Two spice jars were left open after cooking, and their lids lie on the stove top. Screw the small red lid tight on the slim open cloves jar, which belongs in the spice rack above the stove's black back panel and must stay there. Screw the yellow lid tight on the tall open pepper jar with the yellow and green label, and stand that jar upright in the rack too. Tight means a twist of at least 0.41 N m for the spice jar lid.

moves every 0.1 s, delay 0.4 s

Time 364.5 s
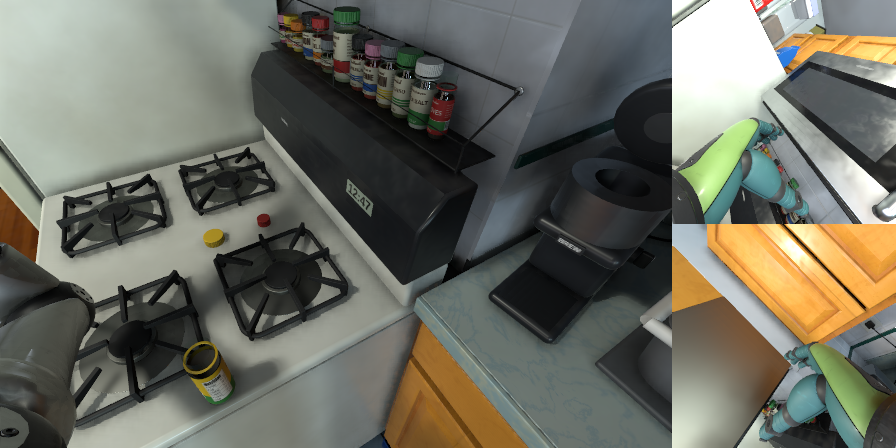C543 R553483283442497581579475556096t515488623i521606624m504606625r487607622l472604602e633534235 L409503351589485544546522414096t515512623i521394624m504394625r487393622l472396602e404599312

hold
Rm500498500
Ri498500500m500481499r500489501l500498501
Ri496500500m500456485r500458494l502476507
Ri495500500m502446462r502437467l506446496
Rm502461457r503452448l507440467
Ri498500500m502484471l505464455
Rl501491467
Rm500499494l500501486
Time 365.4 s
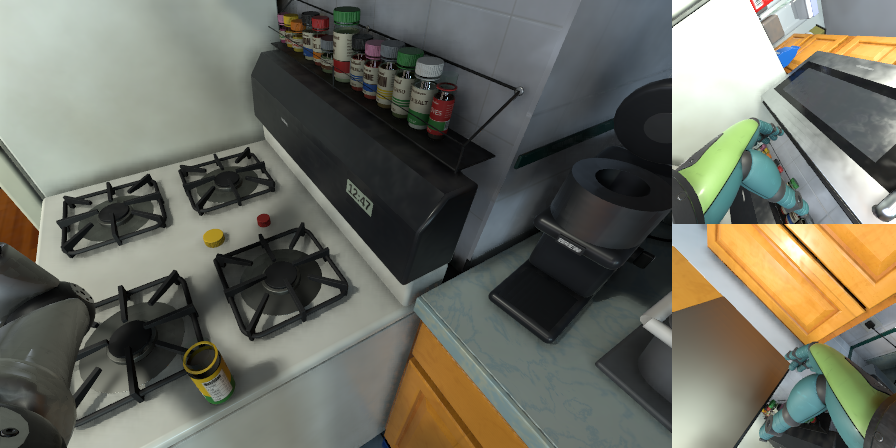C543 R553483283442497581579475556091t515488623i519605624m504582622r487588622l472596606e633534235 L409503351589485544546522414096t515512623i521394624m504394625r487393622l472396602e404599312

Rm500500495r500500498l500501496
Rr500500496l500501497 Lm500502500
Li498500500m500519499r500511501l500502501
Li496500500m500544485r500542494l502524507
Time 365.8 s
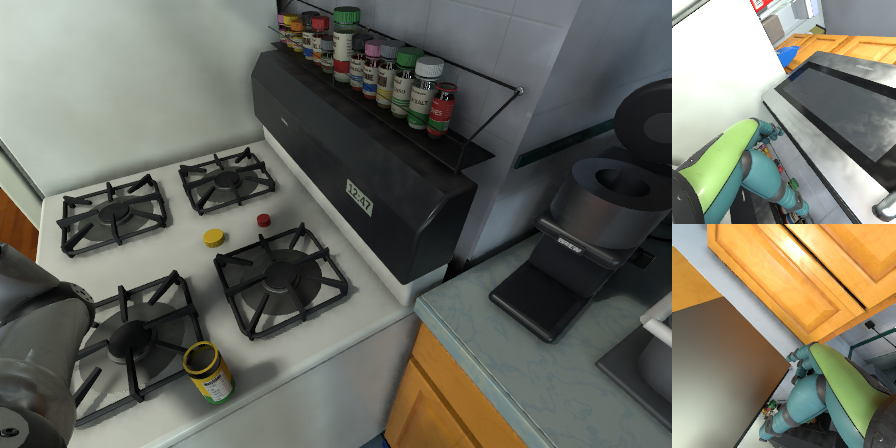C543 R553483283442497581579475556071t515488623i515605624m506543579r490540571l479538565e633534235 L409503351589485544546522414096t515512623i521394624m504394625r487393622l472396602e404599312

Li495500500m502554462r502563467l506554496
Lm502539457r503549448l507560467
Li498500500m502516471l505536455
Ll501509467
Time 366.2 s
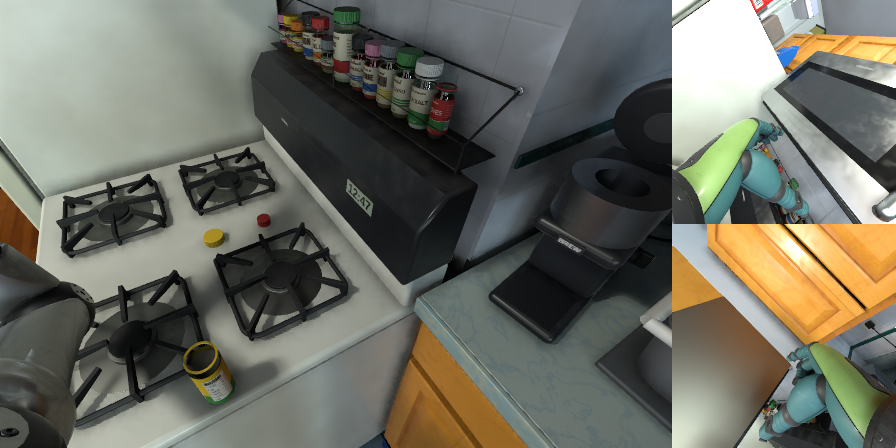C543 R553483283442497581579475556072t515488623i515606624m506543574r490540567l478539560e633534235 L409503351589485544546522414096t515512623i521394624m504400625r487396622l472396603e404599312

Lm500501494r500500496l500499486
Lm500500495r500500498l500499496
R500499500e503496489 Lr500499496l500499497
Re506490473
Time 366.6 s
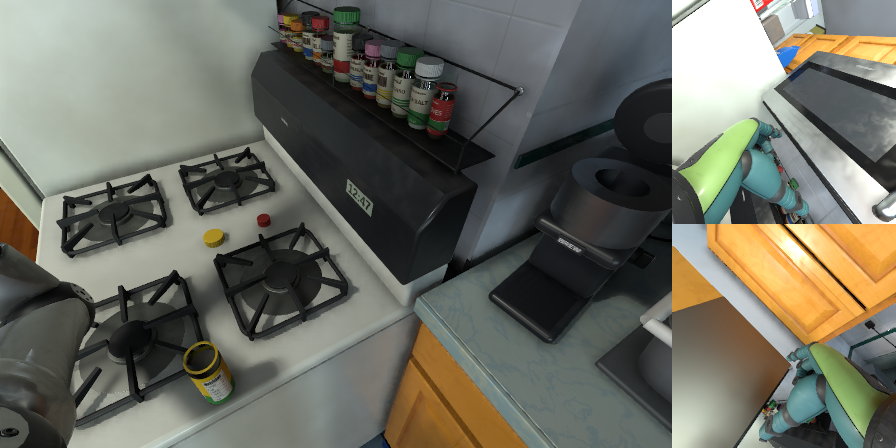C543 R553483283442497581579475556072t515488623i515606624m506543574r490540567l478539560e633534235 L409503351589485544546522414071t515512623i516396624m506456581r490461574l479463575e404599312

Re506487464
Re505487463
Re503487464
Re501488467
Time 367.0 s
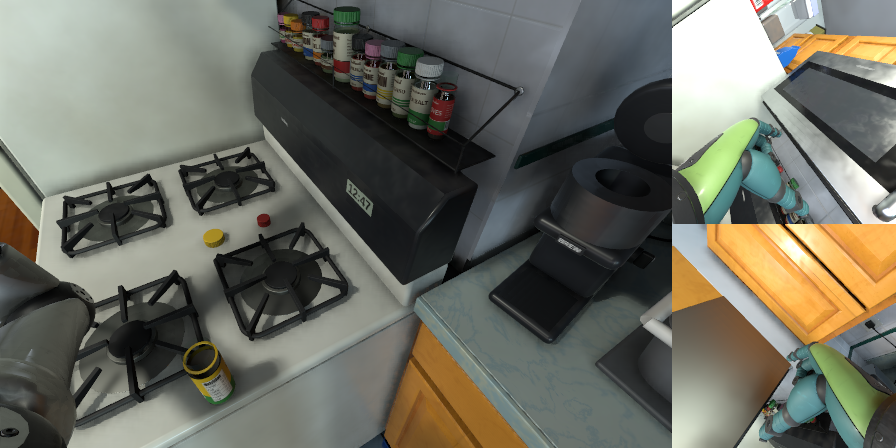C543 R553483283442497581579475556072t515488623i515606624m506543574r490540567l478539560e634534233 L409503351589485544546522414072t515512623i515394624m506457574r490461568l479461561e404599311

Re499489469
Re498489472
Re497490474
Re496490475
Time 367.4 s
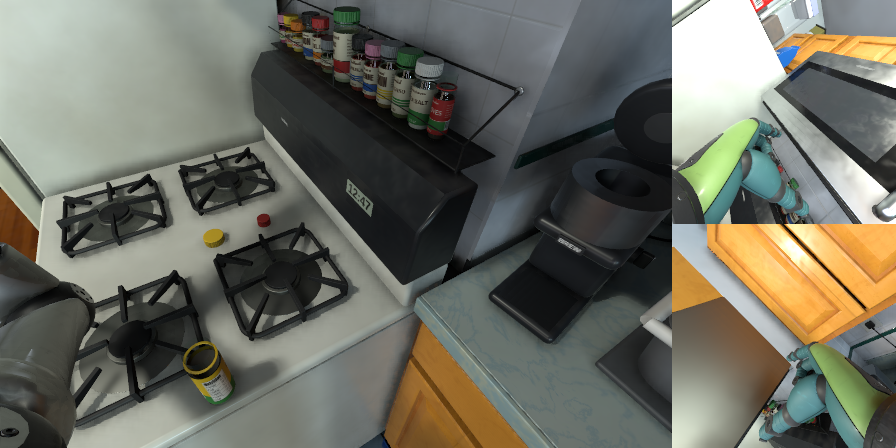C543 R553483283442496581579476556072t515488623i515606624m506543574r490540567l478539560e636528218 L409503351589485544546522414072t515512623i515394624m506457574r490460566l478461560e404599312

Re495491477
Re495491478
Re494491480
R501499500e494492481
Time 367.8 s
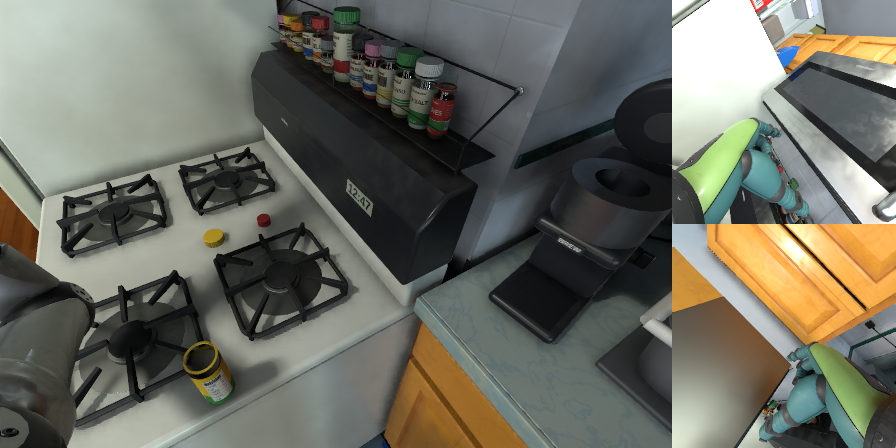C543 R553483283442497581579476556072t515488623i515606624m506543574r490540567l478539560e635523206 L409503351589485544546522414072t515512623i515394624m506457574r490460566l478461560e404599312

Re494492483
hold
hold
hold
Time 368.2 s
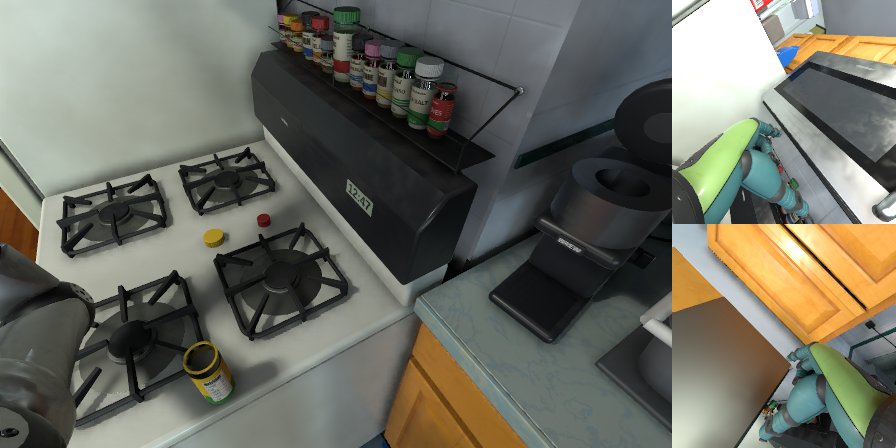C543 R553483283442497581579476556072t515488623i515606624m506543574r490540567l478539560e633519196 L409503351589485544546522414072t515512623i515394624m506457574r490460566l478461560e404599312

R495503504498498499500t500504501i500497501 L504501501500500503500t500496501i500503501
R489507509495495497500t500509502i500491502e501498512 L510502503501500508500t500491502i500509502
R481512517490489495500t500512501i500489501 L518503505502501513500t500488501i500511501
R474517524486483493500t500513500i500488500 L525505506502501517500t500487500i500512500
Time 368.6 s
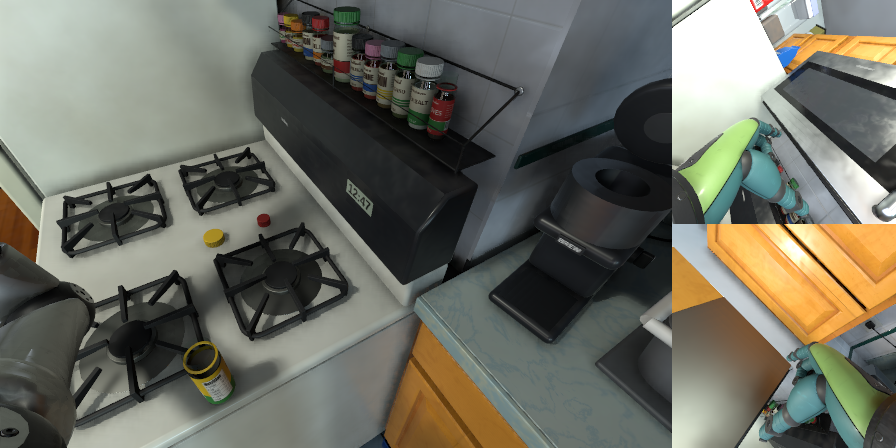C543 R553482283442497581579476556072t515488623i515606624m506543574r490540567l478539560e631518192 L409503351589485544546522414072t515512623i515394624m506457574r490460566l478461560e404599312

R467522525483477493500t500510500i500489500 L531508505504502521500t500490500i500511500
R463527522482472494500t500510500i500488500 L537510505505503524500t500490500i500512500
R464528514483468497500t500512500i500488500 L542512504507504525500t500488500i500512500
R468527505486466502500t500510500i500491500m500500499r500501499l501500499 L545514503508505525500t500497500i500503500
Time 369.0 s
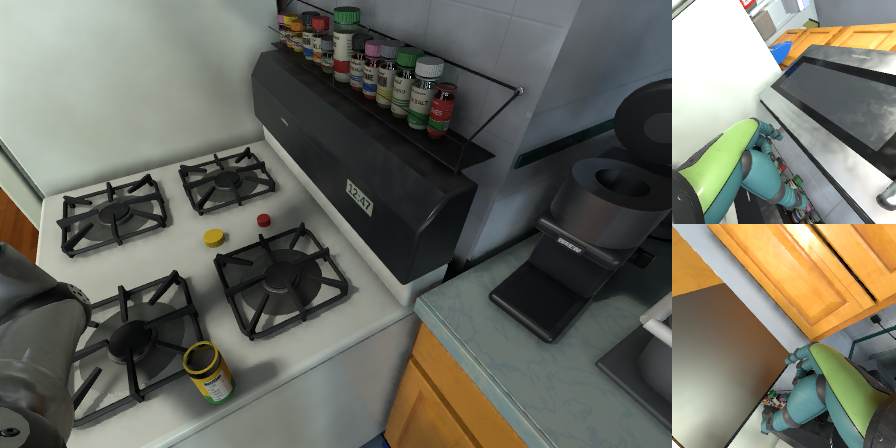C543 R549486287435506576573478564058t515497625i515596626m506543574r490540567l478539560e631516196 L414504353590494543543528414058t515503625i515404626m506457574r490460566l478461560e403598311

R474522496490466507500t500499500i500499500m500500501l501500500 L547516501509506524500t501484498i501515498m500500498r500500498l501500498
R479517492494468512500t500501500i500499500m500500501 L547518500510507523500t500499500i500503500m500500501r500500499l501500500
R486513500498476516500t501510498i501488498m500500499r500500499l500500499e508536531 L547520499511508522500t499498500m500500501
R491511512501485517500t501525495i502474494m500500497r500500497l500500497e504533528 L547520498512508521500r500500501
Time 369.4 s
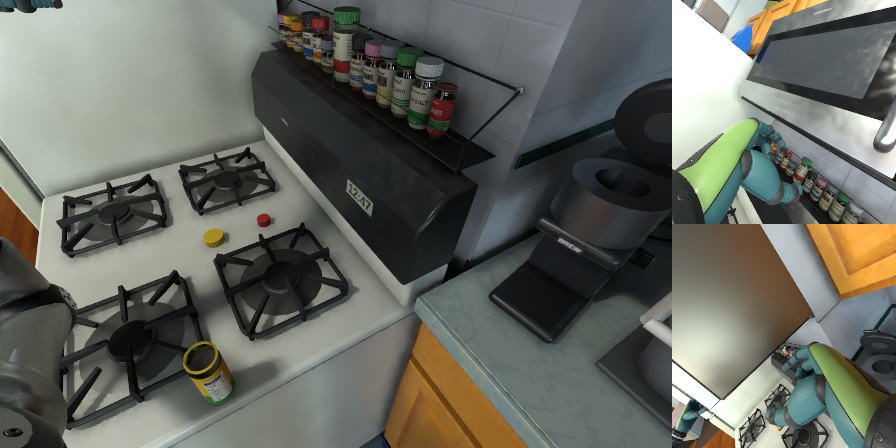C543 R532498294413527540540493591036t515511625i515581625m506543574r490540567l478539560e632515208 L430510355589522540527547416036t515489625i515419625m506457574r490460566l478461560e400597309

R497511524503497515500t500501500i500502500m500501500r500500501l500500501e501516518 L545519498513508519500
R501513533504507512500t499491501i499513502m500500502l500500502e496490505 L541518499512507516500
R501513531504510509500t499487502m500500502e491464494 L535515499510506514500
R502512524504509505500e485449488 L528512499508505511500
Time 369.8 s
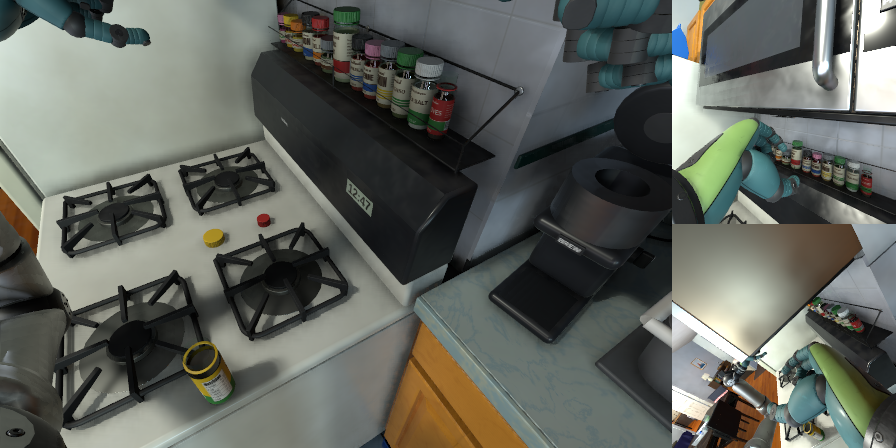C543 R522505291401514496496505600027t516517624i516574625m506543574r490541566l479539559e635528222 L450519355580547537498564423027t515483624i516425625m506457574r490460565l479461559e399596309

R505510519503509503500e481449488 L523510499508504509500
R507509521502511503500e481458494 L522509499508504509500
R506513525502512503500e477461504 L528511500509505511500
R508521534503517504500 L538515501512506514500
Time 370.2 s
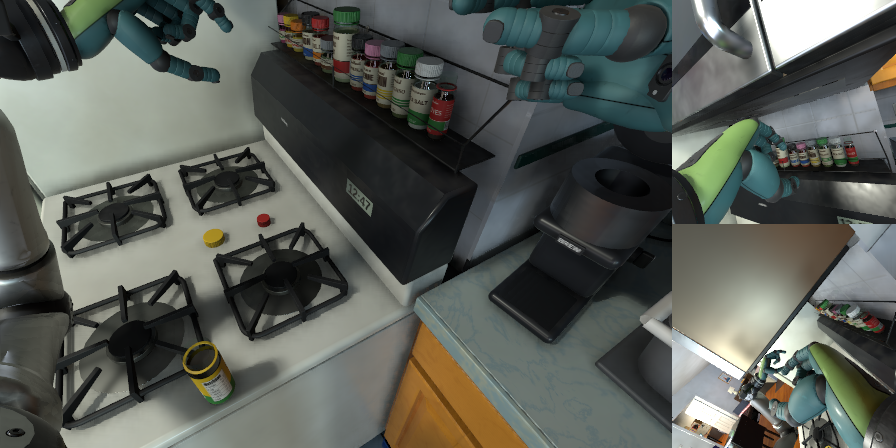C543 R521509304400496499499499600027t515518624i515576625m506543574r490541566l479539560e633525226 L468527354570560539473572437028t515483624i515424625m506457574r490460566l479461560e399596310

R513528540503523504500e470470529 L545518501515507517500e511491515
R517534544502527504500e479492541 L548518502516507519500e516489519
R520538542501530503500e486510548 L549516503517506519500e522488522
R522540538499531503500e485514548 L549514504518506519500
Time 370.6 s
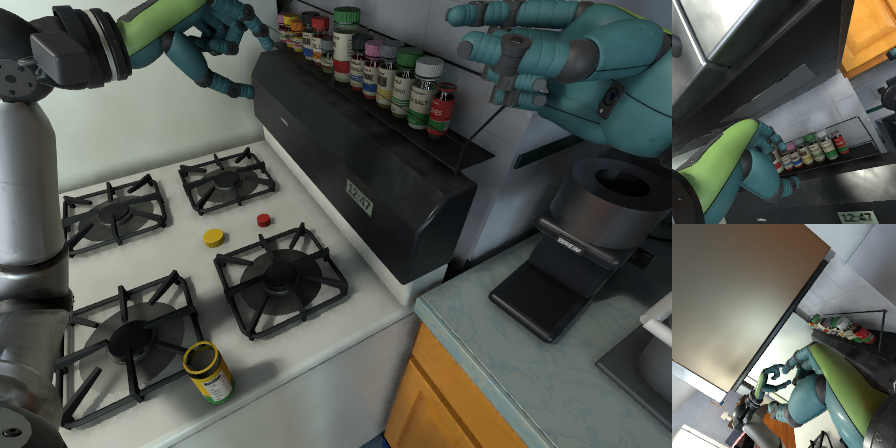C543 R524514313401490513514495599029t515516624i515577625m506543574r490541567l479539560e625507225 L479532354563565542458574448028t515483624i515424625m506457574r490460566l479461560e400594312

R526541533496532502500 L549512505518506520500
R529539527493532500500 L548509508518505520500
R530536520492532499500 L547505510519504521500
R529531513491528499500 L546502512519503523500
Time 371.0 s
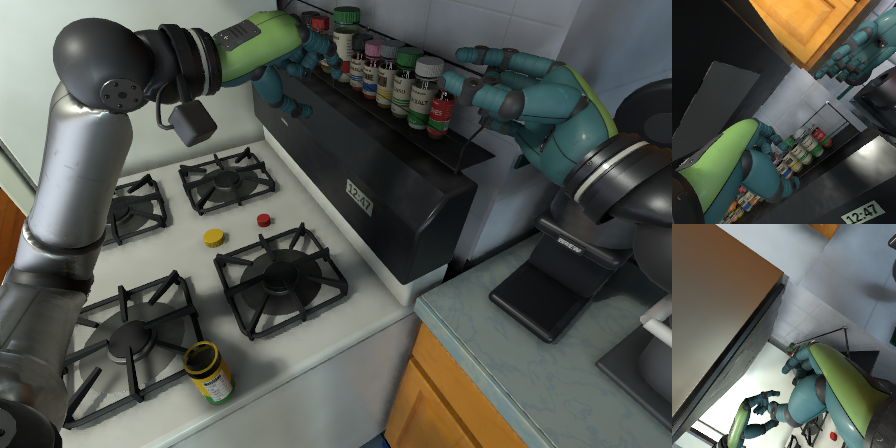C543 R531527333414484548549493587029t515516624i515577625m506543574r490541567l479539560e616502241 L498539356548570553434569470028t515483624i515424625m506457574r490460566l479461560e406589319

R524525509491523499500 L545499514518502523500
R517516505493516499500 L542497514517501522500
R508508502496509499500 L535495514516501521500
L530494513513501519500
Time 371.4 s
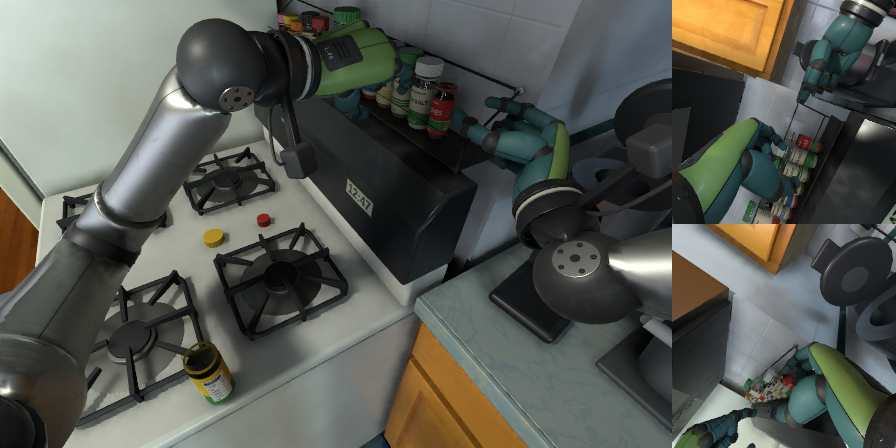C543 R545544346446490583584499555029t515516624i515577625m506543574r490541567l479539560e607505257 L518543360532565569414550492028t515483624i515424625m506457574r490460566l479461560e422582330

R500500500 L523495511510501514500
R499500500500500501500 L516496508508500510500
R499500500 L509497505505500506500
L504498502
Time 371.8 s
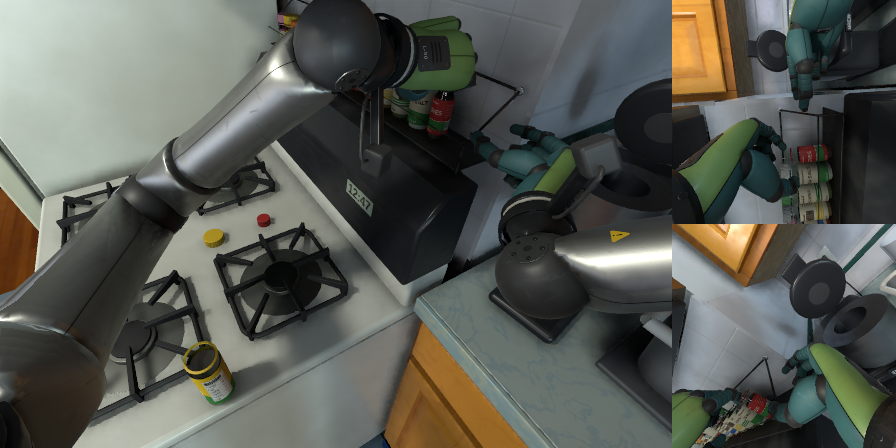C543 R555552349468500595595501532029t515516624i515577625m506543574r490541567l479539560e602505262 L535542366512553584402518503028t515483624i515424625m506457574r490460566l479461560e440570338

L501499501500500501500
L500500500
hold
hold
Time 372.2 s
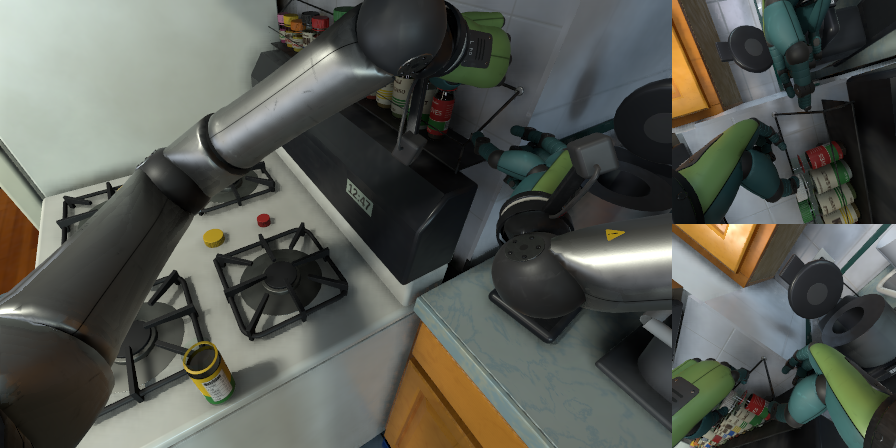C543 R555553349469500595595502531029t515516624i515577625m506543574r490541567l479539560e602506263 L543540370504544590400500505028t515483624i515424625m506457574r490460566l479461560e448564340

L499502502t500498500i499502500
L499503504t501494499i500504499m500500499
L499505507500501499500t500498500i500502500m500499500
L499506510
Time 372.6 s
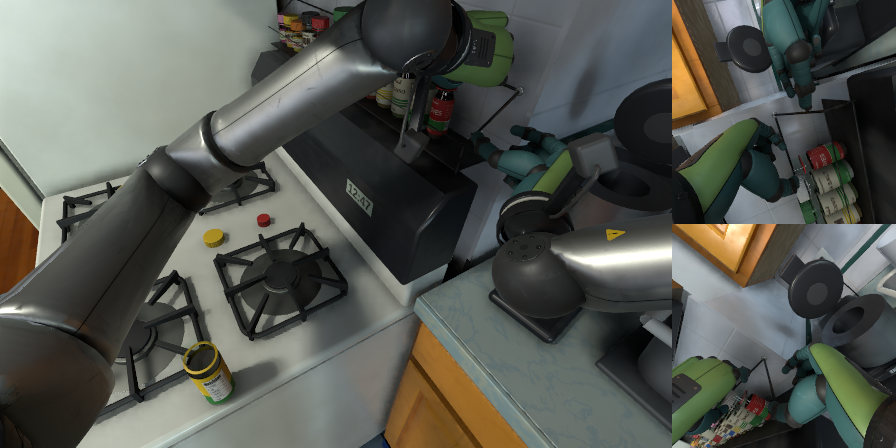C543 R555552349469500595595502531029t515516624i515577625m506543574r490541567l479539560e602506263 L543540370504544590400499505028t515483624i515424625m506457574r490460566l479461560e449563340

L499505511m500500501
L500504509t500501500
L500502506
L500501504
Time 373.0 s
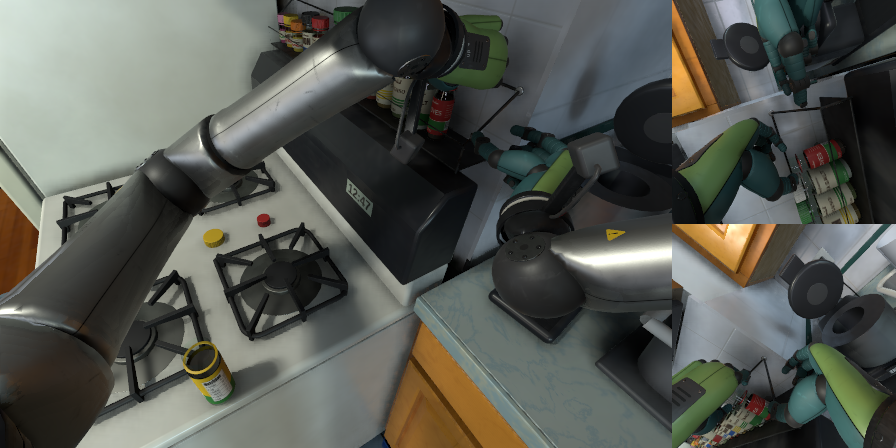C543 R555552349469500595595502531029t515516624i515577625m506543574r490541567l479539560e602506263 L543542373505544590400500506023t515479624i515426625m506456574r490460566l479461560e448564340

hold
hold
Lt500497500i500503500
Lt500495500i500508500
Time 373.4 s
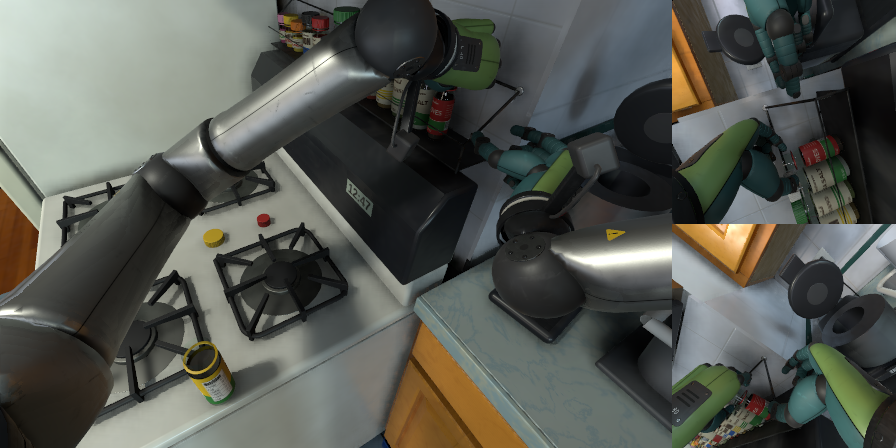C543 R555552349469500595595502531029t515516624i515577625m506543574r490541567l479539560e602506263 L543543376505544590400500506025t515481624i515426625m506457575r490460566l479461560e446566339

Lt500495500i500505500
Lt500496500i500505500
Lt500496500i500504500
Lt500496500
Lt500497499i500504499
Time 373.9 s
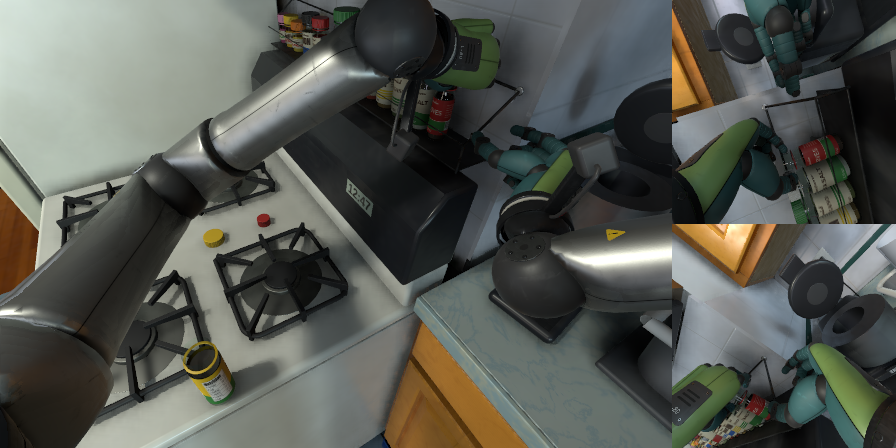C543 R555552349469500595595502531029t515516624i515577625m506543574r490541567l479539560e602506263 L543543376505544590400500506019t515477624i515431626m506457575r490460566l479461560e446566339

Lt501487497i502514496m500500497r500499498l500500498
Lt502478493i503523492r500500497
L500499500t502475491i504524490m500500497r500500497l500500497
L501499498t502476492i504522492m500500497r500500497
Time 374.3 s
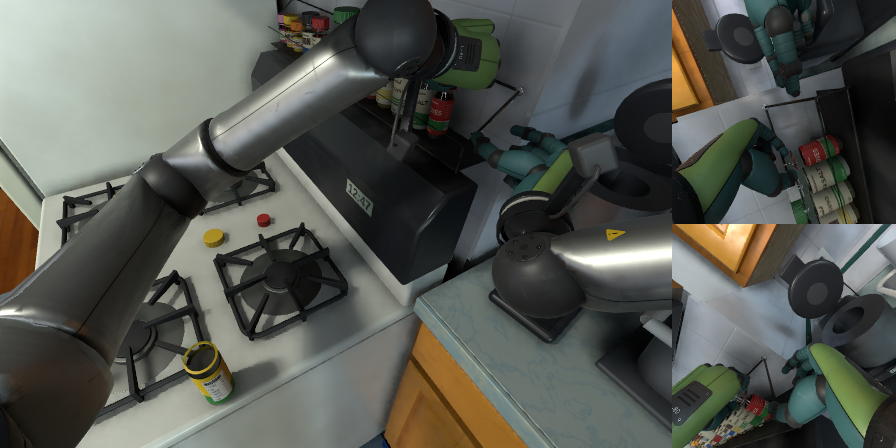C543 R555552349469500595595502531029t515516624i515577625m506543574r490541567l479539560e602506263 L543543376505544590400500506012t515473624i515434626m506457575r490460566l479461560e446566339

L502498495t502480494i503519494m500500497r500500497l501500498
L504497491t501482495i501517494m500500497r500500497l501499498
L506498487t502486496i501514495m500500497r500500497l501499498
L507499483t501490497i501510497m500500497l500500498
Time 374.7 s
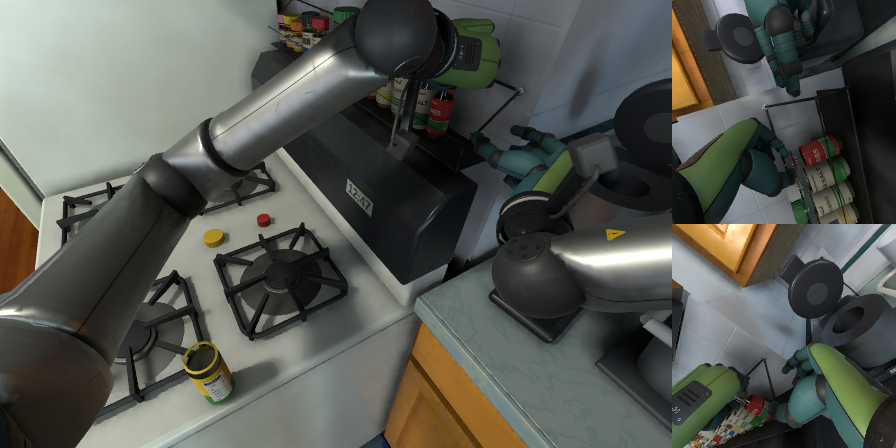C543 R555552349469500595595502531029t515516624i515577625m506543574r490541567l479539560e602506263 L543543376505544590400500506009t515471624i517437625m506457571r490460563l479461557e446566339

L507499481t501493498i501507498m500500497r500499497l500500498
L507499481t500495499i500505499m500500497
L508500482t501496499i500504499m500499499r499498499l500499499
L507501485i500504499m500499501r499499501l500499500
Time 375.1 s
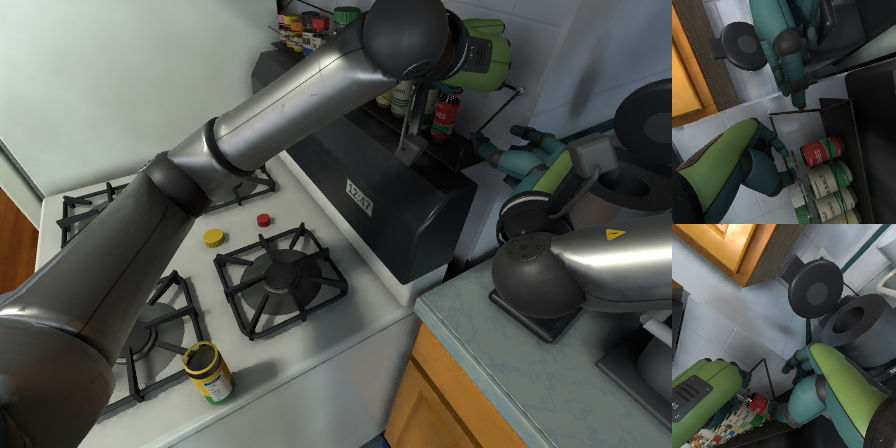C543 R555552349469500595595502531029t515516624i515577625m506543574r490541567l479539560e602506263 L545542372505544590400500506010t515471624i516437625m506456567r491460560l479460554e448565339

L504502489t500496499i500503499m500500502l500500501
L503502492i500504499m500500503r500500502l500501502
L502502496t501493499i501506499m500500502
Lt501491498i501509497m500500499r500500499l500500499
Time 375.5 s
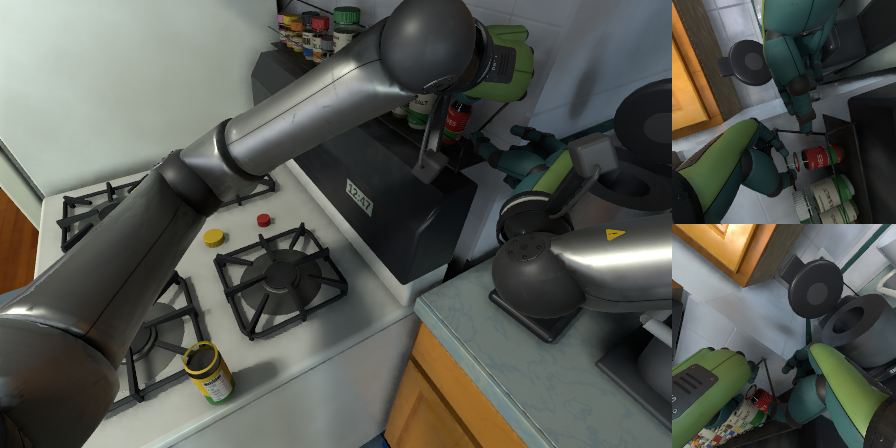C543 R555552349469500595595502531029t515516624i515577625m506543574r490541567l479539560e602506263 L548542364505544590400500506011t515472624i515436625m506456564r490458557l479459552e453565340

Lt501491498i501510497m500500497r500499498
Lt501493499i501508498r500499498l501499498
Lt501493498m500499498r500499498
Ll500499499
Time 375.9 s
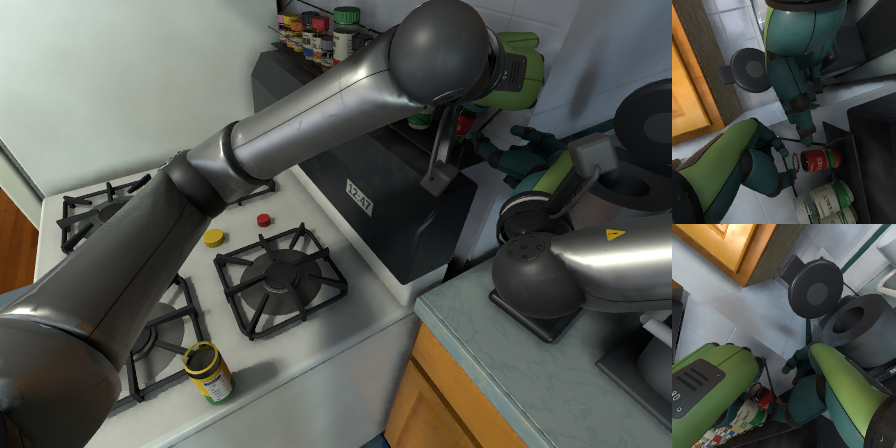C543 R555552349469500595595502531029t515516624i515577625m506543574r490541567l479539560e602506263 L549543361505544590400500506011t515471624i515436626m506456567r490458560l478460554e455565339

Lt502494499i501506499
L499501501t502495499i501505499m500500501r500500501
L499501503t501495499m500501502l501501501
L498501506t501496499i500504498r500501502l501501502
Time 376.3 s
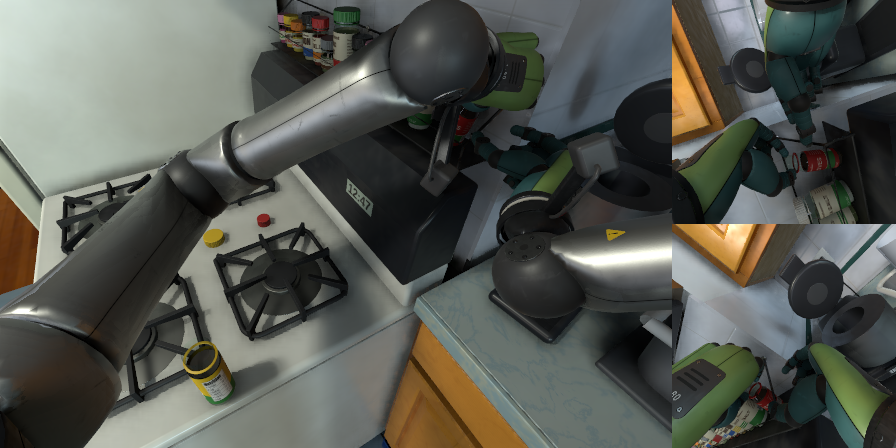C543 R555552349469500595595502531029t515516624i515577625m506543574r490541567l479539560e602506263 L549543361505544590400500506011t515472624i515436625m507455564r490457557l479459552e455565339

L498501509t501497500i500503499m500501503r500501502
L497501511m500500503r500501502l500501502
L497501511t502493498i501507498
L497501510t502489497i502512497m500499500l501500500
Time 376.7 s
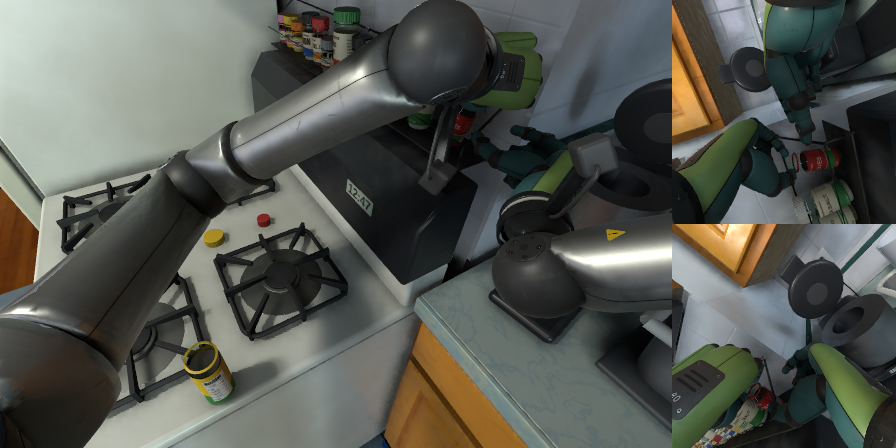C543 R555552349469500595595502531029t515516624i515577625m506543574r490541567l479539560e602506263 L549543362505544590400500506011t515472624i515436626m507456565r490457558l478459552e454565339

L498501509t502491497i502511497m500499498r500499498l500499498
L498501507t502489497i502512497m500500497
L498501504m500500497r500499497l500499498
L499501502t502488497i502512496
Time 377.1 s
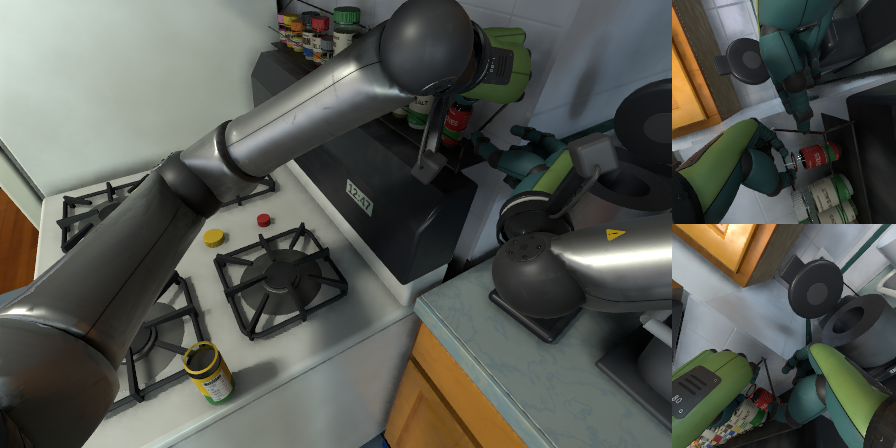C543 R555552349469500595595502531029t515516624i515577625m506543574r490541567l479539560e602506263 L547543366505544590400500506010t515471624i515436625m507456568r490459560l478460554e452565339

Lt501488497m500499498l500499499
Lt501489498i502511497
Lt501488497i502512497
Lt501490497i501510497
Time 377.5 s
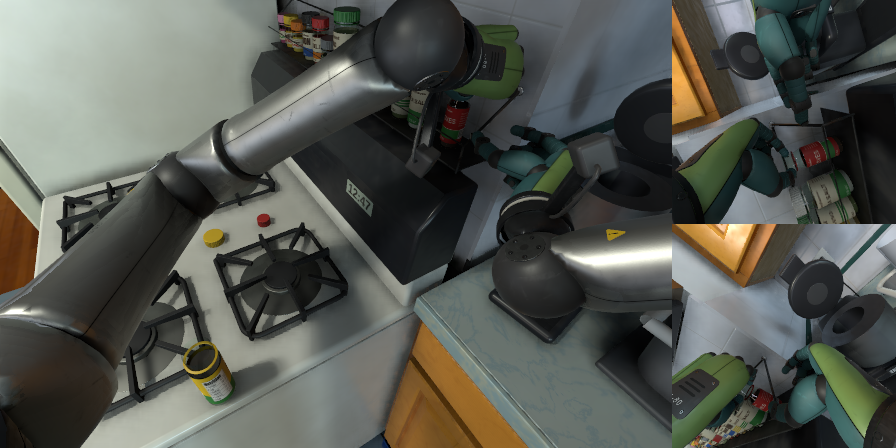C543 R555552349469500595595502531029t515516624i515577625m506543574r490541567l479539560e602506263 L546543369505544590400501506010t515471624i515437625m507456564r490458557l478459552e451565340

Lt500497499i500504499
Lt500501500i500500499
Lt500501500i500499500
Lt500502500i500499500
Lt500503500i500498500
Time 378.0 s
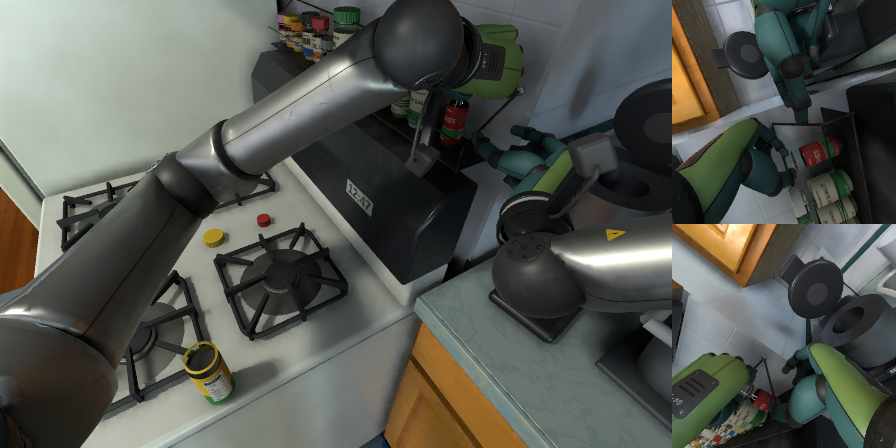C543 R555552349469500595595502531029t515516624i515577625m506543574r490541567l479539560e602506263 L546543369505544590400501506011t515471624i515436625m507455563r490457557l478458551e451565339

Lt500506500i500494500m500500502r500501501l500501501
Lt500506500i500492500m500502506r500501504l500500503
Lt500505500m500502507l501502505
Lm499501507l500501503
Lt500502500i500498500m499500505r500502504l501502503
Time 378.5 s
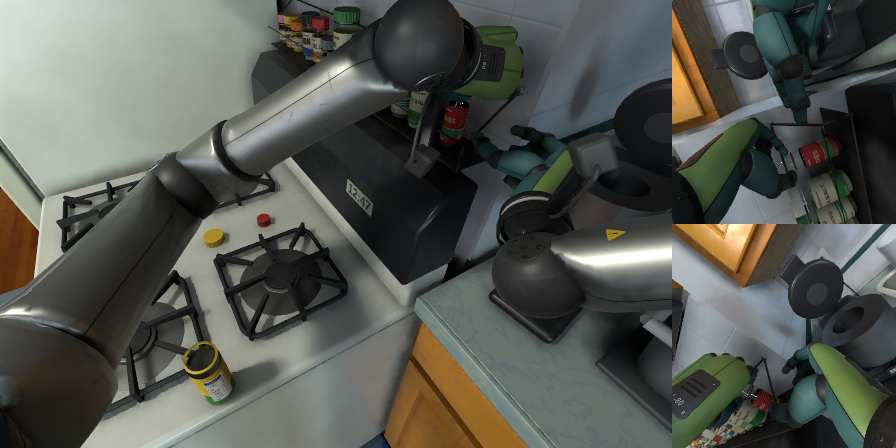C543 R555552349469500595595502531029t515516624i515577625m506543574r490541567l479539560e602506263 L546543369505544590400500506016t515475624i515433625m507455563r490457557l478458551e451565339

L500498497t500504500i500497500m500500504l501501503
L500496494i500497500r500501503l501501503
L499493489r500500502
L496491485500501501500t500502500i500497500l500500501
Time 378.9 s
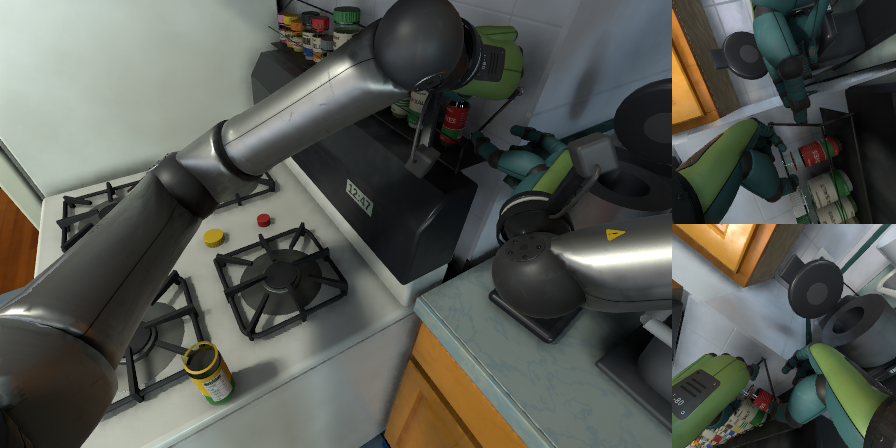C543 R555552349469500595595502531029t515516624i515577625m506543574r490541567l479539560e602506263 L546543369505544590400500506024t515480624i515426625m506457571r490459561l478460556e451565339

L488493482500502501500t500503500i500497500r500500502
L478499483499504501500
L466509490498508502500
L455519497497512503500
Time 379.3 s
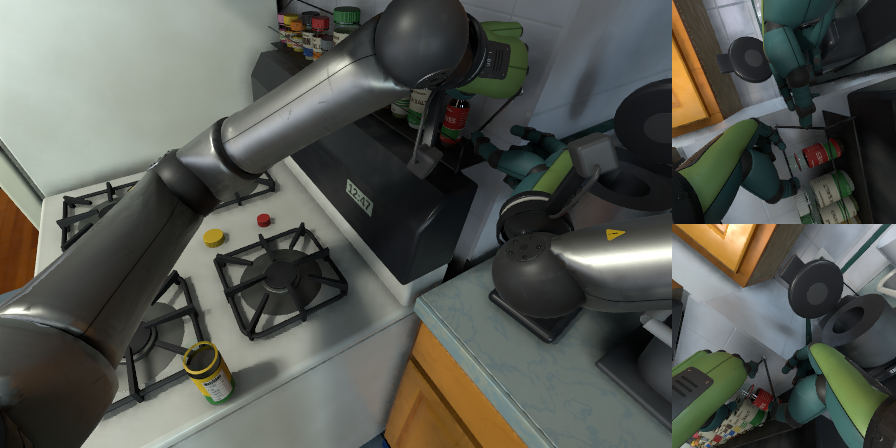C543 R555552349469500595595502531029t515516624i515577625m506543574r490541567l479539560e602506263 L546541365505544590400500506029t515484624i515423625m506457574r490460565l479461559e452564340

L447528506496515503500
L445533513495516504500
L446536519495515504500
L448538522495515504500
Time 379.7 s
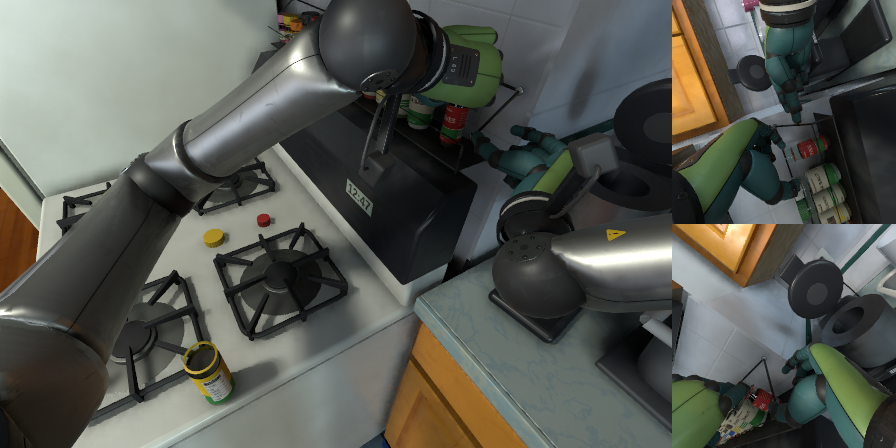C543 R555552349469500595595502531029t515516624i515577625m506543574r490541567l479539560e602506263 L535543359513545588401498515033t514486624i515420625m506457574r490460566l479461559e443565339

L451539525494514504500
L454540527494512504500
L456542528495511503500
L458544528495511502500
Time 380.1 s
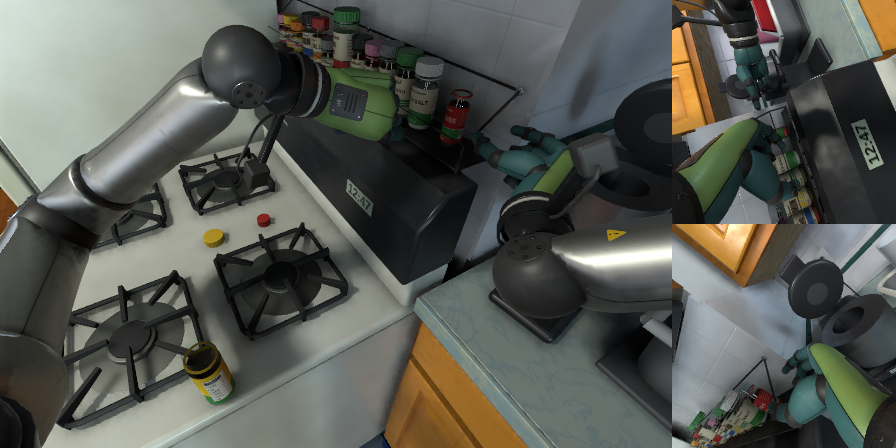C543 R555552349469500595595502531029t515516624i515577625m506543574r490541567l479539560e602506263 L512557365529552580408494538033t514486624i515420625m506457574r490460566l479461559e411573329

L459544527496510502500
L459546526496509501500
L459548524497508500500
L461549522499508498500
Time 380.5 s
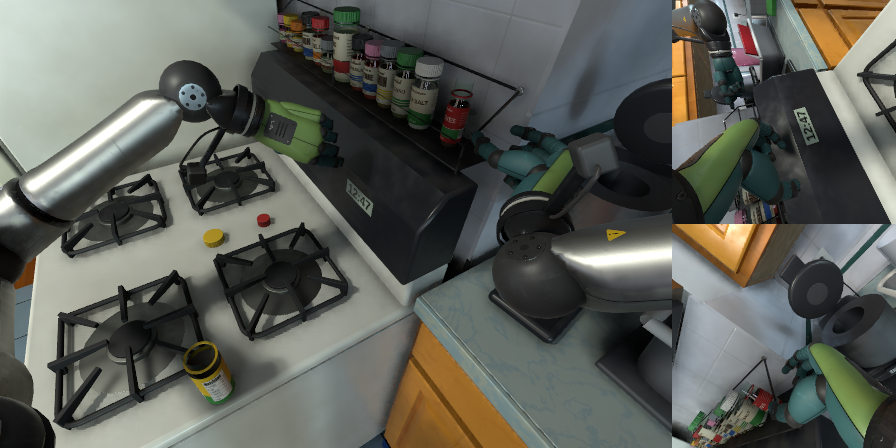C543 R555552349469500595595502531029t515516624i515577625m506543574r490541567l479539560e602506263 L493575376541559570416493555033t514486624i515420625m506457574r490460566l479461559e392575315

L460550519500507497500
L461550516501506497500
L463547513502505497500
L470540510502504496500
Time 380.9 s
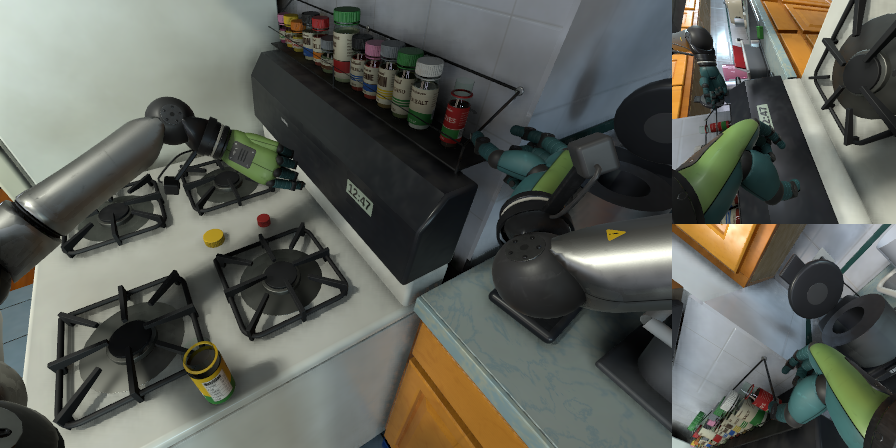C543 R555552349469500595595502531029t515516624i515577625m506543574r490541567l479539560e602506263 L475596387550563560425496566033t514486624i515420625m506457574r490460566l479461559e388579310

L478529507502503497500
L487517504
L494508502
hold
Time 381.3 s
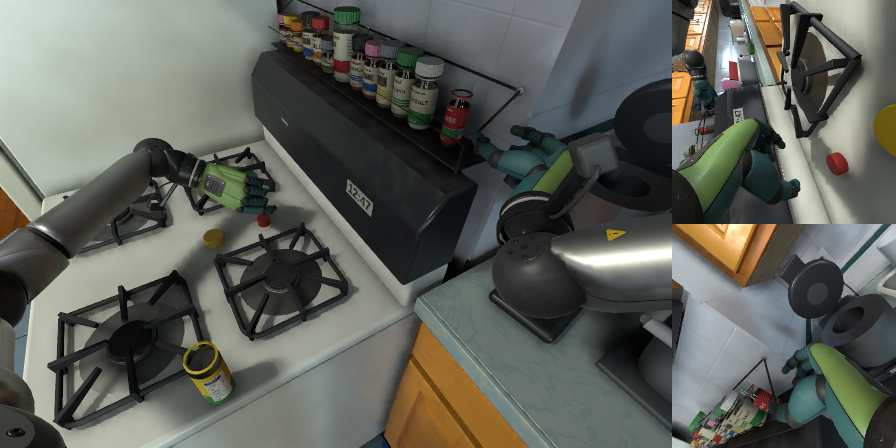C543 R555552349469500595595502531029t515516624i515577625m506543574r490541567l479539560e602506263 L459616393559558556431500572033t515486624i515420625m506457574r490460566l479461559e390587307

L500500500500500500500
hold
L501501500t500498500i500502500
R499501502 L501502501t501493500i501506500r500499499
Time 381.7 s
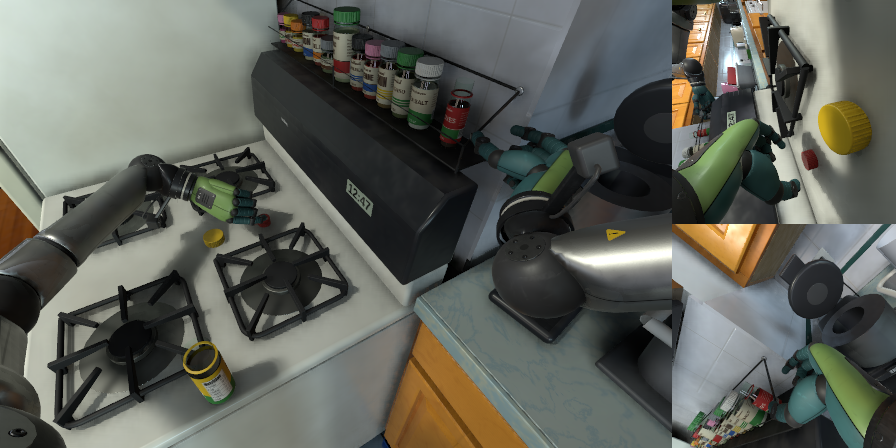C543 R555552349469500595595502531029t515516624i515577625m506543574r490541567l479539560e602506263 L454623395561556556432500574033t515486624i515420625m506457574r490460566l479461559e392590307

R498503505t500502500i500499500 L502505502t500498500i500502500r500499500e502499503
R496505508500499500500t500506500i500495500m500500499r500500499l500500499 L503509504
R495505511t500501500i500499500m500500499 L504512505t500499500i500501500
R494504514500499500500m500500501 L504515504t500494500i500506500r500500499
R493502517500498500500m500500501 L503515504t500499500i500501500r499500500
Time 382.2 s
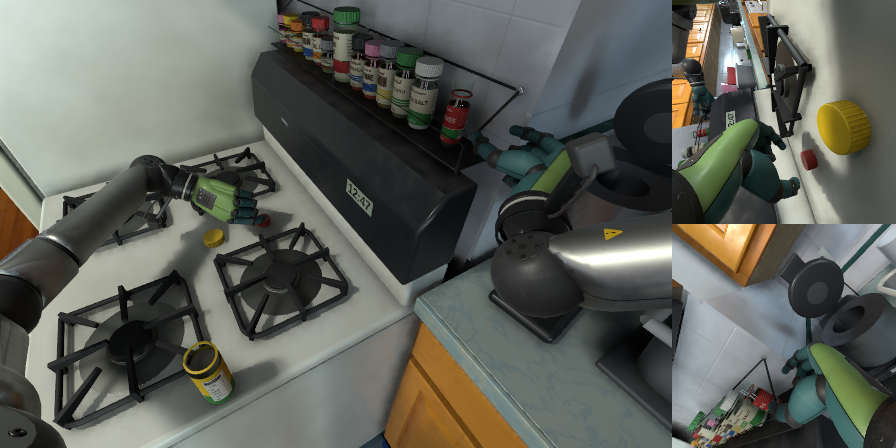C543 R554553350469500595595502531029t515516624i515577625m506543574r490541567l479539560e602506263 L454623395561556556432500574027t515483624i515424625m506457574r490460566l479461559e393591308

R494501517l500500501 L502512503
R495501516500499500500 L502508501t500502500
R494500517500498500500 L500505500
R495500517t500501500e499509507 L500503500t500498500i500502500
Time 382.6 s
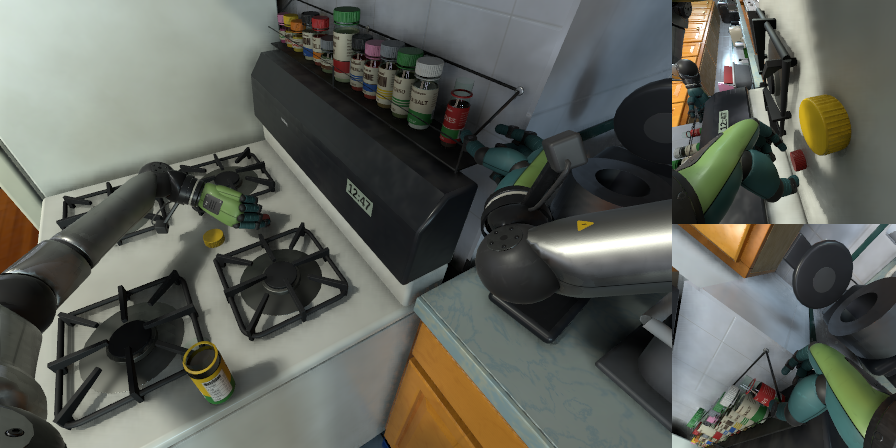C543 R552555355467500595595502533027t515518624i515576625m506543574r490541566l479539559e600508266 L456629397561556556432500574023t515480624i515427625m506457574r490459566l479461559e395592309

R495500515i499499500e499511507 Lt500492500i500508500
R495500515500501500500e499513508 Lt500488500i500511500
R495500512500502500500i500499500e499513508 Lt500489500i500511500
R497501509500502500500e499511507 Lt501492498i501508498m500500499r500500499
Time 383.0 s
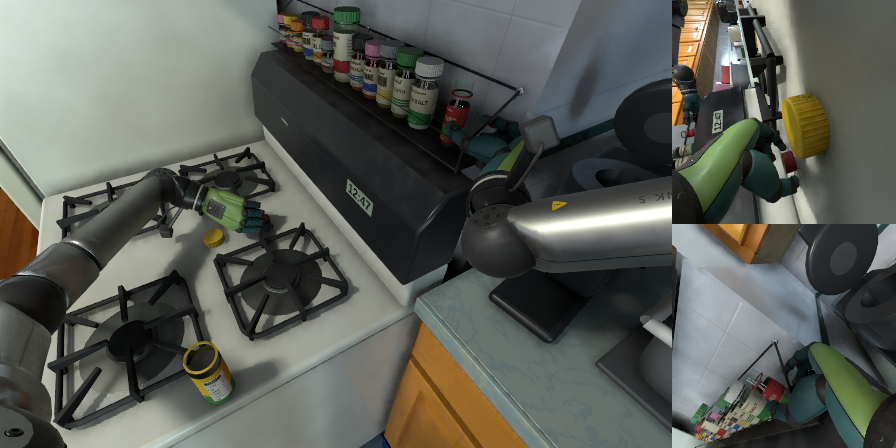C543 R549555363465500594594502535027t515518624i515576625m506543575r490541566l478539560e597509270 L456632398561556556432500574026t515482624i515425625m507457574r490460566l479461559e398594310

R498500506500502500500e498506505 L500500500t503479493i504522492m500500497r500500497l500499498
R498500504t500503500i500498500 Lt504465485i506534484l501500497
R499500502500501500500t500508500i500492500 Lt504463484i506535483m500500497r500500497l501499497
Rt500502500i500497500 Lt504462483i506537482m500500497r500500497l501499498
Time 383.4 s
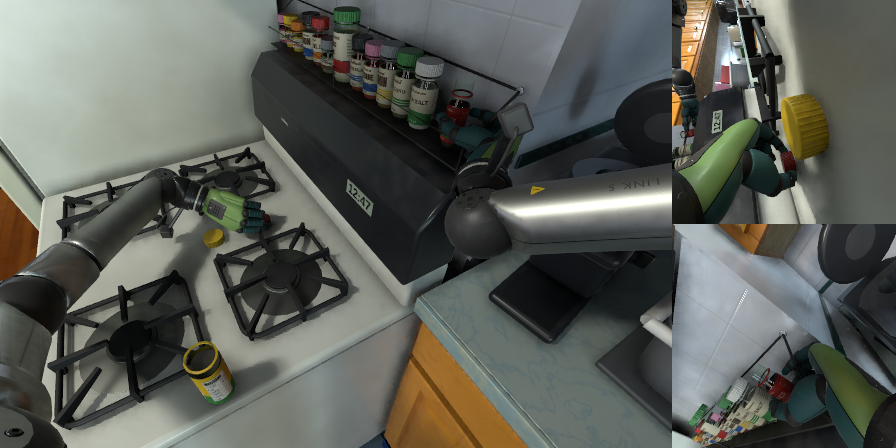C543 R547555369467500594594502533026t515518624i515575625m506543575r490541566l478539560e597515273 L457633398561556556432500574014t515474625i515432626m507457574r490460566l479461559e398594310

Rt501511498i501490498m500500498r500500499l500500499 Lt505462483m500500497l501500498
Rt502524493i503477493m500500497r500500497l500500497 Lm500500497r500500497l500500498
Rt504536486i505466486m500500497l501500497 Lm500500497l500500498
Rt503527490i504473490m500500497r500500497 Lm500500497r500499497l500500498
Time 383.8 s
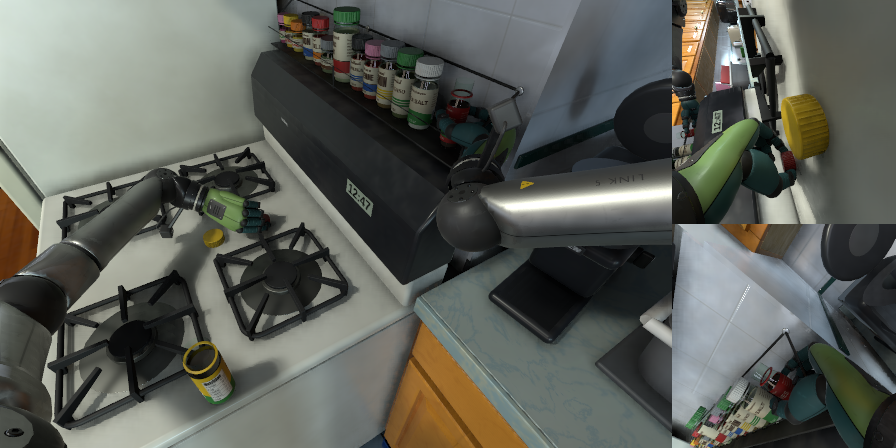C543 R547555370469500595595502531019t515523624i515571625m506543575r490541566l478539560e596516275 L456633398561556556432500574012t515472624i516434625m507457570r490460562l479460556e398594310

Rt501518494i502482494m500500497r500500497l501501498 L500496500
Rm500500497l501500498 L500491500m500499498r500499498l500499498
Rt502522493i502478492m500500497r500500497l500500498 L501483499
Rt503524492i503476491m500500497l500500498 L503474497500499500500
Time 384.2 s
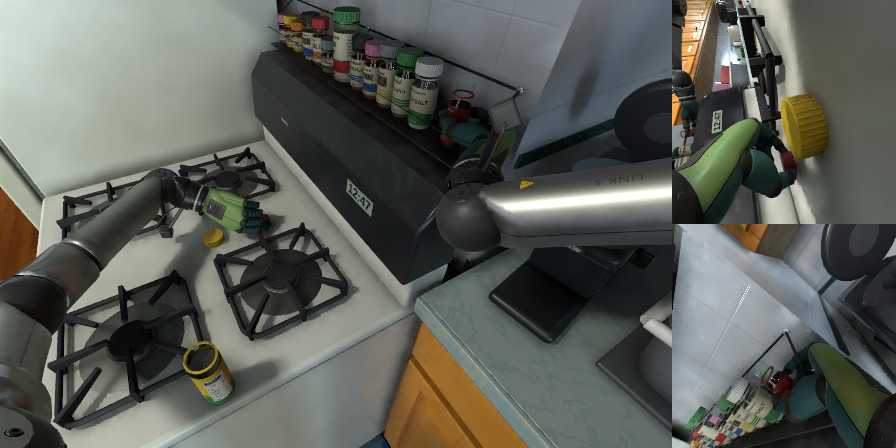C543 R547555370469500595595502531012t515528623i516566624m506543571r490540563l479539557e596516275 L456633398561556556432500574012t515472624i515434625m507457566r490460559l479460554e398594310

Rt502521493i503479493m500500497r499501497l500500498 L507464492500496500500m500499499r500499499l500499499e480485491
Rt502514496i503486496m500500497l500501498 L511455487501493500500e473479485
R500499500t502518495i503482495r500501498l500501498 L516449481501489500500e469474481
R500498500t502514496i502485496m500501498r500501498l500501498 L522444475501487499500e468467480
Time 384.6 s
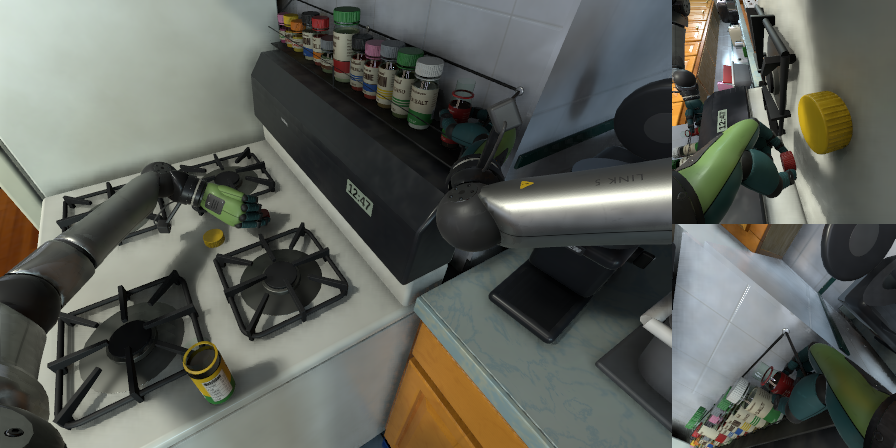C543 R547555370469500595595502531012t515528623i515567624m506543567r491540560l479540555e596516275 L457627397561556556432500573012t515472624i515434625m507456564r490459557l478459551e396593310

R500498499r500501499 L526442471501486498500e470459482
R501499498500499500500m500501499r499501499l500501499 L528440469501484498500
R502499497500498500500r500501499 L529441469501484499500
R503499496500497500500 L530444470501485499500
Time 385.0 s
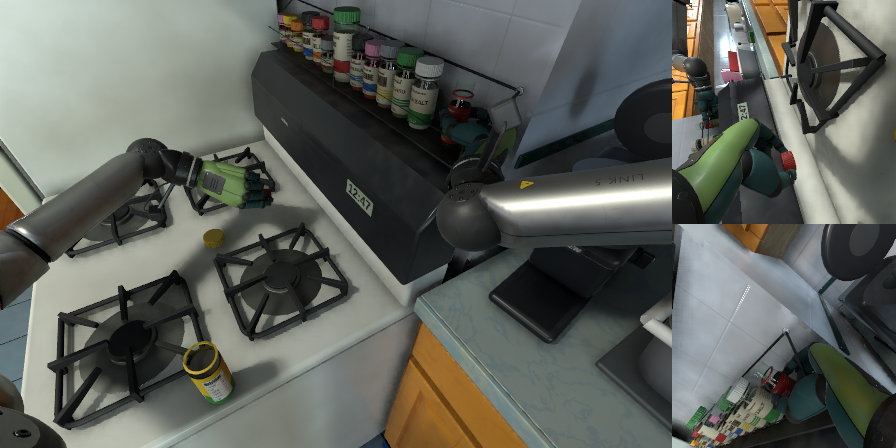C543 R547555370468500595595502532012t515528623i515567625m506544564r490541557l478541552e596516275 L462607391553556564423499564013t515472624i515434625m507455563r490458556l478458551e386584304

R503499495500495500500 L533449472501487499500
R503499494500494500500 L537453473501487499500
R503500492500495500500t501519494i503480493 L543457474501487499500
R503500492500496500500t502523492i504476491 L550459475501487498500
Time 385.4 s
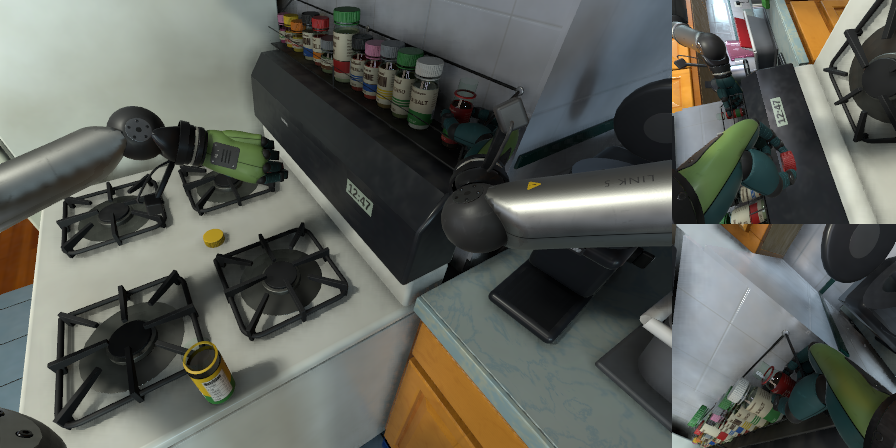C543 R547554369467500594594502533013t515528623i515567625m506545563r490543555l478542551e597516274 L474582378537554575410499544013t515472624i515434625m507455563r490458556l478458551e375565298

R503500492500497500500t503527490i505473489 L556461475501488498500
R503500492500497500500t504530488i506470487 L558463475502488499500
R502500492t504534486i505466485 L559465477501489500500
R502501493500499500500t504534485i506466484 L558468480500490500500
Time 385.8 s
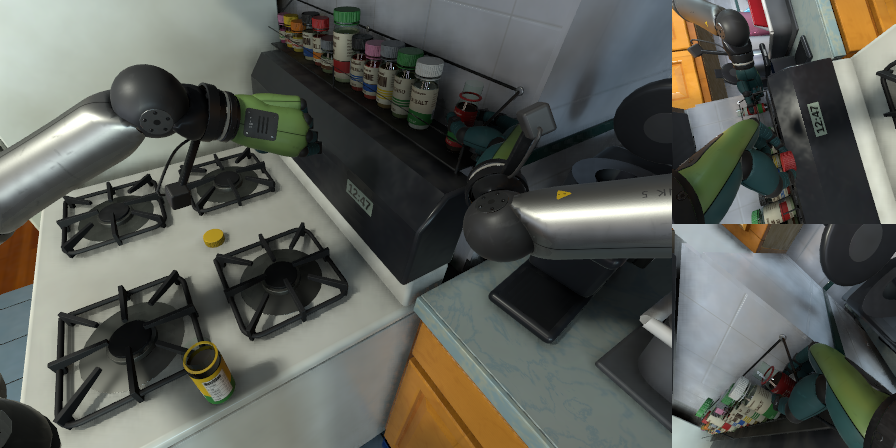C543 R548554366460500591591502540013t515528623i515567624m506545563r490543555l478542551e601515270 L491562366522553582404499526013t515472624i515434625m507455563r490458556l478458551e382568307

R501501495500499500500 L556473488500492500500
R501501497t505534485 L553477497499494500500
L549483506498496500500
R500501499 L544488514498498500500
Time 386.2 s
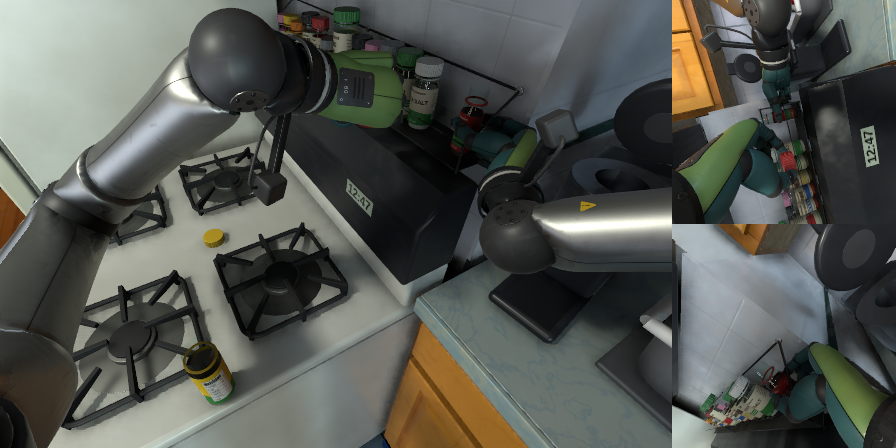C543 R549554363457500590590502543012t514528623i516566624m506545563r490543555l478542551e604515267 L515546356509551585400500510013t515472624i515434625m507455563r490458556l478458551e417571332

L536494517498500500500
R500501500t506533486 L528498515498501500500
L519499512
R500501500 L513500508
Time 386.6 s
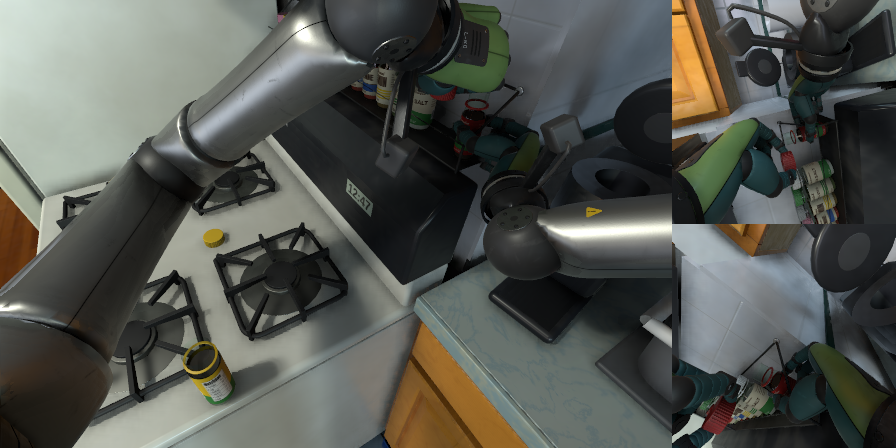C543 R549554362456500590590502544012t514529623i517566625m506545563r490543555l478542551e605515267 L537537356501553585400500501013t515472624i515434625m507455563r490458556l478458551e447560340

Rt506533486i504467485 L506500505
L502500502499500500500
hold
hold
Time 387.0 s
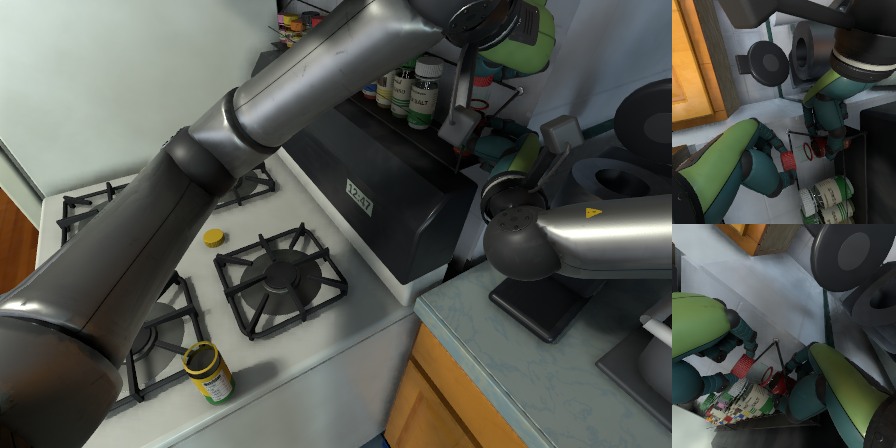C543 R549555362456500590590502544012t515529623i517566624m506545563r490543555l478542551e605515267 L548536361501555583400500501013t515472624i515434625m507455563r490458556l478458551e458557340

L499502500
L499503499
L500505498
L500507498
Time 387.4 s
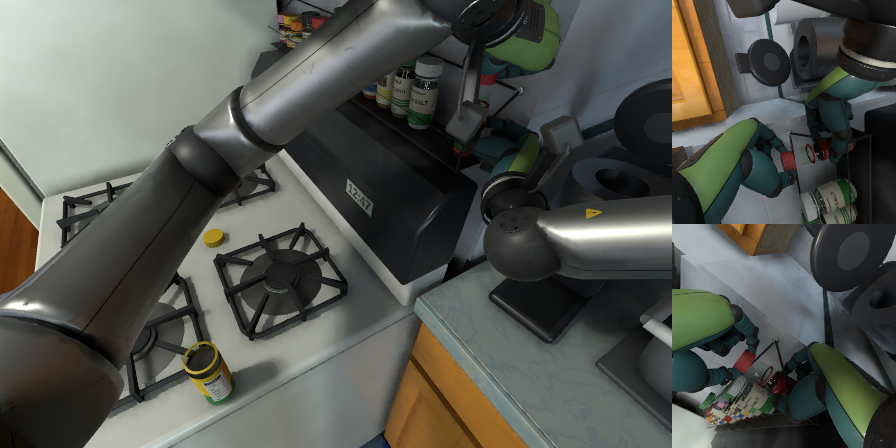C543 R549555362456500590590502544012t516529623i517566625m506545563r490543555l478542551e605515267 L550536362501556583400500501013t515472624i515434625m507455563r490458556l478458551e460556340

L500508499
L500508499
L500508499
L500509500
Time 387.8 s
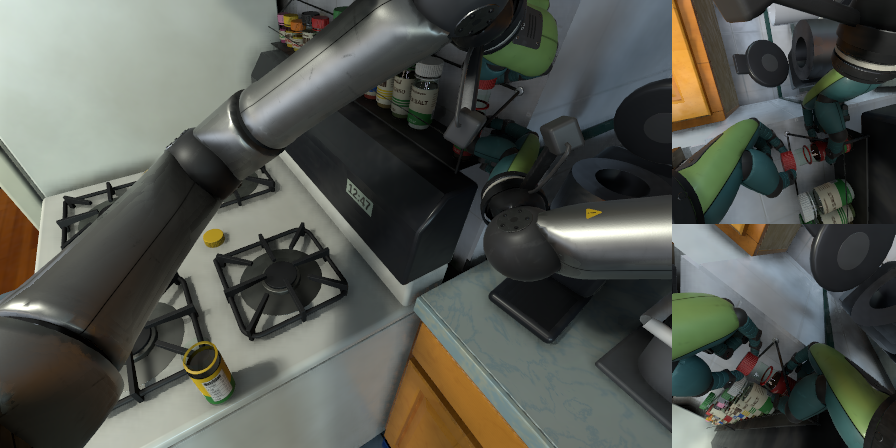C543 R549555361456500590590502544012t516529623i517566625m506545563r490543555l478542551e605515267 L549537361501556583400500501013t515472624i515434625m507455563r490458556l478458551e460557340

L500507501
L500506500500502501500
L498506501500511501500
Rt505534485i504467484 L496506502499522501500
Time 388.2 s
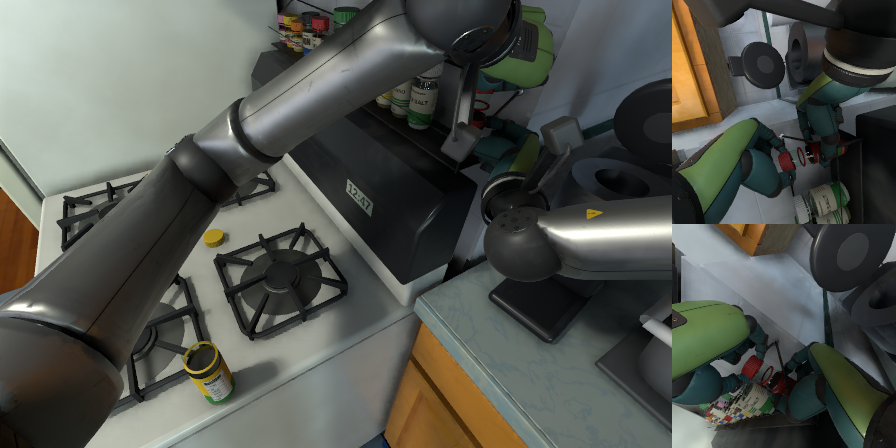C543 R549555361456500590590502544012t516528623i517566625m506545563r490543555l478542551e605515267 L549540361501556583400501501013t514472624i515434625m507455563r490458556l478458551e459559340

L495506502499532501500
L495506503499537501500
L495506504499539500500
Rt506536484i505467484 L495506505499539500500
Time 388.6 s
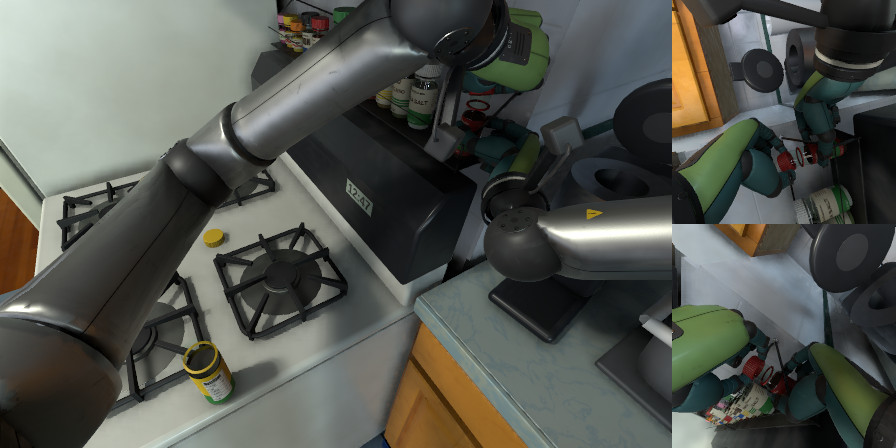C543 R549555361456500590590502544012t516528623i517566624m506545563r490543555l478542551e605515267 L549540361510555583401500512013t514472624i515433625m507455563r490458556l478458551e456561340

L496506506499540500500
L497505505499540501500t510465484r500499499
Rt506533485i506471486 L498506505499540501500
Rt505530487i505476489 L499506505499539501500
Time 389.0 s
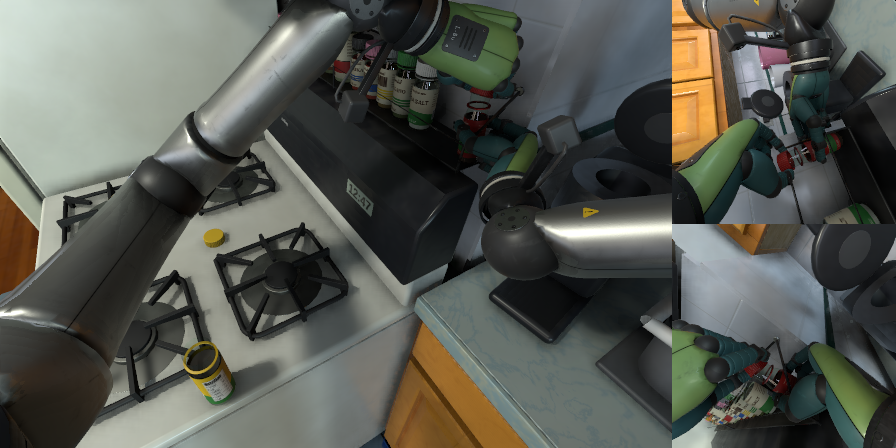C543 R549555362456500590590502544007t516532623i517562623m506545563r490543555l478542551e605515267 L549540361551555566421500561012t511470623i515432625m507455563r490458556l478458551e445566339

Rt505526490i504479491 L500506505499536501500
Rt504522491i503483493 L500506503500529501500t509468486
Rt503520493i502485495 L501506501500518501500t508469486i509543478
Rt503519493i502487495
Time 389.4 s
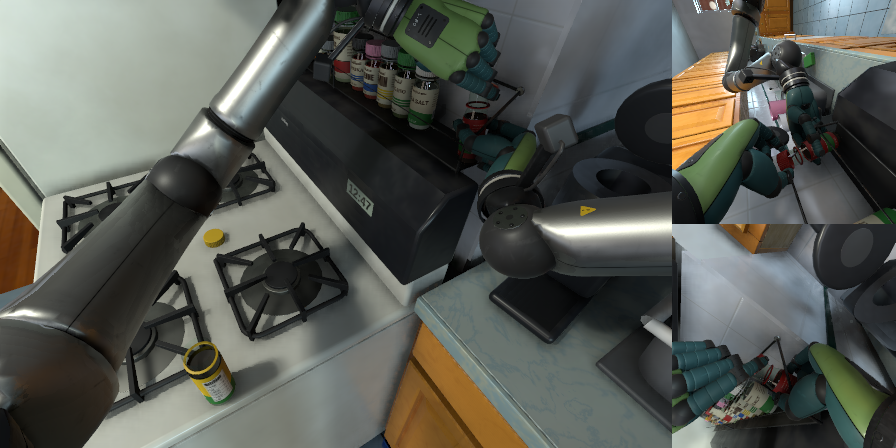C543 R549555362456501590590502544005t516532623i516559623m506545560r490543555l478542551e605515267 L548540362579555528467500594011t512469623i514430626m507455563r490457556l478458551e451566339

Rt503517494
Rt502516495i502489496 L501507498
Rt501511497i501492498
Rt500504499i500497499m500500501 L501506498499502500500
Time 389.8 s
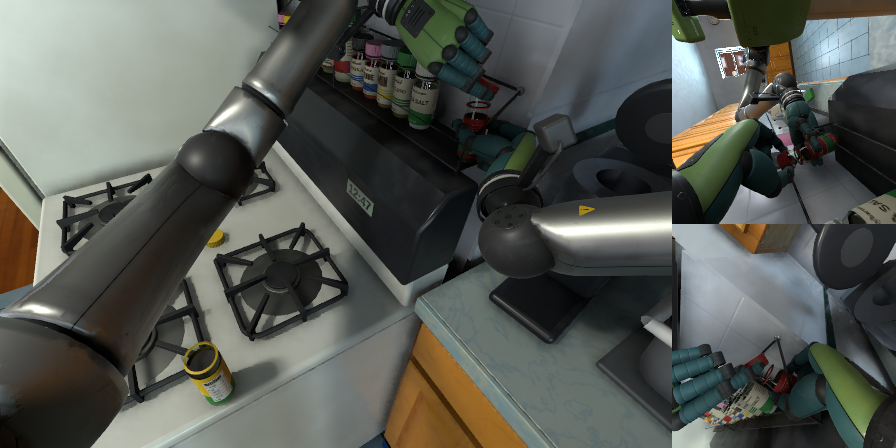C543 R549555362457501590590502543006t516531624i516560624m506545561r490543555l478542551e604515267 L548540362584555501500500600010t514468622i514430626m507455563r490457555l478458551e463558339

Rt500500499i500500499m500500499 L501505498499502498500
Rt500500499i500500499m500500499 L501503499500501495500i508540480
Rt500500499i501500500 L500501499500501492500t509465485i508539481
Rt501500500i501500500 L500498499500500489500
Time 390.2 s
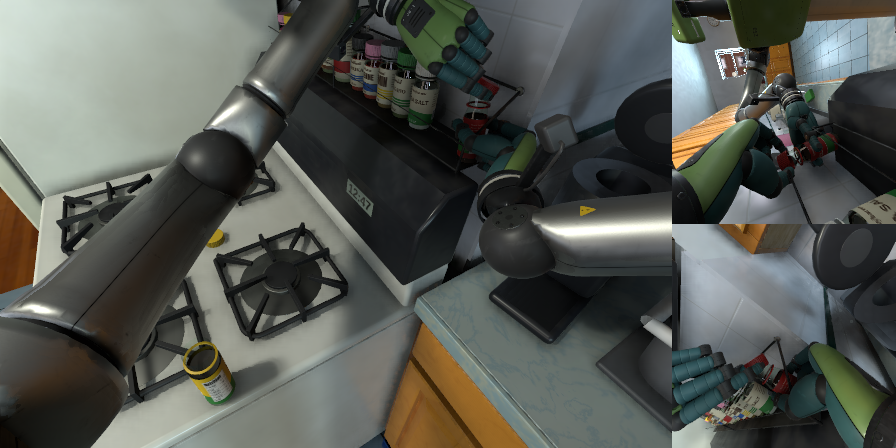C543 R549555362456500590590502544007t516531624i516561624m506545562r490543555l478542551e605515267 L548540362584555501500500600011t514469622i514431626m507455563r490457555l478458551e463558339

Rt500495500i500505500m500500502r500499502l500499501 L500496499500497487500
R502500497t500491501i499510501m500499506r500499504 L500495498500493486500
R502500497t499491500i499512501r500498507l501498505 L500495498501489487500t503463483i507537482
R501500497t499496501i499505501m500500506l501499503 L499497498502483489500
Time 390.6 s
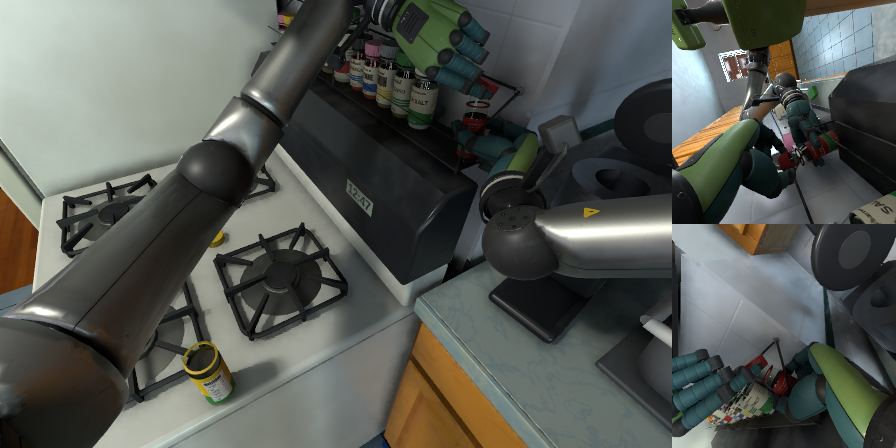C543 R549555362456500590590502544012t516528624i516564624m506545561r490543555l478542551e605515267 L548540362588547500500500600012t515471623i515433625m507455563r490457555l478458551e462561339

R501500497t499500500m500500506l501499506 L499498497502479492500
R501500497i500498500m500500506r500500502 L499499496502476494500t501464484
R501500497m500500504r500500502l500499504 L500499497502475495500
Rr500500502 L500500497501477496500
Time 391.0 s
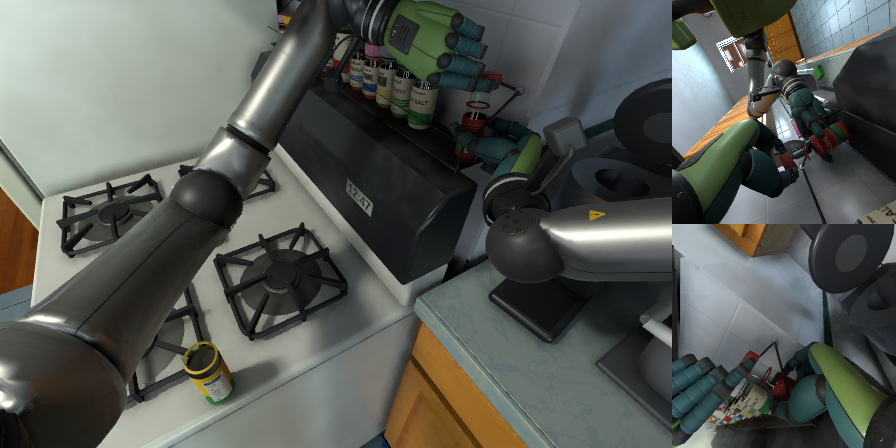C543 R550555361456500590590502544025t516519624i515575625m506544567r490541561l478540554e606515266 L548537362595529513487499599012t519471624i515434625m507455563r490457555l478458551e457572338

Rm500500501r500500502 L500500497501481497500e480505497
L500500498501486498500
R500500500 L500501499501491498500
Lt501464483
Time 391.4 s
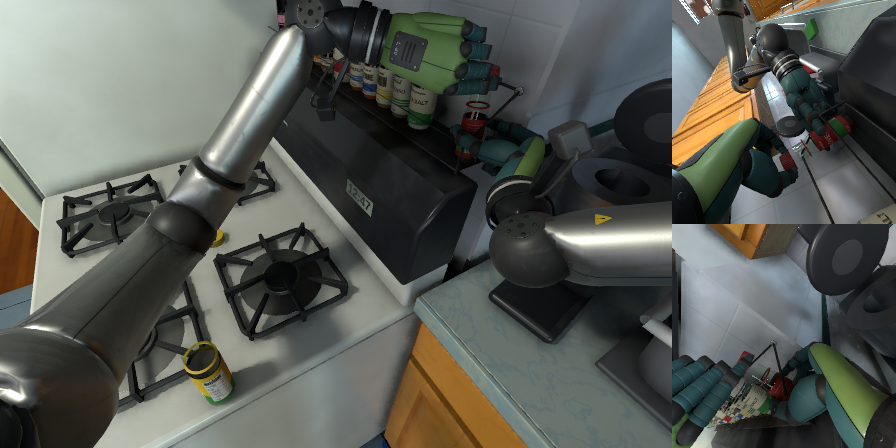C543 R550555360456500590590502544024t515520624i515574625m506544573r490540564l479539559e606515265 L548536362586520547452499588012t518471624i516434625m507455563r490457555l478458551e446582335

L500500500
hold
hold
R500499500498500499500 L500500500500502501500
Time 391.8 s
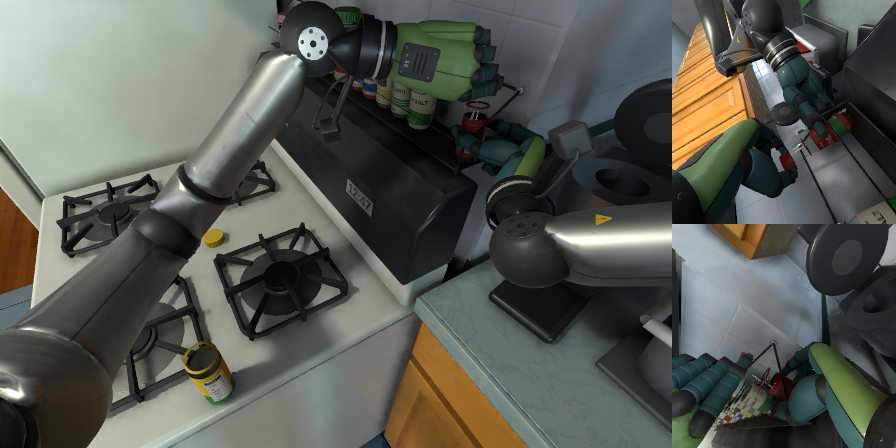C543 R550555359456500590590502544024t515520624i515574625m506544574r490540566l479539560e606515265 L547536362576517562437500577012t518471624i516434625m507455563r490457555l478458551e440584334

R501499499497500498500 L499500501500505502500
R501499499496500498500 L499499501501506502500
R500500499496500498500t500502500i500497500 L500499501501505502500t507464484i506538481
Rt500504500i500495500 L500500501501505502500
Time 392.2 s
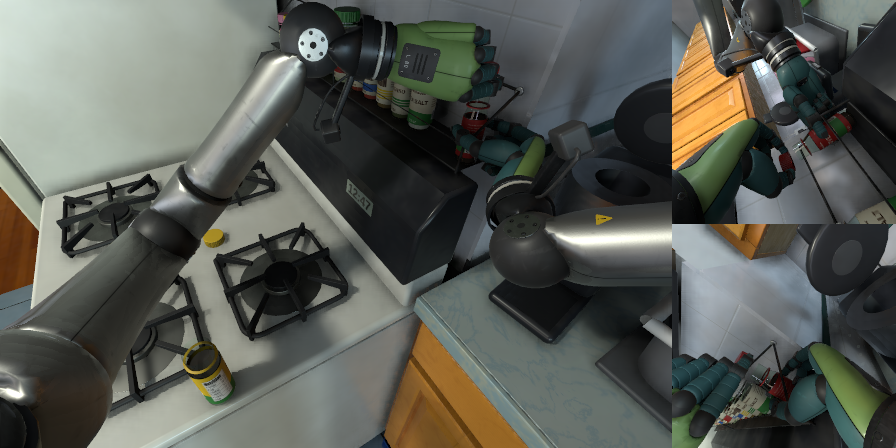C543 R550555359456501590590502544024t515520624i515574625m506544574r490540566l479539560e606515265 L547536362576517562437500578012t513471623i516434625m507455563r490457555l478458551e440584334

R500500500t500504500i500495500 L499500500501506502500
Rt500504500i500495500 L499500500501506503500
Rt500504500i500496500 L500499501501505503500
Rt500501500i500499500 L500500501501505502500
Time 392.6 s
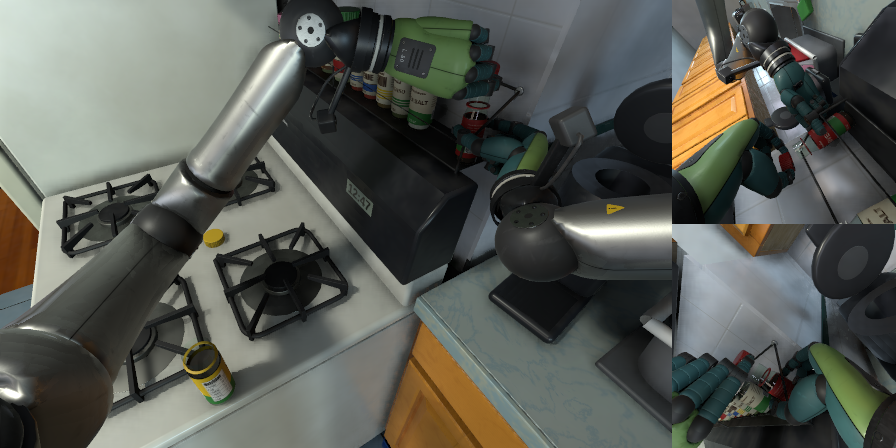C543 R550555359456507590590501544022t515521624i515572625m506543574r490540566l479539560e606512264 L547536362581519556443497582012t513471624i516434625m507455563r490457555l478458551e441582335

Rt501513497i502486496m500500499r500500499l500500499 L500500501500506502500
Rt503528490i505472489m500500497r500500497l501500497 L500499501500506502500
Rt504537484i506464483 L500499501501505502500t508464483
R500499499m500500497r500500497l501501497 L499500500501505502500
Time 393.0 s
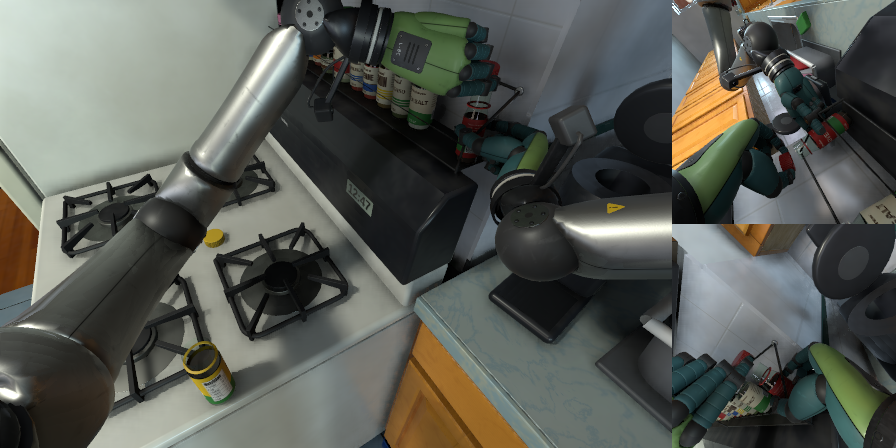C543 R550555359456507590590501544017t515524624i515568626m506544574r490540566l479539560e606512264 L547536362584521549451494587012t513471624i516434625m507455563r490457555l478458551e442580336

R500498499t505536485i503463482m500500497r500500497l501500497 L499500500501506502500
R501498500t506535485m500500497l500500498 L500500501501506502500
R500498502501500501500t506532487i504467486m500500497r500500497l500500498 L500499501501505502500
R499499503503500502500t506527490i503473489m500500497l500500498 L500500501501505503500
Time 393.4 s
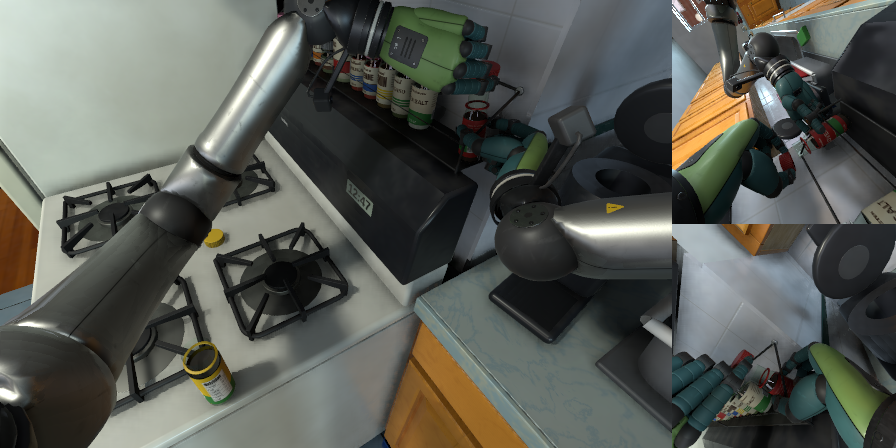C543 R550555359456507589590501544013t514527624i518566625m507544571r491540563l479539557e606512264 L547536362588523542458491591012t515471624i516434625m507455563r490457555l478458551e445578336

R497500504504500502500t505523493i502478492m500500497r499501497l500501498 L500500501501505502500
R498501504504500502500t504518495i503482495m500500497l500501498 L500501500500503501500
R498501504504499502500t502515496i502486496 L500502500
R499502502t502512497i502488497m500501498r500501499l500501499 L500503500
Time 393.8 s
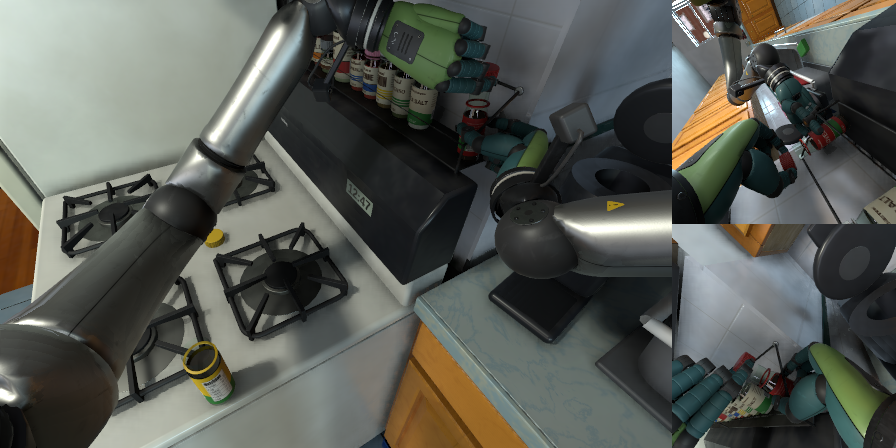C543 R550554360456505590590502544013t514526624i516566625m507544567r491540559l479539554e606512264 L547536362590525535466489594012t516471624i516434625m507455563r490457555l478458551e447576337

R500502501501500500500t501511497i502489497 L500503500
R500502500t502517495i503484495r500502499l500501499 L500502500
R500502500t502523493i504478493 L500502500
Rt502528490i504474490
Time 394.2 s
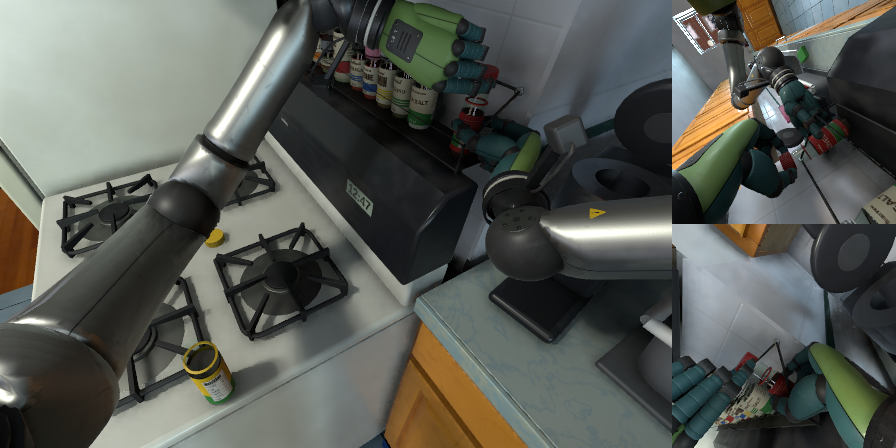C543 R549554361455499589589502545014t516526624i515566625m507544564r490541557l479540552e606515266 L547536362591527532470488595012t516471624i516434625m507455563r490457555l478458551e448575337

Rt502530489i504472489
hold
Rt503529490
Rt504527490i502473489
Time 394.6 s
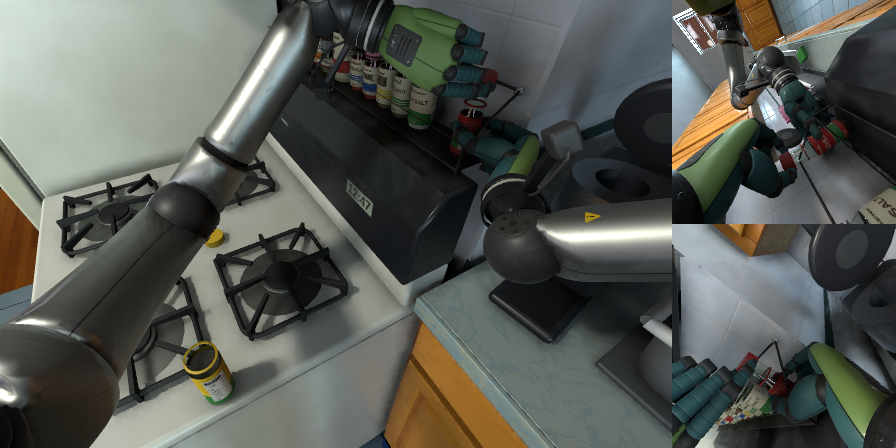C543 R549555361455499590590502545015t516526624i516566625m507545563r490543556l478542551e606516267 L547538362591527532470488595012t517471624i516434625m507455563r490457555l478458551e448576337

R500500500 L500500500498500501500
Rt506526491i495475489 L499500500495500501500t504464483
Rt510535485i488469483
Rt512536484i491465481 L500501500
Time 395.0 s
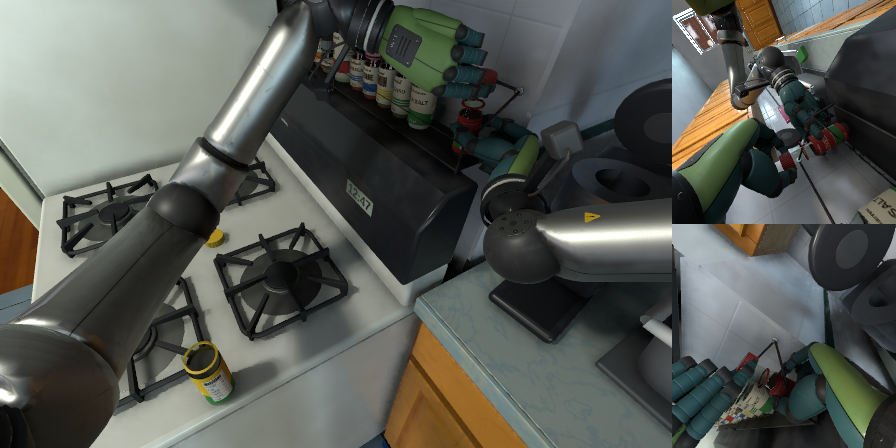C543 R549555361455499590590502545014t515526624i521565625m507545563r490543556l478542551e606516267 L547538362591527532470488595012t517471624i516434625m507455563r490457555l478458551e448576337

Rt514536484i499466482 L500503500
Rt511532488i502472488 L500504500
Rt504525491i502479492 L500505500
Rt497519495i502485496 L500507500
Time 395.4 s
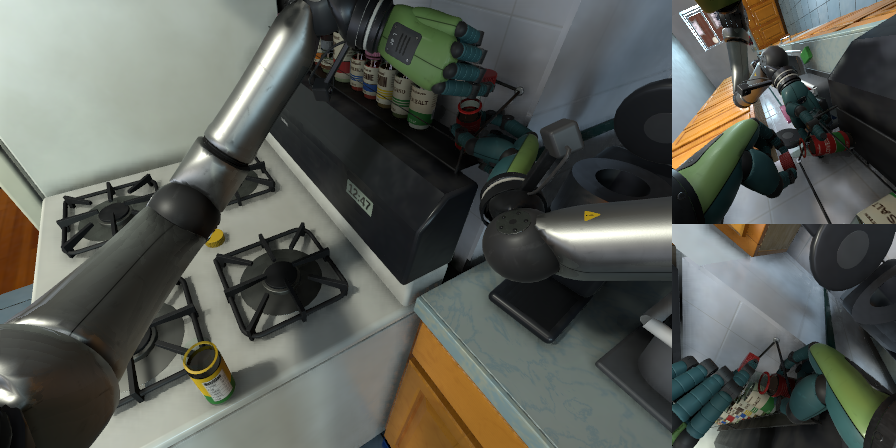C543 R549555362456499590590502544013t512527624i520565625m507545563r490543556l478542551e605516267 L547538362591529531470492595012t516471624i516434625m507455563r490457555l478458551e448576337

Rt496514496i501489497 L500508500
Rt496511498i501491498 L500508500
Rt496509498i501492498 L500506501
Rt497514496i502487496
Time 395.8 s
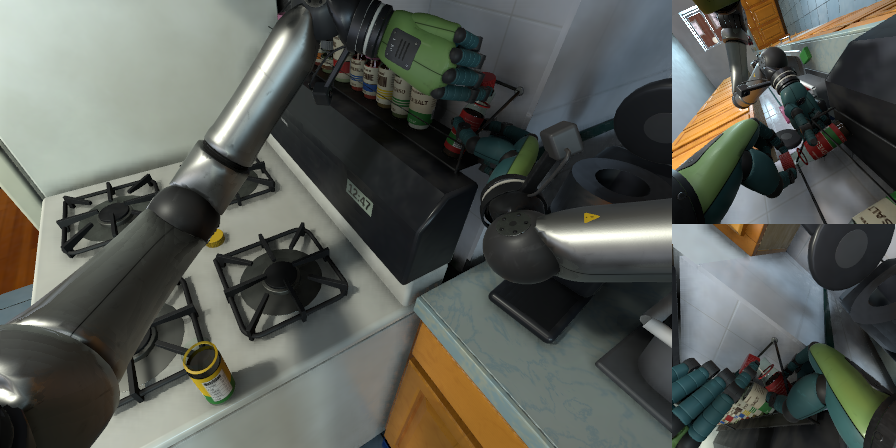C543 R549555361455499590590502545014t523526624i515565625m507545563r490543556l478542551e605516267 L547539362591528531470492595012t516471624i516434625m507455563r490457555l478458551e448577337

Rt497519494i503482494
Rt498522493i504479493
Rt498526491i505475490
Rt497527491i504474490 L500503501
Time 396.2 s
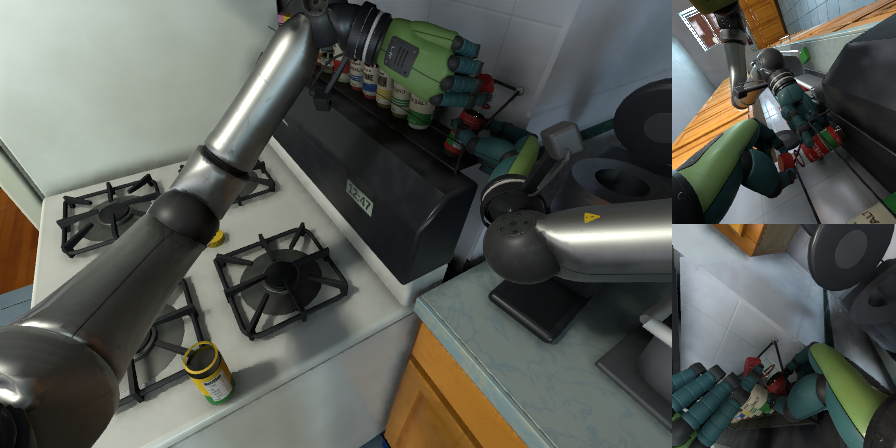C543 R549555361455499590590502545015t521526624i515566625m507545563r490543556l478542551e606516267 L547541362591528531470492595012t515471624i515434625m507455563r490457555l478458551e447579336

Rt497528490i504472489 L500501501
Rt497529490i505471489 L500498501
Rt497527491i505473490 L501495501
Rt496524492i502474490 L501493501500499501500
Rt498521493i499475491 L501492500499498501500t504472490i504530488
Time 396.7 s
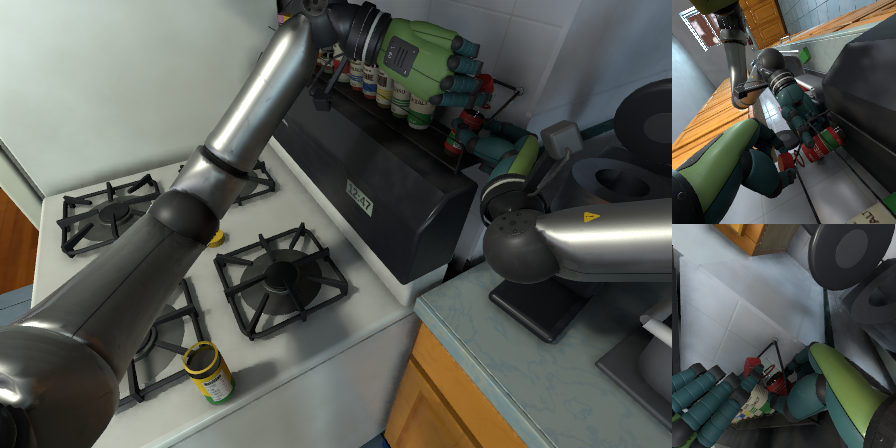C543 R549555362455498590589502545014t520527624i515566625m507545563r490543556l478542551e606516267 L547541362591528531470492595012t515471624i515434625m507455563r490457555l478458551e447579336

Rt502518494i502478492 L501491498499493500500t501490497i501511497
Rt502515496i503482495 L501493498498487500500t500499500i499500500e487498500
Rt501513497i501485496 L501496497497480500500t501499500
R500500500t501514496i501484495 L502497497497475500500i499501500
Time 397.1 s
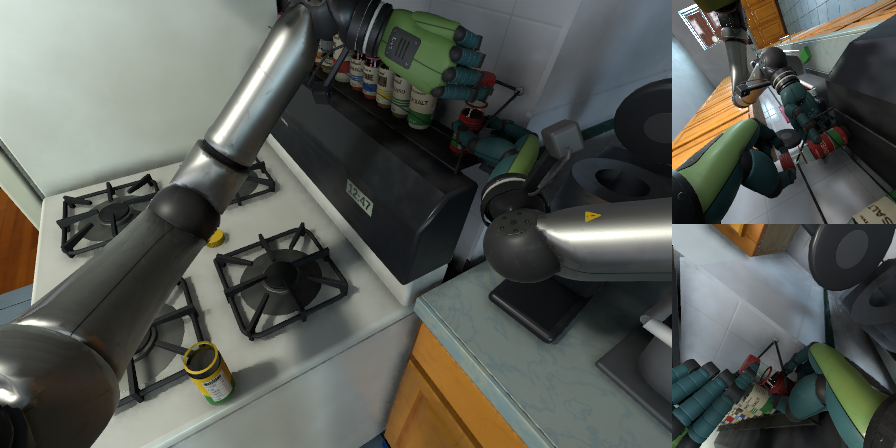C543 R549555362456498590590502544013t515528624i515567626m507545563r490543556l478542551e606516267 L547538362590529531469492595012t515471624i516434625m507455563r490457555l478458551e448577337

R500499500t502515496 L503499496496472500500t501492499i499506499m499502511r500503510l501503509
R500498500t502516496 L504499495496471500500t502483496i501515496m500502508r500502508l501502507
Rt502519495i503481494 L504499496495471501500t502475492i503524492m500500502r500500503l501500502
R500498500t502521494i503480494 L504499496494470501500t502478493m500500497r500500497l501499498
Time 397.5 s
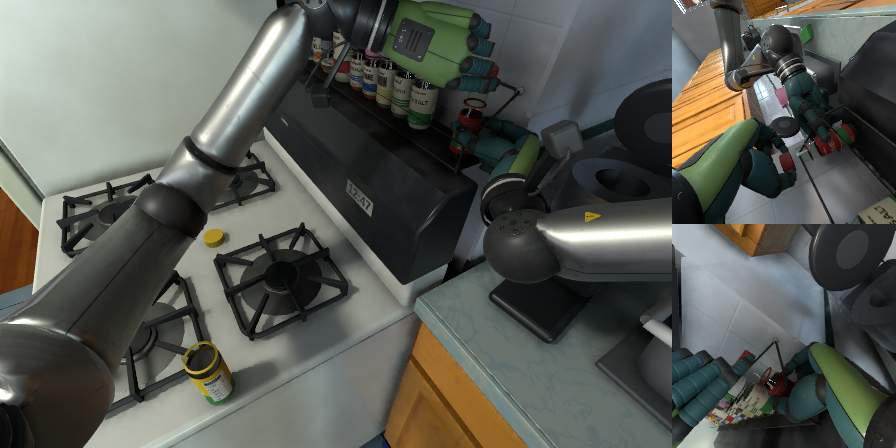C543 R549555362455499590589502545015t515526624i516567626m507545563r490543556l478542551e606516267 L547536362581531550448496586015t514473624i517432626m507455563r490457555l478458551e444575337

L504498497493470502500t502480494i503520493m500500497r500500497
L505498498492471502500t502483495i502518495m500500497r500500497l500500498e533484504
Rt502519495 L505499499492472502500t502485496i502515496m500500497l500500498
Rt502518495i503482494 L505499499491473503500t501486496i501513496m500500497r500499497l500500498
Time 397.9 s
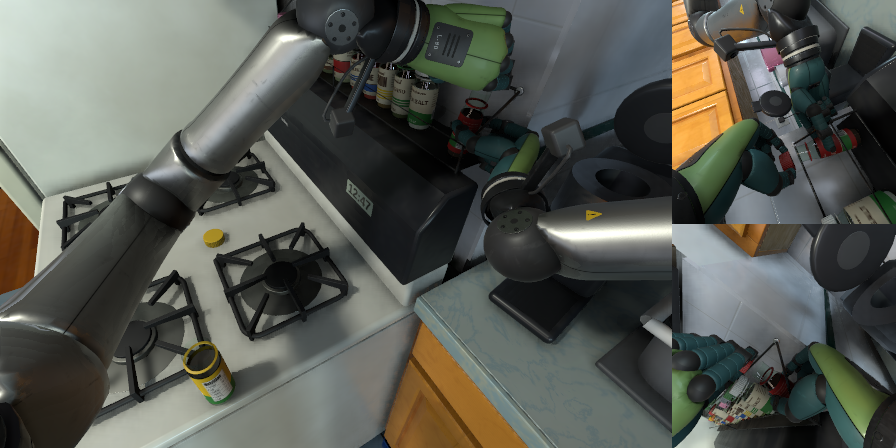C543 R549554362455499589589502545015t515526624i515566625m507545563r490543556l478542551e606515267 L548536361552536577417500556011t514471624i516432626m507456569r490459562l479460556e440572338

L504499500491477502500t501489497i501511497m500499498l500499498
L503499500492481501500t501490498i501510498m500499498
L502500500494486501500t501491498i501510498r499499499l500499499
L501500499496492501500m500499499r499499499l500499499
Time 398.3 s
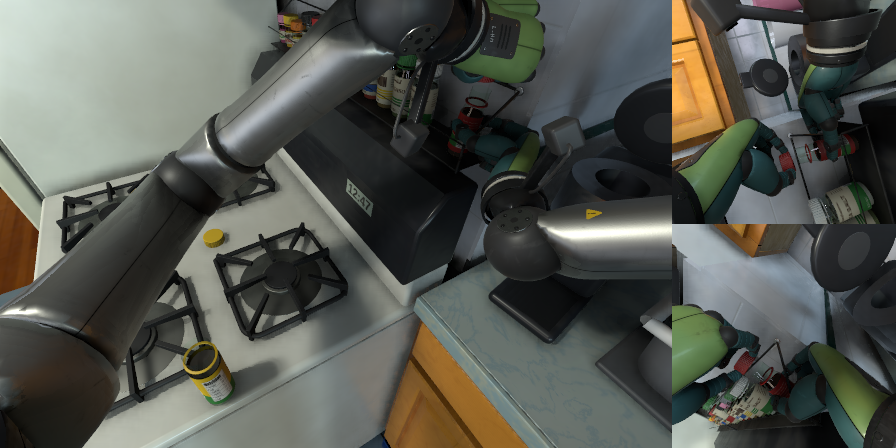C543 R549554362455499590590502545014t515526624i515566625m507545563r490543556l478542551e605515267 L548536361515547587401501516012t514471624i516432626m506457565r490459559l479460553e453565339

L500500500498496500500t501492498i501509498
Rt502519494i503481494 Lt501493498i501507498
Lt501494499i501506499m500500502r500500501l501501501
Lr500500502
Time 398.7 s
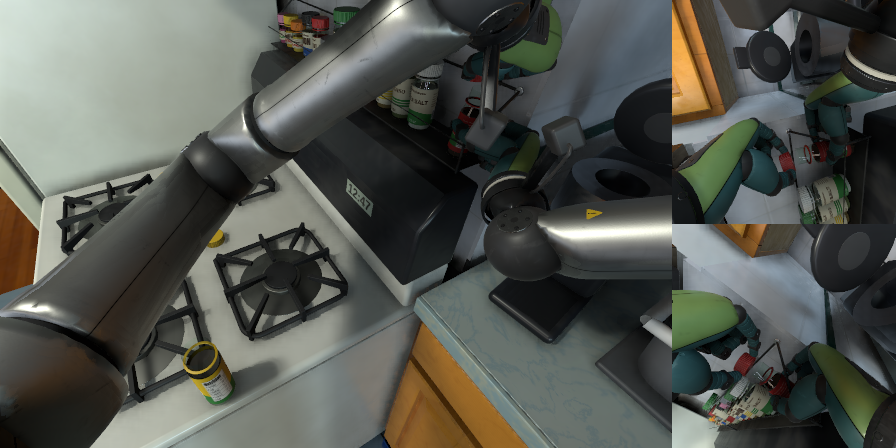C543 R549554362456499590590502545015t515526624i515566625m507545563r490543556l478542551e605515267 L549536361493557582400500491013t514472624i515432626m506456563r490458557l478458552e464558339

Rt502521494i503480493 Lt500490498i501510498m500501502
R500499500t502522494i503479493 L500500500502503500500t500489497i501512497m500501500r500499500
Ri504479493 L499500500503506500500t500491498i501509498m500500499r500500499
R501499500 L498501500505511500500t501493498i501507498
R503499500t502521494i503480493 L497501500508515500500t501495499i501506499m500500501
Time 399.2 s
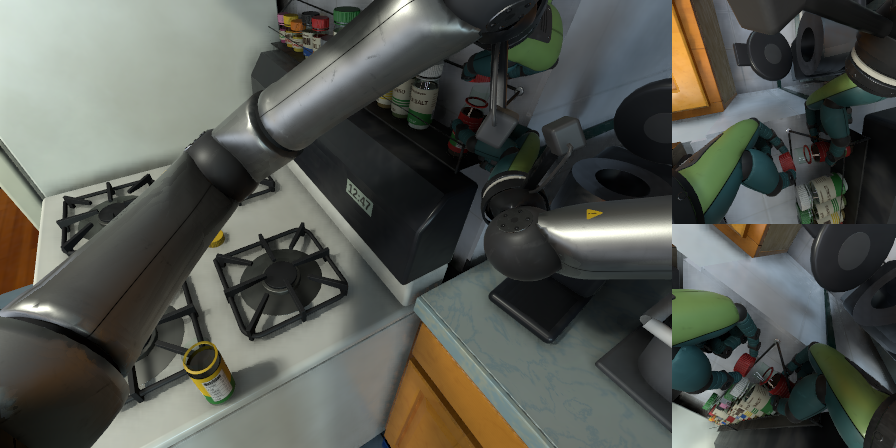C543 R549554362455499590590502545014t515526624i515566625m507545563r490543556l478542551e605515267 L549536361491558581401500488014t514472625i516432626m506455564r490458557l479459552e465557339

R502501500 L496501500509519499500i500505499r500501501l500500501
R501503500t502515496i502485496 L495501500509523499500t501492498i501508498m500500502
Rt501505499i502495499 L495501502507524499500m500500501
R500501500t500499500i501500500 L496502502505525498500m500500499r500499500
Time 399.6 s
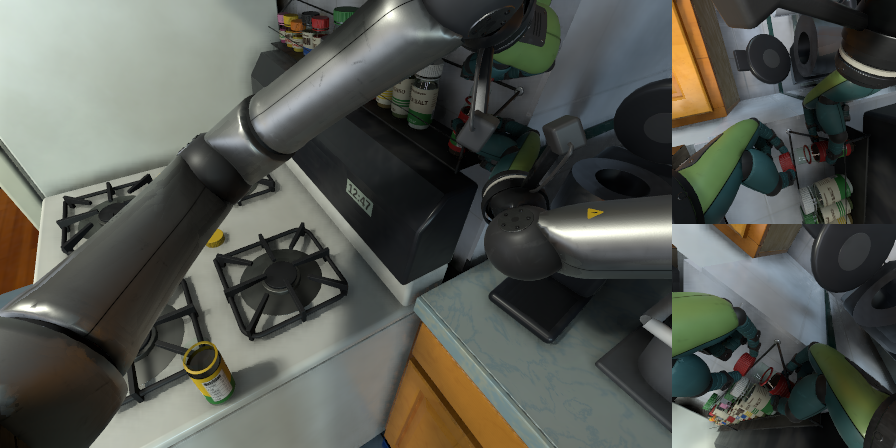C543 R549554362455499590590502545014t515526624i516566625m507545563r490543556l478542551e606515266 L549536361499554584400501498013t513472624i515432626m506455564r490457557l479459552e462559339

Ri501501500 L496502502503526498500t501490498i501510498r500499499l500500499
Rt499499500i500502500 L495501503502526498500t501487497i501512497
R499500501t500498500i500502500 L496500504502526498500i502513497m500499499r500499498l500499499
R498501501499499500500t500497500i500503500 L497501504503526498500t502488497i502511497m500499499l500499499
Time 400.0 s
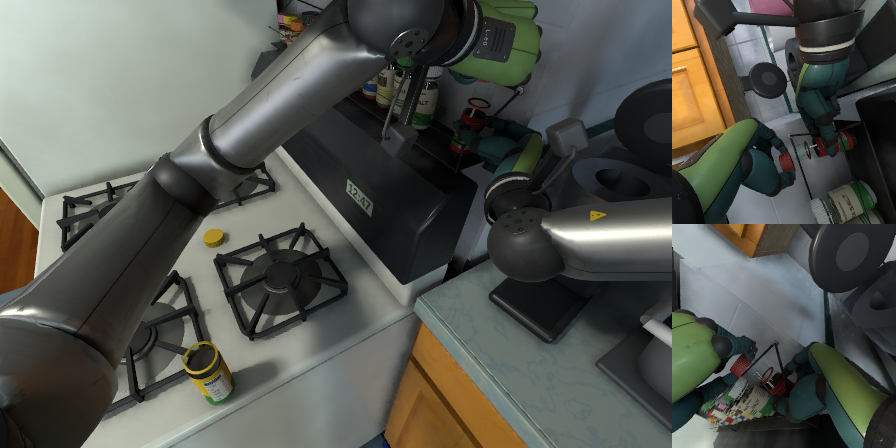C543 R550554362455499590590502545015t515525624i515566625m507545563r490543556l478542551e606516266 L548536361527542587404500529013t513472624i516432625m506456566r490458558l478459553e449566339

R497501501m500500501r500500501l500500501 L497502505503525498500t502490497i501510497m500500499
R497500501499499499500t500504500i499497500m500499512r500497510l501498509 L497502504502525499500t502491498i500508498m500500499
Rt500506500i499495500 L497501503502524499500i500509498
Ri499495500r500499507 L498502503502521499500t502486496i502513496
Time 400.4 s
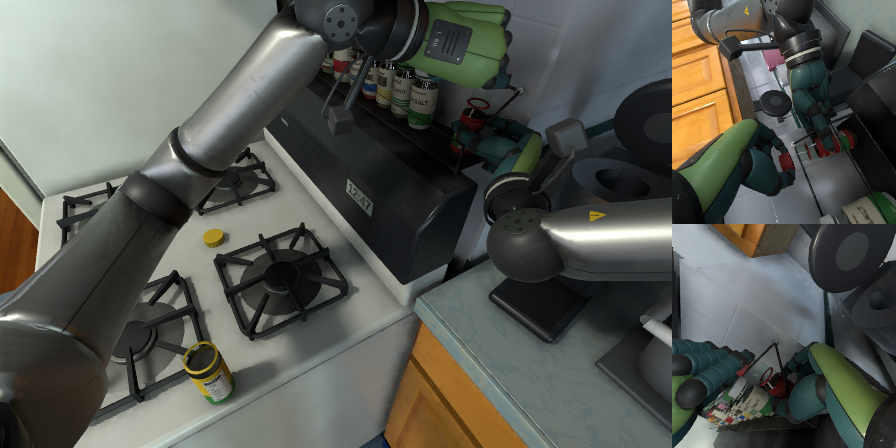C543 R550555362455499590590502545019t515523624i516569626m507545563r490543556l478542551e606516266 L547536361559537572423500564013t513471624i516432625m507455564r490457557l478459552e439571338

Rt501507499i501492498m499500502l500500501 L499504502501516499500i502514496
Rt502520494i504479493m500500497r500501498l500500498 L499504501500512499500
Rt503530489i505470488r500500497 L499503501500507500500t502484496i502515496
Rt503527490i504474490m500500497r500500497l501500497 L500502501500504501500t502483495i502517495
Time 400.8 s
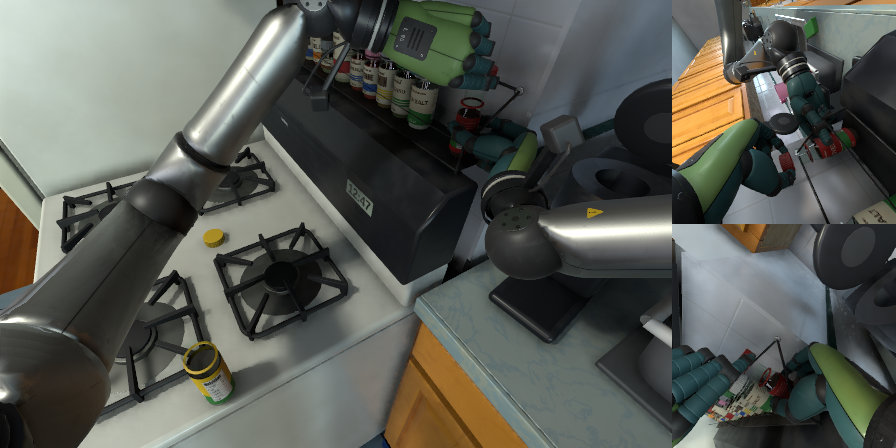C543 R549555362454500589589502546016t515524624i515569626m507543572r490540564l479539558e605515266 L546536362582533546451499587013t513472624i515432625m507455563r490457556l478458551e441574337

Rt503527490i501472489m500500497r500500497
Rt505529489i500469487m500500497r500500497l501501498 Li501516495
Ri504470488m500500497r500500497l500500498
Rt504526492i505475491m500500497r500500497l500500498 Lt502484495i502515496
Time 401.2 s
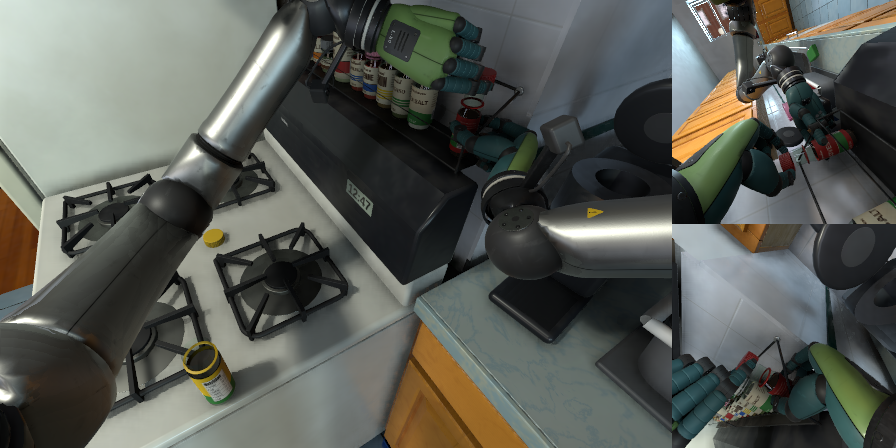C543 R549555362454500589589502546013t515527624i518566626m507543572r490541564l479539558e605515266 L546538362590531530469498595013t513471624i516433625m507455563r490457556l478458551e446574337

Rt503519494i503481494m500500497l500500498
Rt502516496i502484496m500500497r500501497l500501498 Lt502485496i502514497
Rt502514496i500486496m500500497l500501498
Rt501513497i502486496m500501498 Lt502487496i501514496
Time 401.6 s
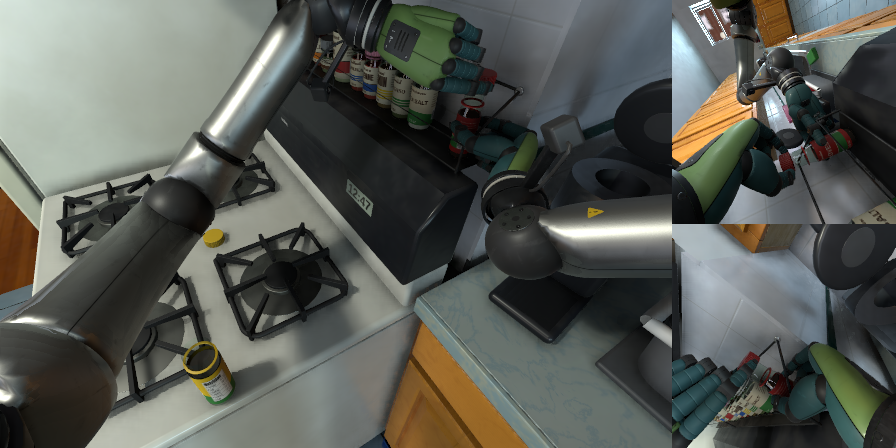C543 R549555362454500589589502546013t515527624i515566625m507543568r490540561l479540555e606515266 L546538362590532529470498595012t513471624i515433625m507455563r490457556l478458551e446574338

Rt501512497i502488496r499501499l500501499 Lt502489497i502512497
Rt501513497i502486496m500501499 Lt501491498i501510498
Rt502517496i503484496r500502499 Li501509498
Rt502523493i504478493
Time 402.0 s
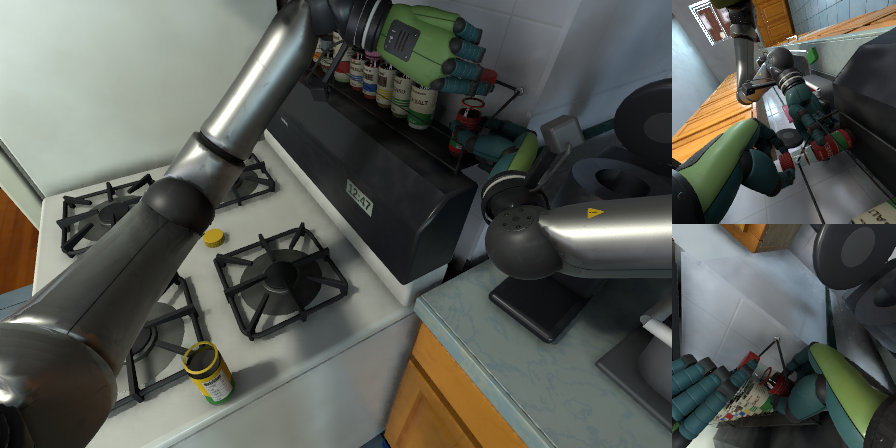C543 R549555362454500589589502546014t516526624i515567626m507544564r490541557l479541552e606515266 L546538362590532529470498595012t513471624i516432626m507455563r490457556l478458551e446574338

Rt502524492i504477492 Lt501492498i501508498
Rt502522493i503478492 Lt501493498i501507498m500500501
Rt502520494i502479493 Li501506499r500501501l501501501
Ri503480493 L499501500t501492498i501508498m500501502
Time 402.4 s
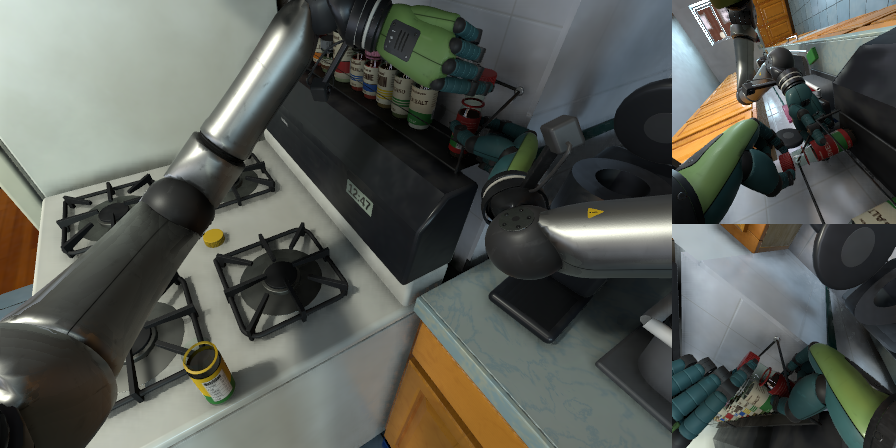C543 R549555362454500589589502546015t516526624i515567625m507545563r490542556l478542551e606515266 L546538362590532529470498595013t513471624i515432626m507455563r490457556l478458551e446574338

Rt502519494i503481494 L497502501t502487497i502512497m500501501
Rt502518495i503482495 Lt502485496i502516495
Lt502483495i502517495m500499499r500499499l500499499
Lm500499498
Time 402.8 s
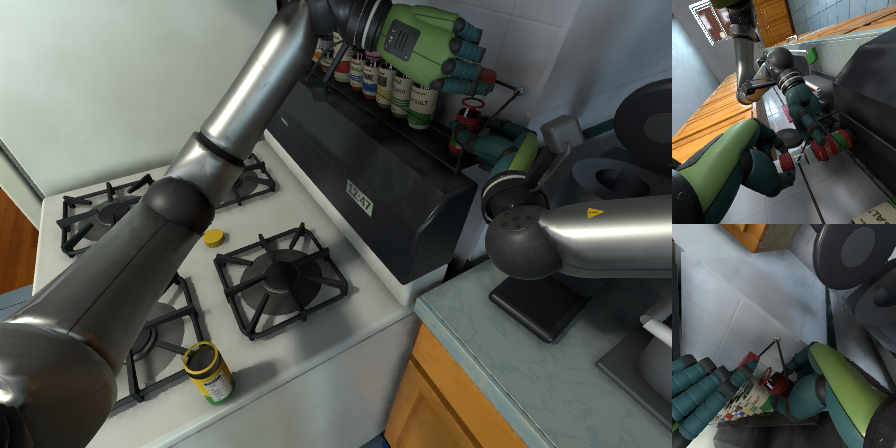C543 R549555362454500589589502546014t515527624i515566625m507545562r490543556l478542551e606515266 L546538362590532529470498595013t513472624i516432626m506455564r490457556l478458551e446574338

Rt501517495i503483495 Lt503482495
Rt501516496i502484495
Rt501515496
Lt502484496i501515496
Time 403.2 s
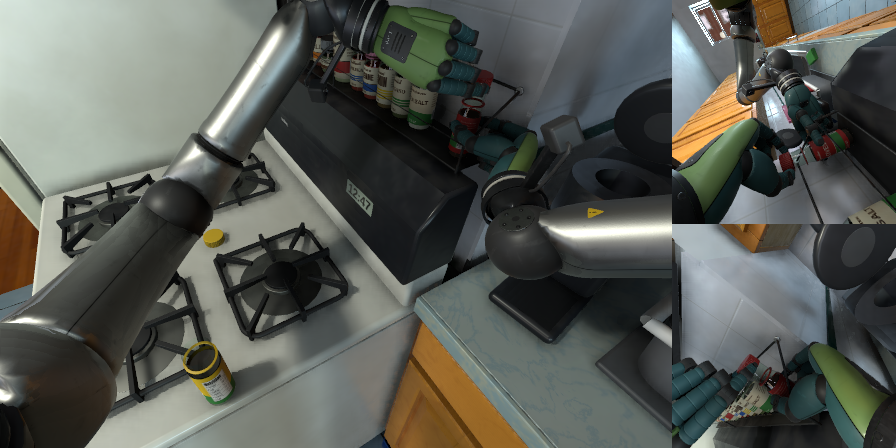C543 R549555362454500589589502546014t515526624i515567625m507545562r490543556l478542551e606515266 L545538363590532529470498595012t513471624i516433625m507455564r490458557l478459552e446574337

Rt501516496 L500500499
Lt502486496i501513496
Lt502488497i502512497r499500499
L500501500t502490498i502510498
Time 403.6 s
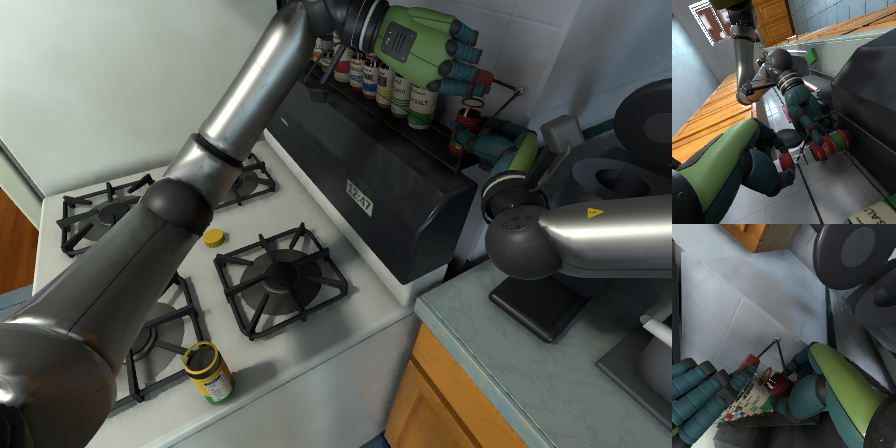C543 R549555362454500589589502546014t515526624i515567625m507545562r490543556l478542551e605515266 L545538363590532529470498595012t513471624i516433625m507455563r490457556l478458551e446574337

L500502500t502491498i501509498
L500502500
L500503500t501492498i500508498
L500503500t501493498i501507498m500500501r500500501
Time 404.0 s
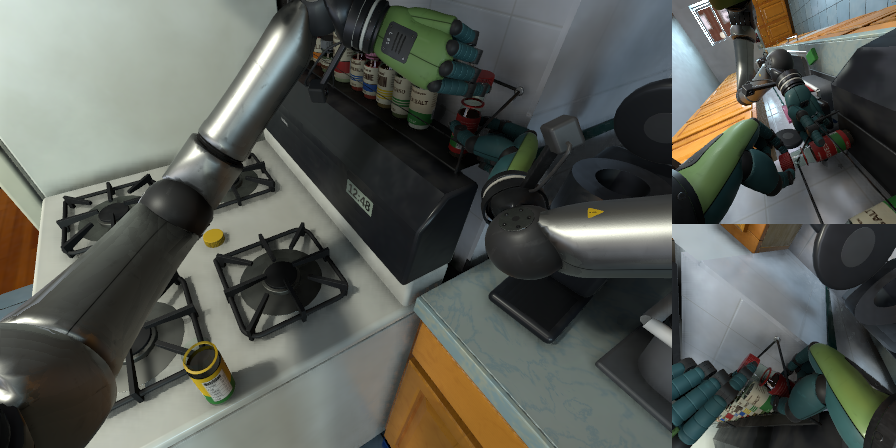C543 R549555362454500589589502546015t515526624i515566625m507545562r490543556l478542551e606515266 L545538362590532529470498595012t513471624i515432625m507455563r490457556l478458551e446575337

Rt501517495i503484495 Li501506499l501501501
Li502507498m500501502r500501502
Lt503489497i501511497
Rt502520494i503481494 Lt504485496i502516496r500500499
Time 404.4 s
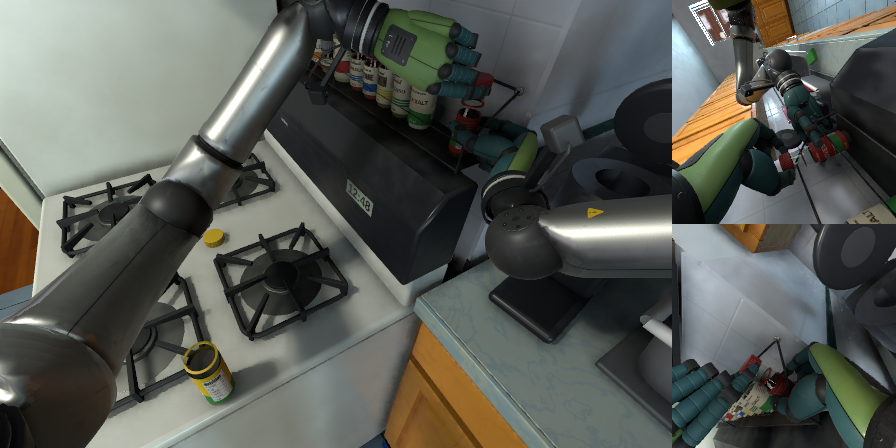C543 R549555362454500589589502546015t515526624i515566625m507545562r490543556l478542551e606515266 L545539362590532529470498595013t513471624i515432625m507455563r489457556l478458551e445575337

Rt502521494i503480494 Lt504480494i502519494m500500499
Rt502522493i503480493 Lt505479494i503520494l500499499
Lt505481495i503518495m500499498r500499499
Rt502521494i503480494 Lt505483495i503516496
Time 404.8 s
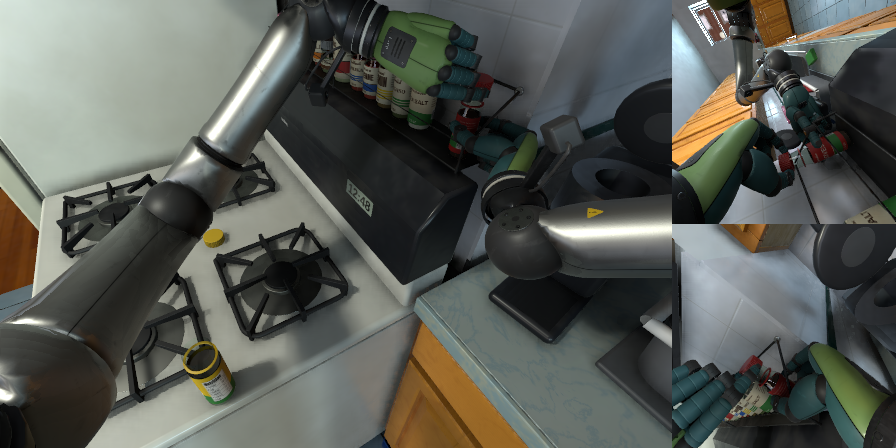C543 R549555362454500589589502546015t515526624i515566625m507545562r490543556l478542551e606515267 L545540362590532529470498595012t512471624i516432625m507456565r490458558l479459552e445575337

Lt504485496i501514496
L500501501t504487497i500512497
Rt501520494i502481494 Lt505489497i501511497
Rt501518495i502482494 L500502500t504491498i501509498
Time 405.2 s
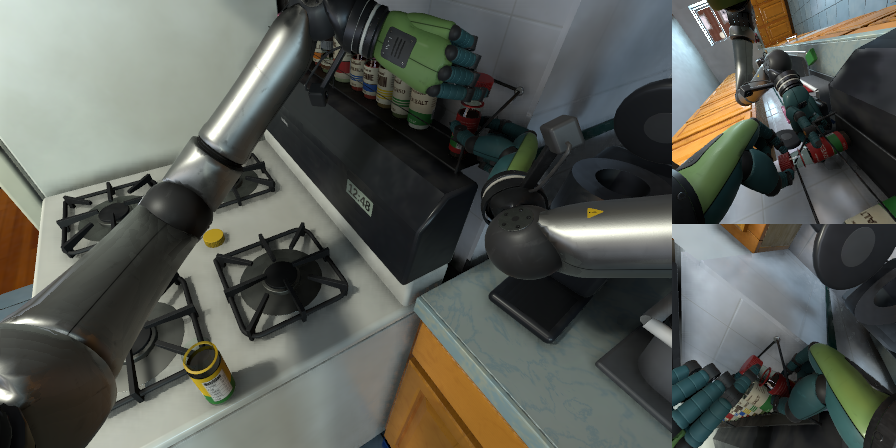C543 R549555362454500589589502546014t515526624i515566625m507545562r490543556l478542551e606515267 L545540362590532529470498595011t512470624i516433625m507455563r490457556l478458551e445575337

Rt501517495i503483495 L500503500t504492498i501507498
Rt501516496i503484496 Lt505492498m500500501
Rt501515496 L500502500500500500500i501507499
Ri502485495 L500502500t506490498i501511498r500500501l500501501
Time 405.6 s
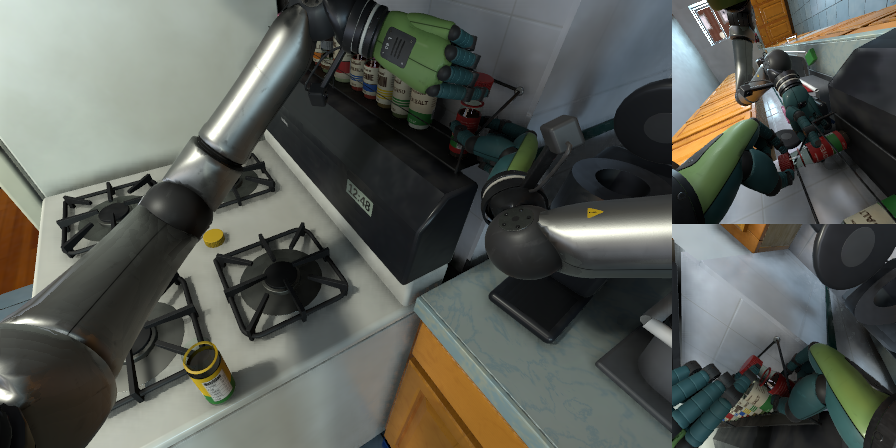C543 R549555362454500589589502546014t515526624i515567625m507545562r490543556l478542551e606515267 L545540362590532529470498595012t512471624i515432625m507455563r490457556l478458551e445575337

Rt501514497i502486496 Lt506484496i502516496
Rt501513497 Lt504485496i502515496
Rt501516495i502484495 Lt501487497i502512497r500500499l501499499
Rt501517495 Lt500491498i501509498m500500499
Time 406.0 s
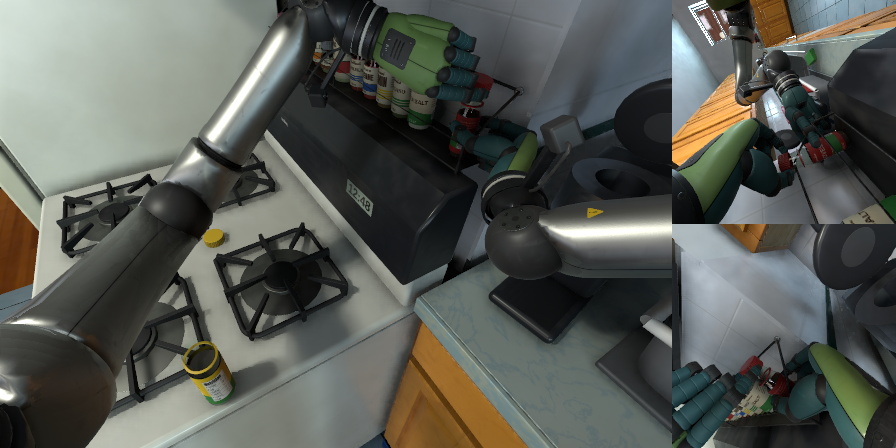C543 R549555362454500589589502546014t515526624i515567626m507545562r490543556l478542551e606515267 L545540362590532529470498595013t511471624i515432625m507455563r490457556l478458551e445576337

Rt501518495i502483495 L500501500500500497500t500492498i501508498
Rt502521494i503480494 L499502500499500494500t500493498i501506498
Ri503479493 L499502500498500493500t500494499i501505499m500501501r500500501l500501501
L499501500499500493500t500494498i501507498m500501503r500501502l500501502
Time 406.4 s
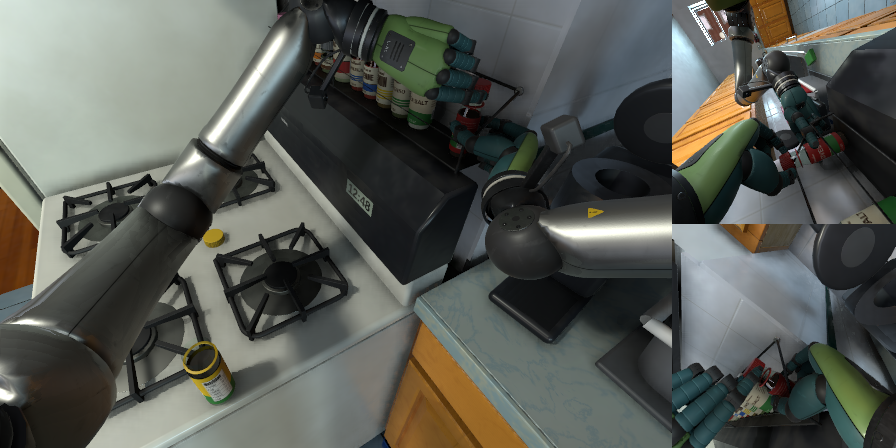C543 R549555362454500589589502546015t515526624i515567625m507545562r490543556l478542551e606515266 L545541362590532529470498595012t515471624i515432626m507455563r490457557l478459552e445576337

Rt502520494i503480494 L500502500499500495500t500489497i501512497
L500503500t501485496i502516496m500499500r499500500
L500503500t502481494i503519495r500499499l500500499
L500503500i502518495m500500498r500499498l500499499
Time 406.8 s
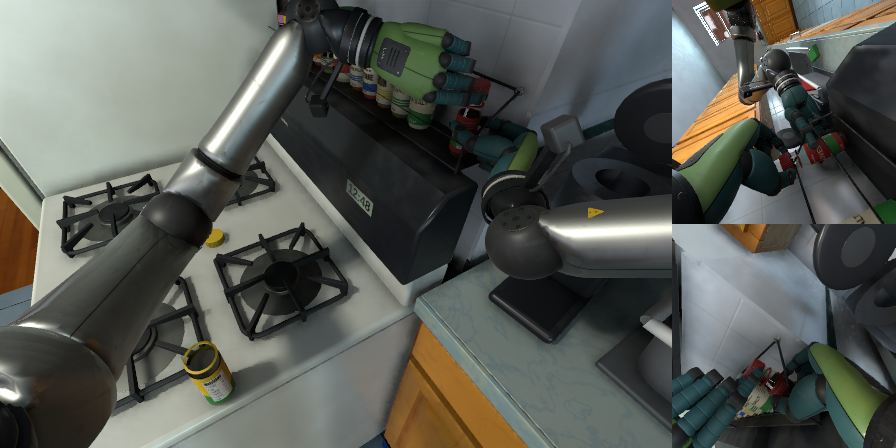C543 R549555362454500589589502546014t515526624i515566625m507545562r490543556l478542551e606515266 L545541363592526529470502595013t514471624i516432625m507455563r490457556l478458551e445580336

Rt502518495i503482494 L500503500t502482495i501516496
L500503500t502485496i501514496m500500499
L500503500t503487497i502512497l501500499
Rt501519494 Lt503491498i501509498
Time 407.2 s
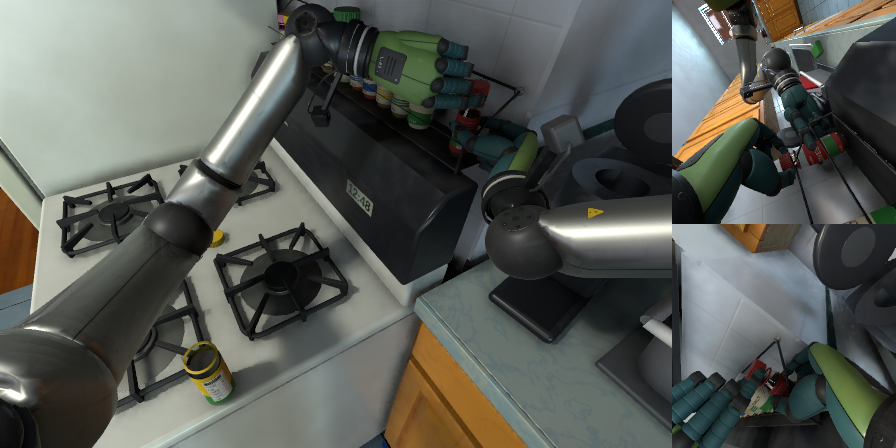C543 R549555362454500589589502546014t515526624i515566625m507545562r490543556l478542551e606515266 L545542362593522528470504595012t513471624i516433625m507455564r490457558l478459552e444583335

Rt502520494i504480494 Lt503493498i501506498
Rt502521494 Lt504495499i501505499m500500501r500500501l500500501
Ri503479493 Lt503495499i501504499m500501502r500501502l500501502
Rt501522493 Lt503492498i501508498m500501503r500501503l501501503
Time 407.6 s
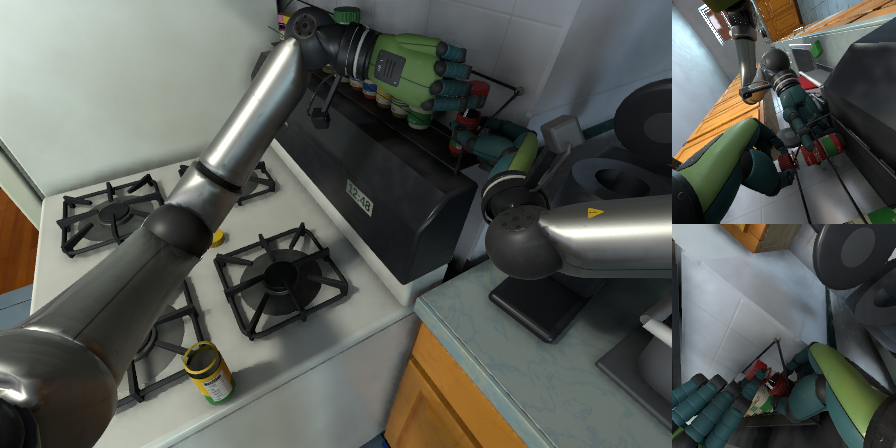C543 R549555362454500589589502546014t515526624i515566625m507545562r490543556l478542551e606515267 L545543362593522528470504595012t512471624i515432626m507455563r490457556l478458551e444583335

Rt502524492i503476491 Lt504488497i502513497r500501501l501501501
Rt504535486i506466485m500500501 L500502502500506500500t504485496i502515496m500500499r500500499l500500499
Rt504537484i506465483 L500502504500514500500t504484496i502516496m500499498r500499498
Ri507464483 L501502505500519501500l500499499
Rt504535485i506466484 L501501505500522501500t504487497i502513497
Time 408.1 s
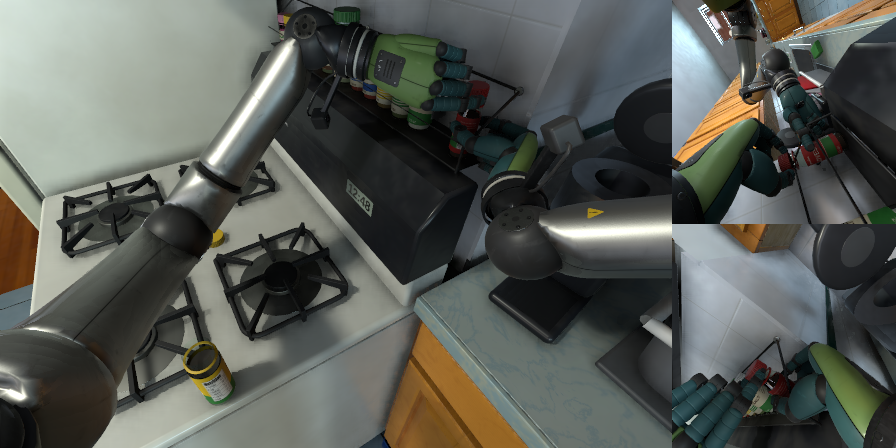C543 R549555362454500589589502546014t515526624i515566625m507545562r490543556l478542551e606515267 L545543362593522528470504595012t512471624i515432625m507456565r490458558l478459553e444583335

Rt504533487i505467486m500500499 L501501503500516500500t502495499i501506499
Rt503531489i505470488 Lt500501500i500500499m500501501r500501501l500501500
Rt503528490i505473490 Lt500501500i500499500
Rt503526491i503474490 L500501500t500502500i500499500
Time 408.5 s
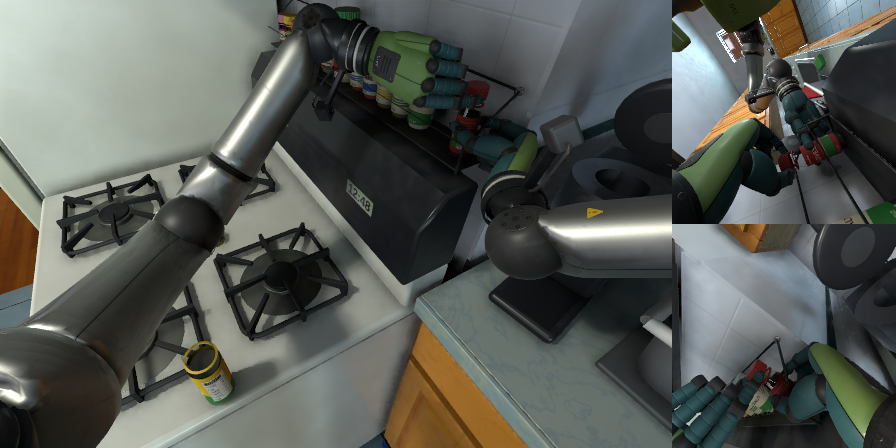C543 R549555362454500589589502546013t515527624i516566625m507545563r490543556l478542551e606515267 L545543363597522512487504599011t512470624i515432625m507455564r490457557l478459552e450580336

Rt503527490i499471488 Lt500502500i500499500
Rt504533486i497464482 Lt501505500i501498500l500500501
Rt506533486i505465484 Lt502507500i500495500m500500504r500500503
Rt505530489i506470488 Li500497500m500500506r500500504l501501505
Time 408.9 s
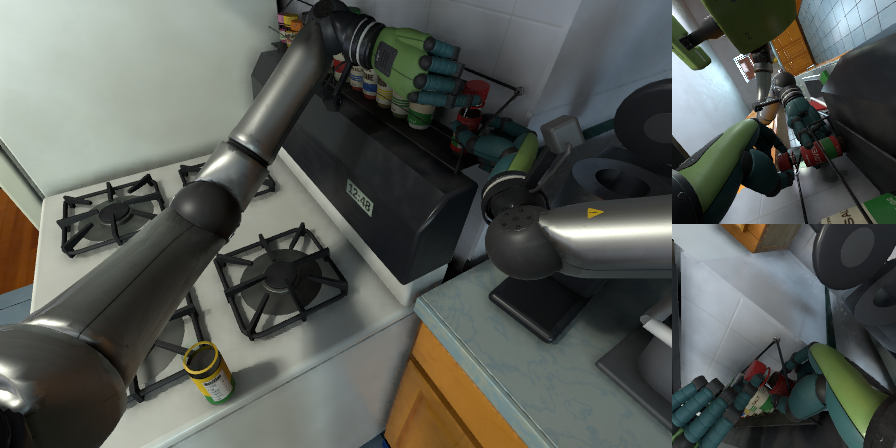C543 R549555362454500589589502546013t515528624i522567626m507545562r490543556l478542551e606515267 L545543363598522498501504600014t511472624i515430625m507456564r490458558l478459552e456576337

Rt504527491i505473490 Lt502504500m500500506r500500504l501500504
Rt502524492i504475491 Lm500500505r500500503l501500502
Rt501522493i504477492 L502497497501489504500l500500502
Rt501521493i504478493 L505493495503475508500m500500502r500500502
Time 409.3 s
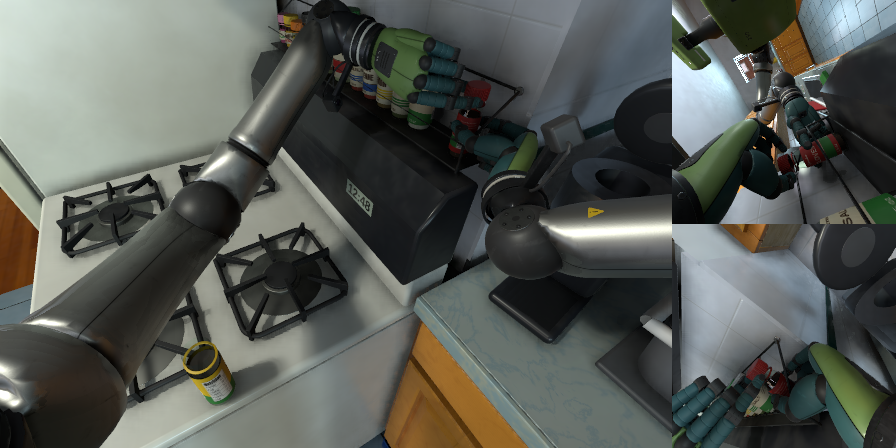C543 R549555362454500589589502546013t515528624i515567625m507545562r490543556l478542551e605515266 L545543363598522498501504600020t512477624i515426626m507456566r490458559l478460552e456576337

Ri504479493 L504493493501465510500t501500500e461502499
Rt501522493i503477492 L504497493498458510500r500501501l500500502
Rt502525491i503474490 L504498494496457508500r500501501
Rt502528490i505471489 L505497494495458506500
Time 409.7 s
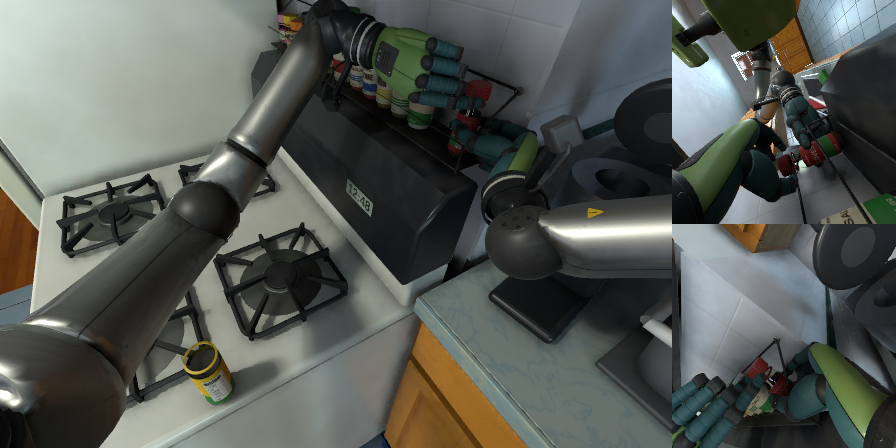C543 R549555362454500589589502546014t517527624i515567625m507545562r490543556l478542551e605515266 L545543363597525505494503600025t514480624i515425625m507456573r490458563l479460557e453577337

Rt502527490i505472489 L506498495495459505500r500501501l501501501e502478505
L506498496494458504500e522478507
Rt502526491i505473490 L507497497492456503500
L506496499492457501500
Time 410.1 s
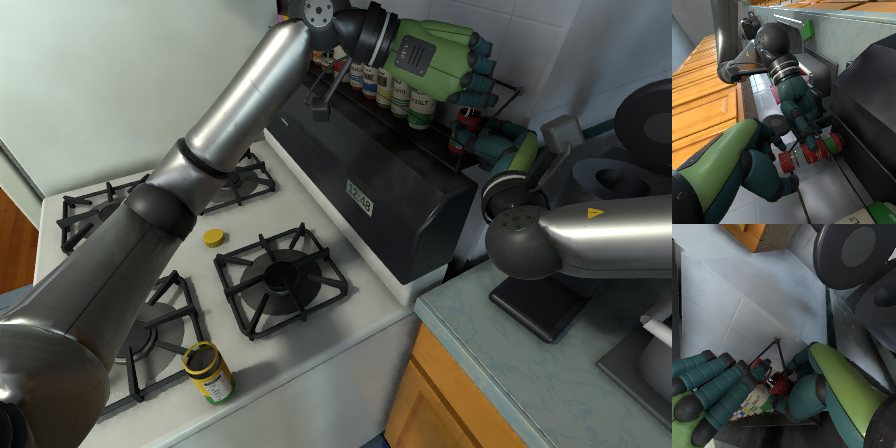C543 R549555362454500589589502546014t516527624i515567625m507545562r490543556l478542551e606515266 L547542363574539555440499580025t515480624i515425625m507456574r490459565l478460559e439574337

L505497500494463500500t500499500i500502500
L502498500496477500500t500493500i500508500
L501499499t500498500i500504500
Rt504527490i503471488 L500500500500498500500t501487498i502513497m500500499r500500499l500499498
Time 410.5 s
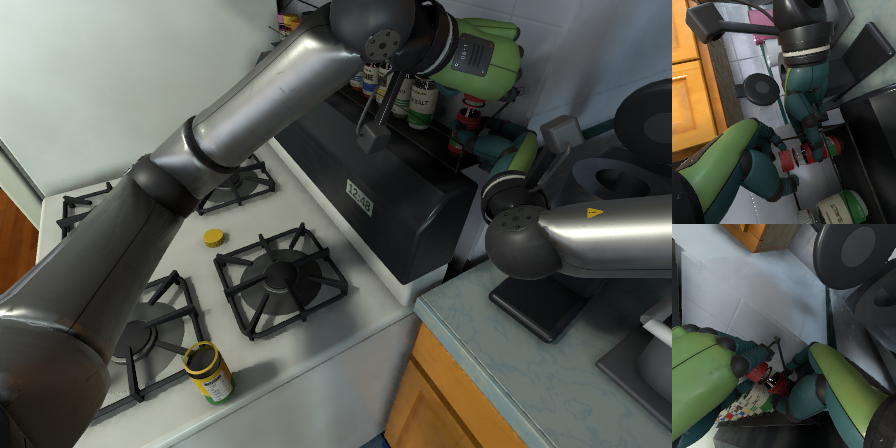C543 R549555362454500589589502546014t516527624i515567625m507545562r490543556l478542551e606515267 L548542362525550583404499530025t515480624i515425625m507456574r490460566l479461560e446564340

L500500500t500498500i500504500m500500501r499500500l500500499
Ri504472489 Lt500501500i499500500
Lt501487497i502515496m500500499r500500499l500500499
Ri505474490 Lt503471490i505530488m500500497r500500497l501500497
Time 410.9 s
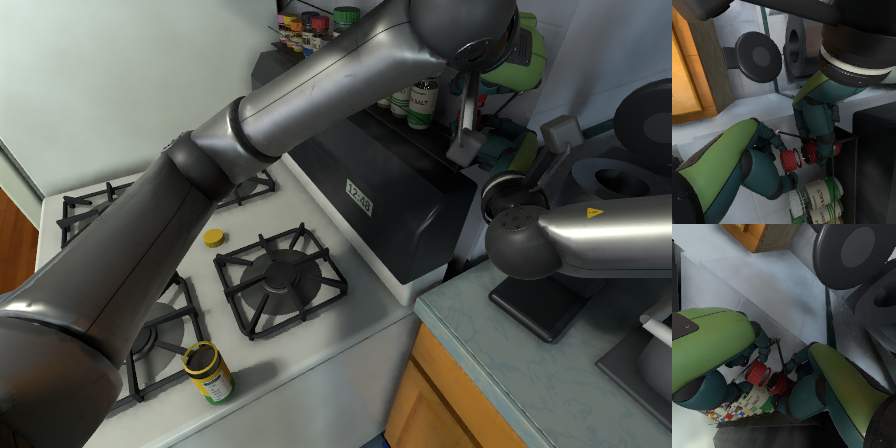C543 R549555362454500589589502546013t515527624i517567626m507545562r490543556l478542551e605515267 L548541362496556583400500495018t515476624i515431626m507456574r490460566l479461560e458558340

Lt504464484i507537482m500500497
L499500500500508500500m500500497r500500497l501499497
Rt504529490i504472489 L497500500500518500500t504465484i506537482m500500497r500500497
R499500500t504530489i504470488 L495501501499526500500m500500497l500500498
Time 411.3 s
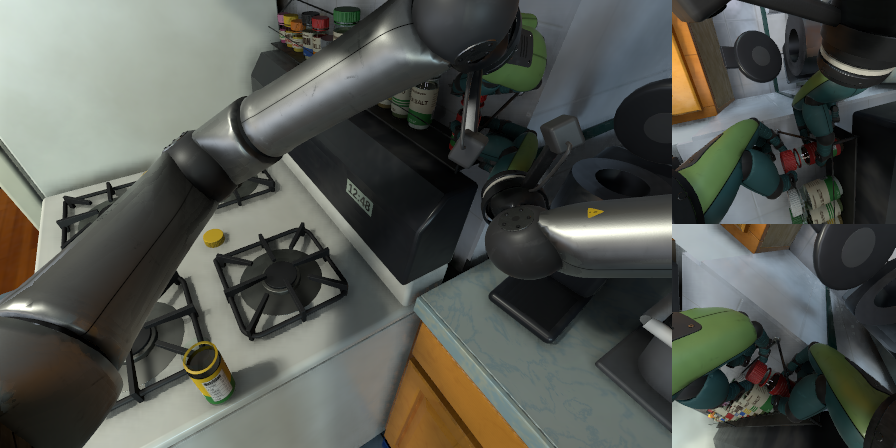C543 R549555362454500589589501546014t515527624i515566625m507545562r490543556l478542551e606515266 L548541362495556583400500494014t515474624i515432625m507457574r490460565l479461559e458558340

Rt504531488i503469487 L496501501499531500500t503466485i507536483m500500497r500499497l500500498
L496501502499534500500t503469487i506534485m500500497l500500498
Rt505530489i505472489 L496501503500534500500t503471489i505532487m500500497r500499497l500499498
Rt505528490i505473490 L496501504500534500500t504472490i505530488m500500497r500499498l500499498
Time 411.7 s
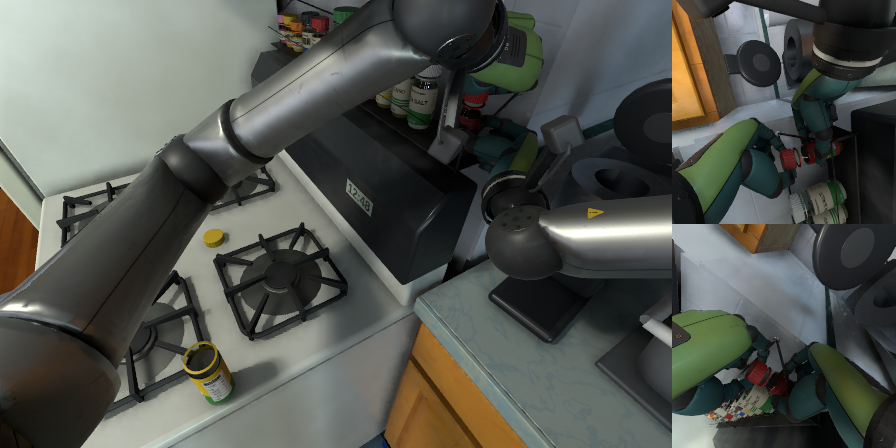C543 R549555362454500589589502546014t515527624i518566626m507545562r490543556l478542551e605515266 L548541362506556583400500507011t516471623i515434625m507456570r490460561l479460555e454560340

Rt505527491i504474491 L496501504499534500500t504474490i504530488
Ri501473490 L496502505499535500500i503529488m500499498r500499499l500499499
Rt504528490 L498501504499535500500t503474490i504528489r500499499
Rt504527491i504475491 L499501503499534500500t503476491i505527490r500499499
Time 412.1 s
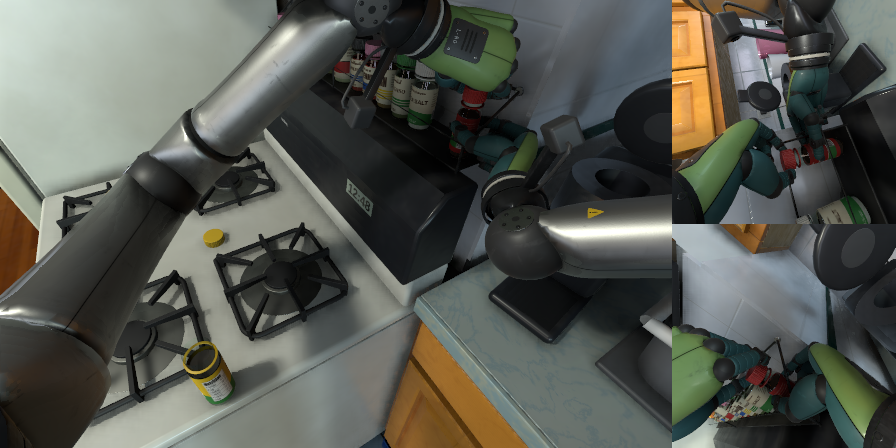C543 R549555362454500589589501546014t514527624i516566625m507545562r490543556l478542551e606515267 L548541362544556571415500553011t515471623i516433625m507456566r490459558l478460553e443565339

Rt505524492i504479492 L499501504500533500500i505526491r499499499
Rt504522493i503480493 L499500504500531500500t504476492i504526490
Rt504521494i503481494 L500501504500526500500t503479493i501524491r500499500
Rt504524493i503480494 L500502503501516501500t501491498i500510497
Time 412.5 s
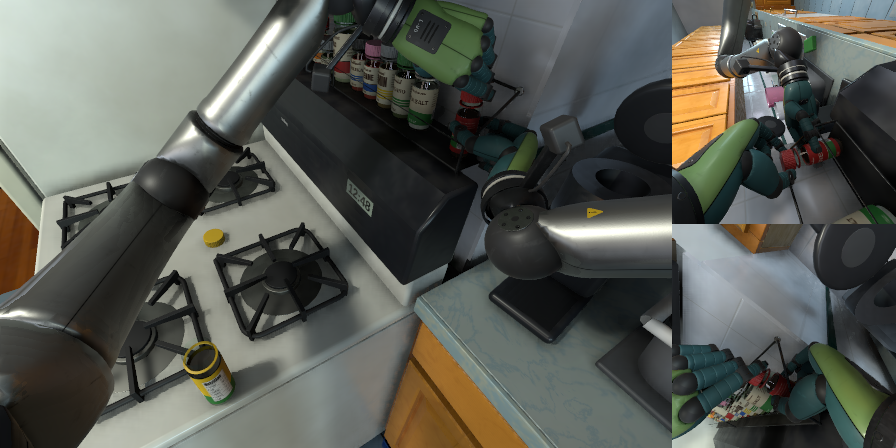C543 R549555362454500589589501546014t514526624i515566625m507545562r490543556l478542551e606515267 L547541363573556539452500588012t515472623i515434625m507455563r490458556l478458551e447567339

Rt504526492i503479493 Lt499500500i501500500r501500500
Lt500501500i501499500r500501500
Rt504524493 Li501498500
L500500500500500500500t501501499i501498500
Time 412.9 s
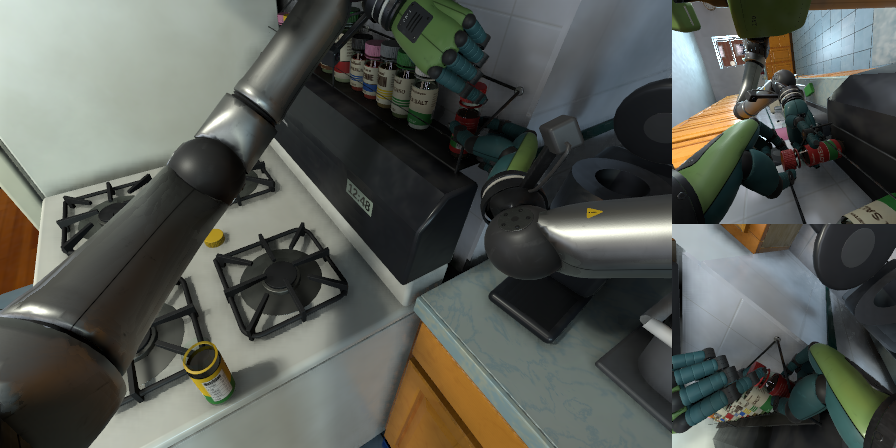C543 R549555362454500589589501546015t515525624i515565625m507545562r490543556l478542551e605515267 L547541363583555503496501600013t515472624i517434625m507455563r490457556l478458551e461560339

Lt501504499i501496500m500500501
Rt503523493i503480493 Lt501508500i499494500m500501505r500501502l500501501
Lt501506501i498497500m500501506r500501506l501502505
Lt501503501i498499500m499500506r500501505l500501504
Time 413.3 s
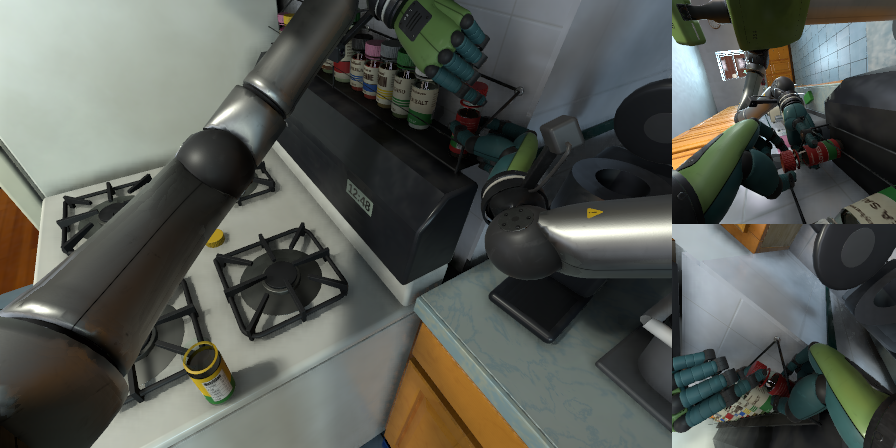C543 R549555362454500589589501546014t515526624i515566625m507545562r490543556l478542551e605515267 L547541363583556499501500600016t514474624i517431625m507455563r490458556l478458551e463558339

Rt502524492i504478492 L500500500500499500500t500500501m499500506l500501502
Rt502525492i504477492 L500500499500488500500i499500500m500500505r500500502l501501504
Rt502526491 L500500497500474500500r500500502l501501504
Rt502527491i504476491 L500500495500463500500r500500502
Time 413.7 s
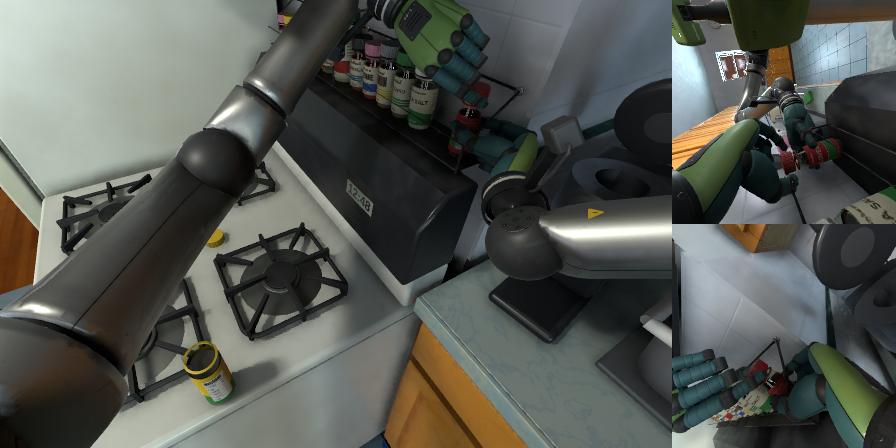C543 R549555362454500589589502546014t516526624i515566625m507545562r490543556l478542551e606515266 L547541363583556499501500600025t515481624i517426625m507456567r490459559l478460553e463558339

Rt502526491 L502500494500456500500r500500502
L503500494500453500500r500500502l500500501
L503499494501454499500r500500502
L505499495501453499500
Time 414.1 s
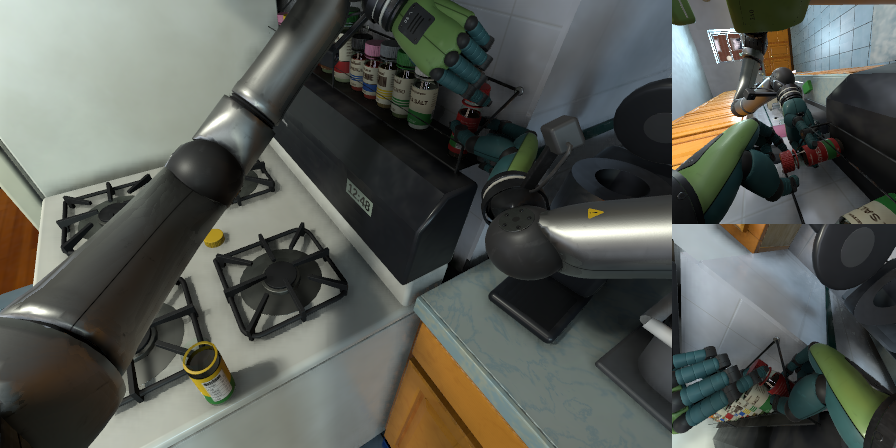C543 R549555362454500589589502546014t516526624i515566625m507545562r490543556l478542551e606515266 L547542363581556515482500598025t515481625i515426625m506456574r490459563l479461558e457563339

L506498496501453499500
L506498497501456499500
L505497498501460499500
L504498499501471499500t500494500i500506500
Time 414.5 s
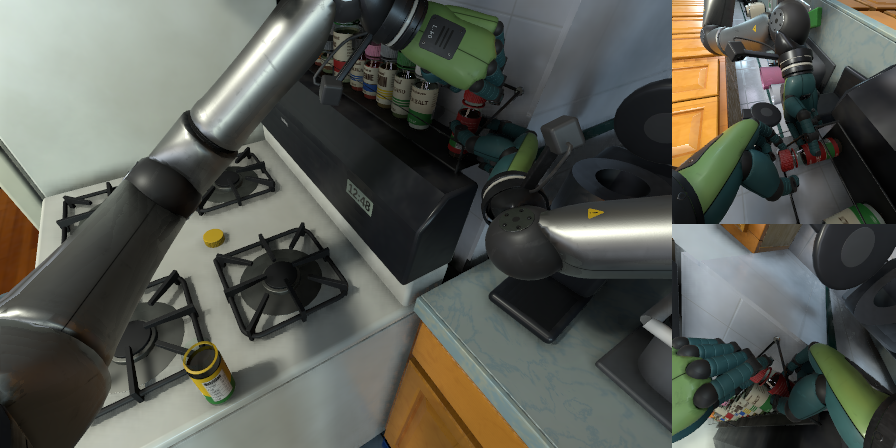C543 R549555362454500589589502546014t516526624i515566625m507545562r490543556l478542551e606515266 L547542363553557563424499565025t515481625i515426625m507456574r490459565l479461560e443566339

L502498499501486499500i500510500
Lt500495500i500505500
Rt501525492 Lt500495500i500500499
Lt500495500i500499500
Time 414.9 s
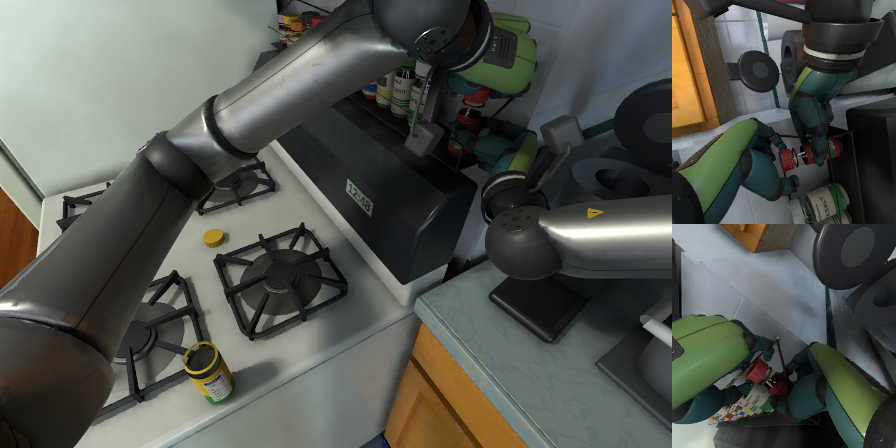C543 R549555362454500589589502546014t516526624i515566625m507545562r490543556l478542551e605515267 L548542363505557582400499506025t515481625i515426625m507456574r490459566l479461560e453557340

Ri504477492 Lt501486496i502517496m500500499r500500499l500500499
Lt503474490i505532489m500500497r500500497l501500497
L500500500t504464483i507540481
Rt502524492i504478492 L499500500500505500500t504465484i507537482m500500497r500500497l501499497
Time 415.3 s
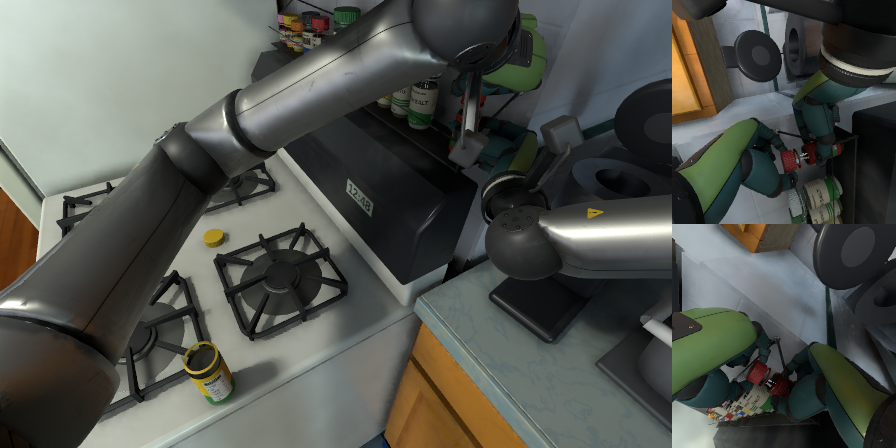C543 R549555362454500589589501546014t515526624i515566625m507545562r490543556l478542551e606515266 L548541362495556583400500494016t515475625i515431626m507456574r490459566l479461560e457556340

L498500500500515500500t503468487i506534485m500500497r500500497l501500497
L496501501500524500500t502471489i505531487m500500497l500500498
Rt502525492i503476492 L495502501499530501500t502474490i504529488m500500497r500500497l500500498
Rt502527491i503475491 L495502502499533501500t501476492i503527490m500500497l500500498
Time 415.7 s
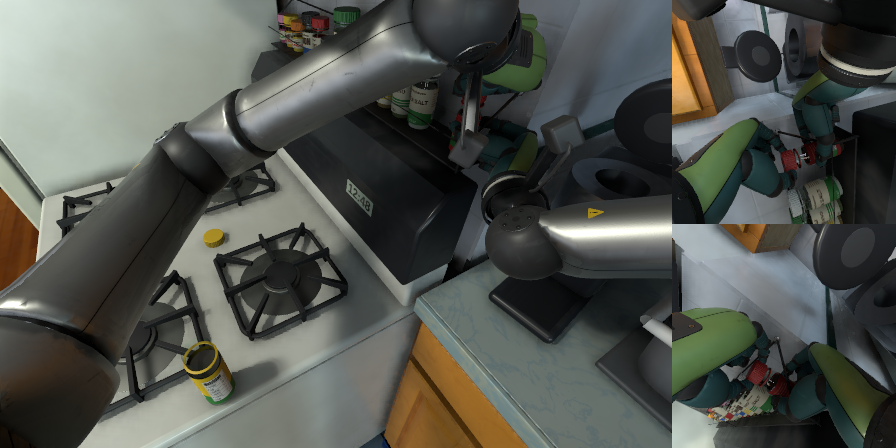C543 R549555362454500589589502546014t515526624i515566625m507545562r490543556l478542551e606515266 L548541362495556583400500494012t515472624i515434625m507456571r490459563l479461557e457556340

Rt503528490 L495503503499534500500t502477492i501527490m500500497r500499497l500499498
Rt503527491 L495503504499534500500t502475491i501529489m500500497l500499498
Rt503525492i504477492 L496502504499534500500t503477492i504527490
L497502504500535500500t503478493i503526491m500499498r499499499l500499499
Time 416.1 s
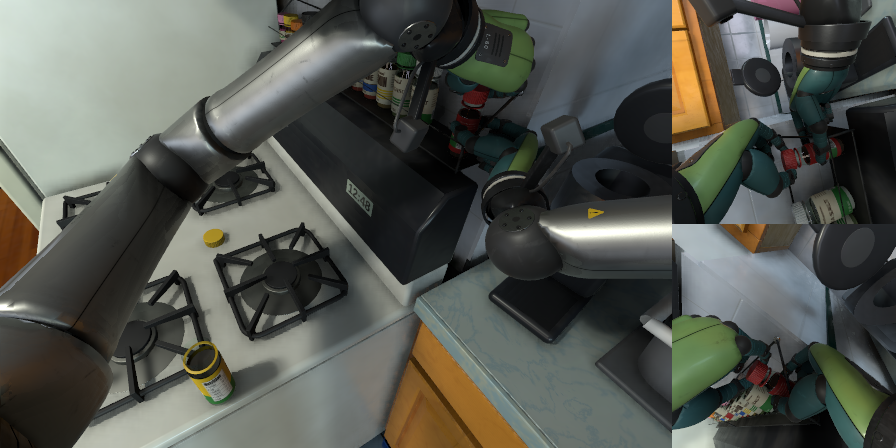C543 R549555362454500589589502546014t515526624i516566625m507545562r490543556l478542551e606515267 L548541362522556580404500526012t516472624i519433626m507456568r490460560l479461554e447560340

Rt503524492i504478492 L497503505500534501500t502480494i501525491r499499499
Rt503523493i504479493 L498503505500534501500t502475491i500531487l500499499
Ri503480493 L499502504499535500500t503475491i504529489r500499499
Ri502479493 L499502504499533500500t502482495i501522493
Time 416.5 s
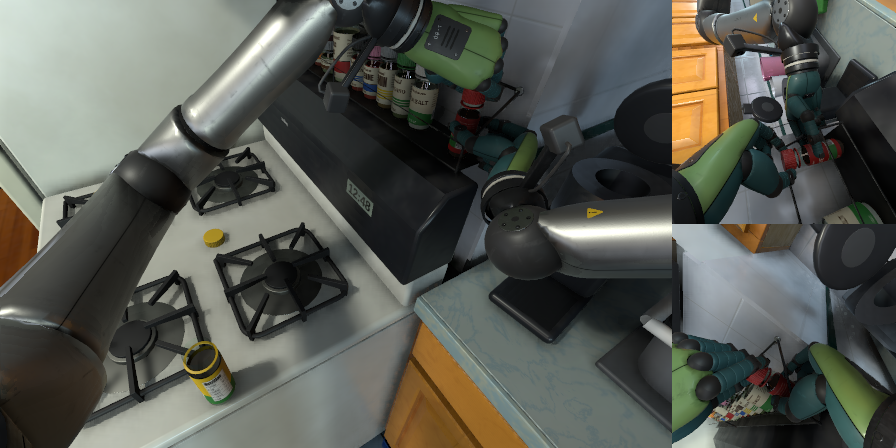C543 R549555362454500589589501546014t515526624i515566625m507545562r490543556l478542551e605515267 L547541363558556559428500570012t515471624i518433626m507456564r491459557l479460552e441565339

Rt502525492 L499504505500527502500t502474491i496529488
Rt503526491i503478492 L500504504501519502500t501486496i496517494
Rt503525492i504478493 Lt502499500i506502500
L500501500t502500500i506499501
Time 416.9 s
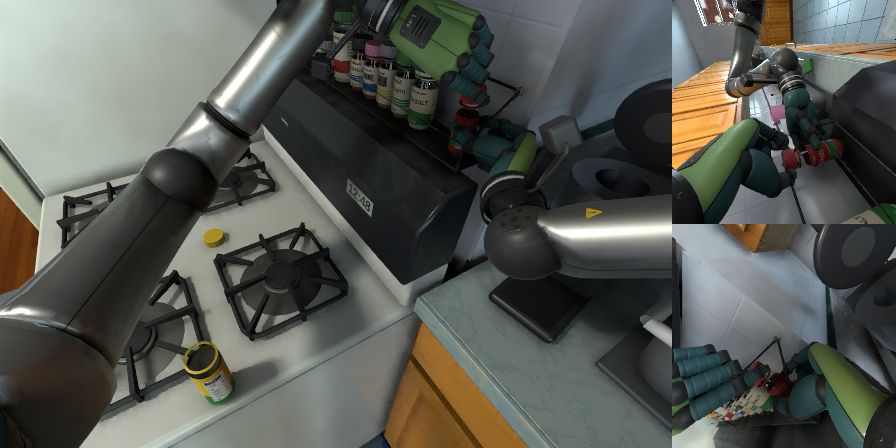C543 R548555362454500589589501546014t515526625i516566625m507545562r490543556l478542551e605515267 L547541363580555523472501596013t516472624i524434626m507455563r490458556l478458551e451564340

Lt501501499i505498500
Lt501501500
Rt502523493i502480493 Lt501502500i502498500m500500501r500501501l500500501
Rt502522493 L500500500500500500500t500506500i498493500m500501505r500501502l500501503
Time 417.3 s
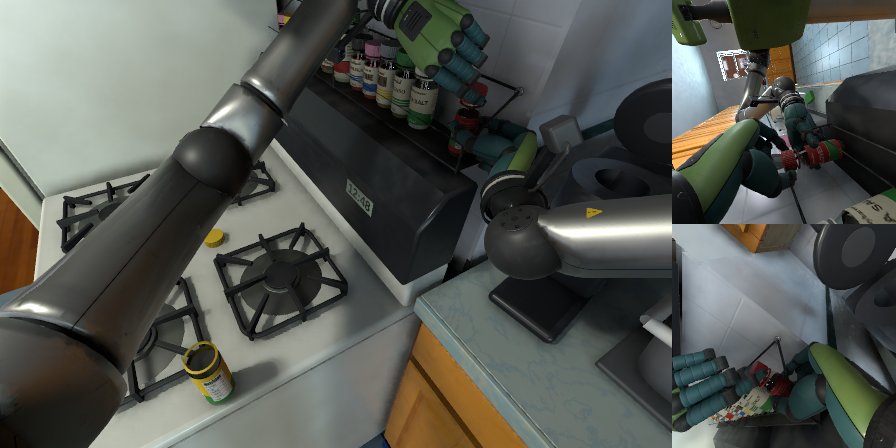C543 R549555362454500589589501546014t515526624i515566625m507545562r490543556l478542551e605515267 L547541363583555499501500600014t515473624i520433626m507455563r490457556l478458551e462557340

Ri503481493 Li494493499m500502507r500502506
Ri503481494 Li494497499m500501507l501502505
Rt502523493i503480493 Li495501499m500500506l500500504
Rt503528490i504475490 Li496501500r500500502l500500503
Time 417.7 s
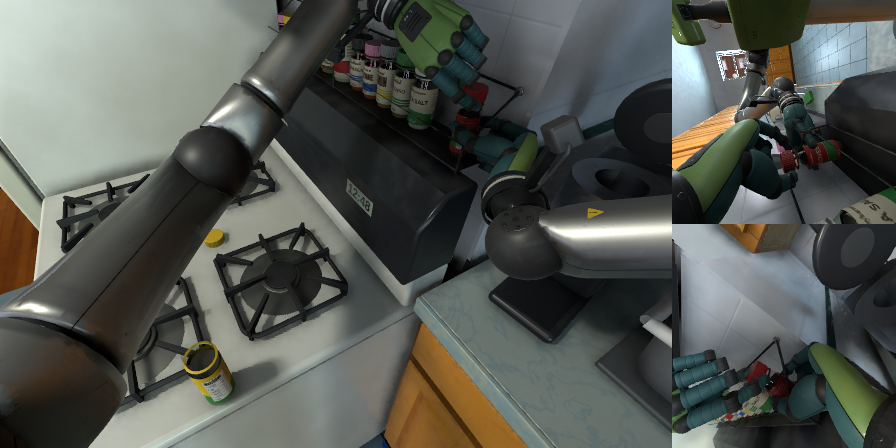C543 R549555362454500589589502546014t515526625i515566626m507545562r490543556l478542551e606515267 L547542363583556499501500600018t516475624i525430626m507455563r490458556l478458551e462557339

Ri504474490 Lr500500502
Ri505474490 Li498500500m499500501r500500502l500500502
Rt503530489i505473490 Lr500500502
Lm500500501r500500502l501500501
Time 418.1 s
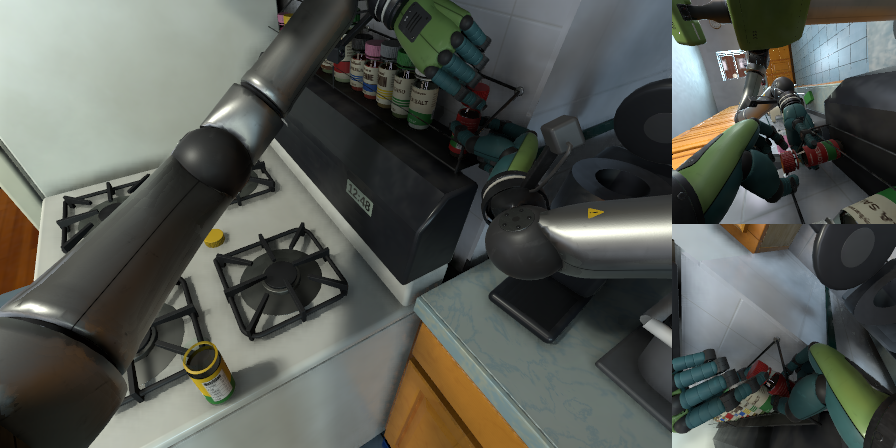C543 R549555362454500589589502546014t515526624i515566625m507545562r490543556l478542551e606515266 L547542363583556499501500600025t515481624i518425625m507457572r490460562l478460556e462557339

Ri503472489 L500500499500493500500
Rt504530489 L500500497500480500500r500500501l501501500
Ri500471488 L500500496500468500500l500501501
Rt508535485i497466483 L501499496500461500500
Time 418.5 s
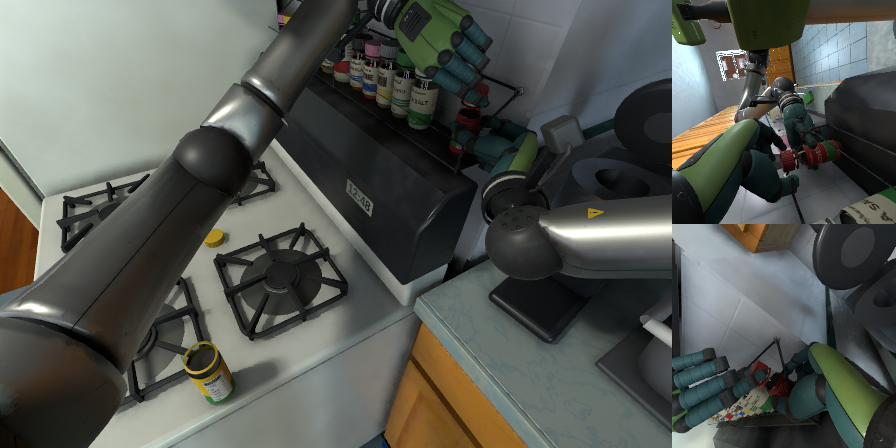C543 R549555362454500589589502546014t515527624i517566626m507545562r490543556l478542551e606515266 L547542363583556499501500600025t515481624i515426625m506457574r490460564l478460559e462557339

Rt510538483i497463481 L503500495500456500500
Rt511538483 L503500494501455500500
Rt510536484i504466484 L503499494501459499500
Rt507532487i504470488 L504498496501465499500
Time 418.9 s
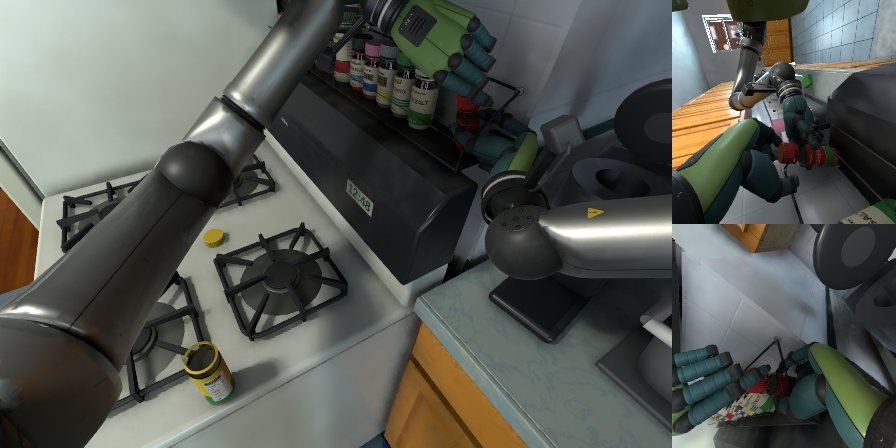C543 R549555362454500589589502546012t512528624i525565626m507545562r490543556l478542551e606515266 L547542363580556522474500597025t515481624i515425625m506457574r490460566l479461559e453563340

Rt502528489i504474490 L503499498500474499500t500495500i500505500
Rt499525492i504477492 L501499499500488499500t500490500i500511500
Rt498522493i504479493 Lt500492499i501508498m500500499r500500499l501500499
Rt498521494i503480494 Lt501482495i503519494m500500497r500500497l501500497
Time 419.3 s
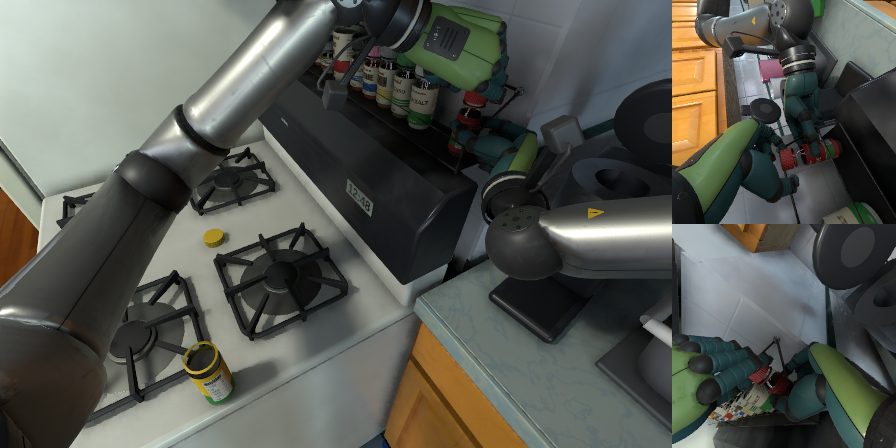C543 R549555362454500589589502546013t518527624i515566625m507545562r490543556l478542551e606515267 L547542363550557565421499562025t515481624i515425625m506457574r490460566l478461560e441564339

Rt499520494i503482494 Lt503471489i505529488
Rt500520494i503482495 Lt503469486i505531486m500500497r500500497l501500497
Rt500519494 L499500501500506500500t503467486i503535484m500500497r500500497
Rt500522493i503480493 L498501502500516500500m500500497r500500497l500500498
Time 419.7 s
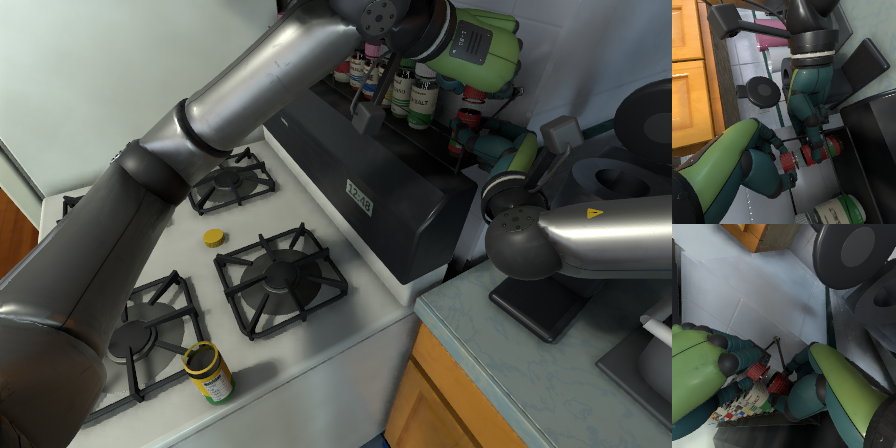C543 R549555362454500589589502546014t519527624i515566625m507545562r490543556l478542551e606515266 L548542362535556575409500542014t515473624i515432625m506457574r490460566l479461560e442561340

Rt500522493i504478493 L497501503500526500500i505535484m500500497r500500497l500500498
Rt500524492i504476492 L496501504500534500500t504466485m500500497r500500497l500500498
Rt500525491i504475491 L497501504500538500500
L498500504500539500500t504467485i506532485m500500497r500499498l500499498
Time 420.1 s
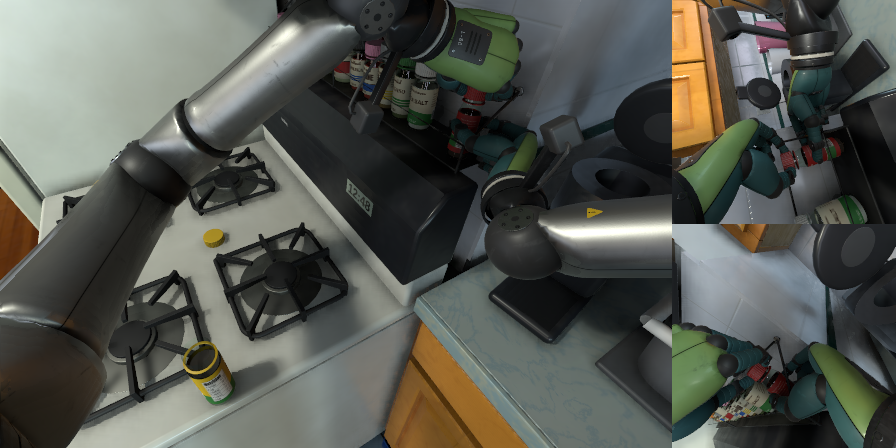C543 R549555362454500589589502546014t518527624i515567626m507545562r490543556l478542551e605515267 L548541362537556574411500545010t516470623i517433624m507457570r490460562l479461556e441561340

L499500504499536500500t504468487i506531487
Rt499525491 L500500504499532500500t503470487i505530487m500499498
L500500502500523500500t503471488m500499498r499499499l500499499
L501501500500511500500t502473489i505529487
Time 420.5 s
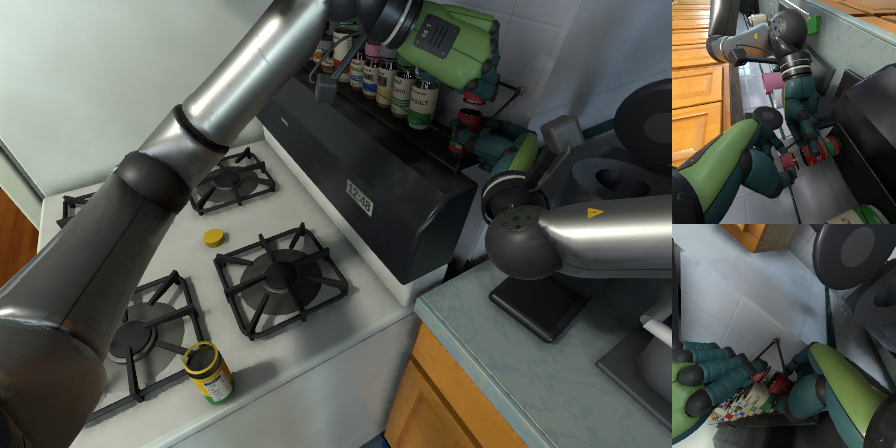C543 R549555362454500589589502546014t518527624i515567626m507545562r490543556l478542551e606515266 L547542363566556550440500580011t516471623i515435624m507456566r490460559l479461553e442565339

Rt498523492i504476492 Lt501477491i502527488m500499499r500499499l500499499
L501501500t502476491r500498499
Lt502477492i505526490
Lt501488497i502514496r499500500
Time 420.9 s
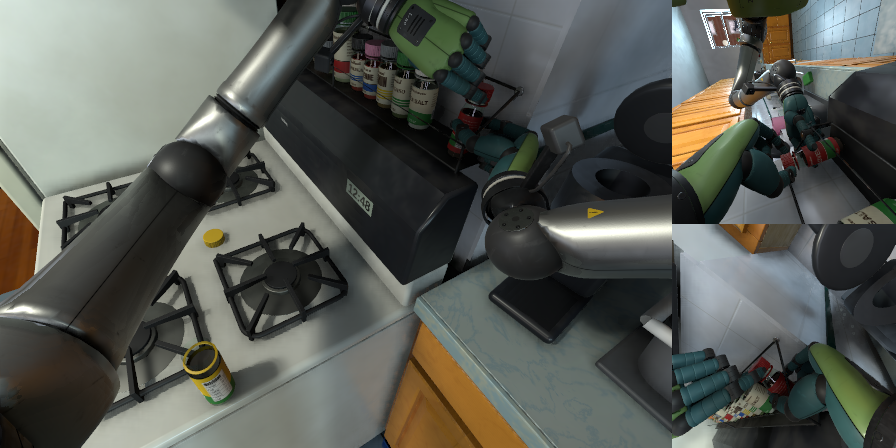C543 R549555362455500589589502545013t518527624i515567626m507545562r490543556l478542551e605515266 L547541363582556516481500598009t517469623i518434625m507456563r490459557l479459552e453562340

Rt497522493i504477492 Lt499500500i499500500r500501500
Lt499501500i497499500
Rt497521493 Lt500501499i499499499r500501500
Lt500502499i499499499
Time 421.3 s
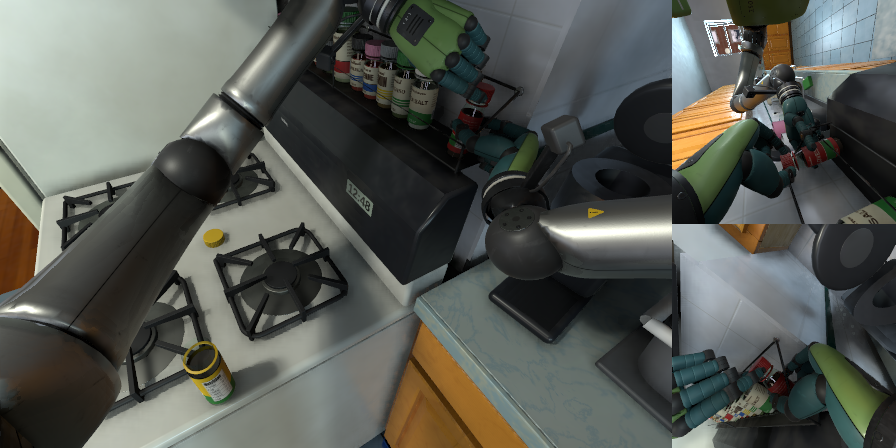C543 R549555362454500589589502545013t517527624i515567626m507545562r490543556l478542551e606515266 L547541363582556514483500599009t516469623i517434625m507455562r490457556l478458551e454561340

Lt500503500i499499500
Rt498523492i505474491 Lt500511501i500492500m500501504r500501502l500501501
Rt498524492 Lt499512502i500491501m500501506r500501506l501502505
Lm500500506r500501505l500501504
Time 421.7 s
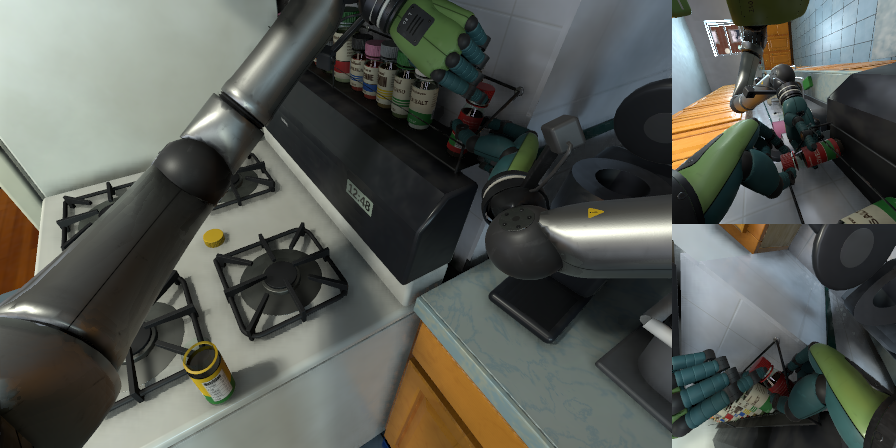C543 R549555362454500589589502546013t517527624i515567626m507545562r490543556l478542551e606515266 L547542363582556514483500599013t516471623i515431625m507455562r490458556l478458551e454561340

Rt503526491i502472489 Lt499502501i500500501m500500506l500501503
Rt504528490i501470488 Li500502500m500501505r500500502l500500502
Rt506529489 Lm500501504r500500502
Rt507532487i498468485 Lt500499500r500500502l501500502
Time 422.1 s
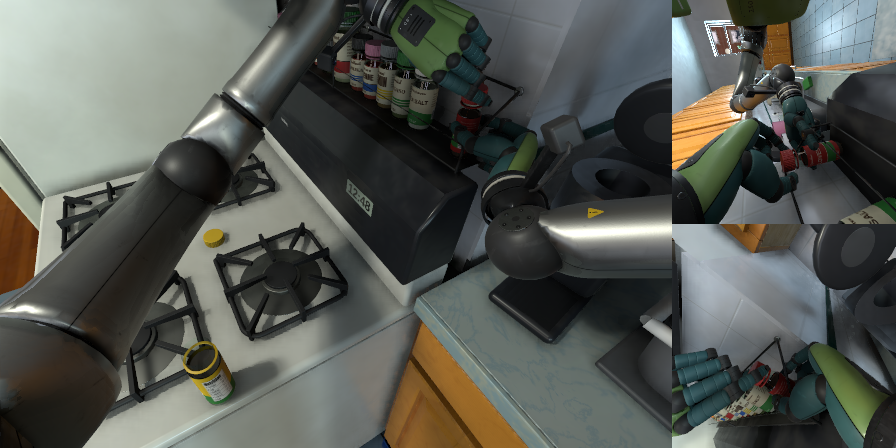C543 R549555362454500589589502546013t513528624i518567626m507545562r490543556l478542551e606515266 L547542363582556514483500599025t516480623i515424625m507456566r490460559l478460553e455561340

Rt509534486i497467484 Lr500500502
Rt505518495i497480493 L500501499501493496500r500500502l500500502
Rt500501500i505497500 L500502498503480489500r500500502l500500502
Rt499500499i506500500 L500503497506472484500e455535493
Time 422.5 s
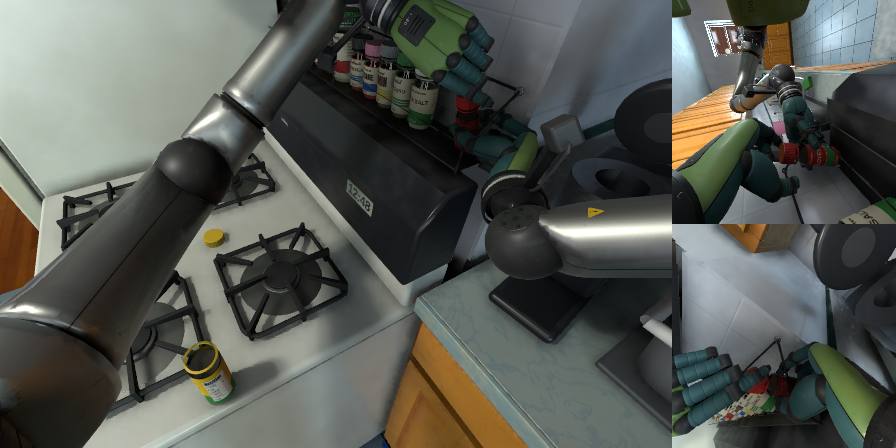C543 R549555362454500589589502546012t511528624i524565626m507545562r490543556l478542551e606515266 L547542363582556514483500599027t515482624i515424626m507457573r490460563l478460556e455561340

Rt499500499i504501500 L501504496509469482500
R500500501t499499500i502502500 L502504496510471484500
R499500502t499498500i501502500m500500501 L502504497510473486500
R498501503t501492500i496508500m500499505r500499502l500500503 L503503498510476488500e482511493
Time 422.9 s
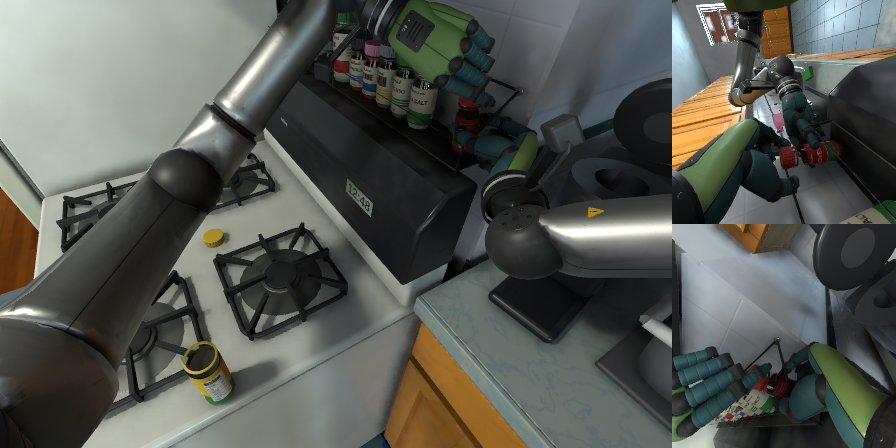C543 R549555362454500589589502546014t512526624i520566626m507545562r490543556l478542551e605515266 L547542363583550526470500595027t515482624i515424626m507457574r490460565l478461559e449567339

R498501504t503492500i494506499m500498507r500498506l500499504 L504504498511477490500
R499501504t503493500m500499507r500499504l501498506 L505503499513478491500
R499500503t502498500i496501499m500500506r500497504 L504502499511481493500e525535490
Rt501501501i496500500m500501504r500498504l500500502 L501502501506488496500m499500501e520526492
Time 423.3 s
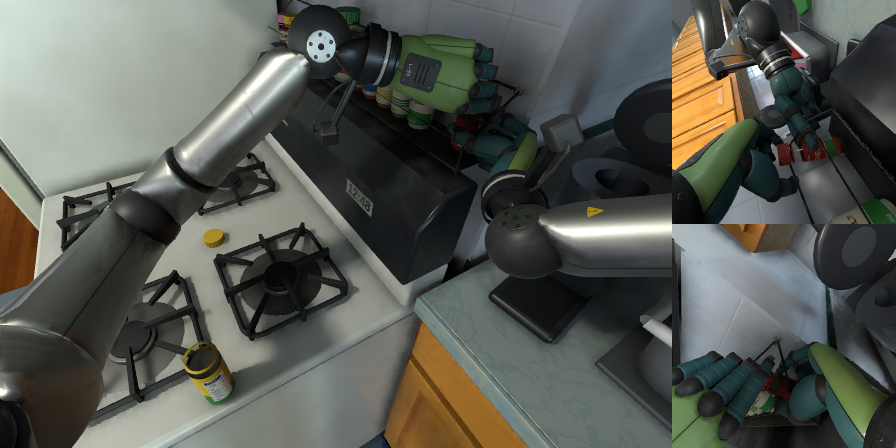C543 R549555362454500589589502546017t512525624i525569626m507545562r490543556l478542551e605515267 L548543364571525566432499573027t515482624i515424626m507457574r490460566l478461559e433578335

Rm500500503l500500502 L500502502
Rt500502500
Rr500501501
Rr500501501l500499501
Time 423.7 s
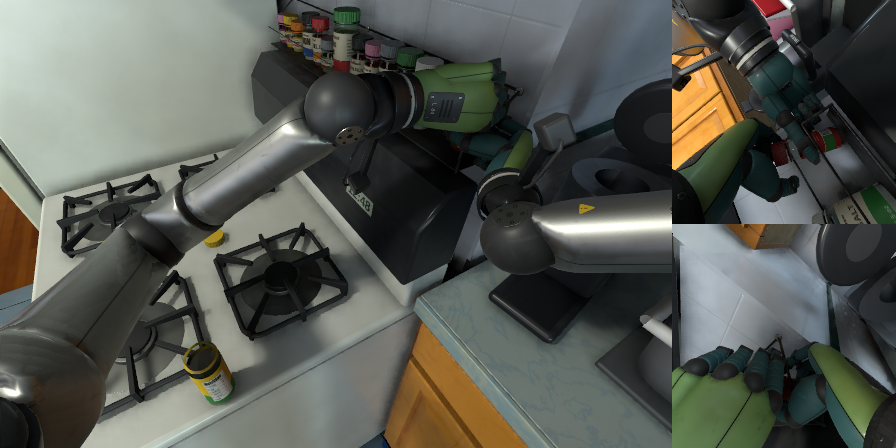C543 R548555364454500589589502546027t515517624i518575625m507543571r490541561l479540557e604516268 L549542363549504587413500549027t515482624i515424626m507457574r490460566l478461559e437587332

Rr500501501 L500501501
R501500500t500503500i500496500
R502500498t500504500i500495500 Lm501499501
R503500496t500504500i500495500
R503500495t500504500i500494500
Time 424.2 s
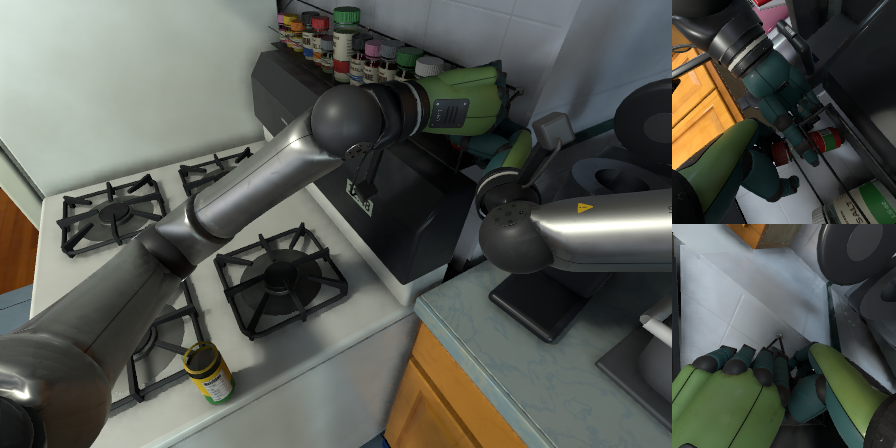C543 R548555364454500589589502546025t515519624i515575626m507543574r490540565l479539559e604516268 L548543364545502589411500545026t515482624i515424626m506457574r490460566l478461559e438589331

R503499496t500501500
R502499498t501510498i501489497m500501499l501500499 L500500501
Rt503525492i504476491m500500497r500500497l501500497 L500499500t500501500m500501500
Rt505538485i506465484m500500497 L500499498
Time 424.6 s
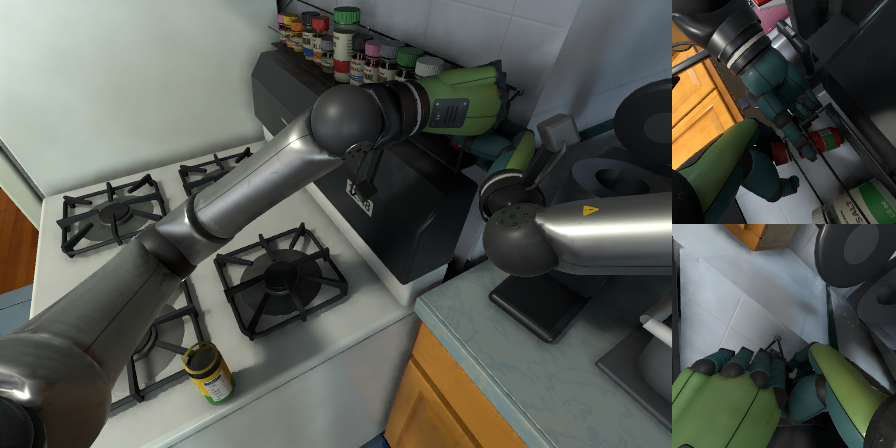C543 R549555363454500589589502546019t515523624i515569626m507543574r490540566l478539560e605516267 L548543364545502589411500545027t515482624i515424626m507456575r490460566l478461559e438589331

Rt505537485i505466484m500500497r500500497l501500497 L499499496m499501500
Rt505537484i505464482m500500497r499500497l501500497 L499499495m499501499
R500499500t505535485i506465483m500500497 L499499496m500500499
R500498500t505532487i505467485m500500497r500500497l500500498 L499499496
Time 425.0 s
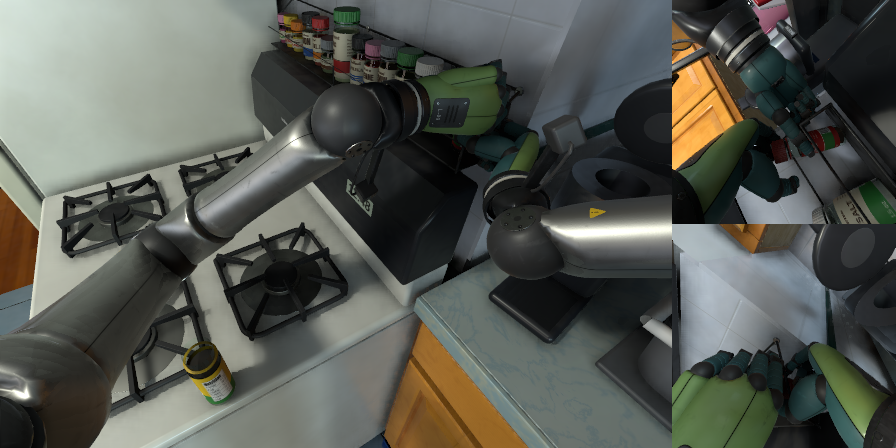C543 R549555362454500589589501546014t515525624i517566625m507543572r491540564l479539558e606515266 L548543364545502589411500545027t515482624i515424626m507456575r490460566l478461559e439589331

Rt504529489i505470487m500500497r500501497l500500498 L499499496
R500499500t503524492i504475491m500500497l500501498 L500500497
Rt502519494i503480493m500500497r500501498
Rt502515496i503484495r500501498l500501499
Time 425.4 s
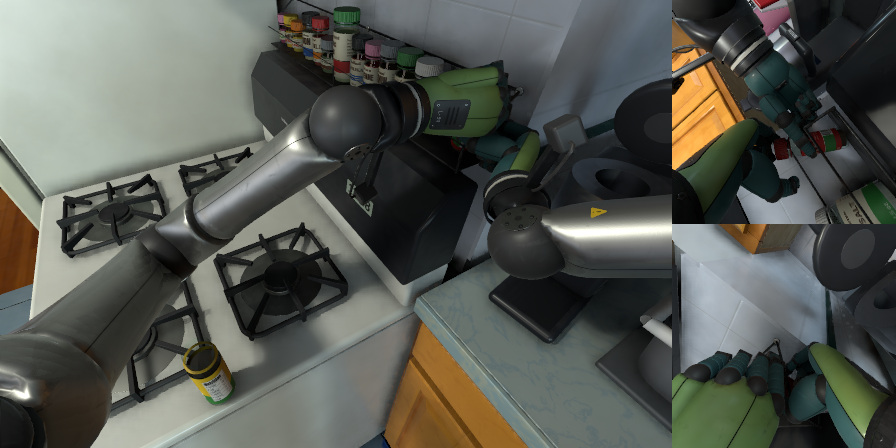C543 R549555362454500589589501546012t515527623i515565625m507543568r490540561l479539555e606515266 L548542362545502589411500545027t515483624i515424626m506457574r490460566l478461559e439589331

Rt501512497i502487496m500501498l500501499 Li500499500
Rr499501499
Rt502516496i503484495r499501499l500501499
Rt502522494i504478493r500501499
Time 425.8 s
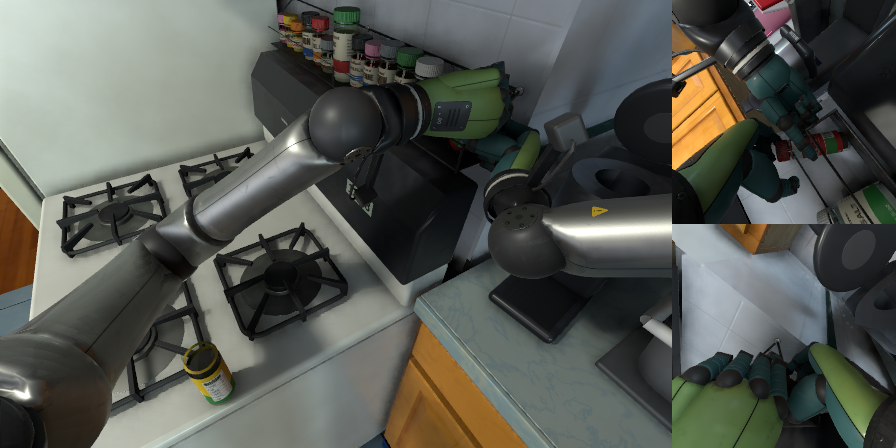C543 R549554362454500589589501546013t515527623i515565625m507544564r490541558l479540552e606515266 L548542361545502589411500545027t515483624i515424626m506457574r490460566l478461559e439590331

Rt502526492i504475491 Li500501500
Ri504474490 Lt500501500i500499500
R500501500t502524492i504476491
R500502500t502521493i503478492
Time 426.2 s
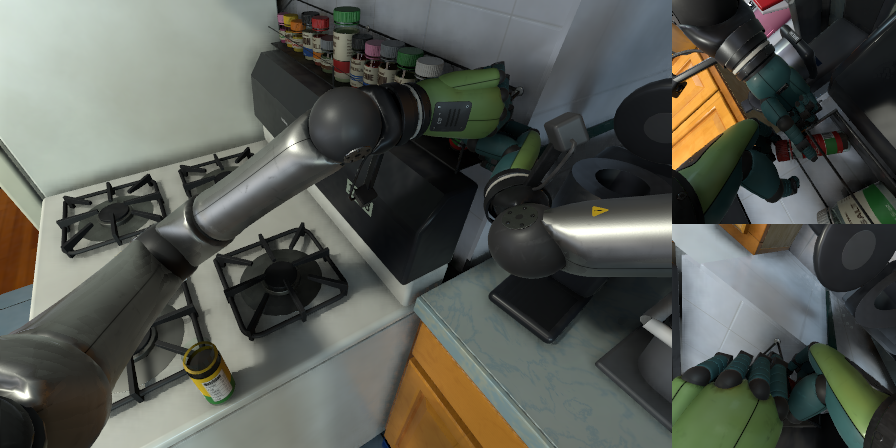C543 R549554362454500589589502546014t515526624i516565625m507544563r490542556l478541551e606515266 L548542361545502589411500545028t515483624i515423626m506457574r490460566l478461559e439590331

R500502501t503520494i501479492
R499501502500501500500t503518494i502481493
R498501503500502500500t503517495i503482494
R498501505500502500500t502517495i503483494 L499500501
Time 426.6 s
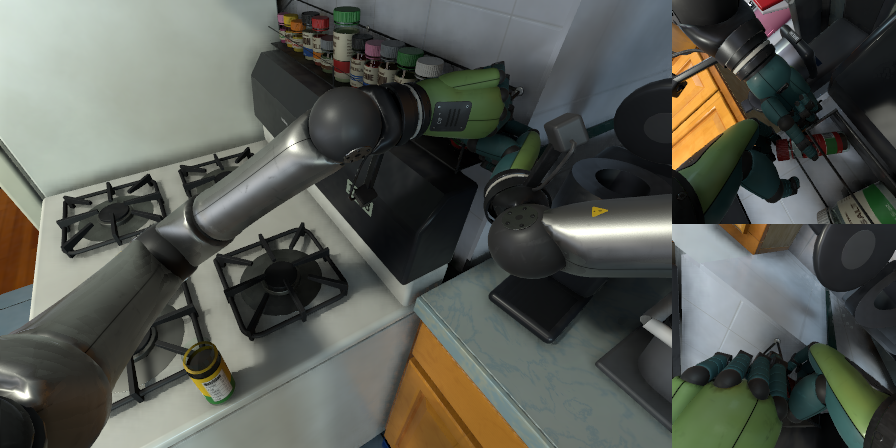C543 R549555362454500589589502546013t514527624i517565625m507544563r490543556l478541551e606515266 L548542361545502589411500545029t515483624i515422626m506457574r490460566l478461559e439590331

R498501506500503501500t501519495i503482494 L499500503
R498500506500504501500t501520494i503480493 L500500505
R498501506499505500500t501522493i503478492 L500500506
R499501506499505500500 L500501506
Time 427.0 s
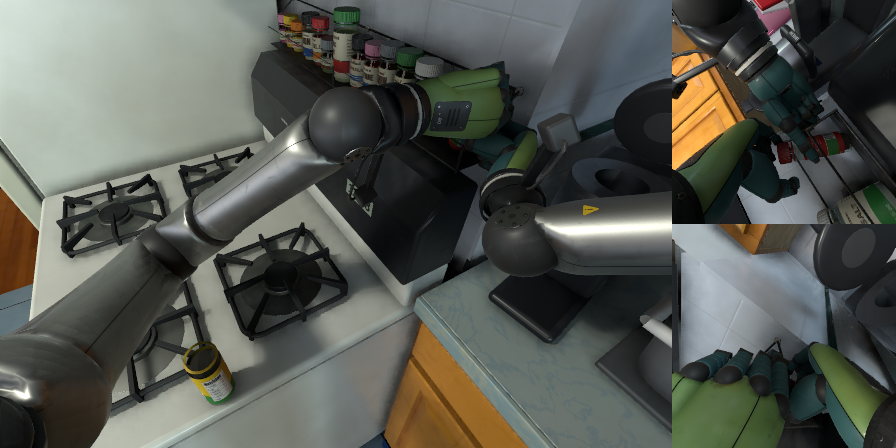C543 R549555363456500590590501544013t516526624i516565625m507544563r490543556l478541551e605515267 L548542361545502589411500545029t515483624i515422626m506457574r490460566l478461559e439590331

R499501506500505500500 L499501506
R499501505500504500500 L499501506
R499501503500503500500 L500500505
R499500502 L500500505
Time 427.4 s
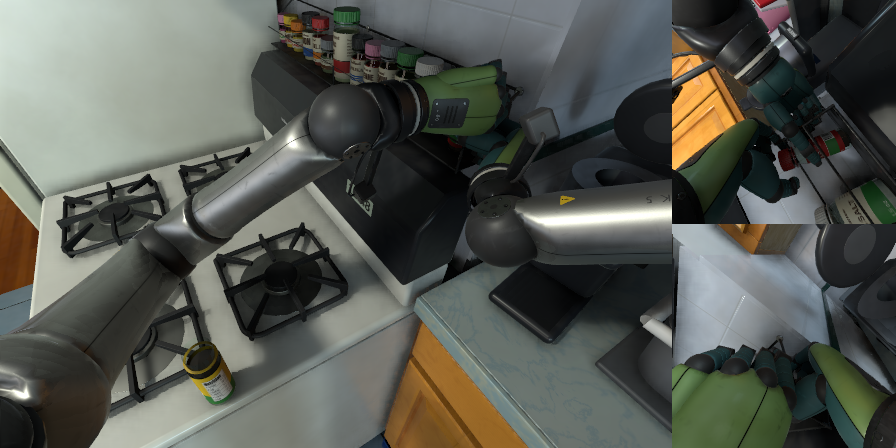C543 R549555366462500592592502538013t517527624i515565625m507544563r490543556l478541551e602516270 L548542363545502589411500545029t515483624i515422626m506457574r490460566l478461559e438589331

Rt499521494i503479493
hold
hold
Rt499518495i503481494
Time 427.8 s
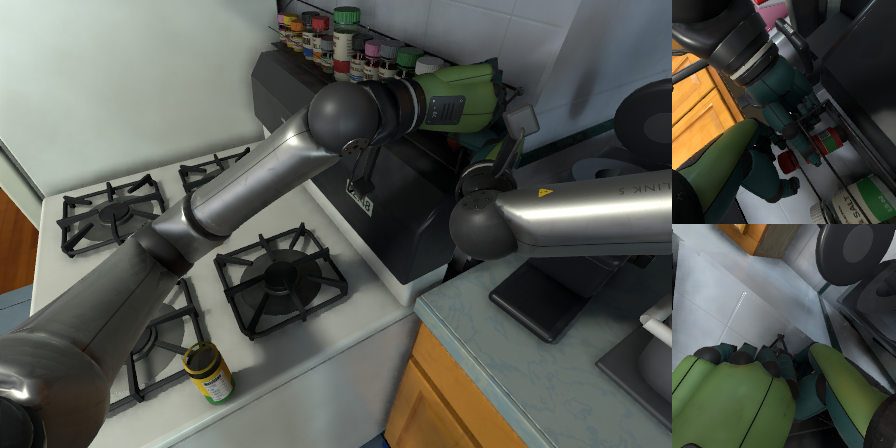C543 R548555368466500594594502534013t517527624i515565625m507544563r490543556l478541551e599516273 L548542365545502589411500545029t515483624i515422626m506457574r490460566l478461559e437589332

Rt499516495i503483494
Rt499515496i503485495
Rt499513497i503486496 Lt500496500i500504500
Rt499516495i503484495 L501500501t500490500i500510500
Rt499519494i502482494 L501501503t500498500i500503500
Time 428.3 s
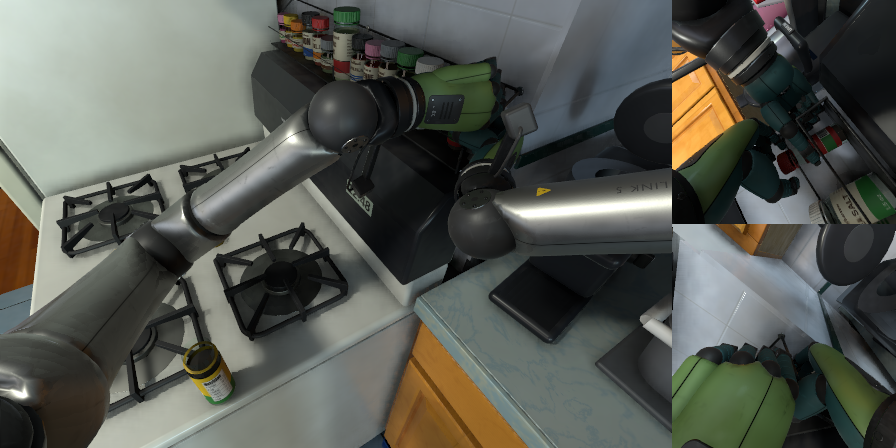C543 R548555368466500594594502533013t516527624i515565625m507544563r490543556l478541551e598516273 L548542366545502589411500545029t515483624i515422626m506457574r490460566l478461559e437589332

Rt499520494i502481494 L502501503t501487497i502513497m500500499r500499499l501500499
Rt500521493i503479492 Lt500498500i500504500m500500501r500499500l501500500
L501500501t500498500i499503500m500500501
Rt500519494i503480493 Lt500498500i500501500
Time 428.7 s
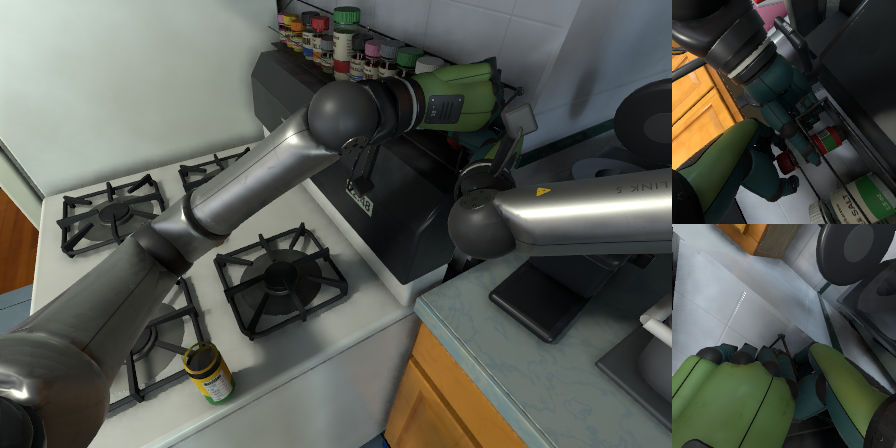C543 R548555368466500594594502533013t516526624i516565625m507544563r490543556l478541551e598516273 L548542366545502589411500545023t515479624i515427626m506457574r490460566l478461559e437589332

Lt502480495i503519494m500500498r500500498l500500498
Lt503467487i505532486m500500497r500500497
Li504528488m500500497r500500497l500500497
Rt500518495i504482494 Lt503471488m500500497r500500497
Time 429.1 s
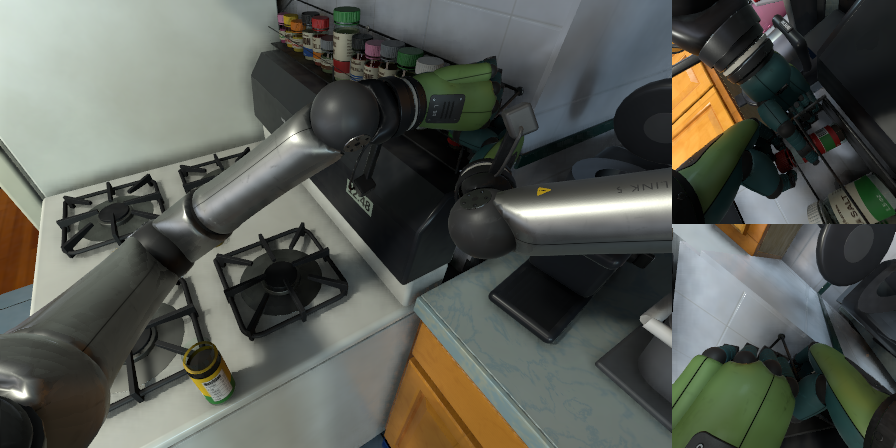C543 R548555368467500594594502533012t515527624i515565625m507544563r490543556l478541551e598516273 L548543367545502589411500545014t515474624i515433625m506457574r490459566l479461559e438588332

R500500501i503482494 L500500500t502477492i501522491m500500497r500500497l501499498
R501499501 L500499500t502484495i500517494m500500497r500500497l501499498
R501498499500499500500i502481493 L500498499t502486496i502514496m500500497r500500497l500500498
R500499496500497500500 L500498497t501494499i501507499m500500497l500500498
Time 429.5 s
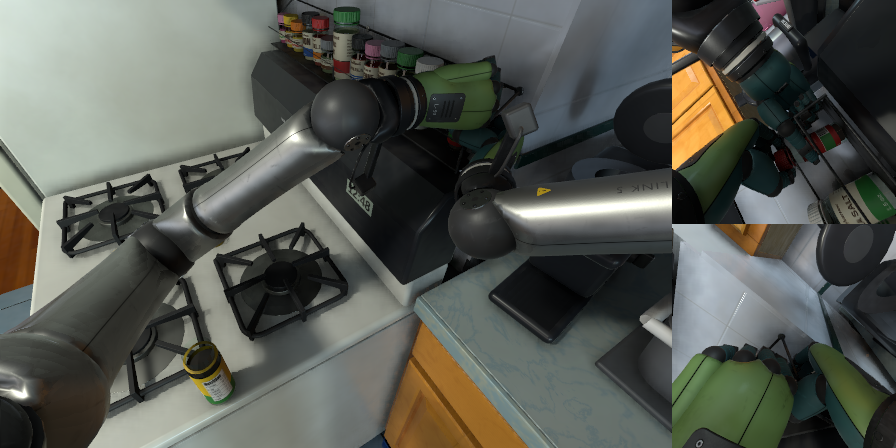C543 R548555368467500594594502533012t515527624i515565625m507544563r490543556l478541551e598516273 L548542367545502589411500545006t516469623i518438624m507456571r490459563l479460557e438588332

R500500495500496500500 L501499497t500502501i499498501m500500497r500499497l500500498
R500500495500496500500 L501500497t500502500m500499499r500499499l500499499
R500501495500496500500 L501500497t500501500i500498500m500500502r500499502l500500501
R501501496500496500500 L500501498t500501500m499500510r500501509l500501507
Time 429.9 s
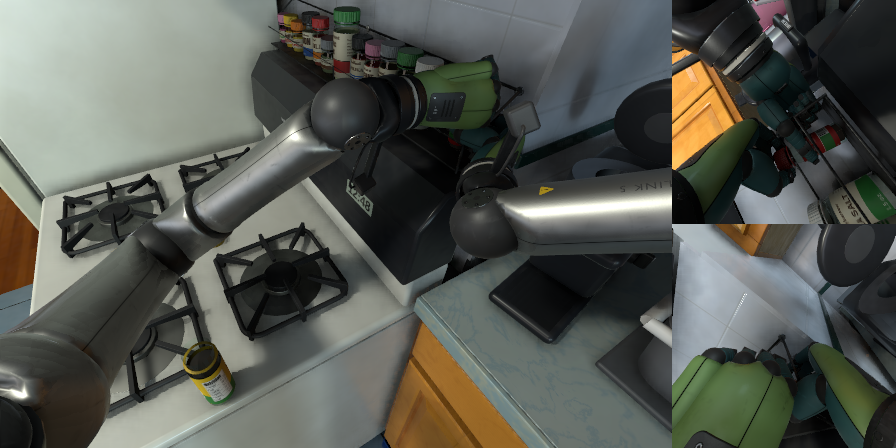C543 R549554367466500594594502534013t515527624i515565625m507544563r490543556l478541551e599516272 L548542367545502589411500545007t515469623i516438624m507456567r490459560l479460554e438588332

L500502499
R500502500t501520494 L500502500m500500506
R499503500 L500502500
R500503500500500500500 L500502500
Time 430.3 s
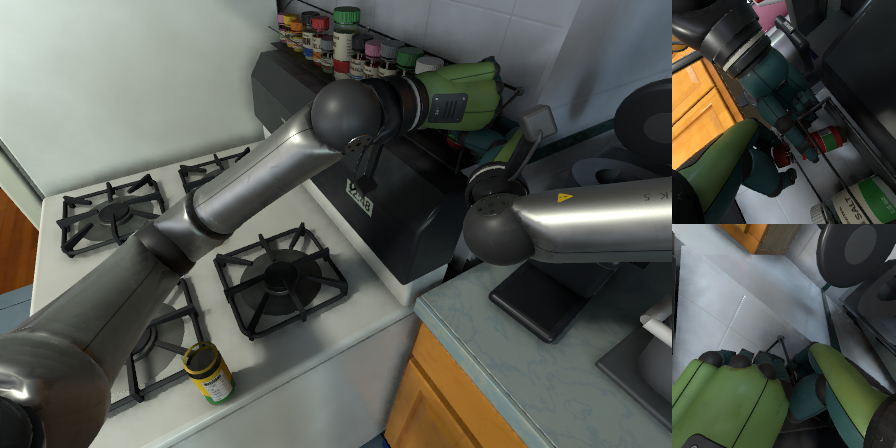C543 R548554365461500592592502539013t514527624i515564625m507544563r490543556l478541551e602515270 L548542366545502589411500545011t515472624i515436625m507456565r490459558l479459553e438588332

hold
hold
hold
R500502500 L500500501
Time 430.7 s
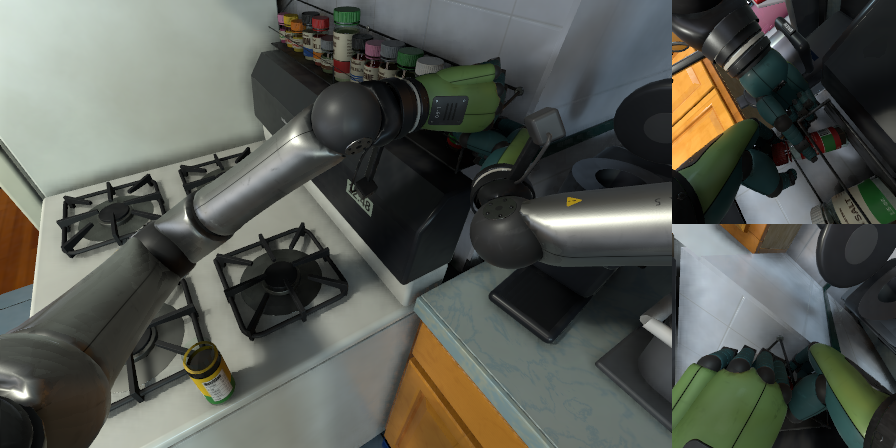C543 R548554365459500591591502541013t514527624i515564625m507544563r490543556l478541551e603516269 L548542365545502589411500545012t515472624i515434625m506457574r490460566l479460559e438589332

R500501501 L500499501m499499501
R500501502500501500500 L500499501
R499501503500503500500 L500499501
R499501503500503500500t502521494i503481494 L500499502500501500500
R500501503500503500500 L500500503500502500500
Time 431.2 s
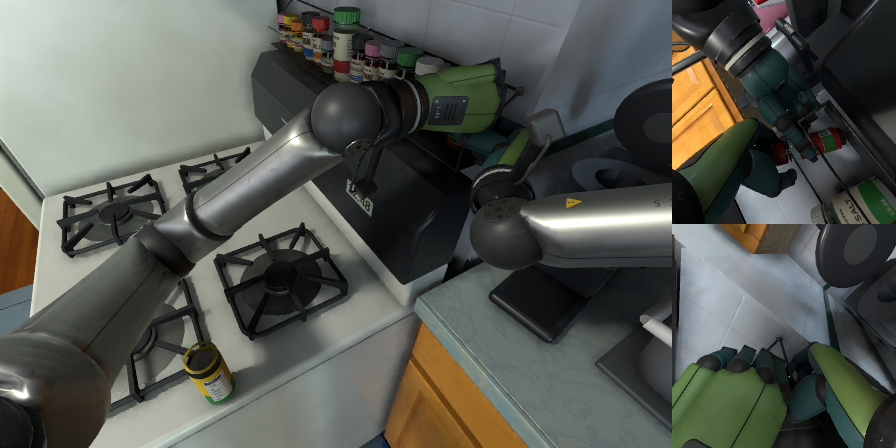C543 R548554365459500591591502541013t514527624i515564625m507544563r490543556l478541551e603516269 L548542365545502589411500545012t515472624i515434625m506457574r490460566l479460559e438589332

R500501503499503500500 L500501504500503500500m501500500
R500501504500503500500t501519494 L500501504500503499500
R500501504500503500500t500517495i503482494 L500502504500503500500
R500501503500503500500t500516496i503484495 L501502504500503500500
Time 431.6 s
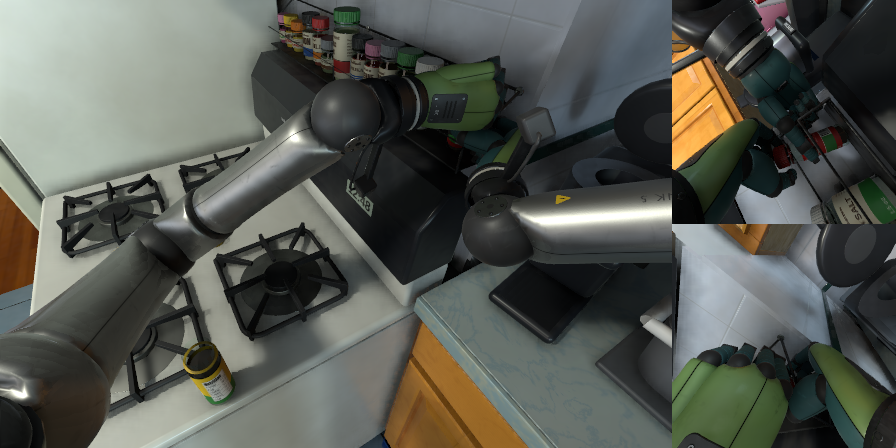C543 R548554366462500592592501538013t515527624i515565625m507544563r490543556l478541551e601516270 L548542366546502589411500546012t515472624i516434625m506456575r490460566l479460559e438588332

Rt499515495i503485495 L500502502500502500500m500501499
R500500502t499515496
Lm499500500
Rt500519494i502482494 Lm499500500
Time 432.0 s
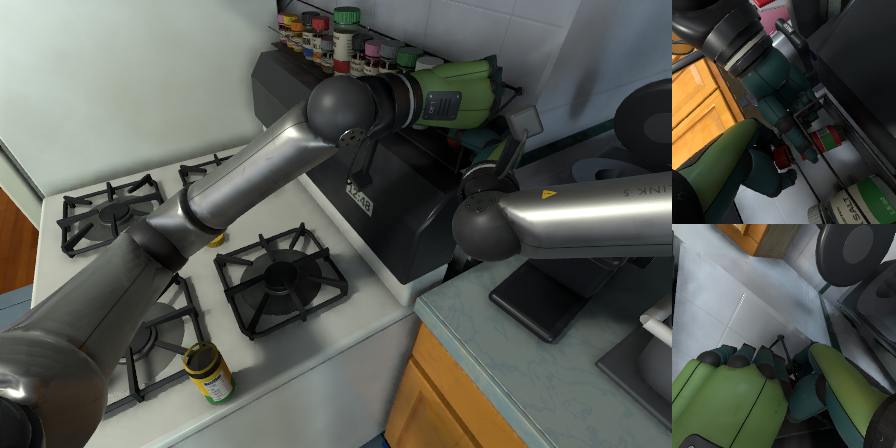C543 R549555367466500594594502534013t516527624i515565625m507544563r490543556l478541551e599516272 L549542367550502587413500550012t515472624i515434625m507456575r490460566l479460559e436587332

Rt501521493i503480493
Rt501523493i503478492
Rt502527491i504474490 Lt500499500i500502500
Rt503536485i505465483 Lt500496500i500504500
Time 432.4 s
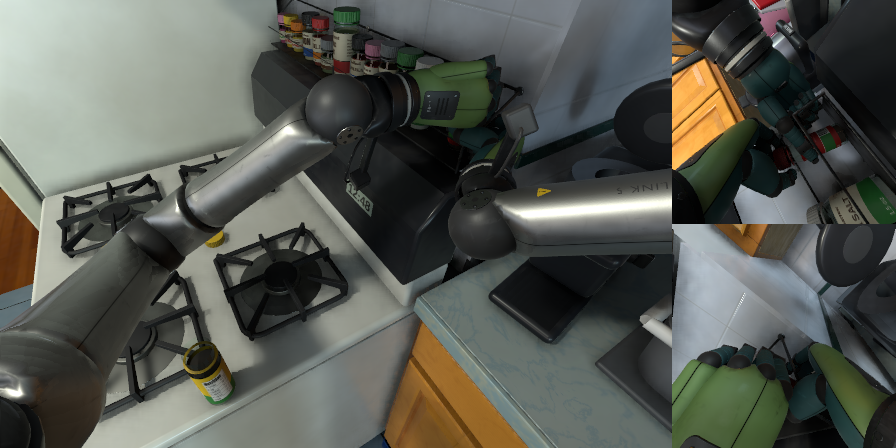C543 R549555368467500594594502533013t515527624i516565625m507544563r490543556l478541551e598516273 L549542367551502586414500551011t515472624i516435625m506457574r490460566l479460559e435586332

R500500500t504537484i504464482 Li500504500
Rt507536484i502464481 Lt500497500i500504500
Lt499497500i500504500
Rt509533484i504470484 Li500501500
Lt500497500
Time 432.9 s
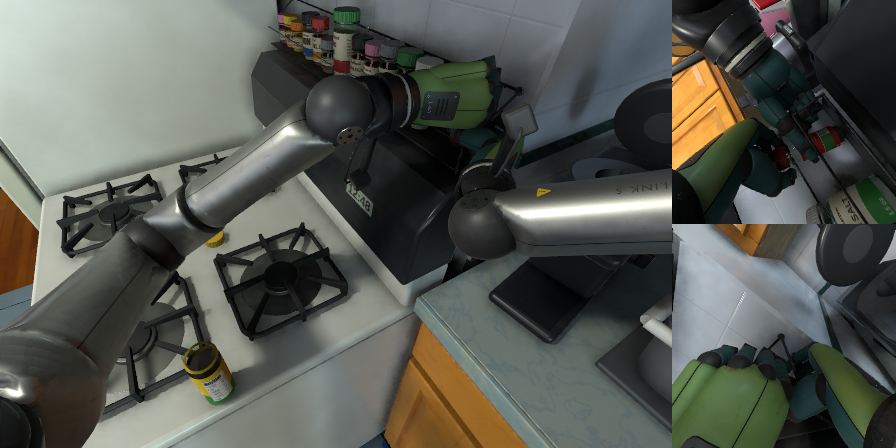C543 R549555368467500594594502533010t513529623i520564625m507544563r490543556l478541551e598516273 L549543367551502586414500551009t515471624i516436625m506457574r490460566l479460559e435586332

Rt510533484i505470484 Lt500497500m500499501
Lt500497500
Lt500497500
Lt500497500
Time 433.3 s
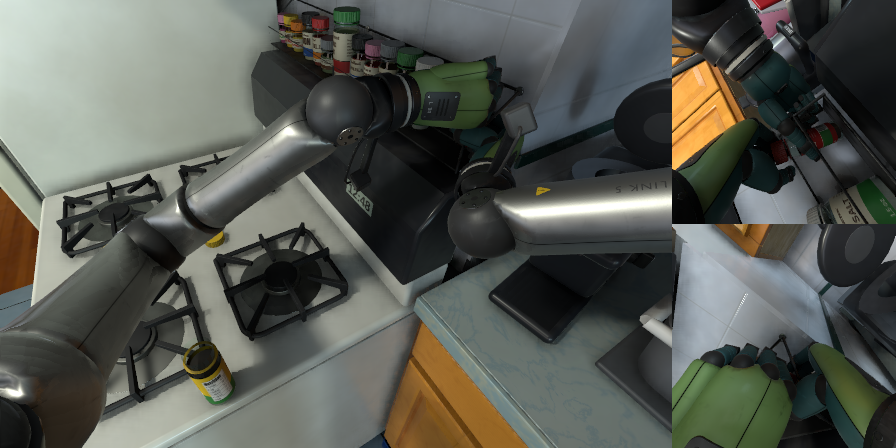C543 R548554368467500594594501533003t512534622i518558623m507545562r490543556l478541551e598516273 L549543367551502586414500551004t515466624i515437626m506457574r490460566l479460559e435586332

Lt500497500
Lt500497500
Rt511533483 Lt500497500
Lt500497500
Lt500499499i500506498
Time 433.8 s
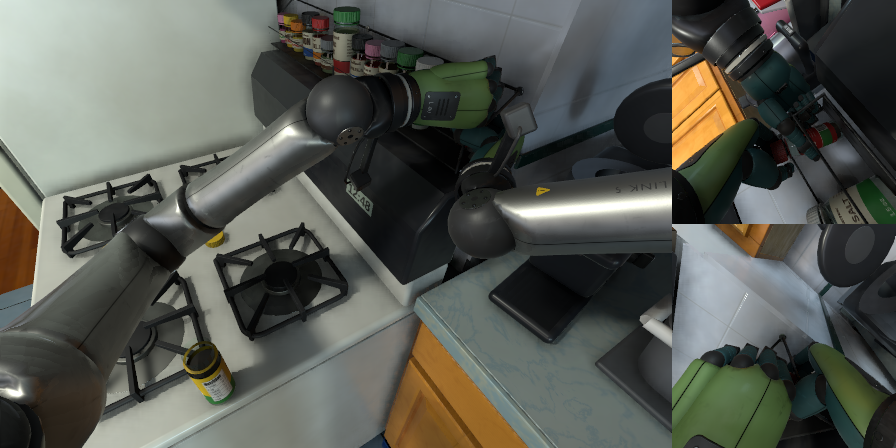C543 R548554368467500594594501533003t512534622i517558624m507545562r490543556l478541551e598516273 L549543367551502586414500551000t515462624i515436626m506456574r490460566l479460559e435586332

Lt502485494i503521493m500500498r500500498l500500499
Lt504472485i506533485m500500497r500500497l500500497
Lt505467480i508536480m500500497l501500497
Rt512534483i505470484 Li506532483m500500497r500500497
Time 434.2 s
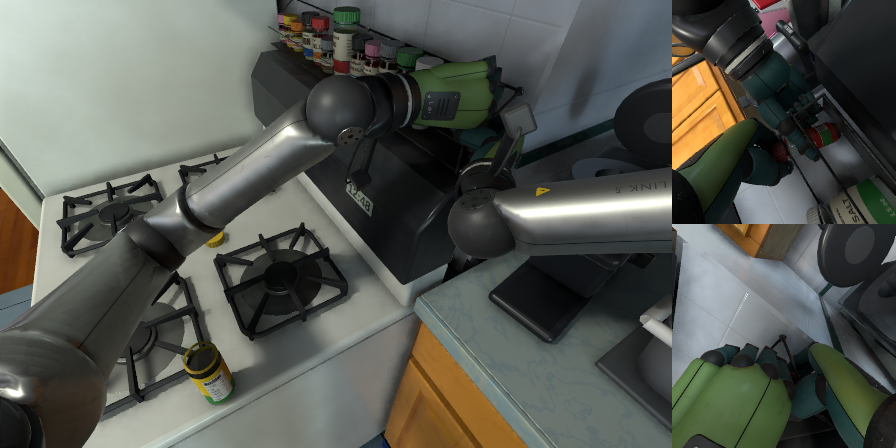C543 R549554368467500594594501533003t513534622i517558624m507545562r490543556l478541551e598516273 L549543367551502586414500551000t515459624i515436626m506456574r490460566l479460559e435586332

L500501501t504470482m500500497r500500497l501499498
Li506530484m500500497l500500498
L501502501t504471483i506531483m500500497r500500497l500500498
R500502500499499501500 L502502501
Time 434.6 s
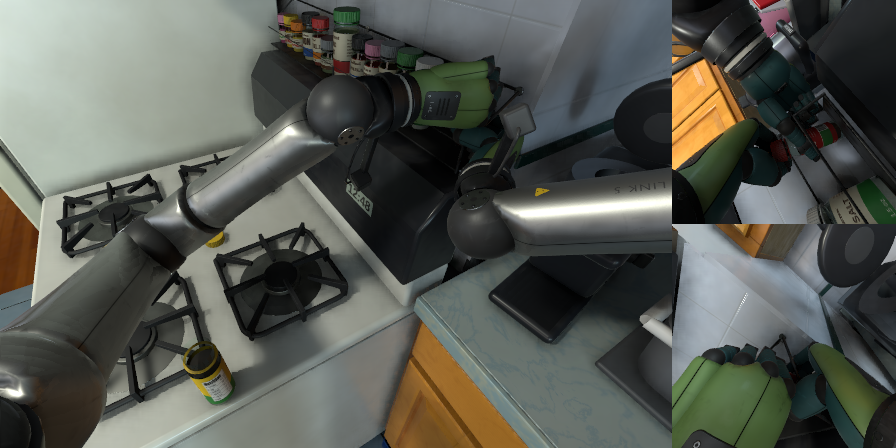C543 R548554368467500594594500533003t512533622i517558623m507545562r490543556l478541551e598516273 L549542367551502586414501551000t516453621i516444623m506456571r491460564l479460557e435586332

L502502501m500500497r500500497l500499498
L502502501
Rt512534483i505470485 L502502501i506530484m500500497r499499498l500499498
L503502501
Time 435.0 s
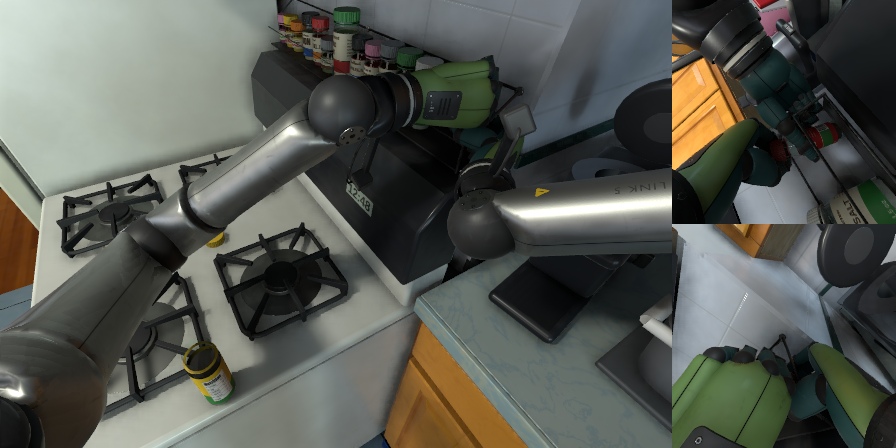C543 R548554368467500594594500533003t513533622i517558623m507545562r490543556l478541551e598516273 L549542367551502586414501551000t515453621i516444623m506456567r491460560l479460554e435586332

R498502500499499501500
L501502501t506471483m500499499r500499499l500499499
R499502501
R499502501500499502500
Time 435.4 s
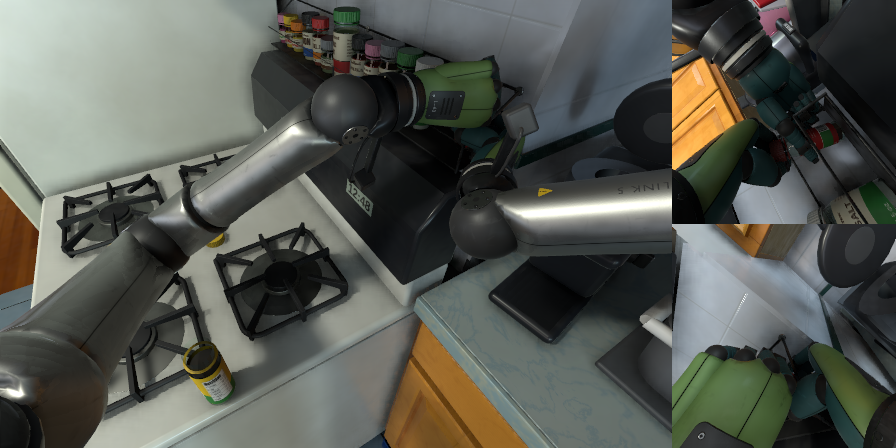C543 R549554368466500594594500534003t515534622i517558624m507545562r490543556l478541551e598516273 L550542368551502586414501551000t515453621i516444623m506456564r490459557l479459552e436586333

Lt507470482r500498499
R499502500
hold
hold
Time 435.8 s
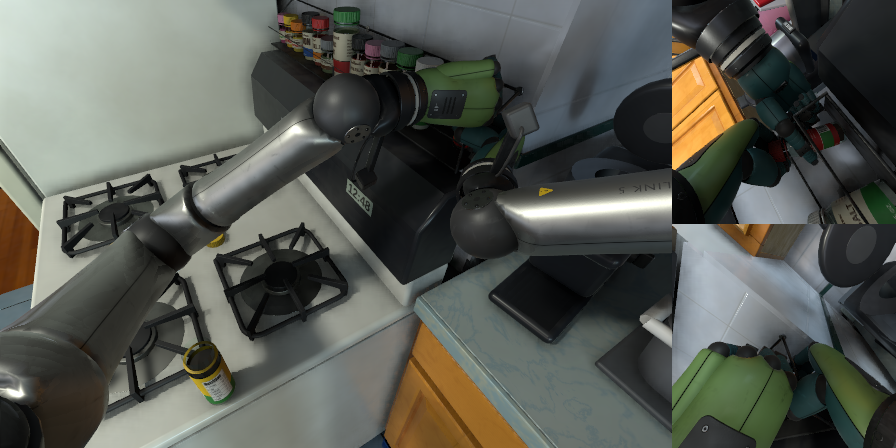C543 R549554368466500594594501534003t516534622i517558624m507545562r490543556l478541551e599516273 L551542368551502586414500551000t514453621i517444623m506455563r490458556l478458551e437586333

R499502500499499501500 L500503502
R498502499499498501500 L499503504
R498502499499497501500 L499503505
R498502498499497501500 L499503506t508471483
R499502498499497501500 L499503506
R499502497 L498504507
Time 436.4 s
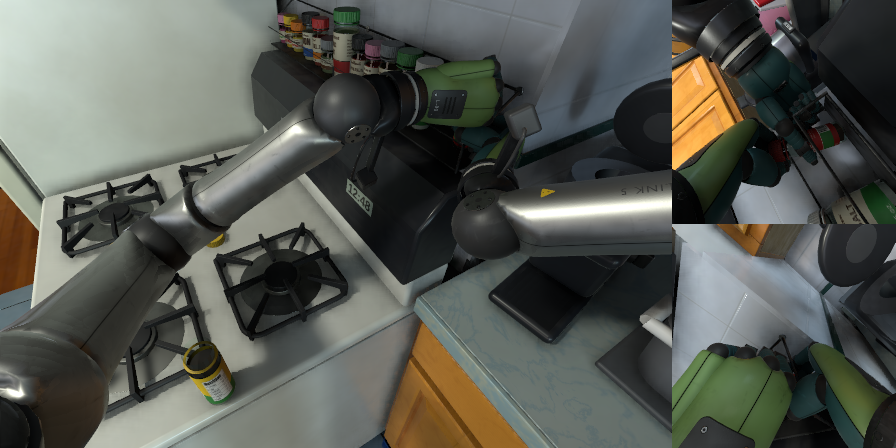C543 R548554368465500594594501535003t516534622i517559624m507545562r490543556l478541551e599516273 L551542368551502586414500551000t514453621i517444623m506455563r490457556l478458551e437586333

hold
R500502497500499501500
hold
hold
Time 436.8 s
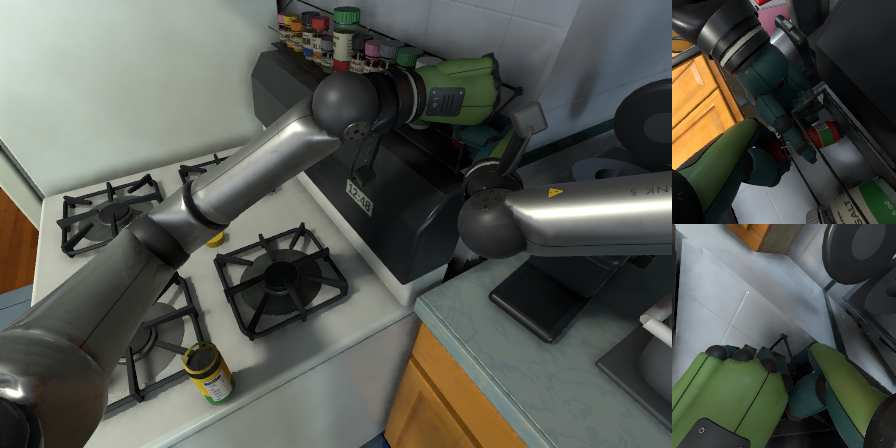C543 R548554368461501592592501539003t517534622i517559624m507545562r490543556l478541551e600516272 L550542369551502586414501551000t515453621i517444623m506455563r490457556l478458551e436586333

R500501497 L499503505
R500500497 L499501504
hold
L500502503501502500500
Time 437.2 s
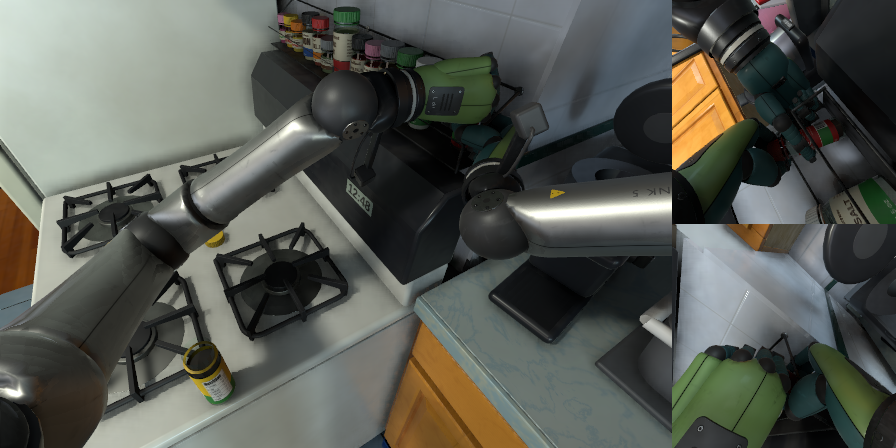C543 R548554368461500592592500539003t517534622i516559624m507545562r490543556l478541551e600516271 L550542369551502586414501551000t515453621i517444623m506455563r490457556l478458551e436585333

L501503503501507500500
R501499498 L501503503500513501500
Rt507533483 L500503503500518501500e482483502
L500503504500520500500e494497500
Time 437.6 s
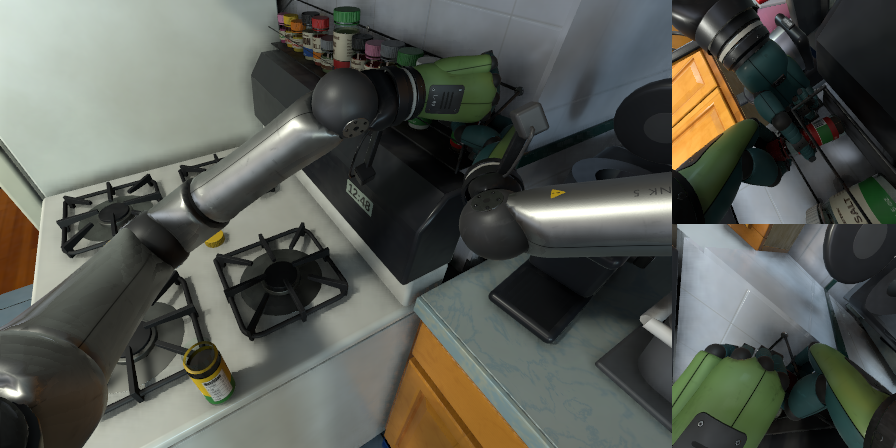C543 R547554368460501592592501540003t518534622i516558624m507545561r490543556l478541551e600516271 L550542369551502586414501551000t516453621i517444623m506455563r490457556l478458551e436585333

L501503503500522499500t507472483e507508499
L502503502500524500500
L502503501501525500500
L502503500501525499500
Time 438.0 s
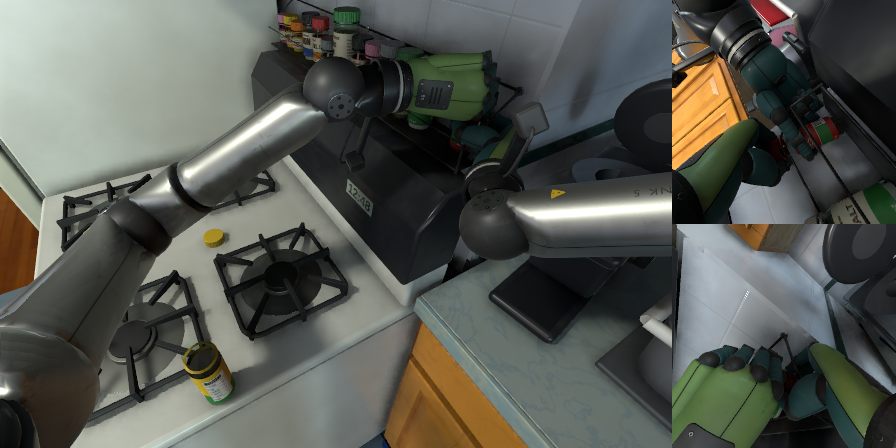C543 R547554367461501592592501539003t518534623i516558624m507545561r490543556l478541551e600516271 L552542369567503574426500567000t516452621i517443623m506454562r490457556l478458551e431579334

L502503500500525499500i506531483
L502503500500525499500
R502499498t506534483i506471484 L501503500500524499500
L500503500500523499500
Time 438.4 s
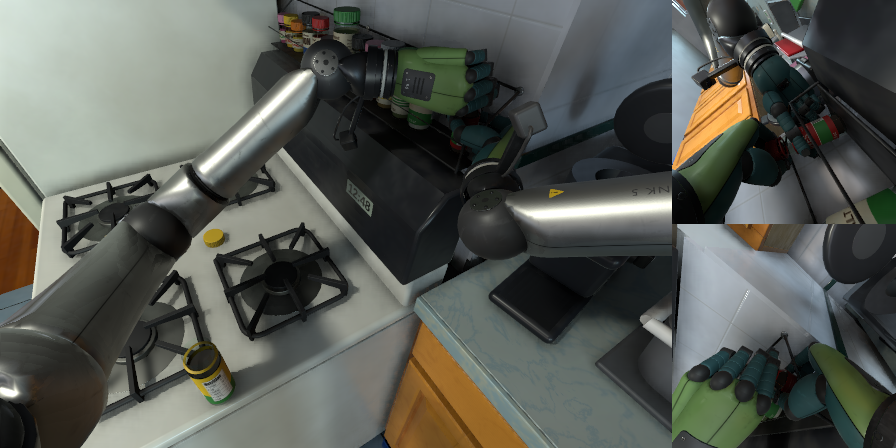C543 R547554368461501592592501539003t518533623i516558624m507545560r490543556l478541551e600516271 L553541368588503548452500588000t517452621i517443624m506454561r490457556l478458551e437582334

L500503500500521500500
L500503500500518500500
L499503500500511499500
hold
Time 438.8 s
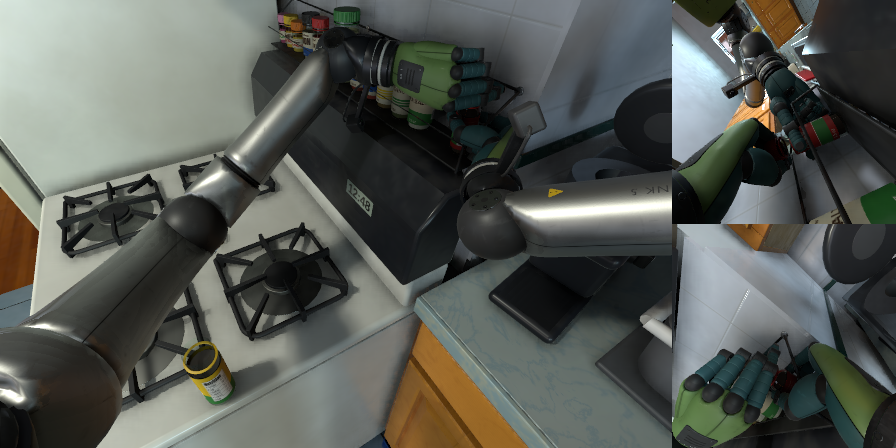C543 R547555368461501592592501539003t518533623i516557624m507545560r490543556l478541551e600516271 L555541366599502516484500599000t517452621i517444624m506454561r490457556l478458551e450581336

hold
hold
L498505502e499497501
R501500498 L498506502
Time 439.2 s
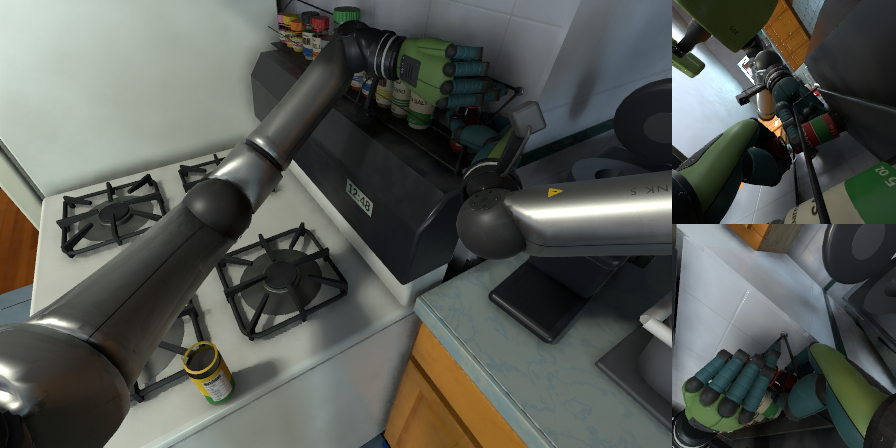C543 R547555368461501592592501539003t518533623i516557624m507545560r490543556l478541551e600516271 L555541365600501497503500600000t517452621i517444624m506454561r490457556l478458551e459575337

R501500498501495501500 L498506501500503500500
R501500498501491501500 L498507501500504500500
R501500498501489502500t505534483 L498507501499505500500
R501500498500489502500 L498506501499505500500t505473484
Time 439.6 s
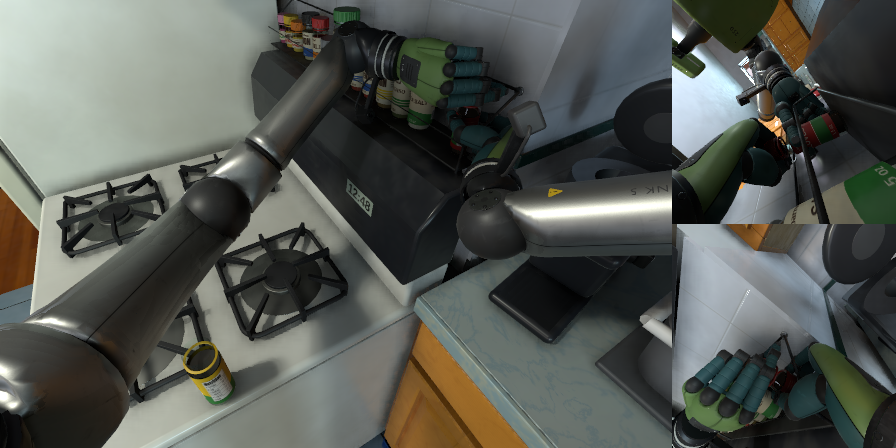C543 R547555368461501592592501539003t518533623i516557624m507545560r490543556l478541551e600516271 L555541365600501497503500600000t517452621i517444624m506454561r490457556l478458551e459574337

R501500497500493501500
L498506502
R501500498
hold
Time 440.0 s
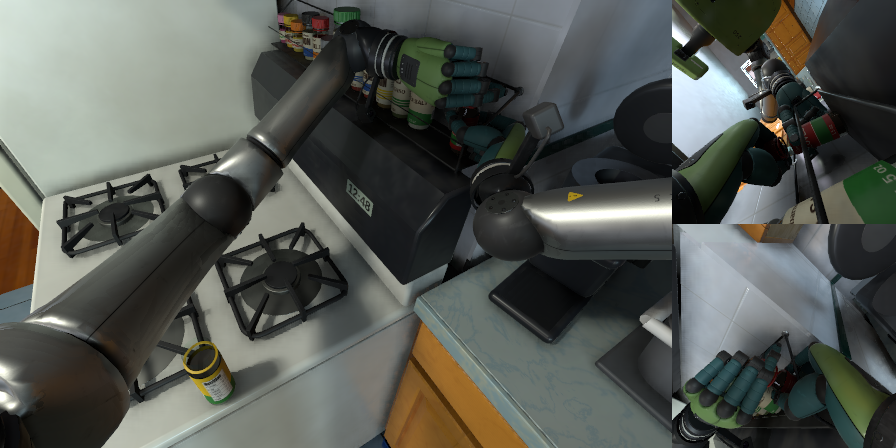C543 R547555367452501588588501548003t518533623i516557623m507545559r490543556l478541551e603516269 L555541365600502494506500600000t517452621i517444624m506454561r490457556l478458551e460573337

hold
R501500499 L499506501
R501500500t504534483i506472485 L500505500
hold
R500500500
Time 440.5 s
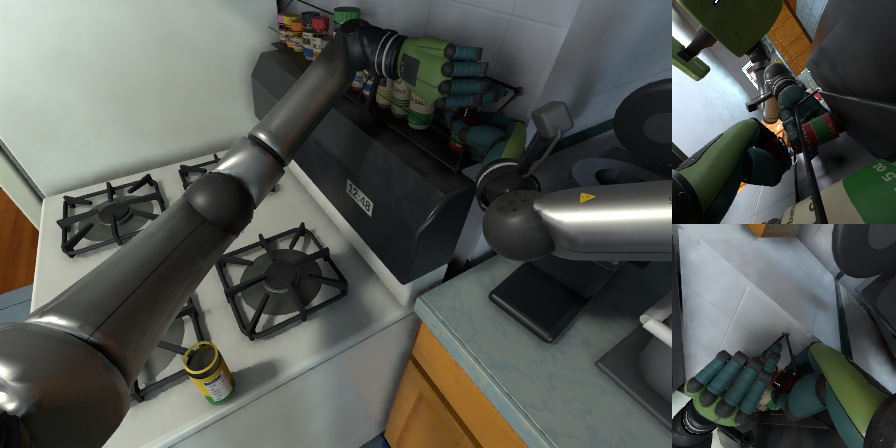C543 R547555367450502586586501550003t518533623i516557623m507545559r490543556l478541551e605516268 L555541365600502493507500600000t517452621i517444624m506454561r490457556l478458551e460573337

hold
R500500500501498501500
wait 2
Rt501526489i504479490m500500502
Rt500510497i501492497m500500501
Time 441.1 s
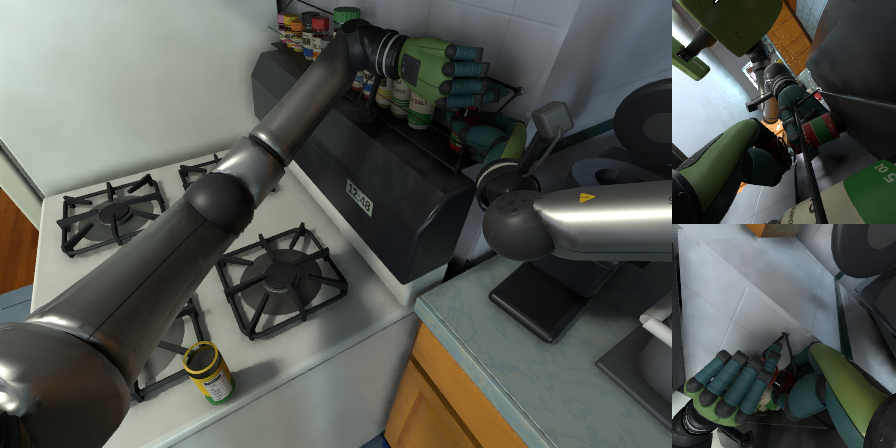C543 R547555367449501586586501551003t518533623i516557623m507545559r490543556l478541551e605516268 L555541364600502493507500600000t517452621i517444624m506454561r490457556l478458551e461573337

Rt500499500i500501500
hold
Rt501500500i500501500
Rt501501499
R500500500t500498500i500502500m500500502r500500501l500500501
R501500499500501500500t499491500i500512501m500499505r500497503l501498503
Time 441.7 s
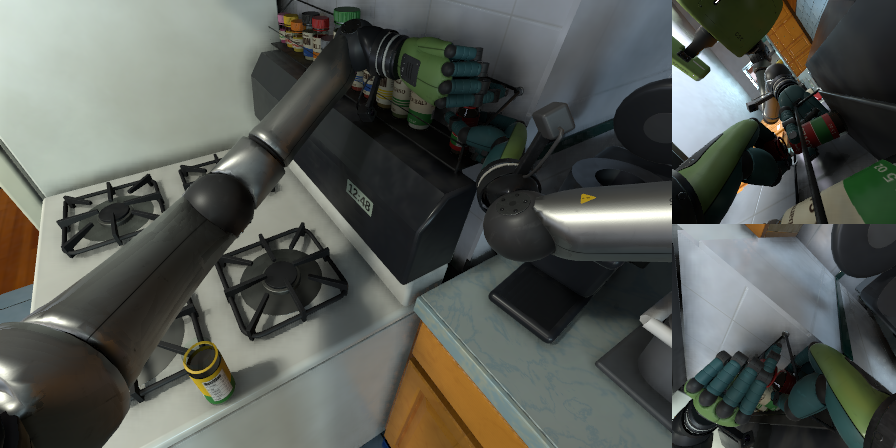C543 R547555367449501586586501551006t518530624i516558624m507545559r490543556l478541551e605516268 L555541364600502493507500600000t517452621i517444624m506454561r490457556l478458551e461573337

R502501497500502500500t498488501i500516501m499498510r500498506l501498505
R503501496500502500500t498492501i499511501m499497509r500499504l500499503
R503500496500503500500t498498500i499503500m499499507r500500503l500500502
R503500496500503500500t499501500m500501505r500500502l500500502
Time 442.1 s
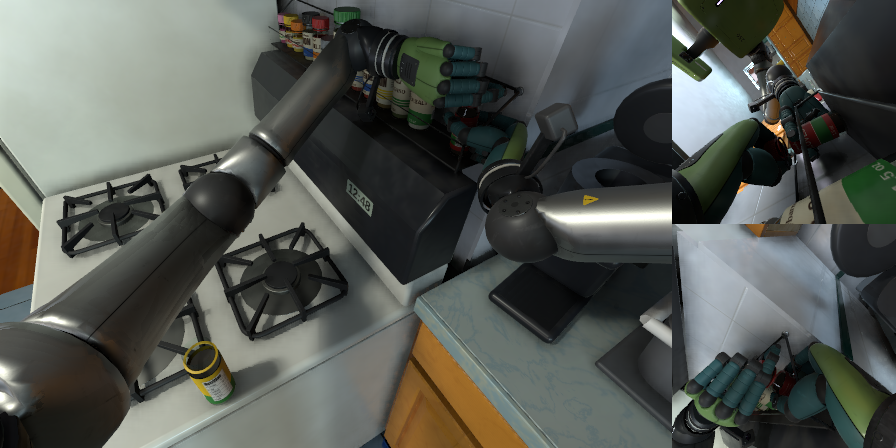C543 R547554367448500586586502552010t518528623i516561624m507545560r490543556l478541551e605516268 L555541364600502492508500600000t517453621i517444623m506454561r490457556l478458551e461572337

R502501496500503500500i500499500r500500502
R503501496500503500500r500500502l500500502
R503500497500503500500r500500502
R502500498r500500502l500500502
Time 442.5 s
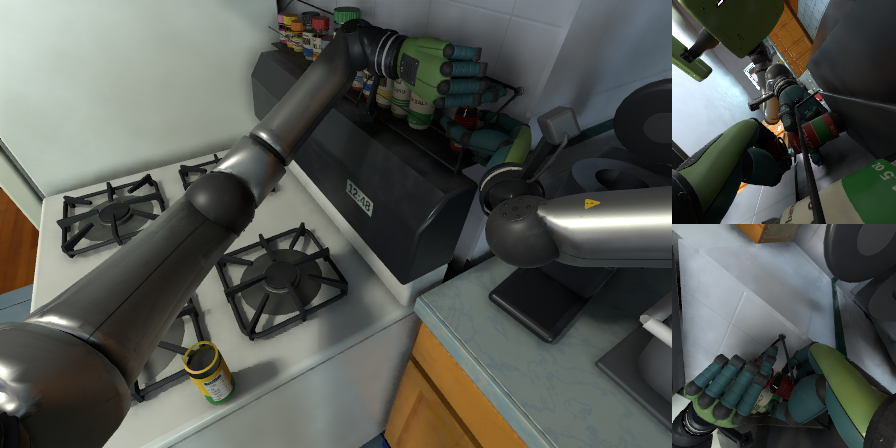C543 R548555365451500587587502549025t516518624i515575625m506542571r490540561l478540555e605516267 L555541364600502492508500600000t517453621i517444623m506454561r490457556l478458551e461572337

Rr500500502
Rl501500501 L501502500
L502500499t504479489i505524488
Lt501493497i501509497m500500501
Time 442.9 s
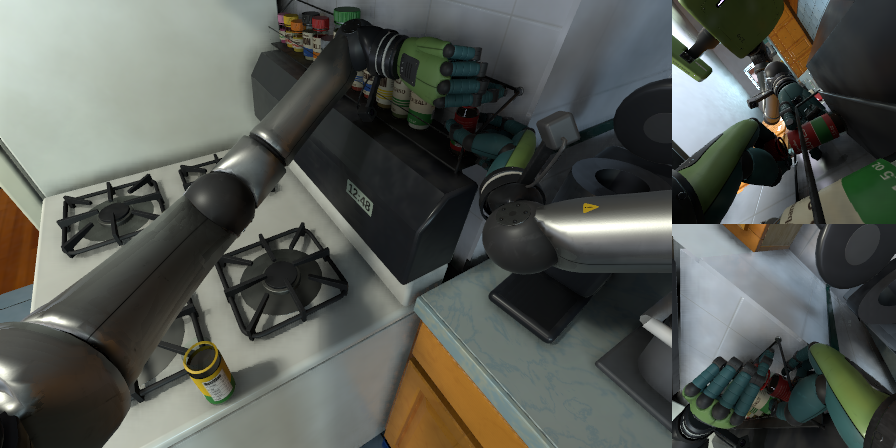C543 R549555364455500589589501545025t515519624i515574625m506544574r490540564l478539558e605516267 L555541364600502491509500600000t517453621i517444623m506454561r490457556l478458551e461572337

L501500500t500501500i500499500m500499500
Li500499500m500499500
Lt500501500i500499500m500500501
Lt500502500i500499500m500501500
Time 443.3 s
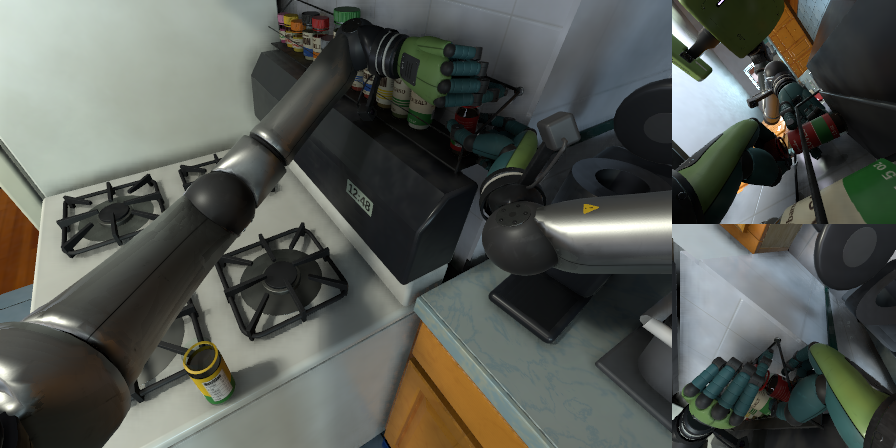C543 R549555363456500590590501544025t515519624i515574625m506544574r490540566l479539559e605515267 L555541364600503491509500600000t517453621i516444623m506454561r490457556l478458551e461572337

Lt500509501i500494500m500501503r500501502l500501501
Lt499518502i499484501m501500505r500502504l500502504
Lt499518502i499486501m501501507r500503505l501502506
Lt499513502i499494501m501501511r500501506l500501504
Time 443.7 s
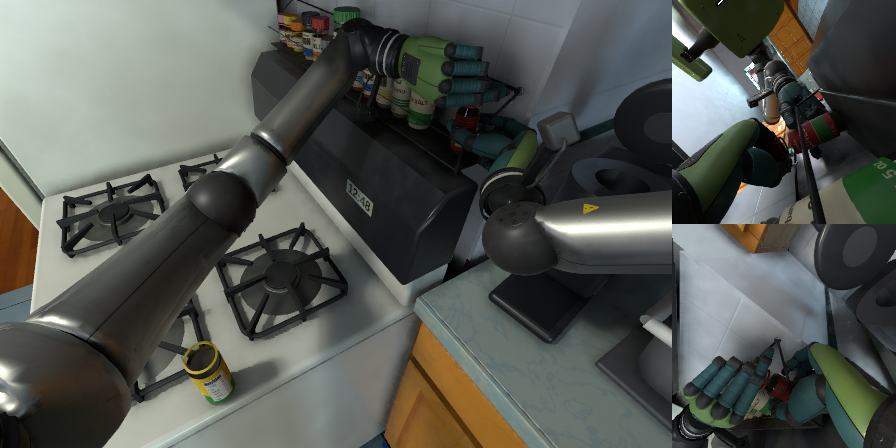C543 R549555363456500590590501544025t515519624i515574625m506544574r490540566l479539559e605516267 L555541364600502491509500600000t517455622i516442624m506454561r490457556l478458551e461572337

Lt499508501i500501500m500501508l500500503
Lt499509501i500502500m500500508r500500504
Lt499511501i499500500m499500507l500500502
L500501501500499500500t499516501i500496500
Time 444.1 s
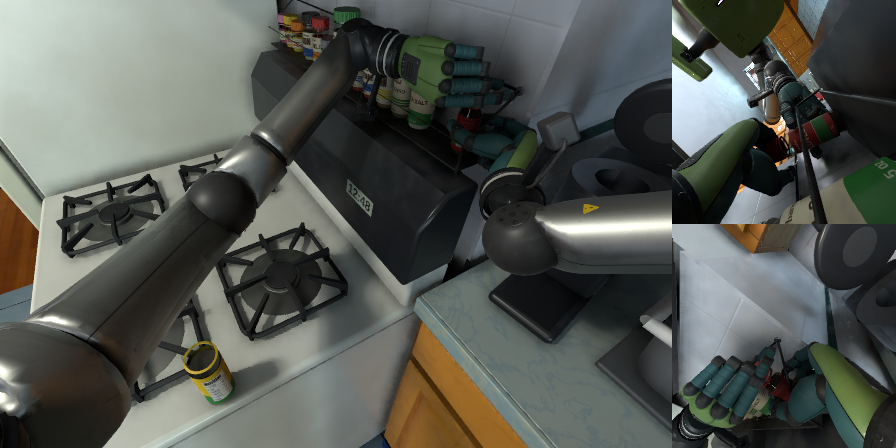C543 R549555363456500590590501544025t515519624i515574625m506544574r490540566l479539559e605516267 L555541364600502491509500600013t516469623i515428625m506455566r490459560l478460555e461572337

L498501501500497501500t498517501m500499504r500500501l501500501
L496502502500495503500t498517501i500498500m500500503l501501501
L495501501500493505500t498516501m500500502
L494501500500491507500t498513501
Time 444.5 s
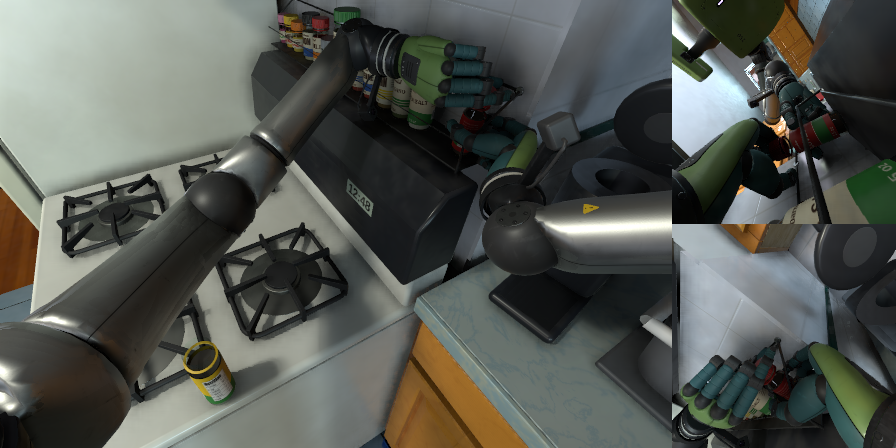C543 R549555363456500590590501544025t515519624i515574625m506544574r490540566l479539559e605516267 L555541364600502491509500600015t516472623i515427625m506457577r490460565l478460558e461572337

L492501499499488508500i500501500m500499499
L492500498498485509500t500502500
L493499497498484510500t501492500i500502500m500499498
L495499496497483511500t501490500m500500498e472490501
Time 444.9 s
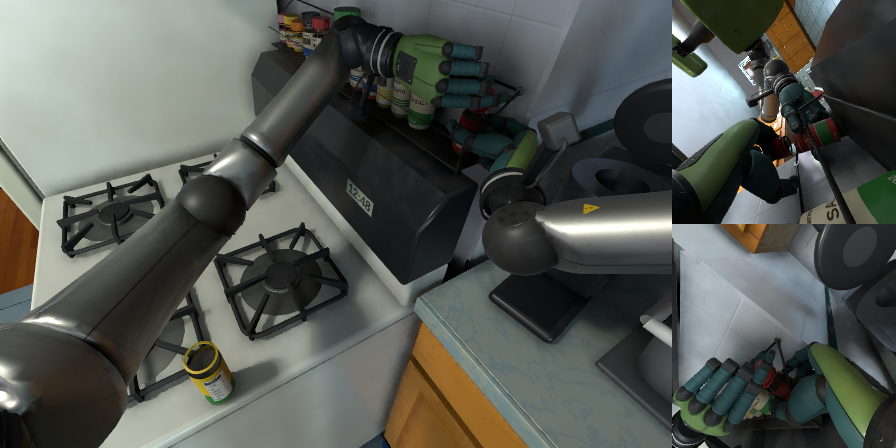C543 R549555363456500590590501544025t515519624i515574625m506544574r490540566l479539559e605516267 L553541364600507498502500600029t515484624i515423625m506457581r490460566l479461559e457574337

L495498496496482511500m500500498
L495498497497483511500m500501498
L497498497498485509500m500501498
L498498498498489506500m500500498
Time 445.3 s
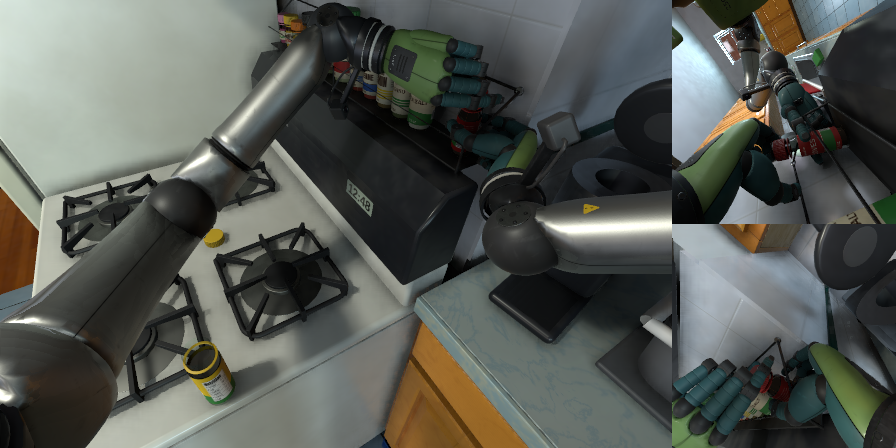C543 R549555363455500590590501545025t515519624i515574625m506544574r490540566l479539559e605516267 L550542364596521519481501598035t514490624i515424625m506456579r490460566l479461559e446574337

L498499499498494504500m500500498
L499500500499497502500
L500500500500499501500m500500499
hold
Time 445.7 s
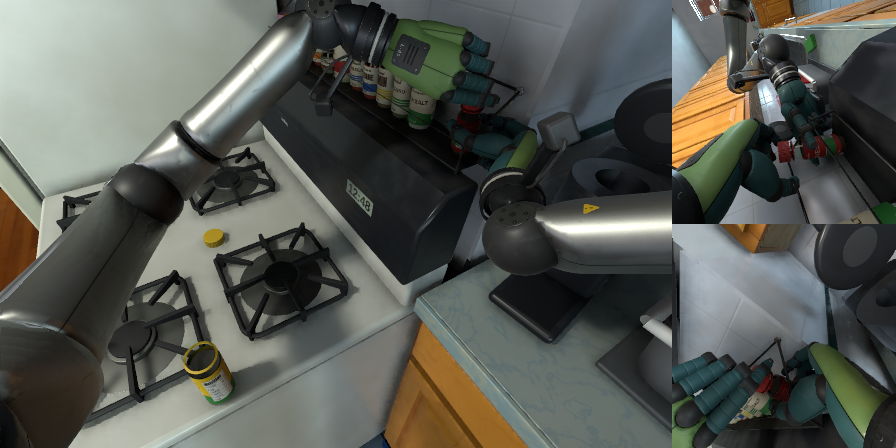C543 R549555363456500590590501544025t515519624i515574625m506544574r490540566l479539559e605516267 L548542363584537541456501590027t515482625i515425625m506457577r490460566l479461559e436568338

hold
L499501497504500499500
L497502494507500497500t500498500i500502500
L496502493508500497500t501493499i501507499m500500499r500500499
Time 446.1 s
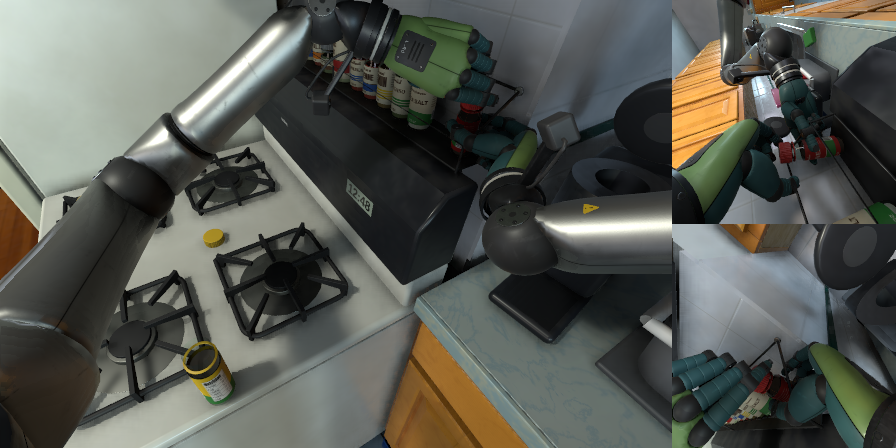C543 R549555363456500590590501544025t515519624i515574625m506544574r490540566l479539559e605516267 L547542363580541545451500587027t515482625i515425625m506457575r490460566l479461559e435566338

L497502494508500497500t500498500i500502500m500500499r499500500
L497502493509500497500t500495499i500505499
L497502494508500497500t501484496i502516496m500500498r500500498l500500498
L498501496t503472491i504528491m500500497r500500497l501500497e493501498
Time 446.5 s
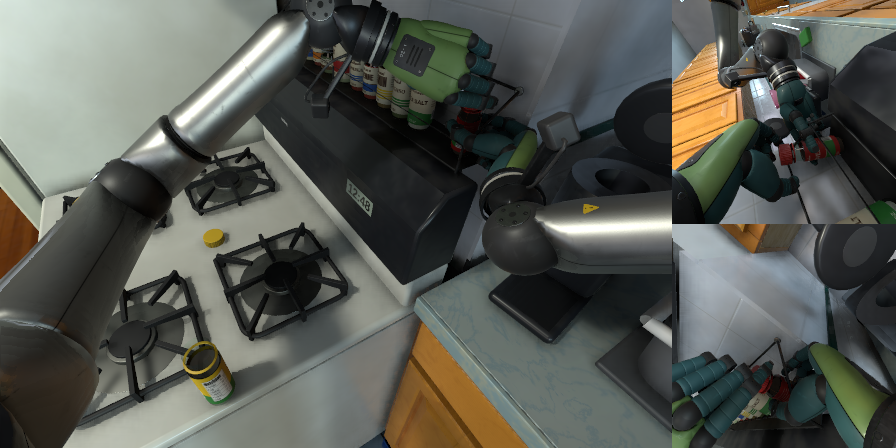C543 R549555363456500590590501544025t515519624i515574625m506544574r490540566l479539559e605516267 L547542362580537547451496587026t515482625i515425625m506457575r490460566l479461559e433567338

Lt502478493i503522493m500500497
L499500500501500500500t501487497i501514496m500500497r500500497l501499497
Lt501486497i501515496m500500497r500500497
R500500500 Lt503472489i504528488m500500497l500500498
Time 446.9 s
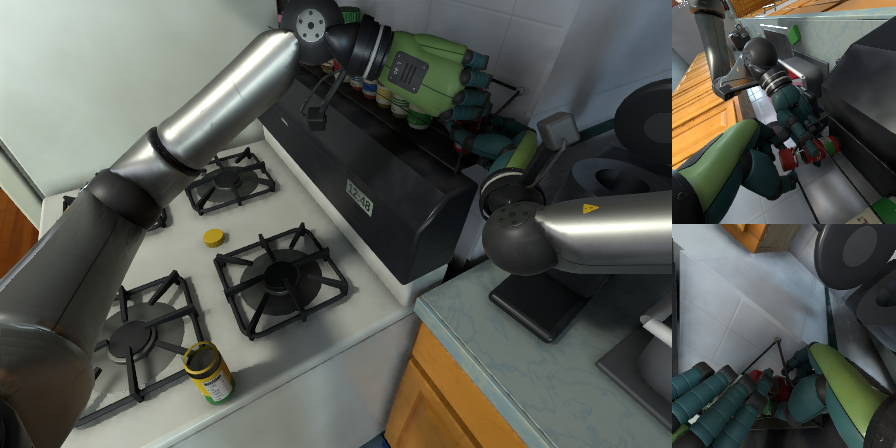C543 R549555363456500590590501544025t515519624i515574625m506544574r490540566l479539559e605516267 L546542359582527551450488586014t516473623i516433624m506457573r490460565l479461559e429570336

Rt501501500 Lt503466485i505533484m500500497r500499497l500500498
Lt504464484i507535483m500500497l500500498
Lm500500497r500499497l500499498
Rt501502500 Lm500499498r500499498
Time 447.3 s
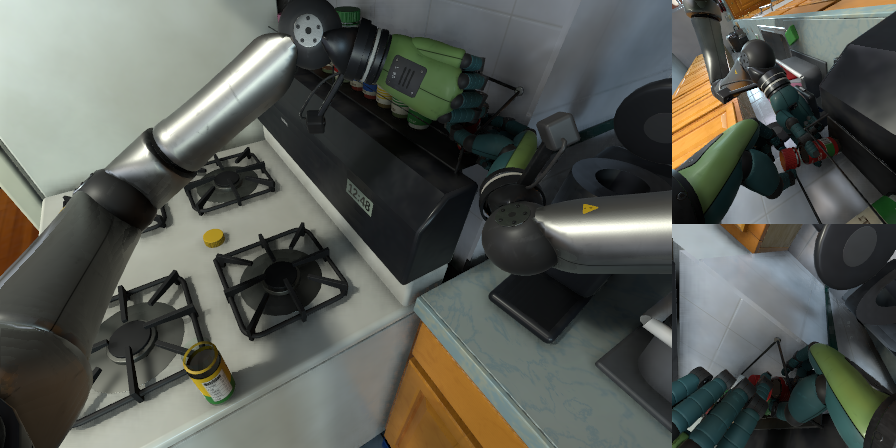C543 R549555363456500590590501544025t514519624i515574625m506544574r490540566l479539559e605516267 L545543359582525552450487586011t516471623i516435624m506457569r490460561l479460555e428570336

Lm500499498l500499499
L501499501499500500500
L501498502497500501500t503466484m500499499r500499499l500499499
L501497503495500502500
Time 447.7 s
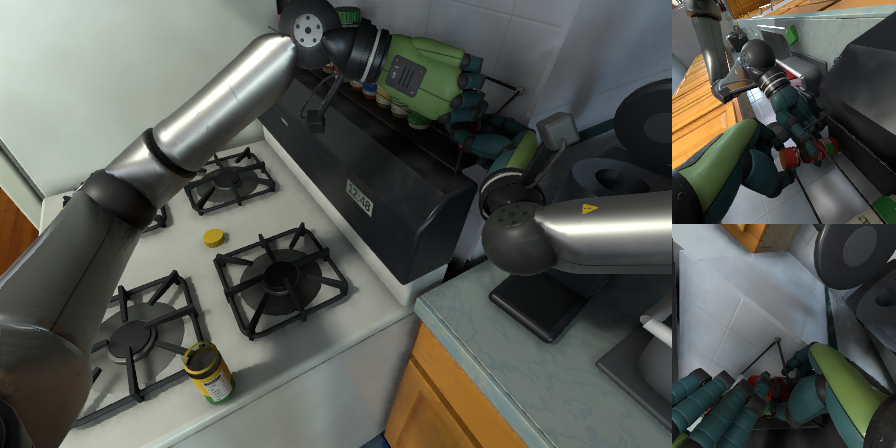C543 R549555363456500590590501544025t515519624i515574625m506544574r490540566l479539559e605516267 L545543359582525552450487586008t516470623i515436624m506457565r490459558l479460553e428570336

Rt501501500 L501496504494500503500
L502495506493500504500
L503495507492500504500
Rt500499500 L503495507492500504500
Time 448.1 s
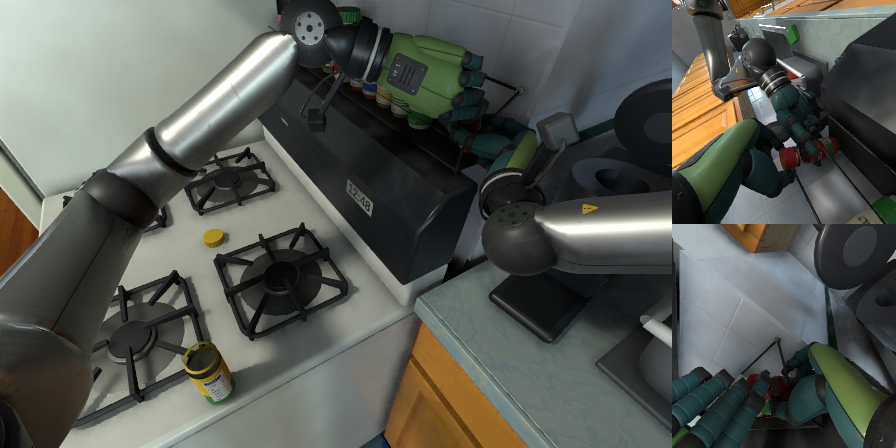C543 R549555363456500590590501544024t515520624i515574625m506544574r490540566l479539559e605516267 L545542360582527551450488586009t516469623i515436624m506455563r490458557l478459551e429569336

Rt499499500 L502496506493500504500
L502497504495500502500
L501498503497500501500
hold
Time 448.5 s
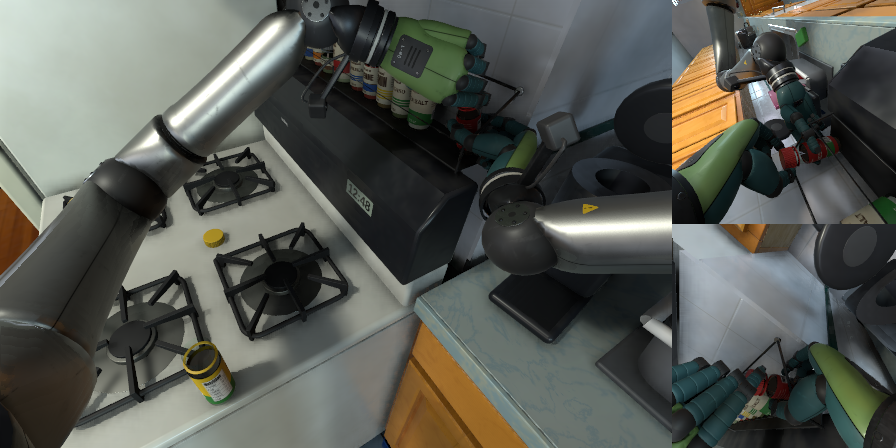C543 R549555363456500590590502544024t516520624i515574625m506544574r490540566l479539559e605516267 L546541362580536548451495587009t516469623i515436624m506455563r490458556l478458551e433566338

hold
hold
L501500500t502471488i506530487r499499499
Rt500503500i500498500 L503501501501500501500t502474490i505527489
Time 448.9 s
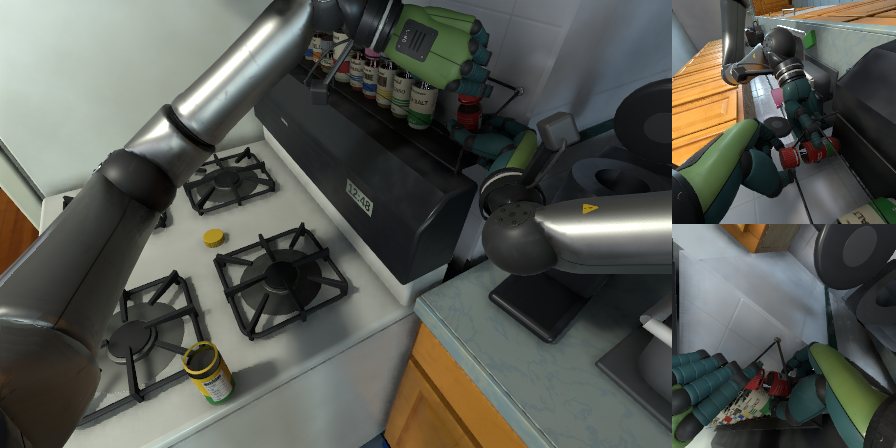C543 R549555363456500590590501544024t515520624i515574625m506544574r490540566l479539559e605516267 L547540364579543544451500587009t516469623i515436624m506455563r490458556l478458551e436563339

Rt500505500i500496500 L504501502t501477492i504525491
Rt501517497i502484497m500500498r500500498l500500498 L503501502502500501500t501479493i504523492
Rt500502500i500498500m500500501r499500500l500499500 L502502502t501481494i504522493
Rt501512497i501488497m500500499r500500499l500500499 L503502501502500501500t501483495i503519494
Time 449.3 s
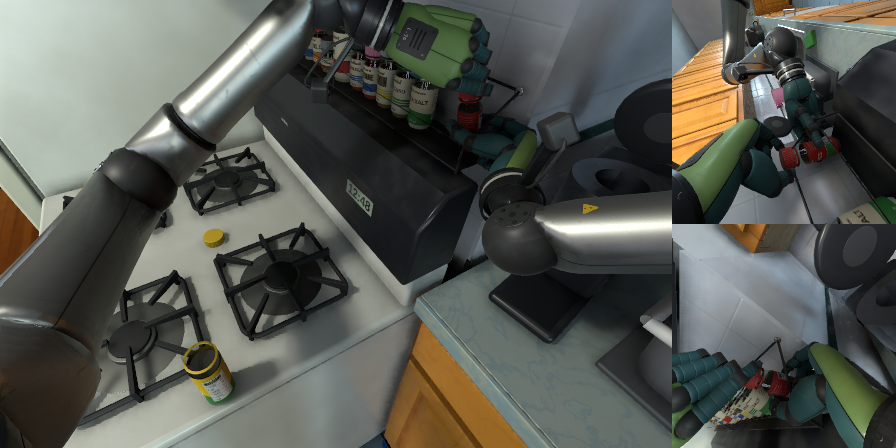C543 R549555363456500590590501544024t515520624i515574625m506544574r490540566l479539559e605516267 L547540364578544544451500587009t515469623i515435624m506455563r490457556l478458551e436563339

Rt503526491i504474491m500500497r500500497l500500498 L503504501t501485495i503517494
Rt504536484i506465484l501500497 L503504502501500501500t501486496i503515495
Rt504534485m500500497r500500497l501501497 Lt501487497
Rt504535485i505463483m500500497r500500497 Lt502482494i503520493
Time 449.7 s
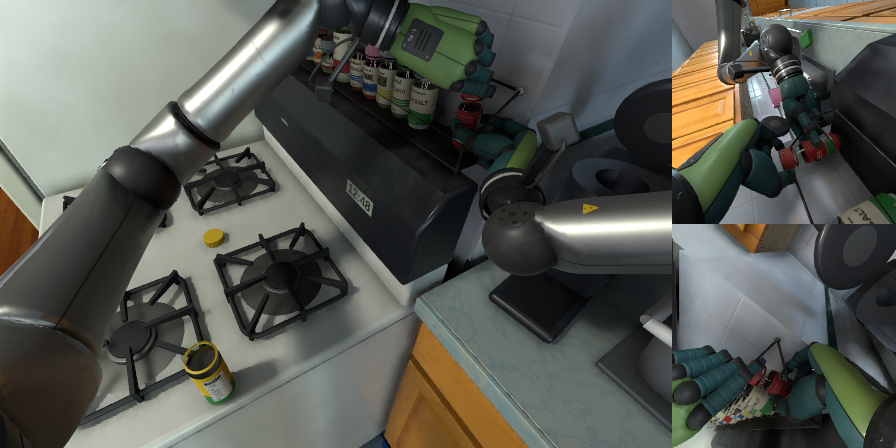C543 R549555363456501590590502544016t515526624i515570625m506543573r490540565l479539559e605516267 L549541365578544545451497587010t515470623i515435625m506455563r489457556l478458551e438563339

Rm500500497l500500498 Lt503476491i504525490
Ri506465484m500500497r500500497l500500498 Lt503475491i504526490
Rt504532487i505468487m500500497l500500498 Lt503473490i503529488
Rt503530488i504471488m500500497r500501498l500501498 Lt503471488i501533485
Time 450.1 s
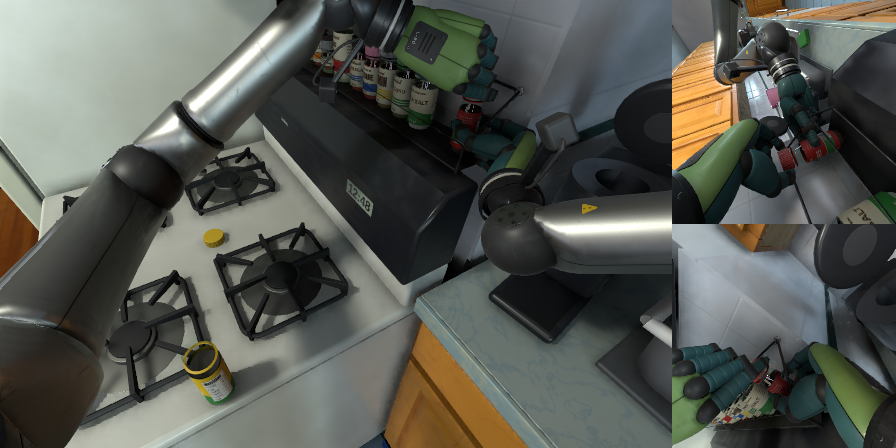C543 R549555363456501590590502544012t515529623i515568625m506544569r490540562l479540555e605516267 L550541365577544546451496587011t514471624i516435625m506455563r489457556l478458551e439563339

Rt503527490i504473490r500501498 Lt504471488
Rt503525491i504474491m500501498l500501499 Lt505474490i504528488
Rt503524492i504476492r499501499l500501499 Lt503481494i503520493
Rt502522492i504477492m500501499 L500501500t501493498i502507498
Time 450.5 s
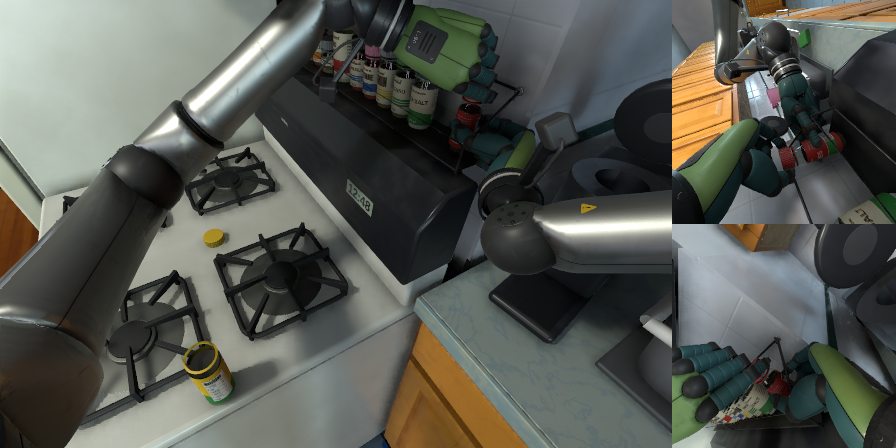C543 R549555363456501590590502544012t515528624i515568625m506544565r490540558l479540553e605516267 L550541365578544546451496587009t514469623i518436625m506455563r489457556l478458551e439562339

Rt502521493i504477493r500501499 L500500500t499500500i501500500
Rt502522493i503476492r500502499 Lt500501500i501499500
Rt503525491i505473490 L500501500501500499500t500501500i500499500
Rt503526491i505473490 L497501499502501495500t500501500i500499500
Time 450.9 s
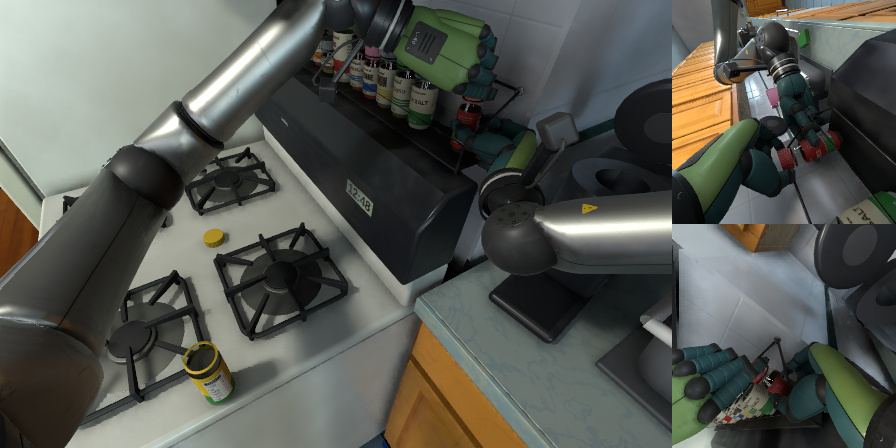C543 R549555363456501590590502544013t515528624i515568625m506545563r490541557l478541551e605516267 L550541365578544546451496587010t514470623i515436625m506455563r489457556l478458551e439563339

Ri503474490 L495502497504502490500t501506500i500495500m500501502r500501501l500501501
Rt504530488i501470487 L494502497504503487500t501508500i500494500m500501505r500501502l500500503e486522494
Rt505531488 L494502496504504486500m500500506r500502506l500501504
Rt504530489i505471489 L494502496504504486500i499497500m500500506r500501504l501503504
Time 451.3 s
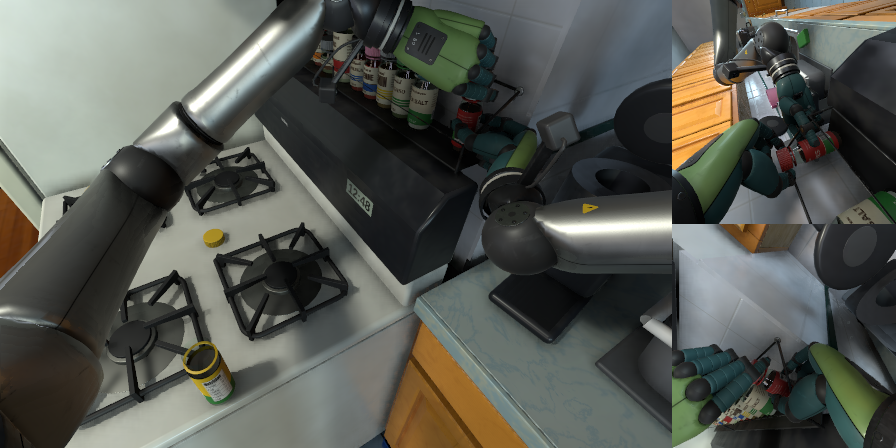C543 R549555363456500590590502544013t515528624i518567625m506545563r490543556l478542551e605516267 L550541365578542546451495587013t514472624i516433625m506455563r489457556l478458551e438563339

L495502497504503487500t500501501m500500506r501503504l501502505
L497501499503502492500t500501501m500501505r501502503
Rt504527490i505474490 Lr500501503
Rt503525492i504477492 Ll501500502
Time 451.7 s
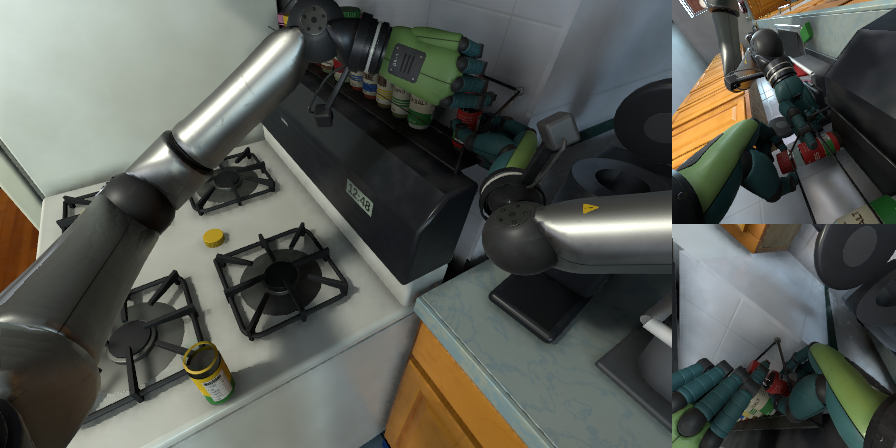C543 R549555363456500590590502544013t515528624i517567625m506545563r490543556l478542551e605516267 L547541364587524544455499589023t515479624i516428625m506456568r490459560l478459554e433572337

Rt503523492i503478492
Ri502477492 Lr500499501
Lr500499501
Rt502525491i503476491 Lt500496500i500502501r500499501
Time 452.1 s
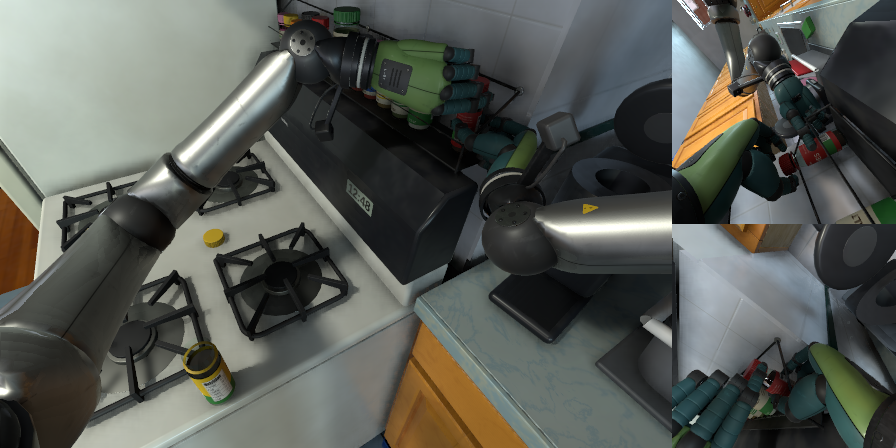C543 R549555363456501590590502544014t515527624i517567625m506545563r490543556l478542551e605516267 L546541363590513542457500590024t515480625i515426625m506457574r490461564l478461559e432579335

L501500500t500494500i500507501
L502499501i500507500
Lt500495500i500507500
Rt502524492i504477492 Lt500498500i500502500
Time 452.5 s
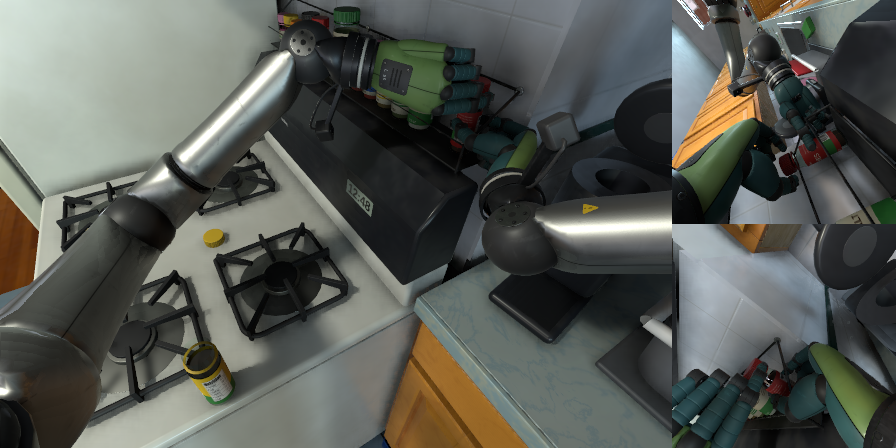C543 R549555363456500590590502544014t516527624i515567625m506545563r490543556l478542551e605516267 L546541363590514542457500590024t515480625i515426625m506457574r490460565l479461560e432579335

Lt501485496i502516495m500500499r500500499l500500499
Lt503472490i505529488m500500497r500500497l500500497
Lt503469488i505531487l501500497
Rt501518495i503483495 Lm500500497r500500497
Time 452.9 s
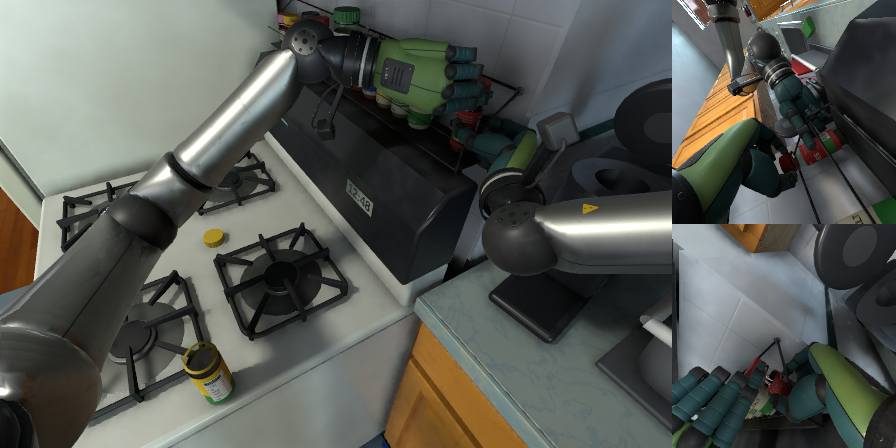C543 R549555363456500590590502544014t516528624i515567625m506545563r490543556l478542551e605516267 L547541363590514542457500590015t515475625i515432626m507457574r490460566l479461560e433578335

Rt500506499i501494499 Lt503466486i502535484m500500497r500500497l501499497
Rt500499500i500501500 Lt504468486i503534484m500500497
Rt500499500i500501500 Lt504471489i503531487m500500497r500500497l500500498
Rt500498500i500501500 Lt503476492i503526490m500500497r500499497l500500498
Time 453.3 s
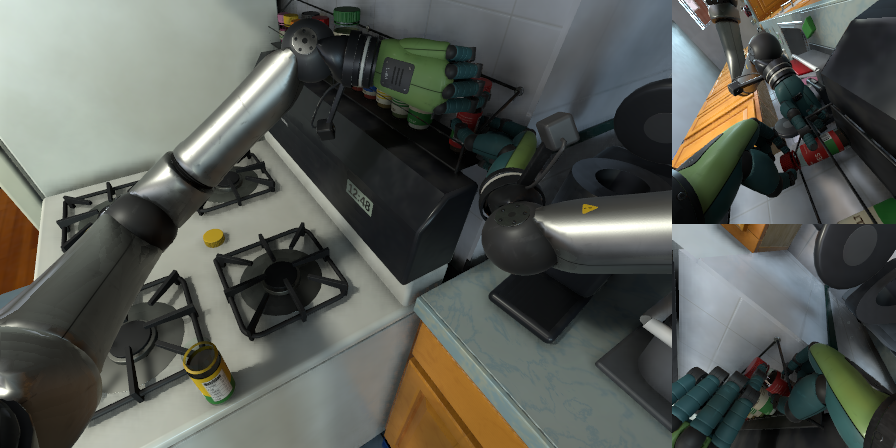C543 R549555363456501590590502544014t516527624i515567625m506545563r490543556l478542551e605516267 L547541363590514542457500590012t515472624i519434626m507457571r490460563l479461557e433578335

Rt500498500i500501500 Lt503480493i503522492m500500497l500500498
Rt500493500i500505500m500500502r500499501l500499501 Lt502484495i503517494m500500497r500499498l500499498
Ri500506500m500499506r500499502l500500503 Lt501487496i502514496
Rt499495500i500504500m500498507r500498506l500499503 Lt500488497i502512497m500499498r499499499l500499499
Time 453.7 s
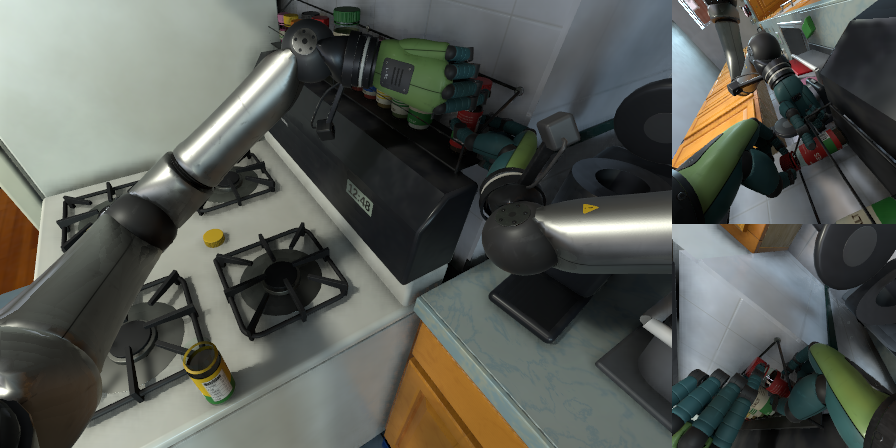C543 R549555363456500590590502544017t516525624i515570625m506545563r490543556l478542551e605516267 L547541363590514542457500590011t515472624i515435625m507456567r490460559l479460554e433578335

Rm500499507r500499504l501498506 Lt500485496i502515496l500499499
Rm500500505r500499506 Lt501481495i503519494m500499499r500499499
Rm500501504r500499505l500500503 Lt501478494i504521493r500498499
Rr500499503l500500502
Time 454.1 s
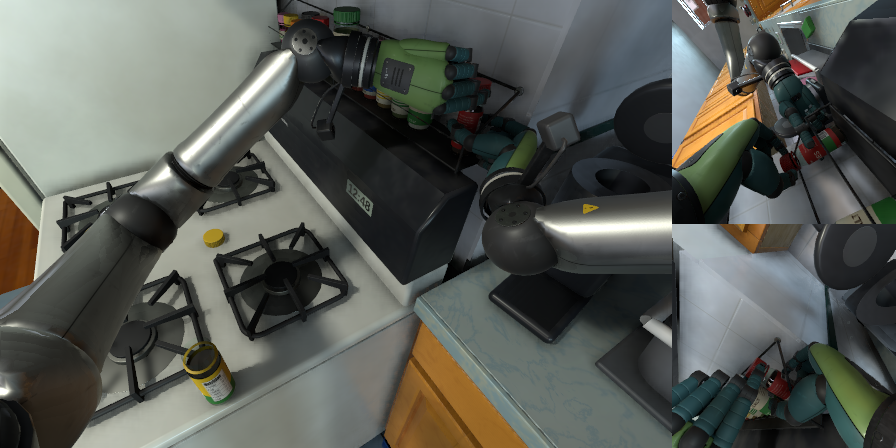C543 R549555363456500590590501544025t516519624i514575625m506544567r490542558l478541553e605516267 L547541363590514542457500590013t516474624i515435625m507456564r490459557l479459552e433578335

Rm500500501r500500502 Lt501480494i503520493
Lt500485496i501516495
hold
Lt500486496
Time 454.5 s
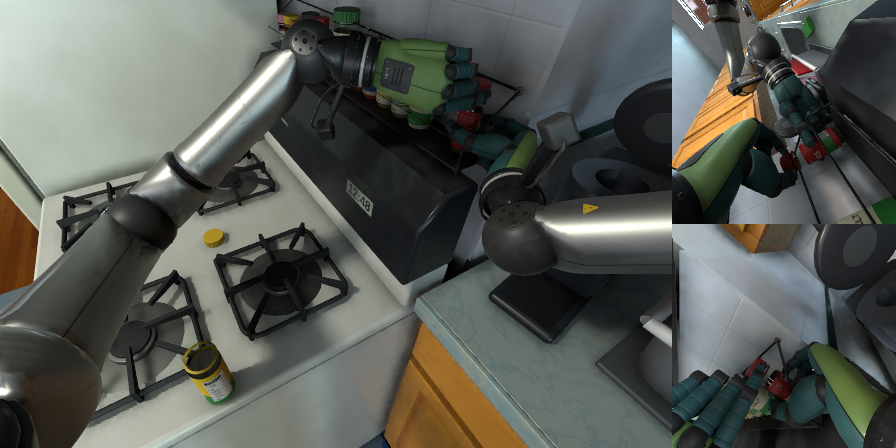C543 R549555363456500590590501544027t515518624i514576625m506544574r490540565l478540558e605516267 L547541363590514542457500590013t516473624i516435626m507455563r490457556l478458551e433578335

Lt500487497i502514496
hold
L500500500500499500500t500486496
L500500500500497500500
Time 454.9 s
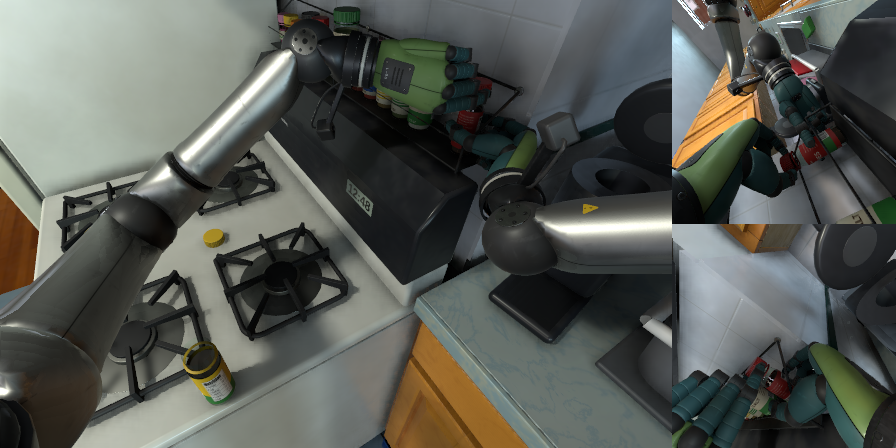C543 R549555363456500590590501544027t515518624i514576625m506544574r490540566l478539559e605516267 L547541363590514542457500590013t516473624i515435626m507455563r490457556l478458551e433578335

L500500499501493500500
L501500497501487500500
L501500496501482499500t501485496i502515495
L501500496502480499500t501484496i502516495e478481499
L501501496502480499500t501484495e483478501
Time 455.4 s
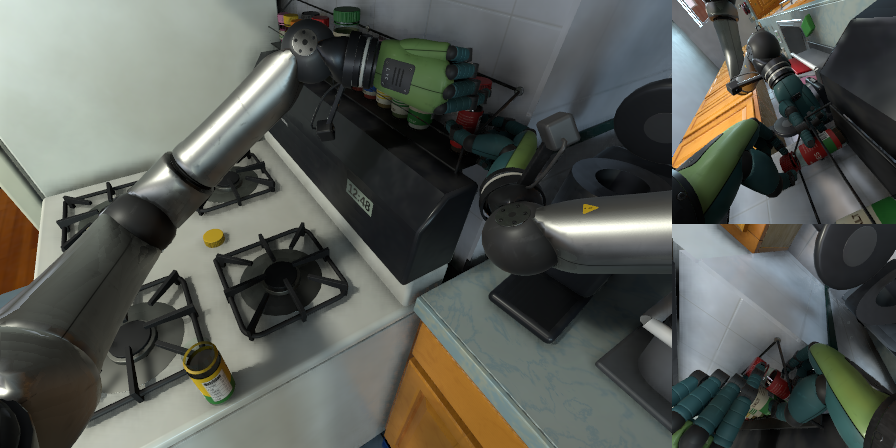C543 R549555363456500590590501544027t515518624i514576625m506544574r490540566l478539559e605516267 L547541363589514544455500589013t515473624i515435626m507455563r490457556l478458551e432578335

L501501496502481499500t501483495i503517495e496490501
L502500496502480499500
L503500497501481499500t501482495
L501499498501486498500
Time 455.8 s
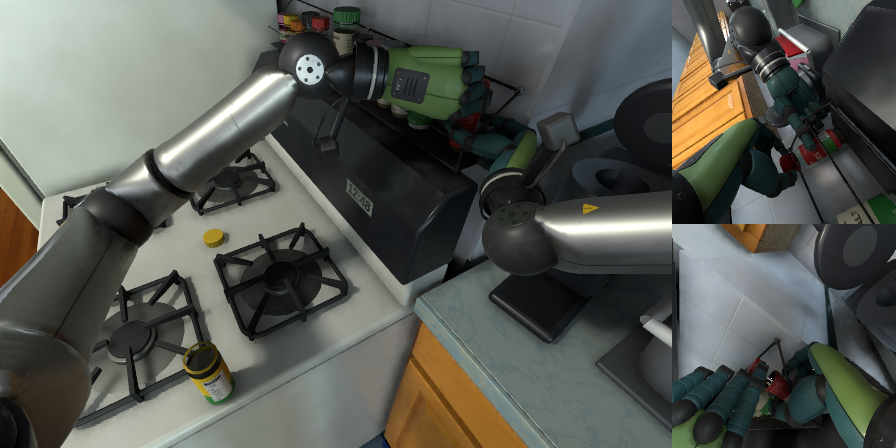C543 R549555363456500590590501544027t515518624i514576625m506544574r490540566l478539559e605516267 L547542363575512565435499576013t515473624i515435625m507455563r490457556l478458551e425574334

L500499499501492499500
hold
L500500500500499500500
hold
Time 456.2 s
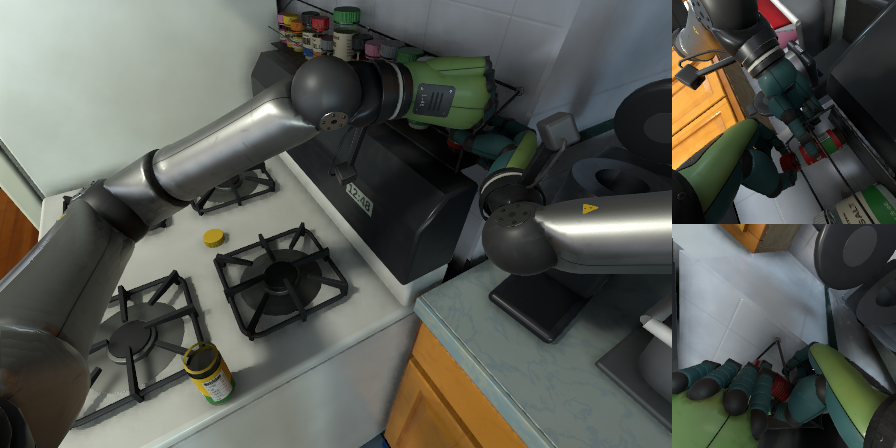C543 R549555363456500590590501544027t515518624i514576625m506544574r490540566l478539559e605516267 L547542362554510584416498554013t515473624i516435626m507455563r490457556l478458551e427574335

Lt501483495
hold
hold
R501500497500501500500
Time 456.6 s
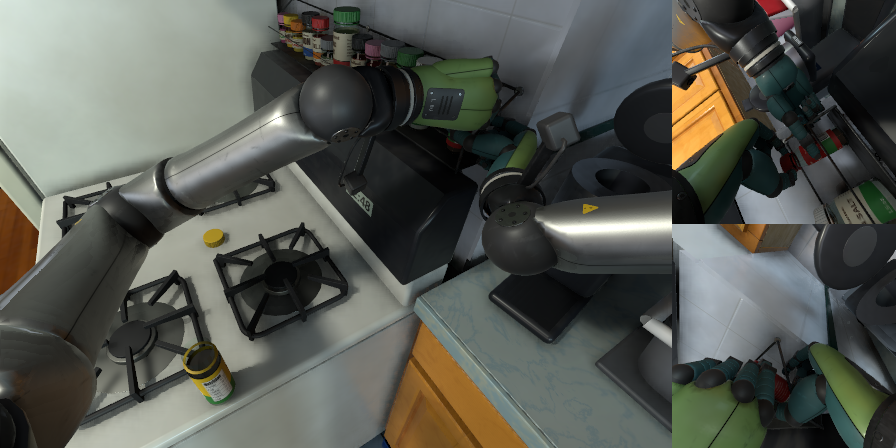C543 R549555363456500590590501544027t515518624i514576625m506544574r490540566l478539559e605516267 L547542362548509587412499548013t515473624i516435626m507455563r490457556l478458551e430576335

R503500493500502500500
R504500488500504500500 L500499501
R505500484500506500500 L499499502500499500500
R505499480500507500500 L498499503500498500500
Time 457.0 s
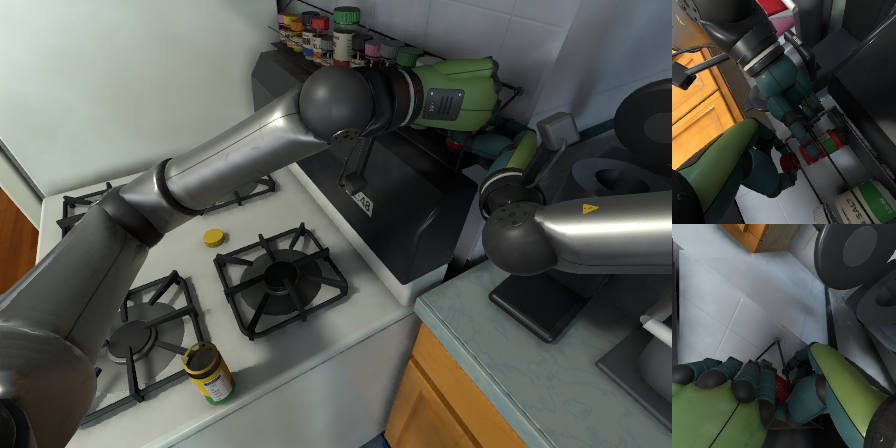C543 R549555363456500590590501544027t515518624i514576625m506544574r490540566l478539559e605516267 L547542362548509588412499548013t515473624i516435626m507455563r490457556l478458551e430576335

R506499478501507500500 L498499503500497500500
R505500482 L498500504500496500500
R503502486500502500500 L498500504500496500500
R500509480500499498500 L497499505500496500500
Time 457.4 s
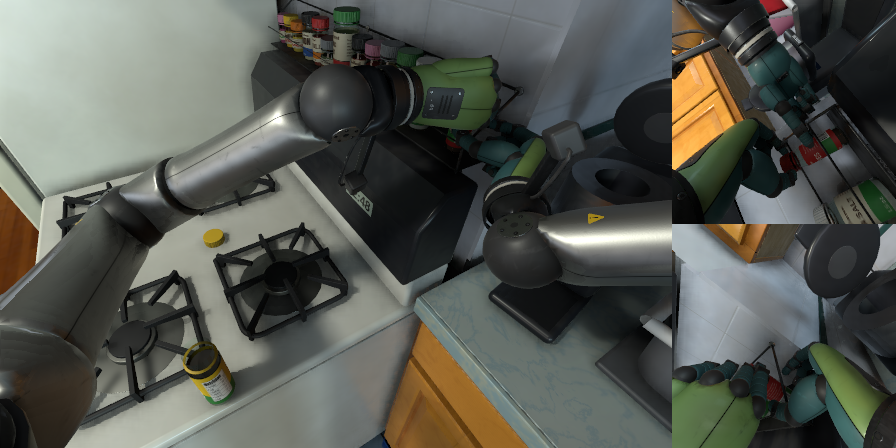C543 R551555358461501592592502539027t515518624i514576625m506544574r490540566l478539559e606515266 L546542362547509588412499547013t515473624i516435626m507455563r490457556l478458551e430576335

R498518472500497495500 L497499506500496500500
R493532466499493492500 L497499506500495500500
R487544463499490489500t500497500i501503500 L497500506500495500500
R482548461499489488500t500491500i501509500 L498500505500495500500
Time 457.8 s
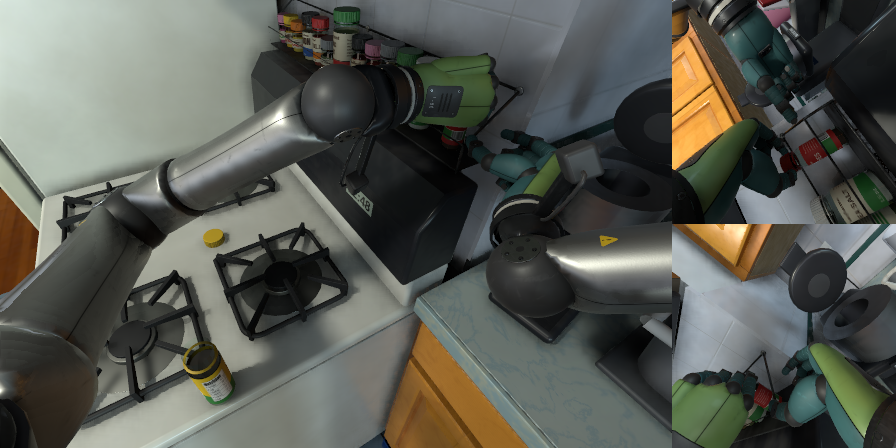C543 R553555350467500594594501533027t515518624i514576625m506544574r490540566l478539559e607514265 L545542364542509590410499543013t515473624i516435626m507455563r490457556l478458551e431576335

R478548462498488487500t500487500i500513500 L498499505500494500500
R471545465496488487500 L499499504501493500500
R464541468494489487500e483533525 L499500503501491500500
R454534475492489488500e493545519 L499501502500489500500
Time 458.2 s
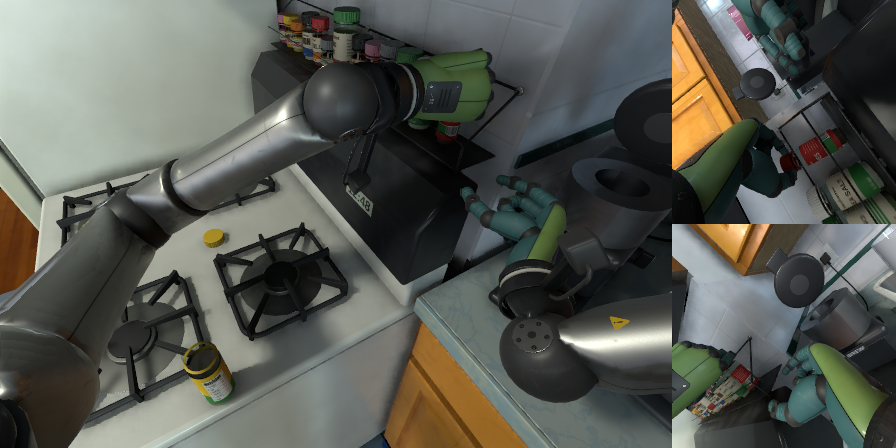C543 R550568336459505591590491542028t515517624i515576625m506544574r490540566l478539559e608518266 L544541367536509593407499537013t515473624i516435626m507455563r490457556l478458551e432577335

R447524483491490490500e490542517 L501500501500489500500
R440513492490490492500e473521521 L501500501500488500500
R435504500490490494500e457497523 L500500502500487500500
R434501504491488496500 L501500502500487500500
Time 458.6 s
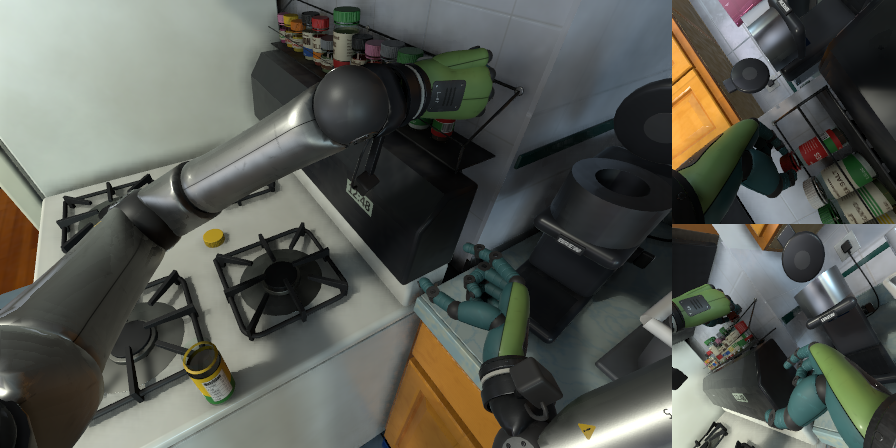C543 R537588320446520582579477557046t515505624i515589625m506544574r490540566l478539559e601529277 L543541369526508596403499526013t515473624i516435626m507455563r490457556l478458551e436578335

R436503504493485498500e466498514 L502500502500488500500
R440511500497480499500e476508510 L502500502500488500500
R446519495501476500500e482515508 L501501502500488500500
R456528488505473501500e491524505 L501501501500490500500
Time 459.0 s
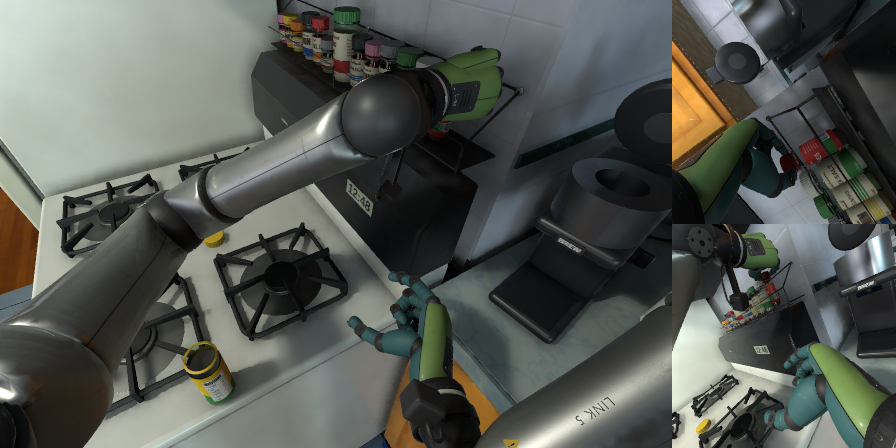C543 R511595315438538569566477572047t515504624i515589625m506544574r490540566l478539559e590539286 L542541370508509599400499508013t515473624i516435626m507455563r490457556l478458551e444579336

R465536483507471501500e500536502 L501500501500492501500
R474541479509471500500e508543498 L501500501501494501500
R480540478510473500500e511545495 L500500501501496500500
R487533482508480500500e511537493
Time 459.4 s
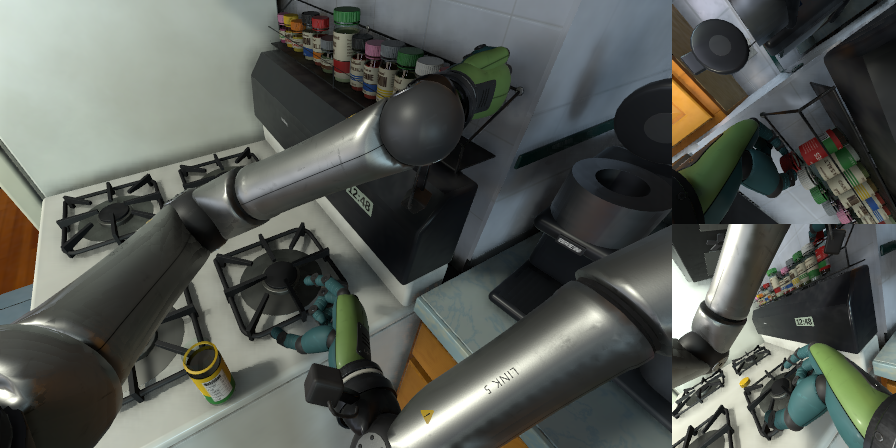C543 R484600314423542547543480588047t515504624i515589625m506544574r490540566l478539559e577542291 L542542371490509599400499490013t515473624i516435626m507455563r490457556l478458551e453578336

R494523488505487499500e510526493
R498511494503493499500e507513496
hold
R501501500
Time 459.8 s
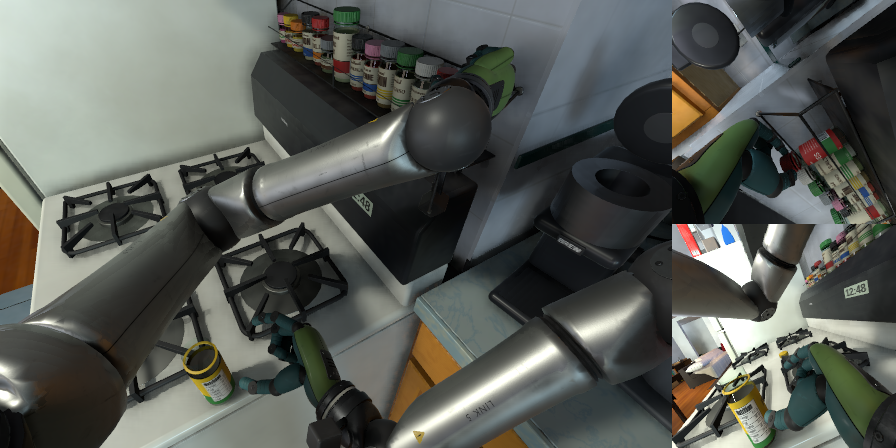C543 R470616305409537517505468594047t515504624i515589625m506544574r490540566l478539559e578559291 L542542372481508598402499481013t515473624i516435626m507455563r490457556l478458551e457577336

hold
hold
hold
L500501500
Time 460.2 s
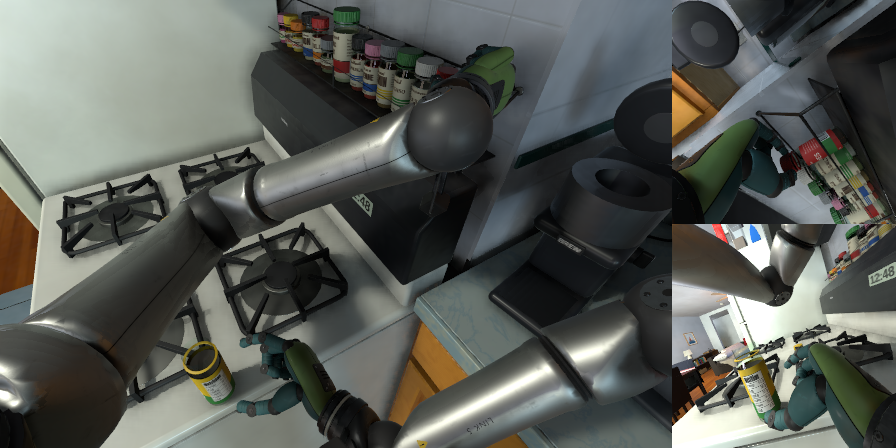C543 R468622301408537508493462592047t515504624i515589625m506544574r490540566l478539559e580567289 L542542372480508598402499480013t515473624i516435626m507455563r490457556l478458551e458577336

L500503500
L500503500
L500502500
L500501500
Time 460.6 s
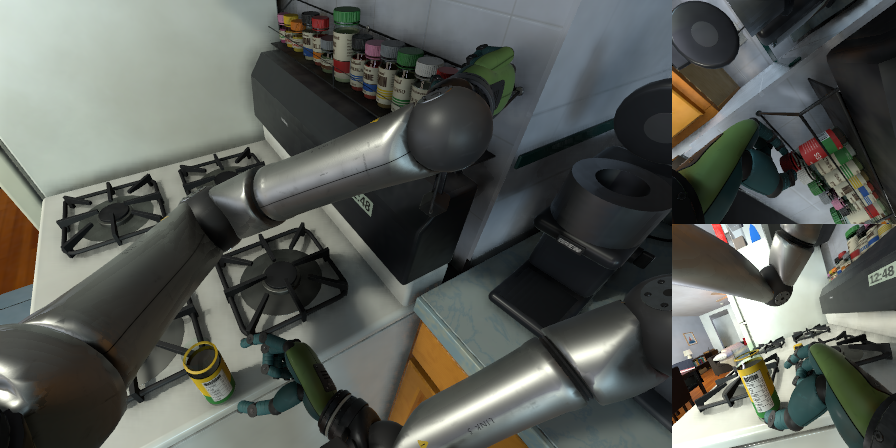C543 R468622301408537508493463592047t515504624i515589625m506544574r490540566l478539559e580566289 L542542372480508598402499481013t515473624i516435626m507455563r490457556l478458551e458577336

L500501500
hold
Lt501487497i502513496
Lt500496499i500504499
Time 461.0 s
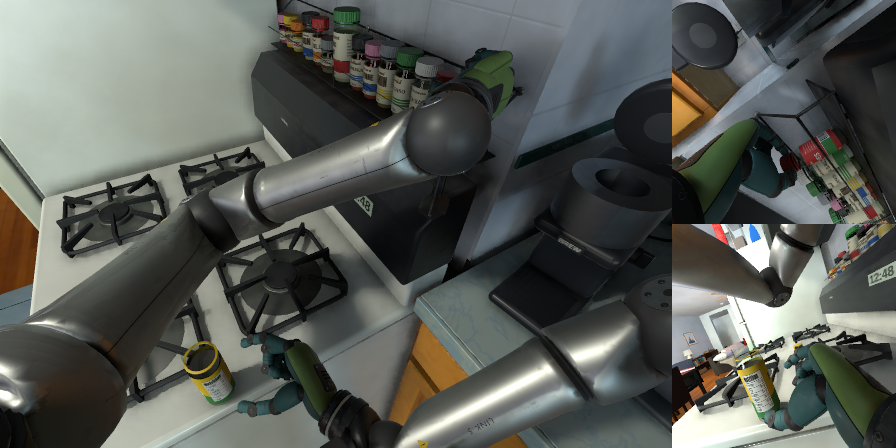C543 R468622301408537508493463592047t515504624i515589625m506544574r490540566l478539559e581566289 L542543372480508598402499481013t515473624i516435626m507455563r490457556l478458551e457578336

L500500501t500501500i500499500
Lt500501500i500499500
L500500501
L500500501
Lt500502500i500498500
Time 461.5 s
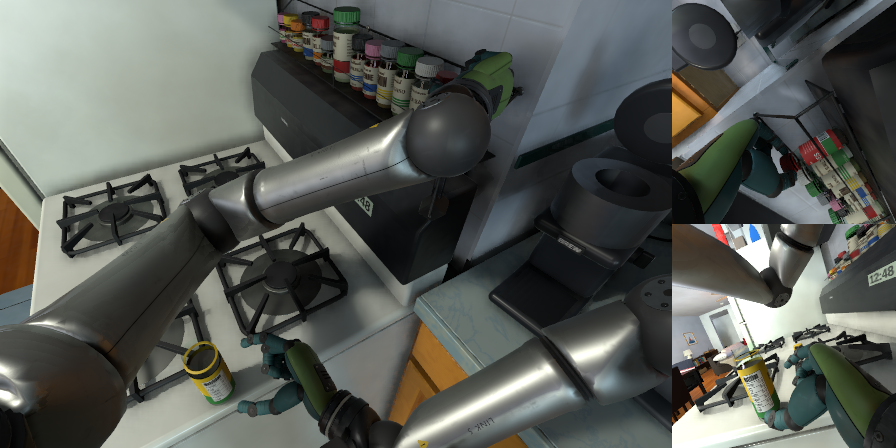C543 R468622301408537508493463592047t515504624i515589625m506544574r490540566l478539559e581566289 L542543372481508598402499481015t515474624i515434626m507455563r490457556l478458551e457578336

hold
hold
hold
Lt500502500i500498500
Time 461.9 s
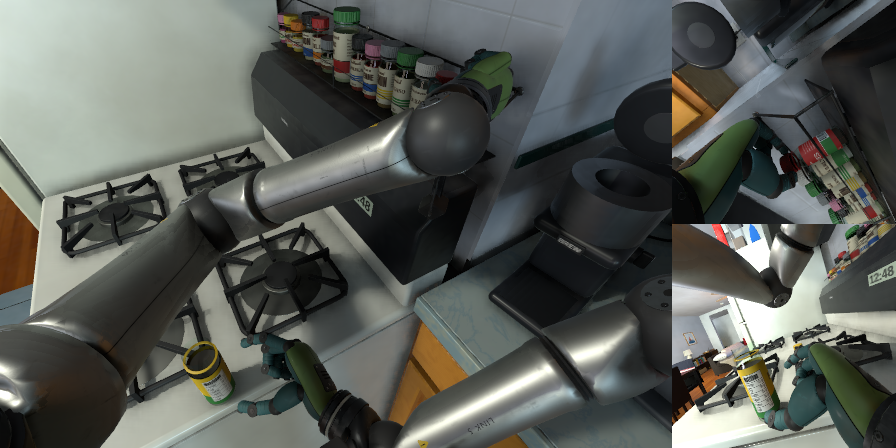C543 R468622301408537508493463592047t515504624i515589625m506544574r490540566l478539559e581566289 L542543372480508598402499480017t515475624i515433626m507455563r490457556l478458551e457578336

Li500497500m500501505r500502503l500501501
Lm500501506l501502505
Lm500500506r500502507l500501504
Lt500502500i500498500m500500506l500501503
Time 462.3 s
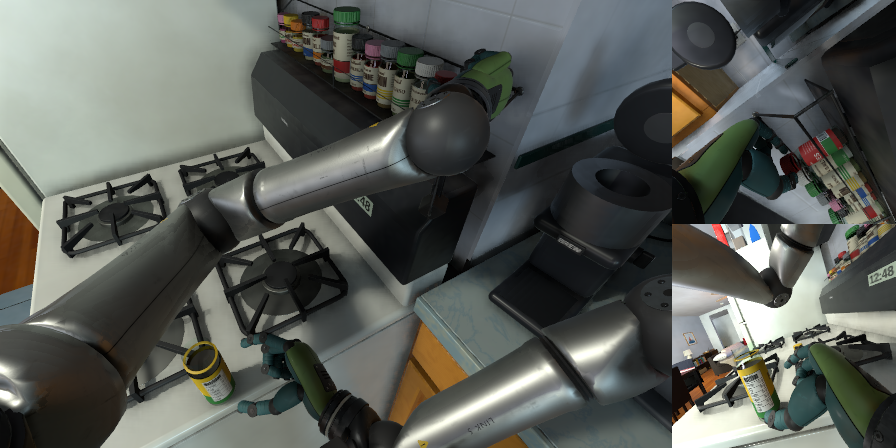C543 R468622301408537508493463593047t515504624i515589625m506544574r490540566l478539559e581566289 L542543372480508598402499481019t515477624i515431626m507455563r490457556l478458551e457578336

Lt500503500m499500505r500500503l500500502
Lt500502500r500500502
Lm500500502r500500502l501500502
Lr500500502
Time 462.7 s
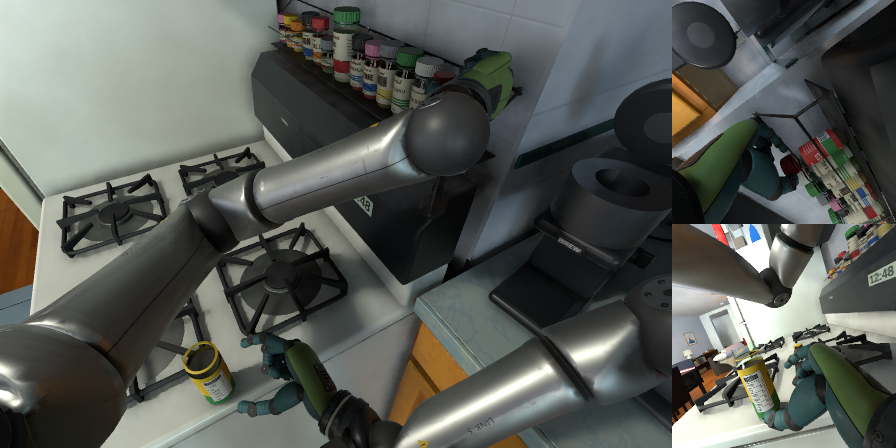C543 R468622301408537508493463592047t515504624i515589625m506544574r490540566l478539559e581566289 L542543372480508598402499481022t515479624i515428626m507456569r490459562l478460555e457578336

Lr500500502l500500502
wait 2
Ri501501500m500500501
Rt500496501i502505501m499501512
Rt500490501i505509501m498514535
Rt500487499i506510500m499537546
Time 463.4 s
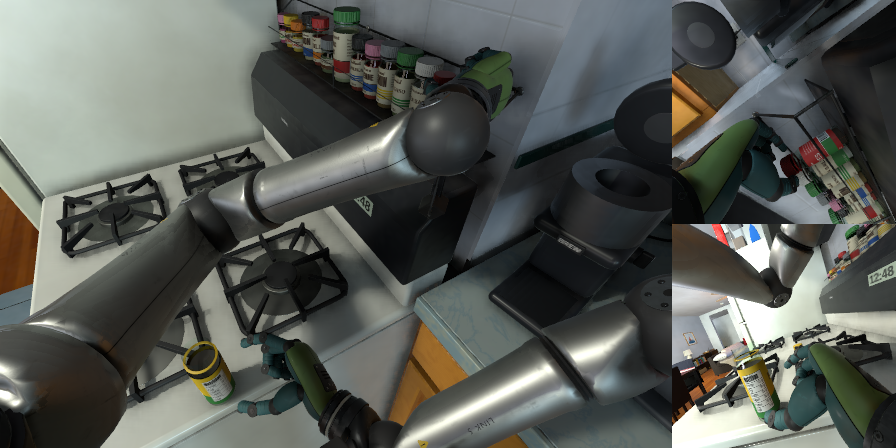C543 R468622301408537508493463592047t515504624i515589625m506544574r490540566l478539559e581566289 L542543372480508598402499481025t515481624i515426626m506456574r490460566l478460559e457578336

Rt500489498i506510498m501557535
Ri504507498m502545514
Rm501526501
hold
hold
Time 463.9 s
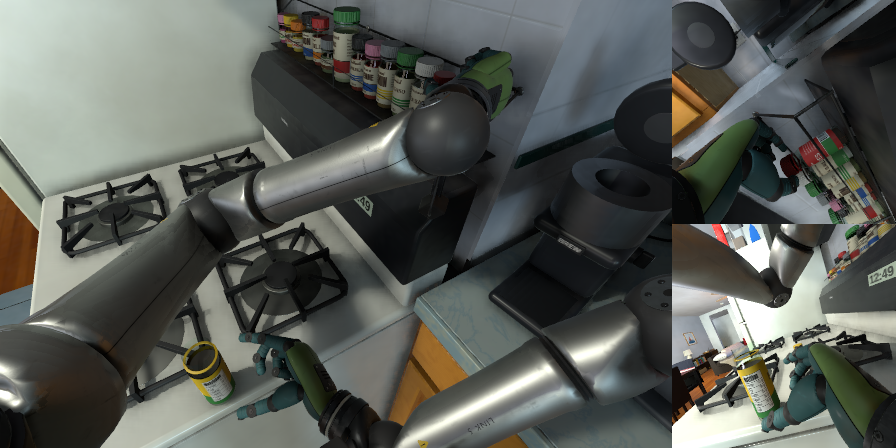C543 R468622301408537508493463592069t515494625i520599626m505558611r490540566l478539559e581566289 L542543372480508598402499481025t515481624i515426626m506456574r490460566l478460559e457578336

hold
Rm500501500
hold
hold
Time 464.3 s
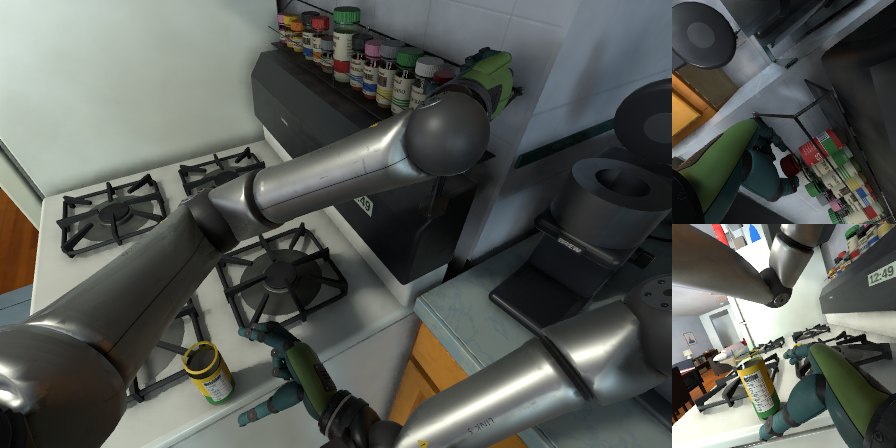C543 R468622301408537508493463592096t515488623i524606624m506605625r490540566l478539559e581566289 L542543372480508598402499481025t515481624i515426626m506456574r490460566l478460559e457578336

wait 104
Rt500506501i500494501m500498500 L500499499
Rt500512501i500488501m500492500 L500497497
Rt500515501i500485501m500488500 L501494493
Rt500506500i500495500m500488500 L501492489499500500500
Rt500505500i500496500m500495500 L502489486498500499500
Rt500502500m500495500 L500488484496501499500
Rt500508500i500497500m500498500r500500499 L490490482493503498500
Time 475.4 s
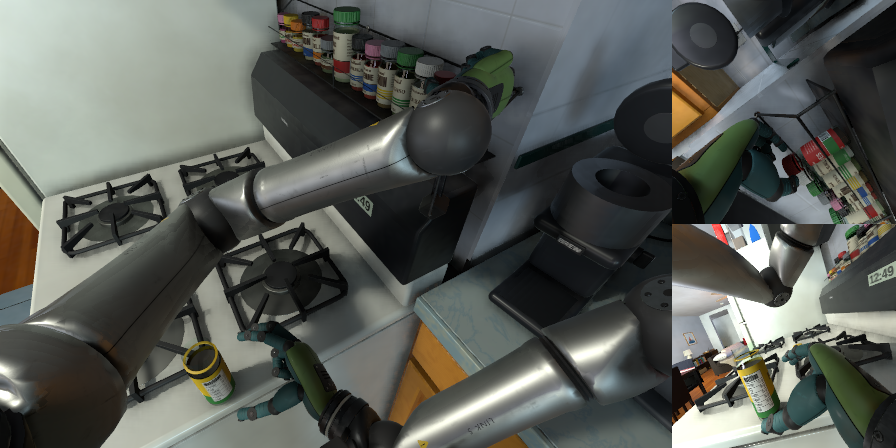C543 R468622301408537508493463592086t515497624i524596625m506601625r490540566l478539559e581566289 L542542371480508598402499481025t515481624i515426626m506456574r490460566l478460559e457578336

Rt500501500i500499500r499500500 L477494483489504496500
Rt500499500m500499500r499500500 L461503492485505495500
Rr500500501 L449513501482506495500
Rr501500500 L439526509482507495500
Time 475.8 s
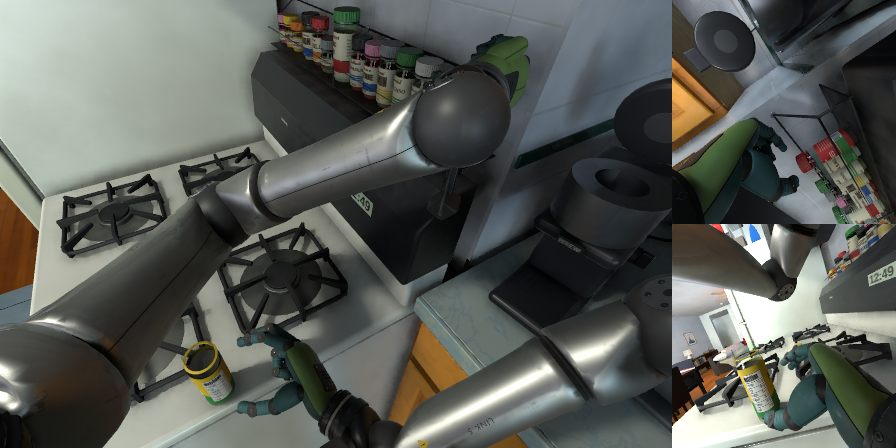C543 R468622301408537508493463593071t515504624i524590625m506591625r490540566l478539559e580566289 L542538365482513598402499482025t515481624i515426626m506456574r490460566l478460559e461575336

L435537515483507496500t500502500i499498500
L433545518483507497500t500507500i499492500
L435547517485507499500t500512500i500487500
L436550517486507500500e425520452
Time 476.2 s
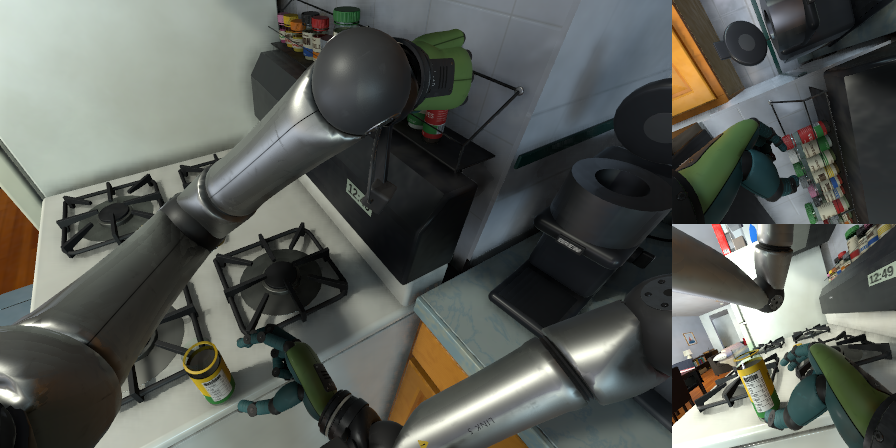C543 R468622301408537508493463592070t515505624i524589625m506590625r490540566l478539559e581566289 L524542362492535593400503491025t515481624i515426626m506456574r490460566l478460559e450579336

L440550516488506501500e437514450
L445549514489505502500e448507453
L449546512490505503500e460503459
L453545510492504503500e471503464
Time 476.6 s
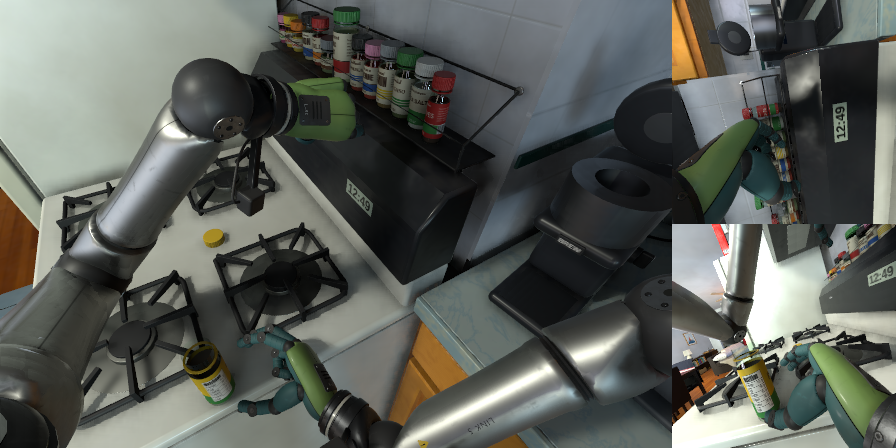C543 R468622301408537508493463592070t515505624i524589625m506590625r490540566l478539559e581566289 L496562369504556583400505501039t515490625i515416626m506456574r490460566l478460559e416592323

L453545509492502504500e478505467
L452546508492501504500
L453546508492501503500
L452546507492500502500
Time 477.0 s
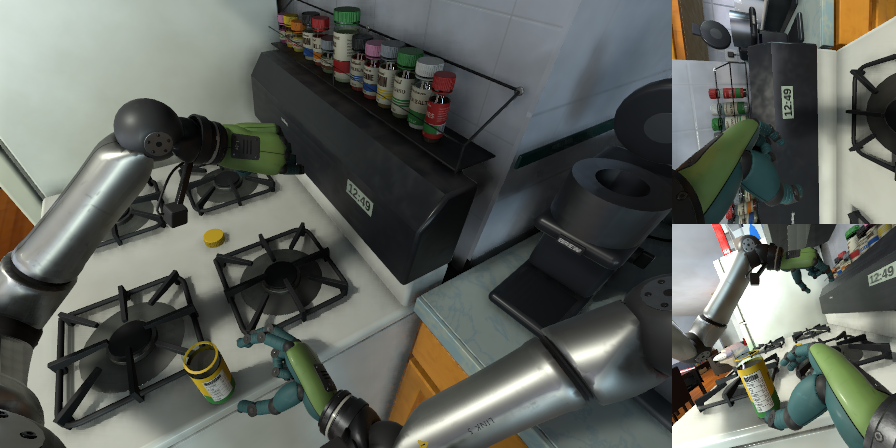C543 R468622301408537508493463592070t515505624i524589625m506590625r490540566l478539559e581566289 L472583374509568572400503509044t515493624i515413626m506456574r490460566l478460559e392596303

L452544506492499502500
L457539505493499501500
L463534504493499501500
L473523503495499501500
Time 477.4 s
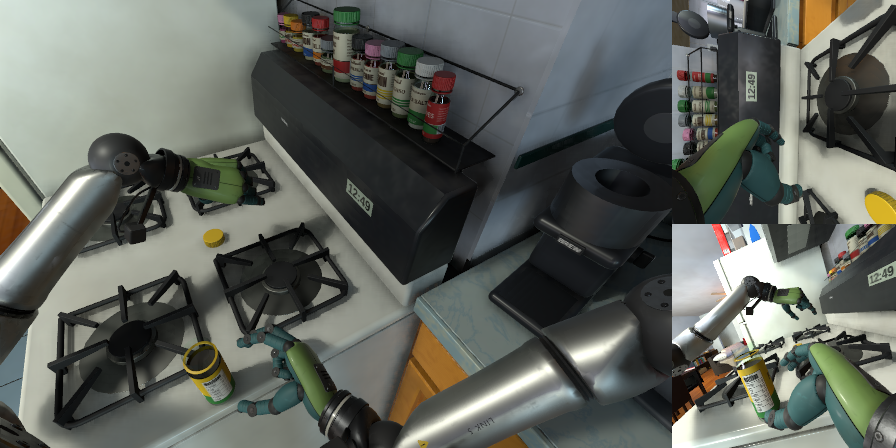C543 R468622301408537508493463593070t515505624i524589625m506590625r490540566l478539559e581566289 L451603378507577564401500511044t515493624i515413626m506456574r490460566l478460559e385599289

L483515502497500501500
L493506500
L498502500
hold
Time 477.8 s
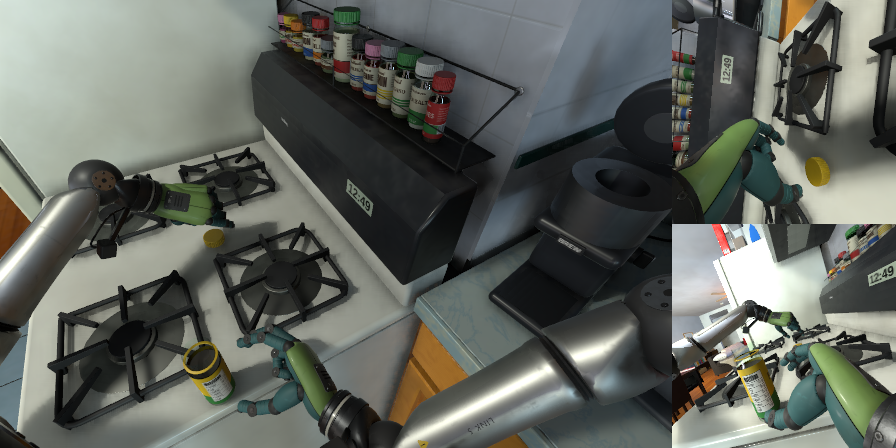C543 R468622301408537508493463593070t515505624i524589625m506590625r490540566l478539559e581566289 L434620379506583555400500510044t515493624i515413626m506456574r490460566l478460559e383601282

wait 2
R498499500 L500502501t501497500i500503500
R495499500 L501505502t501489500i500508500m500500499r500500499
R490498499e488498504 L501510504t500498500i500500499m499500500r500501500
R486498499e483496506 L501515505t500499500i500501500
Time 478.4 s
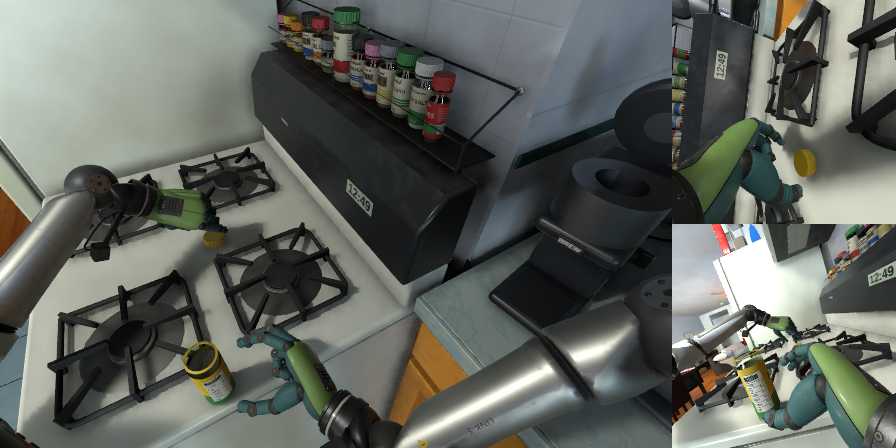C543 R468622301408537508493463593070t515505624i524589625m506590625r490540566l478539559e581566289 L431622380506584554401500510044t515493624i515413626m506456574r490460566l478460559e383601282

R484498499e480496506 L501516505m500500501
R483498499t500503500i500497500m500497500e480497505 L501515504i500502500
R483499498t500505500i500495500m500495500e480498505 L501512503r500499500
R485499499i500495500m500495500e482499504 L500508501
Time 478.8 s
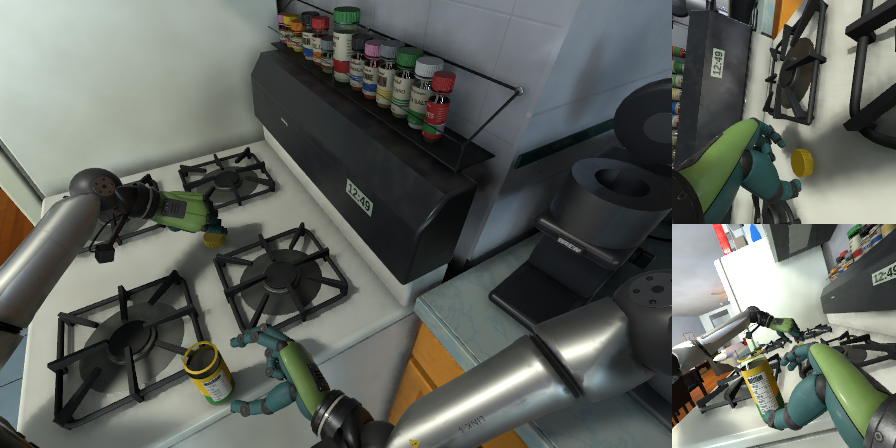C543 R465621301408537508493463592070t515505624i524589625m506590625r490540566l478539559e578566290 L431625381505584554401500510037t515488625i515416625m506456574r490460566l478460559e383602282

R487499499t500504500i500495500m500495500e485499503 L500505500
R489499499t500504500i500495500m500495500e487499502 L500503500
R492500499t500504500i500495500m500495500e490500501
R495500500t500504500i500495500m500495500e494500501
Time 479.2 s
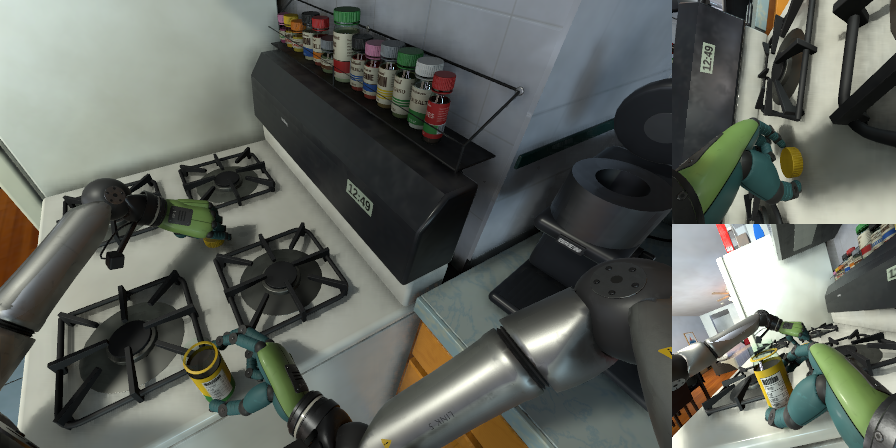C543 R458621300408537508493463593063t515508624i524585625m506586625r490540566l478539559e570565292 L431631383506584554401500510036t515488625i515418625m506456575r490460566l478460559e385604283

R498500500t500504500i500495500m500495500e497500500
Rt500504500i500495500m500495500
Rt500504500i500495500m500495500
Rt500504500i500495500m500495500 Lt500498500i500503500
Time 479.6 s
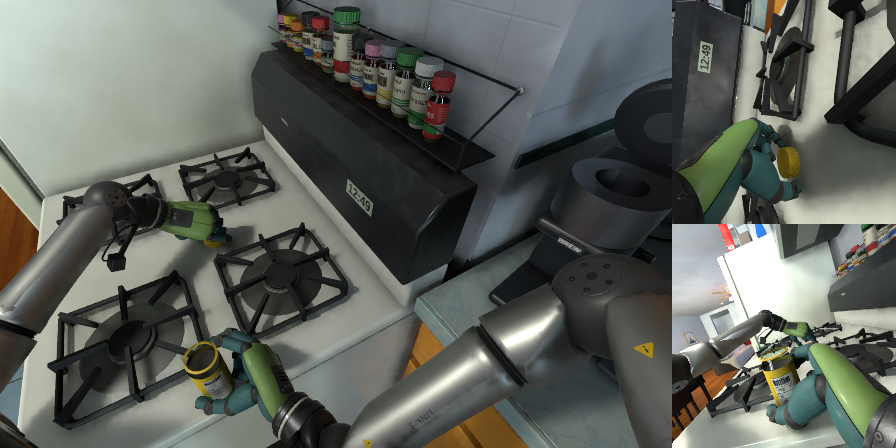C543 R454621300408537508493463593052t515513624i524579625m506580625r490540566l478539559e564564293 L431632383505584554401500510036t515488625i515418625m506456575r490460566l478460559e386604283

Rt500504500i500499500m500495500 Lt500492500i500508500
R499500500t500499500i500501500m500495500 Lt500489500i500512500
Rm500495500 Lt500489500i500510500
Rt500502500i500499500m501500500 Lt501491498i501510498m500500499r500500499
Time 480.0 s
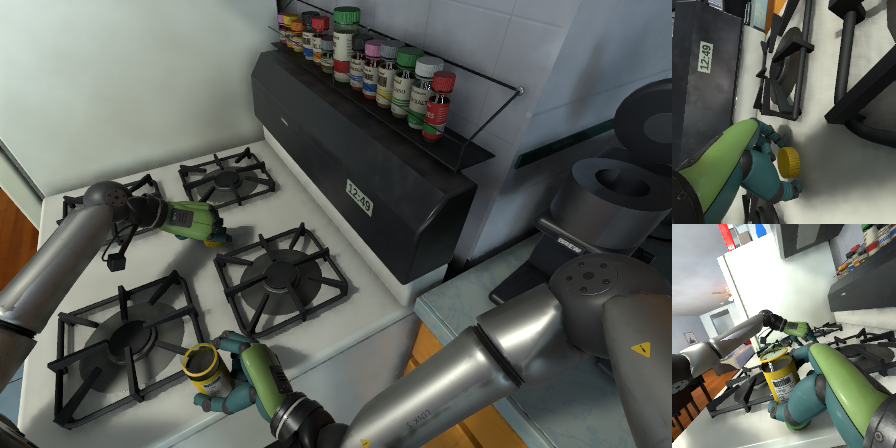C543 R453620300408537508493463593041t515517624i524573625m506573625r490540566l478539559e563564294 L431632383505584554401500510036t515488625i515418625m506456575r490460566l478460559e386604283

Rt501518497i499492498m500494497r500500499l501500499 Lt502476494i503524493m500500497r500500497l501500498
Rt502532491i499484496m500487494r500500497l501500497 Lt504463486i506537485
Rt503539485i498480494m499481491 Lt504461486m500500497r500500497l501500497
Rt502534487i499485496r500500497l501500497 Lt504459484i507539484m500500497r500500497
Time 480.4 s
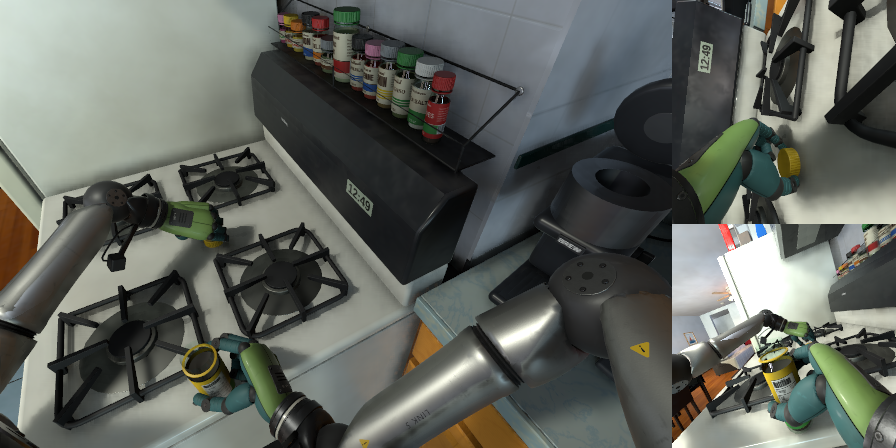C543 R453620300408537508493463593040t515516625i524574625m506568626r490540566l478539559e563564294 L431632383505584554401500510025t515481625i515426626m506456575r490460566l478460559e386604283

Rt502535486i498487497m499481492r500500497l500500498 Lm500500497r500500497l500500498
Rl500500498 Lm500500497r500500497l500500498
R499500500r500500497l500500498 Lm500500497r500500497l500499498
Rt501534486l500501498 Lt503461485i505539484m500500497l500499498
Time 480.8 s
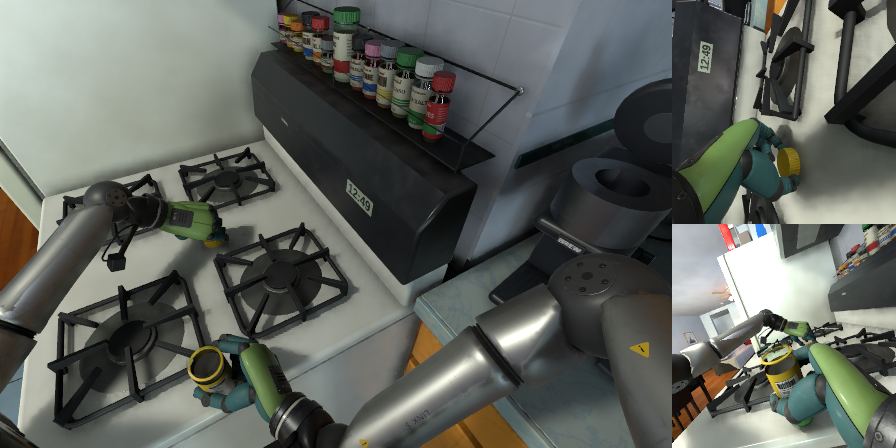C543 R453621300408537508493463593024t517526623i523564623m506565624r490541562l479539556e563564294 L431632383505584554401500510023t516480624i514428625m506456571r490460563l479460556e386604282

R499500500i499487496r499501497l500501498 Lt504462486i505538485m500500497r500499497l500499498
R499500500 Lt504463487i504537486m500500497l500499498
R498499500r500501499l500501499 Lt505464487i505536486m500499498
Ri500490498r500501499l500501499 Lt505466488i504535487r499499499l500499499
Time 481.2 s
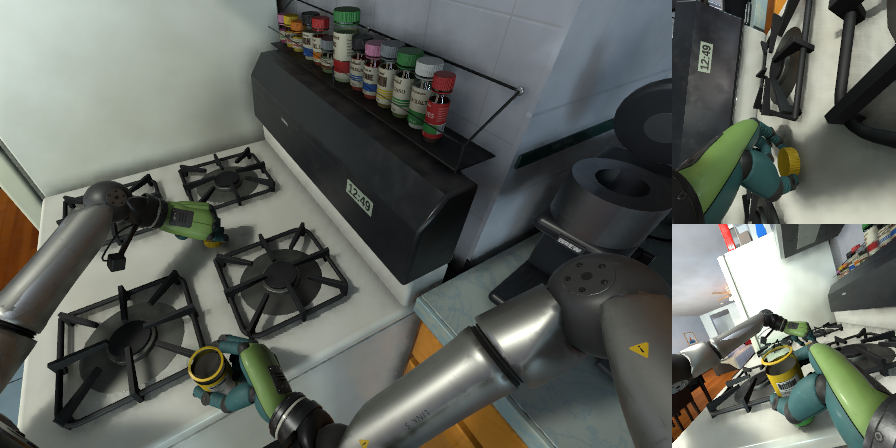C543 R453621300408537508493463593023t517527623i522564624m507565624r490541559l479539554e563564294 L431632383505584554401500510022t515479624i516427625m506456567r490460559l479460554e386604283

R499500500 Lm500499499
R499500499 Lt504467489i505533488r499498499
R498500499 L500496500
L500491500i505532489
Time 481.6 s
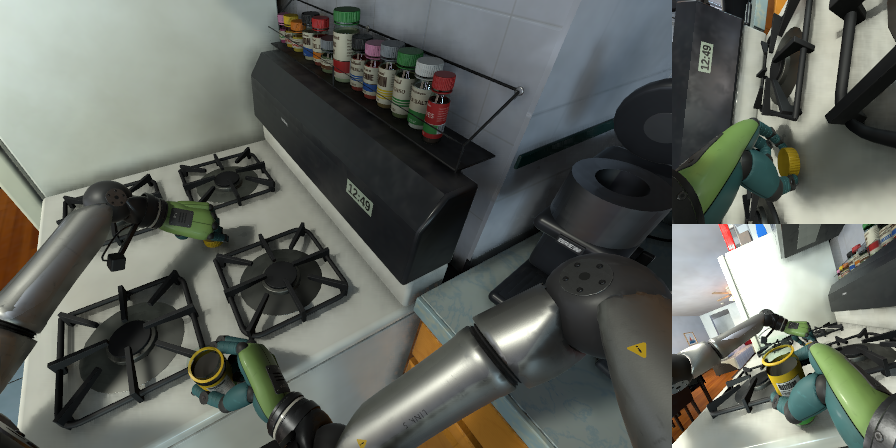C543 R452620300408537508493463593018t518529623i522561623m507562624r490543556l478541552e563565294 L431632383506584554401500510023t514479624i515427625m506456563r490459557l478458551e386604283

R500497500t499532487m498485493e497495501 L500484500t502468490
R500493500e498491501 L500478500t502469490i504531489
R500486500e499486502 L500475500t504465488i501536486
R500481500e499482502 L500476500t507461486i503539484
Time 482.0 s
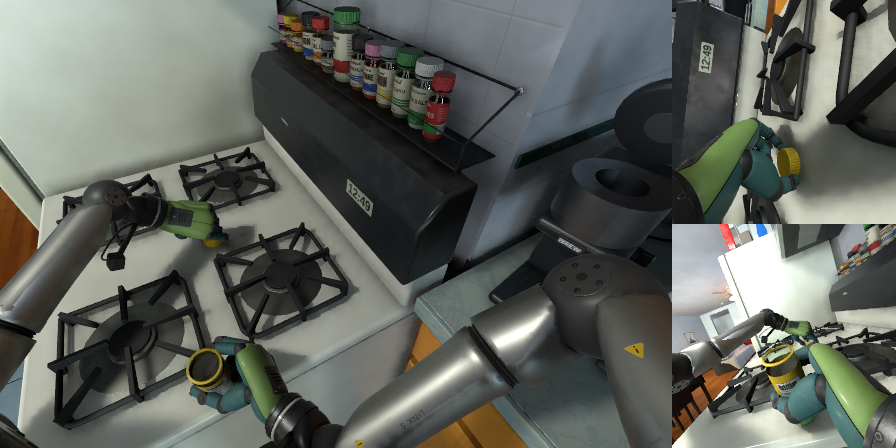C543 R452620300408537508493463593018t518529623i523561623m507562623r490544555l478541551e562565294 L431631383505584554401500510023t516480624i514427625m506455563r489457556l478458551e385604283

R500479501e499479502 L500481501
R500480500e500480501 L500488501
R500485500e500486500 L500495500t505463486i507536486
R500490500e500491500 Lt503465488i506534488
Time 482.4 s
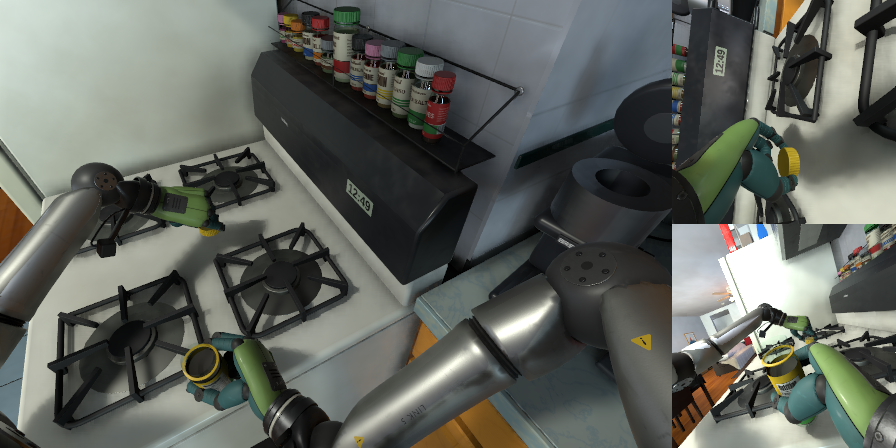C543 R452616300408537508493463593018t517529623i523562623m506562624r490544555l478541551e561561294 L431622383505584554401500510023t513479624i518427626m506455563r489457556l478458551e384601284

R500495500500500501500e500496500 L500500500t503466488i506533488
Lt502467489i506533489
Rt498532487i499491497
Lt504463486i502537485
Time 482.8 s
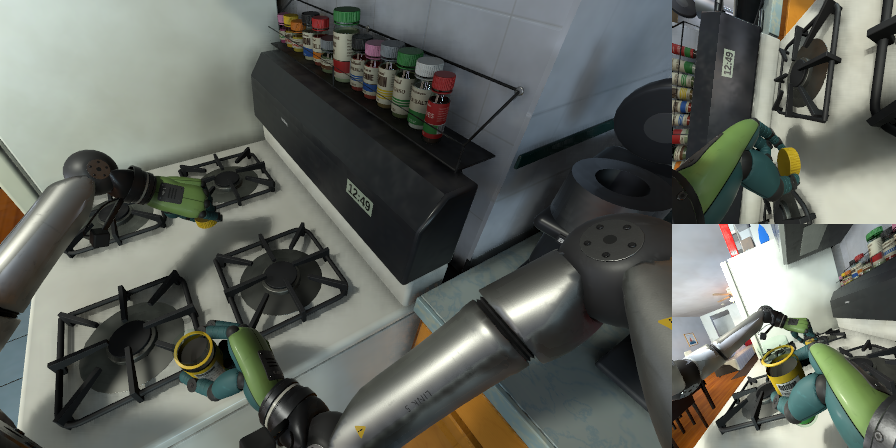C543 R452609300408538508493463593018t517529623i523562623m506562624r490544555l478541551e561553295 L431617383505584554401500510023t517479624i514427625m506455563r489457556l478458551e383599286

L500499500t508461485i499540483
R502499503 L502495499500499500500t509460485
R504497508499501499500 L506488498t506462486i507537486
R508494515498503499500e511494499 L511478496500499500500t502464487i506535487
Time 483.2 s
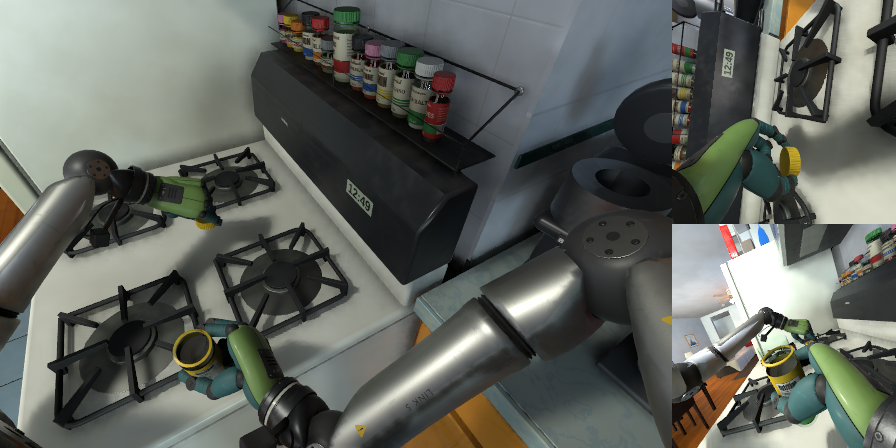C543 R452608300407537508493463593018t517529623i523561623m506562624r490544555l478541551e561552295 L431617383505584554401500510023t512479624i522428626m506455563r489457556l478458551e383599286

R511491520498504499500e516494498 L515468493500498500500t501466488i506533488
R514489525497505499500e518491497 L521457491500497500500t501467489i505532489
R515488528497506499500e517489496 L525448490500496500500t503465488i502535487
R516488530497506499500t497532487i499493498e517488496 L527443489500496500500t506461485i501539483
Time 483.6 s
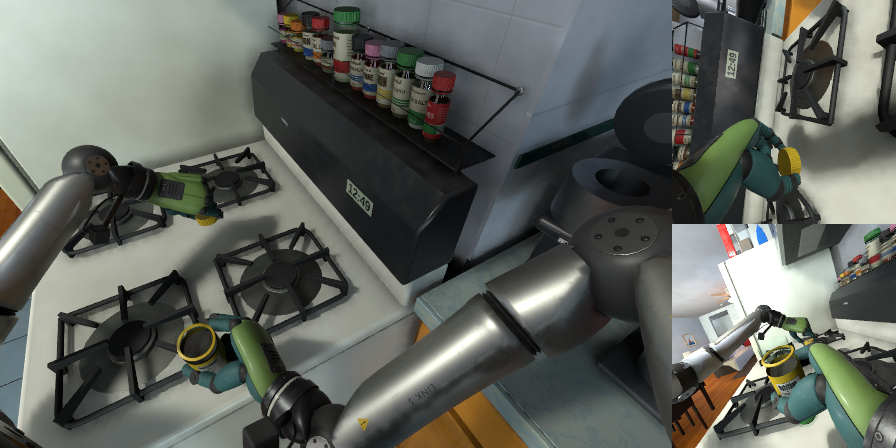C543 R453607302408538509494464593018t517529623i523561623m506562624r490544555l478541551e562551295 L433614382505584554400500509023t518480624i514428625m506455563r489457556l478458551e382598286

R516488530497506499500e516487496 L528444488500496499500i507538484
R516488530496506499500e514487495 L529445487500496499500t503464487i506535487
R516488530496506499500e513486495 L530450486500496500500t502466488i506533488e500464522
R516487530497506499500e511486495 L532456483500496500500t502467489e506472523
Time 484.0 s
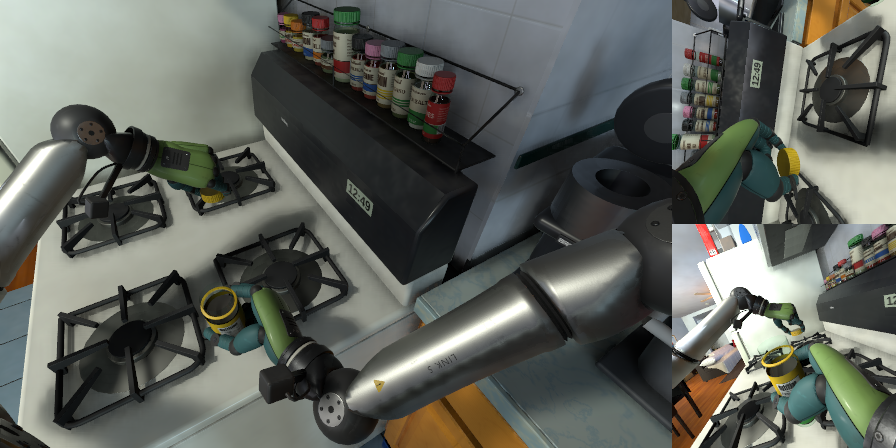C543 R459603314409539514501468595018t517529623i523561623m506562624r490544555l478541551e570547293 L443593378502584555400500504023t516480624i514428625m506455563r489457556l478458551e380591290

R516487530497506499500e509485495 L533464481500496499500t505463486i499538484e514485525
R516488530497506499500e507485495 L534472479500496499500t509461485i497539482e521496528
R516488531497506498500e506485495 L536478476500495499500t511461485i498540482
R516488529496506498500e504485496 L534484477500495500500i503540483
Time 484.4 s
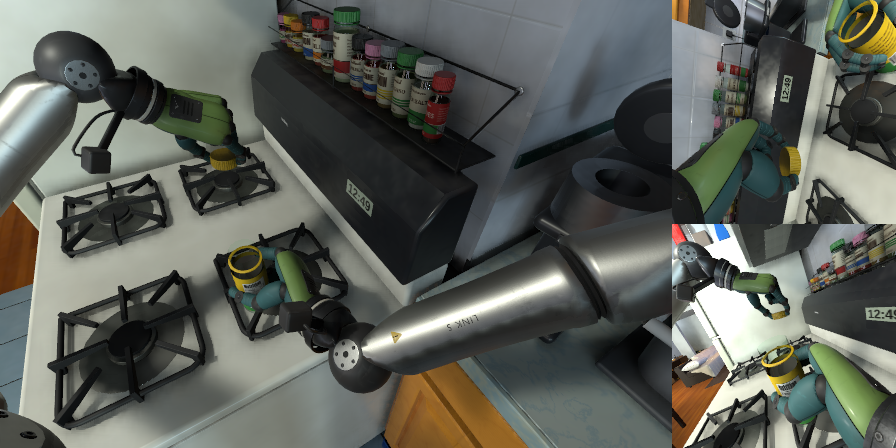C543 R466597328411541520509473596018t517529623i523561623m506562624r490544555l478541551e576542291 L455571371498584555400499498023t514479624i523428626m506455563r489457556l478458551e379575300

R516487529497506499500e502484496 L532489478500496500500t506461485i506537485
R514489526497505499500 L528495482500497499500t502464487i506535487
R511491523497504499500 L523499485500497499500t500466488i506533488
R508493516498503499500 L517503489500498500500t499467489i506532489
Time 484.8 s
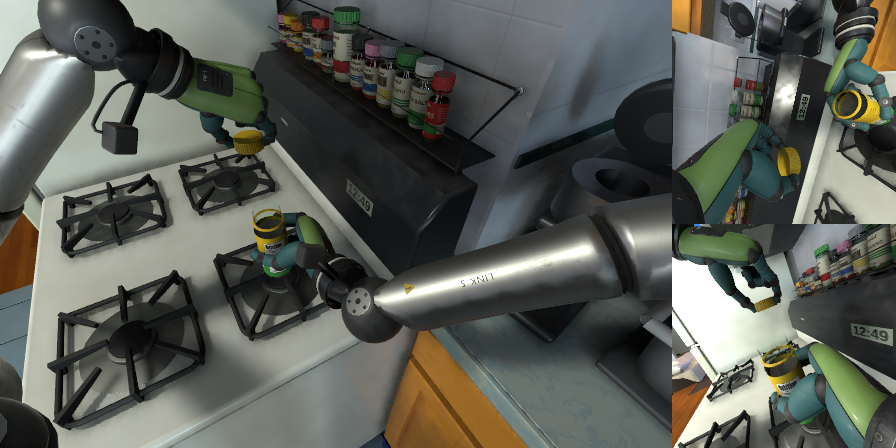C543 R473592341414544525517477596018t517529623i523561623m506562624r490544555l478541551e579536289 L470560362495584554400500490023t518479624i515428625m506455563r489457556l478458551e387571311

R505496509t496532487m499484492 L512506492500499500500
R502498504500501500500 L507508495500499500500t501463487i501537485
R501499502500501500500 L504507497t505461485i499540483
L502505498t508461484i500540482
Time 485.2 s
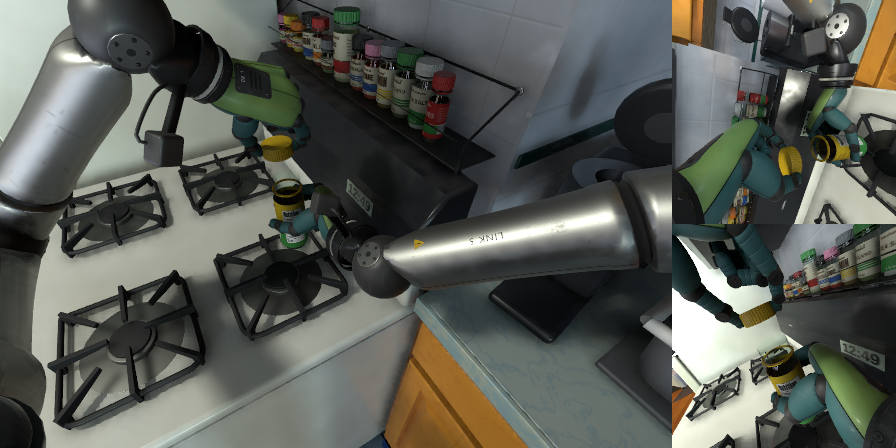C543 R479588352416547529523482596018t517529623i523561623m506562624r490544555l478541551e580529288 L481558354492584554401500485023t520479624i518427626m506455563r489457556l478458551e398571321

L501503499t508461485i503539484
Lt505462486i505537485
Lt502464487i505536486
Lt501465488i505534487
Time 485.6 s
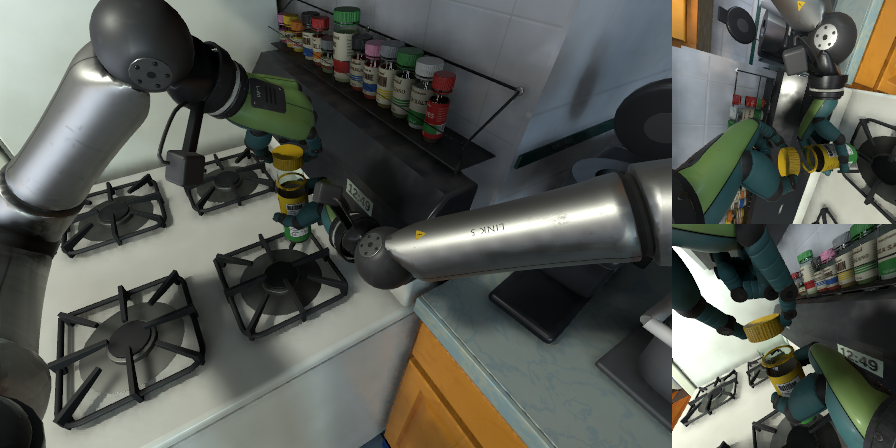C543 R480587354417547530524482595018t516528623i523561623m507562624r490544555l478541551e579528287 L484561352491584554401500484023t515479624i517427625m506455563r489457556l478458551e400573322

Lt501466489i505533488
Lt500467489
Li504532488
Lt502462486i501538484
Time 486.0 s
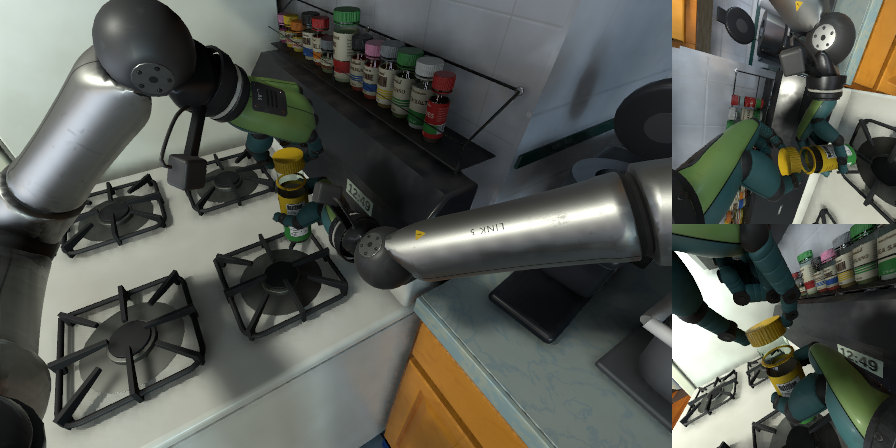C543 R480587354417547530524482595018t516528623i523561623m507562624r490544555l478541551e579528287 L484561352492584554401500484023t519479624i515428625m506455563r489457556l478458551e400573322

L500502500500500502500t505461485i500540483
L500503501500500504500t507460485
L500503501500500503500t508461485i504539484
Rt495532487i499494499 L500503500t506462486i504538485
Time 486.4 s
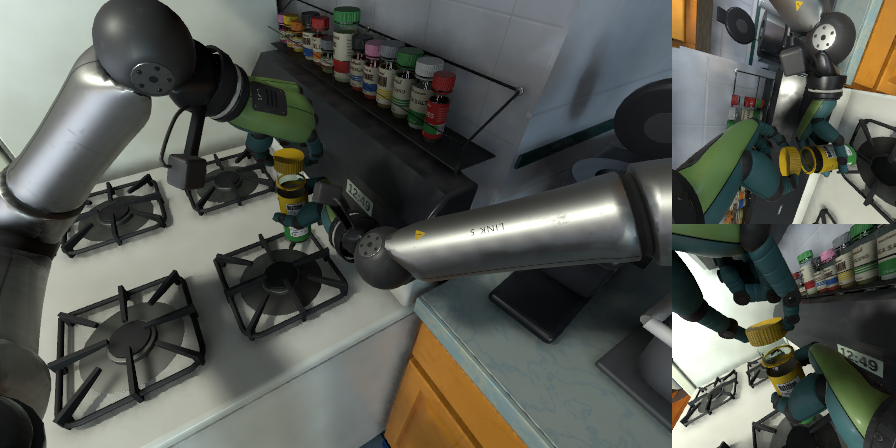C543 R480587354417547530524482595018t516528623i523561623m507562624r490544555l478541551e579528287 L484561352492584554401500484023t515479624i521427626m506455563r489457556l478458551e400573322

Lt504464487i506536486
Lt501466488i506533488
Lt500467489i506532489
Lt499468490i505531490
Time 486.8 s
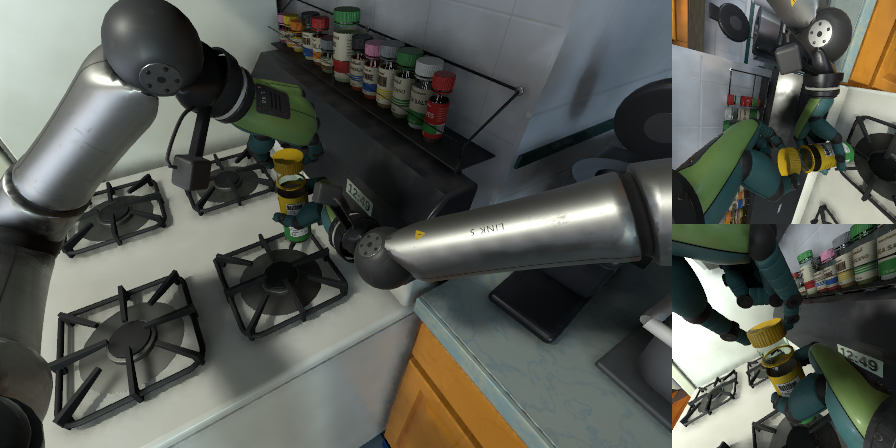C543 R480587354417547530524482595018t516528623i523561623m507562624r490544555l478541551e579528287 L484562352488584554401497484023t519479624i514428625m506455563r489457556l478458551e401573323

Lt502464487i501536485
Lt505461485i501539483
Li505539484
Lt503464487i506536486
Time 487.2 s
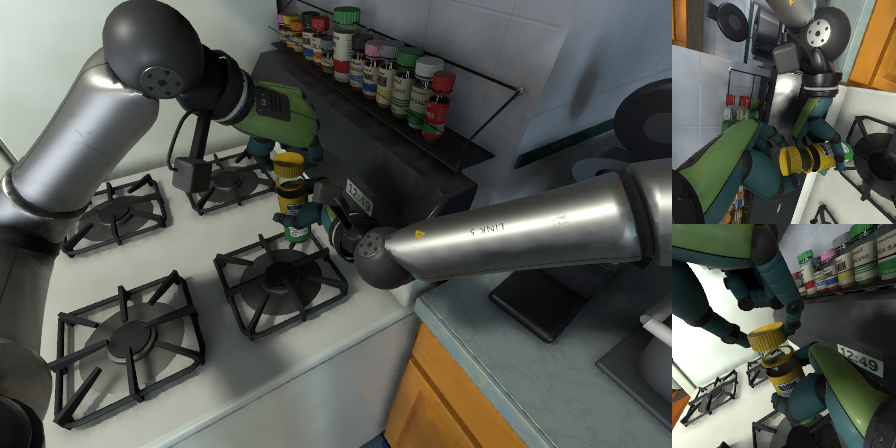C543 R480587354417547530524482595019t516528623i523562624m507562624r490544555l478541551e579528287 L484563352488583554401497484023t517479624i521427626m506455563r489457556l478458551e401573323

L500501499t502466489i506534488
Lt501468490i505532489
L500501500t502466489i503534488
L500502500i502535487
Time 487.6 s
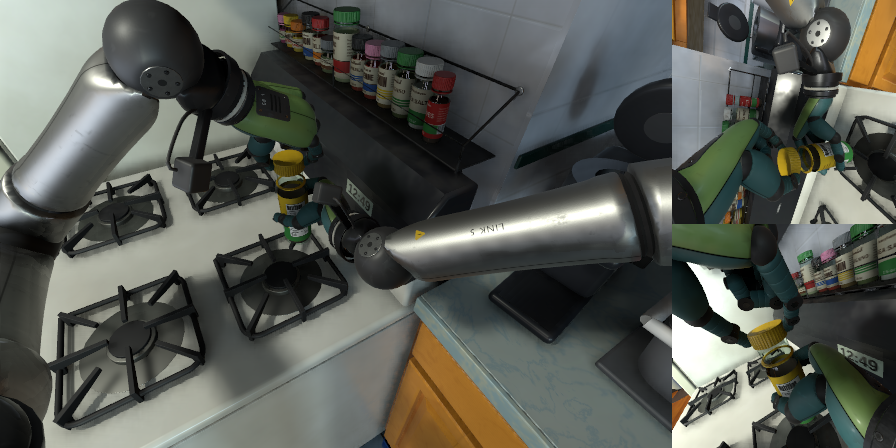C543 R480587354417547530524482595019t516528623i523562624m507562624r490544555l478541551e579528287 L484563352488584554401497484023t518479624i514428625m506455563r489457556l478458551e401573323

L500503500t507462486i494539483
R501500500 L500503500t514463485i491540481
L500502500t513461484i502540482
L500503500t507462485i505537485
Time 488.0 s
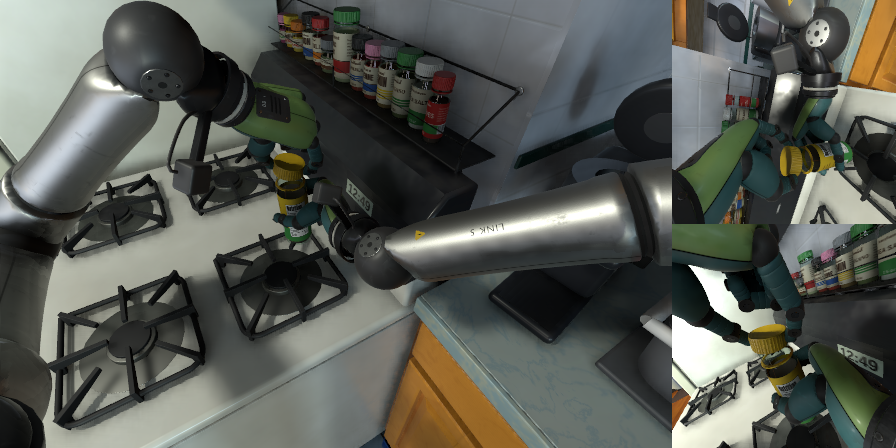C543 R480587353417547530524482595019t515528623i523561624m507562624r490544555l478541551e579528287 L484563352488583554401497484020t511477624i533430626m506455563r489457556l478458551e401573323

Lt500464487i505535486
L500501500t497466488i506534487
Lt496467489i503533488
Lt499466488i503535487
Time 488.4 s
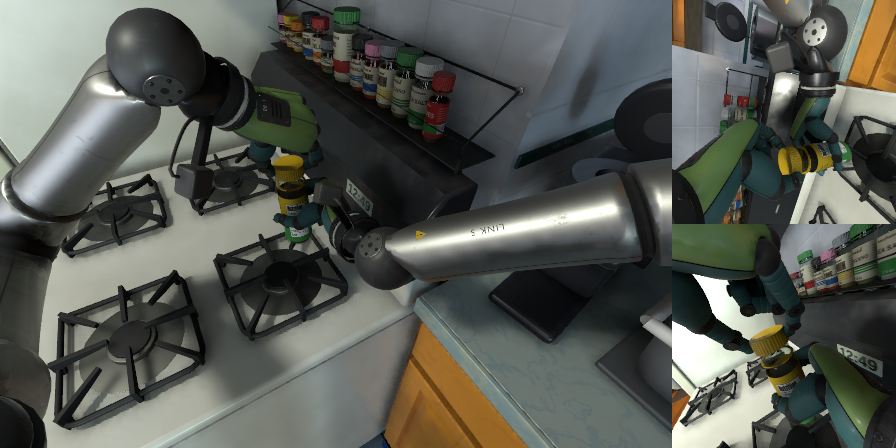C543 R480587354417547530524482595019t515528623i523562624m507562624r490544555l478541551e579528287 L484564352488583554401497484023t523479624i515428625m506455563r489457556l478458551e400574322

Lt498468490i505532489
Lt501467489i499534487
Lt507462485i500539483
Lt505464487i504535486
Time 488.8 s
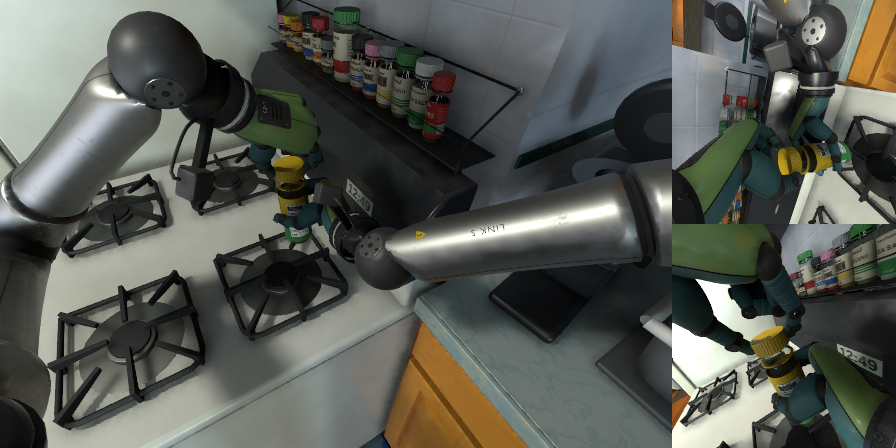C543 R480587354417547530524482595019t515528623i523562624m507562624r490544555l478541551e580528287 L484565352488583554401497484023t520479624i517427626m506455563r489457556l478458551e400574322

L500502500t505465488i502535487
L501503500
L501503500t504463487i501537485
L500502500t505461485i500539483
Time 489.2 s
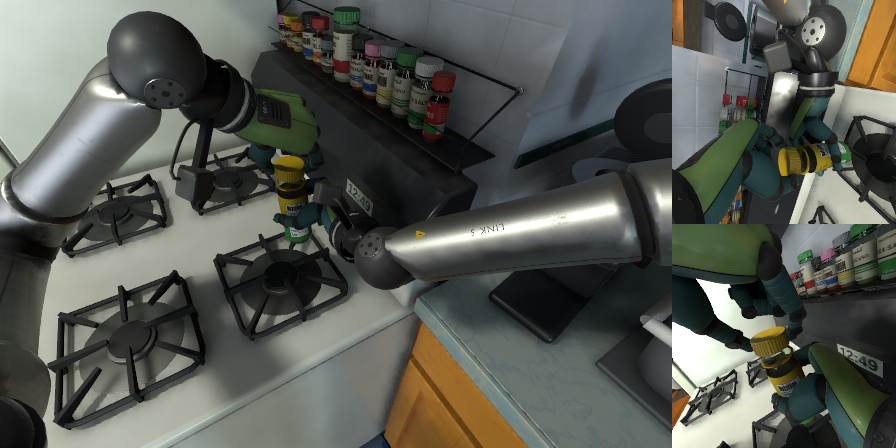C543 R480587354417547530524482595019t515528623i523562624m507562624r490544555l478541551e579528287 L484565352488584554401497484023t517479624i517428626m506455563r489457556l478458551e400574322

L500502500
L500502500t504462486i504537485
L500502500t503464487i504536486
L500501500500501500500t502465488i504534487
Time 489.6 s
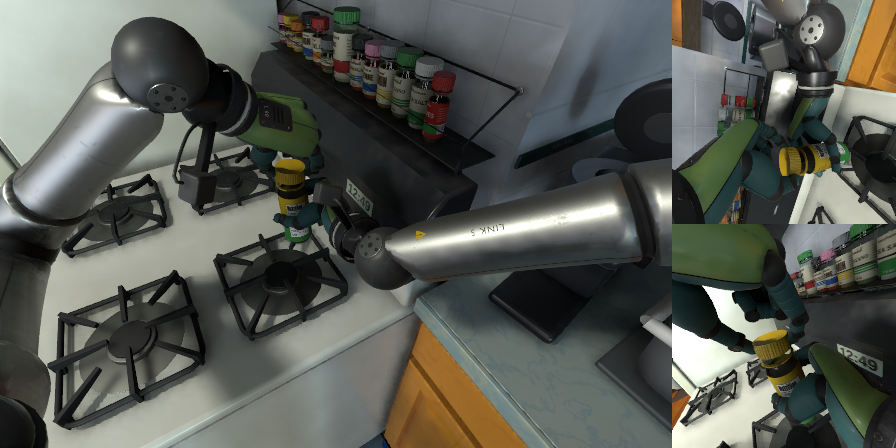C543 R480587354417547530524482595019t516528623i523562624m507562624r490544555l478541551e579528287 L484566352488584554401497484023t517479624i517428626m506455563r489457556l478458551e400574322

L499501500500510500500
L498501500500521500500t501466488i506532488
L497501500501529500500t500468489i506531489
L497501500501534500500t500469490i505530490
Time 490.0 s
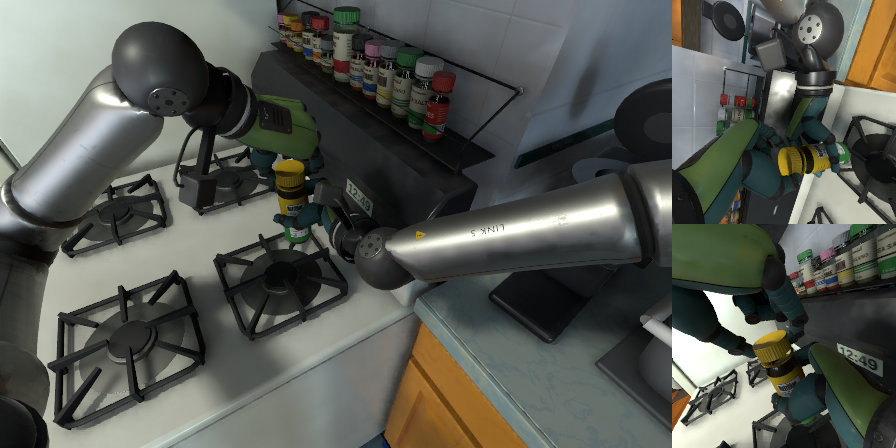C543 R480588353417547530524482595019t516528623i523562624m507562624r490544555l478541551e580528287 L484567352489583554401497484023t519480625i516428625m506455563r489457556l478458551e399575321

L496501500500536500500t500464487i502535486
L496501501500537500500t500461485i503538484e507510502
L497501502500537500500
L498501502500536500500t501462486i505537485
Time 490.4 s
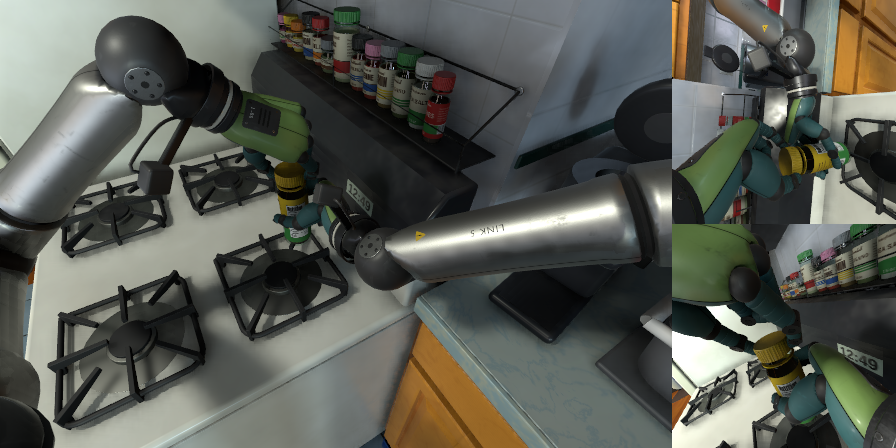C543 R480588353417547530524482595019t515528623i523562624m507562624r490544555l478541551e580528287 L484567352507583556402496518024t520480625i518428626m506455563r489457556l478458551e394575317

L498501502500537500500t501464487i505535486
L498501503501537500500t501465488i505534487e524498518
L499501503501532501500t500466489i504533488e516488515
Rt497532486i500493498m498483491 L499500502500526501500e510483512
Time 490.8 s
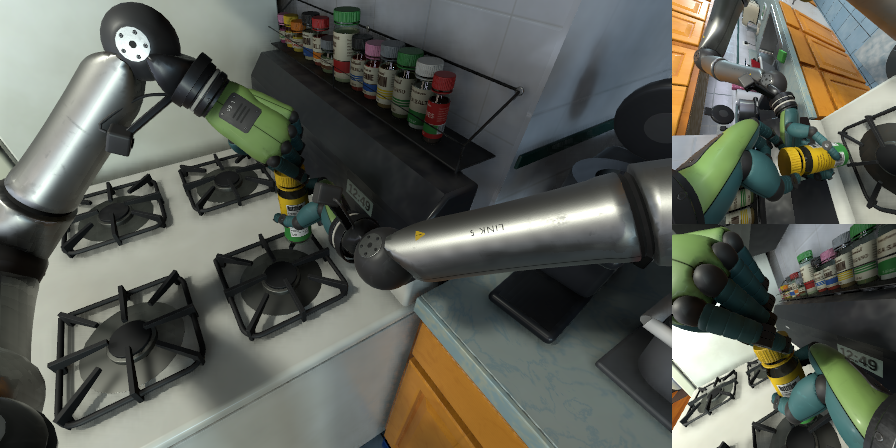C543 R480587354417547530525482595019t515528623i523562624m507562624r490544555l478541551e579528287 L484567352535582544425496566023t518479624i515428625m506455563r489457556l478458551e396579317

L500500501500515500500t500467489e506489507
L500500500500505500500t500468490i505531489e502496503
Ri500495499m499484491
Lt500469490
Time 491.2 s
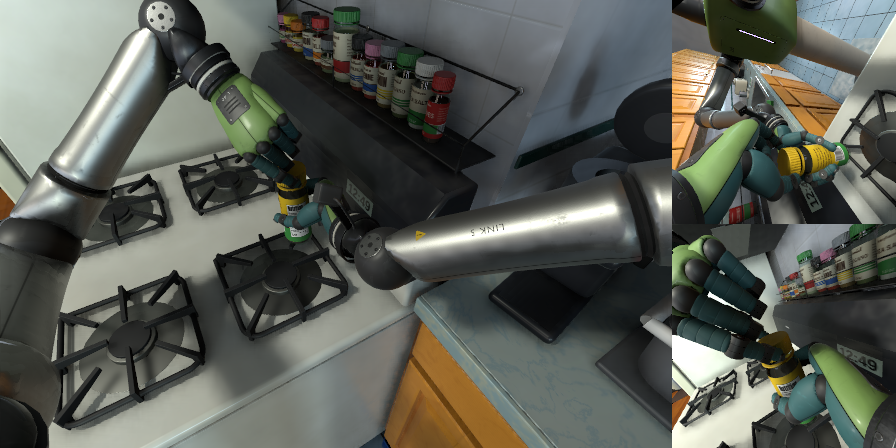C543 R480587354417547530525482595019t515528623i523562624m507562624r490544555l478541551e579528287 L483567352553582523467495594023t518480624i514428625m506455563r489457556l478458551e404578323

Li506530490
hold
Lt500476494i504524493
Lt500492499i498509498
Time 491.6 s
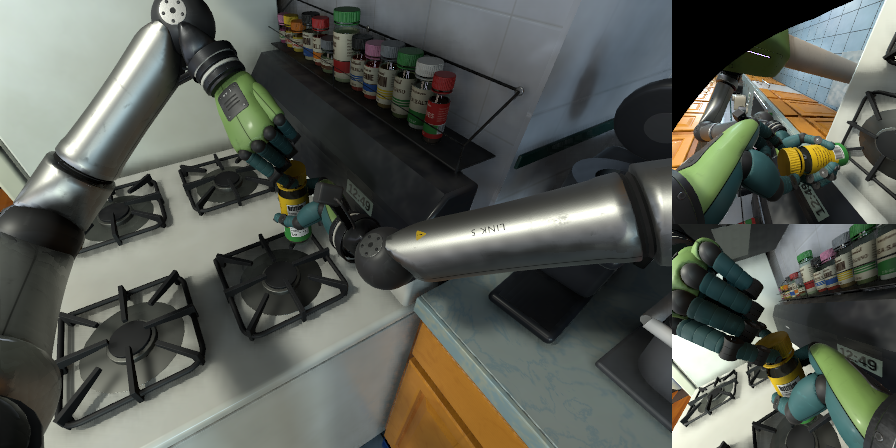C543 R480587354417547530525482595018t515528623i524562624m507562624r490544555l478541551e580528287 L483567352554582518475495597024t517480625i514428625m506455563r489457556l478458551e405575325

Lt500501500i497500500e497495499
Lt501501500i498499500
Lt501501500i499498500
Lt500502500i499498500
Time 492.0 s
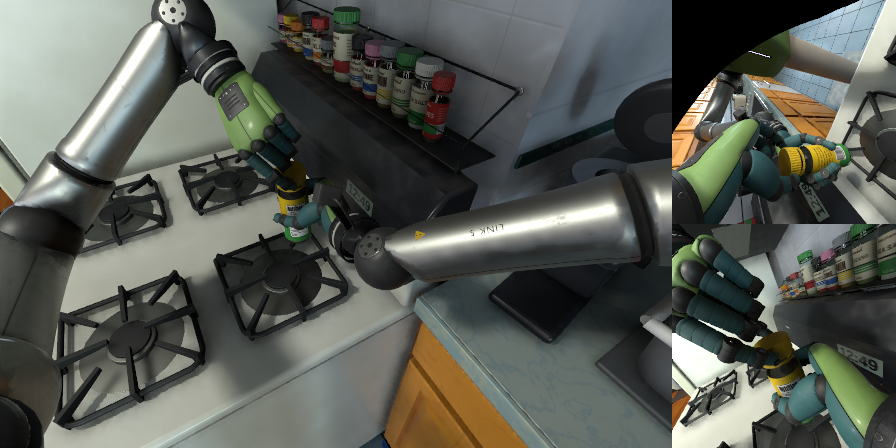C543 R480587354417547530524482595018t515528623i524562624m507562624r490544555l478541551e579528287 L483567352554582518475496597024t516480625i517428625m506455563r489457556l478458551e405575325

Lt500506500i500495500m500501502r500501501l500501501
L500500500t499507500i500493500m500501505r500501502l500500503
Lt499504500i501495500m500502507r500502506l500501504
Li501498500m500501507r500501504l501502505
L500500500500498500500m500500506r501503504
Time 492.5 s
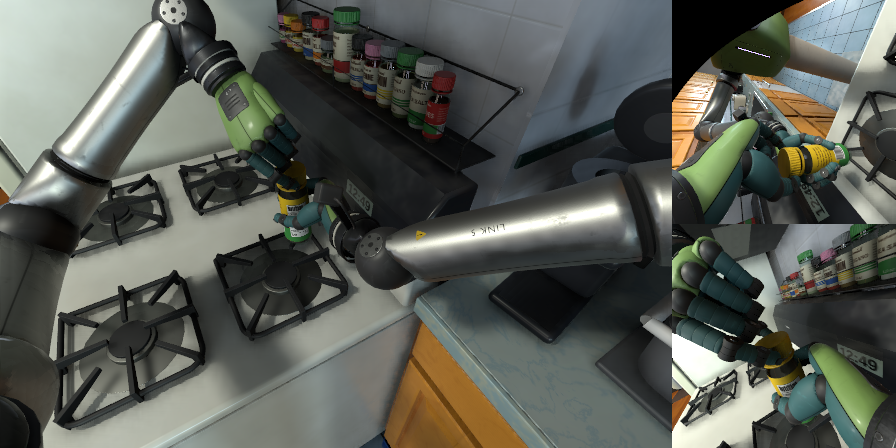C543 R480587354417547530524482595018t515528623i524562624m507562624r490544555l478541551e580528287 L483567352554582518475495597028t517483625i514424625m506455563r489457556l478458551e405574325

L501500499500486500500i500499500r501502503
L501500498499472500500r500501503l500500502
L501499497499461500500m500500501
Rt498532487m498483491 L503499497500455500500e464485474
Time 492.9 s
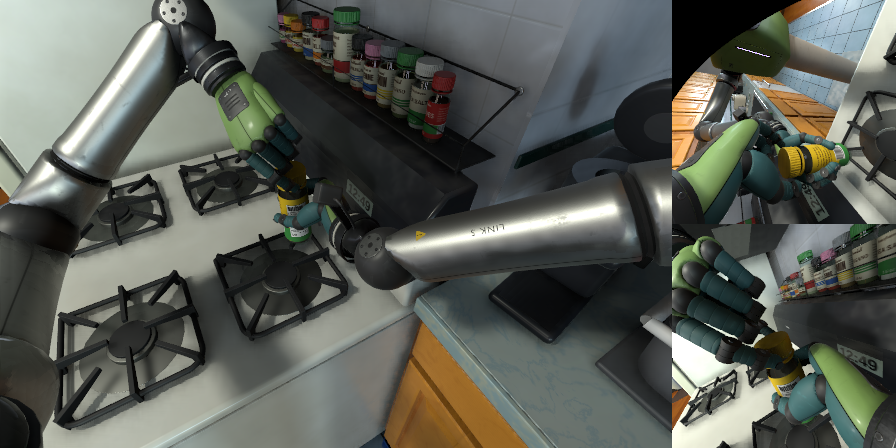C543 R480587354417547530524482595018t515528623i524562624m507562624r490544555l478541551e579528287 L483567352554582518475495597036t516489625i515418626m506457570r490459561l478459555e405574325

L504499497500453500500r500499501l501500501
L504499498499453500500r500499501
L504499499500453499500r500499501l501501501
L505499500500453499500
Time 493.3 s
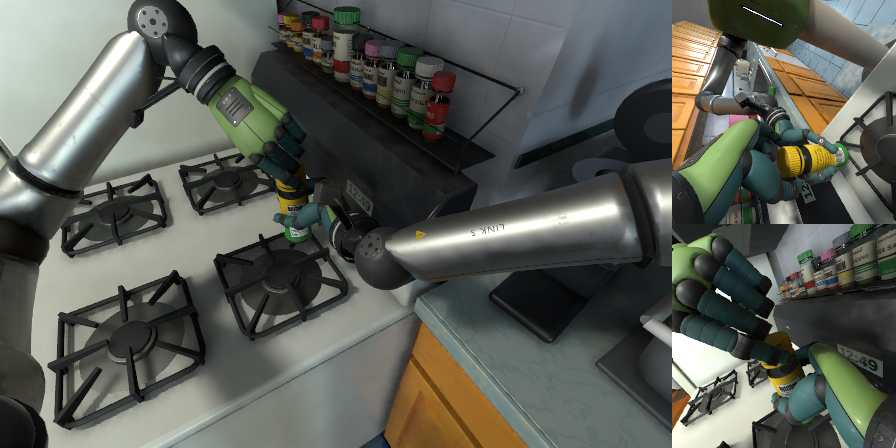C543 R480587354417547530524482595018t515528623i524562624m507562624r490544555l478541551e580528287 L484567352544583536442496581037t516489625i515418626m506457574r490461564l478460558e396572319

L504499500500458499500
L504499500500466500500t499498500i500502500
L502498500501480500500t499492500i500508500
L501499500501493500500t500489500i500512500
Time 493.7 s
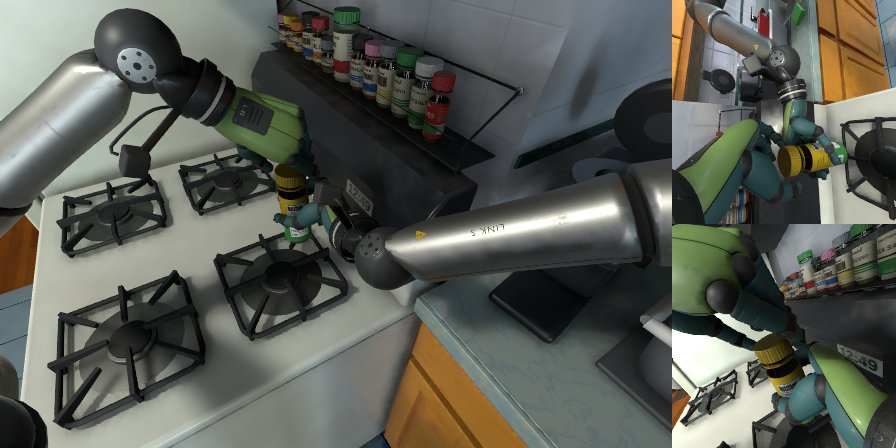C543 R480587354417547530524482595018t515528623i524562624m507562624r490544555l478541551e580528287 L484567352509583554403496523037t516489625i515417626m506457574r490460566l479460559e388566313

Lt500489500i500511500
L500500500500500500500t500501500i500501500
Lt501487497i502515497m500500499r500500499l500500499
Lt503471491i505530490m500500497r500500497l500500497
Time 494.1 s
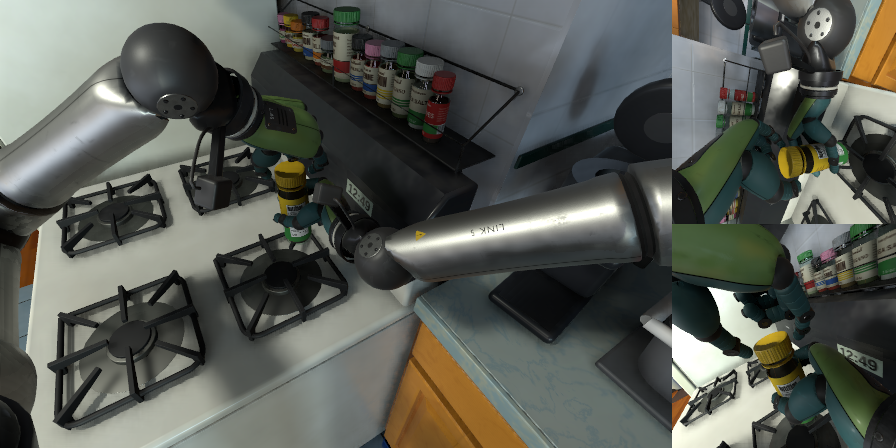C543 R480587354417547530524482595018t515528623i524562624m507562624r490544555l478541551e579528287 L484566352483584552403497474033t515486625i515420626m506457574r490460566l479461560e396566321

Lt504460485i506539484
L500500500500502500500m500500497r500500497l501500497
L499500499500510500500t503461485i505540483m500500497r500500497
L498500499500520500500m500500497l501499498
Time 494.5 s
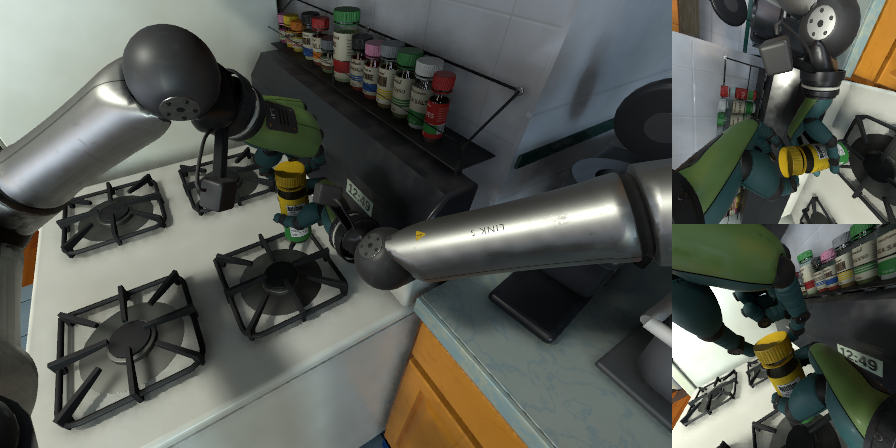C543 R480587353417547530524482595018t515528623i524562624m507562624r490544555l478541551e579528287 L484567352483583552404497474024t515480625i515427626m506457573r490460565l479461559e396566321

L497501499500528500500m500500497r500500497l500500498
L497501499500532500500t503463486i506539484m500500497l500500498
L497500500500534500500t502465487i505537485m500500497r500499497l500500498
Rt499532486 L497500500501535500500t502467488i505536487m500500497l500499498
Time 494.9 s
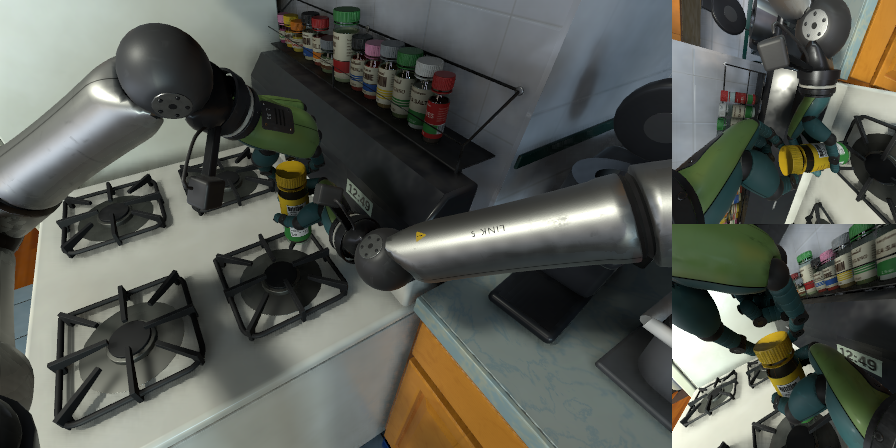C543 R480587353417547530525482595018t515528623i524562624m507562624r490544555l478541551e580528287 L484567352488583554401497483021t516478624i515427625m506457569r490460561l479461556e394566320

L497501501501534500500t502468489i505534488m500499498
L496501501500534500500t503467489i502535487m500499498r499499499l500499499
L496502502500534501500t504463486i500539483m500499499l500499499
L497501502501534501500t505462485i504540483m500499499r500499499
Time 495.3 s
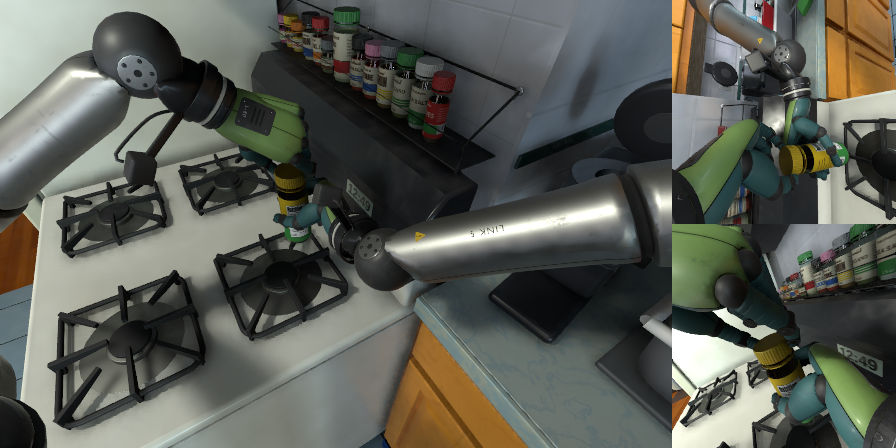C543 R480587353417547530525482595018t515528623i524561624m507562624r490544555l478541551e579528287 L484567352515583554405497531022t515478624i517427625m506457565r490460558l479460553e387566313

L498500501501530501500t505465487i507537486r500499499l500499499
L499500501500525501500t503474492i505528491
L499500501500514501500t501491498i502510498
Lt499500500i500499500m500501500r500501501l500501501
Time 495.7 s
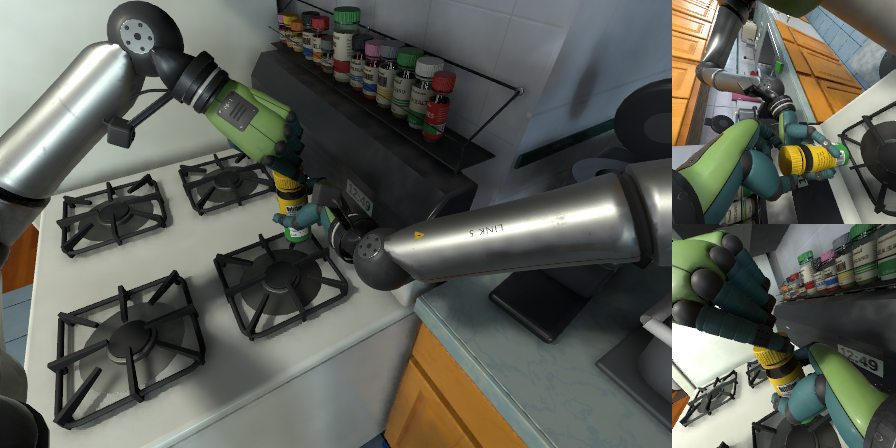C543 R480587354417547530525482595018t515528623i524561624m507561624r490544555l478541551e579528287 L484567352540582540432497574022t515478624i514427625m506455563r490459557l478459552e390569315

Lt500501500i499499500
L500500500500500500500t500501500i499499500
Lt501501500i500499500
Lt501506500i501496500m500500502r500500501l501500501
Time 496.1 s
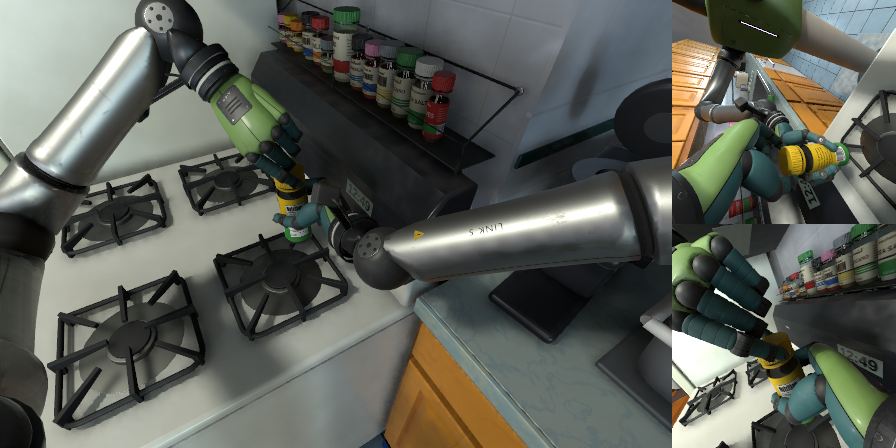C543 R480587353417547530524482595018t516528623i524561624m507561624r490544555l478541551e579527287 L484567352550582527457496590024t515480624i514426625m506455563r490458556l478458551e399572322

Lt501510500i501491500m500501506r500502503
Lt500506500i501494500m500502507r500501505l501501505
Lt500502500i500499500m500501507
L500500499500498500500i500501500m500499505
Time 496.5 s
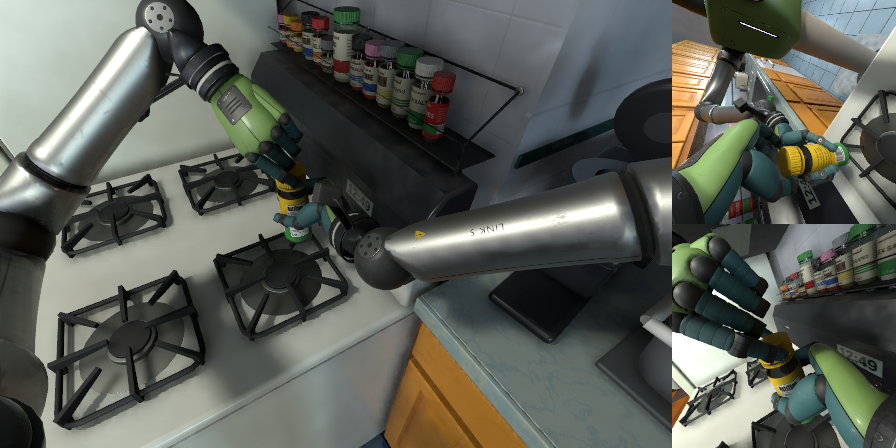C543 R480587354417547530524482595018t516528623i524562624m507561624r490544555l478541551e579528287 L484567352550582527457496590027t514482624i514423625m506456563r490459557l478459552e399572322

L501500499500487500500m500499504r500500502l500500502
L501500499500476500500r500500502l500500502
L501499498500467500500r500500502
L503500497499460500500r500500502
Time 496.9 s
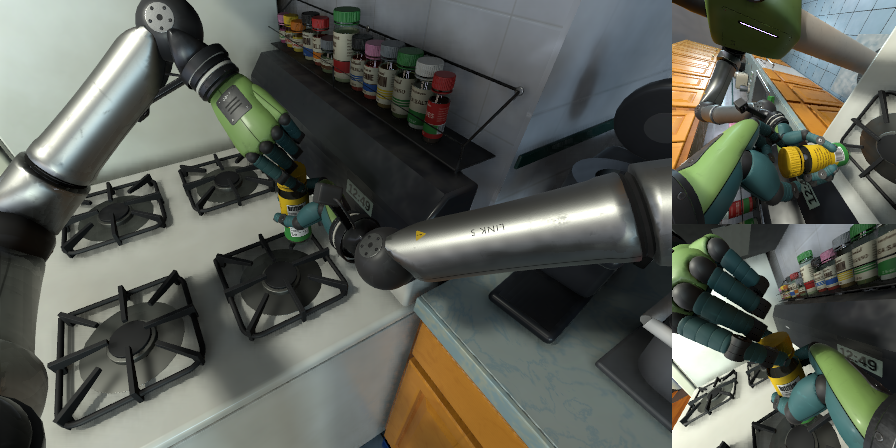C543 R480587354417547530524482595018t516528623i524562624m507561624r490544555l478541551e579528287 L484567352550582528457496590037t515489624i514418626m506457571r490460562l479460557e399572322

L504500497499458500500l500501501
L504499498500458500500
L504499499500458500500
L504500500500459500500
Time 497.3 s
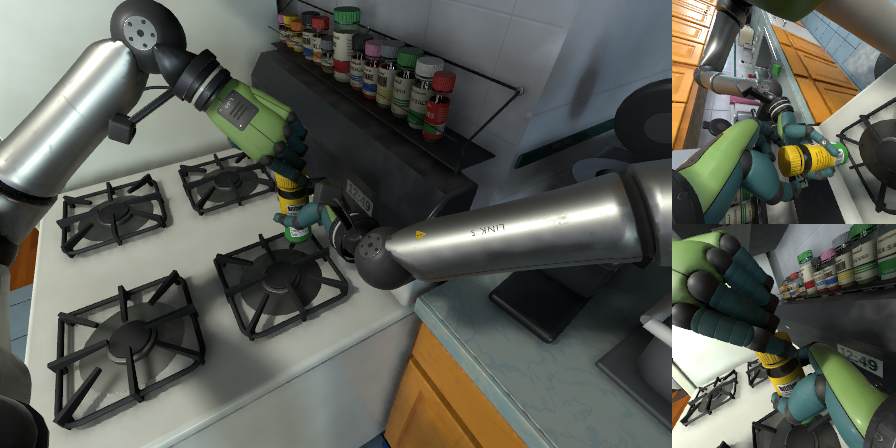C543 R480587354417547530524482595018t516528623i524562624m507561624r490544555l478541551e580528287 L484567352535583544425496566037t515489624i515418626m506457574r490460564l478460559e392570316

L504499501500464499500
L503499500500470499500t500497500i500502500
L502499500500482500500t500492500i500508500
Lt500488500i500512500
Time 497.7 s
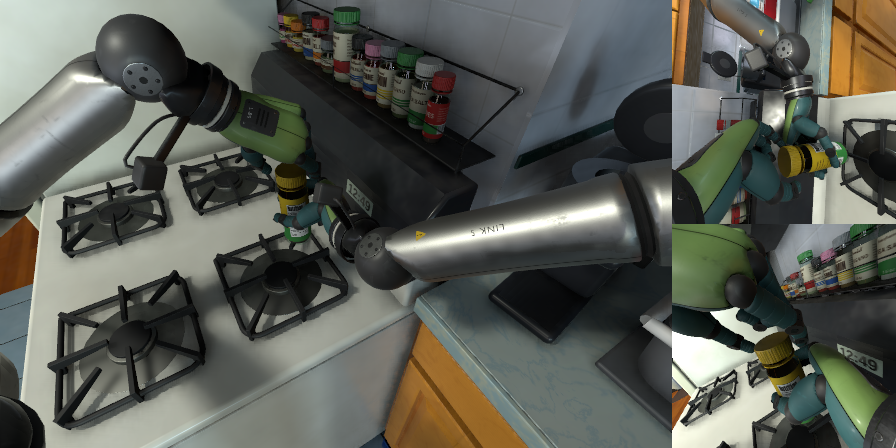C543 R480587354417547530524482595018t516528623i524562624m507561624r490544555l478541551e580528287 L484567352501583555401496509037t515489624i515418626m506457574r490460565l478461559e388566314

Lt500489500i500511500
Rt499532487i499494498m498483490 Lt501492499i502509499m500500499r500499500l501500499
Lt502478494i504523493m500500497r500499498l501499498
Lt504464487i506536486m500500497r500500497l501500497
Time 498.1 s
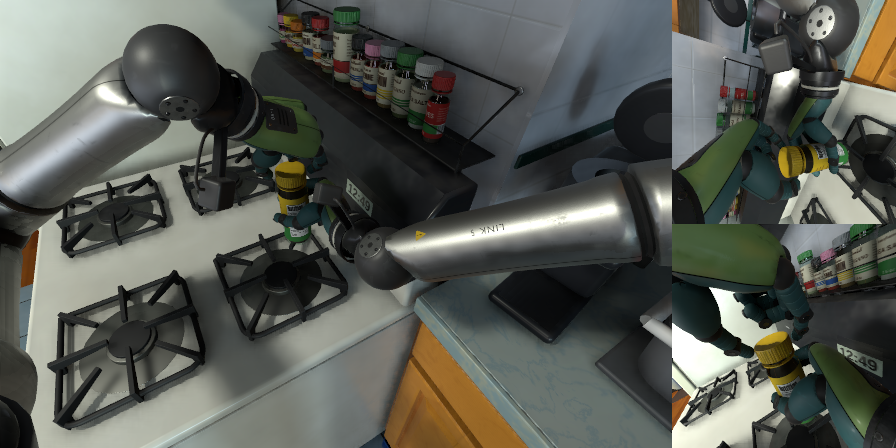C543 R480587354417547530524482595018t516528623i524562624m507561624r490544555l478541551e579528287 L484567352483584552404497474029t515484624i514423626m506457574r490460566l478461559e396566321

Lt503462485i505537484m500500497r500500497l501500497
L500500499500501500500t504459484i507539483m500500497r500500497
L499500499500510500500m500500497r500500497l500500498
L498500499500521500500m500500497r500500497l500500498
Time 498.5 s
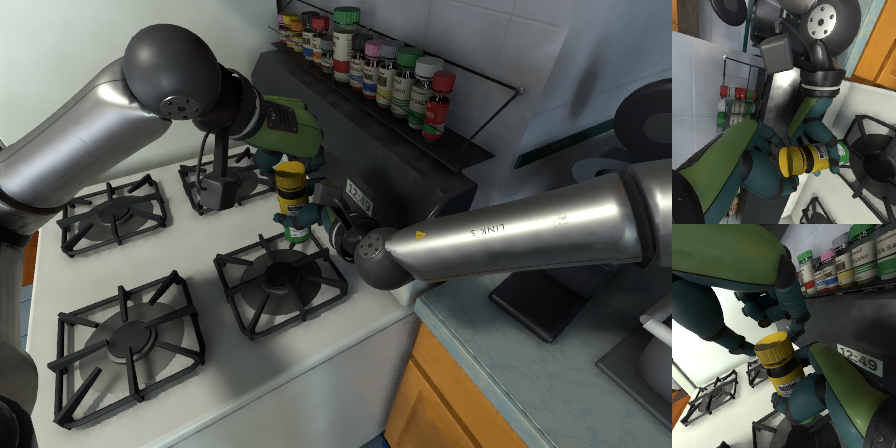C543 R480587353417547530524482595018t516528623i524561623m505562624r490544555l478541551e580528287 L484567352483584552404497474023t515480624i515428625m506457572r490460564l479461558e396566321

L497501498500529500500t504461485i505539484m500500497r500500497l500500498
L497501499501533500500t504462486i505538485m500500497r500499497l500499498
L496501500501535500500t504464487i505536486m500500497l500499498
L496500500500535500500t503465488i505535487
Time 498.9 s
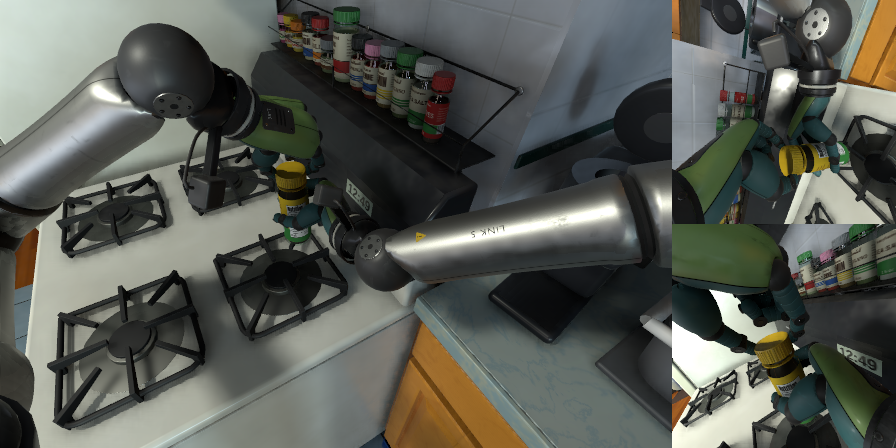C543 R480587353417547530525482595018t516528623i524561623m505562624r490544555l478541551e580528287 L484567352488583554401497484022t515479624i516428625m507456568r490460561l479461555e394566320

L497500500500535500500t503468489i506533488m500499498r499499499l500499499
L497501501500535500500t502469490i502532489
L496502502500535501500t503463486i498537484m500499499r500499499l500499499
L497501502501535501500t505461485i503539483r500499499e522508518
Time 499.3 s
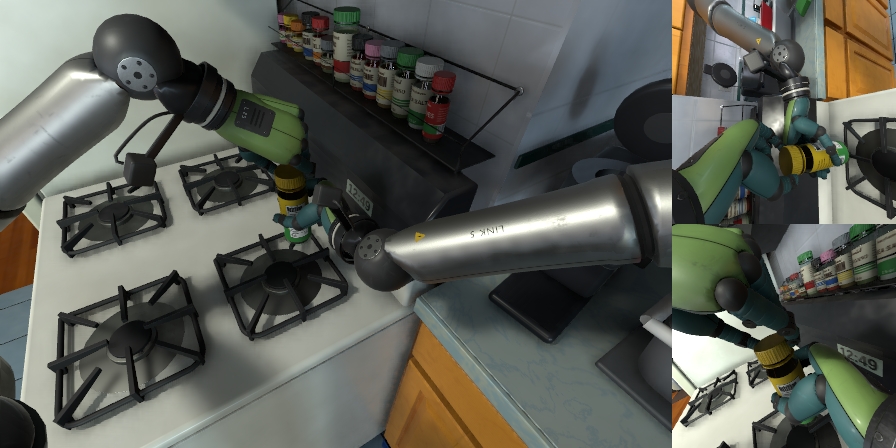C543 R480587353417547530525482595018t516528623i524561623m505562624r490544555l478541551e579528287 L484567352515583554405496532022t516479624i514428625m507456564r490459557l479460552e387565313

L498500501501531501500t505464487i506536486r500498499
L498500501501525501500t503473492i504527492r500499500
L499501501500515501500t501490498i500510498r500501500
Lt499500500i498500500
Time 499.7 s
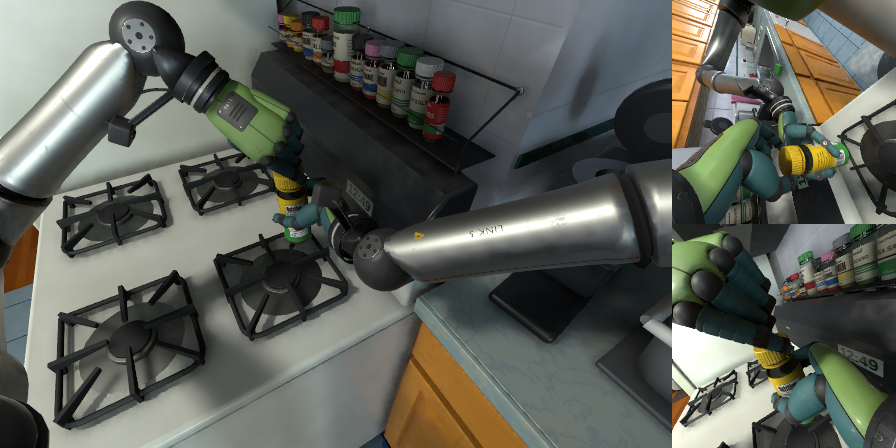C543 R480587353417547531525481595018t516528623i524561623m505562624r490544555l478541551e579528287 L484567352541582539435497576022t514479624i514428625m507455563r490458556l478459551e391570316

L500500499t499501500i500499500
Lt499501500i500499500
Lt500501500i501499500
Lt500505500i500495500m500501502r500500502l500501501
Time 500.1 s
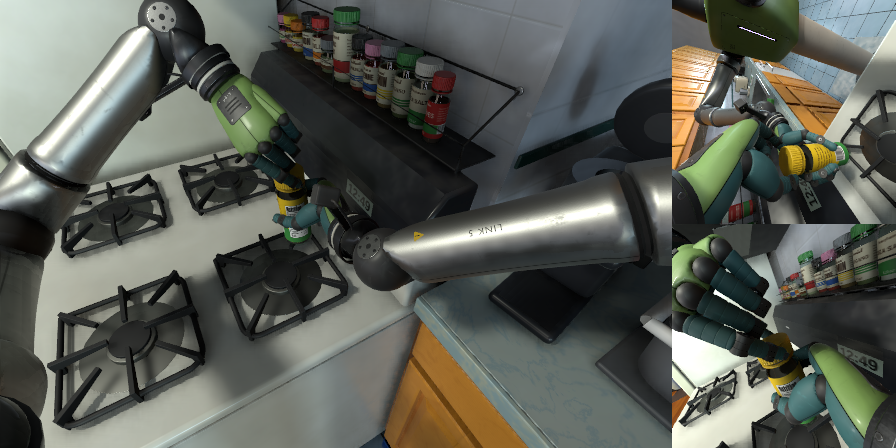C543 R480588353417547531525481595018t516528623i524561623m505562624r490544555l478541551e579528287 L484567352551582526461496592024t515480624i514427625m507455563r490458556l478458551e399572322

Lt501510500i501491500m500501506r500500504l500501503
Rt498532487 Lt501508500i501493500m500502507r500499505l500501503
Lt501503500i501498500m500501507r500501505l501501505
R500499500 L500499500501500498500t500501500i500498500m500500505r500500504
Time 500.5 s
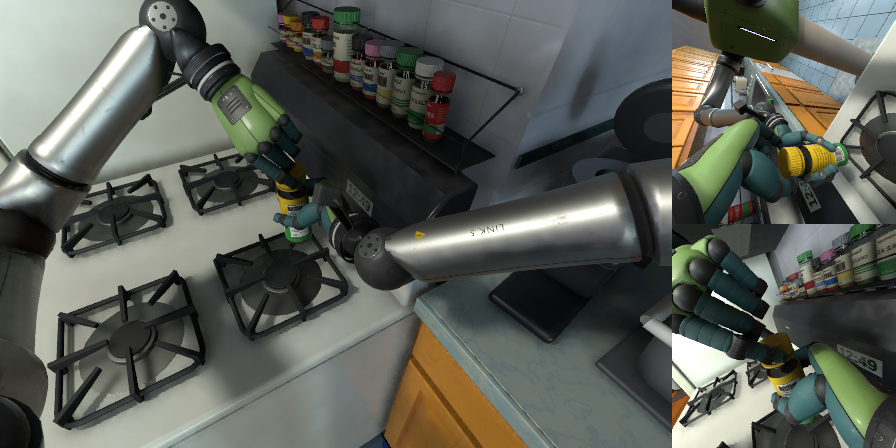C543 R480587354417547530525482595018t516528623i524561623m505562624r490544555l478541551e579528287 L484567352551582526461496592028t514483624i514424626m507455563r490458556l478459551e399572322

R501496501 L499496501502500489500t500501500m500499504l500500503
R502492502 L498493502504499479500r500500502l500500502
R504485504e499484495 L500488504507498475500l500500502
R506478505e497475492 L503482504510497475500r500501501
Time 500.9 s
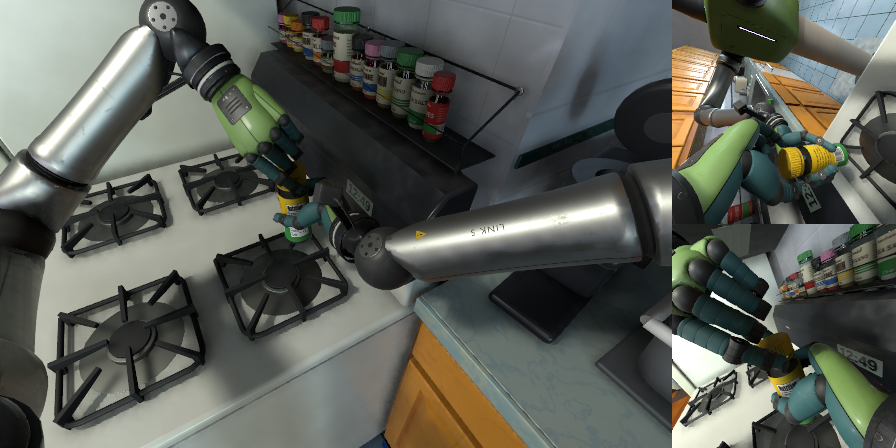C543 R480587354417547530524482595018t516528623i524561623m505562624r490544555l478541551e579528287 L484567352551582526460496592038t515490624i515417626m507457571r490459562l479460556e399572322

R508473507e497471489 L505477505511496477500r500501501
R509469508e495468487 L507474506512494478500r500501501
R510466509500500501500t497532487e497470486 L509471507511491480500
R510466509 L510470507511489482500
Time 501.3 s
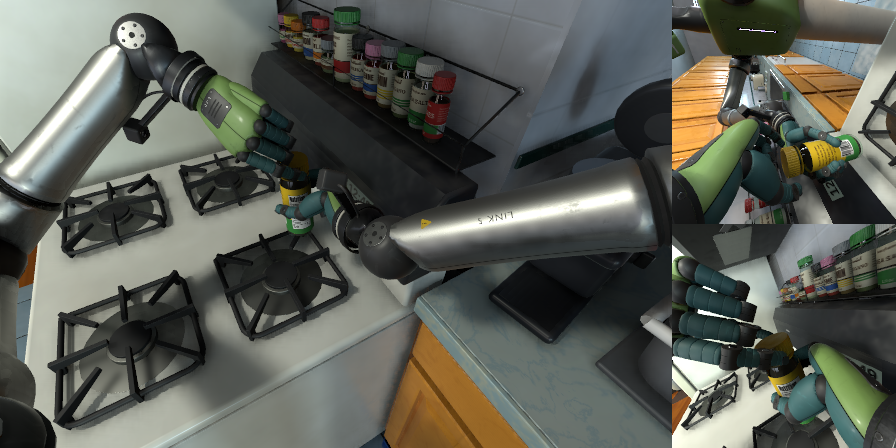C543 R481583355417547530524482595018t516528623i524561623m505562624r490544555l478541551e580524286 L485562353572561533458500591041t515492624i515415626m507456574r490459565l478460559e392575315

R510467509 L510471507510487484500e496506493
R509468509e497476486 L510472506509486487500e495501494
R508471507e496479487 L509475505508485490500e494495496
R507475506e499485489 L509479504507485492500
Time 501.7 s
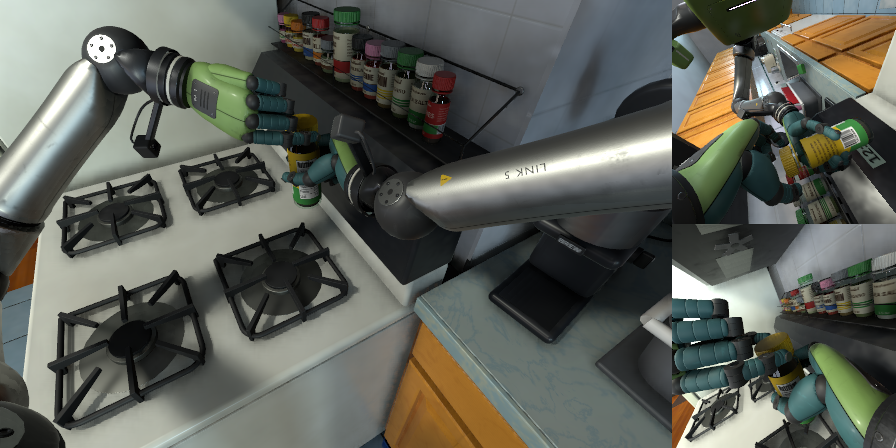C543 R485569358417546530524482595018t516528623i524561623m505562624r490544555l478541551e578511281 L488549357582530549448500586041t515492624i515415626m507456574r490460566l478460559e388579309

R505483505500500501500e501492493 L507485503505486495500
R503488503 L504490501504488497500
L502495500
R501498501 L501499500501498499500
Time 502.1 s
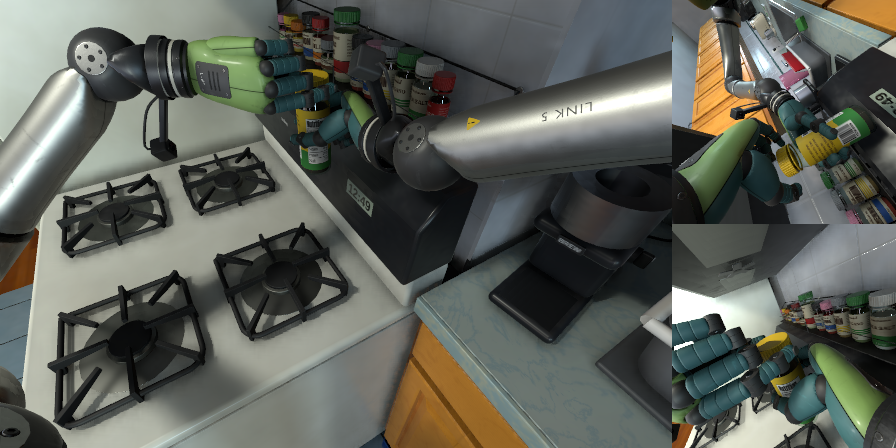C543 R489556362417546530524482595018t516528623i524561623m505562624r490544555l478541551e578502275 L492536360572508569431500572041t515492624i515415626m507456574r490460566l478460559e386579307

hold
Rt496532487i499495499
hold
L500500500
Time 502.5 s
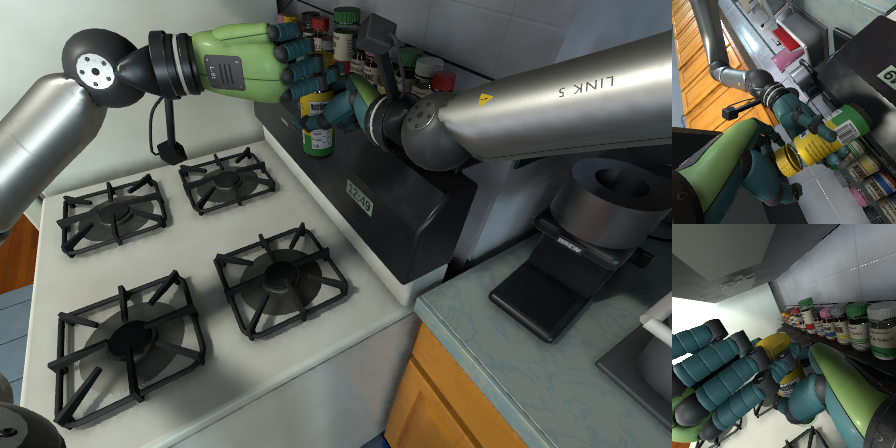C543 R490552363416546530524483595018t516528623i524561623m505562624r490544555l478541551e578499273 L493532361563502578422500563041t515492624i515415626m507456574r490460566l478460559e383573306

Lt500497500i500502500
L502501501t500495500i500504500
L503502501t501484499i501515499m500500497r500499498l501500498
L502501501t500497500i500503500m499500500r499500500l501501501
Lt500497500i500504500m500500501r500500501
L500500500t500495500i501508499m500500501r500500501l500500501
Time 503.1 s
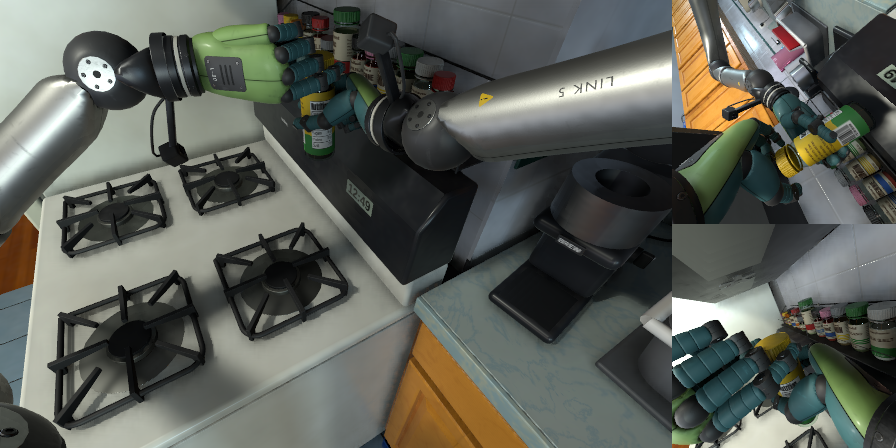C543 R490552363416546530525483595019t516528623i524562624m505562624r490544555l478541551e578499273 L493532361562502578422500562040t515491624i515416626m507456574r490460566l478460559e382573305

Lt501478495i502524494m500500498r500499498l500499498
Lt503465489i505536487m500500497r500500497l500500497
Lt504462486i506537485m500500497r500500497l501500497
Lt504461485i507539484m500500497r500500497
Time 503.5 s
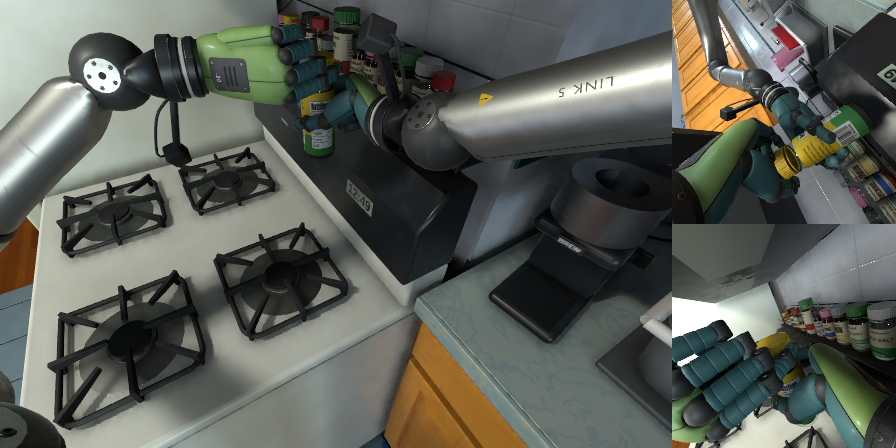C543 R490552363416546530525483595019t516528623i524562624m505562624r490544555l478541551e578499273 L494533361562502578422500562029t515483624i515423626m506456574r490460566l479461560e383574306

Lm500500497r500500497l501499498
Rt495532486i499494498 Lm500500497r500500497l500500498
Lt504462486m500500497r500500497l500500498
L500500500
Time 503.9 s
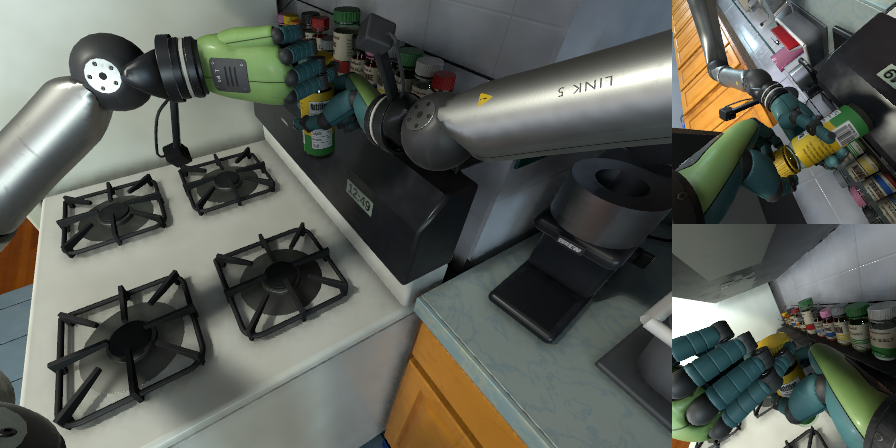C543 R490552363416546530525482595019t516528623i524562624m505562624r490544555l478541551e578499272 L494533361562502578422500562022t515479624i514428625m506456571r490460563l479461557e383574306

Lm500500497r500499497l500499498
L501500501
hold
L501501501m500499498r499499499l500499499
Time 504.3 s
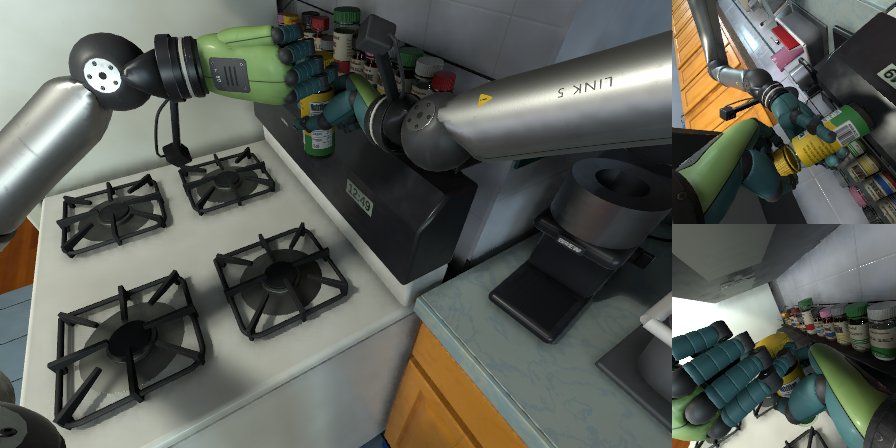C543 R490552363416546530525482595018t515528623i524561623m505562624r490544555l478541551e578499273 L494533361562502578422500562021t515478624i516427625m506456567r490460560l479460554e383574306

L501501501
L501500502
L501500502500502500500r500498499
L501501503500510500500
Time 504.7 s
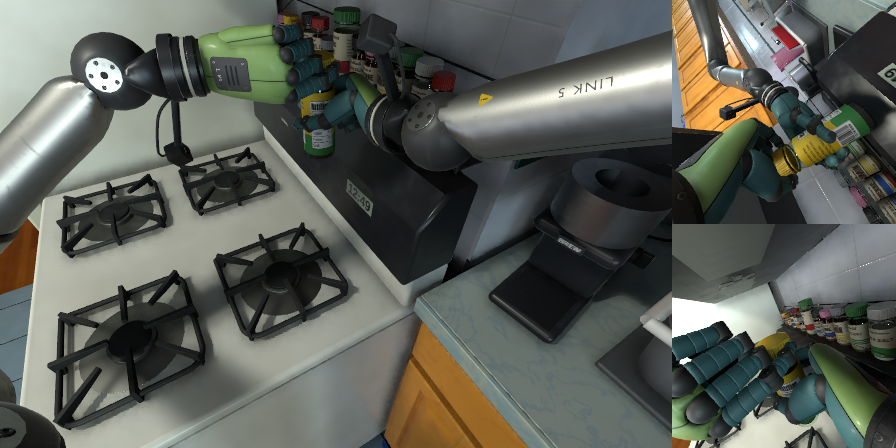C543 R490552363416545530525482595018t515528623i524561623m505562624r490544555l478541551e578499273 L495533362562502578422500562021t515478624i516428625m506456564r490459557l479459552e384574306

L500501504499520500500
L501501504500525500500
L502500503500526500500
L502500502500527500500e535506525
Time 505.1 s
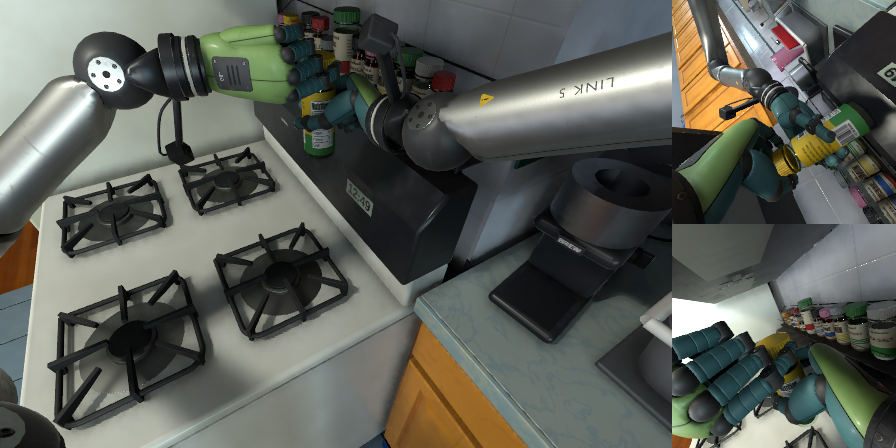C543 R490552363416545530525483595018t516528623i524562623m505562624r490544555l478541551e579500273 L495533362563502578422500563022t515478624i516428625m506455563r490458556l478458552e384575307

Rt493531487 L502501502500526500500
L502500501500527500500
L503500501500527500500
L503500501500527500500
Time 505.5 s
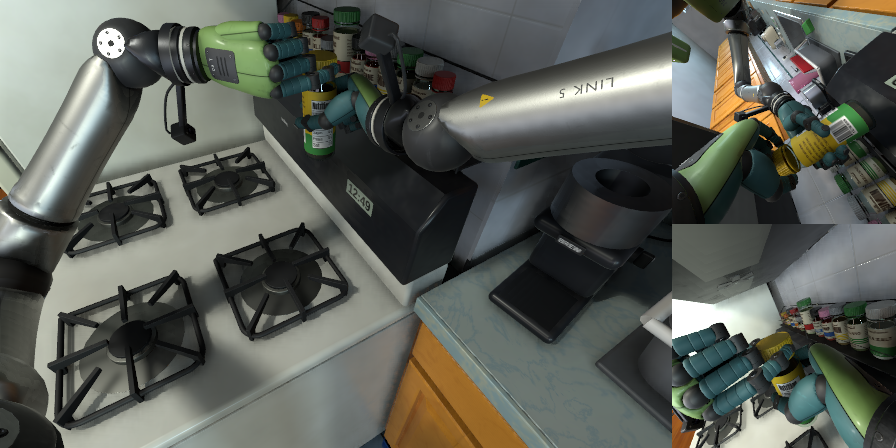C543 R491552363416545531526483595018t516529623i523562623m505562624r490544555l478541551e579500273 L495533362584502554446500584022t515478624i516427625m506455563r490457556l478458551e398585316

R498500499m500481489 L502500500500526500500t506465487
L501500500501517500500t506463485i505540482
hold
Ri499495499m503480488 L500500499500503501500t506461485i505537483
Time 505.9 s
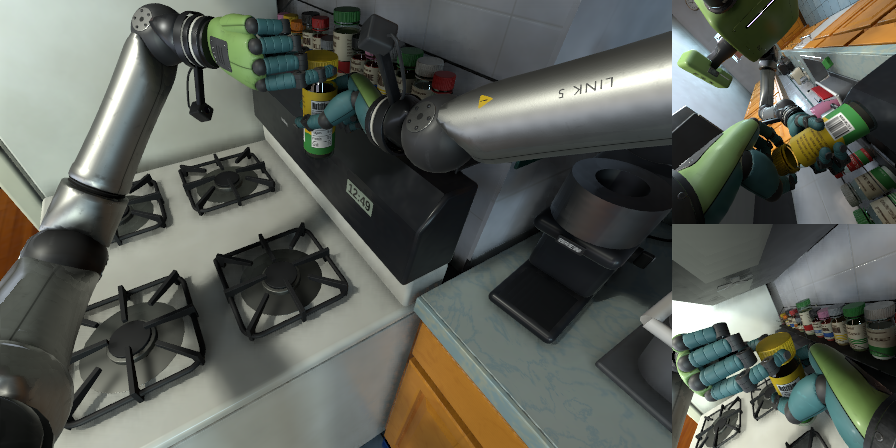C543 R491552363416545532527483595018t516528623i524561623m505563624r490544555l478541551e578499272 L496533362598501520480501598021t514477623i516426626m506455563r490457556l478458551e412584325

hold
Lt504469490i503529489
Rt492533486 L499500498500500501500t501489498i501510498m500500501e495497499
L499500498500497502500t500501500i502500500
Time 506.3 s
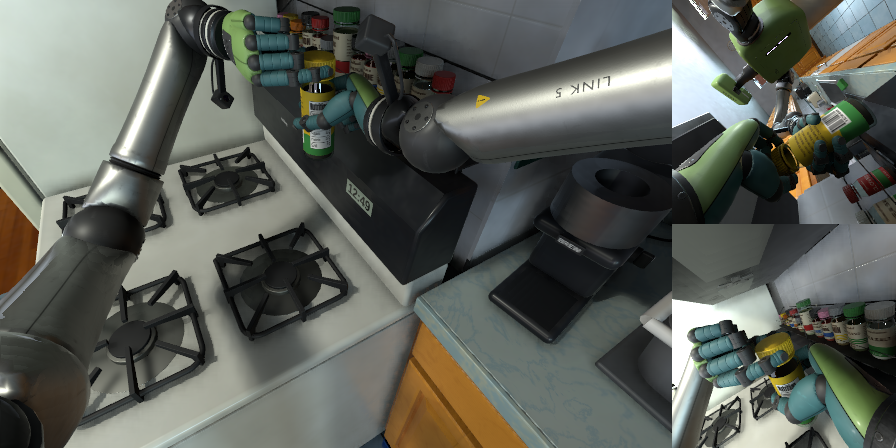C543 R490552363417545532527482595019t516528623i523561623m502562624r490544554l478541551e577499272 L496533362600501498502500600020t515477624i516431625m506454562r490457556l478458551e421581331

L498499498499496502500i502499500
L498499499499495501500t500501500i501499500
L498499499500494501500t501501500i501498500
L498499499500494502500t500504500i500495500m500501502r500501501l500501501
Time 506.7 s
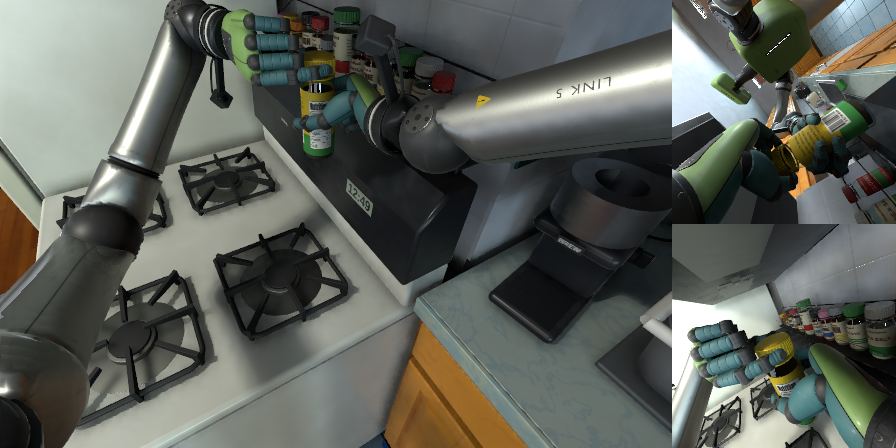C543 R490552363417545532527482595019t516527623i523561623m502562624r490544554l478541551e577499272 L496533362600502499501500600021t515478624i514430625m506455562r490457556l478458551e420580330

L498500499500494502500t500509500i499490500m500501505r500500503l500501504
L498500499500494501500i499492500m500502507r500501504l500501503
L497499499500494501500t500504500m500501507r500503505l501502503
L498499499499493502500m500500506r500503504l501502503
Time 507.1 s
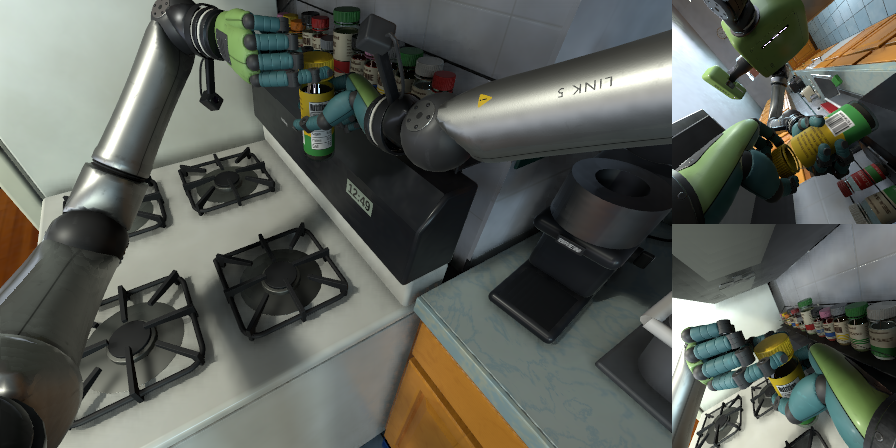C543 R490552363416545530525482595019t514527623i523561623m502562624r490544555l478541551e578499272 L495533361600504507493500600025t515481624i516428626m506455563r490457556l478458551e416581328

L498500499499493502500t500499500r500502504l501501503
L498499499500493501500m500500502r500500502
L498499499500494501500r500500502l500500502
L498500499500494502500
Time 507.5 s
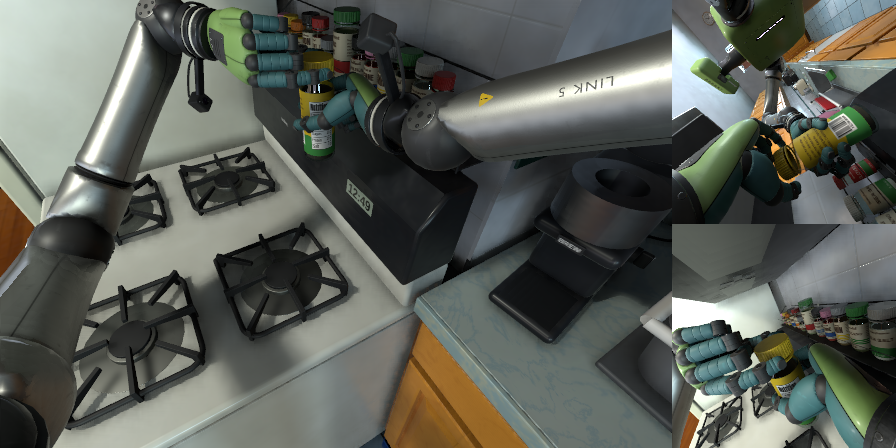C543 R490552363416546530525482595019t514527623i523561623m502562624r490544555l478541551e578499273 L495533361598507516484500599037t515489624i516419626m506457570r490459560l478460555e412581326

Lr500500502
Ll500499501
hold
hold
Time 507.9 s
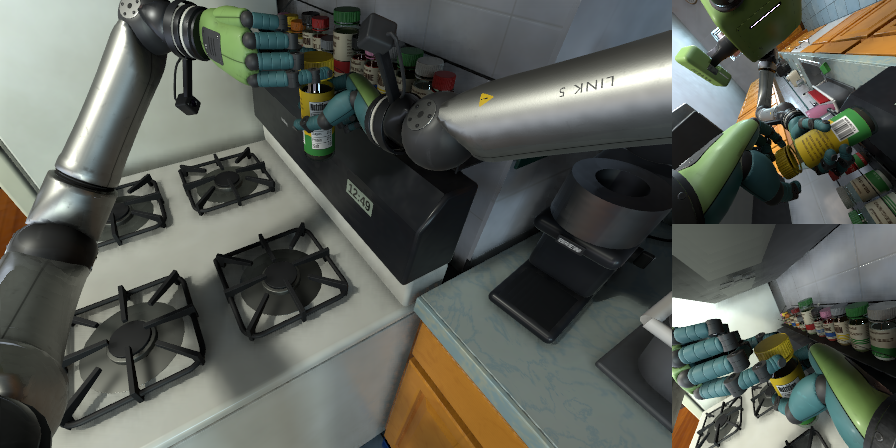C543 R490552363416546530524483595019t514527623i523561623m502562624r490544555l478541551e578499273 L494532361596509526474500596036t515489624i516419626m506457574r490460564l479461558e407581324

hold
Lt500494500i499505500
Lt500489500i499511500
Lt500488500i500512500
Lt500491500i500506500
Lt501495499i501508498
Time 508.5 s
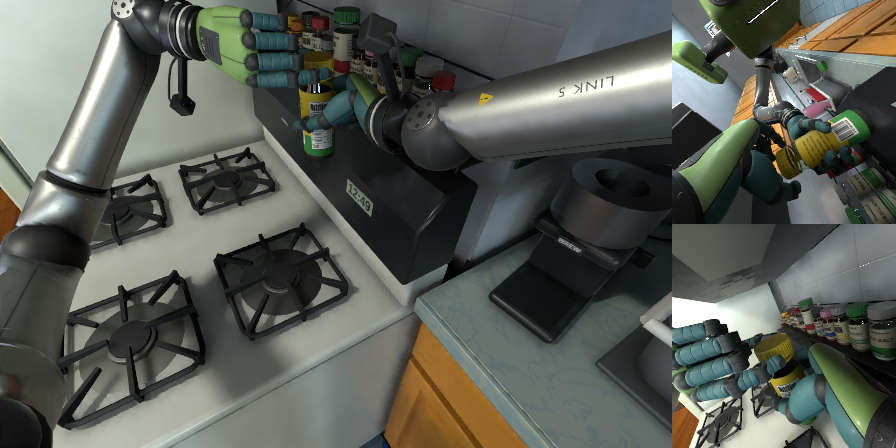C543 R490552363416546530525483595019t514527623i523561623m502562624r490544555l478541551e578499273 L493533361595510529471500596036t515489624i516419626m506457574r490460566l478461560e406581323

Lt502479495i503524493m500500498r500499498l501500498
Lt504465488i506537486m500500497r500500497
Lt504461486i506539484m500500497r500500497l501500497
Lt504459485i507540483m500500497r500500497
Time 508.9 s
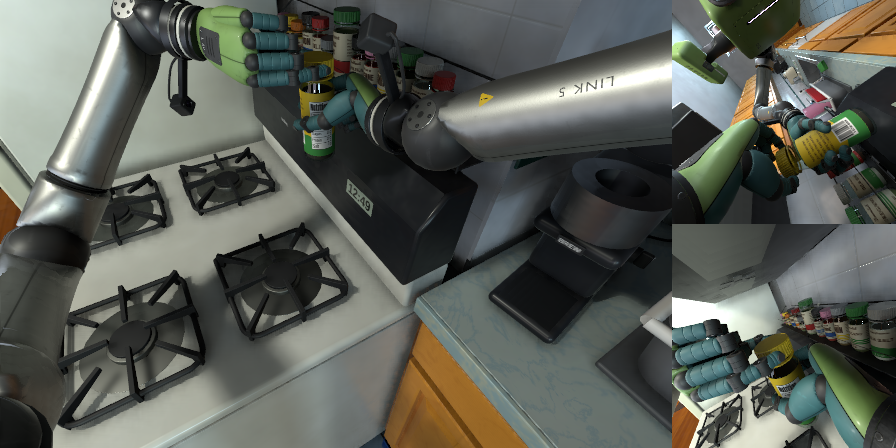C543 R490552363416545530525482595019t514527623i523561623m502562624r490544555l478541551e578499272 L493533361595510529471500596025t515481625i515426626m506457574r490460566l478461560e406581323

Lm500500497r500500497l501500498
Lt504460485m500500497r500500497l500500498
Lm500500497r500500497l500500498
hold
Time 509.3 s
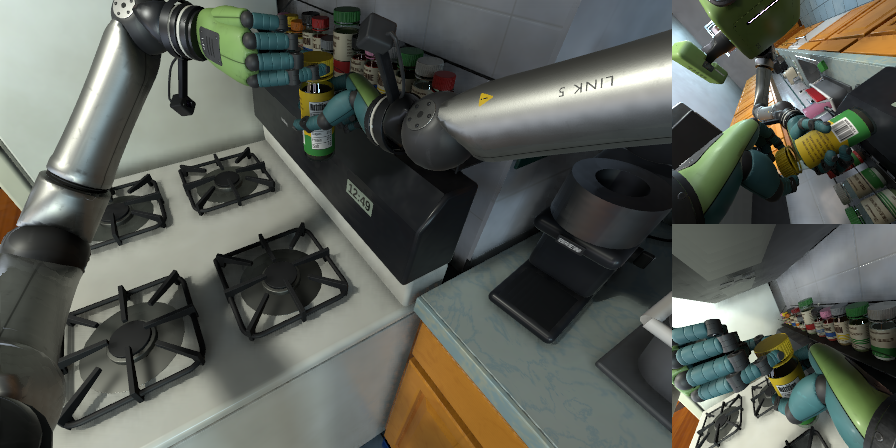C543 R490552363416546530524483595019t514527623i523561623m502562624r490544555l478541551e578499272 L493533361595510529471500596023t515480624i514428625m506457571r490460564l479461557e406581323

Rt495518494i499497499m502489494 Lm500500497r500499497l500499498
R501500500t499500500i500499500m500499500
R502500499t500499500i500501500m499501500
R502500499t500499500i500502500m499502500 Lm500499498r499499499l500499498
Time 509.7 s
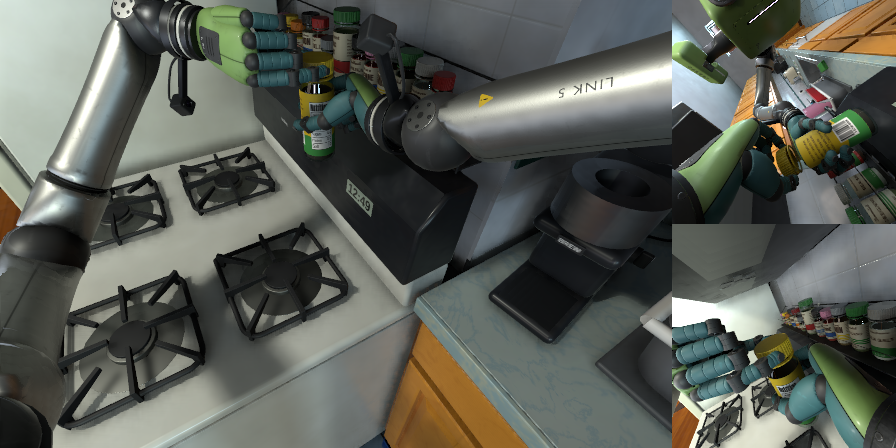C543 R490552363416545530525482595019t514527623i523561623m502562624r490544555l478541551e578500273 L493532361595510529471500596022t515480624i516428625m506456567r490460560l479460554e406581323

R502500499t500499499i500502500m499502499
R502500499i500503500m500502499
R502500499t500493500i500511501m500511500r500500503l500500502 Lr500498499
Rt500485501i501517501m502518500r500499504l500499503
R501500499t500483501i501520501m505524499r500498507l501498506
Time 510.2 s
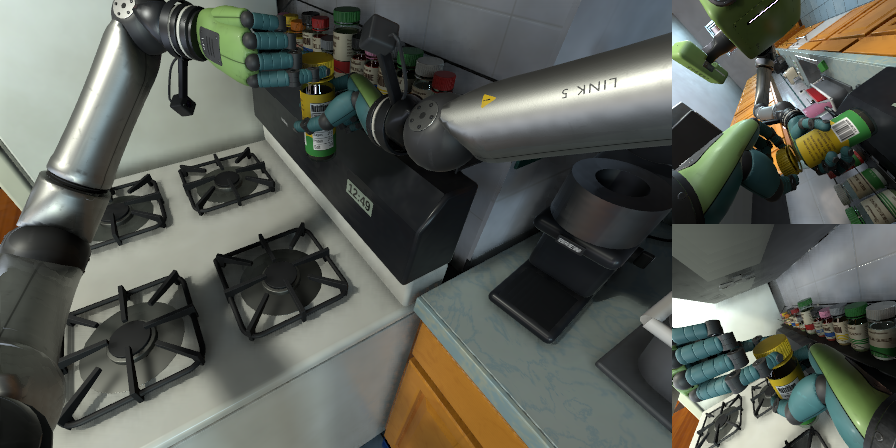C543 R491552363416545530525482595025t515524624i523563624m501564625r490543555l478541551e579500272 L493533361595510529471500596023t515479624i516428625m506456564r490459557l478459552e406581323

R502500499t500486501i500517501m504517500r500499504
Rm503507500l500500503
R502500500m501501501r500500502l500500502
hold
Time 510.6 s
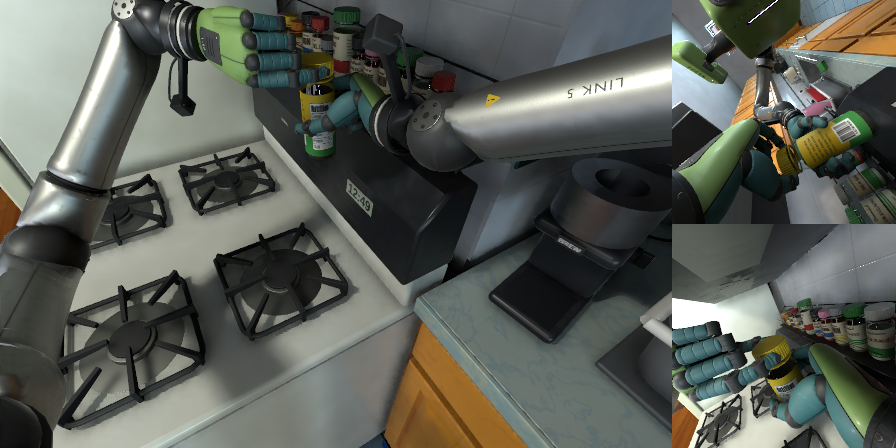C543 R491552363416546530524482595044t515516624i523574625m502576625r490543558l478541553e579499272 L493533361595510529471500596023t515479624i517428625m506455563r490457556l478459551e406581323

R502501499r500500502
R502501499r500500502l501500501
R502500499
R502500500r500499501
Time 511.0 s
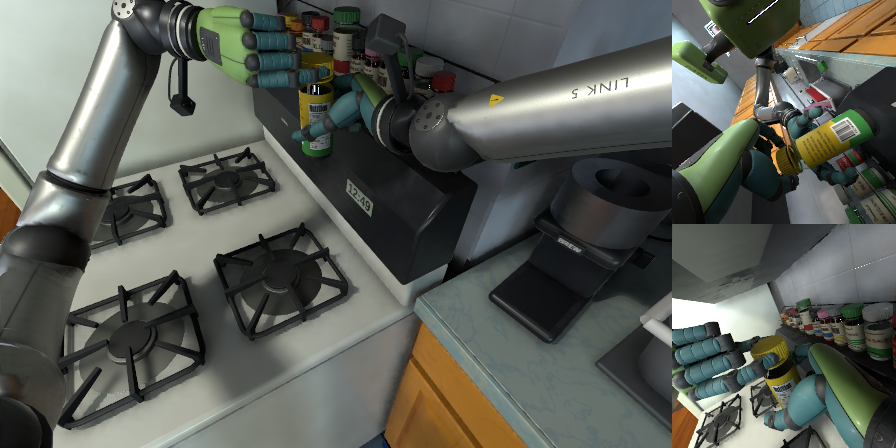C543 R492552363416546530525482595074t514502625i523591626m506592625r490542562l478540558e580499272 L493533361595510529471500596023t515479624i517428625m506455563r490457556l478459551e406581323

R502500500
R504500500r500499501 Lt505460485
R506500499
R509500498
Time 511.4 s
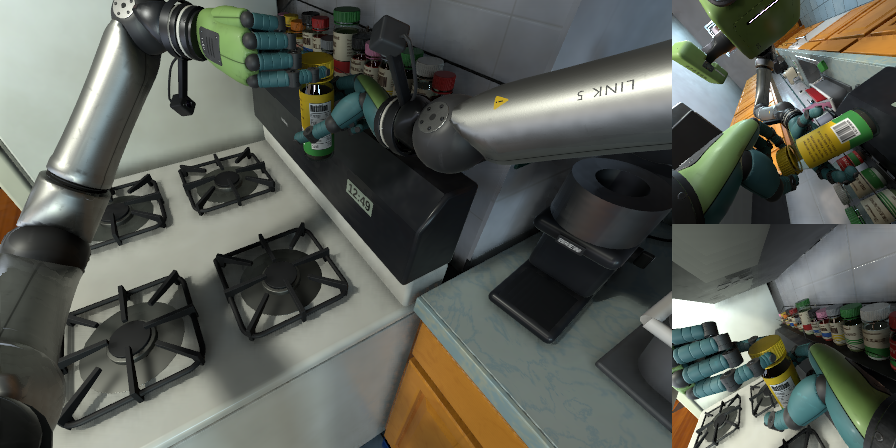C543 R493552362416546530524483595074t514502625i523591626m506592625r490542565l479539559e581499271 L493533361595510529471500596023t515479624i517428625m506455563r490457556l478459551e406581323

R512500497
R516500494 L500499500
R519502490 L500498500e497497499
R521504485 L500497500
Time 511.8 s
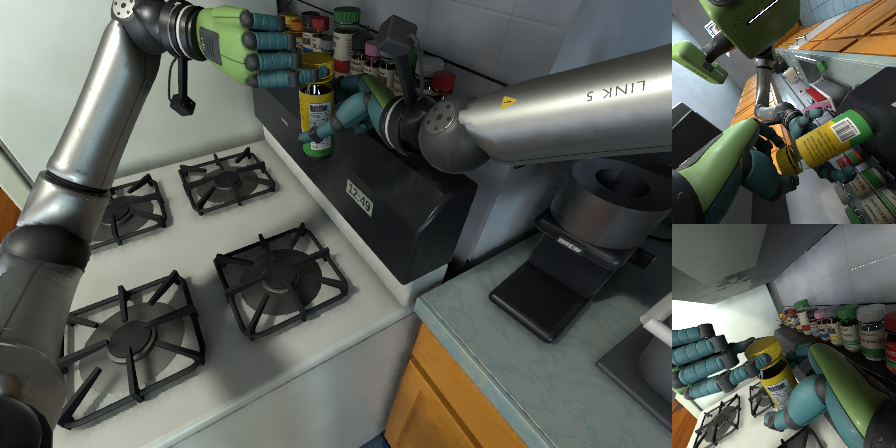C543 R494552362416546530525482595074t514502625i523591626m506592625r490540566l479539559e582500271 L493533361595510529471500596023t516479624i517428625m506455563r490457556l478459551e406581323

R521507477 L500495500
R521510470e521496481 L500492500
R520512464 L501490499
R518514462 L502489499500499500500
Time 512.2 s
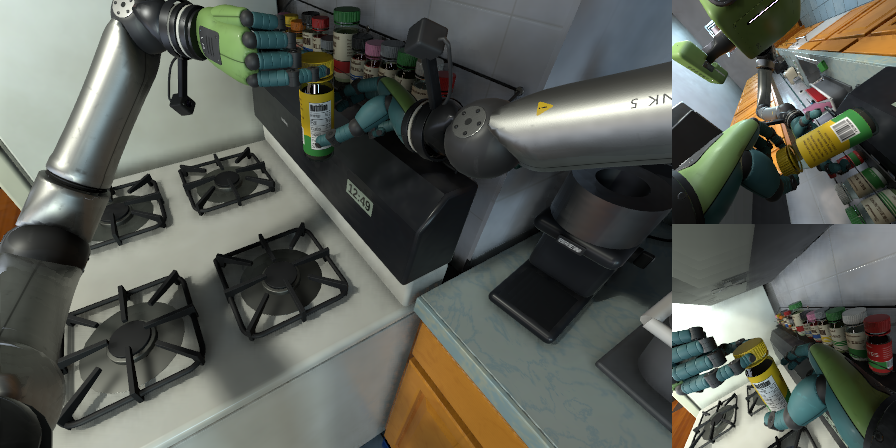C543 R501552359416546530525482595074t514502625i523591626m506592625r490540566l479539559e589500268 L493532361595510529471500596023t516479624i517428625m506455563r490457556l478459551e405580323

R517515461 L504489499500497500500
R517515461 L508489497500496500500
R517515460 L511488495500494500500
R517515462 L516489495500492500500
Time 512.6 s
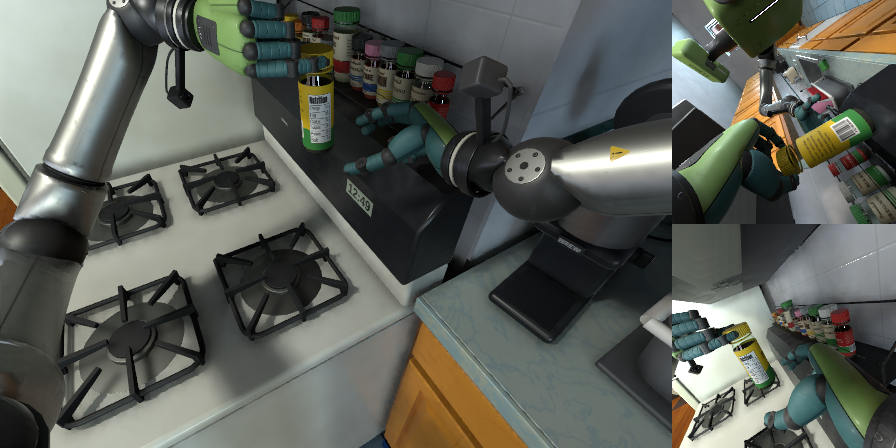C543 R510556347416546530525482595074t514502625i523591626m506592625r490540566l479539559e599499260 L494529361595510529471500596023t516479624i517428625m506455563r490457556l478459551e406579324

R514513467 L520491494500491500500
R511510475 L523492492500490499500e498493501
R507507483 L526494491500489499500
R504504490 L529495491500489500500
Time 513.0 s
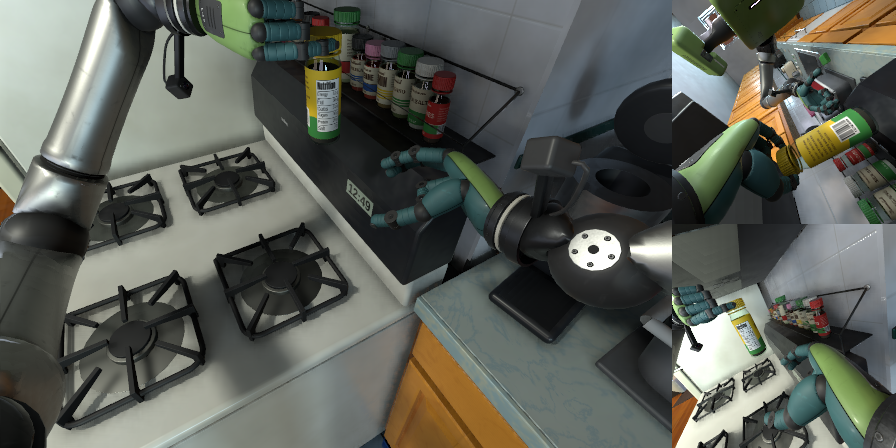C543 R518563329416545530525482595074t514502625i523591626m506592625r490540566l479539559e609501251 L497524360593511535465500594023t516479624i517428625m506455563r490457556l478459551e406577325

L532496491500490500500
L533498492501491500500
L533500493501492500500
L532500497500493499500e514490509
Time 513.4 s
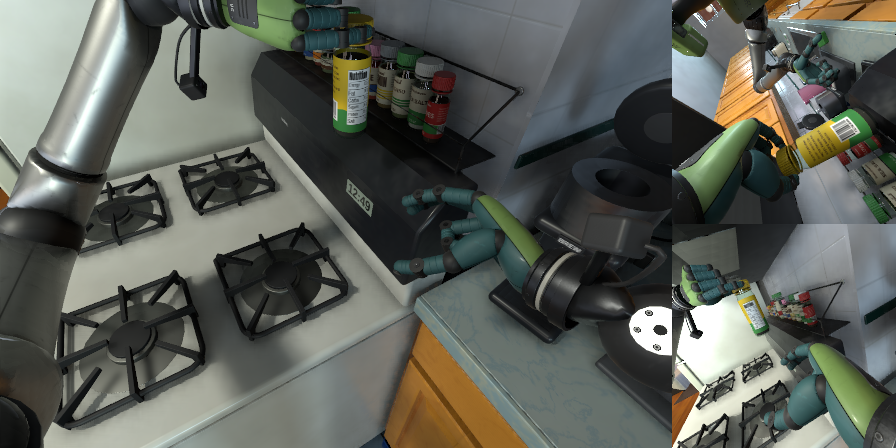C543 R522567318416545530525482595074t514502625i523591626m506592625r490540566l479539559e615504244 L507521357587511549451500587023t516479624i517428625m506455563r490457556l478459551e406574326

L530500500500494499500
L526500503500496500500
L523500505500498500500
L519500507500498500500
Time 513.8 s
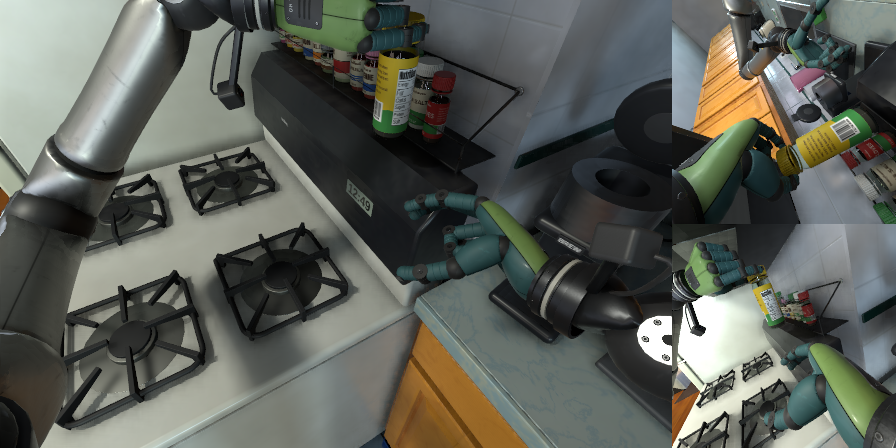C543 R523567317416545530524482595074t514502625i523591626m506592625r490540566l479539559e616504244 L520520355579511560439500580023t516479624i517428625m506455563r490457556l478459551e411570330

L514501507t505460484i505540483
L509500505
L506500504
L503500502
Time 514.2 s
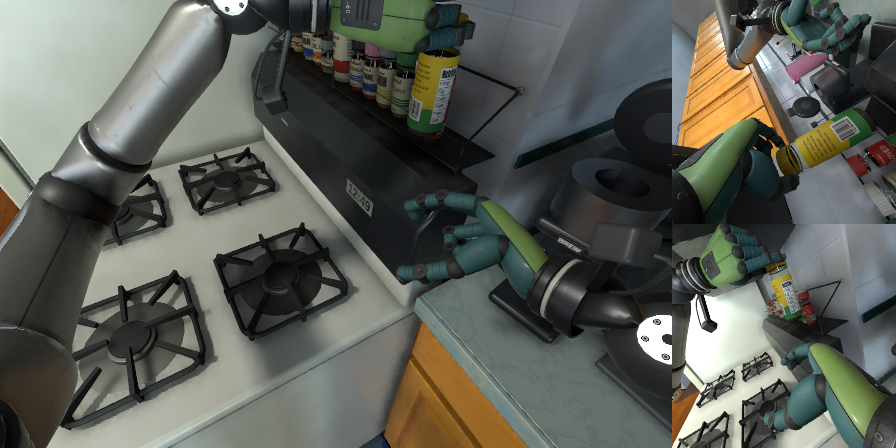C543 R523567317416545530524482595074t514502625i523591626m506592625r490540566l479539559e616504244 L532520356575510565435500576023t516479624i517428625m506455563r490457556l478459551e419567334

hold
L500500500t501461485
hold
hold
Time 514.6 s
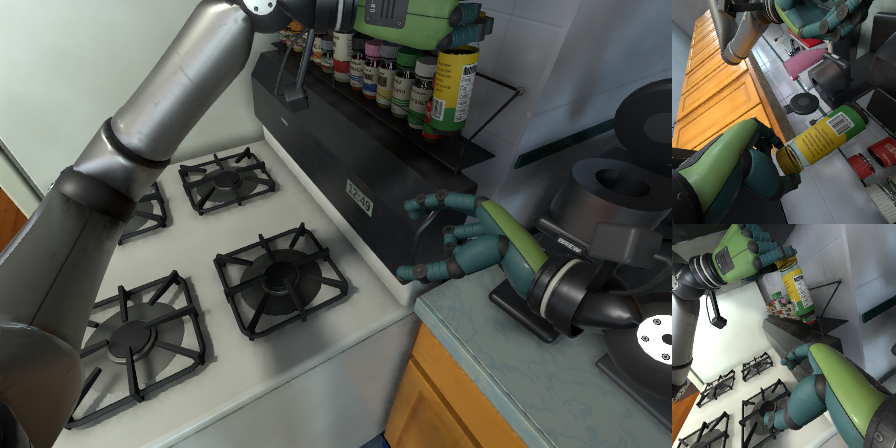C543 R523567317416545530524482595074t514502625i523591626m506592625r490540566l479539559e616504243 L537520358574510566434500575023t519479624i514428625m506455563r490457556l478459551e423567335

Lt499462485i507539484
hold
hold
hold
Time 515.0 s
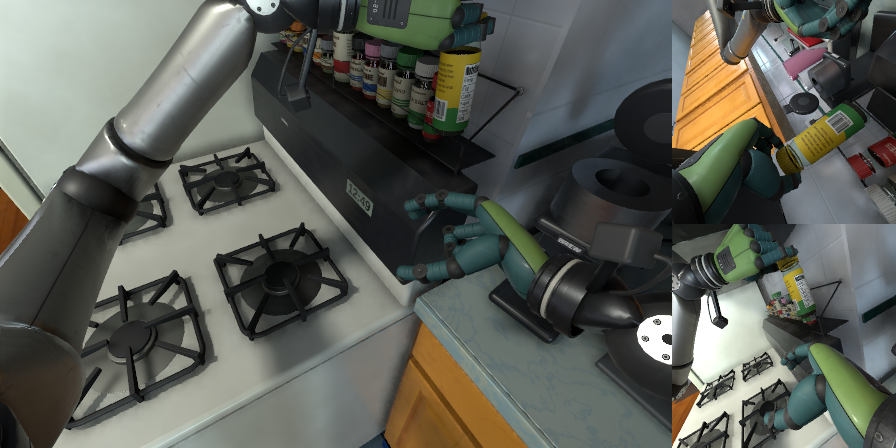C543 R523567317416545530524482595074t514502625i523591626m506592625r490540566l479539559e616504243 L537520358574510566434500575023t520479624i514428625m506455563r490457556l478459551e423567335

Lt501461485i506540483
hold
L501500501
L503500501501500501500
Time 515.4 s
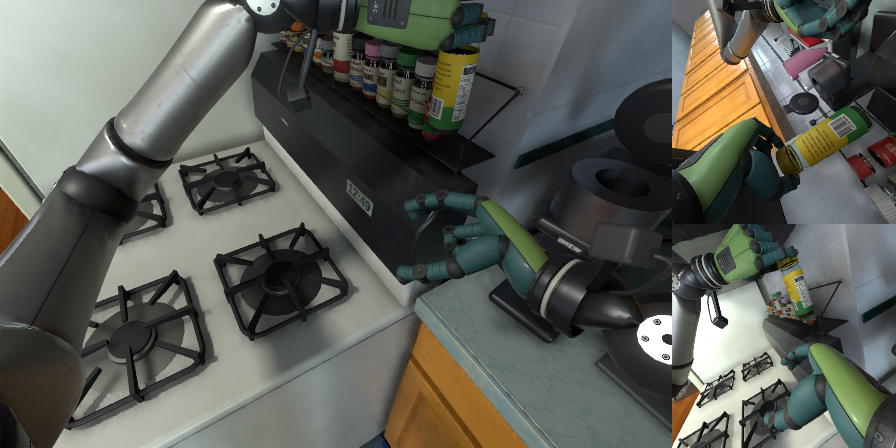C543 R523567317416545530524482595074t514502625i523591626m506592625r490540566l479539559e616504243 L537520358574510566434500575023t517479624i515428625m506455563r490457556l478459551e423567335

L507500502502500501500
L510501503503500502500
L512502505503500502500t505461485
L514501506
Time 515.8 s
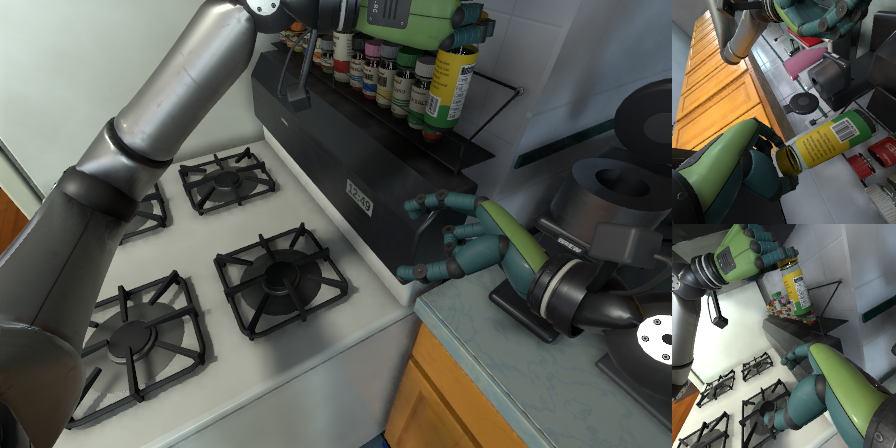C543 R523567317416545530524482595074t514502625i523591626m506592625r490540566l479539559e616504243 L537520359574510566434500575023t515479624i516428625m506455563r490457556l478459551e423567335

L514501507501500500500
L514501507
L512503507
L509506505
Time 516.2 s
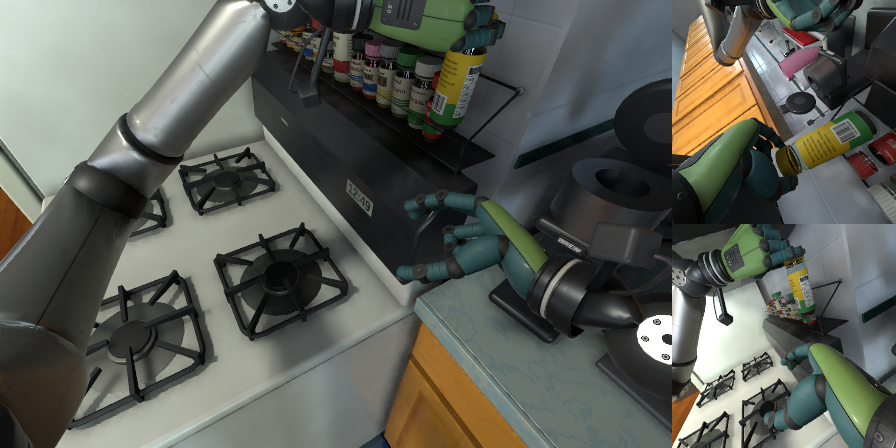C543 R523567317416545530524482595074t514502625i523591626m506592625r490540566l479539559e616504244 L541521360574510566434496575023t514479624i516428625m506455563r490457556l478459551e427566337

L505510503
L502513501
L501515500
L500516500
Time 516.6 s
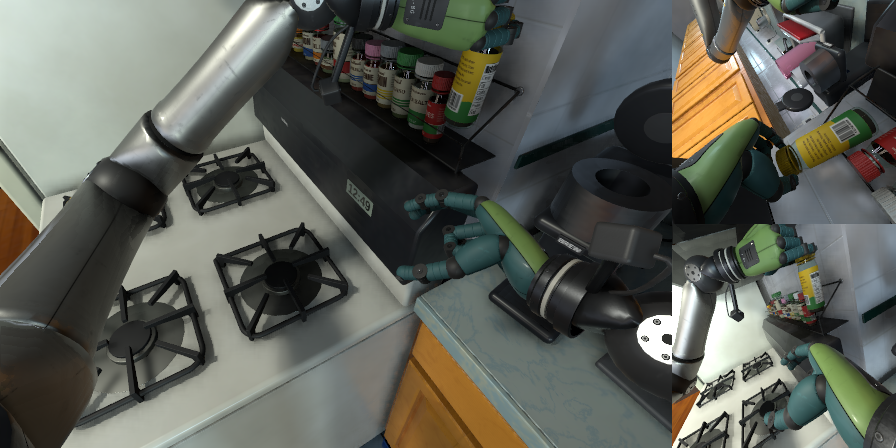C543 R523567317416545530524482595074t514502625i523591626m506592625r490540566l479539559e616504244 L547521363574509566434495575023t515479624i516428625m506455563r490457556l478459551e433566338

L500515500
L499512500
L500509500
L500505500
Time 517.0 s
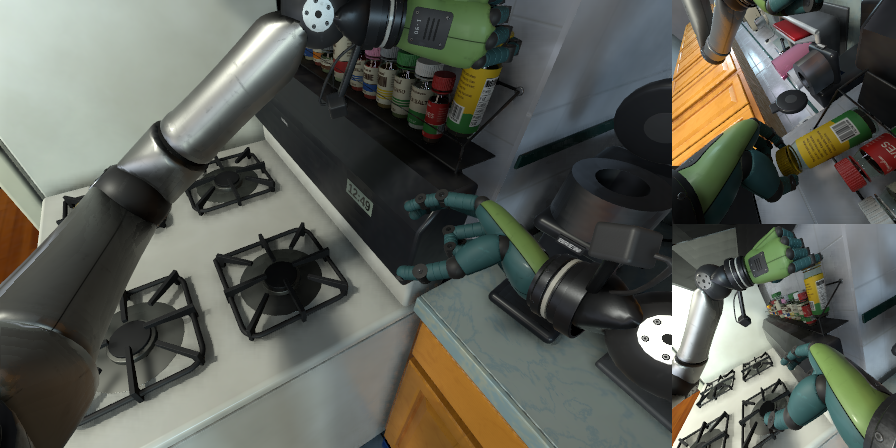C543 R523567317416545530524482595074t514502625i523591626m506592625r490540566l479539559e616504243 L549527364574509566434495575023t515479624i516428625m506455563r490457556l478459551e433569337

hold
hold
hold
hold
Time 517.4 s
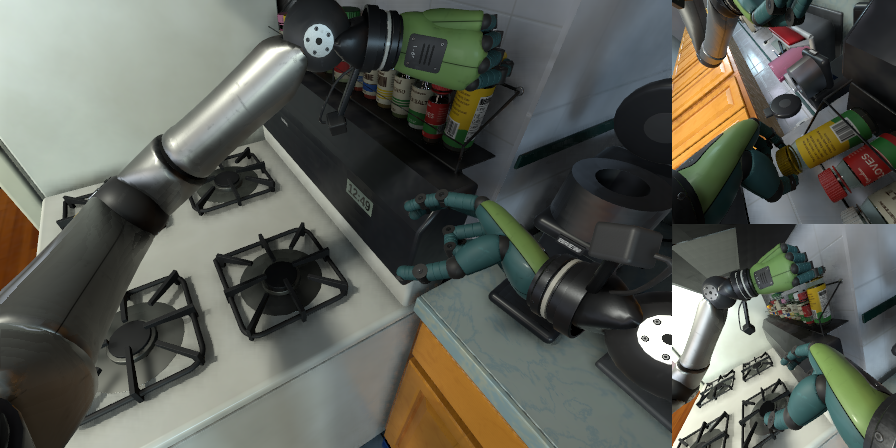C543 R523567317416545530524482595074t514502625i523591626m506592625r490540566l479539559e616504243 L549532364574509566434495575023t515479624i516428625m506455563r490457556l478459551e431572336

hold
L500500500499500500500
L500501500498500499500t505461485
L500501500498500498500
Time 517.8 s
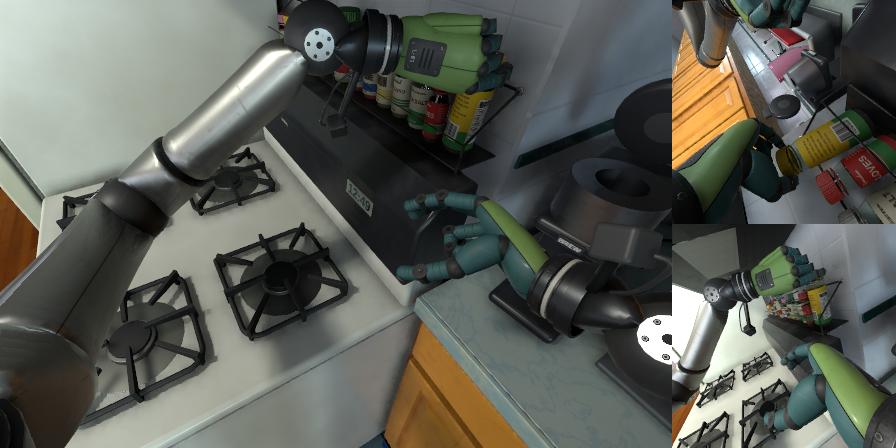C543 R523567317416545530524482595074t514502625i523591626m506592625r490540566l479539559e616504243 L549533364574509566434495575023t515479624i516428625m506455563r490457556l478459551e431573336

L500500500498500498500
L500500500
L500502500
hold
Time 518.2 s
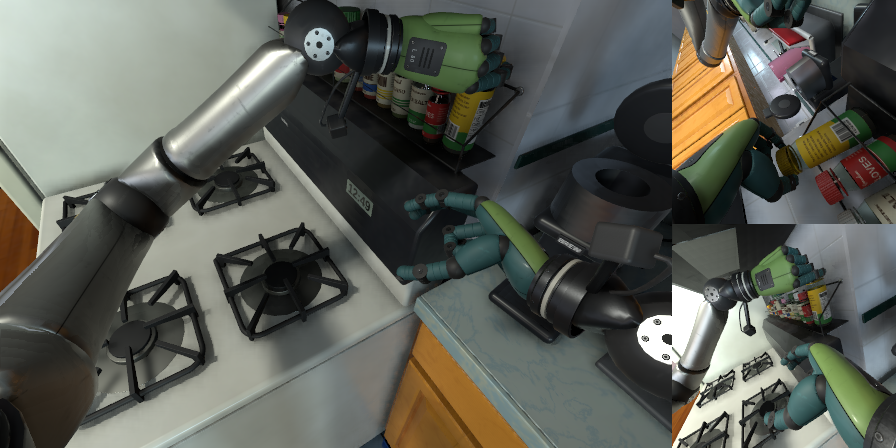C543 R523567317416545530524482595074t514502625i523591626m506592625r490540566l479539559e616504243 L549533364574510566434497575023t515479624i516428625m506455563r490457556l478459551e431573336

L500502500
hold
hold
hold
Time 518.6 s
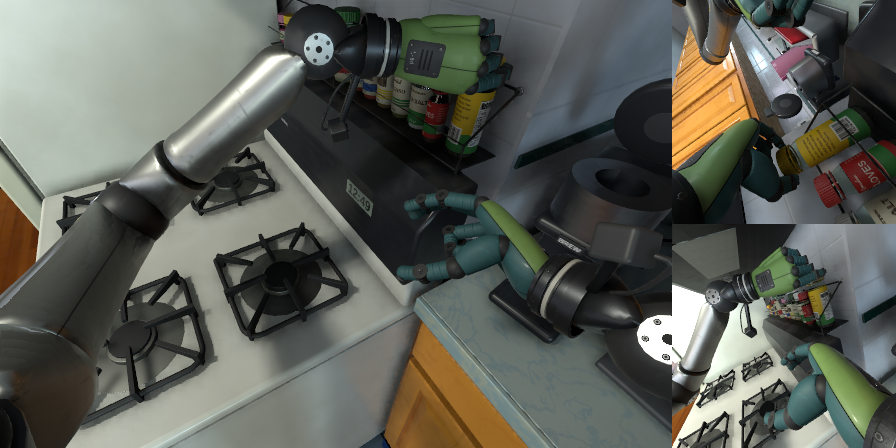C543 R523567317416545530524482595074t514502625i523591626m506592625r490540566l479539559e616504243 L549533364574510566434499575023t516479624i516428625m506455563r490457556l478459551e431574336

Lt502479495i502522495
Lt501500500i500501500
Lt500501500i500499500
Lt501501500i501499500
Lt501499500i501501500
Lt501500500i501500500
Lt500505500i500495500m500501503r500501502l500501501
Lt500504500m500501507r500501504l500501503
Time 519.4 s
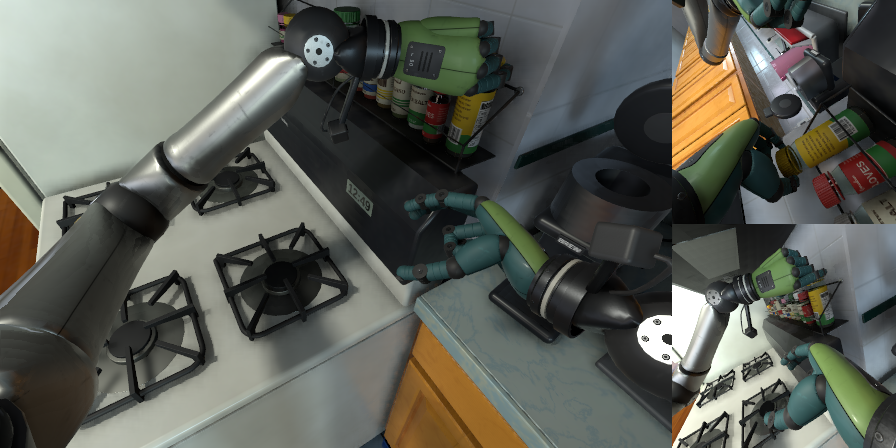C543 R523567317416545530524482595074t514502625i523591626m506592625r490540566l479539559e616504244 L549534364574510566434499575026t515482624i515426626m506455563r490457556l478459551e431574336

Lt500502500m500501508r500503505l501503504
Lt500499500i500501500m500500506r500501506l501501505
Lt500501500i500499500m500500504
Lm500500503r500499503l500500503
Lt499504500i499495500r500500502
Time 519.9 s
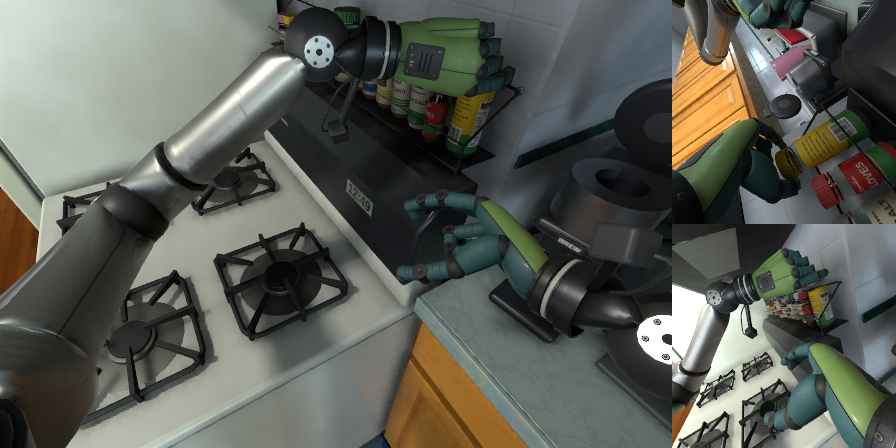C543 R523567317416545530524482595074t514502625i523591626m506592625r490540566l479539559e616504243 L549534364574510566434499575032t515486624i516421626m506457566r490458558l478459552e431574336

Lt500504500l500500502
Lr500501501
Lt500501500
Lr500500501
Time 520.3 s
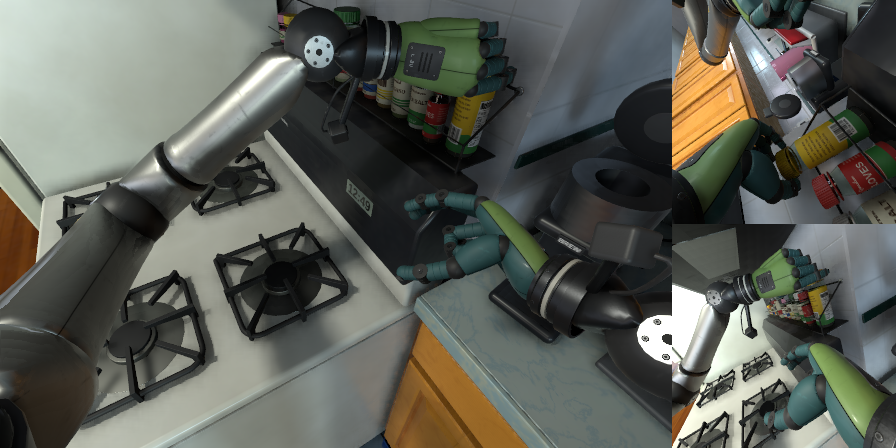C543 R523567317416545530524482595074t514502625i523591626m506592625r490540566l479539559e616504243 L549534364574510566434499575033t515486624i516420626m506457573r490459564l479461557e431574336

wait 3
L498499499
L496498497
L492497493
L489497490e487497498
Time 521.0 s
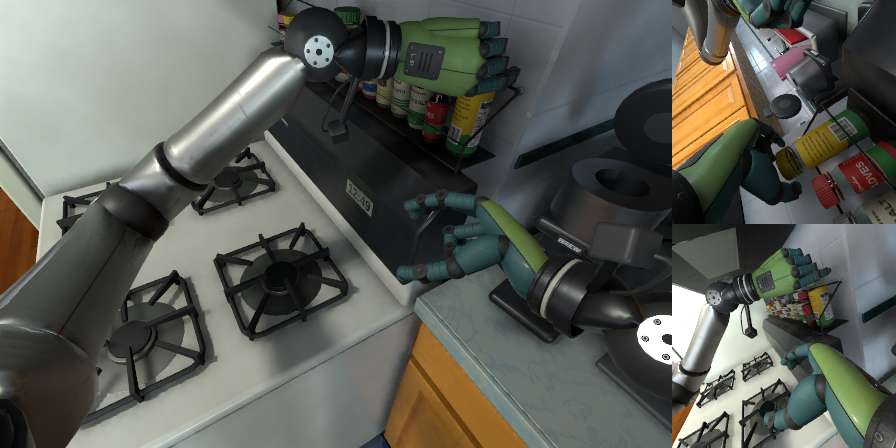C543 R523567317416545530524482595074t514502625i523591626m506592625r490540566l479539559e616504243 L549534364574510566434499575038t515490624i515416626m506457574r490460566l478461559e431574336

L486496487e484496497
L482495485e481497495
L477495485e477498493
L471495486t500504500i500496500
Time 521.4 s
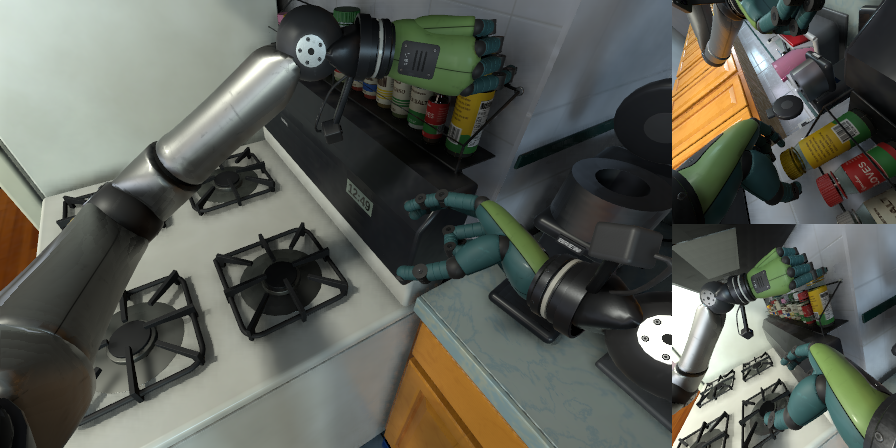C543 R523567317416545530524482595074t514502625i523591626m506592625r490540566l479539559e616504243 L546533362574510566434499575038t515490624i515416626m506457574r490460566l478461559e429574335

L463496490t500506500i500494500
L455498495
L450500501
L447501506
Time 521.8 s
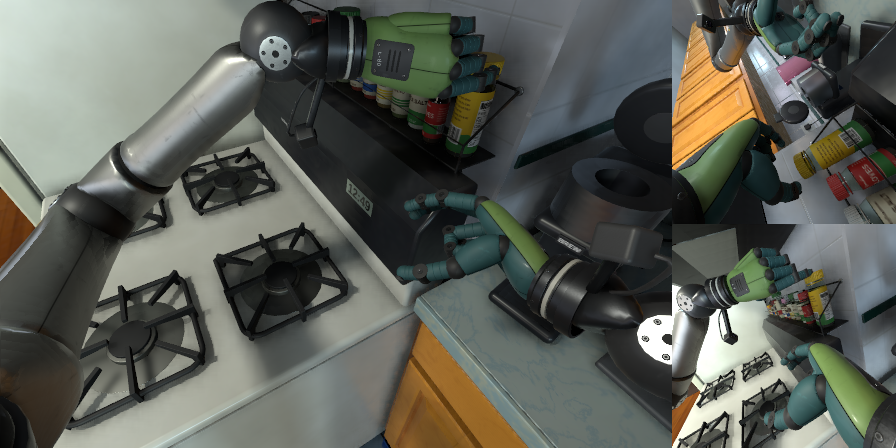C543 R523567317416545530524482595074t514502625i523591626m506592625r490540566l479539559e616504243 L537531356574510566434499575039t515490624i515416626m506457574r490460566l478461559e421573333

L451501508
L458500507
L470500505e478498481
L482500504e486497488
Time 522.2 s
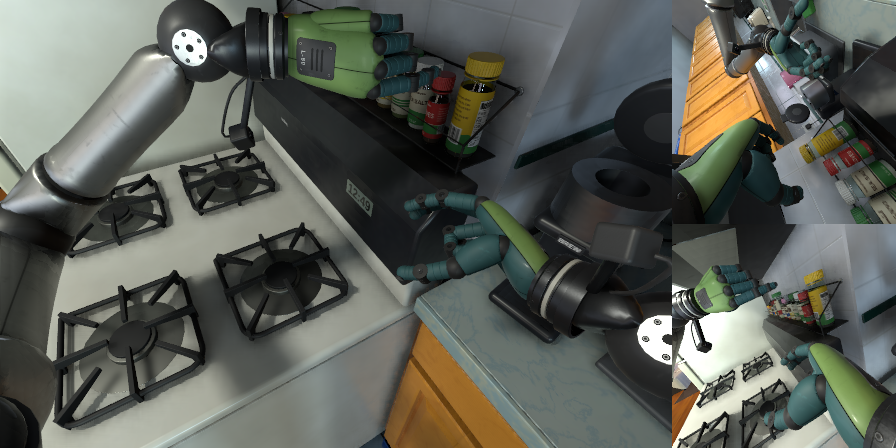C543 R523567317416545530524482595074t514502625i523591626m506592625r490540566l479539559e616504243 L517530354574510566434499575047t515495624i515411626m506457574r490460566l478461559e404573325

L491500503
hold
hold
hold
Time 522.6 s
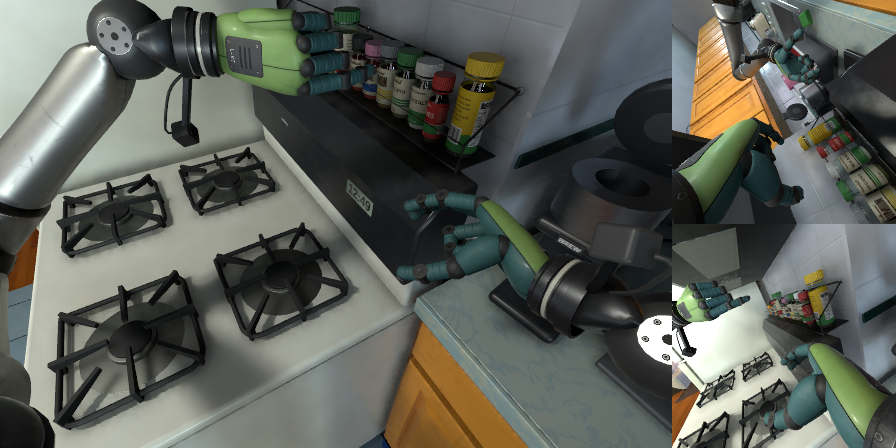C543 R523567317416545530524482595074t514502625i523591626m506592625r490540566l479539559e616504244 L501530356574510566434499575047t515496624i515411626m506457574r490460566l478461559e391573315

hold
hold
hold
hold
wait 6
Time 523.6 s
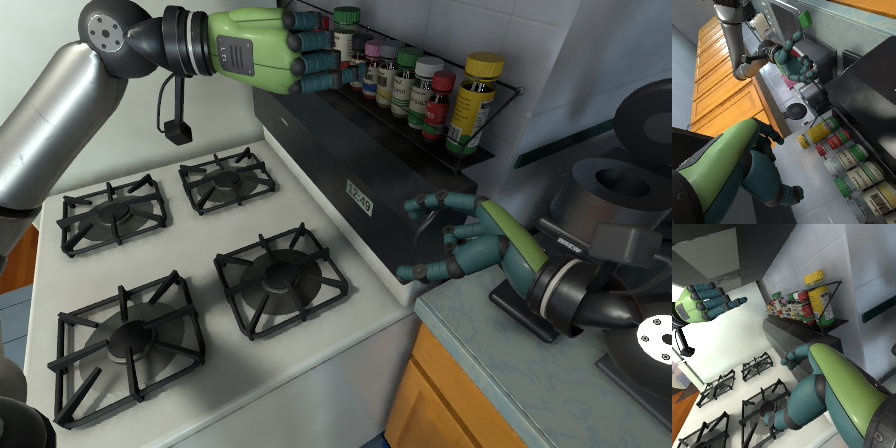C543 R523567317416545530524482595074t514502625i523591626m506592625r490540566l479539559e616504244 L500530357574510566434499575047t515496624i515411626m506457574r490460566l478461559e389572313

hold
hold
hold
hold
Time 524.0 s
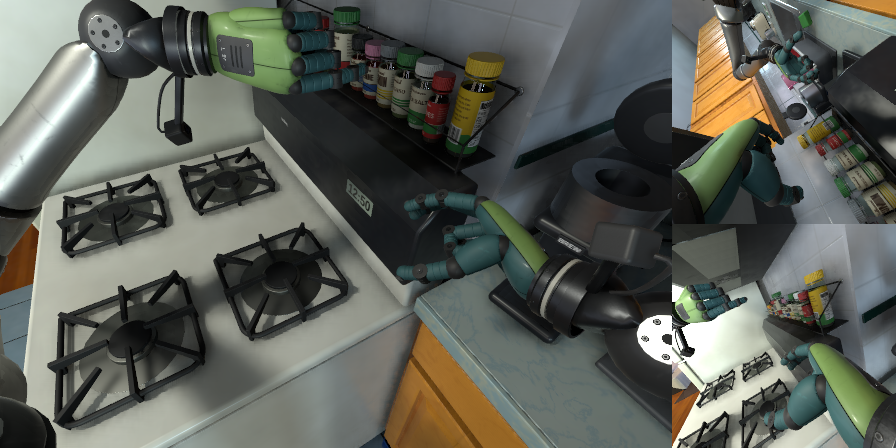C543 R523567317416545530524482595074t514502625i523591626m506592625r490540566l479539559e616504244 L500530357574510566434499575047t515496624i515411626m506457574r490460566l478461559e389572313

hold
hold
hold
hold
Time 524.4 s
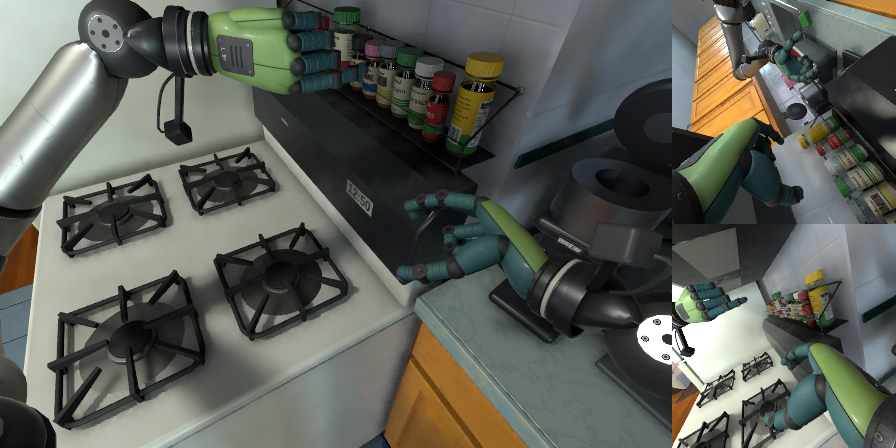C543 R523567317416545530524482595074t514502625i523591626m506592625r490540566l479539559e616504244 L500530357574510566434499575047t515496624i515411626m506457574r490460566l478461559e389572313

done
